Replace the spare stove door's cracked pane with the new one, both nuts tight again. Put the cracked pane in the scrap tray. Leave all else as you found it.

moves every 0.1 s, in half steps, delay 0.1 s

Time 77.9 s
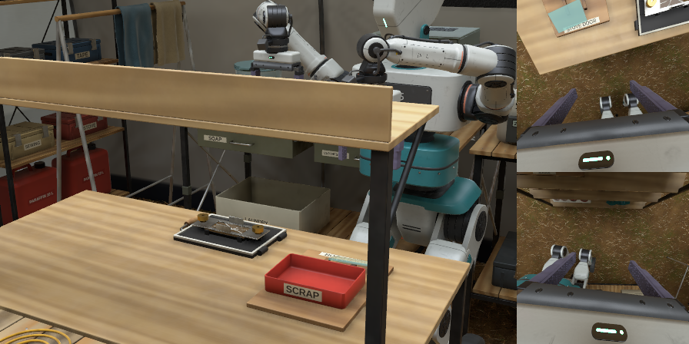C518 R510608720500600500418500558128e506547795 L562618631500600500419500558128e635564641

hold
B504500497
B513500491
B526500482
B539499473
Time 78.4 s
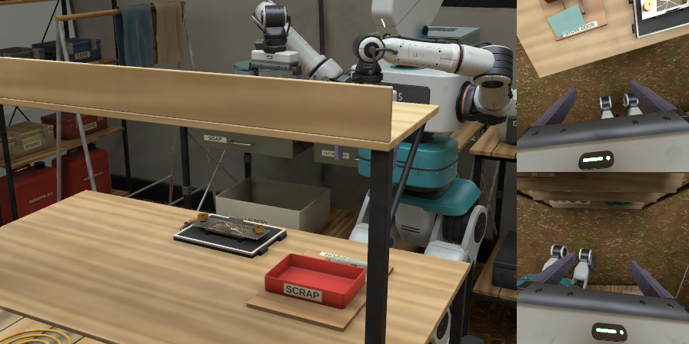C518 R509608720500600499419500559128e506547794 L559618630500600500419500559128e632564639

L496502499 B549498466
R498502500 B555498461
B559498458
R500500502 B561498457
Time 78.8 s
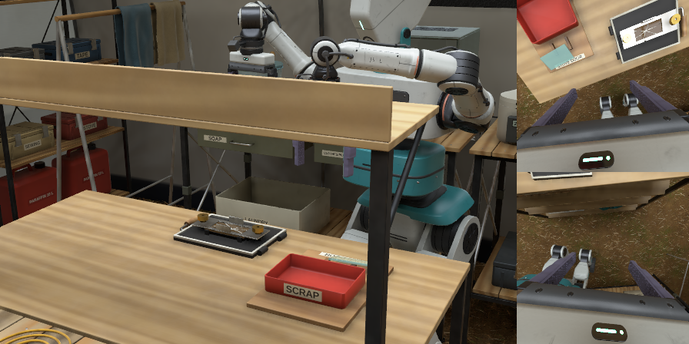C518 R491608714500600499427500568128e498547789 L530618619500600500427500568128e608564622

B560498458
B556498461
B549498465
B539498472
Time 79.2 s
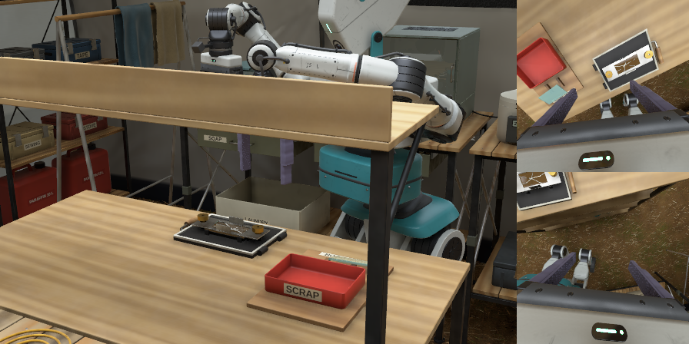C518 R473608710500600500435500576128e487547784 L501618611500600500435500576128e574564604

B527499480
R502498500 B514500489
R502498498 L504498499
hold
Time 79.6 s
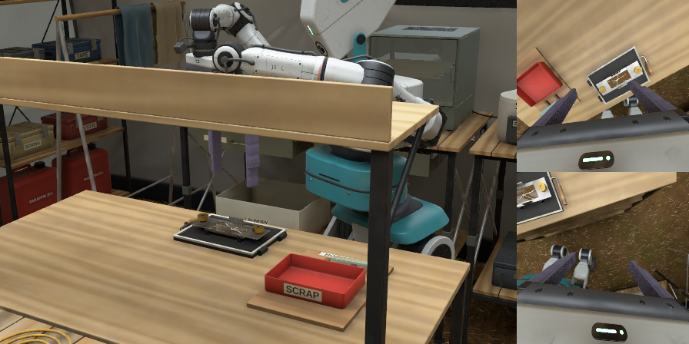C518 R462608709500600500440500580128e481547782 L484618608501600500440500580128e557564596

hold
hold
hold
hold
L506510503500528500460
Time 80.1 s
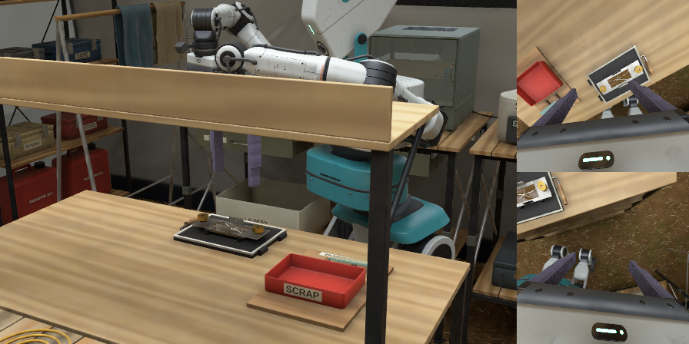C518 R463608709500600500440500580128e482547782 L485618608500600500440500580128e557564596

L511522506500558500460
L513528507500580500460
L513526507500596500500e509518483
L515526507500604500460e507516485
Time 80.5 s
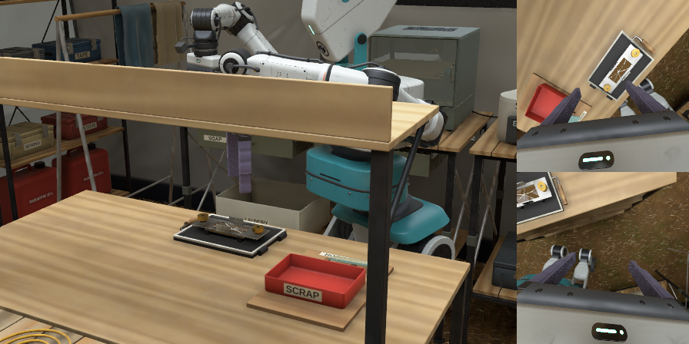C518 R462608709500600500440500580128e481547782 L487623610500600500485500599099e559567593

L515526507500606500460e507522483
L513526507500606500500e505524485
L513526507500606500500e505524485
L513526508500606500500e505524487
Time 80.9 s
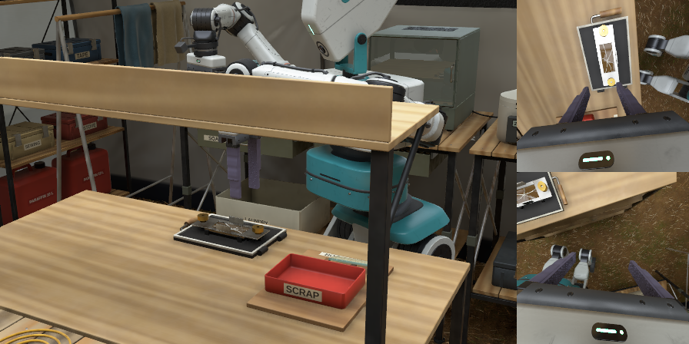C518 R462608709500600500440500580128e481547782 L490629611500600500562500579054e561572590

L513526508500606500500e507522487
L513526507500606500500e507524487
L513524507500606500500e504524489
L513526507500606500500e504524489
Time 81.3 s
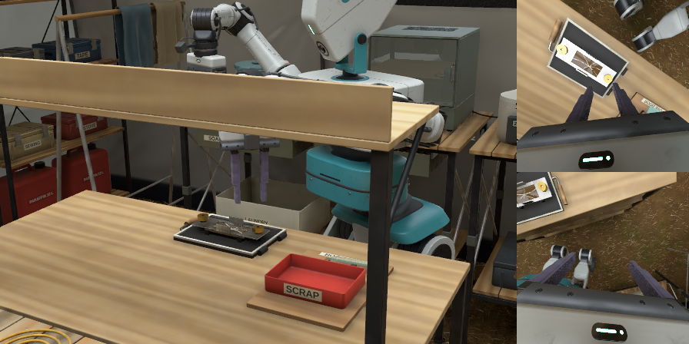C518 R462608709500600500440500580128e481547782 L493634613500600500600500509049e562577586

L511528506500606500500e504522491
L509528506500606500500e506522491
L509528506500606500500e501526492
L507528503500606500500e503522493
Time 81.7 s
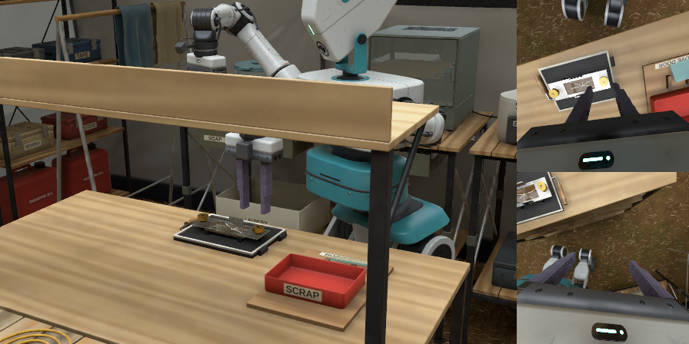C518 R462608709500600500440500580128e481547782 L495640614500600500581500441049e563582584

L506528503500602500500
L504524501500582500500
L502520500500560500500
L502512500500532500500
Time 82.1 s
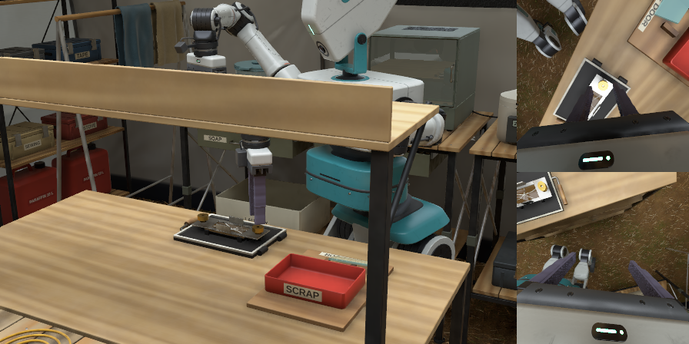C518 R462608709500600500440500580128e481547782 L496646615500600500520500402049e563587583

hold
L500500500
hold
L500502500500502500490
L500506500500512500500
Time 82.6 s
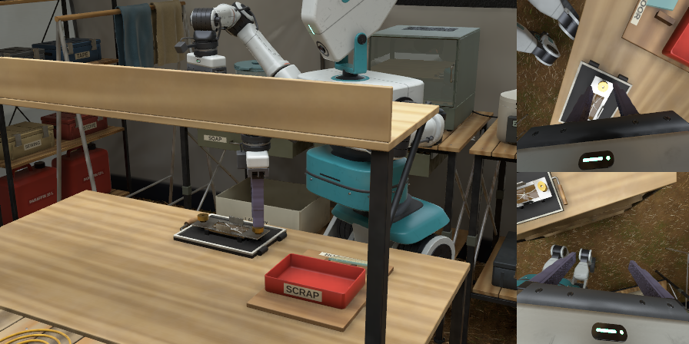C518 R462608709500600500440500580128e481547782 L496647615500600500505500400049e563589583

L498514500500522500500
L498520498500520500500
L500524498500512500500
L500522500
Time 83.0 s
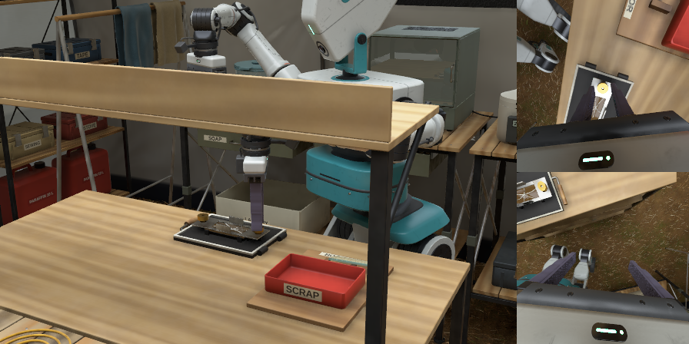C518 R462608709500600500440500580128e481547782 L496650615500600500493500400039e563591582

L500516500
L500508500
hold
hold
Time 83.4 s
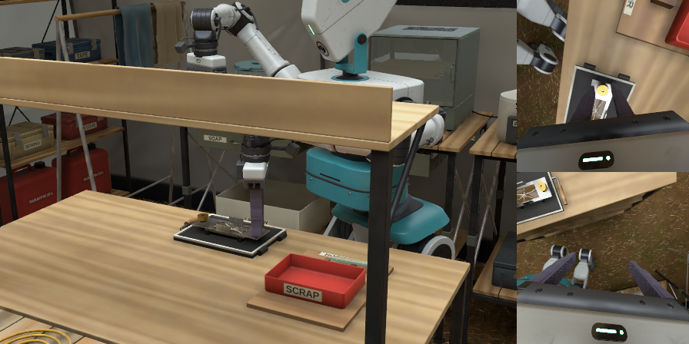C518 R462608709500600500440500580128e481547782 L496654615500600500491500400039e563592582

L500500500500500500481
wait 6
L500500500500500500490
hold
hold
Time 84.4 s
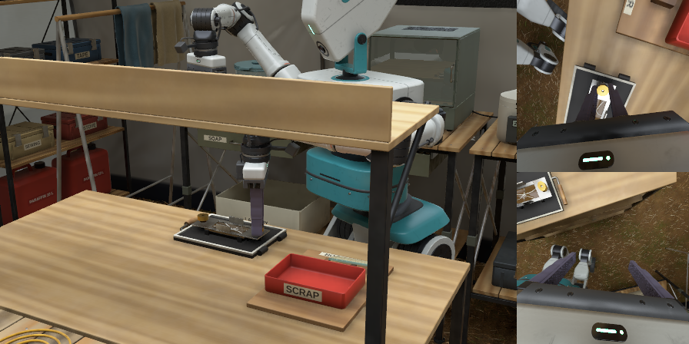C518 R462608709500600500440500580128e481547782 L496654615500600500491500400026e563593582

hold
hold
hold
L500500500500454500500e502488500
L500500500500406500500
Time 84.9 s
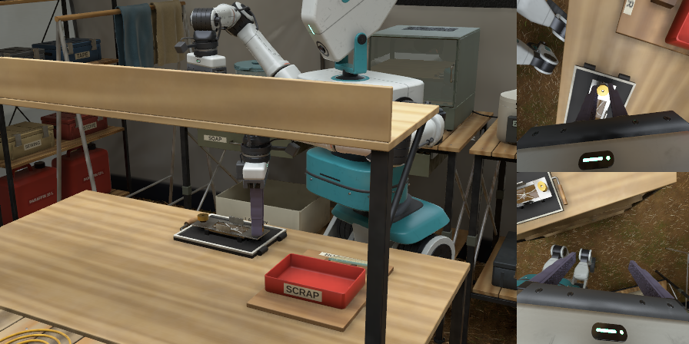C518 R462608709500600500440500580128e481547782 L496654615500600500491500400026e563593582

L500500500500392500500
L500500500500392500500
L500500500500392500500e500490502
L500500500500392500500
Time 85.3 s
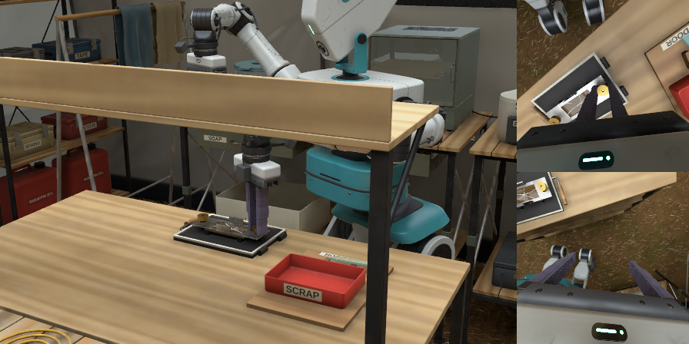C518 R462608709500600500440500580128e481547782 L496654615500600500563500422026e564591582

L500500500500390500500
L500500500500390500500e500488502
L500500500500392500500
L500500500500392500500
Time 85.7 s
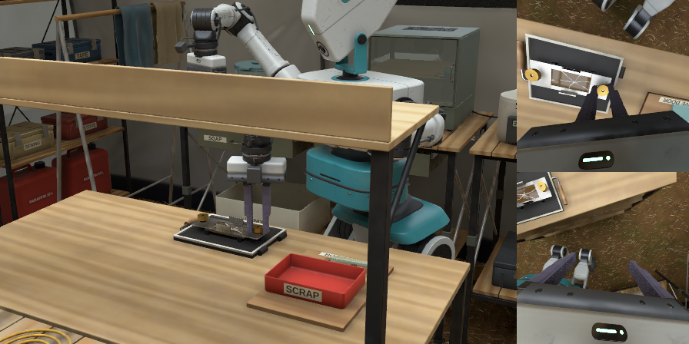C518 R462608709500600500440500580128e481547782 L496654615500600500599500484026e564589582

L498500500500392500500e500490502
L498500500500392500500
L498500500500390500500
L498500500500390500500e502486502
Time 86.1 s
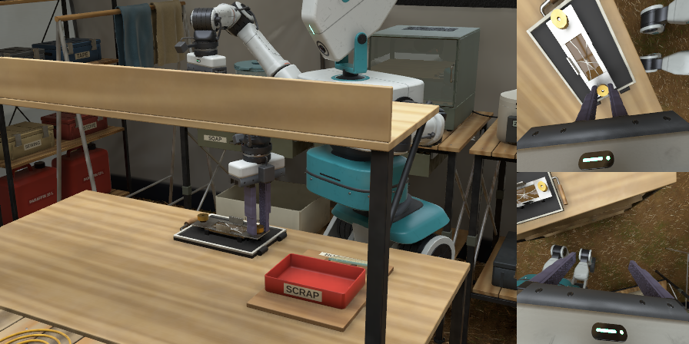C518 R462608709500600500440500580128e481547782 L496654615500600500578500562026e564587583

L498500500500392500500
L498500500500392500500
L498500500500390500500
L498500500500390500500e502486502
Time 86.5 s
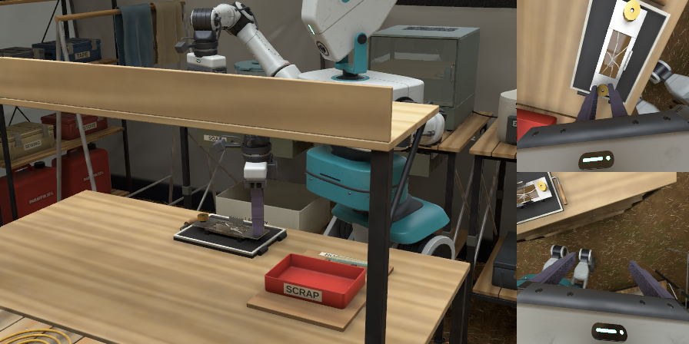C518 R462608709500600500440500580128e481547782 L497654615500600500496500600026e564585583

L498500500500392502500
L498500500500392502500
L498500498500390500500e501486504
L498500498500390500500
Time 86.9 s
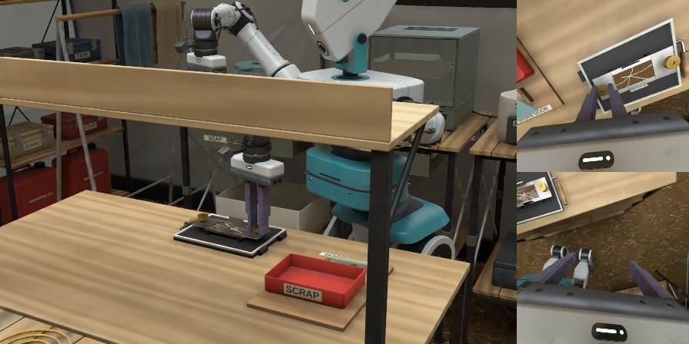C518 R462608709500600500440500580128e481547782 L496654615500600500423500564026e564582583

L498500498500392500500
L498500498500392500500e501484504
L498500498500392500500
L498500498500398500511
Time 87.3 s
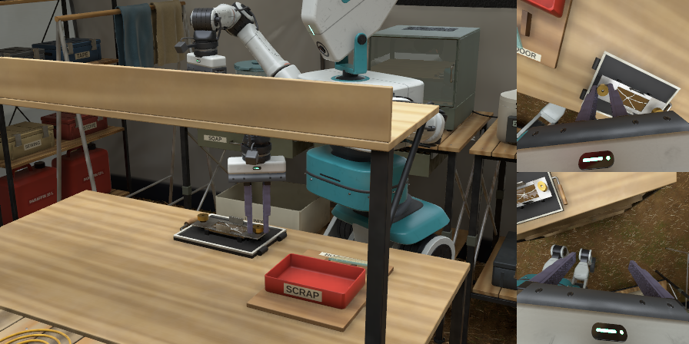C518 R462608709500600500440500580128e481547782 L496654615500600500401500485026e564579585

L498500498500436500500
hold
L500500500500498500500
L502500500500508500500
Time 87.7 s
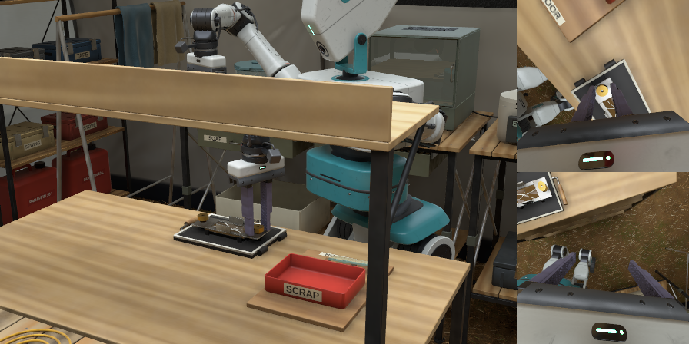C518 R462608709500600500440500580128e481547782 L496654615500600500420500440037e564578585

L502500500500548500500
L500500500500588500500e498506498
L500500500500604500500
L500500500500608500500
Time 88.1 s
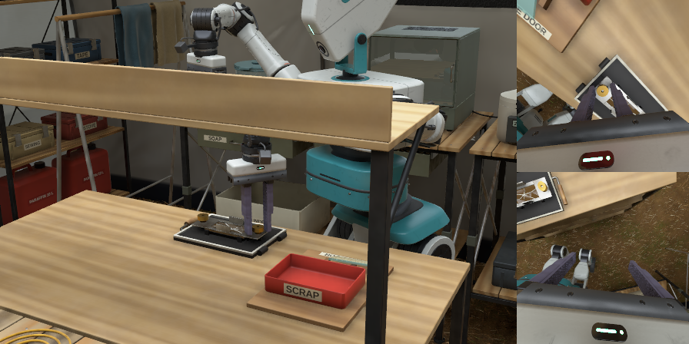C518 R462608709500600500440500580128e481547782 L496654615500600500404500472037e565579584

L500502500500610500500
L500500500500608500500e498508500
L500500500498608500500
L500498500498608500500
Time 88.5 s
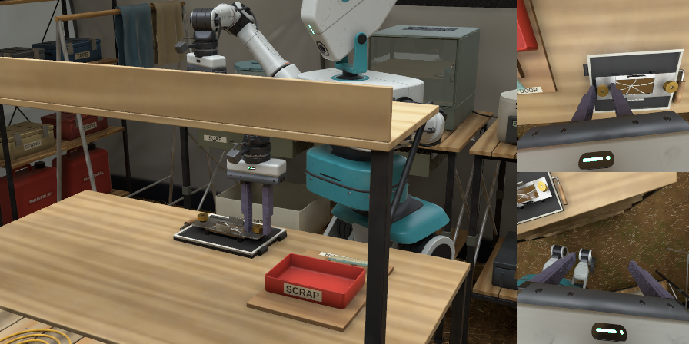C518 R462608709500600500440500580128e481547782 L496654615500600501410500543037e564582584

L500500500500608500500e498510498
L500500500500610500500
L500500500500610500500
L500502500500608500500e500508498
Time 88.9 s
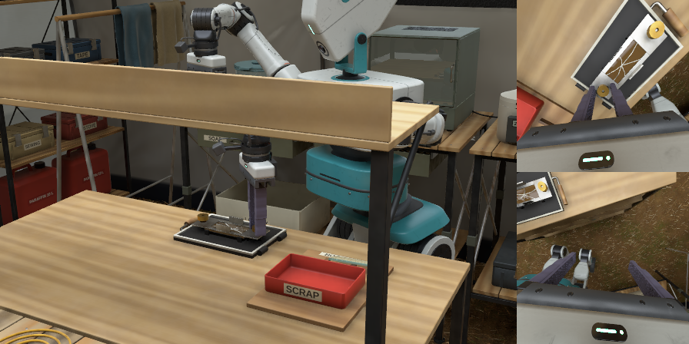C518 R462608709500600500440500580128e481547782 L496653615500600500482500598037e564584583

L500502500500608500500
L500500500500608500500
L500500500500608500500e498506500
L500500500498608500500
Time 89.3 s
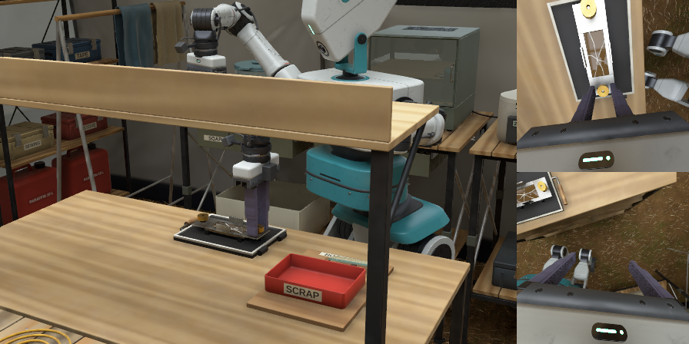C518 R462608709500600500440500580128e481547782 L496654615500600500561500580037e564587583

L500498500498608500500
L500500500500608500500
L500500500500608500500e502504498
L500500500500610500500
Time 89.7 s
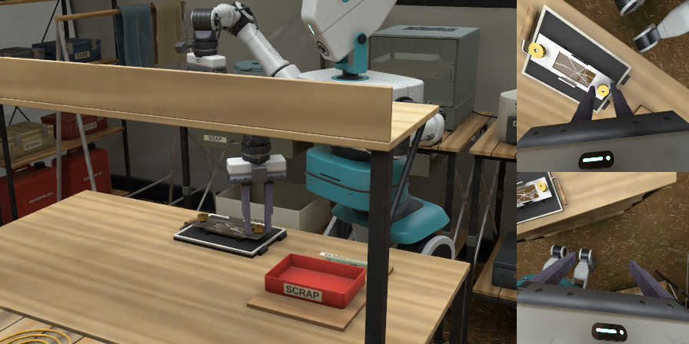C518 R462608709500600500440500580128e481547782 L496653615500600500600500509037e564589582

L500500500500610500500
L500500500500600500500e498506500
L500500500500562500500
hold
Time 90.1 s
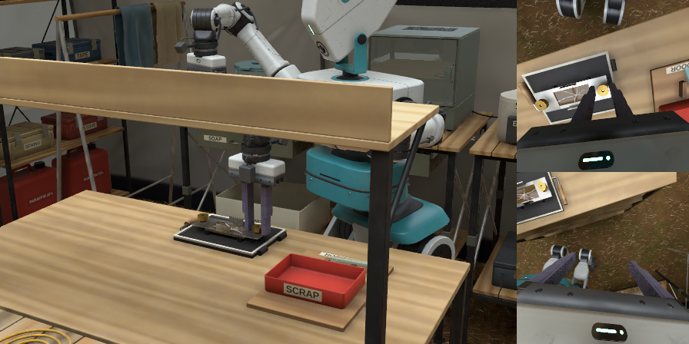C518 R462608709500600500440500580128e481547782 L496654615500600500575500433037e564590582

hold
L500500500500500500485
hold
hold
hold
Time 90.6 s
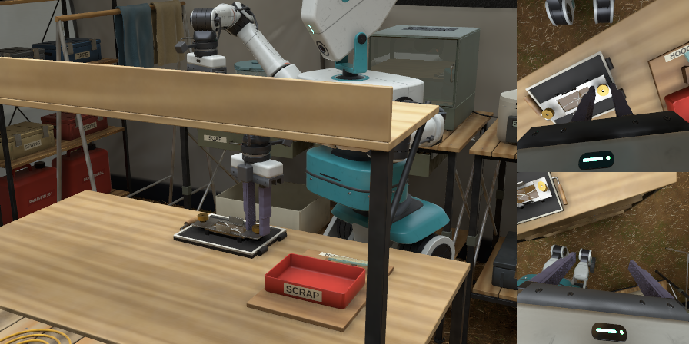C518 R462608709500600500440500580128e481547782 L496654615500600500568500427037e564590582

hold
hold
L500500500500500500493
L500500500500500500504
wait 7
L500500500500454500500
L500500500500406500500e502492500
L500500500500392500500
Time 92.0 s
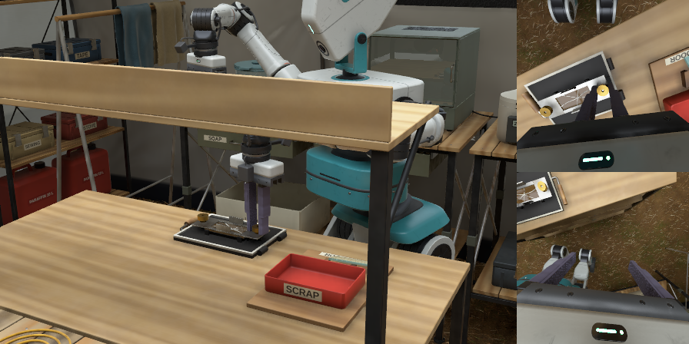C518 R462608709500600500440500580128e481547782 L496654615500600500578500437027e564590582

L500500500500392500500
L500500500500392500500e502492500
L498500500500392500500
L498500500500392500500e500490502
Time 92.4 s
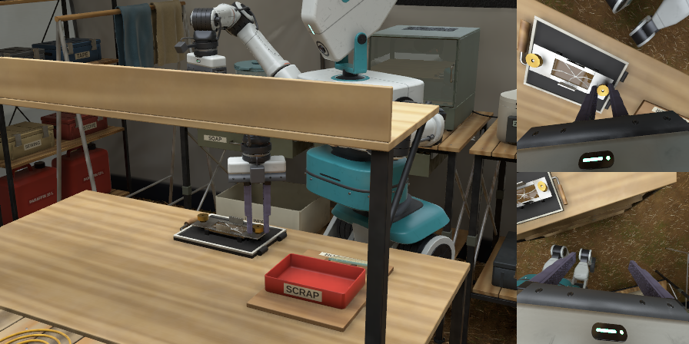C518 R462608709500600500440500580128e481547782 L496653615500600500599500515027e564589582

L498500500500390502500
L498500500500390502500e502486502
L498500500500392500500
L498500500500392500500
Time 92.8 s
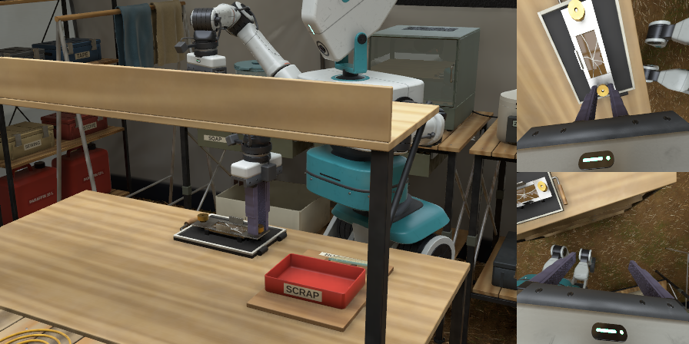C518 R462608709500600500440500580128e481547782 L496653615500600500555500584027e564586583

L498500500500392500500
L500500500500392500500e502486502
L500500500500390500500
L500500500500390500500
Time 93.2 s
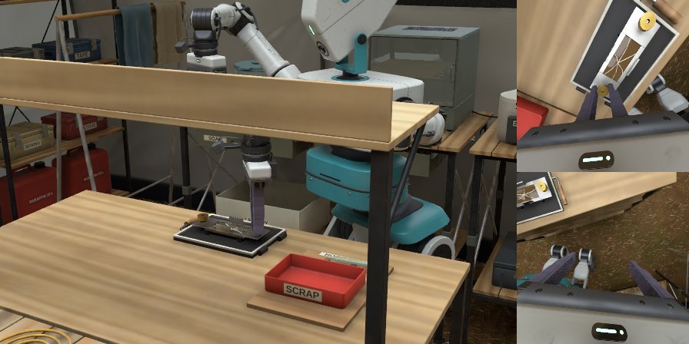C518 R462608709500600500440500580128e481547782 L496653615500600500475500597026e564584583

L500500500500392500500e502488502
L500500500500392500500
L500500500500392500500e501484504
L500500500500392500500
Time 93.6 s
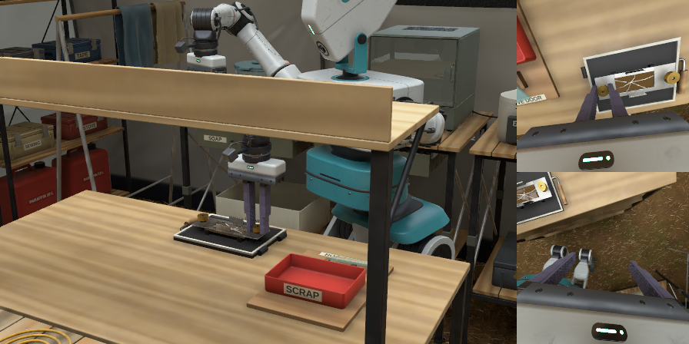C518 R462608709500600500440500580128e481547782 L496653615500600500411500546026e564582584

L500500500500392500500
L500500500500392500500e501484504
L498500500500398500511
L498500500500436500500
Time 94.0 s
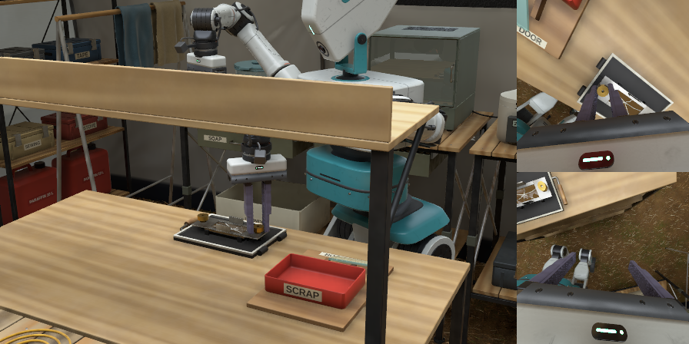C518 R462608709500600500440500580128e481547782 L496653615500600500406500465026e565578585

hold
hold
L500500500500508500500
L500500500500546500500
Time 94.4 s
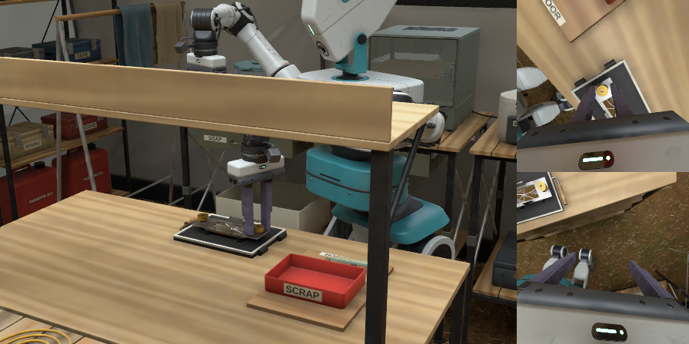C518 R462608709500600500440500580128e481547782 L496653615500600500420500440037e564578585

L500500500500588500500
L502500500500606500500e501510496
L502500500500608500500
L500500500500608500500
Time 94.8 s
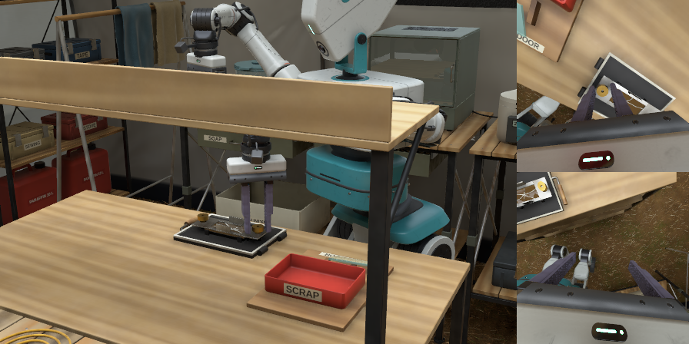C518 R462608709500600500440500580128e481547782 L496653615500600500400500492037e564580584

L500502500500608500500e498510498
L500500500500608500500
L500500500500608500500
L500500500500610500500
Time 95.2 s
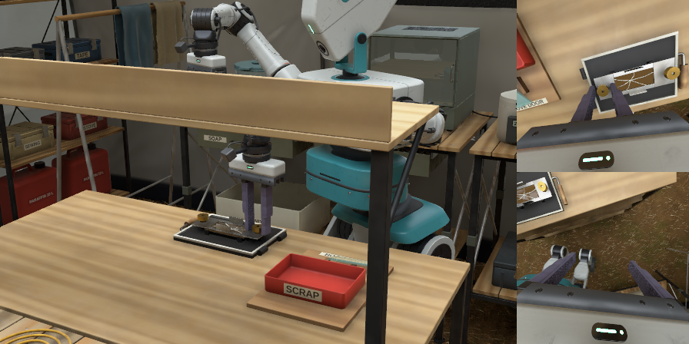C518 R462608709500600500440500580128e481547782 L496653615500600500427500569037e564582583

L500500500498610500500e498506500
L500500500498608500500
L500500500500608500500
L500500500500608500500e500508498
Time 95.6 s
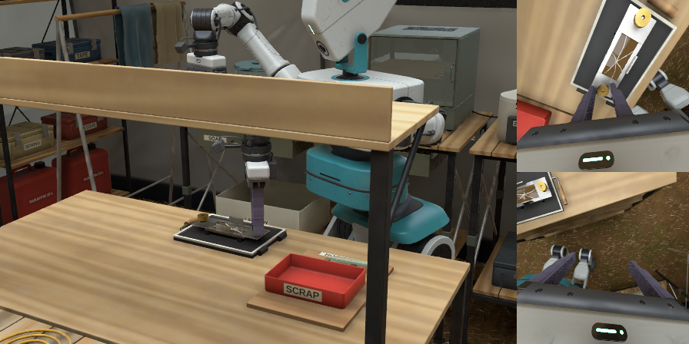C518 R462608709500600500440500580128e481547782 L496653615500600500502500600037e564585583

L500500500500608500500
L500500500500608500500
L500500500500608500500e498508500
L500500500500608500500
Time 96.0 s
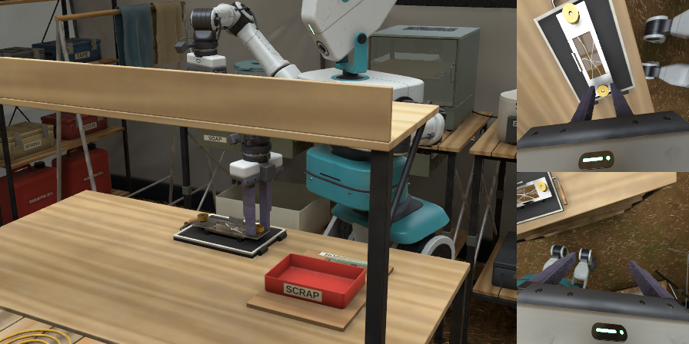C518 R462608709500600500440500580128e481547782 L496653615500600500568500573037e564588582

L500500500500608500500e500502500
L500500500500610500500
L500500500500610502500
L500500500500608502500
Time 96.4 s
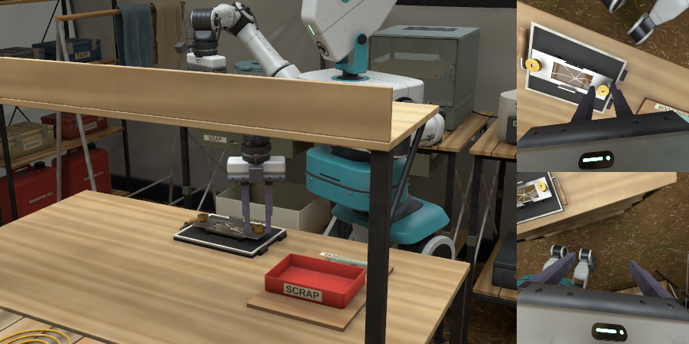C518 R462608709500600500440500580128e481547782 L496653615500600500599500487037e564589582

L500500500498600500500e496504501
L500500500498562500500
L500500500500520500500
hold
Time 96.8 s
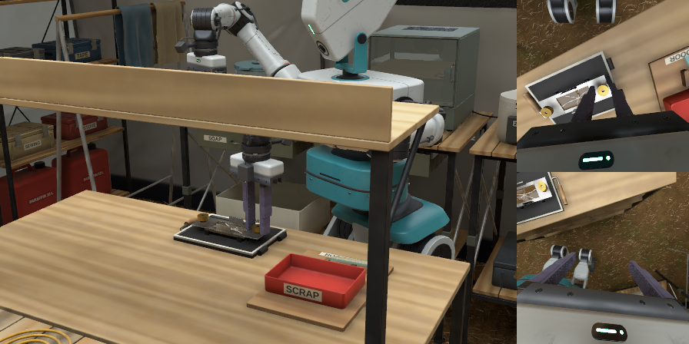C518 R462608709500600500440500580128e481547782 L496653615500600500571500429037e564590582

L500500500500500500485
hold
hold
hold
hold
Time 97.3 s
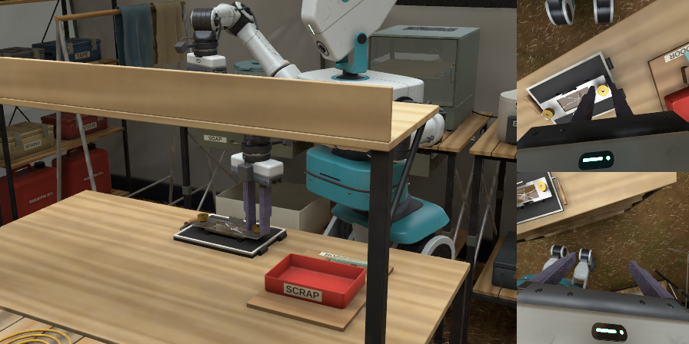C518 R462608709500600500440500580128e481547782 L496653615500600500568500427031e564590582

hold
hold
L500500500500500500493
L500500500500500500504
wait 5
L498500500500454500500
L498500500500406500500e500492502
L500500500500392500500
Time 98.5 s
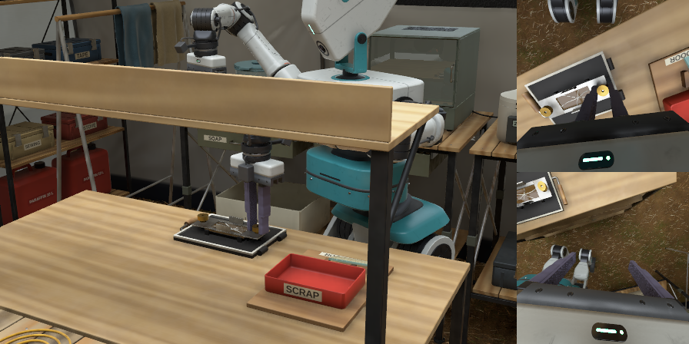C518 R462608709500600500440500580128e481547782 L496653615500600500578500437027e564590582

L500500500500392500500
L498500500500392500500e502490500
L498500500500392500500
L498500500500392500500
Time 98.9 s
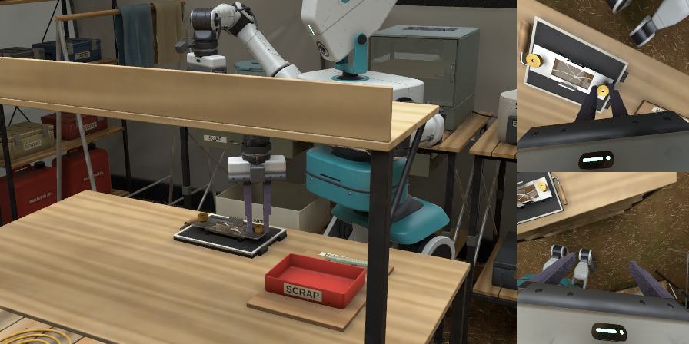C518 R462608709500600500440500580128e481547782 L496653615500600500599500515027e564588582

L498500500500390502500e504486501
L498500500500390502500
L500500498500392500500
L500500498500392500500
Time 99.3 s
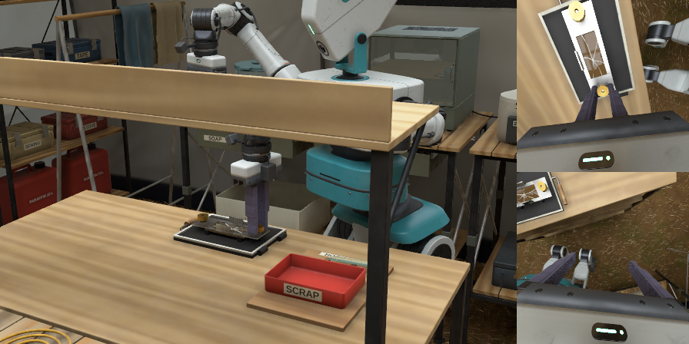C518 R462608709500600500440500580128e481547782 L496653615500600500563500578026e564586583

L500500500500392500500e502486502
L500500500500392500500
L500500500500390500500
L500500500500390500500e502488502
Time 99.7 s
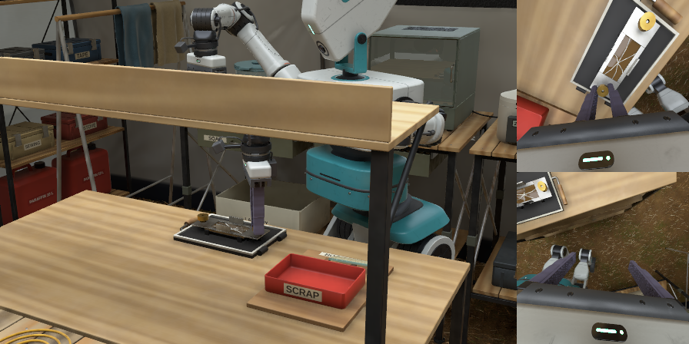C518 R462608709500600500440500580128e481547782 L496653615500600500475500597026e564584583

L500500500500392500500
L500500500500392500500
L500500500500392500500e501484504
L500500500500392500500
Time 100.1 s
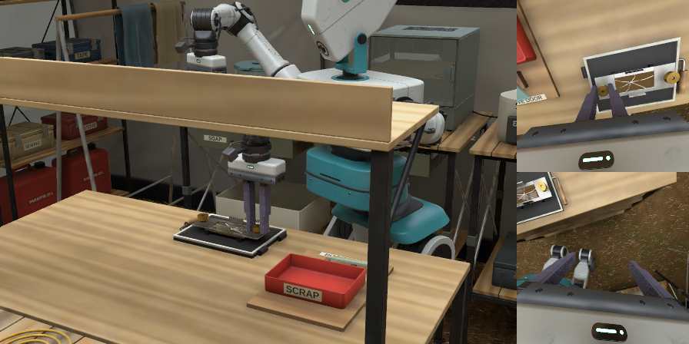C518 R462608709500600500440500580128e481547782 L496653615500600500411500546026e564582584

L500500500500392500500
L500500500500392500500e501484504
L498500500500398502511
L498500500500436502500
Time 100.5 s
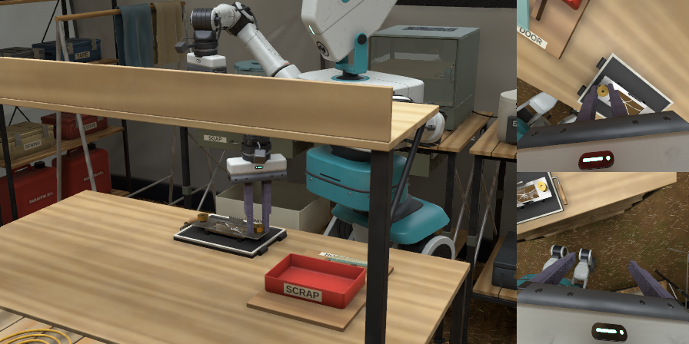C518 R462608709500600500440500580128e481547782 L496653615500600500406500465026e564579585

hold
L498500500500498500500
hold
hold
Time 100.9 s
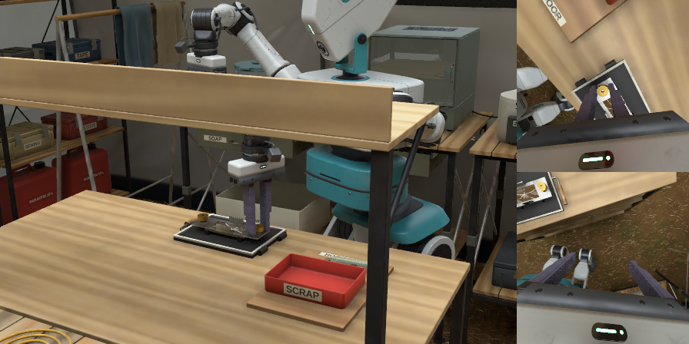C518 R462608709500600500440500580128e481547782 L496653615500600500420500440037e564578585

L500500500500508500500
L500500500500546500500
L500500500500588500500
L502500500500606500500e501510496
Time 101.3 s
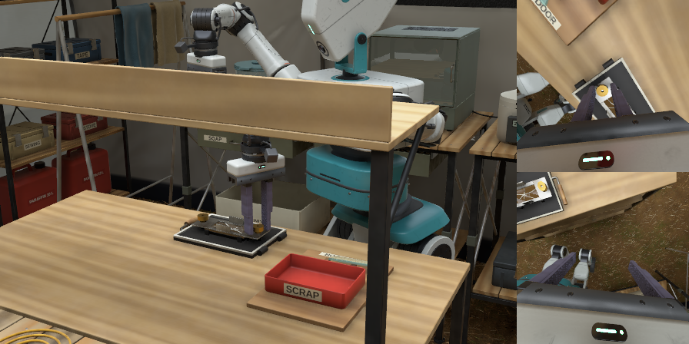C518 R462608709500600500440500580128e481547782 L496653615500600500411500454037e564578585

L500500500500608500500
L500500500500608500500
L500502500500608500500e498510498
L500502500500608500500
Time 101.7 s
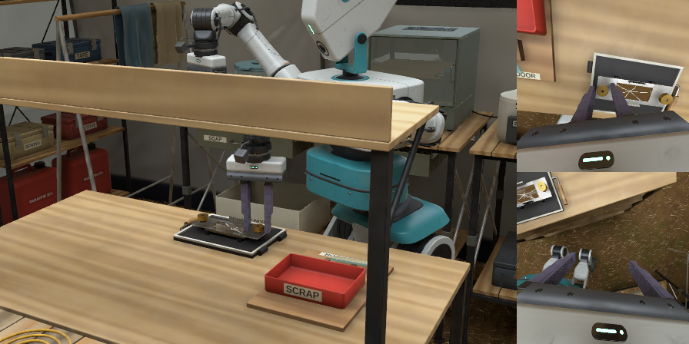C518 R462608709500600500440500580128e481547782 L496653615500600500406500533037e564582584

L500500500500608500500
L500500500500608500500e498508500
L500500500498608500500
L500498500498610500500
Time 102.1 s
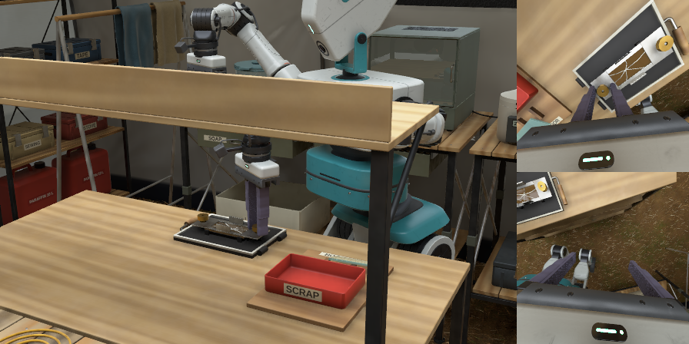C518 R462608709500600500440500580128e481547782 L496653615500600501461499592037e564584583

L500500500500610500500
L500500500500608500500e500506498
L500500500500608500500
L500500500500608500500
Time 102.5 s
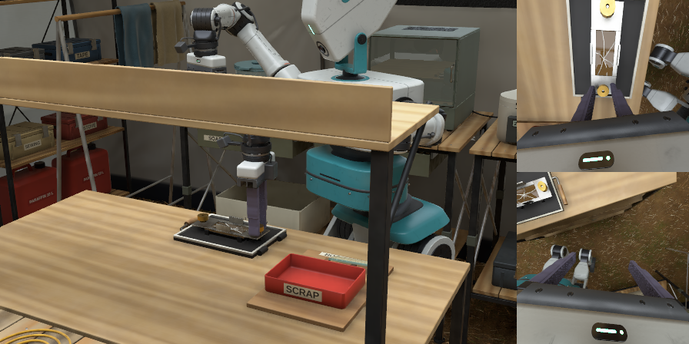C518 R462608709500600500440500580128e481547782 L496653615500600500543500590037e564586583

L500502500500608500500e498508500
L500500500498608500500
L500498500498608500500
L500500500500608500500e502504498
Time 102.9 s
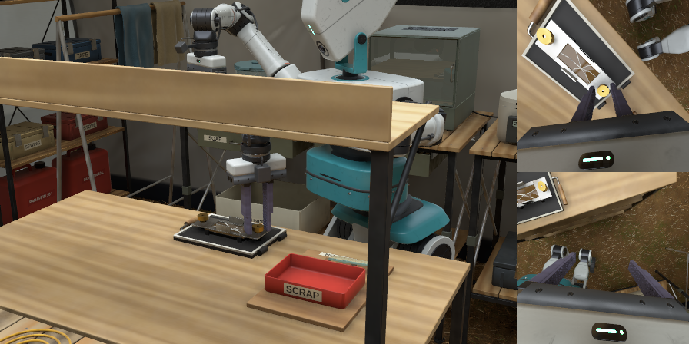C518 R462608709500600500440500580128e481547782 L496653615500600500596500529037e564588583

L500502500500608500500
L500500500500610500500
L500500500500602500500
L500500500500562500500
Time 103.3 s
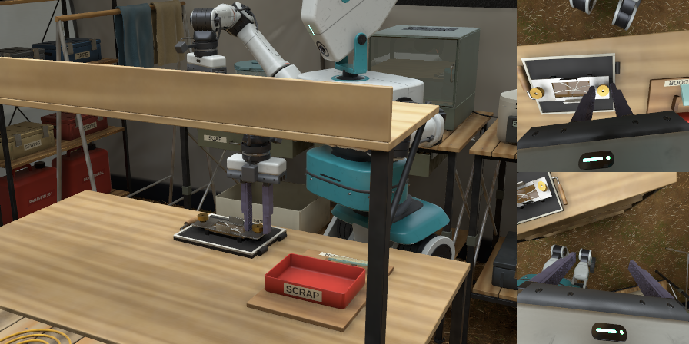C518 R462608709500600500440500580128e481547782 L496653615500600500586500448037e563590582

hold
L500500500500502500500
L500500500500500500485
hold
hold
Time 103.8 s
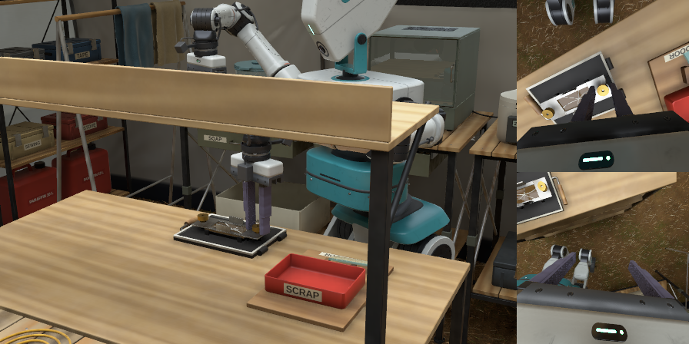C518 R462608709500600500440500580128e481547782 L496653615500600500568500427037e563591582

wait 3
L500500500500500500494
hold
hold
L500500500500454500500e502490500
L500500500500406500500
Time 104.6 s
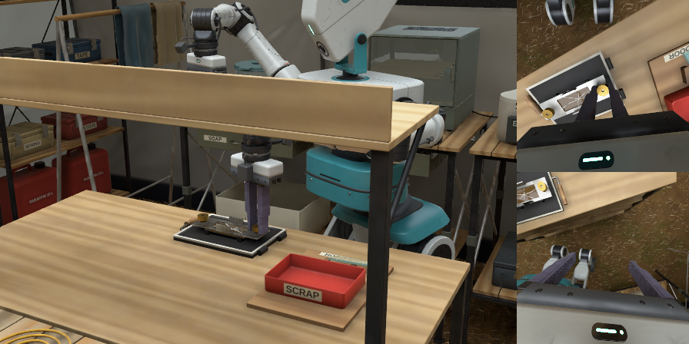C518 R462608709500600500440500580128e481547782 L496653615500600500568500427026e563591582

L500500500500392500500
L498498500500392500500e502490500
L498498500500392500500
L498498500500392500500
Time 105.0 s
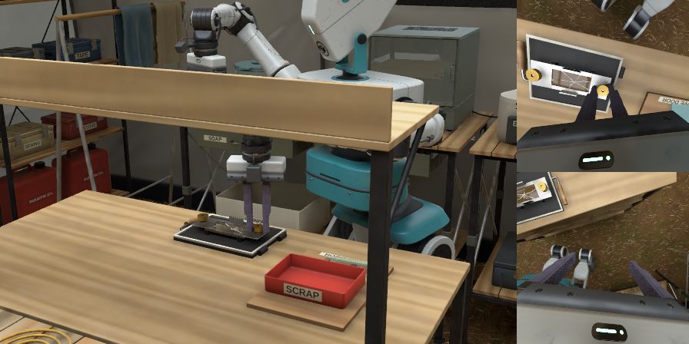C518 R462608709500600500440500580128e481547782 L496653615500600500600500495026e564589582

L498498500500392502500e504488501
L498498500500390502500
L498498500500390500500
L498498500500392500500e500490502
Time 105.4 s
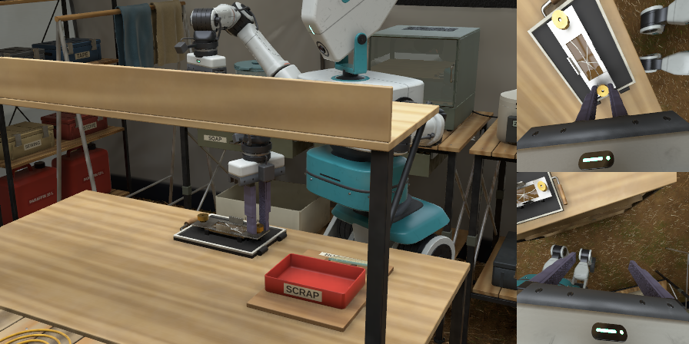C518 R462608709500600500440500580128e481547782 L496653615500600500571500571026e564587583

L498498500500392500500
L498496500500392500500e502484502
L498496500500392502500
L498496500500390502500
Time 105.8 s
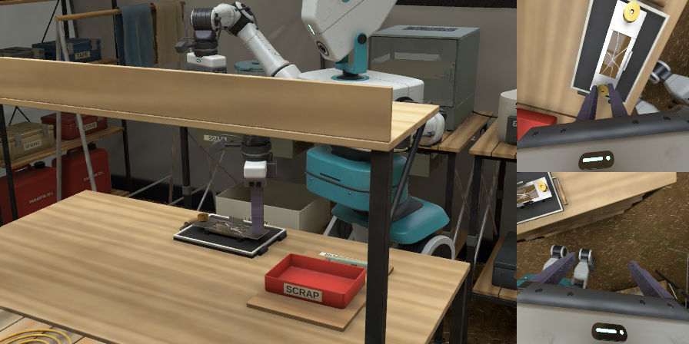C518 R462608709500600500440500580128e481547782 L496653615500600500495500600026e564585583

L498496500500390500500e499488504
L498496500500392500500
L498496500500392502500e504484503
L498496500500392502500
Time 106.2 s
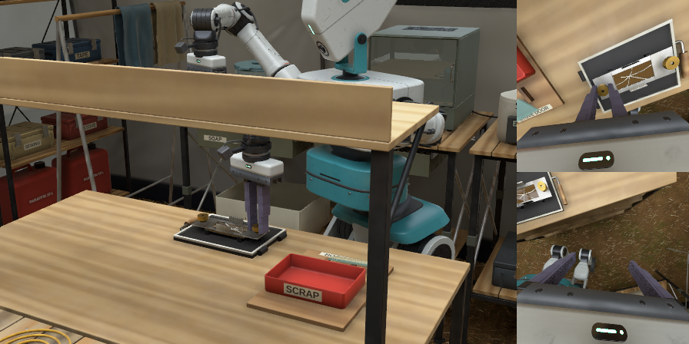C518 R462608709500600500440500580128e481547782 L496653615501600500430500571026e564583584

L498494500500392500500
L498494500500390500500e503480505
L500496500500390500500
L500500500500400502500
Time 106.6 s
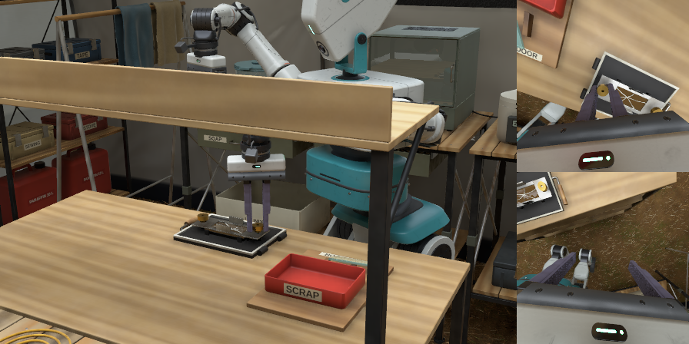C518 R462608709500600500440500580128e481547782 L496653615501600501400501496026e564579584

L500500500500438500500
hold
hold
hold
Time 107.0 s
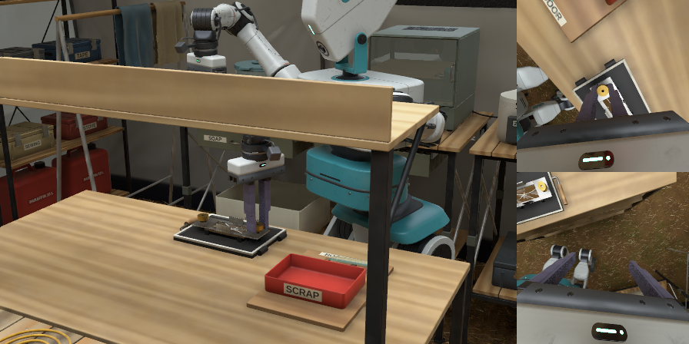C518 R462608709500600500440500580128e481547782 L496652615500600501420500440026e565578585

hold
hold
L502500500
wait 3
L500486500500542500500e502496500
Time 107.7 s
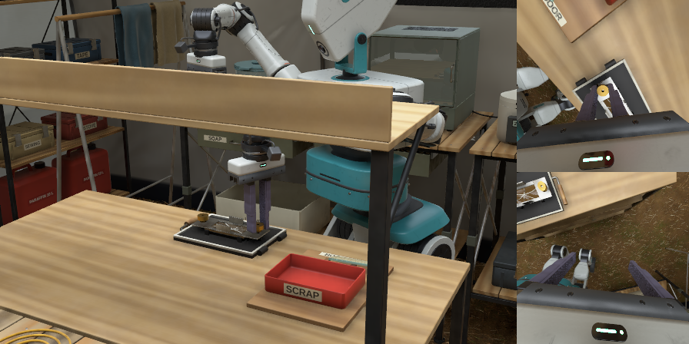C518 R462608709500600500440500580128e481547782 L496652615500600500420500441026e565578585

L498472498500586500500e502496500
L486476487498600500500e493504503
L472490476500600500500e483512505
L462506466500602500500e477520506
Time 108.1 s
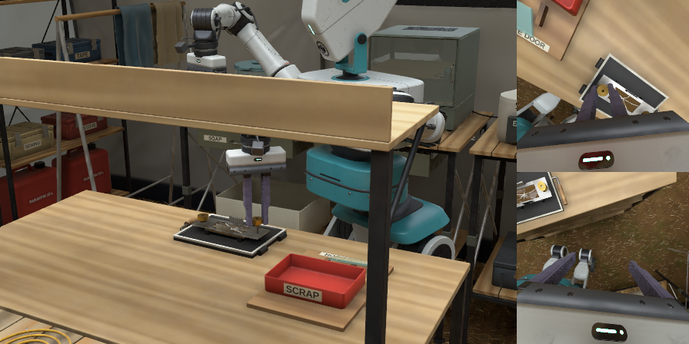C518 R463608709500600500440500580128e481547782 L495648614500600500401500488026e564578585

L456518461500594500500e474526507
L467534471498558500500
L483542485498520502500
L493538495
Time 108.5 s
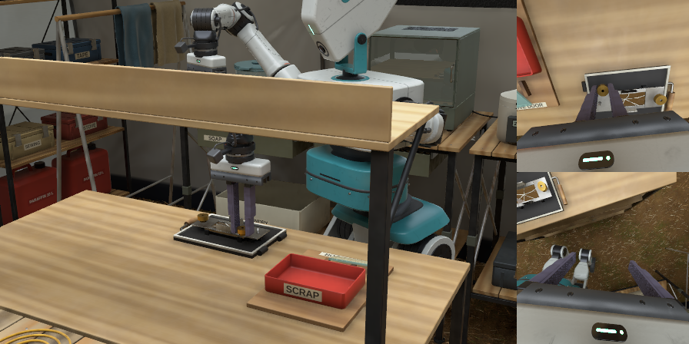C518 R462608709500600500440500580128e481547782 L487652606501600500413501549026e559583586

L498526498500500502513
L500514500
L502504500500500500500
hold
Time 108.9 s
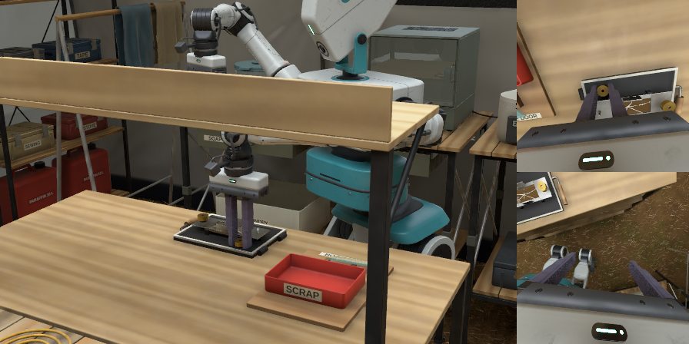C518 R462608709500600500440500580128e481547782 L486658606500600500414500551026e559586586

L500500500
hold
hold
hold
L500486500
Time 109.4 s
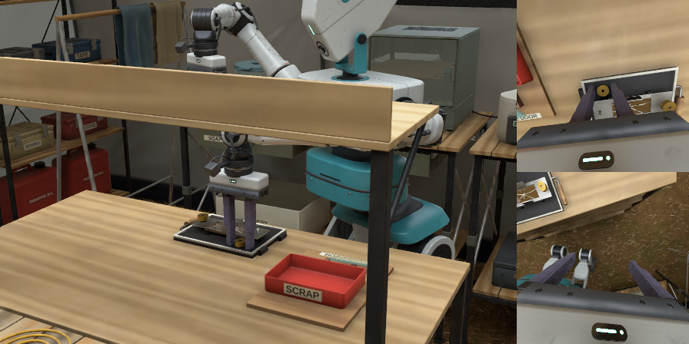C518 R462608709500600500440500580128e481547782 L486658606500600500414500551039e559586586

L500470500
L500464500
L500468502500504500500
L495470507500526500500
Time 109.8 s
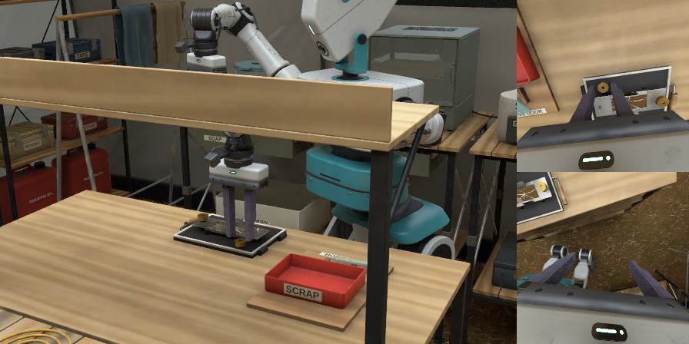C518 R462608709500600500440500580128e481547782 L486652606500600500414500551039e559584586

L490472512500554500506e488484512
L486480518500578498500
L481486523500596500500
L481494527500604500500
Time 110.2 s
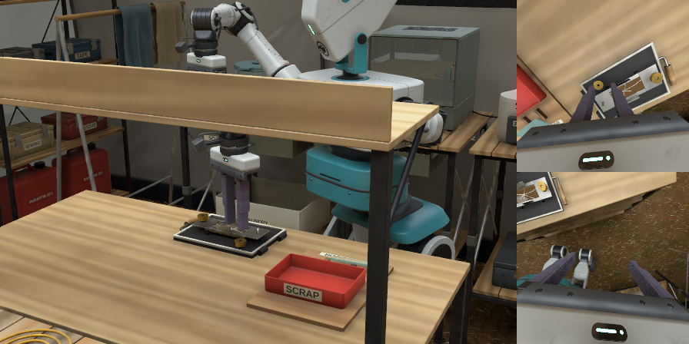C518 R462608709500600500440500580128e481547782 L484647609500600500447500585039e557582588

L481498527498604500500e474504518
L479500527500604500500e476502518
L479498525500604500500e476506518
L479500525500604500500e476510518
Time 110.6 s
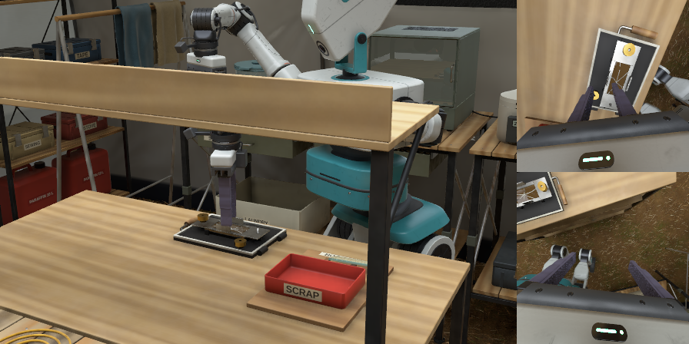C518 R462608709500600500440500580128e481547782 L480646614500600500514500599045e551583592

L479502527500604500500e478508518
L479502527500604500500e478506520
L479500527500604502500e478504520
L481500527500604502500
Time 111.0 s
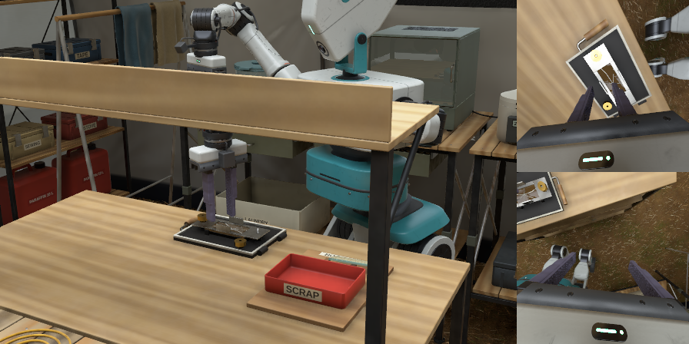C518 R462608709500600500440500580128e481547782 L474646620500600500587499550045e546585596

L481500527500604500500
L479502527500604500500
L479502527500604500500e479502525
L479500525500604502500e481498523
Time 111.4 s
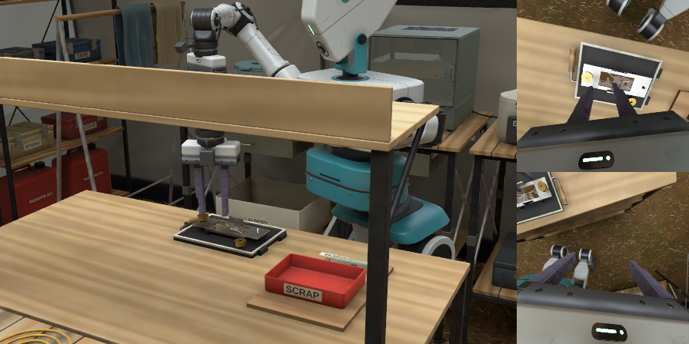C518 R462608709500600500440500580128e481547782 L470647626501600501596500472045e540587601

L479500527500604502500e481500525
L479504527500604500500
L479504525500600500500
L484508519500582502500
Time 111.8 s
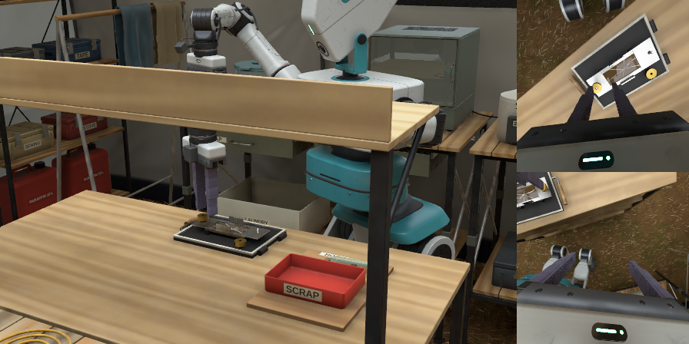C518 R462608709500600500440500580128e481547782 L465647632501600500547500412045e536588607

L489510514500558502500
L495506507500532500500
hold
hold
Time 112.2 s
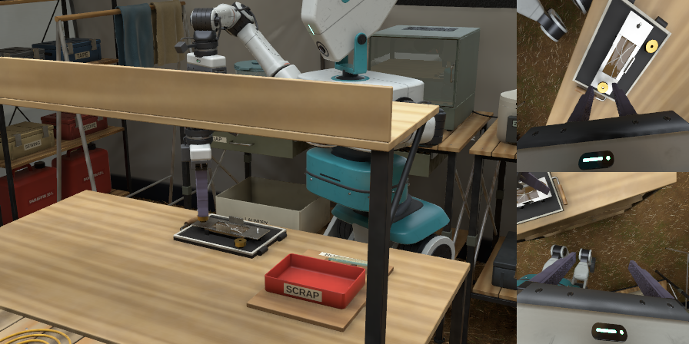C518 R462608709500600500440500580128e481547782 L463648635500600500512500401045e533590610

L500512500500510500494
L500522502500518500500
L500526500500512500500
L498520498
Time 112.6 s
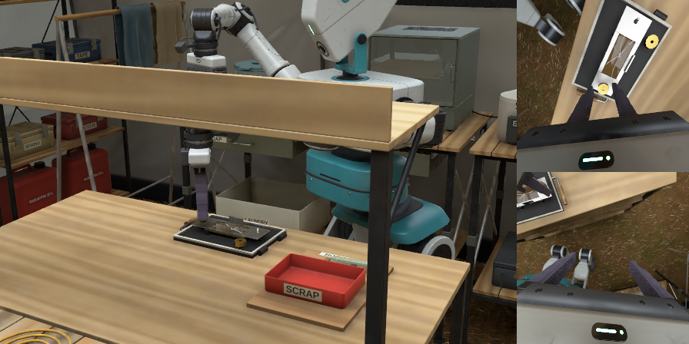C518 R462608709500600500440500580128e481547782 L463652635500600500504500400044e533591610

L500512500
L500504500500500500500
hold
L500500500500500500481
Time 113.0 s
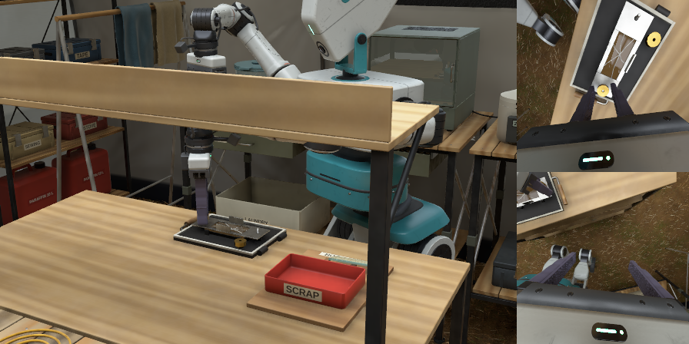C518 R462608709500600500440500580128e481547782 L463654635500600500503500400039e533593610

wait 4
L500500500500500500490
hold
hold
L500500500500454500500e502488500
L500500500500408500500
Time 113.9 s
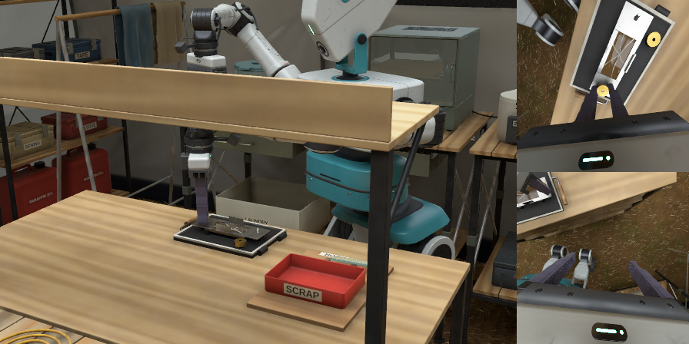C518 R462608709500600500440500580128e481547782 L463654635500600500503500400027e533593610

L500500500500392500500
L500500500500392500500
L500500500500392500500e500496500
L500500500500390500500
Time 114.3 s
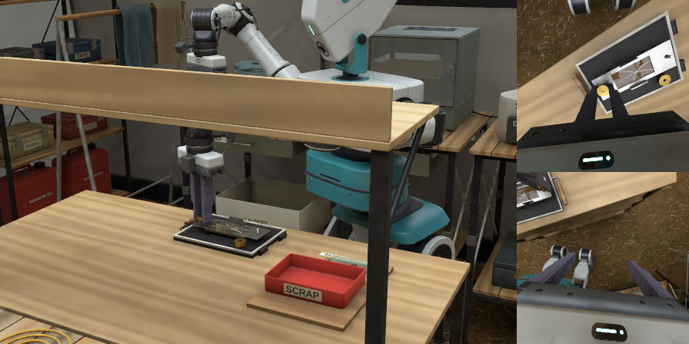C518 R462608709500600500440500580128e481547782 L463654635500600500571500430027e533592610

L500500500500390500500
L500500500500392500500e502492500
L500500500500392500500
L500500500500392500500
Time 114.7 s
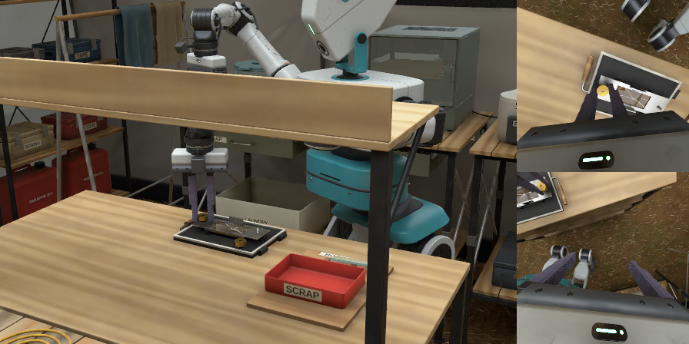C518 R462608709500600500440500580128e481547782 L463654634500600500600500506027e533590610

L500500500500392500500
L500500500500390500500e500492502
L500500500500390500500
L500500500500392500500
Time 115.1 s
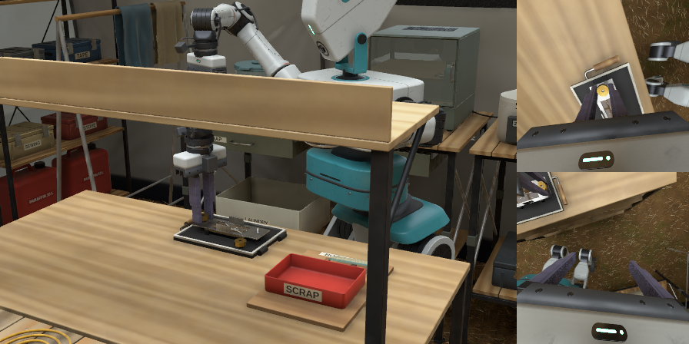C518 R462608709500600500440500580128e481547782 L463654635500600500570500571027e533590610

L500500500500392500500e500490502
L500500500500392500500
L500500500500390500500
L500500500500390500500
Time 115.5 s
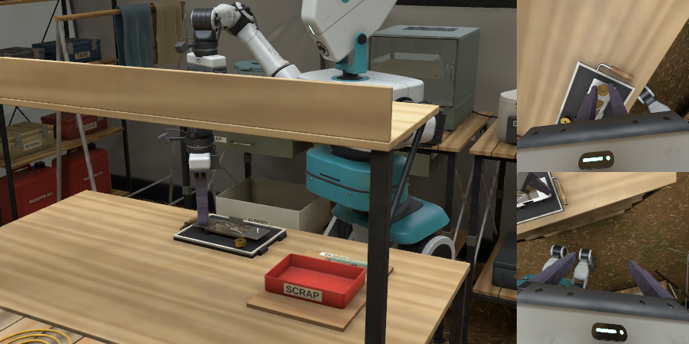C518 R462608709500600500440500580128e481547782 L463654635500600500484500599027e534588610

L500500500500392500500e500492502
L500500500500392500500
L500500500500392500500
L500500500500392500500e502490502
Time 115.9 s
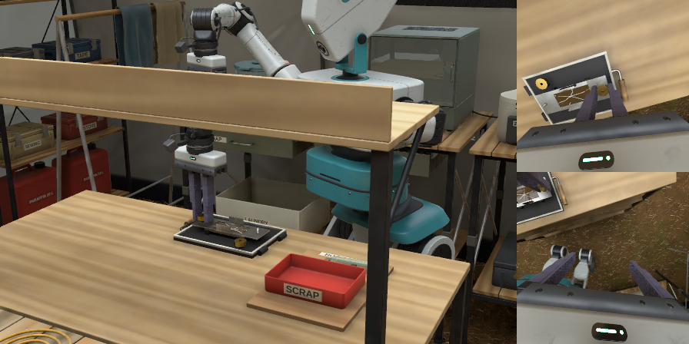C518 R462608709500600500440500580128e481547782 L463654635500600500422500563027e534587610

L500500500500390500500
L500500500500390500500
L500500500500392500500e502488502
L500500500500400500510
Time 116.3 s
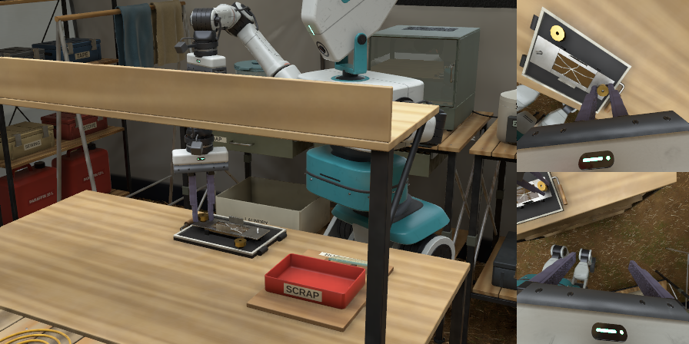C518 R462608709500600500440500580128e481547782 L463654635500600500404500473027e534586611

L500500500500438500500
L500500500500478500500
hold
L500500500500508500500
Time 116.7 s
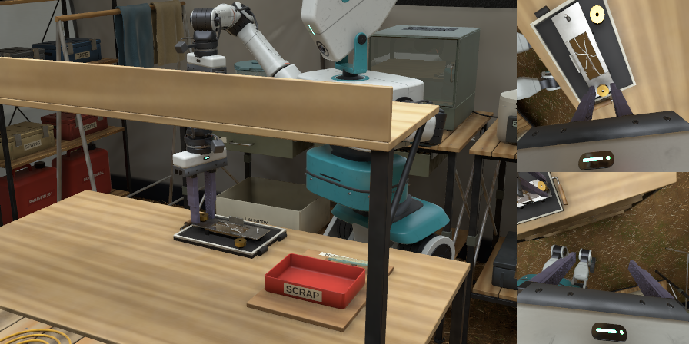C518 R462608709500600500440500580128e481547782 L463654635500600500427500432036e534584611

L500500500500548500500
L500500500500588500500
L500500500500606500500e500506498
L500500500500608500500
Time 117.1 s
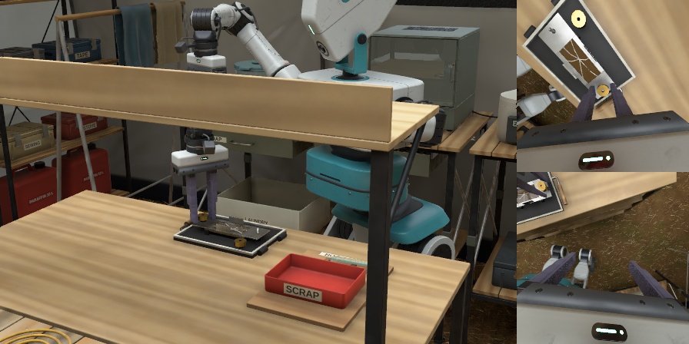C518 R462608709500600500440500580128e481547782 L463654635500600500408500461037e534585611

L500500500500608500500
L500500500500608500500e500504498
L500500500500608500500
L500498500500608500500
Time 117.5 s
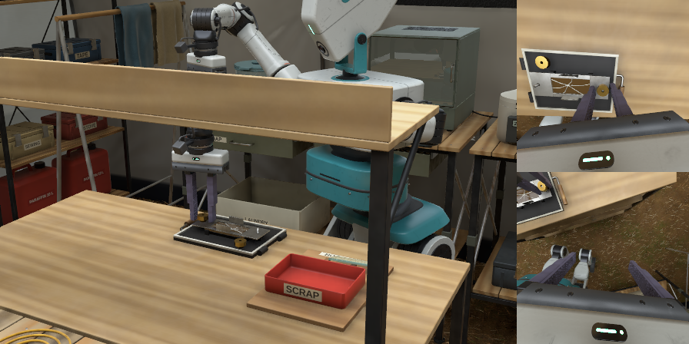C518 R462608709500600500440500580128e481547782 L463654635500600500409500542037e534587610

L500500500498608500500
L500502500498610500500e500500502
L500502500500610500500
L500498500500608500500
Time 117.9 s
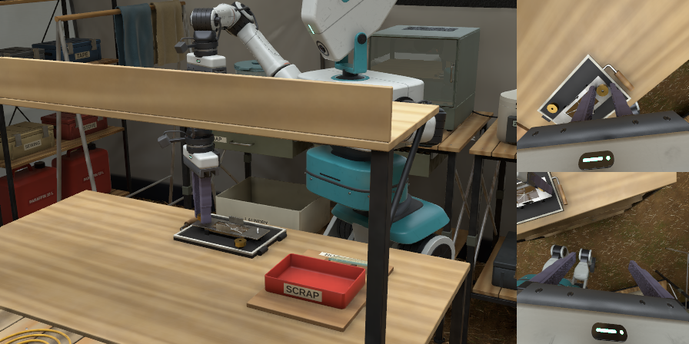C518 R462608709500600500440500580128e481547782 L463654635500600500470500595037e534588610

L500500500500608500500
L500500500500608500500e500500500
L500500498498608500500
L500500500498608500500
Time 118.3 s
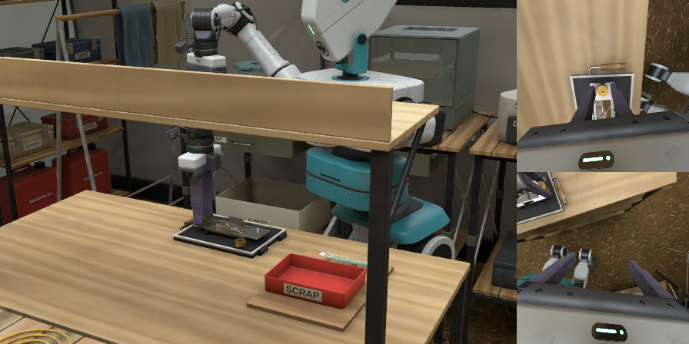C518 R462608709500600500440500580128e481547782 L463654635500600500551500586037e534589610

L500500502500608500500
L500500500500608500500e498504500
L500500500500610500500
L500500500500610500500e500498500
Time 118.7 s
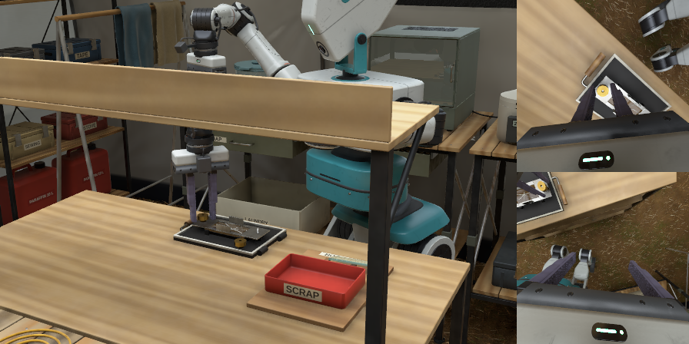C518 R462608709500600500440500580128e481547782 L463653635500600500595500531037e533591610

L500500498500608500500
L500500500500600500500
L500502500500562500500
hold
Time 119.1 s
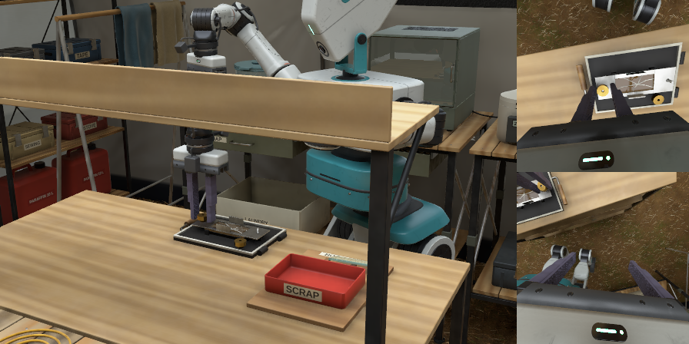C518 R462608709500600500440500580128e481547782 L463653635500600500587500450037e533591610

hold
L500498500500500500485
hold
hold
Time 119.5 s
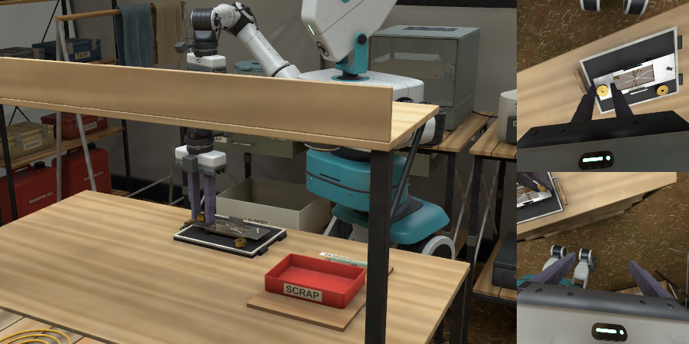C518 R462608709500600500440500580128e481547782 L463654634500600500576500435037e533592610

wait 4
L500500500500500500493
hold
hold
L500500500500454500500
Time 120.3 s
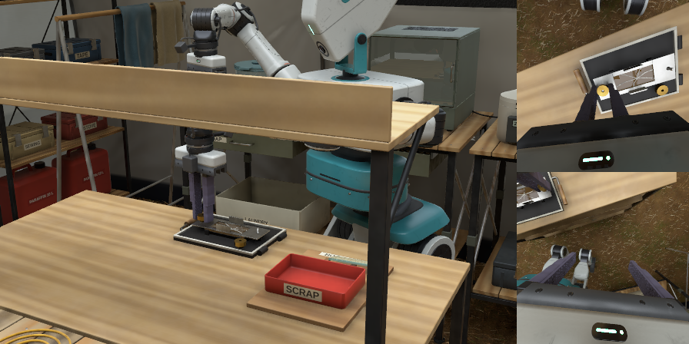C518 R462608709500600500440500580128e481547782 L463654635500600500576500435027e533591610

L500500500500406500500e500490502
L500500500500392500500
L500500500500392500500
L500500500500392500500
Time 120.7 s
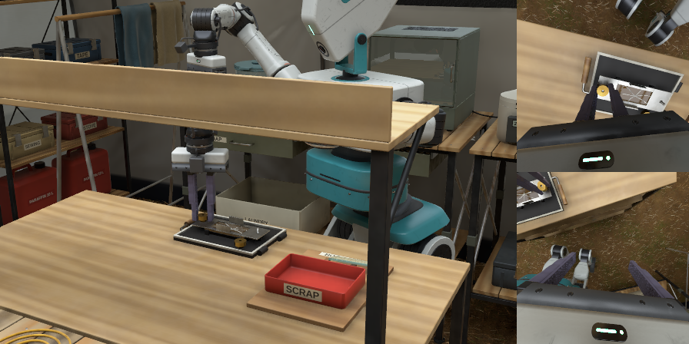C518 R462608709500600500440500580128e481547782 L463653635500600500600500496027e533590610

L500500500500392500500e500496500
L500500500500392500500
L500500500500392500500e500492502
L500500500500390500500
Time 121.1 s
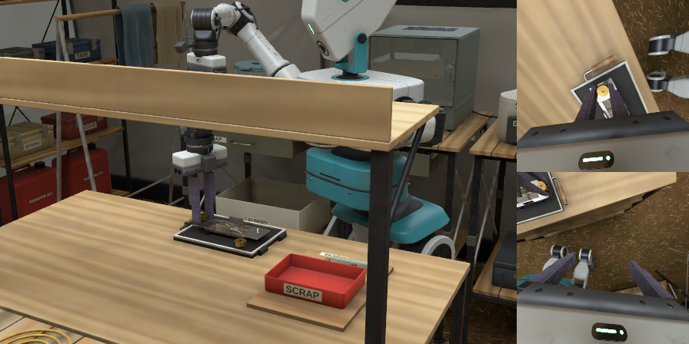C518 R462608709500600500440500580128e481547782 L463653635500600500570500571027e533590610

L500500500500390500500
L500500500500392500500e500492502
L500500500500392500500
L500500500500392500500
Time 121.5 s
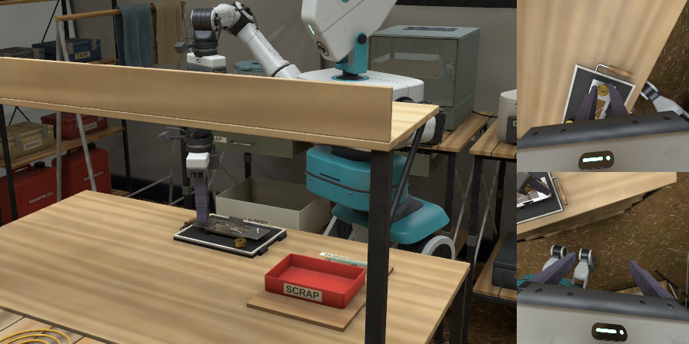C518 R462608709500600500440500580128e481547782 L463653635500600500494500600027e533589610

L500500500500392500500e502494500
L500500500500392500500
L500500500500390500500
L500500500500390500500e504488501
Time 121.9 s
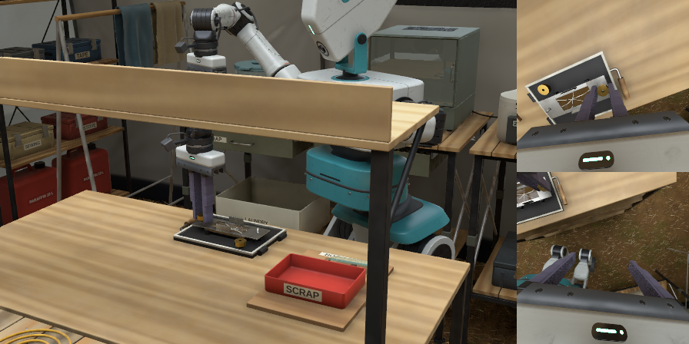C518 R462608709500600500440500580128e481547782 L463653635500600500422500563027e534587610

L500500500500392500500
L500500500500392500500
L500500500500392500500
L500500500500392500500e502488502
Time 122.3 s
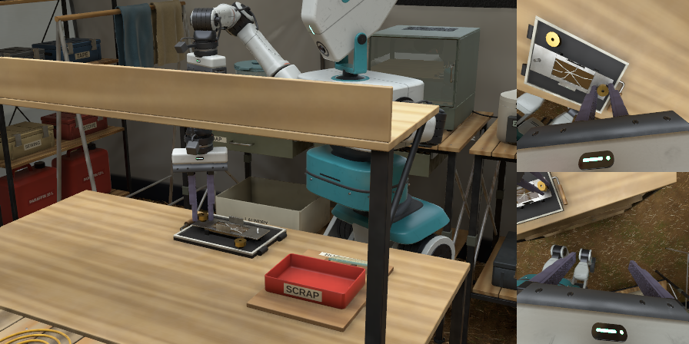C518 R462608709500600500440500580128e481547782 L463653635500600500401500484027e534586611

L500500500500398500510
L500500500500438500509
L500500500500478500500
hold
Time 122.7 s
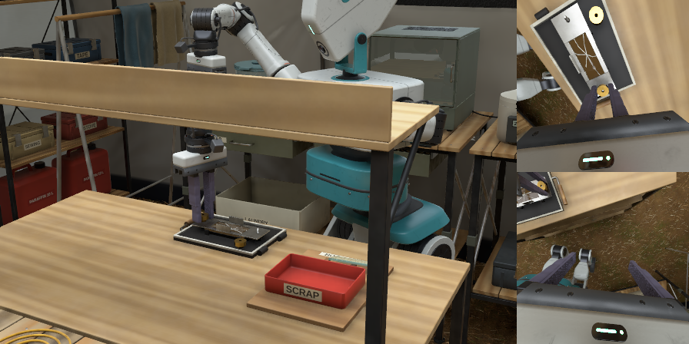C518 R462608709500600500440500580128e481547782 L463653635500600500427500432031e534584611

L500500500500508500500
L500500500500548500500
L500500500500588500500
L500500500500606500500e500504498
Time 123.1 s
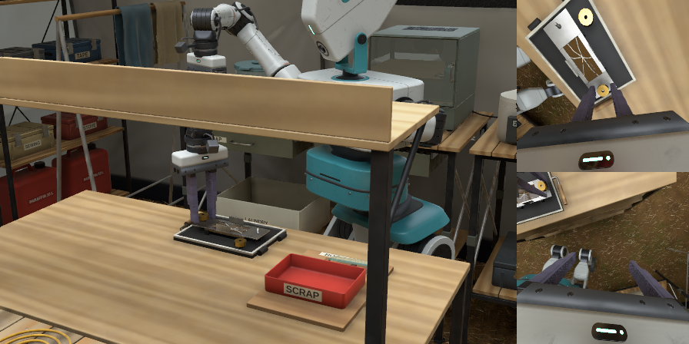C518 R462608709500600500440500580128e481547782 L463653635500600500413500451036e534585611

L500500500500608500500
L500500500500608500500
L500502500500608500500
L500500500500608500500e500502500
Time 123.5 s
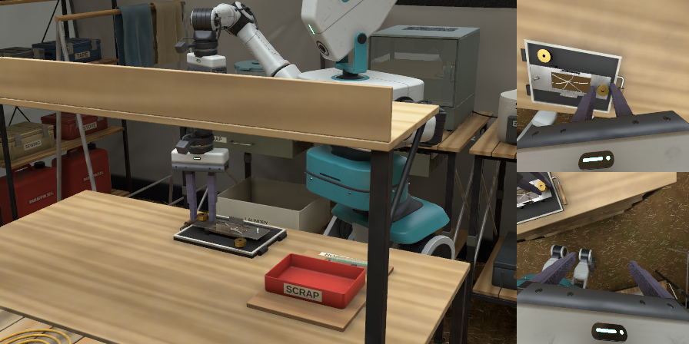C518 R462608709500600500440500580128e481547782 L463653635500600500405500532036e534587610

L500500500500610500500
L500500500500610500500
L500500500498608500500
L500500500498608500500e500500502
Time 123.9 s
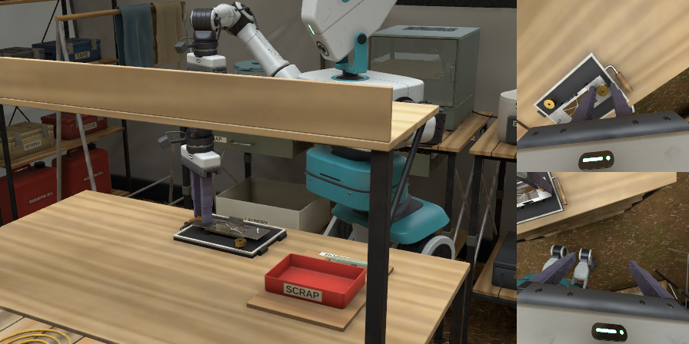C518 R462608709500600500440500580128e481547782 L463653635500600500460500592036e534588610

L500500500500608500500
L500500500500608500500
L500502500500608500500e498506500
L500500500500608500500
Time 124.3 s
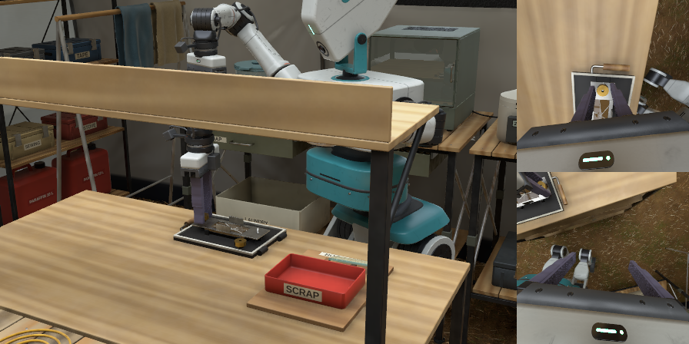C518 R462608709500600500440500580128e481547782 L463654635500600500541500591036e533589610

L500498500500608500500
L500500500500610500500e498500502
L500500500498610500500
L500500500498608500500
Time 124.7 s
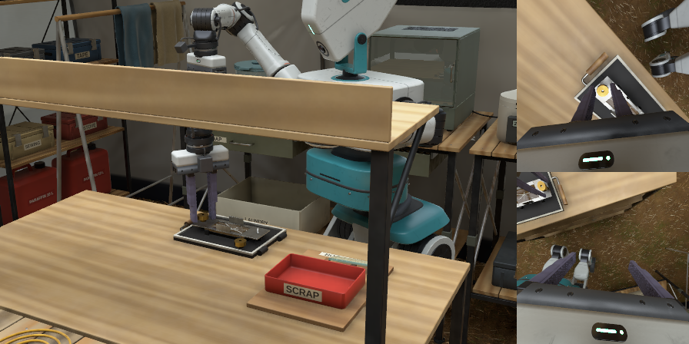C518 R462608709500600500440500580128e481547782 L463653635500600500595500530036e533590610

L500502500500608500500
L498500500500608500500e500500500
L500500500500600500500
L500498500500562500500
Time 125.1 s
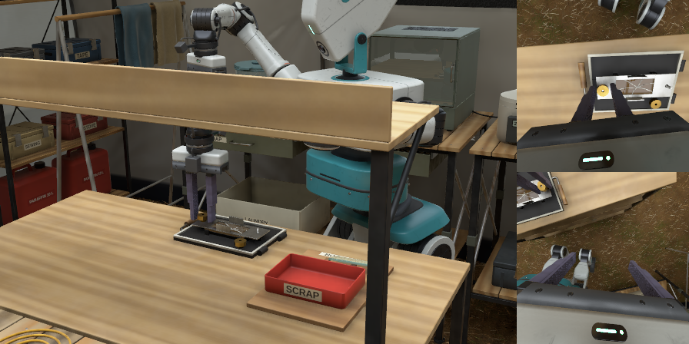C518 R462608709500600500440500580128e481547782 L463654635500600500591500459036e533591610

L500500500500522500500
hold
L500500500500500500486
hold
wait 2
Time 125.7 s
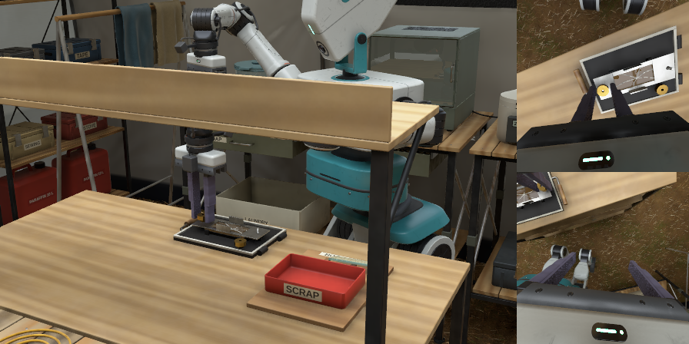C518 R462608709500600500440500580128e481547782 L463653635500600500576500435036e533591610

hold
hold
hold
L500500500500498500492
hold
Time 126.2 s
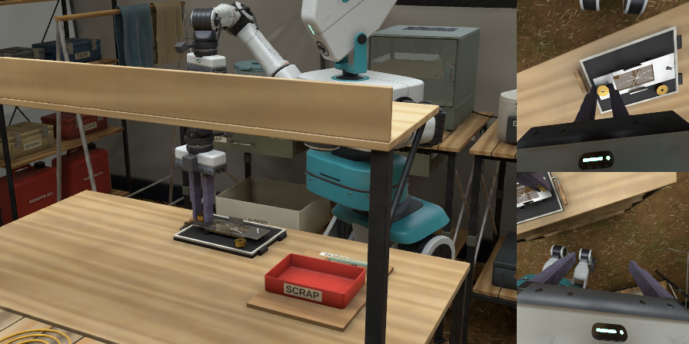C518 R462608709500600500440500580128e481547782 L463653635500600500576500435028e533591610

hold
L500500500500454500500
L500500500500408500500e502494500
L500500500500394500500
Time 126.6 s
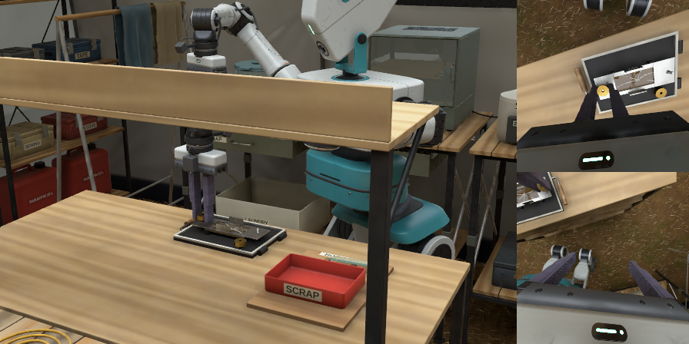C518 R462608709500600500440500580128e481547782 L463653635500600500585500447027e533591610

L500500500500392502500
L500500500500390502500e502492498
L500500500500392500500
L500500500500392500500
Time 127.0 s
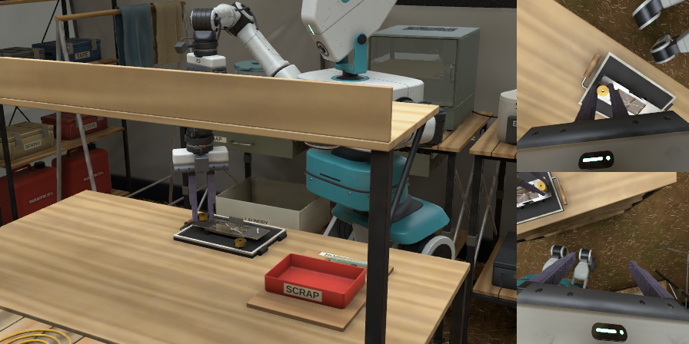C518 R462608709500600500440500580128e481547782 L463653635500600500599500517027e533590610

L500500500500392500500
L500500500500392500500e502492500
L500500500500390500500
L500500500500390502500
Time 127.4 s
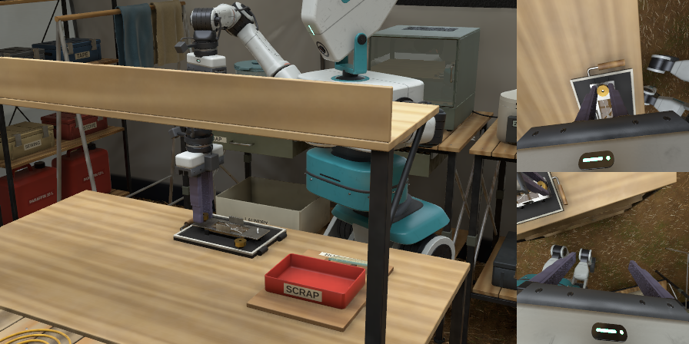C518 R462608709500600500440500580128e482547782 L463653635500600500545500589027e533589610

L500500500500392502500e502492498
L500500500500392500500
L500500500500392500500
L500500500502392500500e502494498
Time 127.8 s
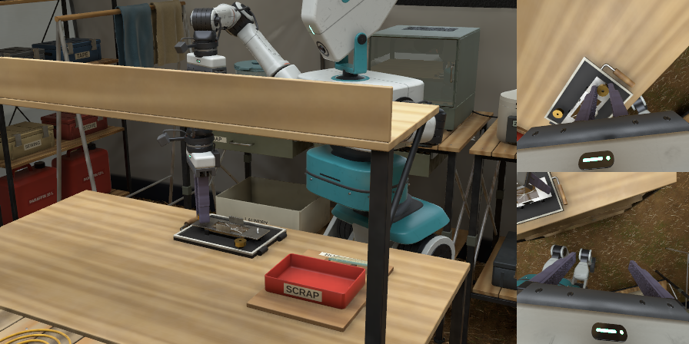C518 R462608709500600500440500580128e481547782 L463653635500600500464500593027e533588610

L500500500502390500500
L500500500500390500500
L500500500500392500500e504488501
L500500500500392500500
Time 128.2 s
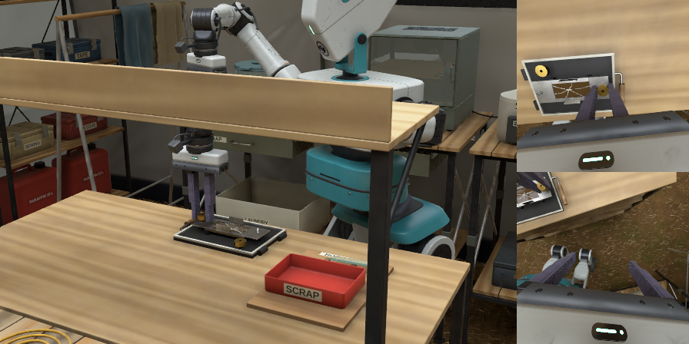C518 R462608709500600500440500580128e481547782 L463653635500600500406500535027e534587610

L500500500500392500500
L500500500500392500500
L500500500500398500510e502490502
L500500500500436500509
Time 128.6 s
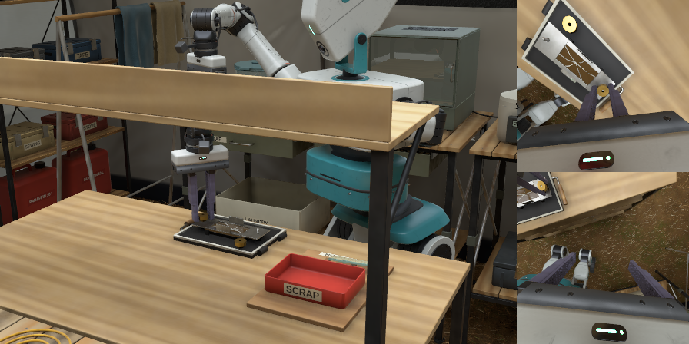C518 R462608709500600500440500580128e481547782 L463653635500600500407500464027e534585611

hold
hold
hold
hold
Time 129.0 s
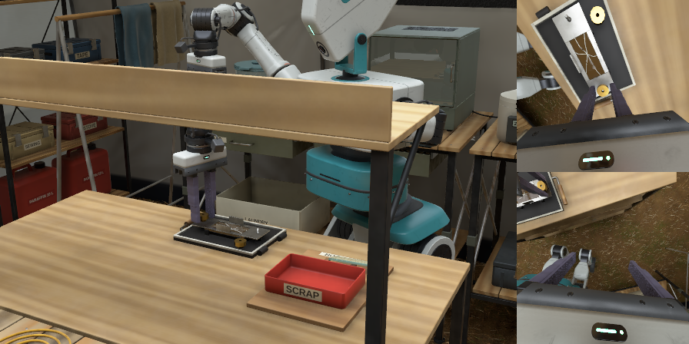C518 R462608709500600500440500580128e481547782 L463653635500600500427500431037e534584611

L500500500500508500500
L500500500500546500500
L500500500500588500500
L500500500500604500500e500504498
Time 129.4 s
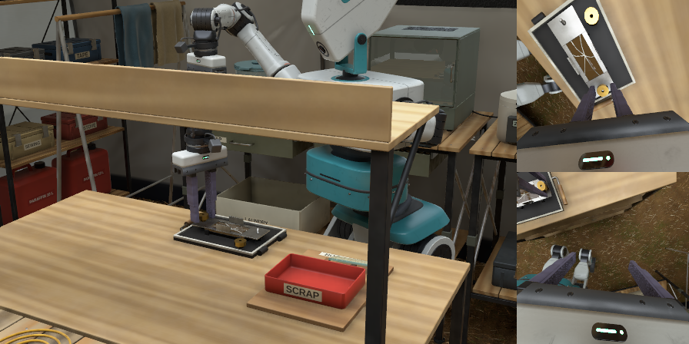C518 R462608709500600500440500580128e482547782 L463653635500600500417500444036e534585611

L500500500500608500500
L500500500500608500500
L500502500500608500500
L500500500500608500500e500502500
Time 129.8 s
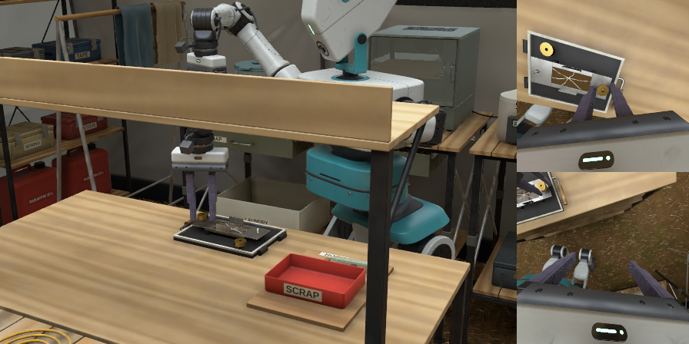C518 R462608709500600500440500580128e481547782 L463653635500600500402500522036e534587610

L500500500498608500500
L500500500498610500500
L500500500500610500500
L500500500500608500500e500502498
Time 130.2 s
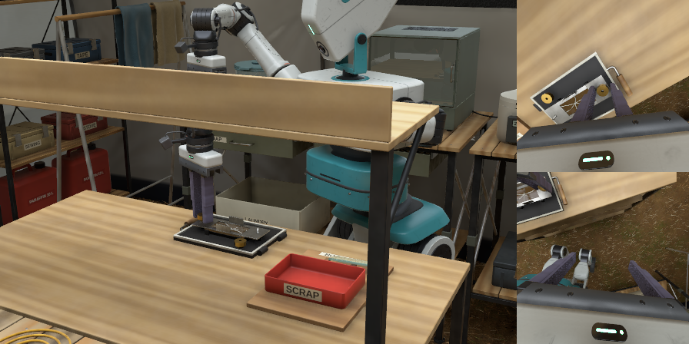C518 R462608709500600500440500580128e481547782 L463653635500600500451500587036e533588610

L500500500500608500500
L500500500500608500500
L500500500500608500500e500500500
L500500500498608500500
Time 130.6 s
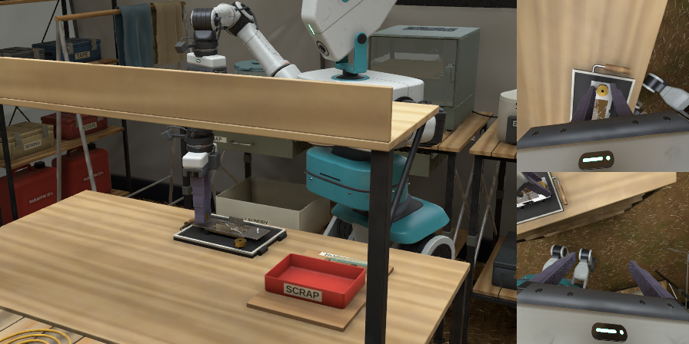C518 R462608709500600500440500580128e481547782 L463653635500600500522500598036e534590610

L500500500498608500500
L500500500500610500500
L500500500500610500500e498504500
L500500500500608500500
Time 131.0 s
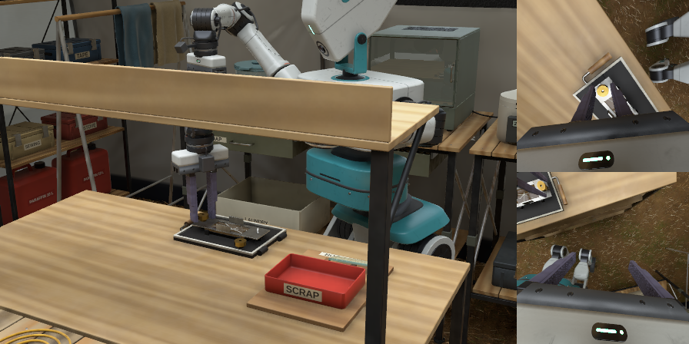C518 R462608709500600500440500580128e481547782 L463653635500600500592500540036e533590610

L500500500500608500500
L500500500500608500500e500500500
L500500500500600500500
L500500500500562500500
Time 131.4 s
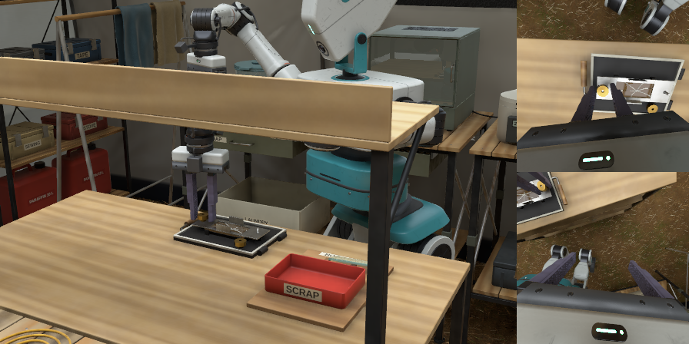C518 R462608709500600500440500580128e481547782 L463653635500600500591500459036e533591610

L500500500500522500500
hold
L500500500500500500485
hold
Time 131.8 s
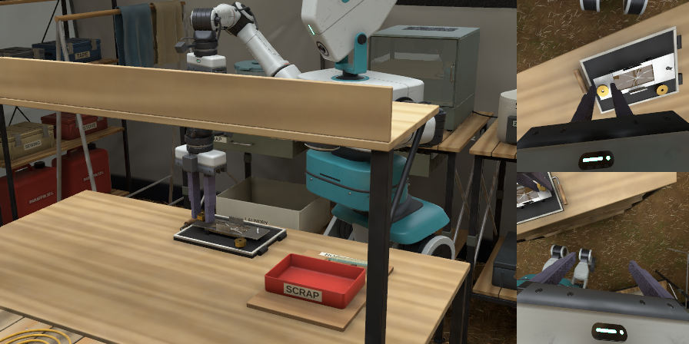C518 R462608709500600500440500580128e481547782 L463653635500600500576500435036e533591610

hold
hold
hold
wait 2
L500500500500498500493
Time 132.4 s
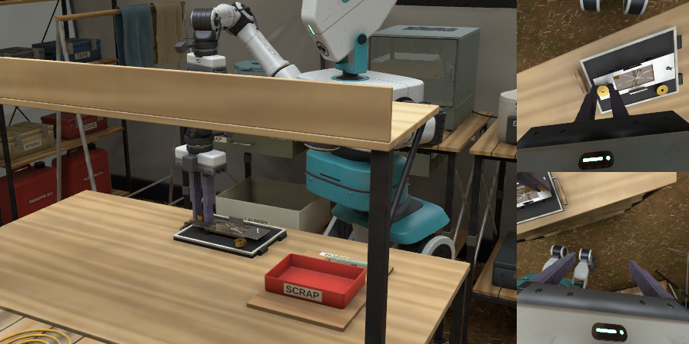C518 R462608709500600500440500580128e481547782 L463653635500600500576500435027e533591610

hold
hold
L500500500500456500500
L500498500500412500500e500490502
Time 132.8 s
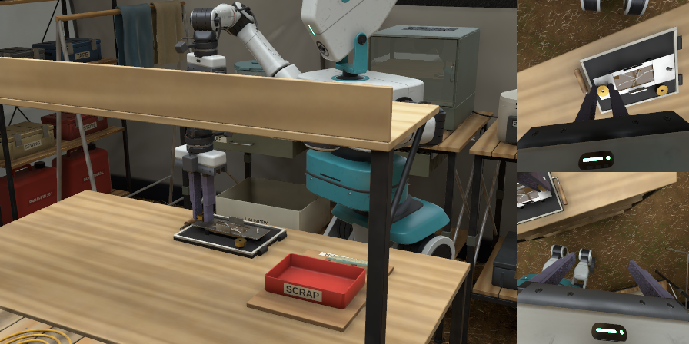C518 R462608709500600500440500580128e481547782 L463653635500600500579500439027e533591610

L500498500500398500500
L500498500500396500500
L500498500500396500500
L500498500500396500500e500490502
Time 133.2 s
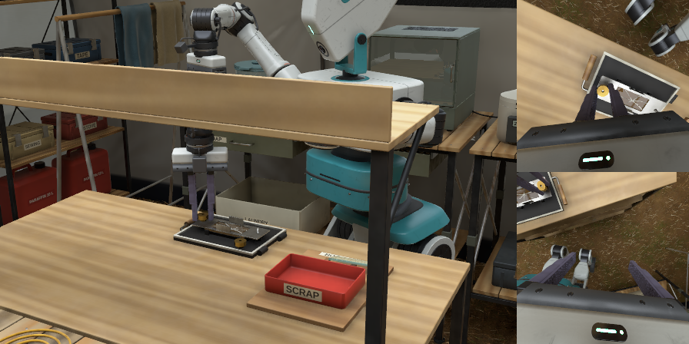C518 R462608709500600500440500580128e481547782 L463653635500600500599500513027e533591610

L500498500500396500500
L500498500500396500500
L500498500500396500500
L500496500500396500500e500492502
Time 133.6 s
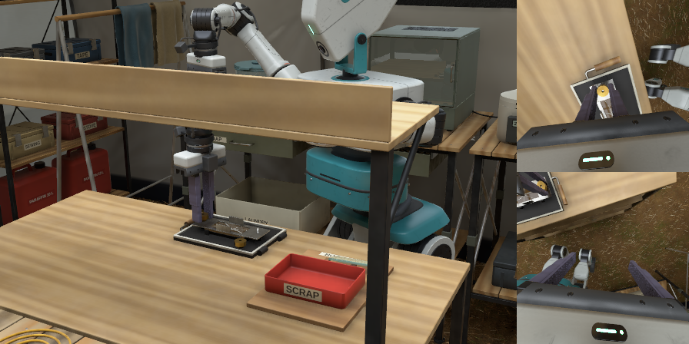C518 R462608709500600500440500580128e481547782 L463653635500600500567500574027e533590610

L500496500500396500500
L500496500500396500500
L500496500500398500500e500494502
L500496500500398500500
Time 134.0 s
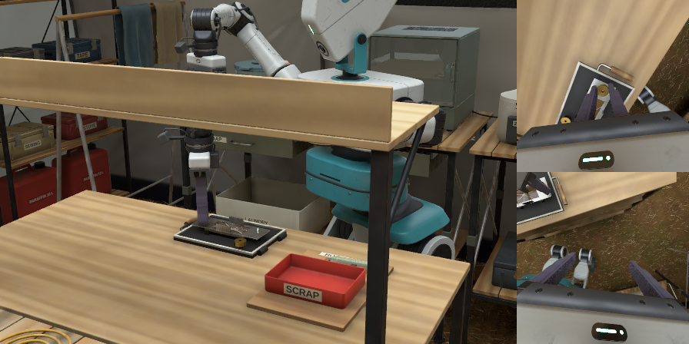C518 R462608709500600500440500580128e481547782 L463653635500600500484500599027e533589610

L500496500500396500500e504488501
L500496500500396500500
L500496500500396500500
L500494502500396500500
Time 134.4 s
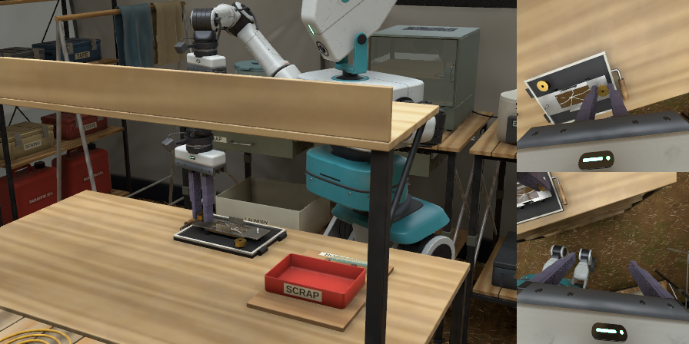C518 R462608709500600500440500580128e481547782 L463653634500600500418500558027e534587610

L500494502500396500500e502490502
L500494502500396502500
L500494502500396502500e502486500
L500494502500396500500
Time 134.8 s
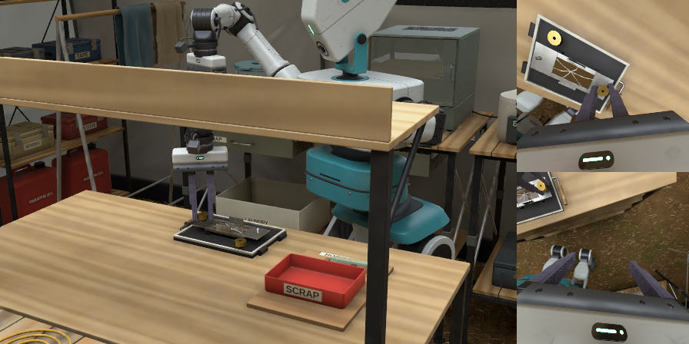C518 R462608709500600500440500580128e481547782 L463653634500600500400500491027e534586611

L500494502500396500500
L500496500500404502500e502490500
L500500500500442502504
L500502500500480500500
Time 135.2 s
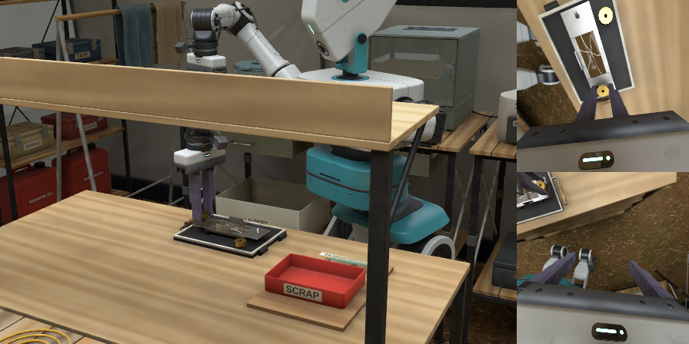C518 R462608709500600500440500580128e481547782 L463652635500600500439500421027e534584611

hold
hold
L500500500
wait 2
L500486500500524500500
L500472498500550500500
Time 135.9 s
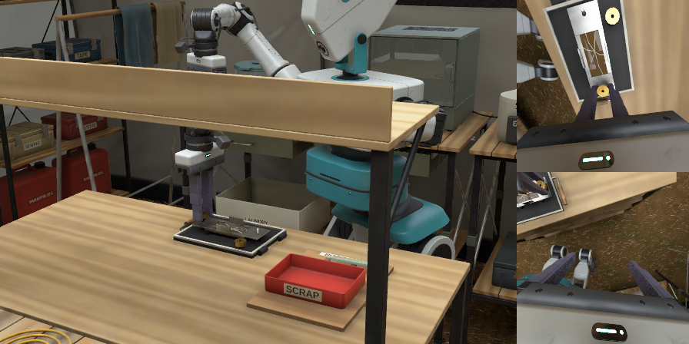C518 R462608709500600500440500580128e481547782 L463652635500600500442500419027e534584611

L496476487500572500500
L495488475500586500500e500500498
L492496468500592500500e500500498
L492498466500594500500
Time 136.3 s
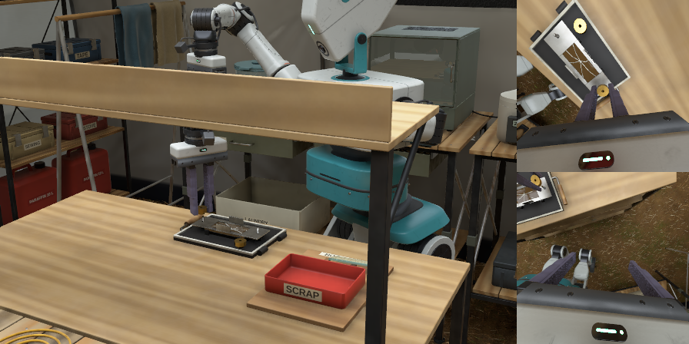C518 R462608709500600500440500580128e481547782 L462648632500600500409500458027e534583611

L492504468498594500500
L492512468498590500500
L493520472500574500500
L496526479500552500500
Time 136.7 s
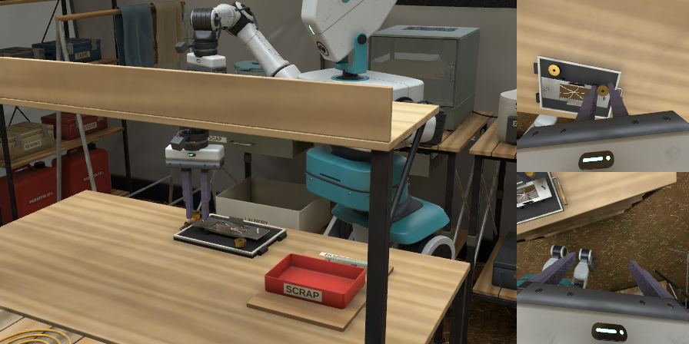C518 R462608709500600500440500580128e481547782 L461649625500600500402500519027e534586610

L496530487498528500500
L497532495
L498528498e498508500
L500520500500500500511e500500500
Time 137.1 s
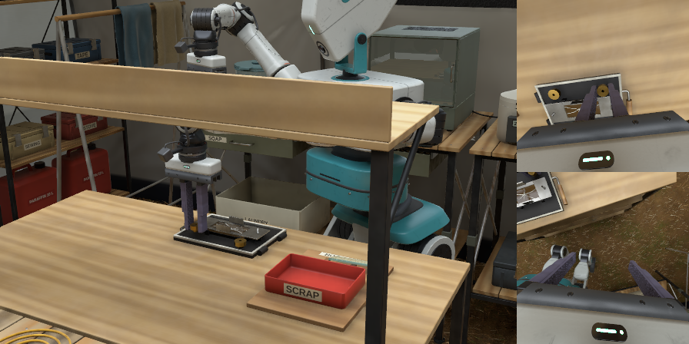C518 R462608709500600500440500580128e481547782 L460655621500600500414500550027e533590610

L500510500e502500498
Le500504498
hold
hold
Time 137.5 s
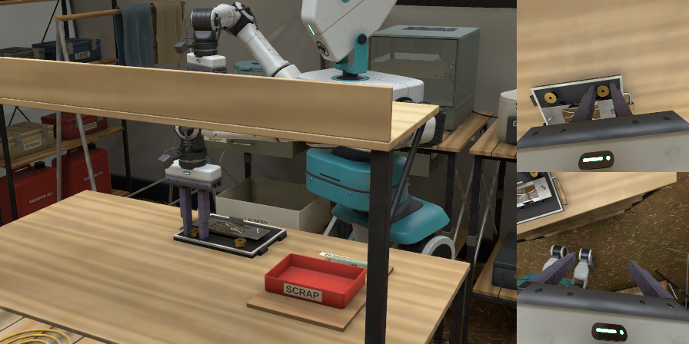C518 R462608709500600500440500580128e481547782 L459658621500600500414500551038e534591609

hold
L500486500
L500470500
L502460502
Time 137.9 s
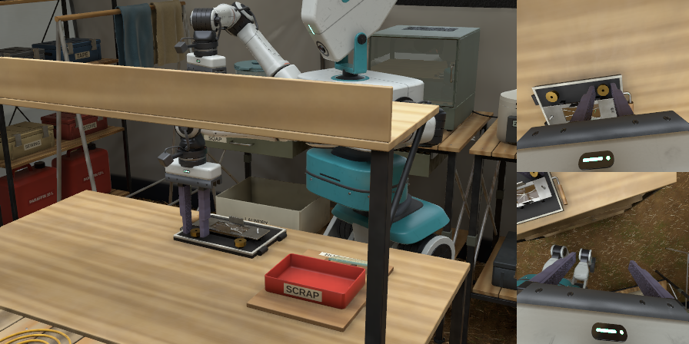C518 R462608709500600500440500580128e481547782 L460656621500600500414500550038e534590609

L506458503500506500540
L518464503500526500540
L530472504500550500540
L538484505500574498540e526486468
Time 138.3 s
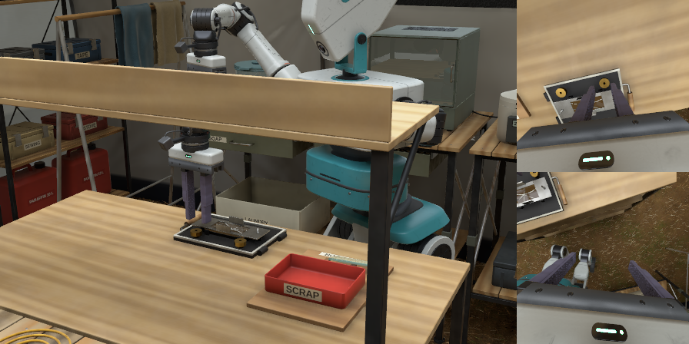C518 R462608709500600500440500580128e481547782 L462648622500600500422500562038e535586608

L542494506500592498534e531488465
L544498506500598498500
L544500506500598498500
L543506508500598498500
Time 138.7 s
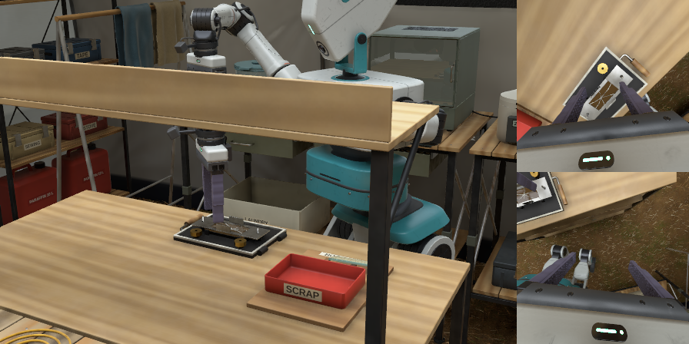C518 R462608709500600500440500580128e481547782 L472646623500600500480500598080e542584601

L539506507500596500500e526506472
L528508503500578500500e518504481
L516510503500554498500e510506490
L508508501500528498500
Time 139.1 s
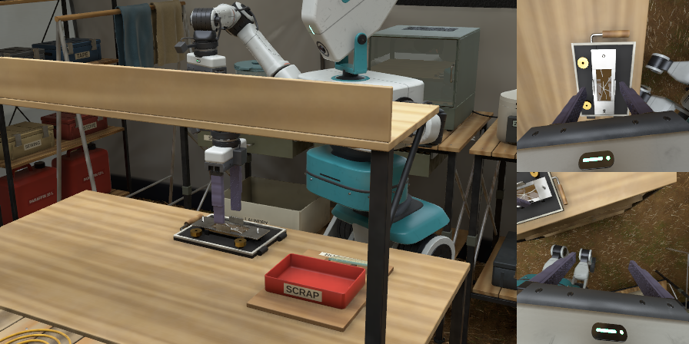C518 R462608709500600500440500580128e481547782 L479648625499600500544501590080e547586594

hold
L500500500500502500500
hold
hold
L500514500500498500493
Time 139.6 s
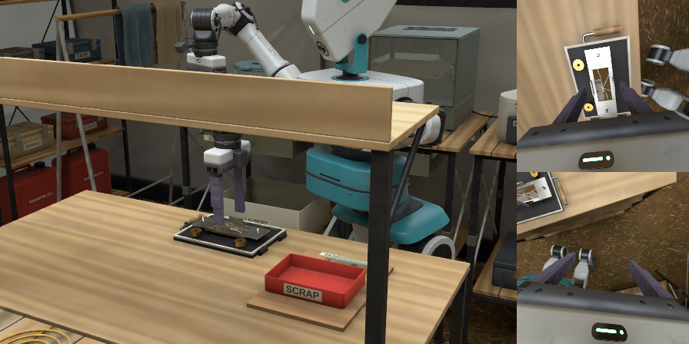C518 R462608709500600500440500580128e481547782 L480649625500600500551500586080e548586594

L502528500
L502528500
L500522498
hold
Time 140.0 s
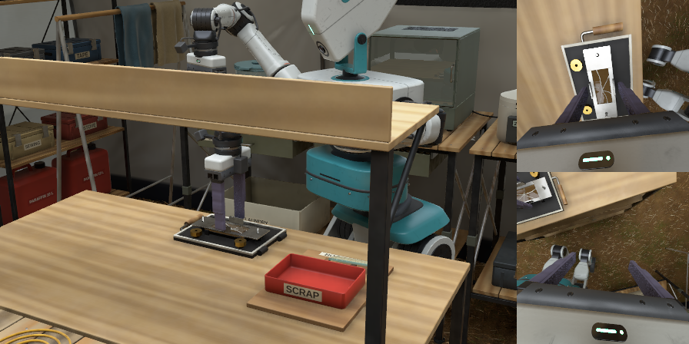C518 R462608709500600500440500580128e481547782 L480652625500600500551500586073e548589593

L500504500
L500500500500500500482
hold
hold
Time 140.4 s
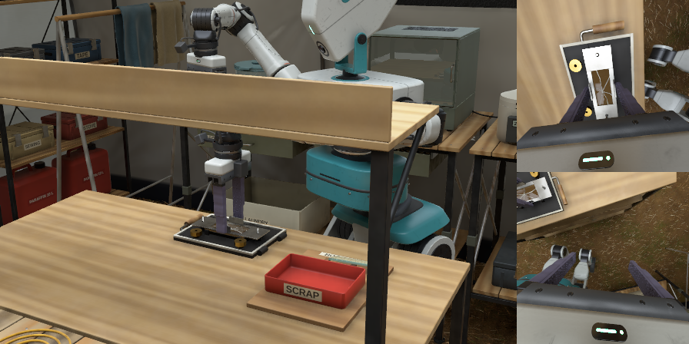C518 R462608709500600500440500580128e481547782 L480655625500600500550500586060e548590593

hold
L500500500500500500494
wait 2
L500492500
L500484500
L500474500
L500468500
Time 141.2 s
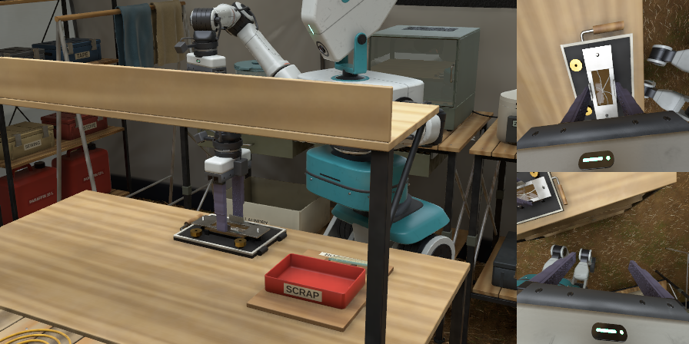C518 R462608709500600500440500580128e481547782 L480653625500600500551500586060e548589593

L500468492
L498474479
L496482457
L494490436
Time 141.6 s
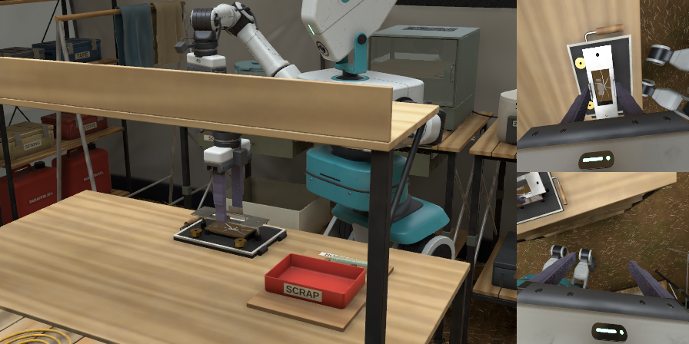C518 R462608709500600500440500580128e481547782 L480647622500600500551500586060e548586593

L491498417e517498487
L491502405500500500500
L492500401
L491502405
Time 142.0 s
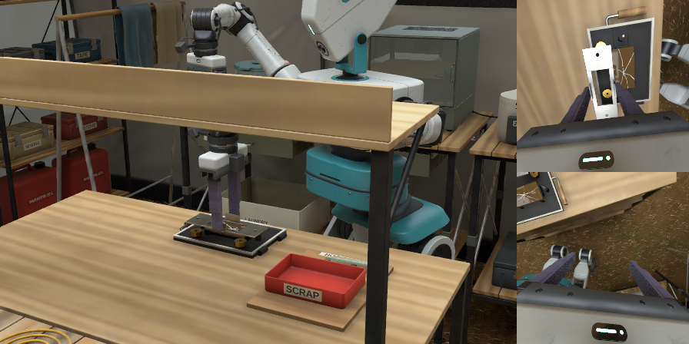C518 R462608709500600500440500580128e481547782 L478646605500600500551500586060e551586591

L492502411
L492508423
L494526444
L497544463
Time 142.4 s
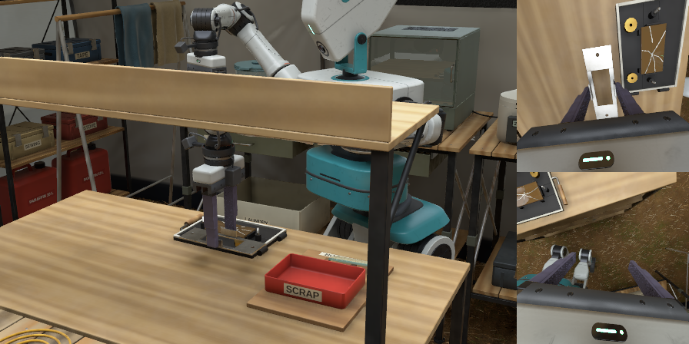C518 R462608709500600500440500580128e481547782 L477647585500600501551499586060e551589591

L497548481
L499544496e503516496
L500534502e503512496
L500524500500500500512e502508498
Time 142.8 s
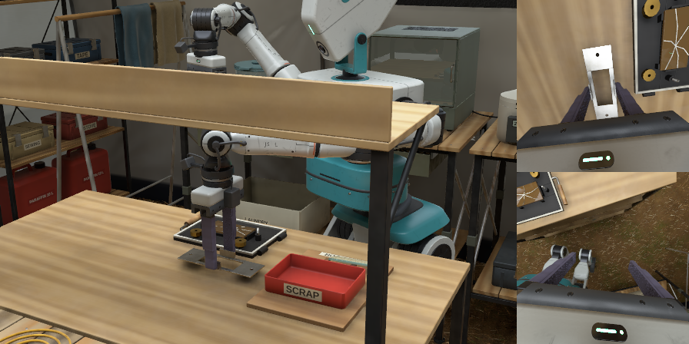C518 R462608709500600500440500580128e481547782 L476657580500600500551500586060e551593590

L500512500
hold
hold
hold
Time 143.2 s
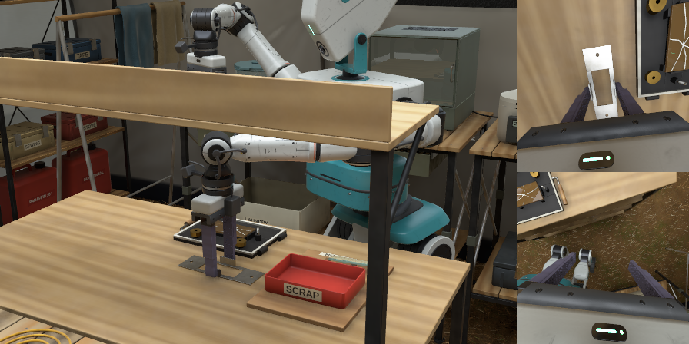C518 R462608709500600500440500580128e481547782 L476660580500600500551500586061e551594590

hold
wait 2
L500484500
L500466500
L500454502
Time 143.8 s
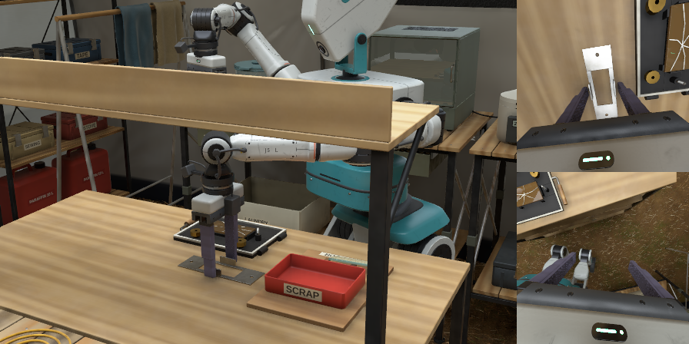C518 R462608709500600500440500580128e481547782 L476659580500600500551500586072e551594590

L500450508500500500504
L502456531
L506470554
L508484575
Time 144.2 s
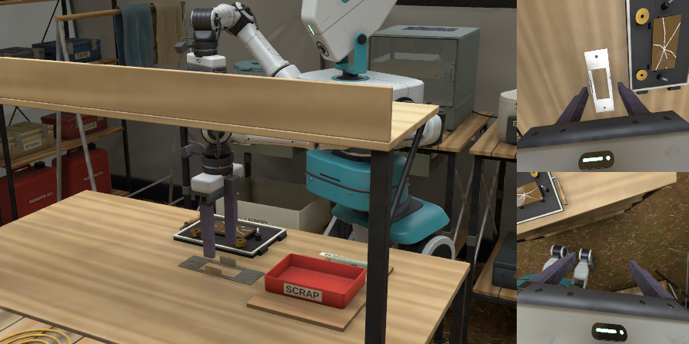C518 R462608709500600500440500580128e481547782 L477649583500600500551500586072e551589590

L507496591e502490500
L508502597e495490505
L509502595
L508502587
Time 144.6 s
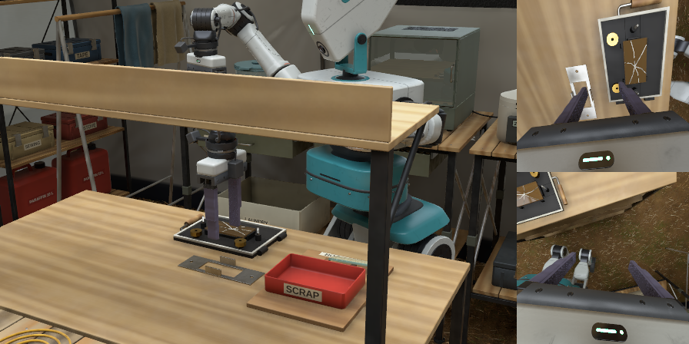C518 R462608709500600500440500580128e481547782 L478647602500600499551501586076e552587590

L508502577
L506504564
L505504550
L502506533
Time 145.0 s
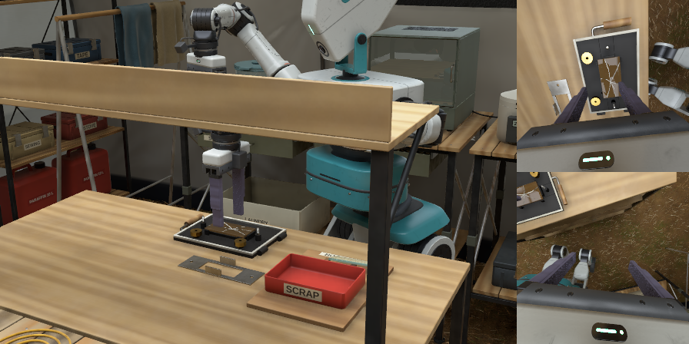C518 R462608709500600500440500580128e481547782 L479647619500600499551501586076e549587593

L500508520
L500506508
L502502502
hold
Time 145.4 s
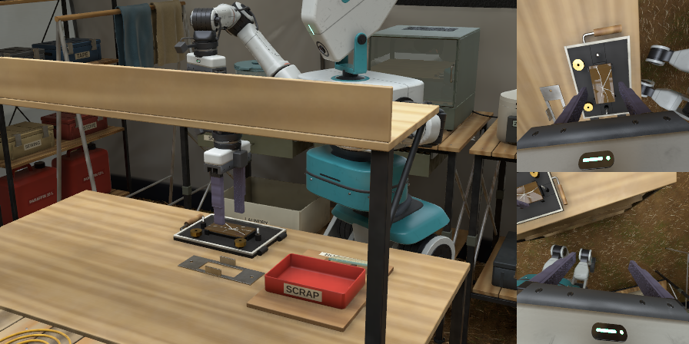C518 R462608709500600500440500580128e481547782 L480649625500600500551500586076e548587594

hold
L498520498500500500494
L498538498e498514498
L500538500e498514498
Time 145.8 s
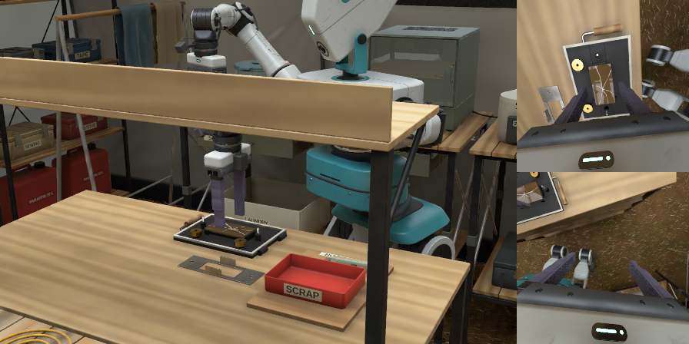C518 R462608709500600500440500580128e481547782 L480652625500600500551500586076e548588593

L500526500e500508498
L500514500
hold
hold
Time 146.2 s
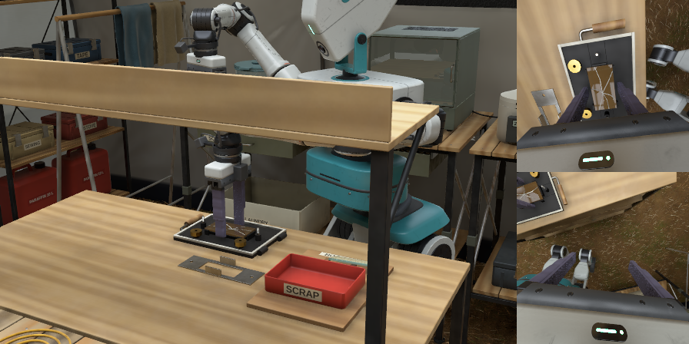C518 R462608709500600500440500580128e481547782 L480657625500600500551500586070e548590593

L500500500500500500482
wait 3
L500500500500500500495
hold
hold
L500490500
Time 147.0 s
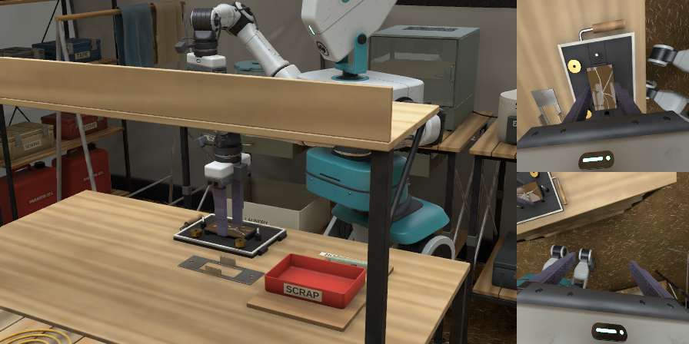C518 R462608709500600500440500580128e481547782 L480657625500600500551500586056e548590593

L500476500
L503458496
L506448489
L518456469
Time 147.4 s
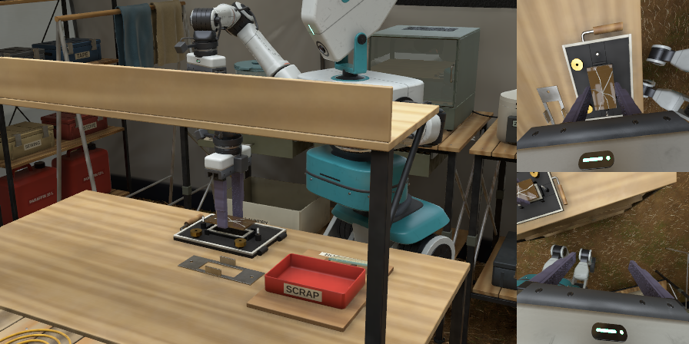C518 R462608709500600500440500580128e481547782 L480650624500600500551500586056e548588593

L532470449
L546486429
L552496416500498498500e565498457
L553500410
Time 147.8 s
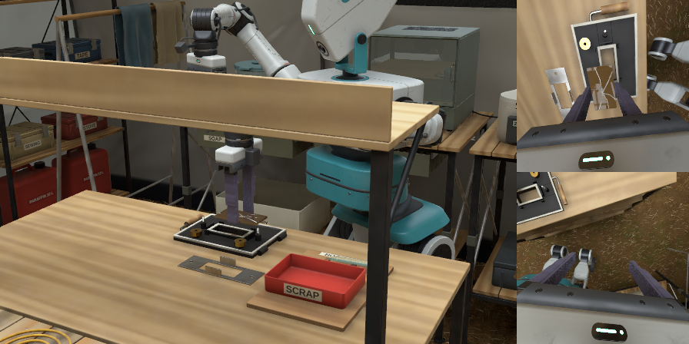C518 R462608709500600500440500580128e481547782 L488644611500600500551500586056e557586587

L553500410
L555500411500498500500
L555500411
L555500413e563502479
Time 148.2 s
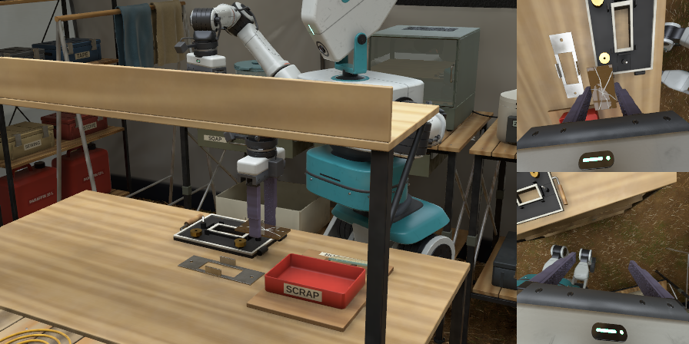C518 R462608709500600500440500580128e481547782 L499645594500600500550500587056e572587579

L555502413e558498484
L553500410498498500500
L553500412
L550500420
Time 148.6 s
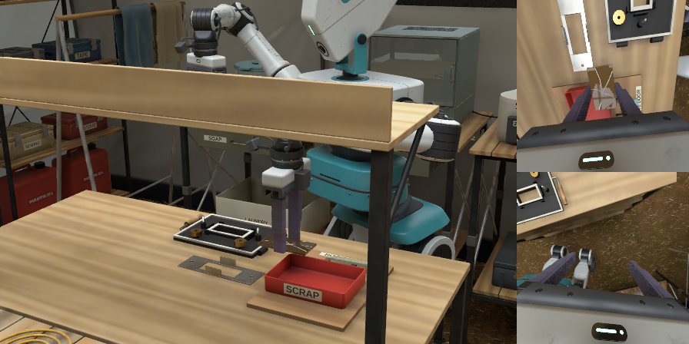C518 R462608709500600500440500580128e481547782 L513645572500600500549500587056e586588575

L544500429
L535500441500498498500
L529502453
L520506469498498500500
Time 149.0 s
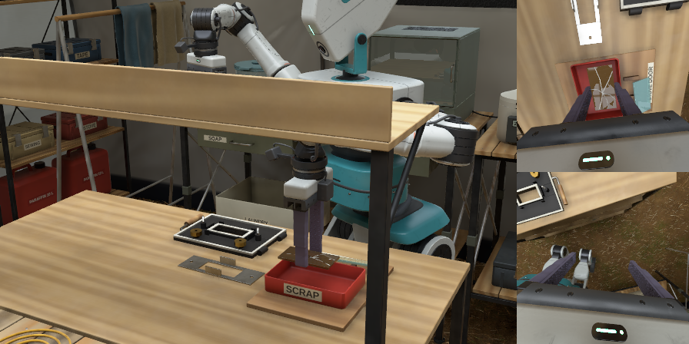C518 R462608709500600500440500580128e481547782 L523645557500600501548499588056e594590574

L512508482
L503506493
L500502498
hold
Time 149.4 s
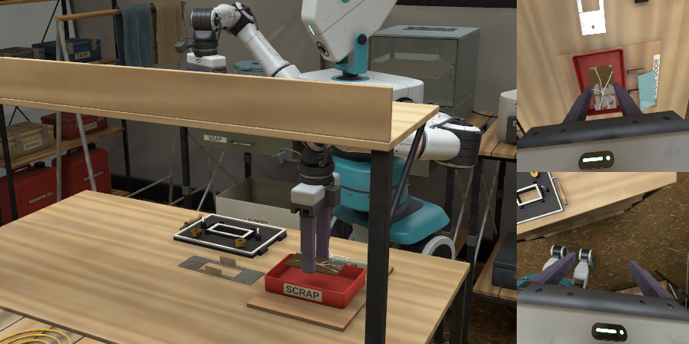C518 R462608709500600500440500580128e482547782 L525646554500600500547500588056e596591574

hold
L500518500
L500534500e506506499
L500538500
L500534500
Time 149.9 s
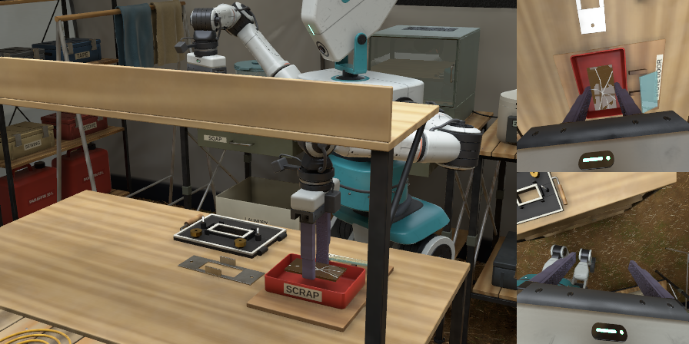C518 R462608709500600500440500580128e482547782 L525650554501600500547500588056e596592574

L500530500
L500522500500500500510
L500512500
hold
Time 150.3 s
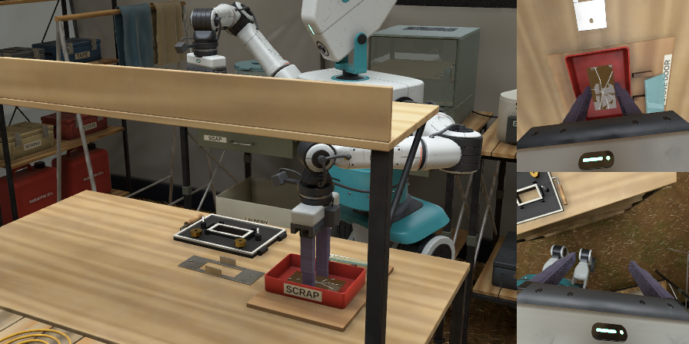C518 R462608709500600500440500580128e481547782 L525657554500600500547500588056e597594573

hold
hold
hold
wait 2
L500488500
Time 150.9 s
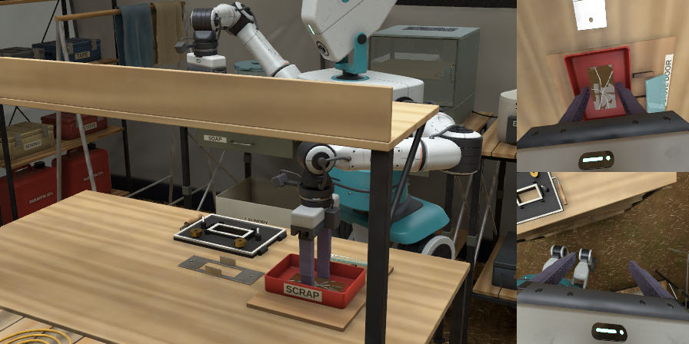C518 R462608709500600500440500580128e481547782 L525657554500600500547500588066e597595573

L500474500
L500464500
L502460502500500500515
L508462510
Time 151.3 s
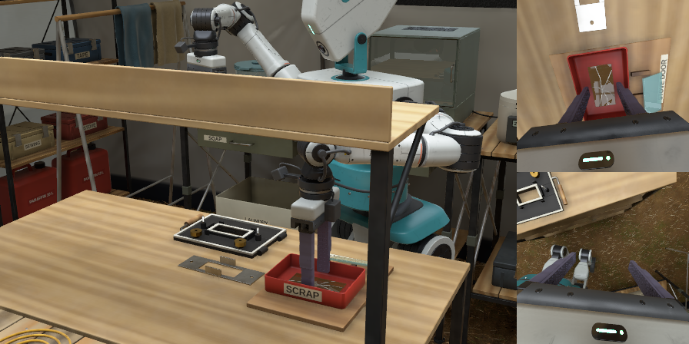C518 R462608709500600500440500580128e481547782 L525653554500600500547500588066e597593574

L521468518
L542480536500498500500
L561492554500494500500e569502503
L570500562502492500500e578504506
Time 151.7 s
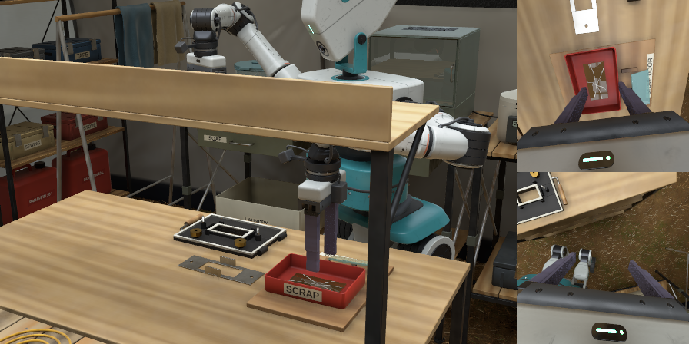C518 R462608709500600500440500580128e481547782 L530646558500600500547500588081e602592574

L569502564502490500500e575508510
L561504556502490498500e559510511
L549506544502490498500e545510510
L531508530502492498500e529506507
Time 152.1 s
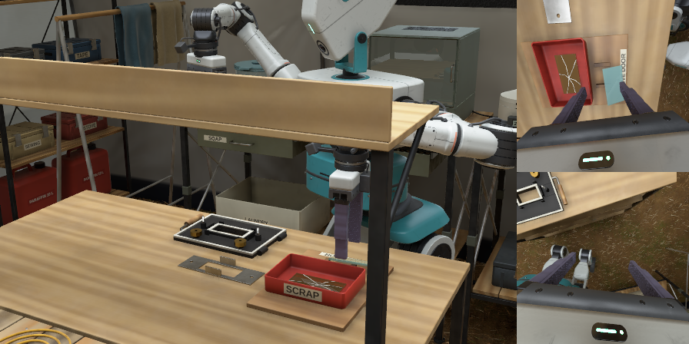C518 R462608709500600500440500580128e481547782 L544646572499600499541501591081e618593576

L519510518502494498500
L508508510
hold
L500500500500500500500
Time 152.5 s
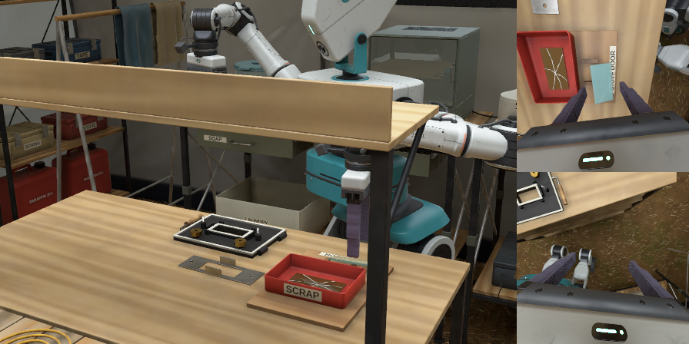C518 R462608709500600500440500580128e481547782 L549647576500600500536500593081e623594577

hold
L500500500500502500483
L503504507496506501500
L504508513491510504500
L503510507484508507500
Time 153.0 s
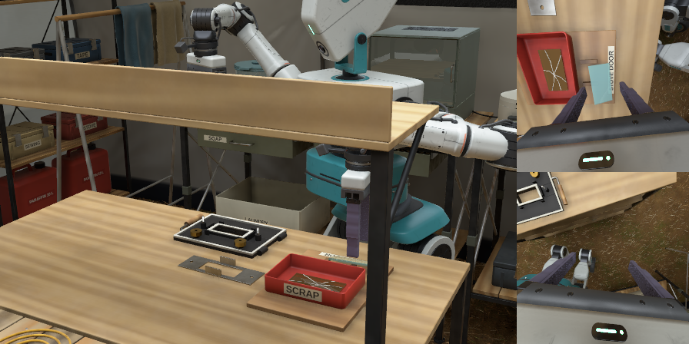C518 R462608709500600500440500580128e481547782 L550648577499600498539502592081e623594578

L500510500480504508500
L499510496482500509500
L497512495484500507500
L497520493489500504500
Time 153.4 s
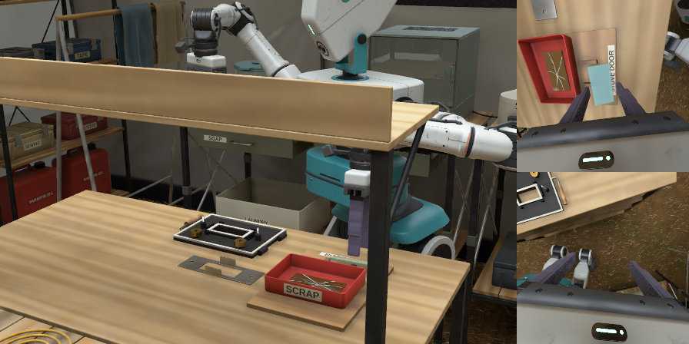C518 R462608709500600500440500580128e481547782 L550650577493598484541518590064e627596579

L497524493495500503500
L497524495
L499520496
L498512498
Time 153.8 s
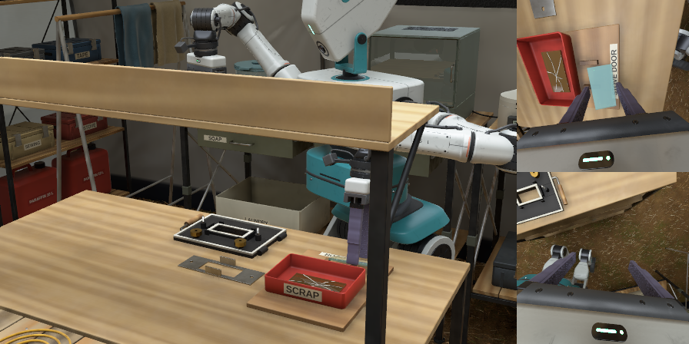C518 R462608709500600500440500580128e481547782 L549655576491598480540522589064e629597580

hold
hold
L500500500500500500489
hold
hold
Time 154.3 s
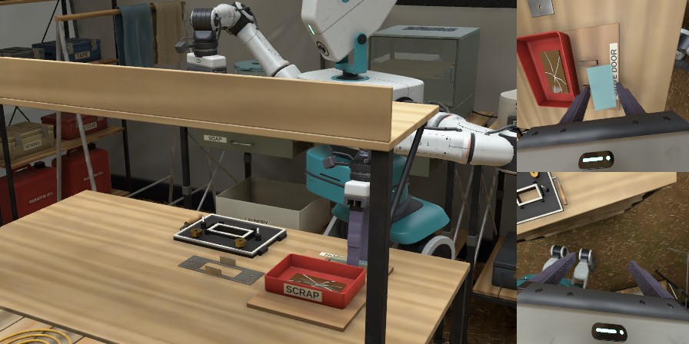C518 R462608709500600500440500580128e481547782 L549656576491598481541521589064e629597579

hold
hold
L500500500500500500495
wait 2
L500490500
L500478500
L500468502509500496500
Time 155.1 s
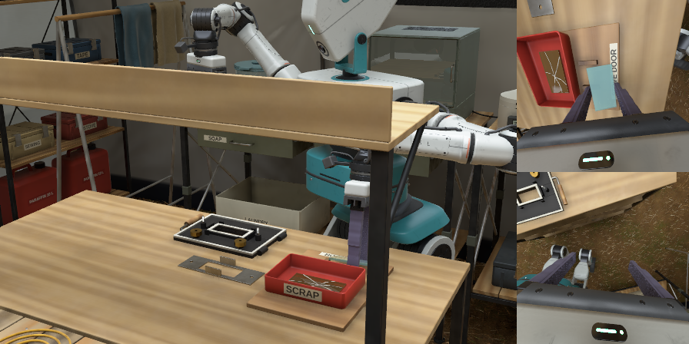C518 R462608709500600500440500580128e481547782 L549655576491598481541521589056e629597579

L501464506520500490500
L493464513523500488500
L480466521520500492500
L461476533513500494500
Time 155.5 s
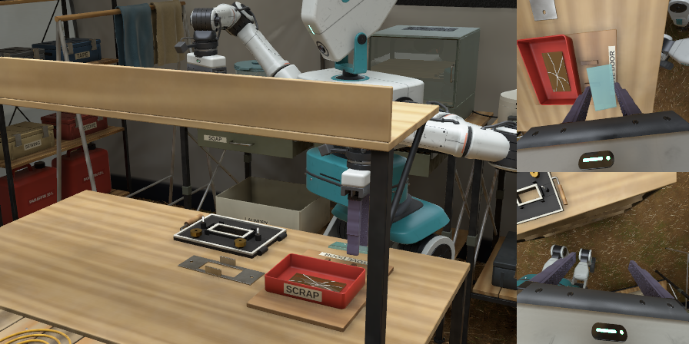C518 R462608709500600500440500580128e481547782 L548648578497600493541508591056e624595578

L443488544507502495500e429474487
L427496552
L418498556502502500500
L416502560502504502500
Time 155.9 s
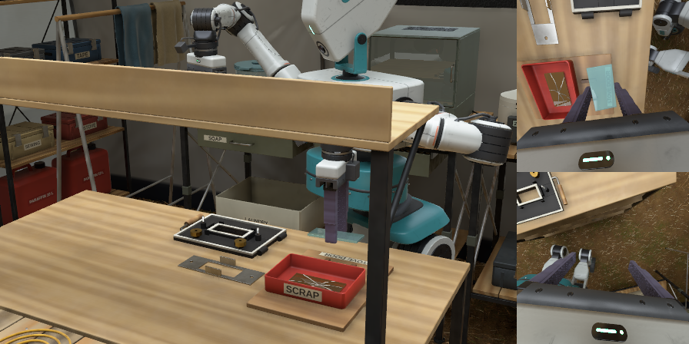C518 R462608709500600500440500580128e481547782 L538644585501600499542500591056e608590575

L416502560500504502500
L416500558
L416500558500504502500e407484519
L416500560e410484526
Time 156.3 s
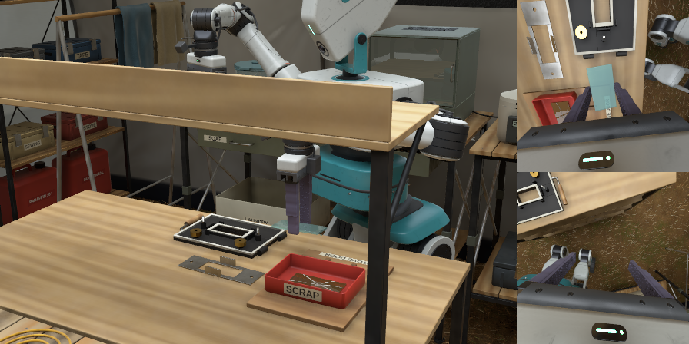C518 R462608709500600500440500580128e482547782 L517645599501600500545500590056e587588575

L418500558500504502500e411488532
L418500558
L418500558502504502500
L423502553
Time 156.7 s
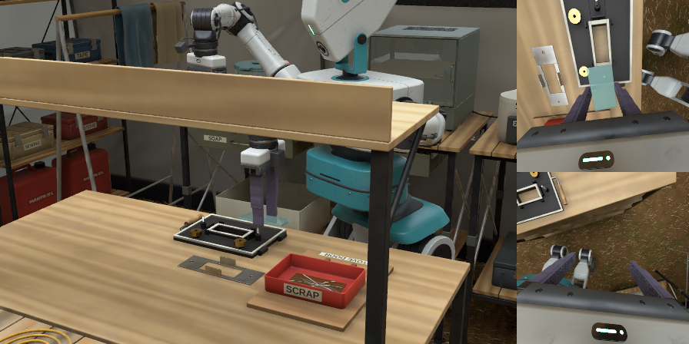C518 R462608709500600500440500580128e482547782 L498645612501600499547500588056e566585582

L433502544500502502500
L446506537500504502500
L460512529
L477516516500502502500e481500517
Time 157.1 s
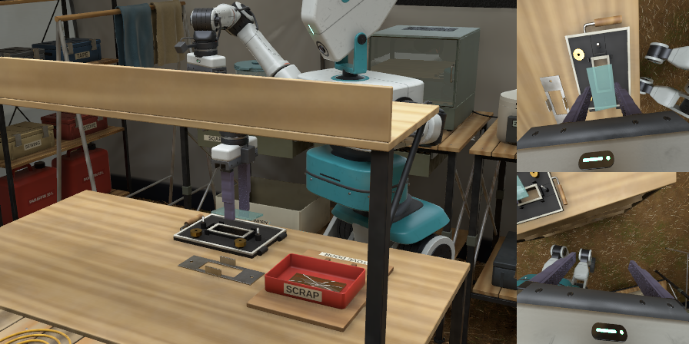C518 R462608709500600500440500580128e481547782 L483646622501600500549500587056e551585592

L491516506500502500500
L496510501
L500504500
hold
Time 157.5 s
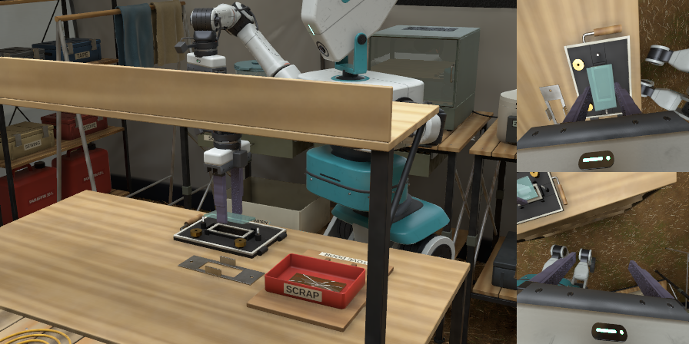C518 R462608709500600500440500580128e481547782 L480649625500600500551500586056e548586594

hold
L500508500507500497500
L500516500514502492500
L500522498514502490500
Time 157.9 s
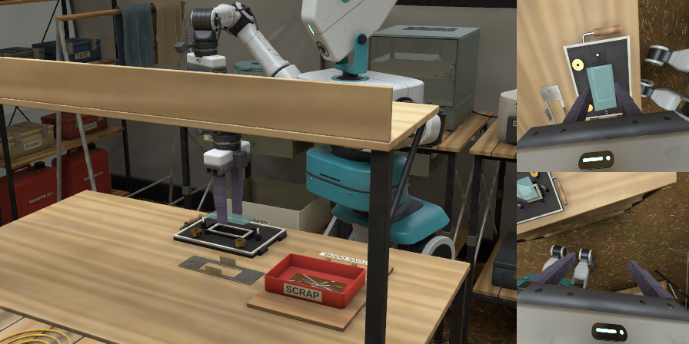C518 R462608709500600500440500580128e481547782 L480650625501600502551498586056e548587594

L500524500511500494500
L502524502
L502520500
L500512500500500498500
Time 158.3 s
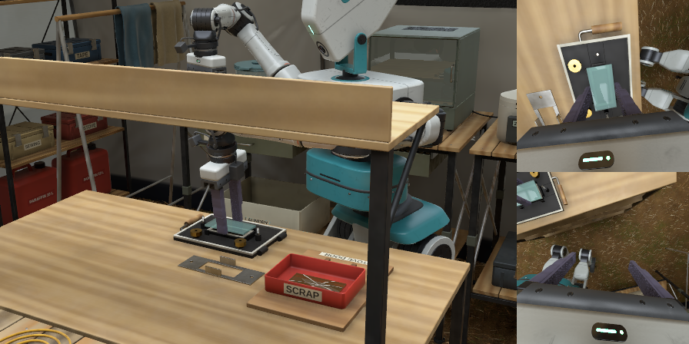C518 R462608709500600500440500580128e481547782 L480655625506599511551488585056e547592593

hold
hold
hold
L500500500500500500513
hold
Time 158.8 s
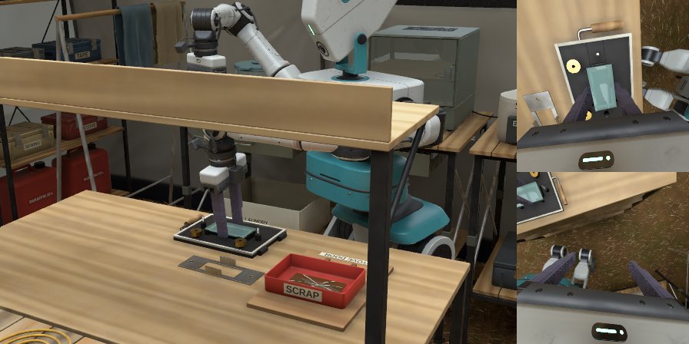C518 R462608709500600500440500580128e481547782 L480656625507599511551487585056e546593594

hold
hold
hold
hold
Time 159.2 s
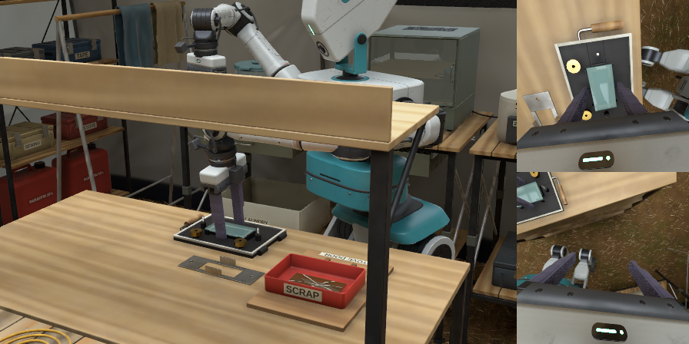C518 R462608709500600500440500580128e481547782 L480656625507599511551487585069e546593594

L500494500
L500482500
L498470498495500503500
L498464491488500508500
L497466473486500510512
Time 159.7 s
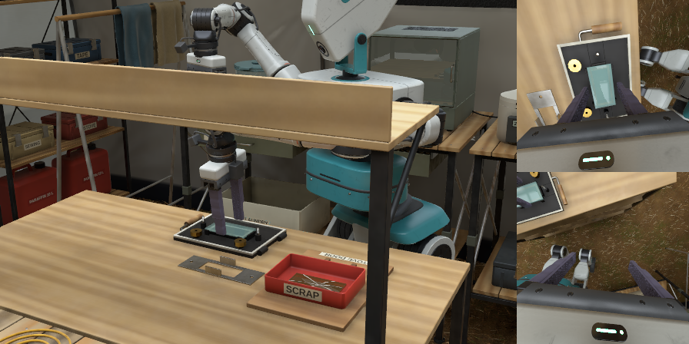C518 R462608709500600500440500580128e481547782 L480653624506599509551489585069e547591594

L493474450486500508500
L493484429491500504500e516484489
L492494413e517494487
L491500405e512506488
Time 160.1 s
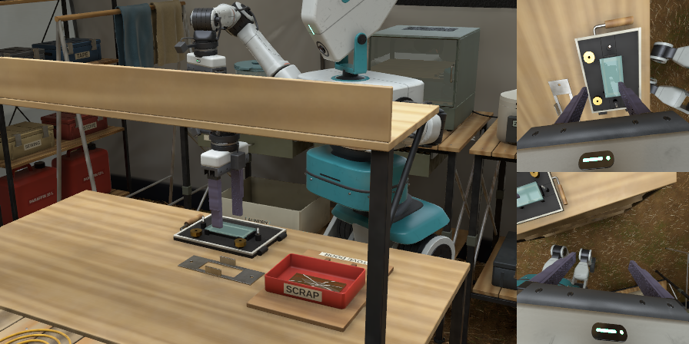C518 R462608709500600500440500580128e481547782 L479647617500600500551499586074e550586592

L492504401e510508492
L493502407e503504496
L493502417e496502501
L492506431
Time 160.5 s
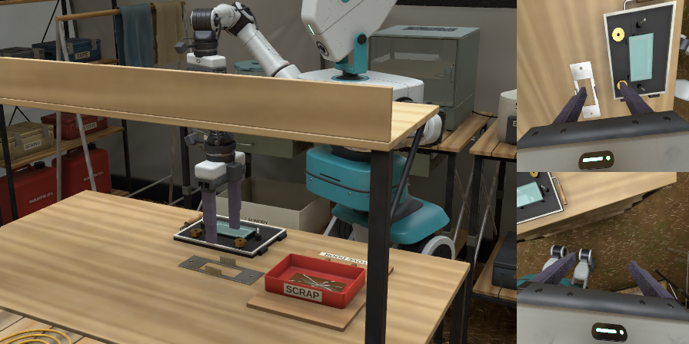C518 R462608709500600500440500580128e481547782 L477647595500600500551500586081e552587590

L496514446
L496520465
L497520483
L499514496
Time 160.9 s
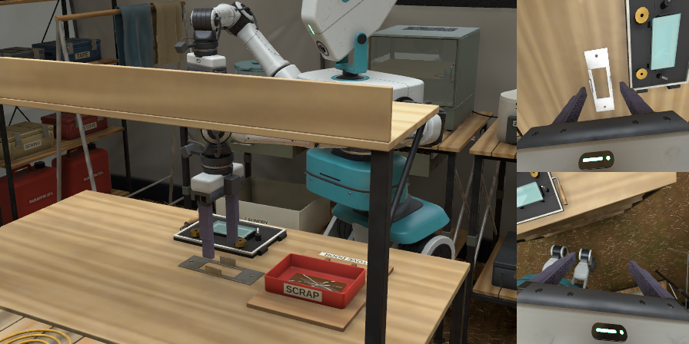C518 R462608709500600500440500580128e481547782 L477650581500600501551500586081e550589591

L500506498
hold
hold
L500514502500500500493
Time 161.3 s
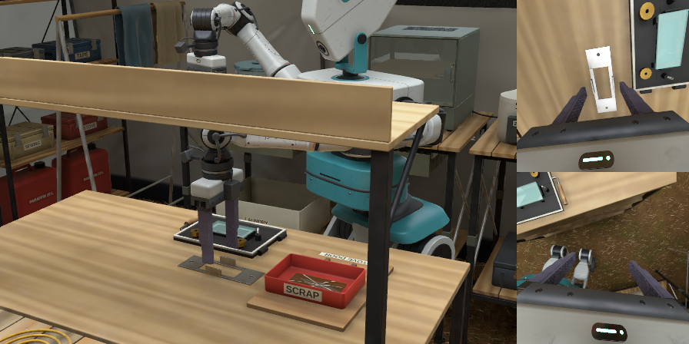C518 R462608709500600500440500580128e481547782 L476652580500600500551500586081e550590591

L500528502
L500532500
L500528500
L500522500
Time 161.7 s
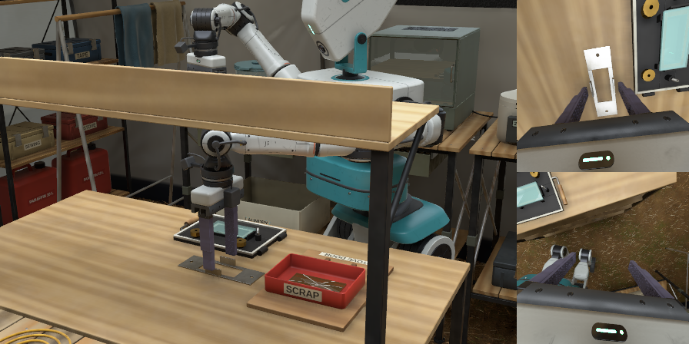C518 R462608709500600500440500580128e481547782 L476657580500600500551500586074e551593590

L500516500
hold
hold
L500500500500500500482
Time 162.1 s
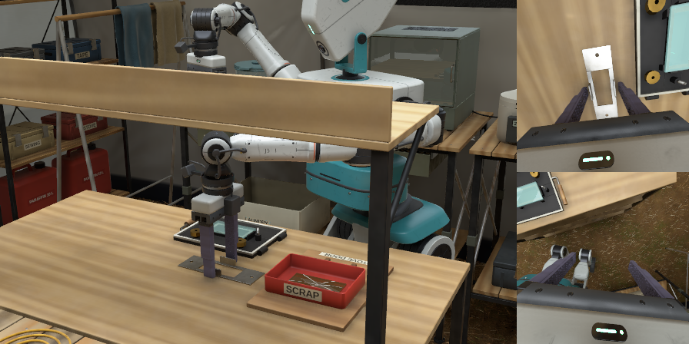C518 R462608709500600500440500580128e481547782 L476660580500600500551500586074e551595590

hold
hold
hold
hold
hold
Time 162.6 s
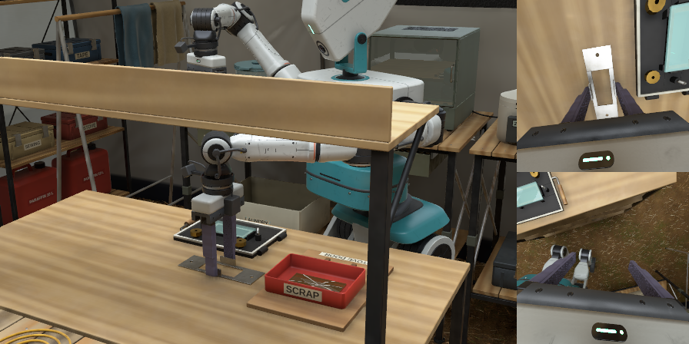C518 R462608709500600500440500580128e481547782 L476660580500600500551500586059e551595590

hold
L500500500500500500495
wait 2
L500486500
L500470500
L498452502
L499442506
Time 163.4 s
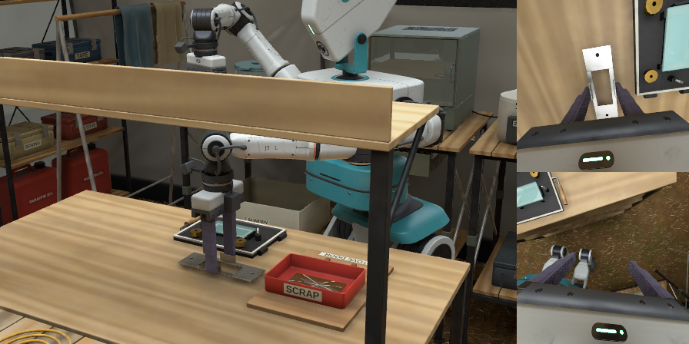C518 R462608709500600500440500580128e481547782 L476657580500600500551500586059e551593590

L501448525e501468504
L505462548
L507480572
L509492591
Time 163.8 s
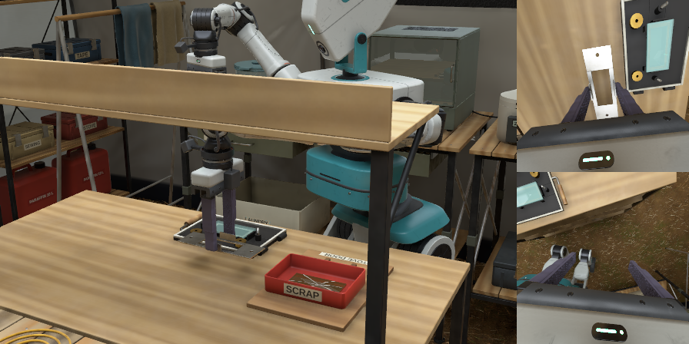C518 R462608709500600500440500580128e481547782 L477647586500600500551500586059e551587591

L510498600
L510500600e495492507
L509502591e490492510
L507502581e488496512
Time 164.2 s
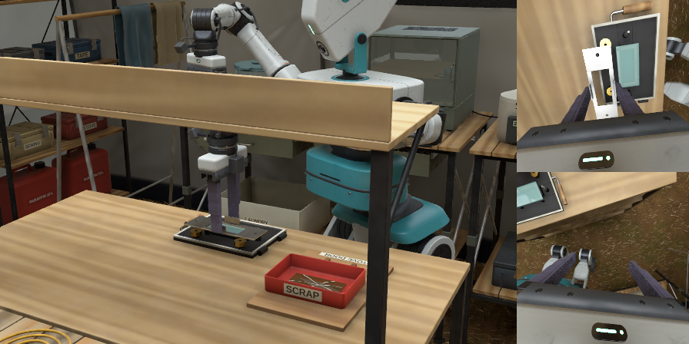C518 R462608709500600500440500580128e481547782 L478646607500600499551501586059e551586591

L506504568e488496512
L505506552
L502510533
L501512518
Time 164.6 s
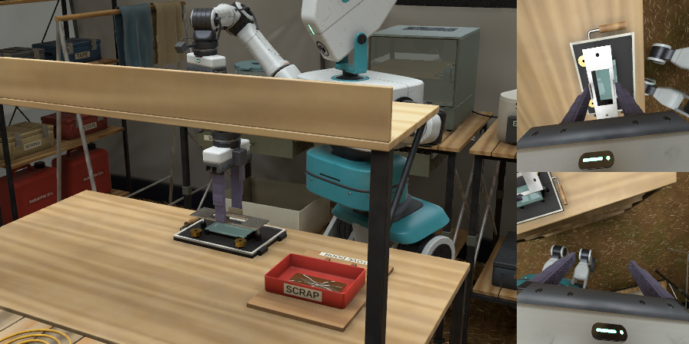C518 R462608709500600500440500580128e481547782 L480647622500600500551500586059e548585593

hold
L502502502
hold
hold
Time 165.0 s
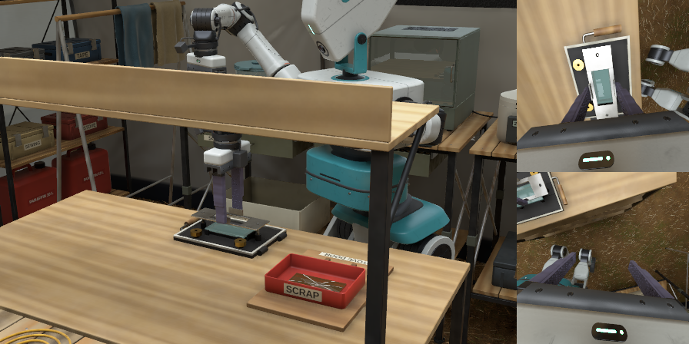C518 R462608709500600500440500580128e481547782 L480649625500600500551500586059e548586594

hold
L500502498
L500504500
L500508500
L500510500
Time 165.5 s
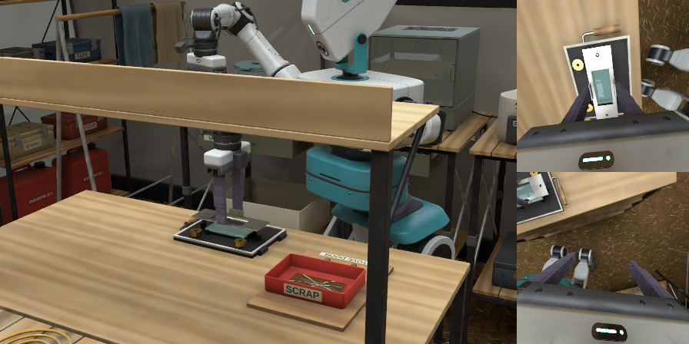C518 R462608709500600500440500580128e481547782 L480649625500600500551500586059e548586594

L500510500
L500508500
L500510500
L500510500
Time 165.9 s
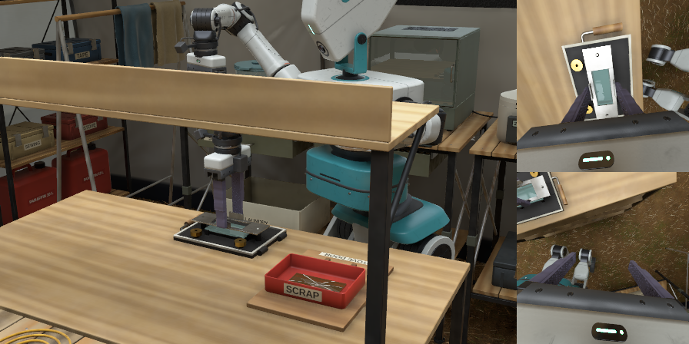C518 R462608709500600500440500580128e481547782 L480652625500600500551500586059e548588593

L500510500
L500510500500500500513
L500506500
hold
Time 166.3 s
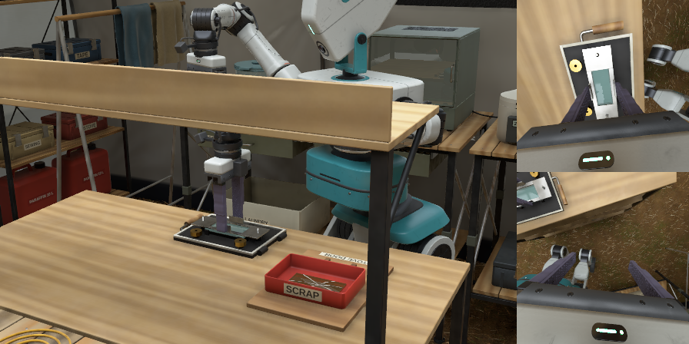C518 R462608709500600500440500580128e481547782 L480654625500600500551500586059e548589593

hold
hold
hold
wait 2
L500484500
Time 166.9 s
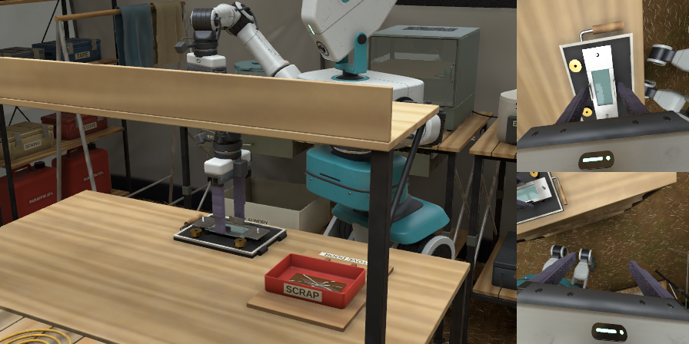C518 R462608709500600500440500580128e481547782 L480654625500600500551500586072e548589593

L498470500
L492468500
L484474499500496500472
L474484497500474500500
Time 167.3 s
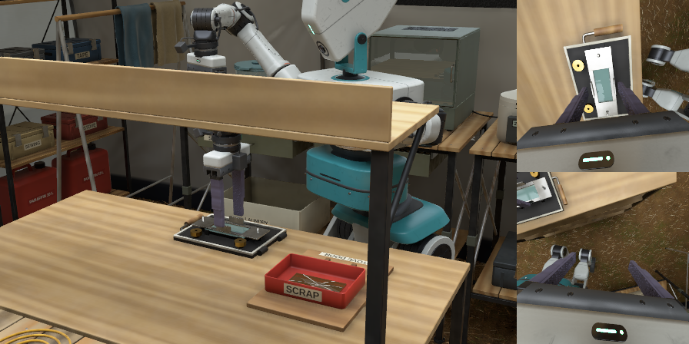C518 R462608709500600500440500580128e481547782 L479649624500600500551500586072e547587594

L466492496500448500500
L463498493500426500500e479490527
L463500493500410502500
L461500493500402502500
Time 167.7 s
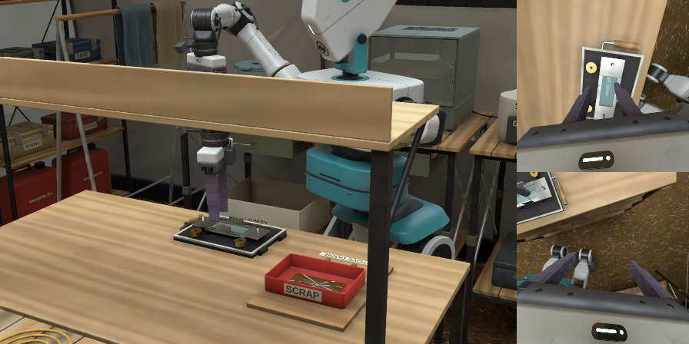C518 R462608709500600500440500580128e481547782 L472647623501600500517500599045e542585599

L460502495500400500500
L462506495500400500500e473500536
L466508496500406502500e476498532
L474510495500424502500
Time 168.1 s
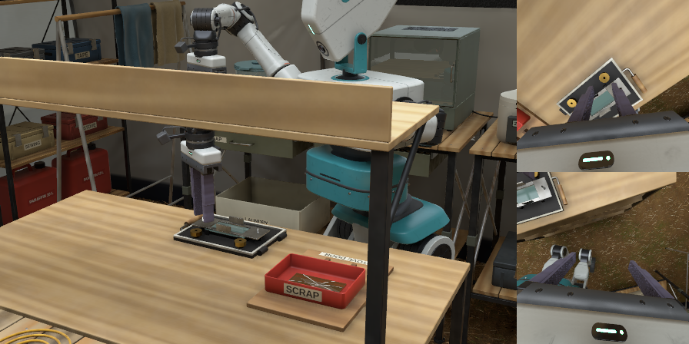C518 R462608709500600500440500580128e481547782 L464647622501600500452500588044e536585607

L484512497500444500500
L494508499500470500500
hold
hold
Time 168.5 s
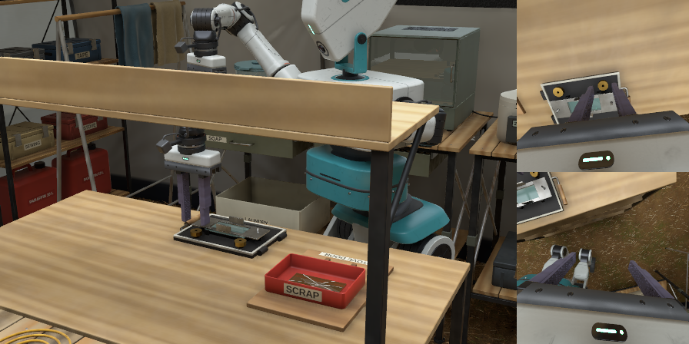C518 R462608709500600500440500580128e481547782 L460650621501600500414500551044e533587611

hold
L498514500500500500494
L498528500
L500532500
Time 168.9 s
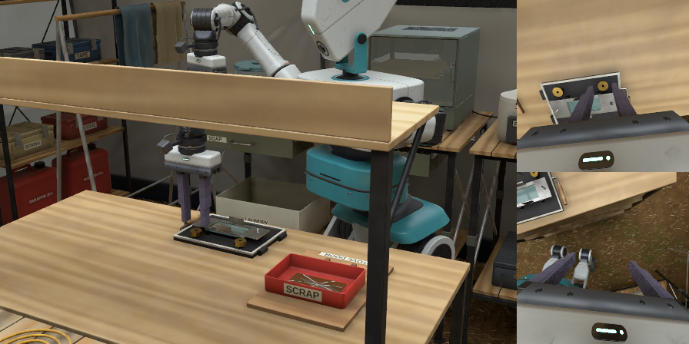C518 R462608709500600500440500580128e481547782 L460651621500600500414500551044e534587610

L500528500
L500522500
L500516500
L500510500
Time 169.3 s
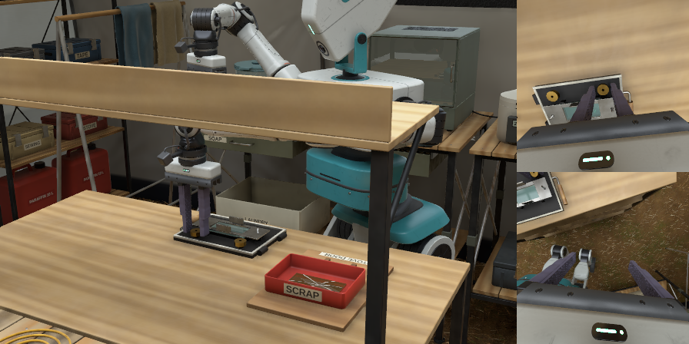C518 R462608709500600500440500580128e481547782 L460657621500600500414500551038e533590610

hold
hold
L500500500500500500483
hold
hold
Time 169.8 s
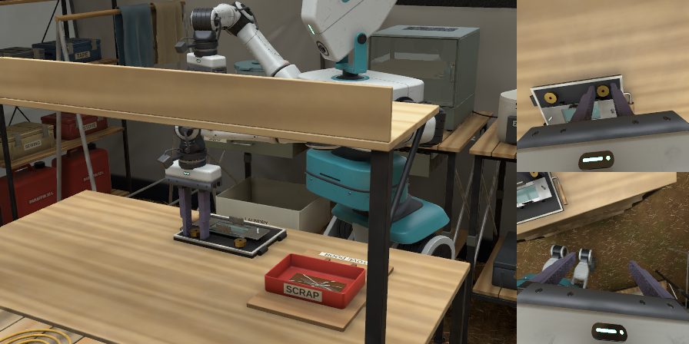C518 R462608709500600500440500580128e481547782 L460658621500600500414500551038e533591609

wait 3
L500498500500500500492
hold
hold
L500500500
hold
L500498500
L500486500
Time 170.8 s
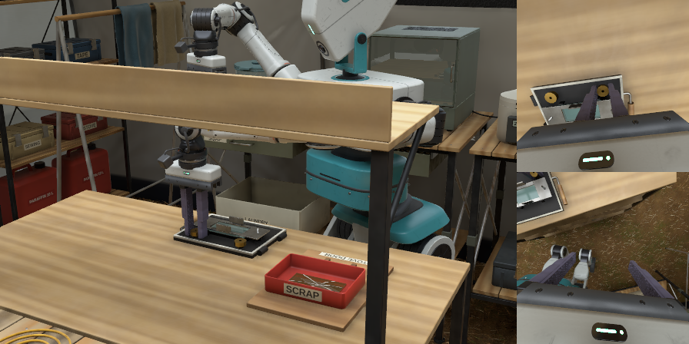C518 R462608709500600500440500580128e481547782 L460658621500600500414500551027e533591609

L500472500
L500464502
L501460506498496500500
L503464515498474500500e505472507
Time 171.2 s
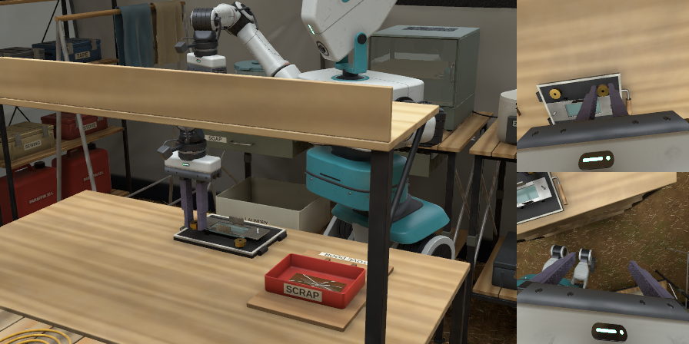C518 R462608709500600500440500580128e481547782 L460652621500600500414500550027e533589610

L508474524500446500500e506474503
L510486532500420500500e506482501
L509494536500404500500
L509500536502398500500
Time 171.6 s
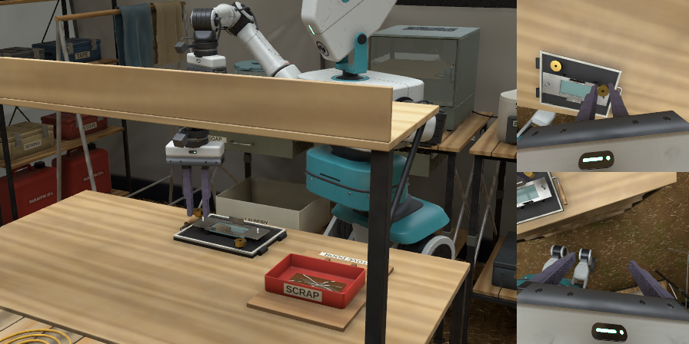C518 R462608709500600500440500580128e481547782 L461647627500600499400500505027e534584611

L510504534502400500500
L507508526500416500500e501488504
L503508517500440500500e501490504
L500504508500468500500
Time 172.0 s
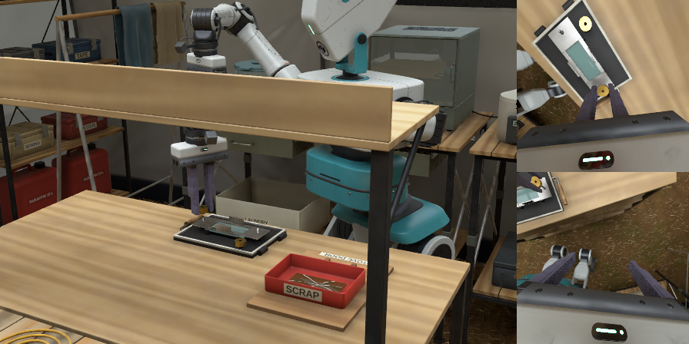C518 R462608709500600500440500580128e481547782 L463648634501600500419500441027e534582612

hold
hold
hold
L500502500500496502500
L500504500500490502500
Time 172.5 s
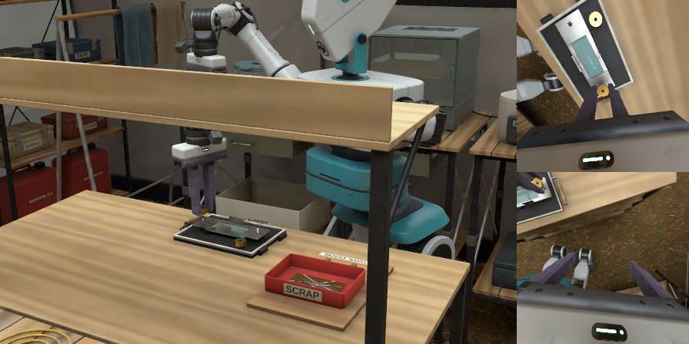C518 R462608709500600500440500580128e481547782 L463649635501600500425500434027e534582612

L500506500500492500500
L500510500
L500512500
L500510500
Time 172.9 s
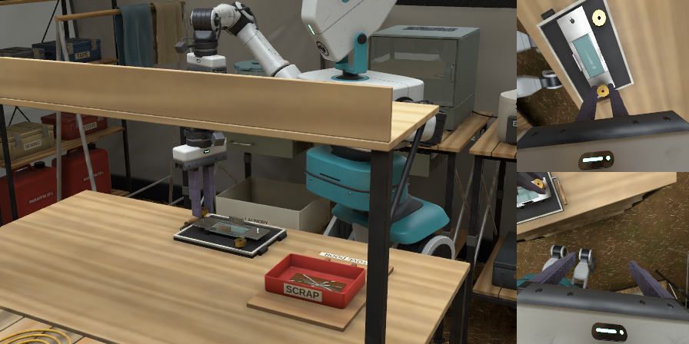C518 R462608709500600500440500580128e481547782 L463650635500600500428500430027e534582611

L500510500
L500510500
L500508500
hold
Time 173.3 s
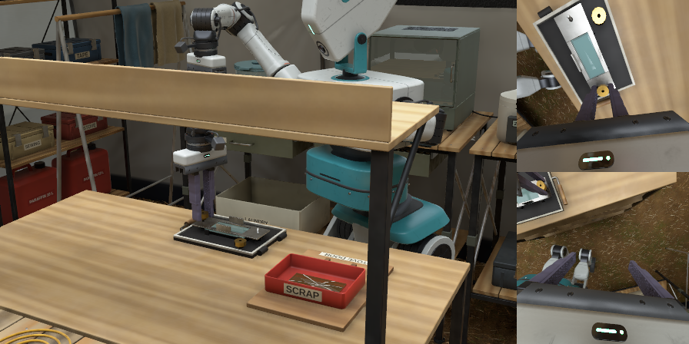C518 R462608709500600500440500580128e481547782 L463653635500600500428500430027e534584611

L500500500
L500500500500498500500
hold
hold
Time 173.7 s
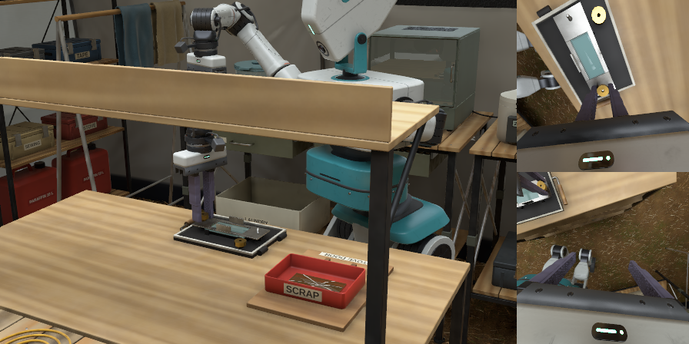C518 R462608709500600500440500580128e481547782 L463653635500600500429500430027e534584611

L500500500500548500500
L500500500500594500500
L500502500500606500500e498508498
L500502500500608500500
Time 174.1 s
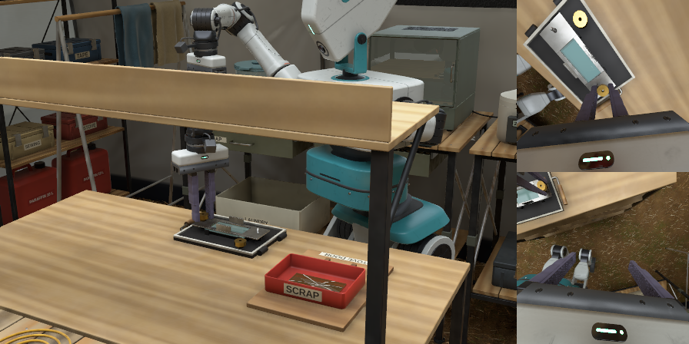C518 R462608709500600500440500580128e481547782 L463653635500600500409500459027e534585611

L500502500500608500500
L500502500500608498500e500508500
L500502500500610500500
L500502500500610500500e498506500
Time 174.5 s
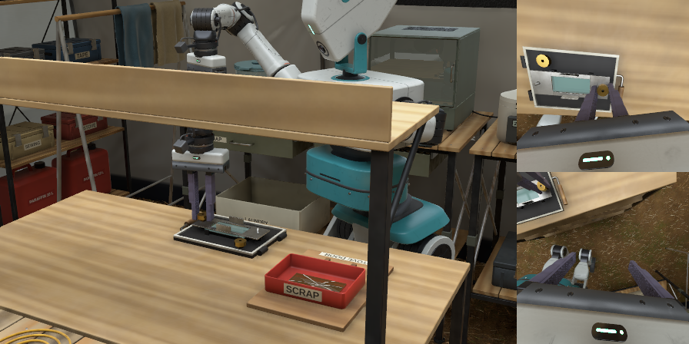C518 R462608709500600500440500580128e481547782 L463653635500600500408500539027e534587610

L500502500498608500500
L500502500498608500500
L500502500500608500500e498502500
L500502500500608498504
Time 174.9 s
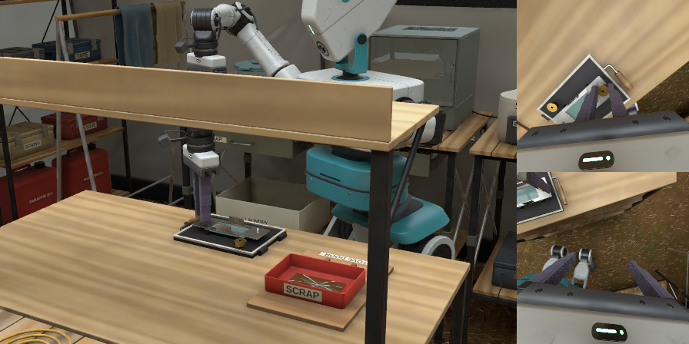C518 R462608709500600500440500580128e481547782 L463653635500600500468500595027e534589610

L500502500500610500500
L500502500500610500500
L500502500500608500500e500502500
L500502500500608500500
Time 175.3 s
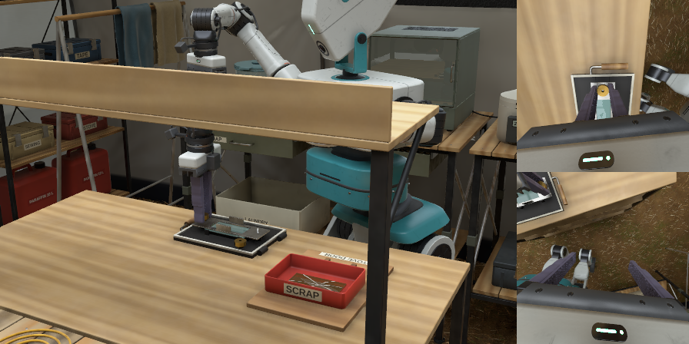C518 R462608709500600500440500580128e481547782 L463653635500600500549500587027e533590610

L500502500500608500500
L500502500498608500500e498504502
L500502500498610500500
L500502500500610500500
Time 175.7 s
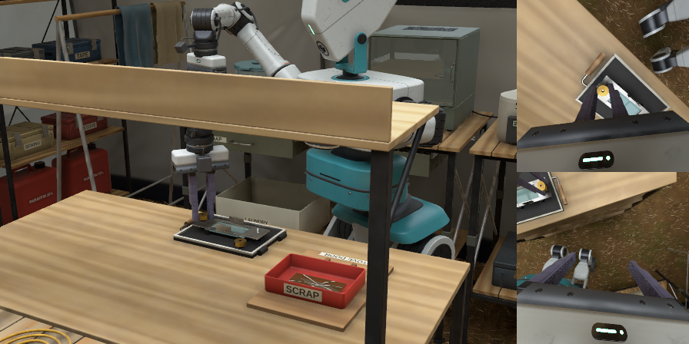C518 R462608709500600500440500580128e481547782 L463653635500600500597500522027e533590610

L500502500500608500500e500502498
L500502500500608500500
L500502500500608500500
L500502500500610498500e500502502
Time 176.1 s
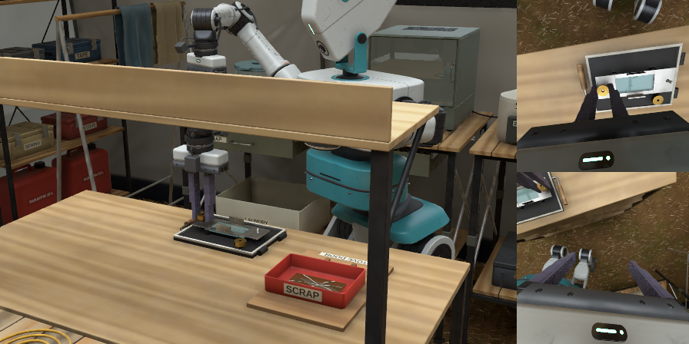C518 R462608709500600500440500580128e481547782 L463653635500600500587500451027e533591609

L500502500500610498500
L500502500500600500510
L500502500500562500500
L500502500500522500500
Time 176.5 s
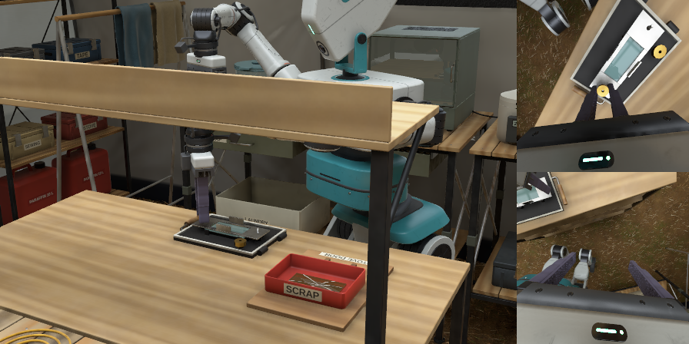C518 R462608709500600500440500580128e481547782 L463653635500600500523500403027e533592610

hold
hold
hold
L500498500500492500500
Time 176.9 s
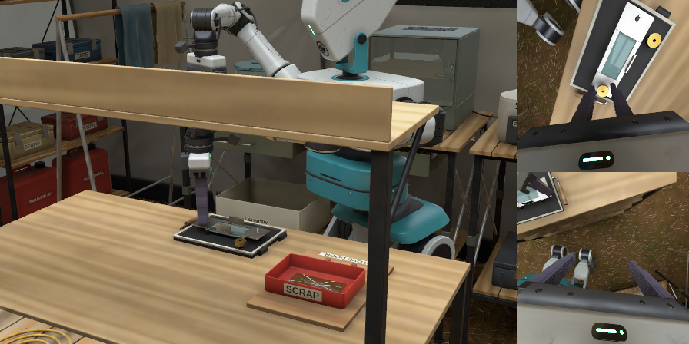C518 R462608709500600500440500580128e481547782 L463654635500600500504500400037e533593610

L500498500500452500500e502492500
L500500500500412500500
L500500500500396500500
L500500500500392500500e500496500
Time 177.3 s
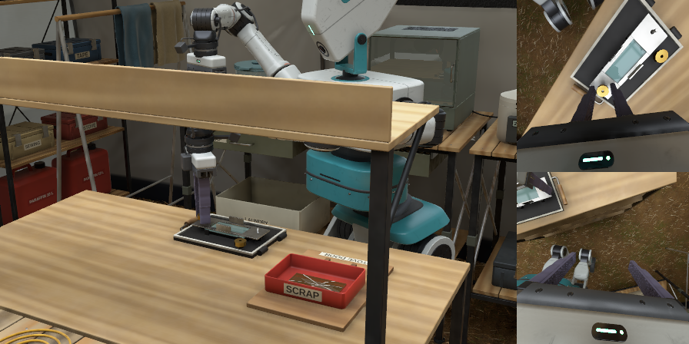C518 R462608709500600500440500580128e481547782 L463654635500600500539500408037e533592610

L500500500500390500500
L500498500500392502500
L500500500500392500500e502492500
L500500500500392500500
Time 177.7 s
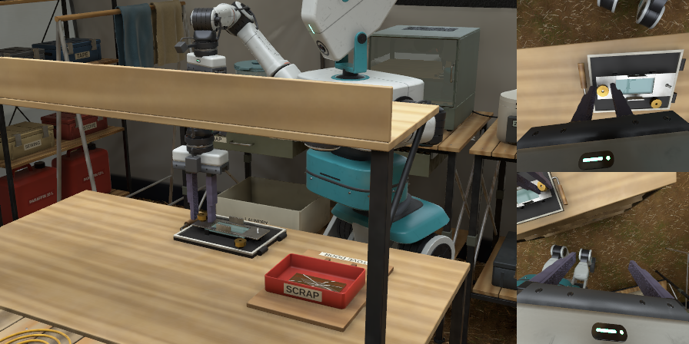C518 R462608709500600500440500580128e481547782 L463653635500600500594500467037e533591609

L500498500500392500500
L500500500500390500500e500496502
L500500500500390500500
L500500502500392500500
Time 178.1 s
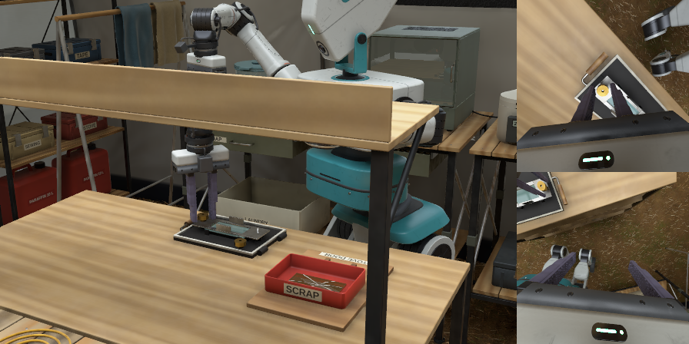C518 R462608709500600500440500580128e481547782 L463653634500600500588500548037e533590610

L500500500500392500500e500494502
L500500500500392500500
L500500500500392500500e502494500
L500500500502392500500
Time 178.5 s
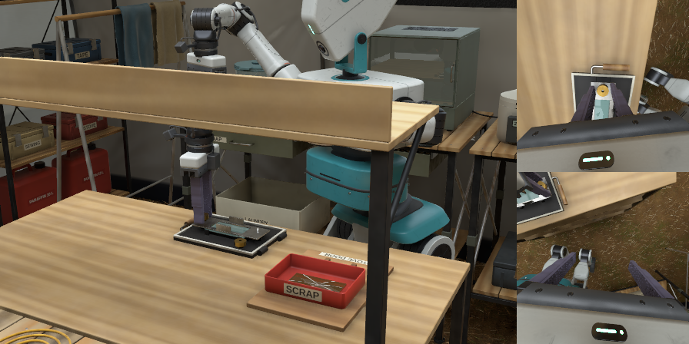C518 R462608709500600500440500580128e481547782 L463653635500600500523500597037e533589610

L500498500502392502500e500492498
L500500500500390500500
L500500500500390500500
L500500500500392500500e502490502
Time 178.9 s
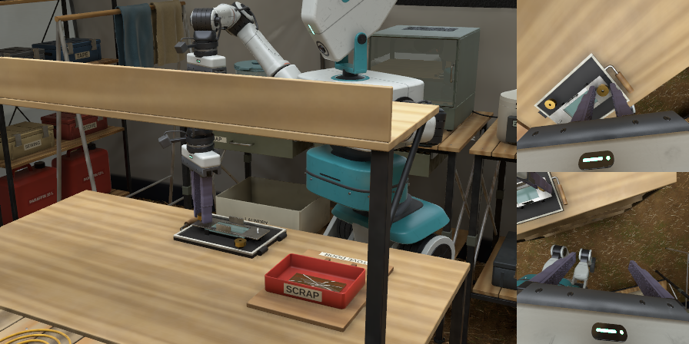C518 R462608709500600500440500580128e481547782 L463653635500600500443500582037e534588610

L500500498500392500500
L500500500500400500500
L500500502502438500500
hold
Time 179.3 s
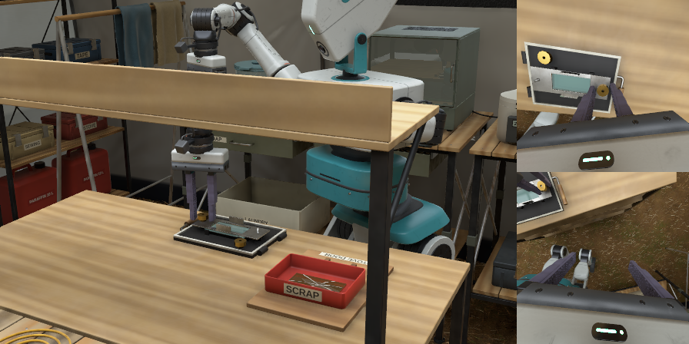C518 R462608709500600500440500580128e481547782 L463653635500600500401500516037e534586611

L500500500500498500500
L500500500500500500486
hold
hold
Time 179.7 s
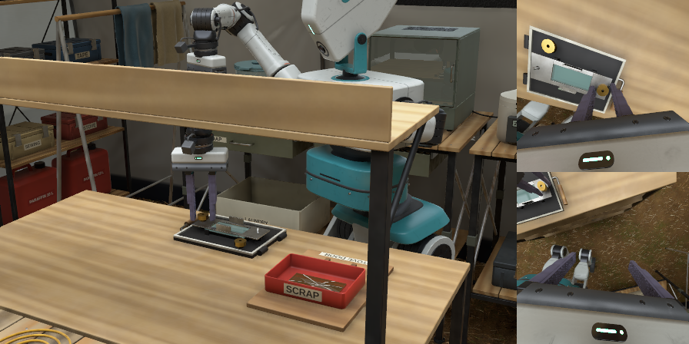C518 R462608709500600500440500580128e481547782 L463653635500600500400500506037e534587611

hold
hold
L500500500500500500493
L500500500500500500504
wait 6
L500500500500546500500e502494500
L500500500500594500500
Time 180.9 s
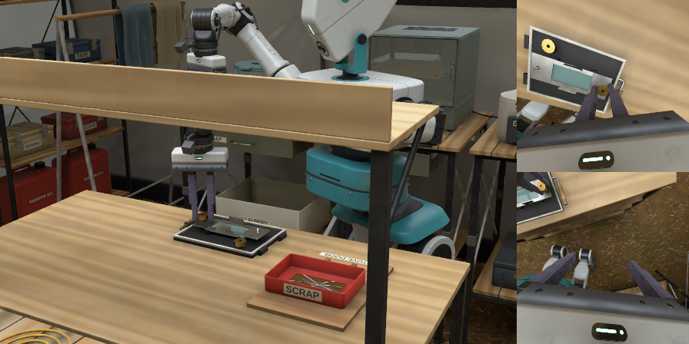C518 R462608709500600500440500580128e481547782 L463653635500600500400500506027e534587610

L500500500500608500500
L500500500500608500500
L500500500500608500500e500506498
L500500500500608500500
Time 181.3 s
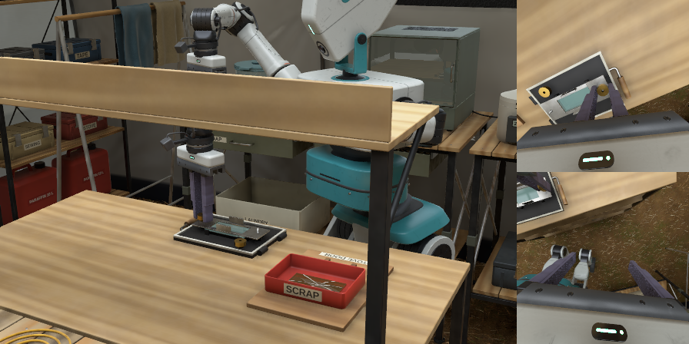C518 R462608709500600500440500580128e481547782 L463653635500600500433500574027e534588610

L500500500500608500500
L500500500500608500500e500502500
L500500500500610500500
L500500500500610500500
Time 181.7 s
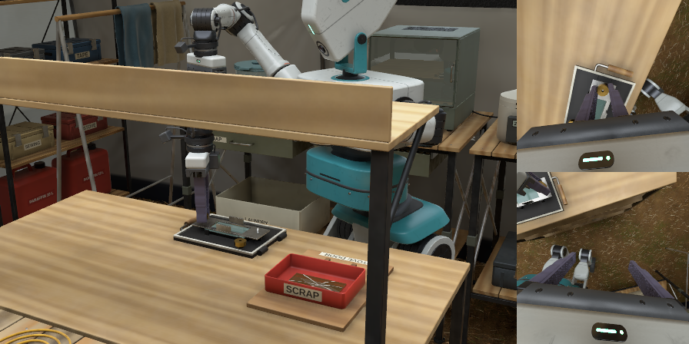C518 R462608709500600500440500580128e481547782 L463653635500600500509500600027e533589610

L500500502500608500500e500502500
L500500502500608500500
L500500502500610500500
L500500502500610500500e500502500
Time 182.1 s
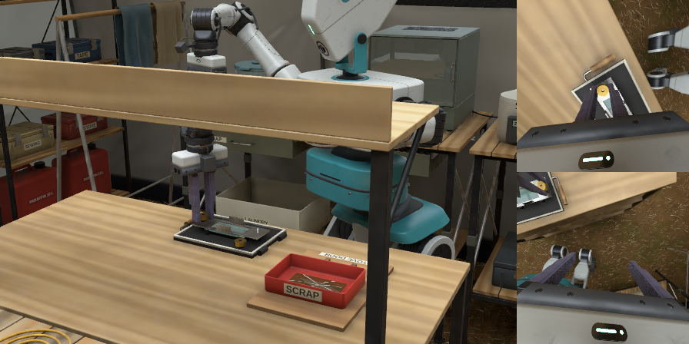C518 R462608709500600500440500580128e481547782 L463653634500600500586500551027e533590610

L500500502500608500500
L500500502500608500500
L500500502500608500500
L500500502500608500500e500500500
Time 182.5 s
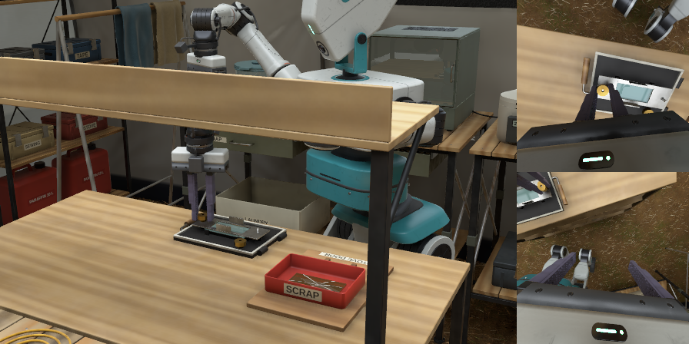C518 R462608709500600500440500580128e481547782 L463653634500600500595500470027e533591610

L500500502500610500500
L500500502500610500500
L500500502500608500500e498502502
L500500500500600500510
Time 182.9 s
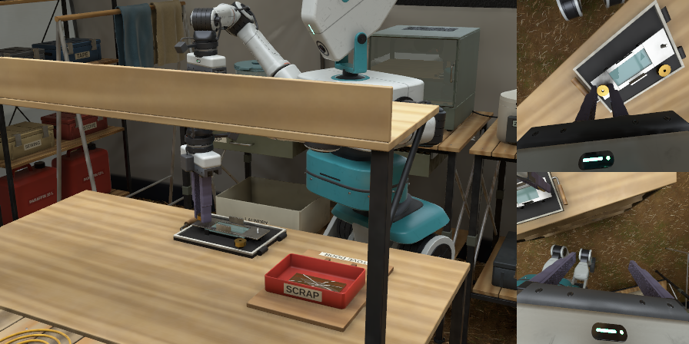C518 R462608709500600500440500580128e481547782 L463653635500600500542500409027e533592609

L500500500500562500509
L500500500500522500500
hold
hold
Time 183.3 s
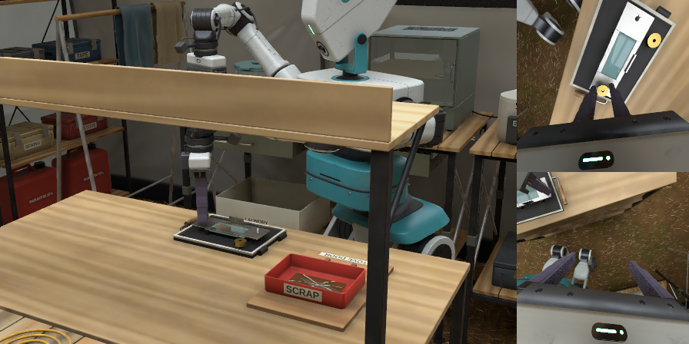C518 R462608709500600500440500580128e481547782 L463653635500600500504500400037e533592609

hold
L500500500500492500500
L500500500500454500500
L500500500500412500500e500490502
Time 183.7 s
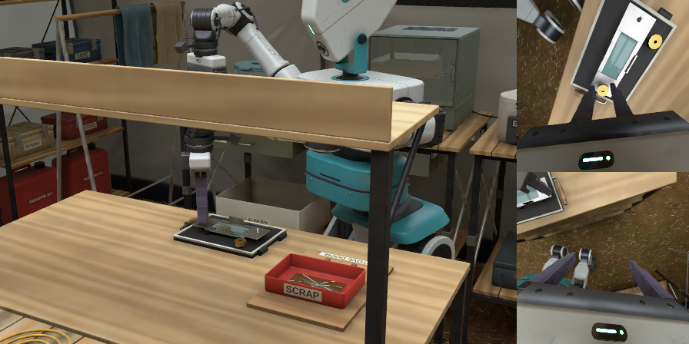C518 R462608709500600500440500580128e481547782 L463653635500600500512500401036e533592609

L500500500500394500500
L500500500500392500500
L500500500500392500500
L500500500500392500500e502492500
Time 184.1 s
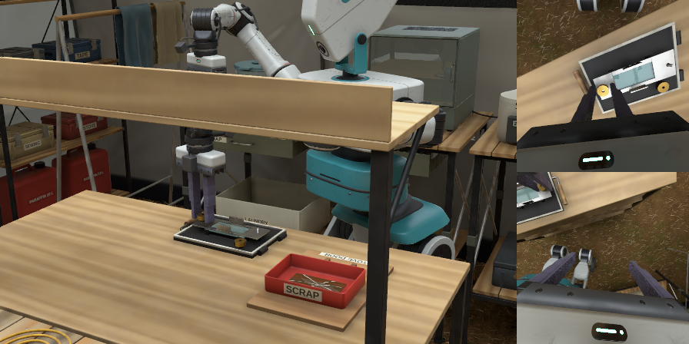C518 R462608709500600500440500580128e481547782 L463653635500600500573500431036e533591610

L500500500500390500500
L500500500500390500500
L500500500500392500500
L500500500500392500500e502494500
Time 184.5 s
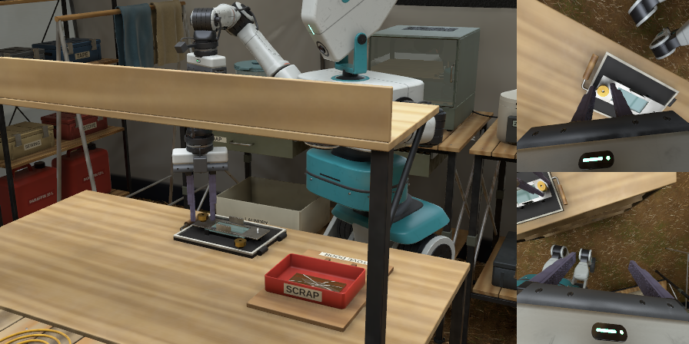C518 R462608709500600500440500580128e481547782 L463653635500600500598500519036e533591610

L500500500500392500500
L500500500500392500500
L500500500500392500500e502494500
L502500500502392500500
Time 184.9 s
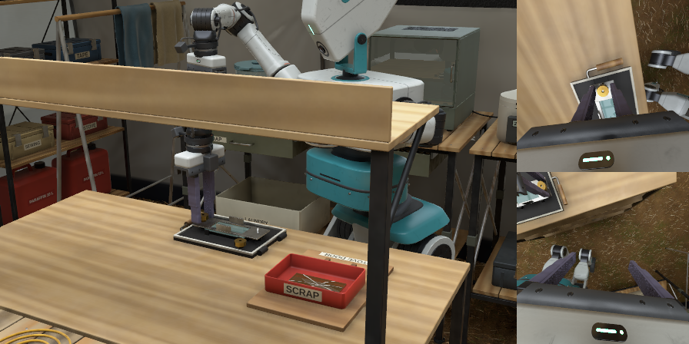C518 R462608709500600500440500580128e481547782 L463654635500600500552500585036e533590610

L500500500500392500500
L500500500500390500500e500494502
L500500500500390500500
L500498500500392500500e504490501
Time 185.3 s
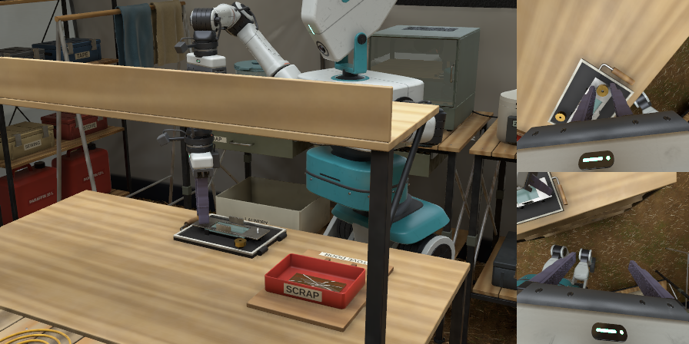C518 R462608709500600500440500580128e481547782 L463653635500600500471500596036e533589610

L500500500500392500500
L500500500500392502500
L500500500500392502500e502492498
L500500498502398500500
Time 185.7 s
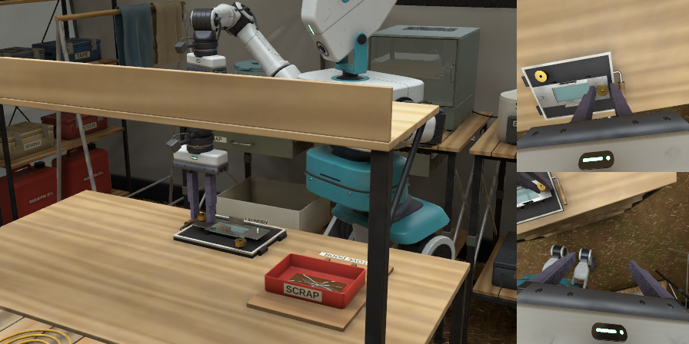C518 R462608709500600500440500580128e481547782 L463653635500600500415500552036e534587610

L500500500502438500500
L500500500500480500500
hold
L500500500500500500486
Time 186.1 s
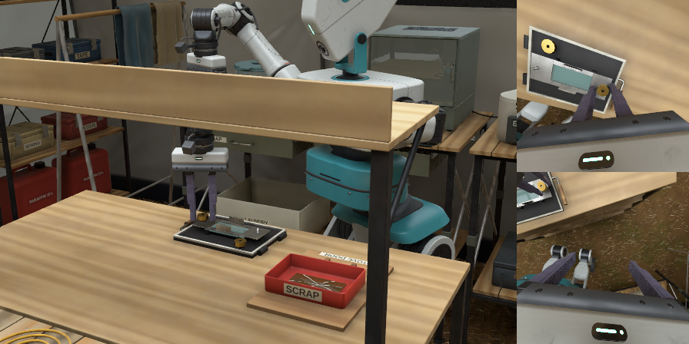C518 R462608709500600500440500580128e481547782 L463653635500600500400500506036e534587610

hold
hold
hold
hold
hold
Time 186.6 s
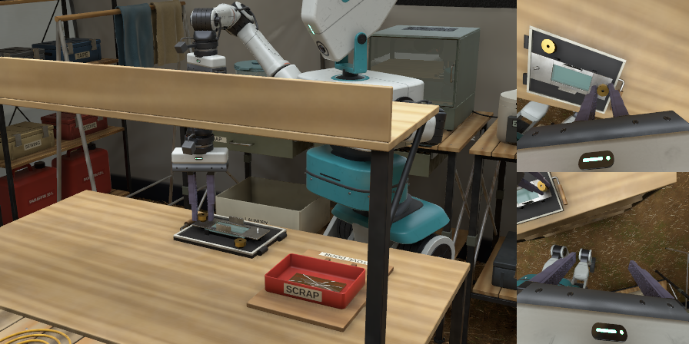C518 R462608709500600500440500580128e481547782 L463653635500600500400500506028e534587610

L500500500500500500493
L500500500500500500504
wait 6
L500500500500546500500
L500500500500594500500e500500500
L500500500500608500500
L500500500500608500500
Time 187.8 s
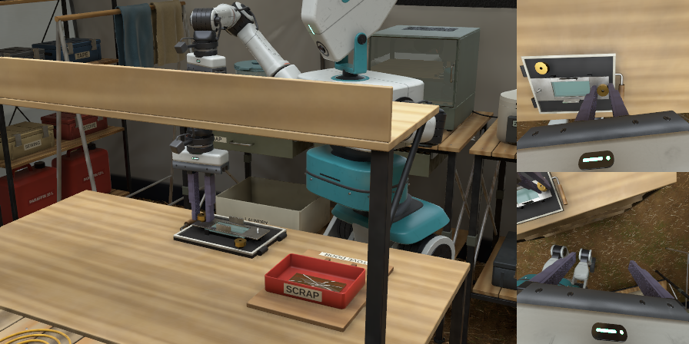C518 R462608709500600500440500580128e481547782 L463653635500600500413500550028e534587610

L500500500500608500500
L500500500500608500500e496504501
L500500500500608500500
L500500500498608500500
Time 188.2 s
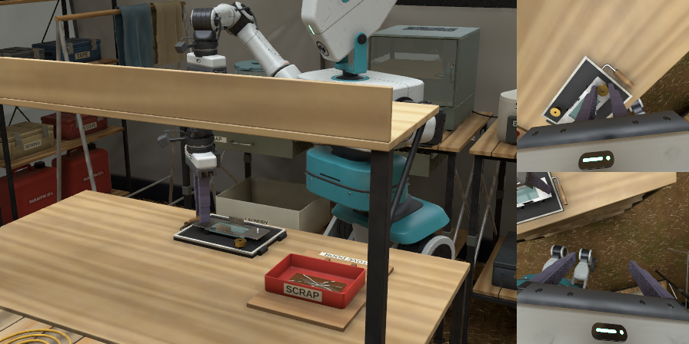C518 R462608709500600500440500580128e481547782 L463653635500600500478500598028e534588610

L500500500498610500500e500500502
L500500500500610500500
L500500500500608500500
L500500500500608500500
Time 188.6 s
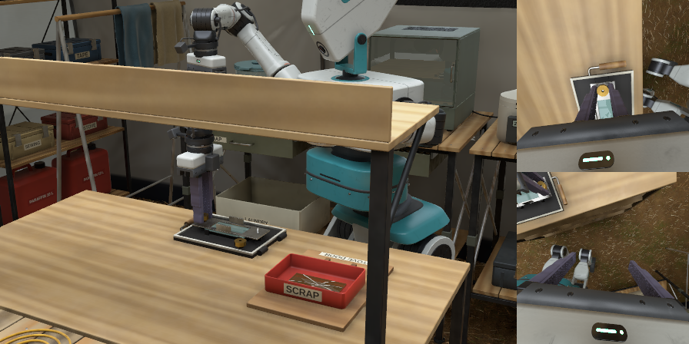C518 R462608709500600500440500580128e481547782 L463653635500600500558500581028e534589610

L500500500500608500500e498498502
L500500500500608500500
L500500500500610500500
L500500500498610500500
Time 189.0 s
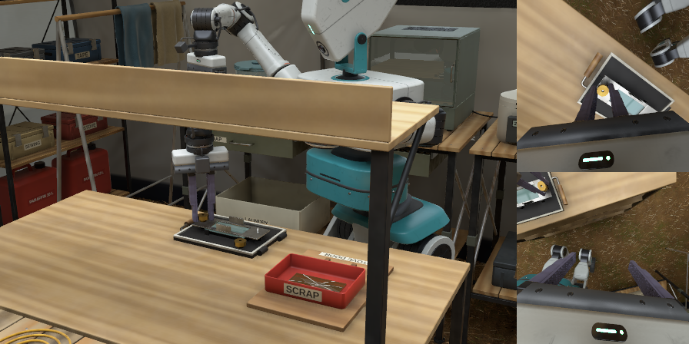C518 R462608709500600500440500580128e481547782 L463654635500600500599500512028e533590610

L500500500500608500500e500500500
L500500500500608500500
L500500500500608500500
L500500500500608500500
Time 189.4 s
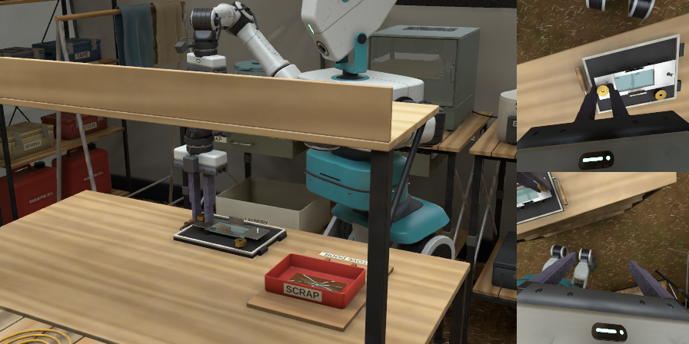C518 R462608709500600500440500580128e481547782 L463654635500600500582500442028e533591610

L500500500500610500500e500500500
L500500500500602500510
L500500500500562500509
L500500500500520500500
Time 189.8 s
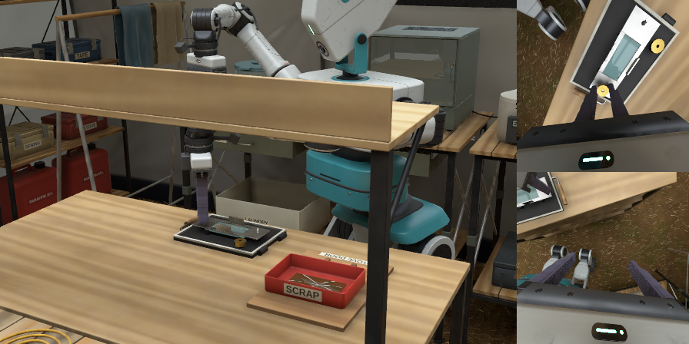C518 R462608709500600500440500580128e481547782 L463654635500600500509500400028e533592610

hold
L500500500500492500500
L500500500500456500500
L500500500500418500500e500492502
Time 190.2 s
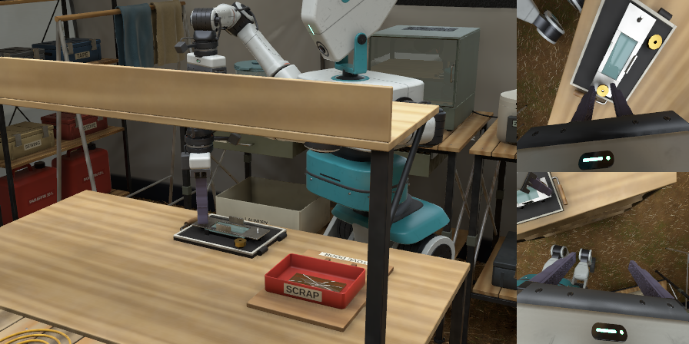C518 R462608709500600500440500580128e481547782 L463654635500600500507500400037e533592610

L500500502500400500500
L500500500500398500500
L500500500500398500500
L500500500500398500500e500496500
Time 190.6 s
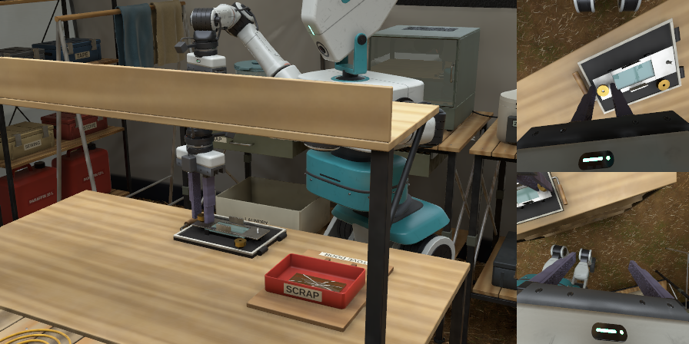C518 R462608709500600500440500580128e482547782 L463654635500600500576500436037e533592610

L500500500500398500500
L500500500500396500500
L500500500500396500500e502494500
L500500500500398500500
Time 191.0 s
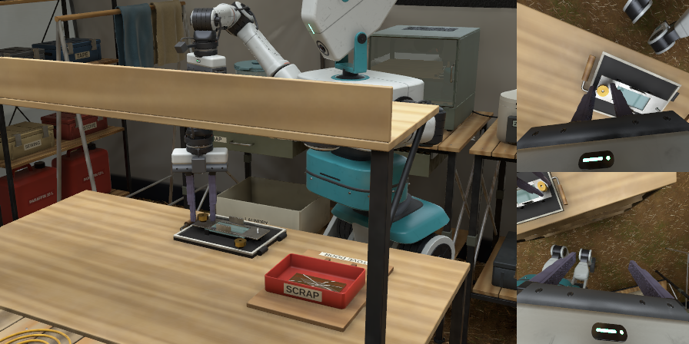C518 R462608709500600500440500580128e481547782 L463654635500600500600500510037e533591610

L500500500500398500500
L500500500500398500500e502494500
L500500500500398500500
L500500500500398500500
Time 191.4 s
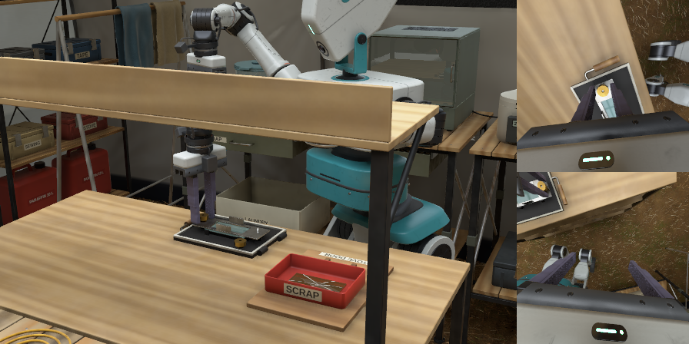C518 R462608709500600500440500580128e481547782 L463654635500600500564500577037e533590610

L500500500500398500500e502494500
L500500500500398500500
L500498500500398500500
L500500500500398500500e504494499
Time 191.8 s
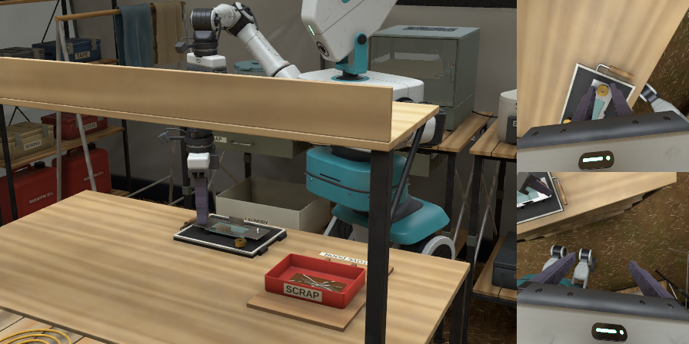C518 R462608709500600500440500580128e481547782 L463654635500600500490500600037e533589610

L500500500500396500500
L500500500500396500500
L500500500500398500500e502494500
L500500500500398502500
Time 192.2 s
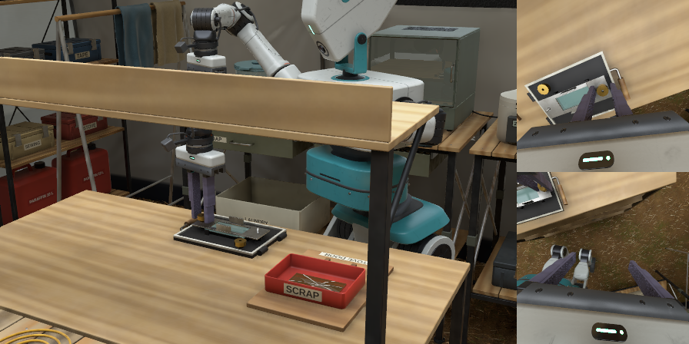C518 R462608709500600500440500580128e481547782 L463654635500600500422500563037e533588610

L500500500500398502500e502488500
L500500500502406500500
L500500500502442500500
L500500500500480500500
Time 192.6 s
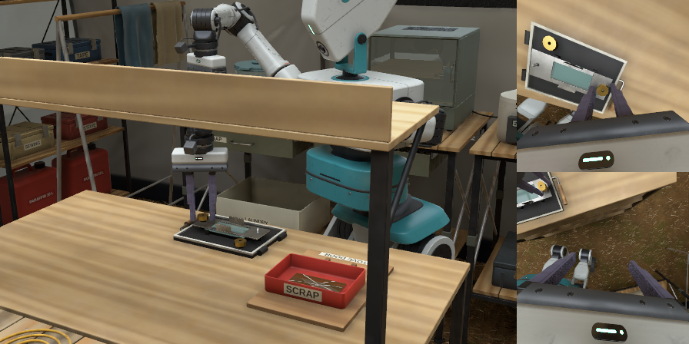C518 R462608709500600500440500580128e481547782 L463653635500600500400500501037e534586611

L500500500
L500500500500500500480
hold
hold
hold
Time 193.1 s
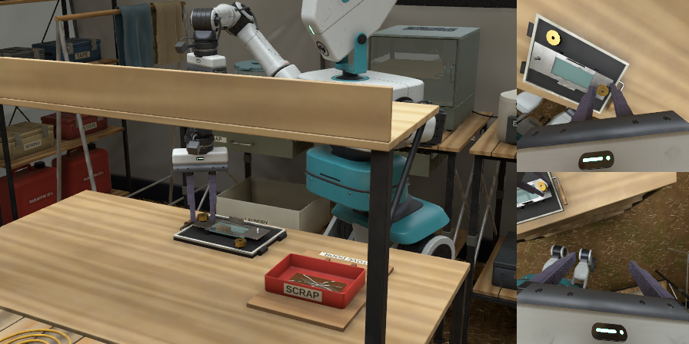C518 R462608709500600500440500580128e481547782 L463654635500600500400500492037e534586610

hold
hold
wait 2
L500500500500544500500
L500500500500586500500
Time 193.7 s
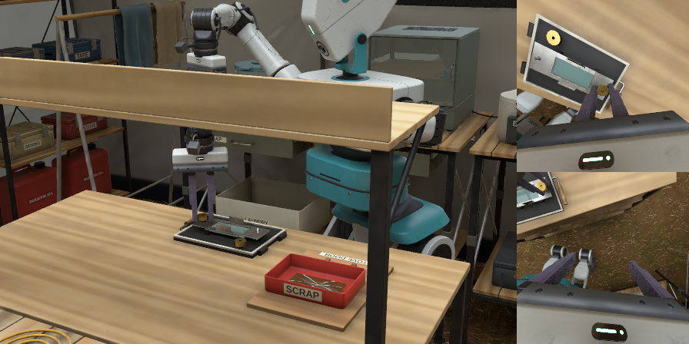C518 R462608709500600500440500580128e481547782 L463654635500600500400500492027e534586610

L500500500500598500500e498504500
L500500500500600500500
L500500500500600500500
L500500500500600500500e500500500
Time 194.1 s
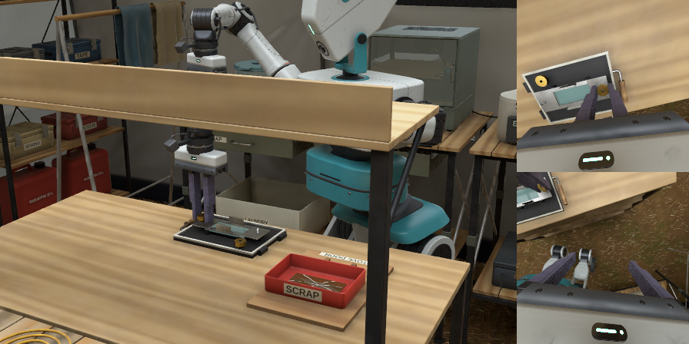C518 R462608709500600500440500580128e481547782 L463654635500600500425500567027e534588610

L500500500500600500500
L500500500500600500500
L500500500500600500500
L500500500500600500500e498500502
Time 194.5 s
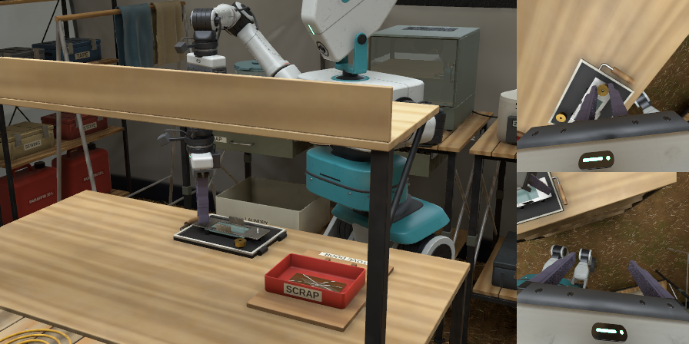C518 R462608709500600500440500580128e481547782 L463654635500600500493500600027e534589610

L500500500500600500500
L500500502498600500500
L500500502498600500500
L500500502500602500500e500502500
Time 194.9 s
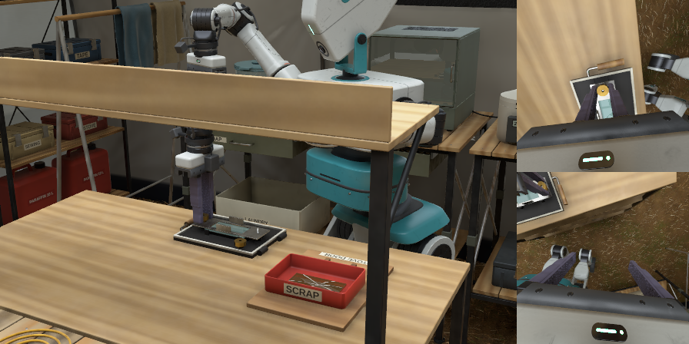C518 R462608709500600500440500580128e481547782 L463654634500600500564500577027e533590610

L500500502500602500500
L500500502500600500500
L500500502500600500500
L500500502500600500500e500500500
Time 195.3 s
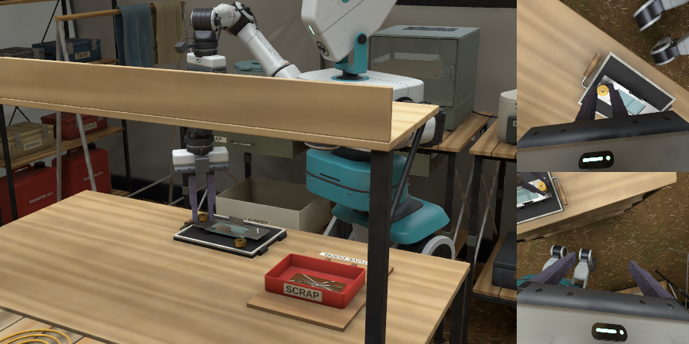C518 R462608709500600500440500580128e481547782 L463654634500600500600500510027e533591610

L500500502500600500500
L500500502500600500500
L500500502500600500500e500498500
L500500502500598498500
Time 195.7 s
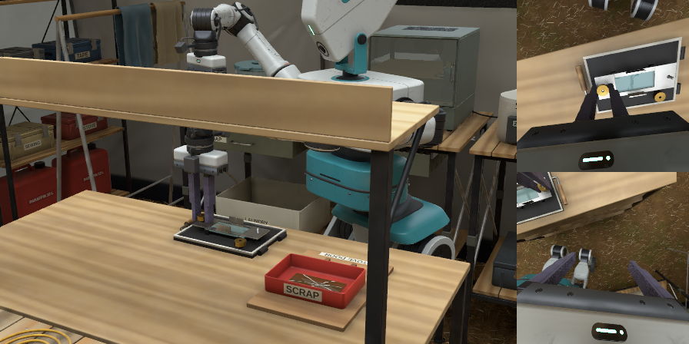C518 R462608709500600500440500580128e481547782 L463654634500600500578500438027e533592609

L500500502500588498500
L500500502500576500500
L500500500500564500500
L500500500500556500500
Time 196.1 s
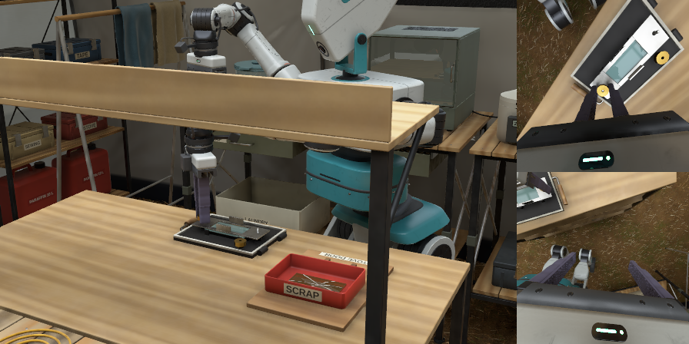C518 R462608709500600500440500580128e481547782 L463654635500600500526500404028e533592610

L500500500500546500500
L500500500500538500500e500496500
L500500500500530500500
L500500500500524500500
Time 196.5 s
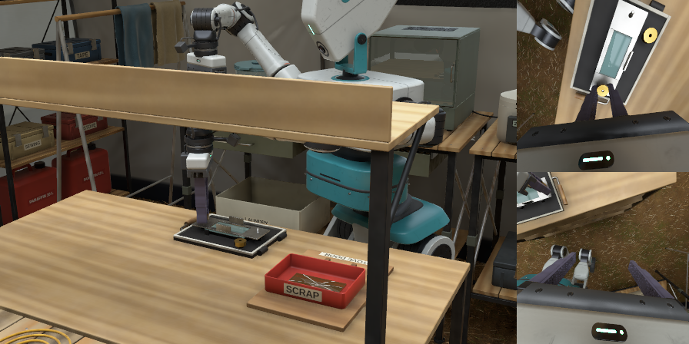C518 R462608709500600500440500580128e482547782 L463654635500600500496500400026e533592610

L500500500500516500500
hold
hold
L502500500500512500500
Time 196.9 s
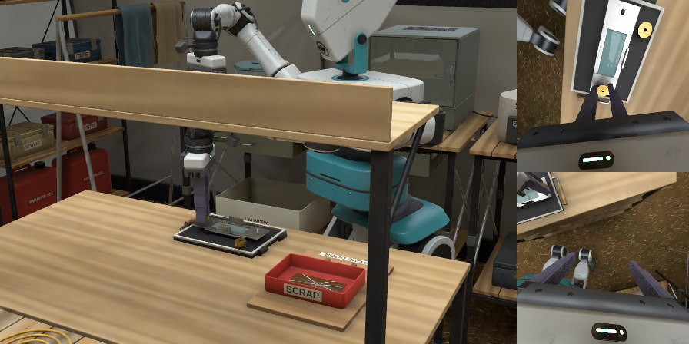C518 R462608709500600500440500580128e481547782 L463654635500600500485500401026e533592610

L502500500500522500500
L500500500500518500500
hold
hold
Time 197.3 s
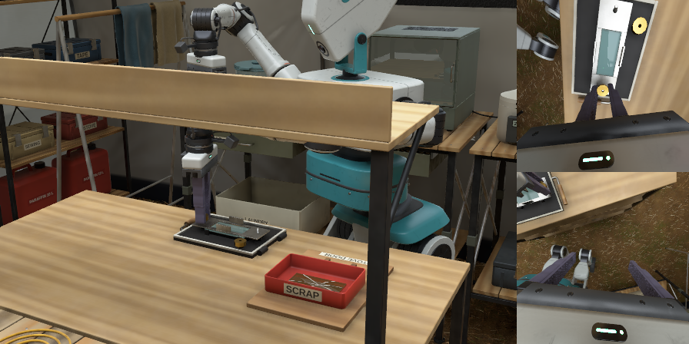C518 R462608709500600500440500580128e481547782 L463654635500600500476500403026e533593610

L500500500500504500513
hold
L500500500500502500500
hold
L500498500500496500500
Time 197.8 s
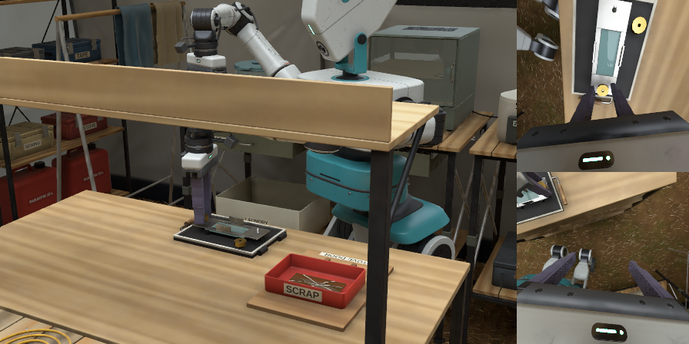C518 R462608709500600500440500580128e481547782 L463654635500600500475500403039e533593610

L500486500500474500500
L502474500500448500500
L505472495500422500500e507476497
L508476487500404500506
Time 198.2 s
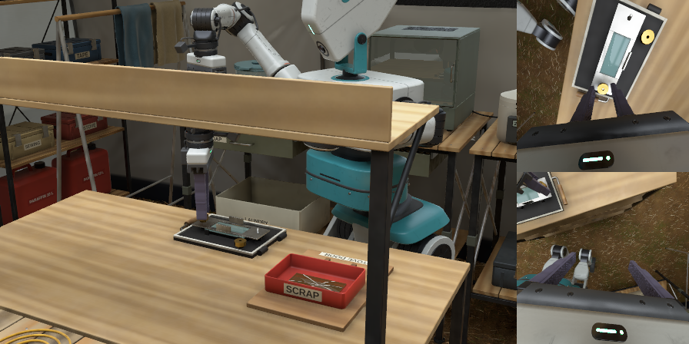C518 R462608709500600500440500580128e481547782 L463650635500600500503500400039e533591610

L514484480500398500500
L519492477500398500500
L521496473500396500500e522494471
L521498473500396500500e521492473
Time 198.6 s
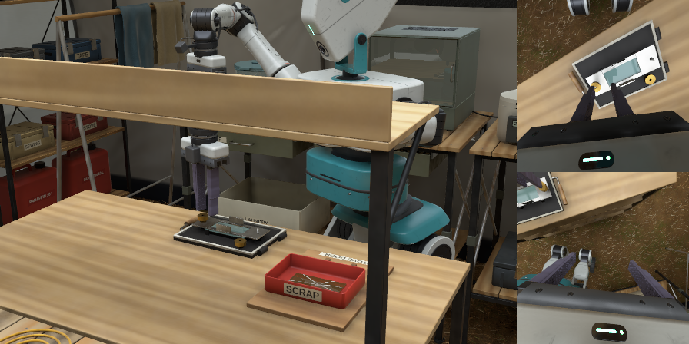C518 R462608709500600500440500580128e481547782 L466647630500600500573500432043e536588606

L521500473500396500500e521492475
L521502473502396500500e519496475
L519500473502398500500e521496475
L521500473500398500500e518496479
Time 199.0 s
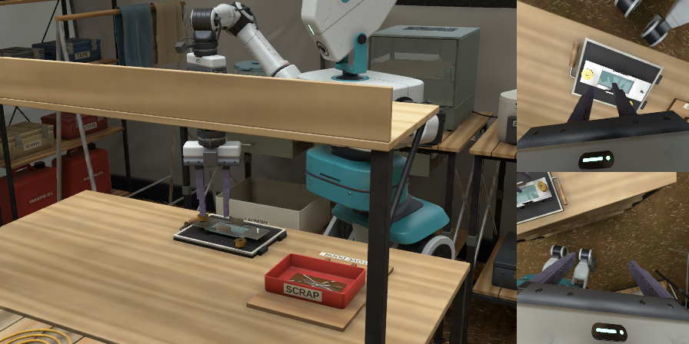C518 R462608709500600500440500580128e481547782 L471647624499600500600501505045e541587600

L521502473500396498500e522494480
L521502473500396498500e524492480
L521500473500396500500
L519500473500396500500
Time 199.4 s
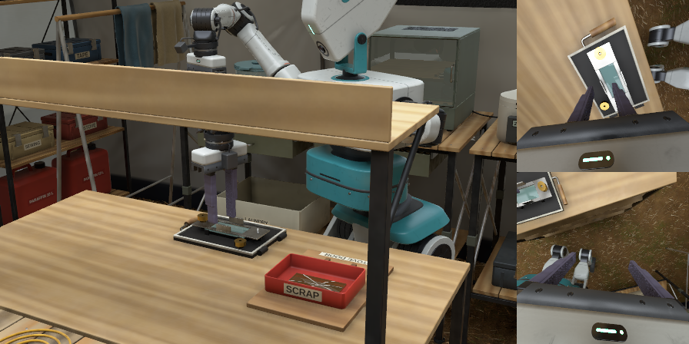C518 R462608709500600500440500580128e481547782 L476647618500600500566500575045e546586595

L519500473500396500500
L521500473500396500500e521490484
L521500473500396500500e525484484
L521502473502398500500
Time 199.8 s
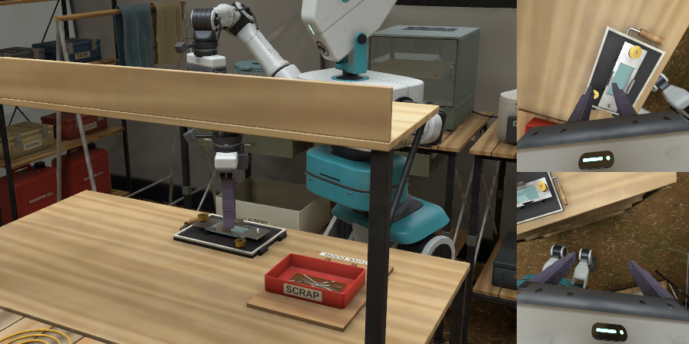C518 R462608709500600500440500580128e481547782 L481647612500600500492500600045e552585591

L519504473502398500500
L519506475500400500500
L516508481500418498500e516494491
L510512488500442500500
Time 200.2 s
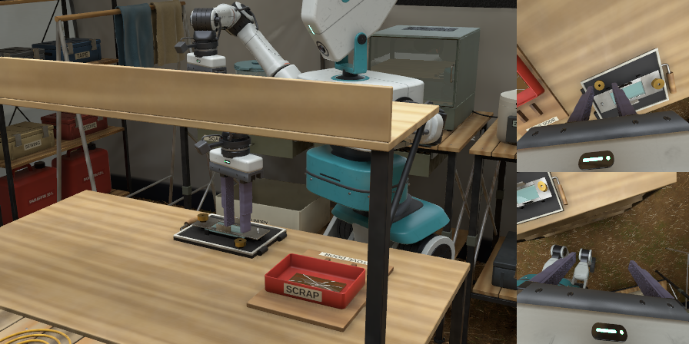C518 R462608709500600500440500580128e481547782 L485648607500600500426500567045e557584587

L505508493500470500500
hold
L500500500500498500500
L500500502500500500500
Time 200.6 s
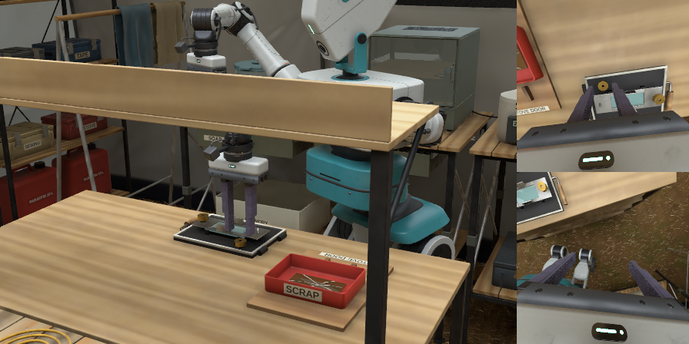C518 R462608709500600500440500580128e481547782 L486650605500600500414500551045e559583586

L500502500500500500494
L500514500
L500528500
L500532500
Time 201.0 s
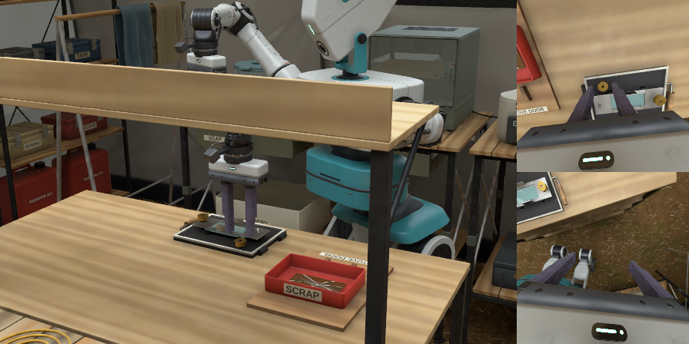C518 R462608709500600500440500580128e481547782 L486652606500600500414500550041e559584586

L500528500
L500522500
L500516500
L500510500
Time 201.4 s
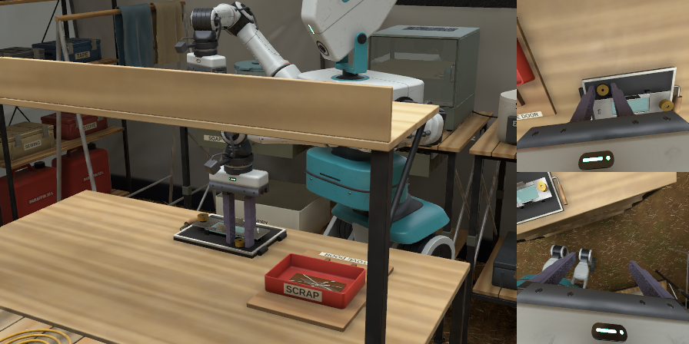C518 R462608709500600500440500580128e481547782 L486657606500600500414500550039e558587586

hold
hold
L500498500500500500483
hold
L500500500
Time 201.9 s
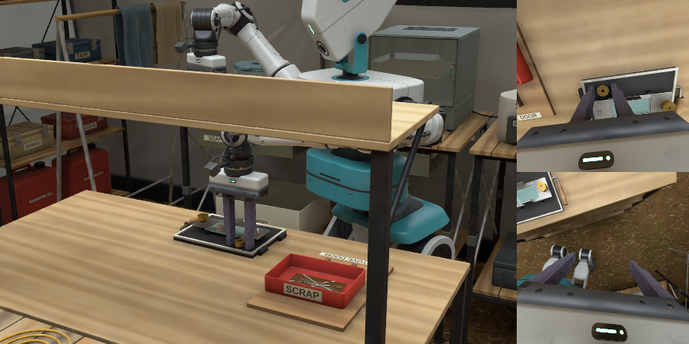C518 R462608709500600500440500580128e481547782 L486658606500600500414500550039e558587586

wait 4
L500500500500500500494
hold
hold
L500486500
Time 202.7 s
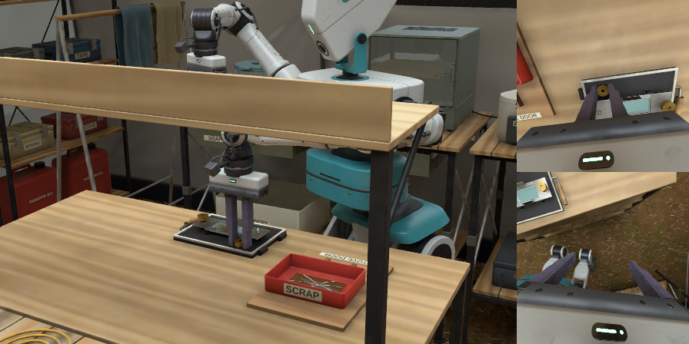C518 R462608709500600500440500580128e481547782 L486658606500600500414500550026e558587586

L500470500
L504456503
L509452508500494500500e507470503
L523462520500458500500e514472499
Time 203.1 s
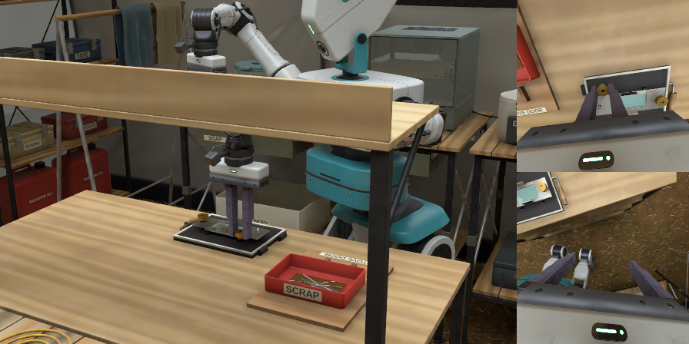C518 R462608709500600500440500580128e481547782 L487651606500600500413500550026e559585586

L535478531500420500500e521476494
L537494533502404500500e521478494
L533502529502400500500
L523508520502400500500
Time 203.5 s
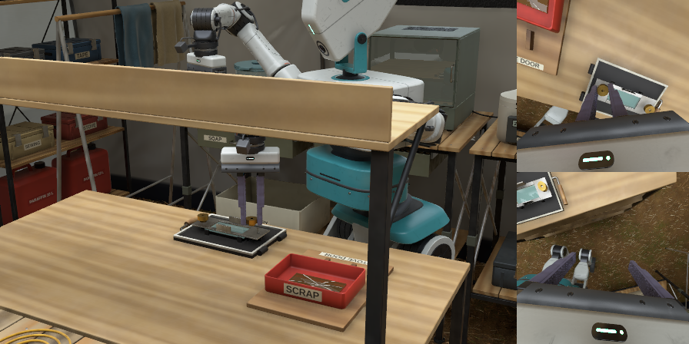C518 R462608709500600500440500580128e481547782 L494647612500600500400500492026e563579585

L514510513502406498500
L505506505500442498500
L500500502500480500500
hold
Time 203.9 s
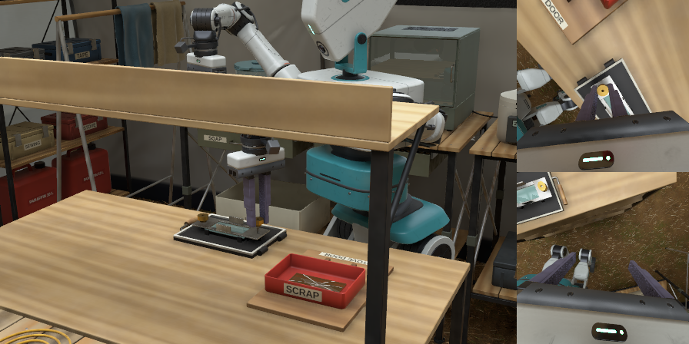C518 R462608709500600500440500580128e481547782 L496649615500600500419500442026e565578585

hold
L500500500
L500502500500496500500
L500506500500492500500
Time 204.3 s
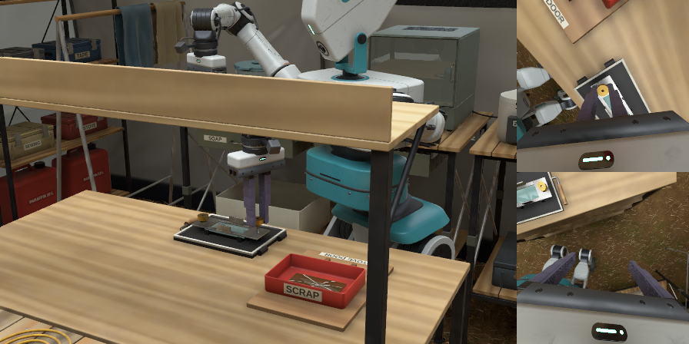C518 R462608709500600500440500580128e481547782 L496649615500600500419500441026e565578585

L500510500e500496502
L500510500
L500510500
L500512500
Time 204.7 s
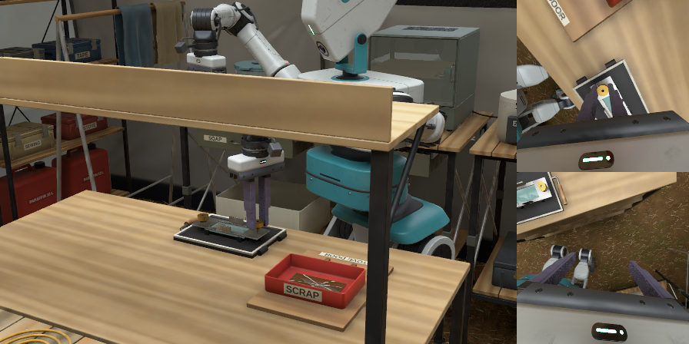C518 R462608709500600500440500580128e481547782 L496650615500600500421500438026e565578585

L500510500
L500508500
L500506500
hold
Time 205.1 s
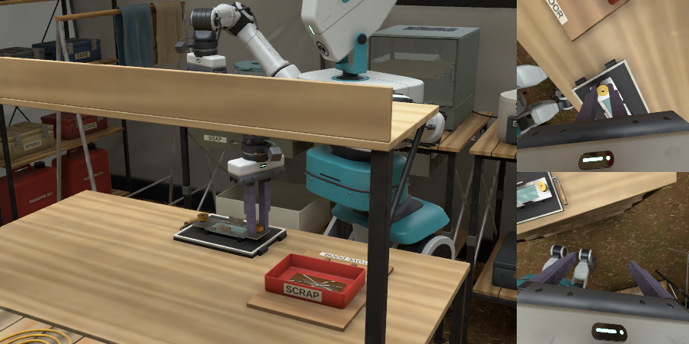C518 R462608709500600500440500580128e481547782 L496653615500600500421500438026e564579585

hold
L500502500500546500500
L500502500500592500500
L500502500500606500500e498510498
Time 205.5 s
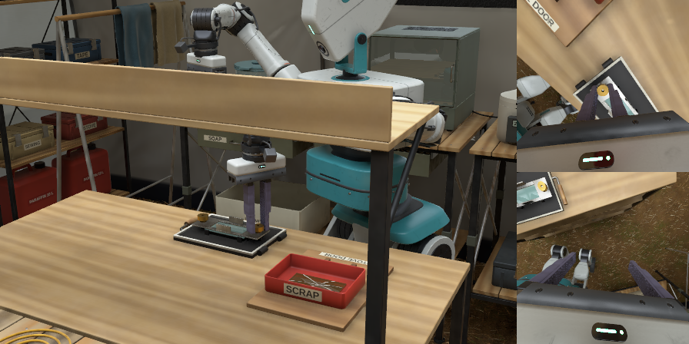C518 R462608709500600500440500580128e481547782 L496653615500600500409500460026e564580584

L500502500500608500500
L500502500500610500500
L498502500500608500500
L498502500500608500500e498506500
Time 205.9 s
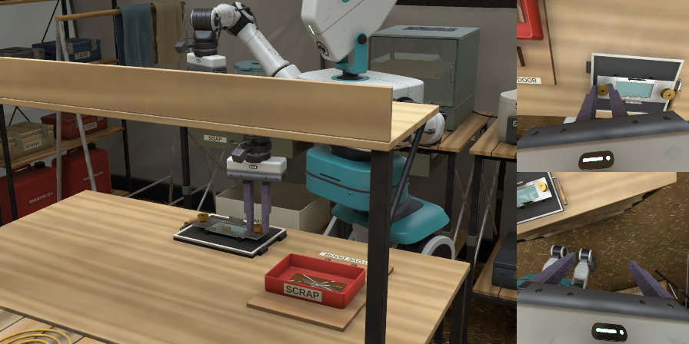C518 R462608709500600500440500580128e481547782 L496653615500600500409500540026e564583583

L498502500500608500500
L498502500500610500500
L498502500500610500500
L498502502500608500500e498506500
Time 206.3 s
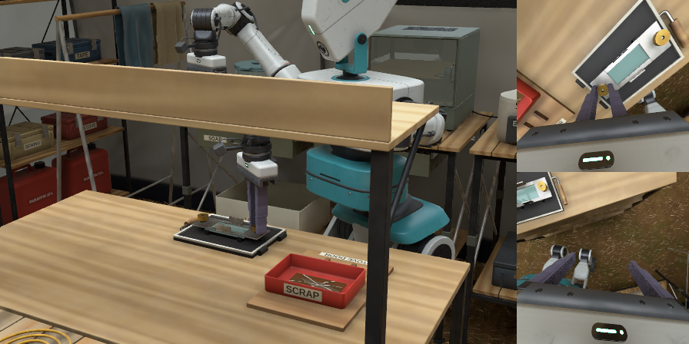C518 R463608709500600500440500580128e481547782 L496653615500600500469500595026e564585583

L498502502500608500500
L498502502500608500500
L498502502500608500500
L498502502500610500500e498508500
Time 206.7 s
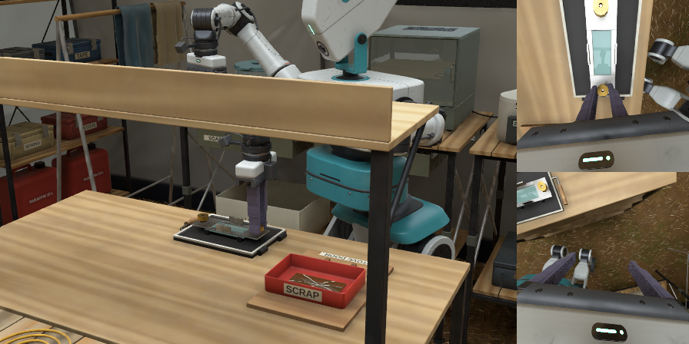C518 R462608709500600500440500580128e481547782 L496653615500600500549500587026e564587583

L498502502500610500500
L498502502500608500500e500502500
L498502502500608500500
L500502502500610500500
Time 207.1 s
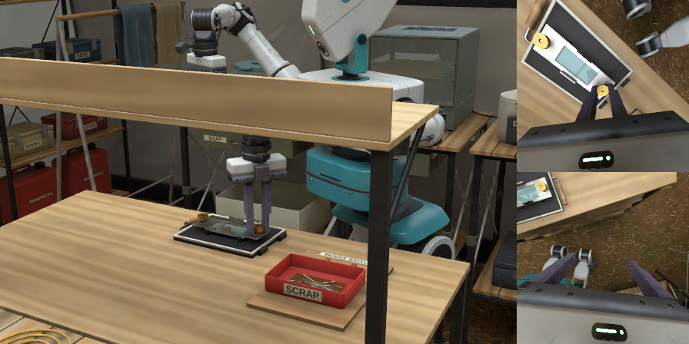C518 R462608709500600500440500580128e481547782 L496653615500600500598500522026e564589583

L500502502502610500500
L500502502502608500500e498506500
L500502502500608500500
L500502502500610500500
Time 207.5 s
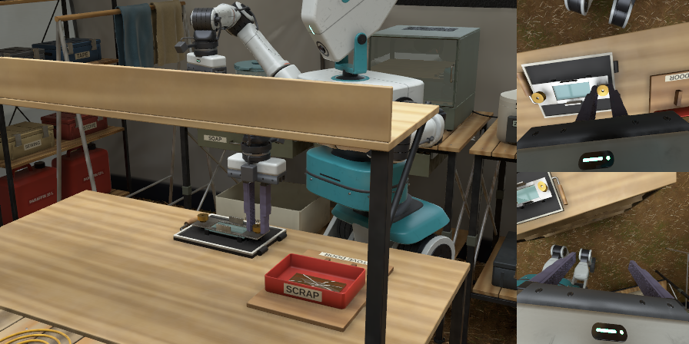C518 R462608709500600500440500580128e482547782 L496653615500600500587500451026e564591582

L500502502500610500500e496506501
L500502502500608500500
L500502502500600500511
L500502502500562500500
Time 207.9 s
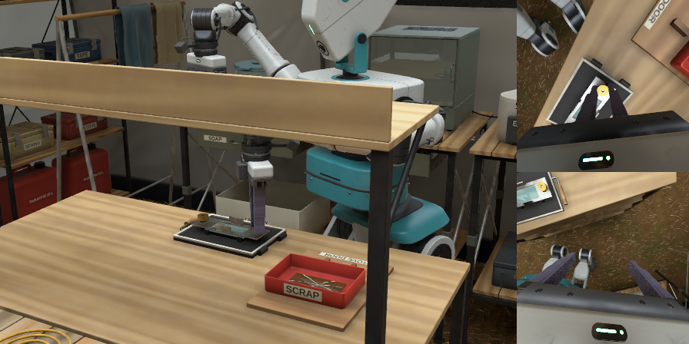C518 R462608709500600500440500580128e481547782 L496653615500600500512500401026e563592582

L500502502500522500500
L500502500
L500500500500492500500
L500500500500452500500e502490500
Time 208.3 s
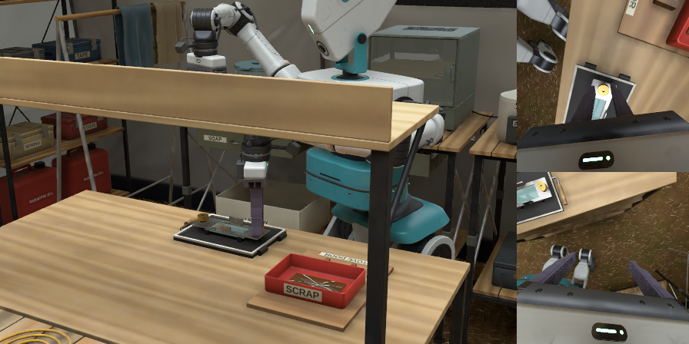C518 R462608709500600500440500580128e481547782 L496654615500600500494500400037e563593582

L500500500500412500500
L500498498500394500500
L500498498500392500500e502490500
L500500500500392500500
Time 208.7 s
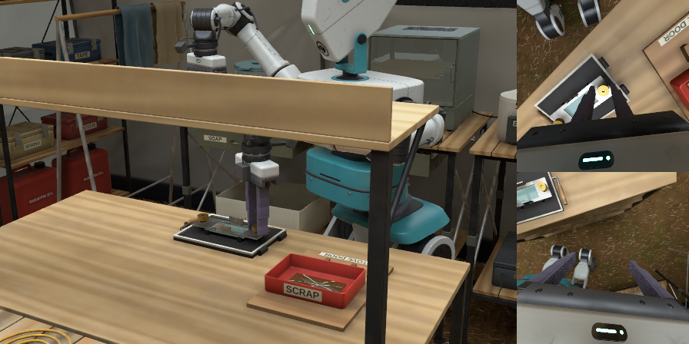C518 R462608709500600500440500580128e481547782 L496653615500600500548500412037e563592582

L500500500500392500500
L500500500500392500500e502490500
L500500500500390500500
L500500500500390500500
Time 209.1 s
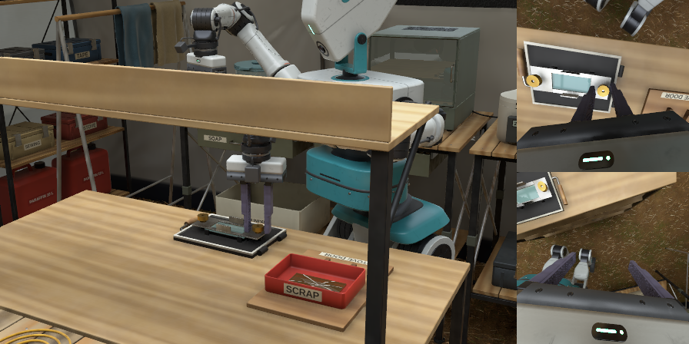C518 R462608709500600500440500580128e481547782 L496653615500600500597500476037e564590582

L500500500500392500500
L500500500500392500500e502492500
L500500500500392500500
L500500500500392500500e504486501
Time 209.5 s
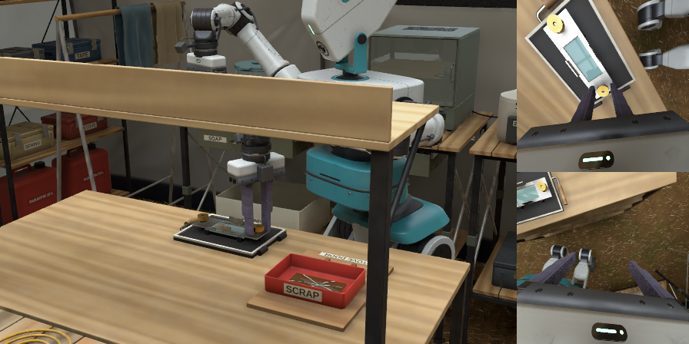C518 R462608709500600500440500580128e481547782 L496653615500600500576500565037e564589583

L500500500500392500500
L502498500500392500500
L500500500502392500500e502492500
L500500500500392500500
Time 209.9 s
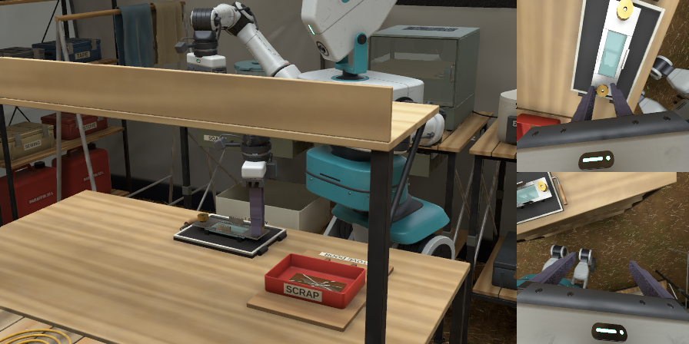C518 R462608709500600500440500580128e481547782 L496653615500600500503500600037e564587583

L500500500500390500500
L500500500500390500500e502488502
L500500500500392500500
L500498500500392502500
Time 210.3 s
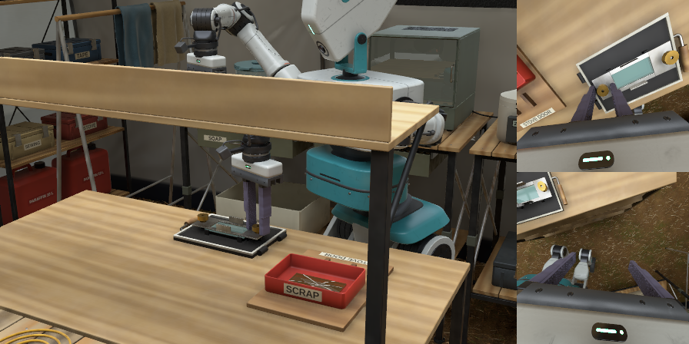C518 R462608709500600500440500580128e481547782 L496653615500600500428500569037e564584583

L500500500500400502500e502488502
L500500500500438500500
hold
hold
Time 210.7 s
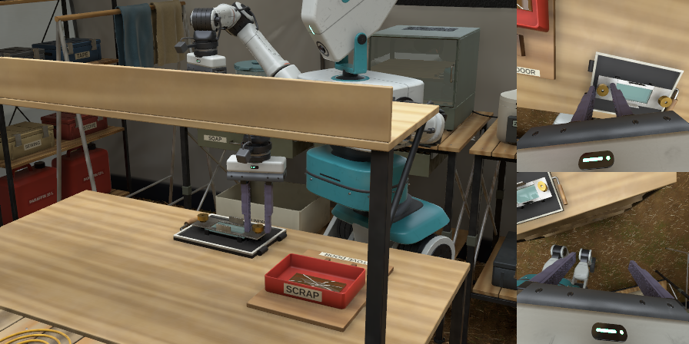C518 R462608709500600500440500580128e481547782 L496653615500600500402500517037e564582584

L500500500500500500486
hold
hold
hold
hold
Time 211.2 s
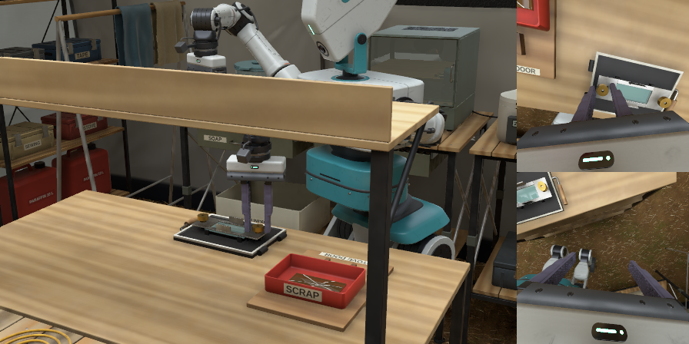C518 R462608709500600500440500580128e481547782 L496653615500600500401500517027e564582584

hold
hold
L500500500502500500494
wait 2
L500500500500546500500
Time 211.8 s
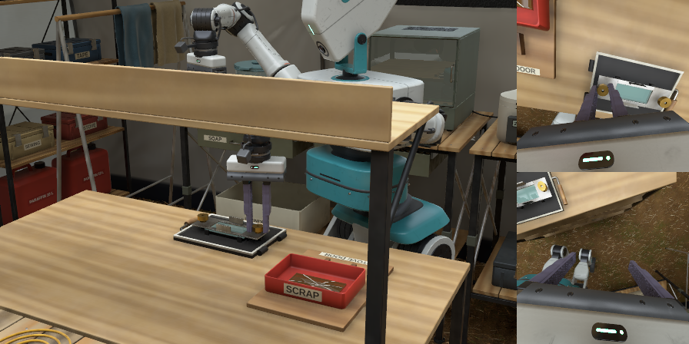C518 R462608709500600500440500580128e481547782 L496653615500600500401500517027e564582584

L500500500500594500500
L500500500500608500500e500506498
L500500500500608500500
L500500500500608500500
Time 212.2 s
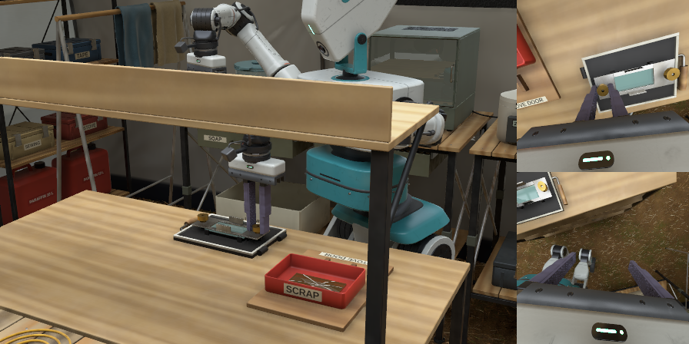C518 R462608709500600500440500580128e481547782 L496653615500600500426500567027e564584583

L500500500500608500500
L500500502500608500500e498508500
L500500502500608500500
L500500502500610500500e498506500
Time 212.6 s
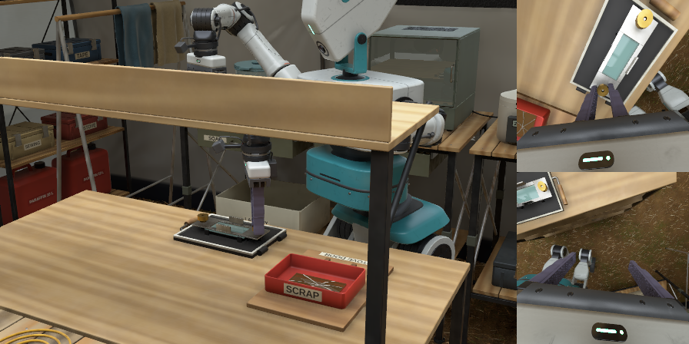C518 R462608709500600500440500580128e481547782 L496653615500600500489500599027e564586583

L500500502500610500500
L500500500500608500500
L500500500500608500500e502504498
L500500500500608500500
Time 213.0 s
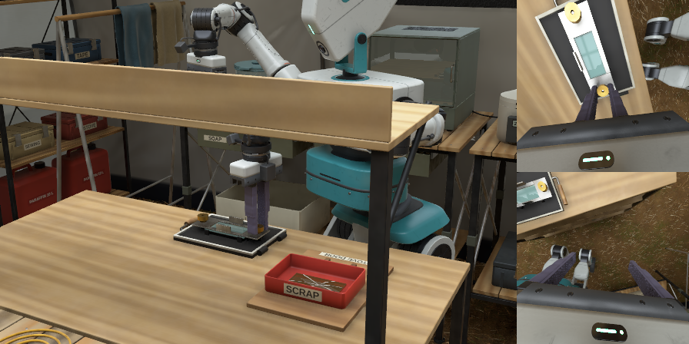C518 R462608709500600500440500580128e481547782 L496653615500600500574500567026e564589582

L500500500500608500500
L500500500500610500500
L500500500500610500500e498506500
L500500500500608500500
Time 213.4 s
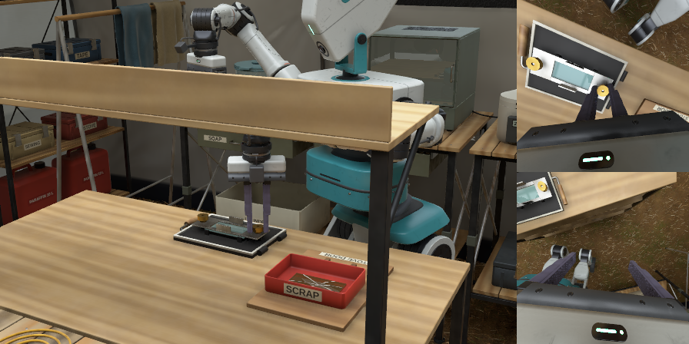C518 R462608709500600500440500580128e481547782 L496653615500600500600500490026e564591582

L500500500500608500500e500502500
L500500500500608500500
L500500500500608500500
L500500502500610500500e496504501
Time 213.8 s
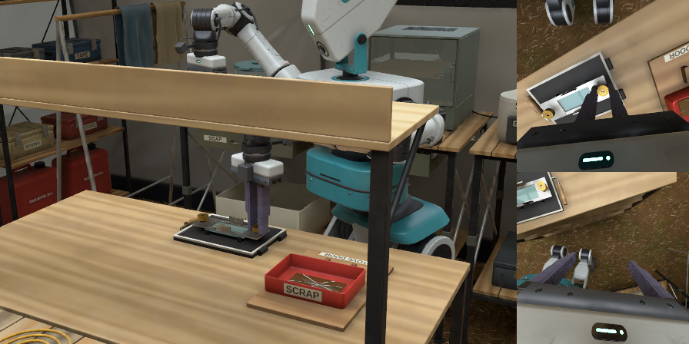C518 R462608709500600500440500580128e481547782 L496653615500600500560500420026e564591582

L500500502500602500511
L500500502500562500500
L500500502500520500500
hold
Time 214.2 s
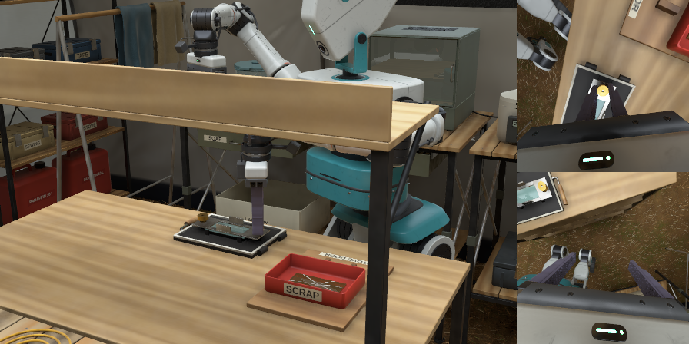C518 R462608709500600500440500580128e481547782 L496653615500600500498500400026e563593582

L500500502500500500500
hold
L500500498500492500500
L500500498500452500500
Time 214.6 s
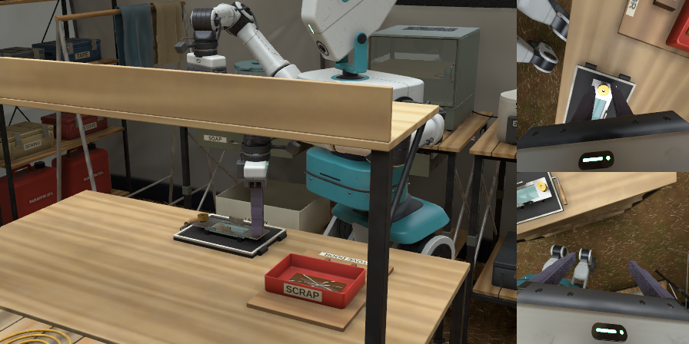C518 R462608709500600500440500580128e481547782 L496653615500600500494500400037e563593582

L500500500500412500500e502490500
L500500500500396500500
L500500500500392500500
L500500500500390500500
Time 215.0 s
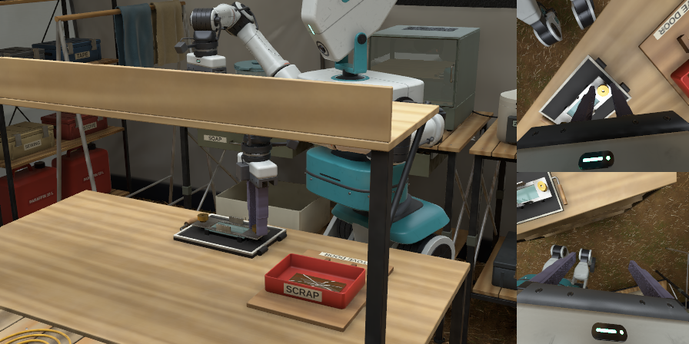C518 R462608709500600500440500580128e481547782 L496653615500600500547500412037e564591582

L500500500500392500500e500488502
L500500500500392500500
L500500500500392500500
L500500500500392500500
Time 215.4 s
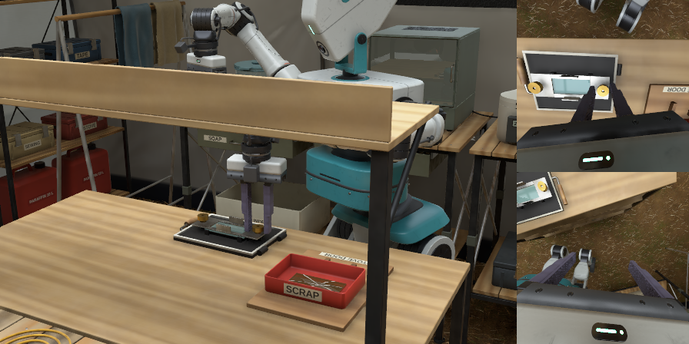C518 R462608709500600500440500580128e481547782 L496653615500600500597500476037e564590582

L500500500500390500500e500490502
L500500500500390500500
L500500500500392500500
L500500500500392500500e500488502
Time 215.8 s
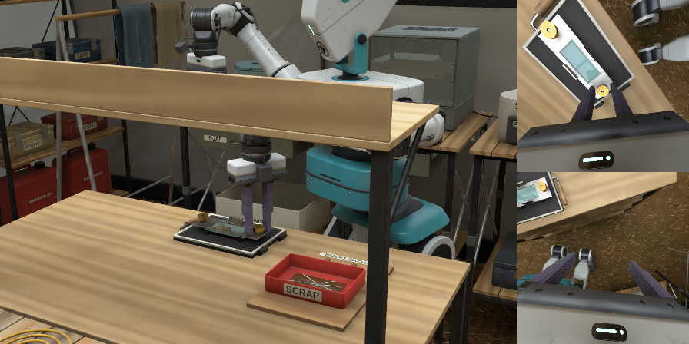C518 R462608709500600500440500580128e481547782 L496653615500600500582500557037e564589582

L500500500500392500500
L500500500500392500500
L500500500500392500500e502488502
L500500500500392500500
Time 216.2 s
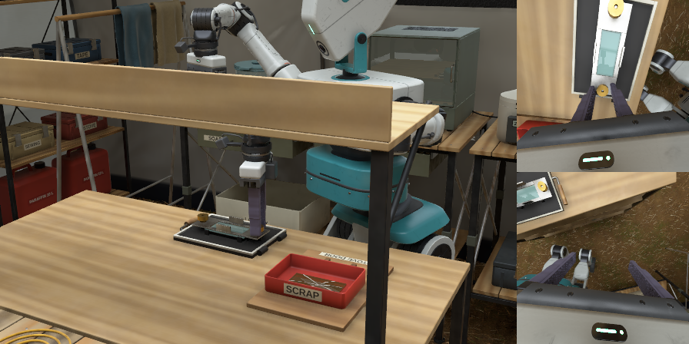C518 R462608709500600500440500580128e481547782 L496653615500600500513500599037e564587583

L500500500500392500500
L500500500502392500500
L500500500502392500500e502486502
L500500500500390500500
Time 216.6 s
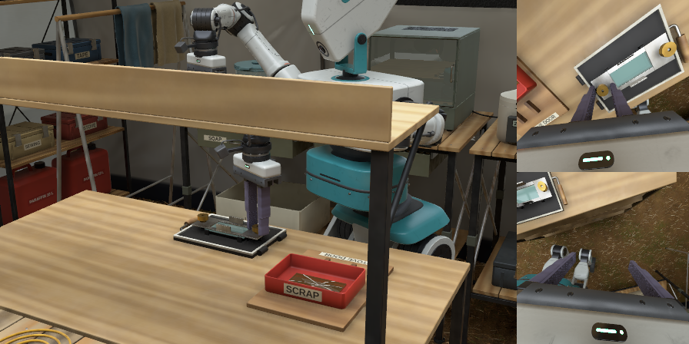C518 R462608709500600500440500580128e481547782 L496653615500600500444500583037e564585583

L500498500500398500500
L500500500500438500500
hold
hold
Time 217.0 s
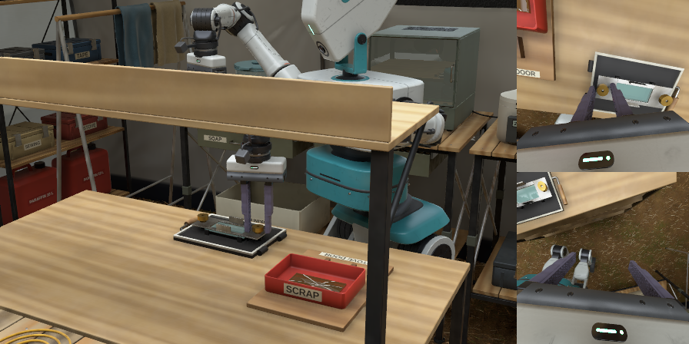C518 R462608709500600500440500580128e481547782 L496653615500600500402500518037e564583583

L500500500500500500486
hold
hold
hold
hold
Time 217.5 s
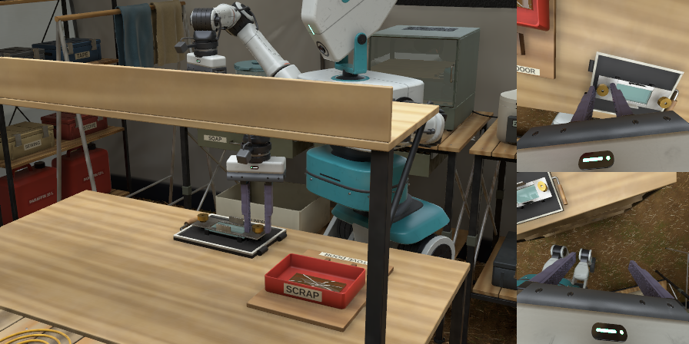C518 R462608709500600500440500580128e481547782 L496653615500600500401500517031e564583583

hold
hold
L500500500500500500494
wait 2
L500500500500546500500
L500500500500594500500e500506498
L500500500500608500500
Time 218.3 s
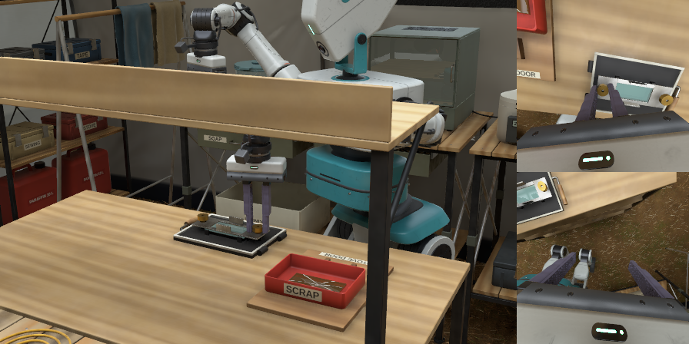C518 R462608709500600500440500580128e481547782 L496653615500600500405500531026e564583583

L500500502500608500500
L500500502500608500500e500508498
L500500502500608500500
L500500502500608500500
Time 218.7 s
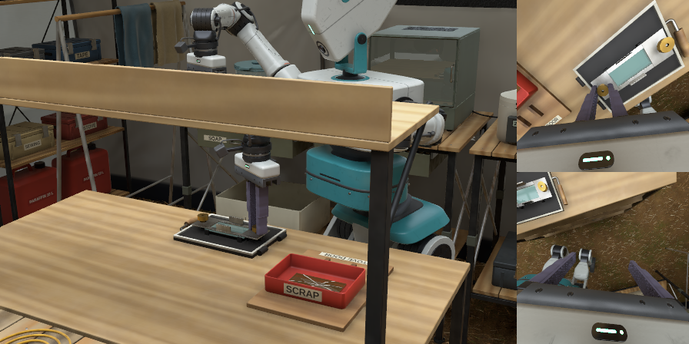C518 R462608709500600500440500580128e481547782 L496653615500600500450500586026e564585583

L500500502500610500500e498508500
L500500502500610500500
L500500502500608500500
L500500502500608500500e498506500
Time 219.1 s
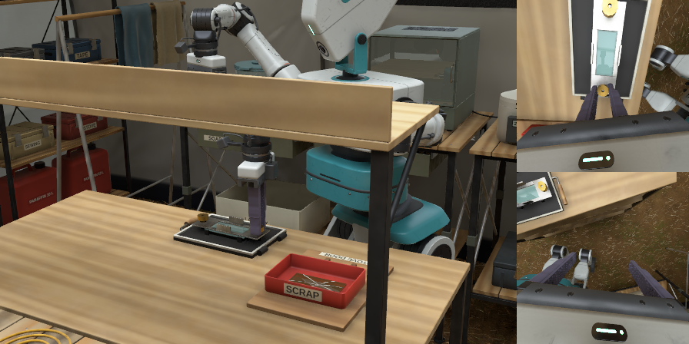C518 R462608709500600500440500580128e481547782 L496653615500600500540500591026e564588583

L500500502500608500500
L500500502500610500500
L500500502500610500500e496504501
L500500502500608500500
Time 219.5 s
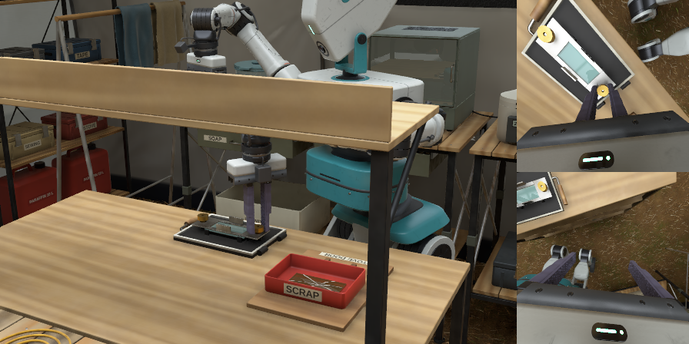C518 R462608709500600500440500580128e481547782 L496653615500600500595500531026e564590582

L500500502500608500500
L500500502500608500500
L500500502500610500500e500502500
L500500502500610500500
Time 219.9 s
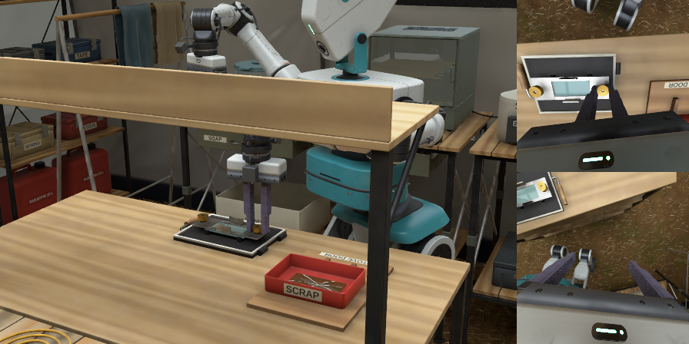C518 R462608709500600500440500580128e481547782 L496653615500600500592500460026e563591582

L500500502500608500500
L500500502500608500500
L500500502500602500511e500500500
L500500502500562500500
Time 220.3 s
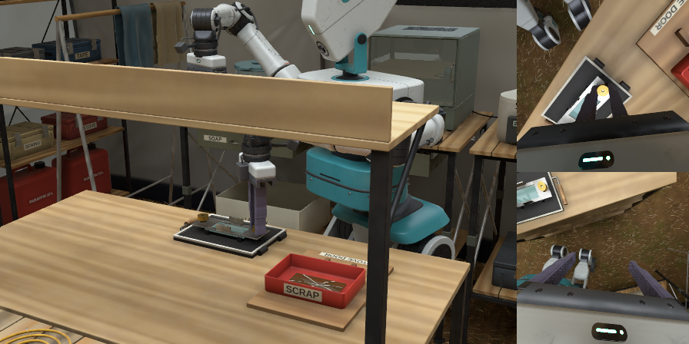C518 R462608709500600500440500580128e481547782 L496653615500600500522500402026e563593582

L500500502500520500500
L500500502500504500500
hold
hold
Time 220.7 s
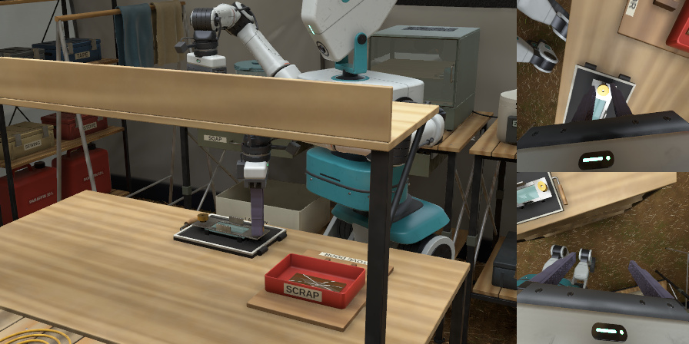C518 R462608709500600500440500580128e481547782 L496653615500600500493500400037e563592582

L500500498500492500500
L500500498500456500500
L500500500500416500500
L500500500500400500500
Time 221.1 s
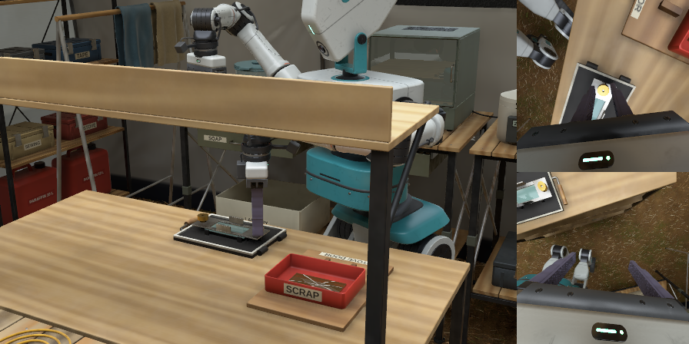C518 R462608709500600500440500580128e481547782 L496653615500600500508500400037e563592582

L500500500500398500500e502490500
L500500500500398500500
L500500500500398500500
L500500500500396500500e502490500
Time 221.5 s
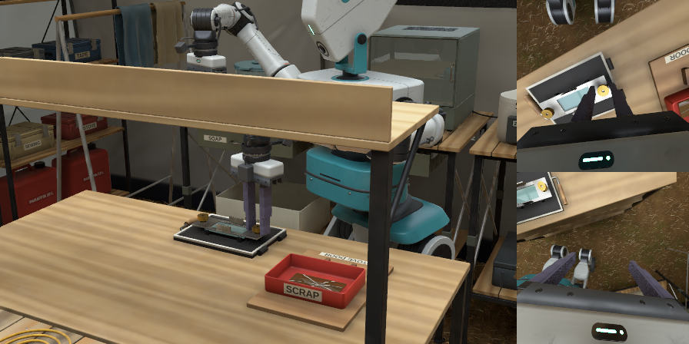C518 R462608709500600500440500580128e481547782 L496653615500600500576500435037e564591582

L500500500500396500500
L500500500500398500500
L500500500500398500500
L500500500500398500500e502490500
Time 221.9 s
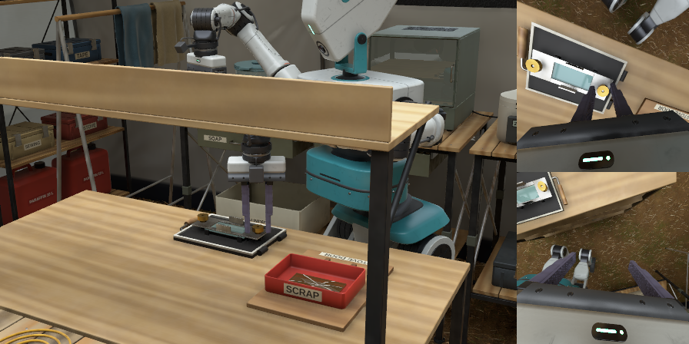C518 R462608709500600500440500580128e481547782 L496654615500600500600500508037e564590582

L500500500500398500500
L500500500500398500500
L500500500500398500500e500492502
L500500500500398500500
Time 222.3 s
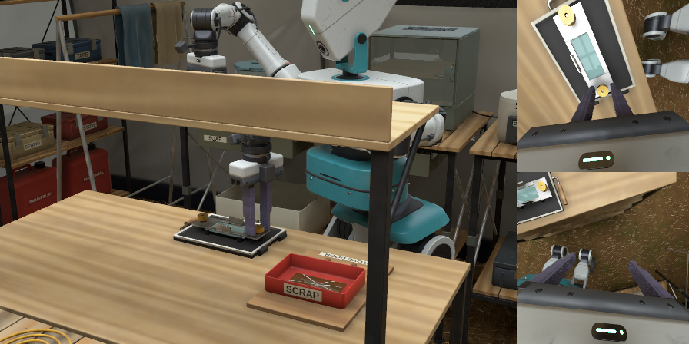C518 R462608709500600500440500580128e481547782 L496654615500600500564500576037e564588582

L500500500500398500500
L500500500502398500500e504486501
L500500500502396500500
L500500500500396500500
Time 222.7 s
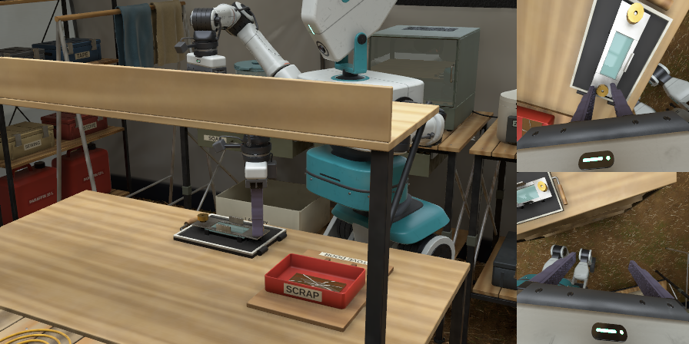C518 R462608709500600500440500580128e481547782 L496654615500600500491500600037e564586583

L500500500500398500500
L500500500500398500500e502488502
L500500500500398500500
L500500500500398500500
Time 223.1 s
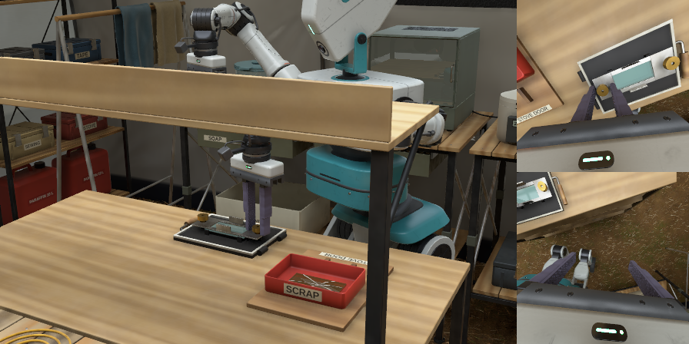C518 R462608709500600500440500580128e481547782 L496654615500600500423500564037e564584583

L500500500500404500500
L500500500500442500500e502488502
L500500500500482500500
hold
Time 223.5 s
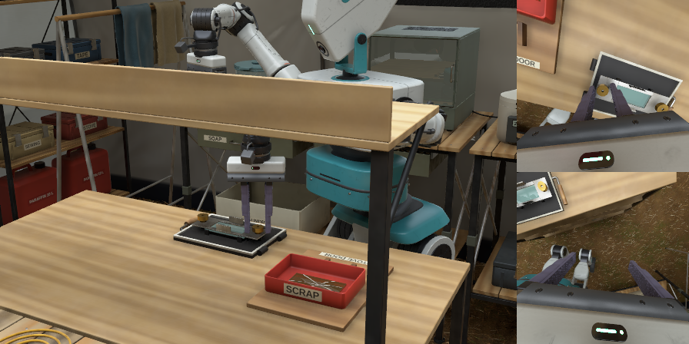C518 R462608709500600500440500580128e481547782 L496654615500600500400500504037e564582584

L500500500500500500480
hold
hold
hold
hold
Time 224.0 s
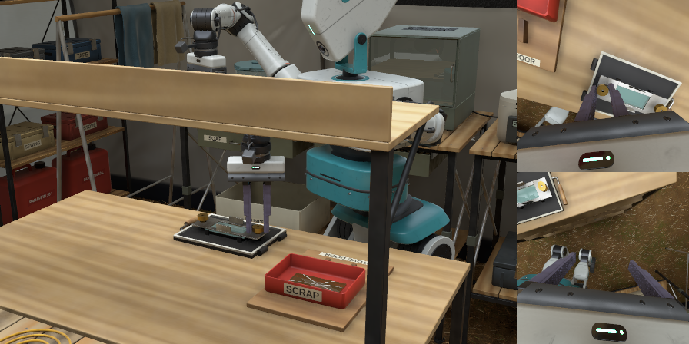C518 R462608709500600500440500580128e481547782 L496653615500600500400500503026e564582584

hold
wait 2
L500500500500542500500
L500500500500586500500
L500500500500598500500
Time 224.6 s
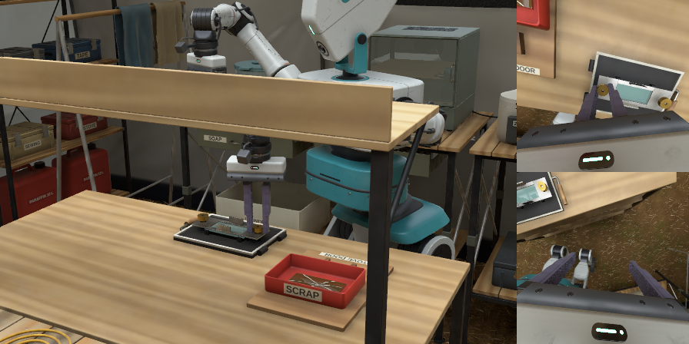C518 R462608709500600500440500580128e481547782 L496653615500600500403500526026e564582584

L500500500500598500500e500508498
L500500500500600500500
L500500500500600500500
L500500500500600500500e498506500
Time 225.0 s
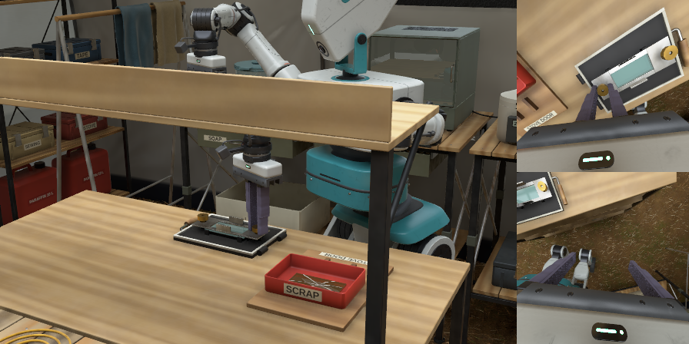C518 R462608709500600500440500580128e481547782 L496654615500600500440500580026e564585583

L500500502500600500500
L500500502500598500500
L500500502500598500500
L500500502500600500500e498504500
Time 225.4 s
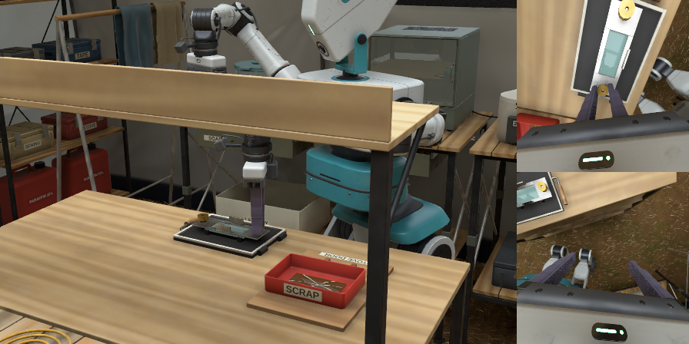C518 R462608709500600500440500580128e481547782 L496654615500600500521500598026e564587582

L500500502500600500500
L500500502500600500500
L500500502500600500500
L500500502498600500500e498500502
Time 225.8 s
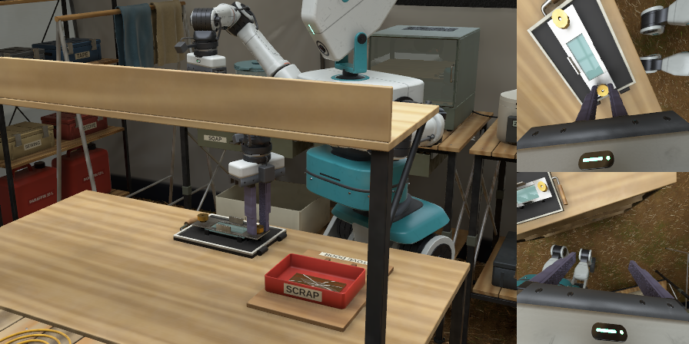C518 R462608709500600500440500580128e481547782 L496654615500600500578500563026e564589582

L500500502498600500500
L500500502500600500500
L500500502500600500500
L500500502500600500500e500502500
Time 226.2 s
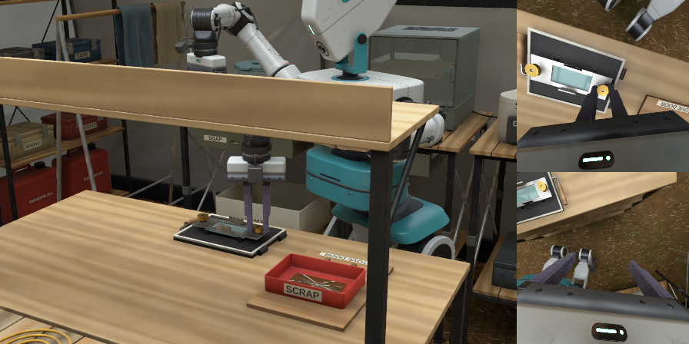C518 R462608709500600500440500580128e481547782 L496654615500600500598500482026e564590582

L500500502500598500500
L500500502500586500500
L500500502500574500500
L502500502500564498500
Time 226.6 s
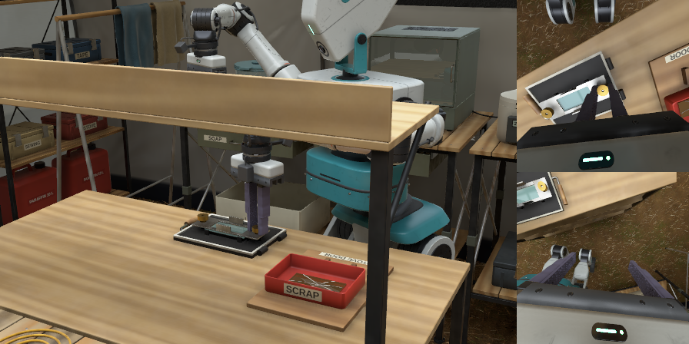C518 R462608709500600500440500580128e481547782 L496654615500600500564500423026e564592582

L502500502500554498500
L500500502500546500500e498496502
L500500502500540500500
L500500502500534500500
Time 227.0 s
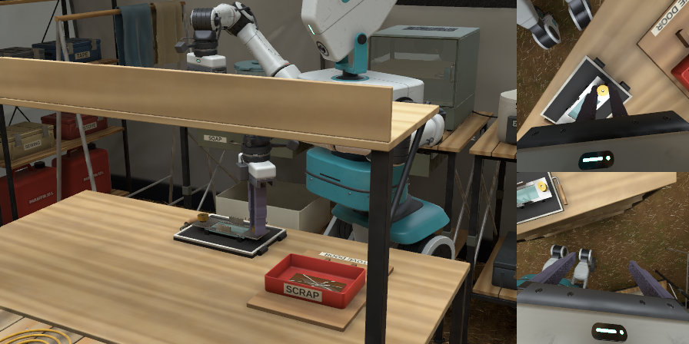C518 R462608709500600500440500580128e481547782 L496654615500600500530500405026e563592582

L500500502500526500500
L500500502500516500500
hold
hold
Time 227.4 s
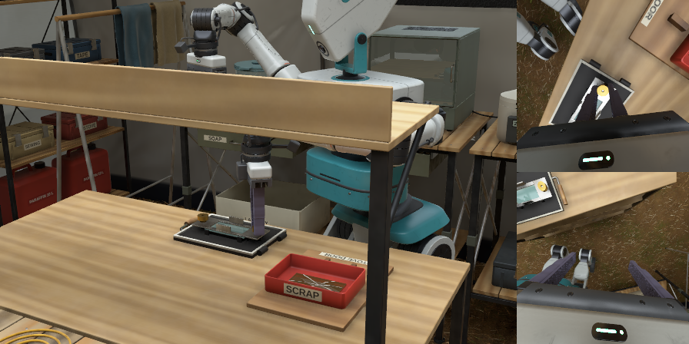C518 R462608709500600500440500580128e481547782 L496654615500600500516500401026e563592582

L500500502500502500515
hold
hold
hold
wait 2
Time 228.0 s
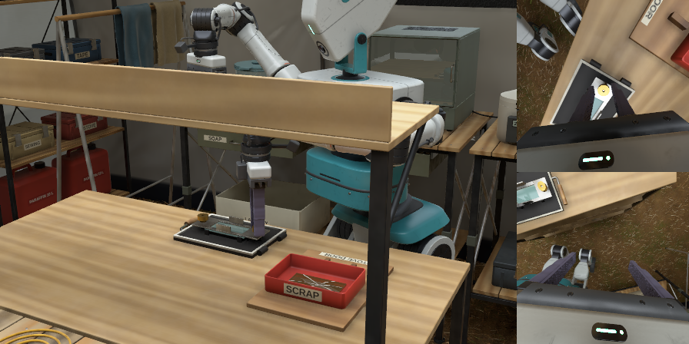C518 R462608709500600500440500580128e481547782 L496654615500600500515500401041e563592582

L500498498
L500486498
L500470500
L504452501500498500500
L511438504500492500540
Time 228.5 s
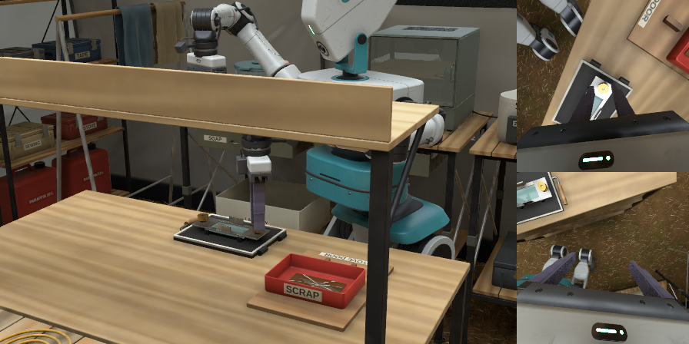C518 R462608709500600500440500580128e481547782 L496649615500600500515500401041e563591582

L533436510500474500540e521464496
L556444519500458500540e534466490
L565456520500450500540e541474487
L565468520502450498533e541478489
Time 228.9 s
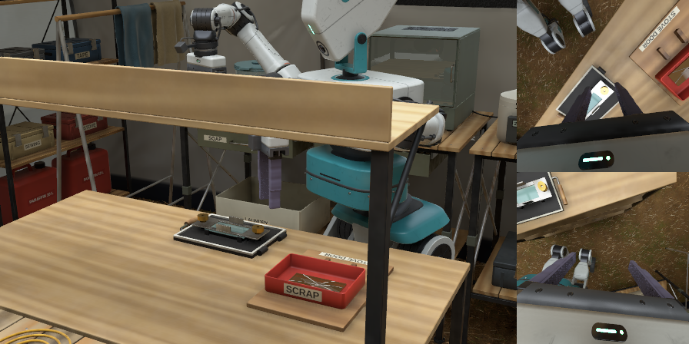C518 R462608709500600500440500580128e481547782 L505636618499600499537500407068e568584581

L558474519502456498500
L546480517500464498500
L532486512500476498500
L521492506500484498500
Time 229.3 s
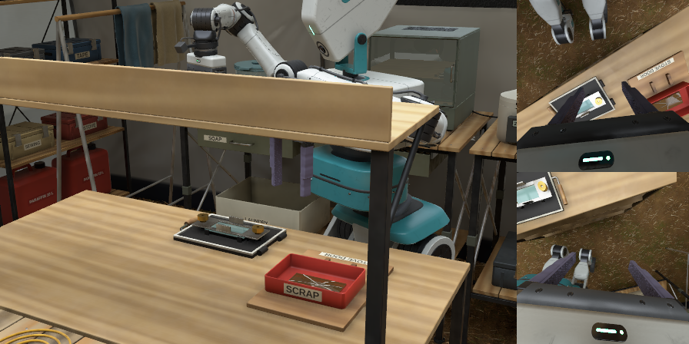C518 R462608709500600500440500580128e481547782 L517630622499600499564500423090e576580580

L510496502
hold
L500500500
hold
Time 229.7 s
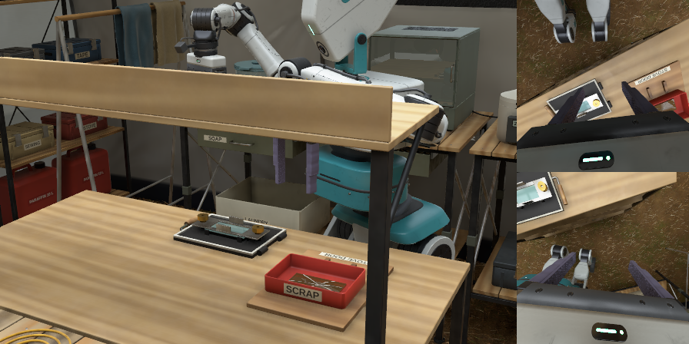C518 R462608709500600500440500580128e481547782 L519630623500600500568500427090e577579579

hold
hold
hold
hold
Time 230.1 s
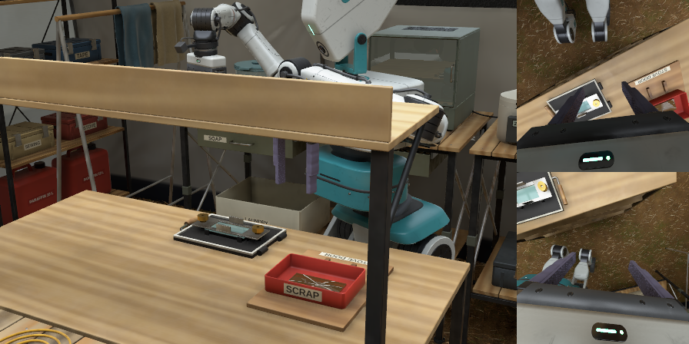C518 R462608709500600500440500580128e481547782 L519630623500600500568500426090e577579579

hold
hold
hold
hold
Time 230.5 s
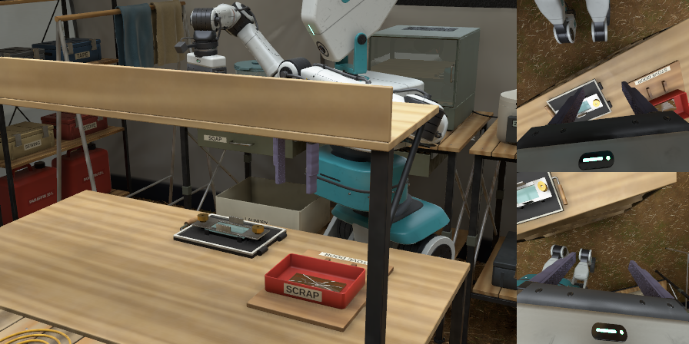C518 R462608709500600500440500580128e481547782 L519630623500600500568500426090e577579579

done
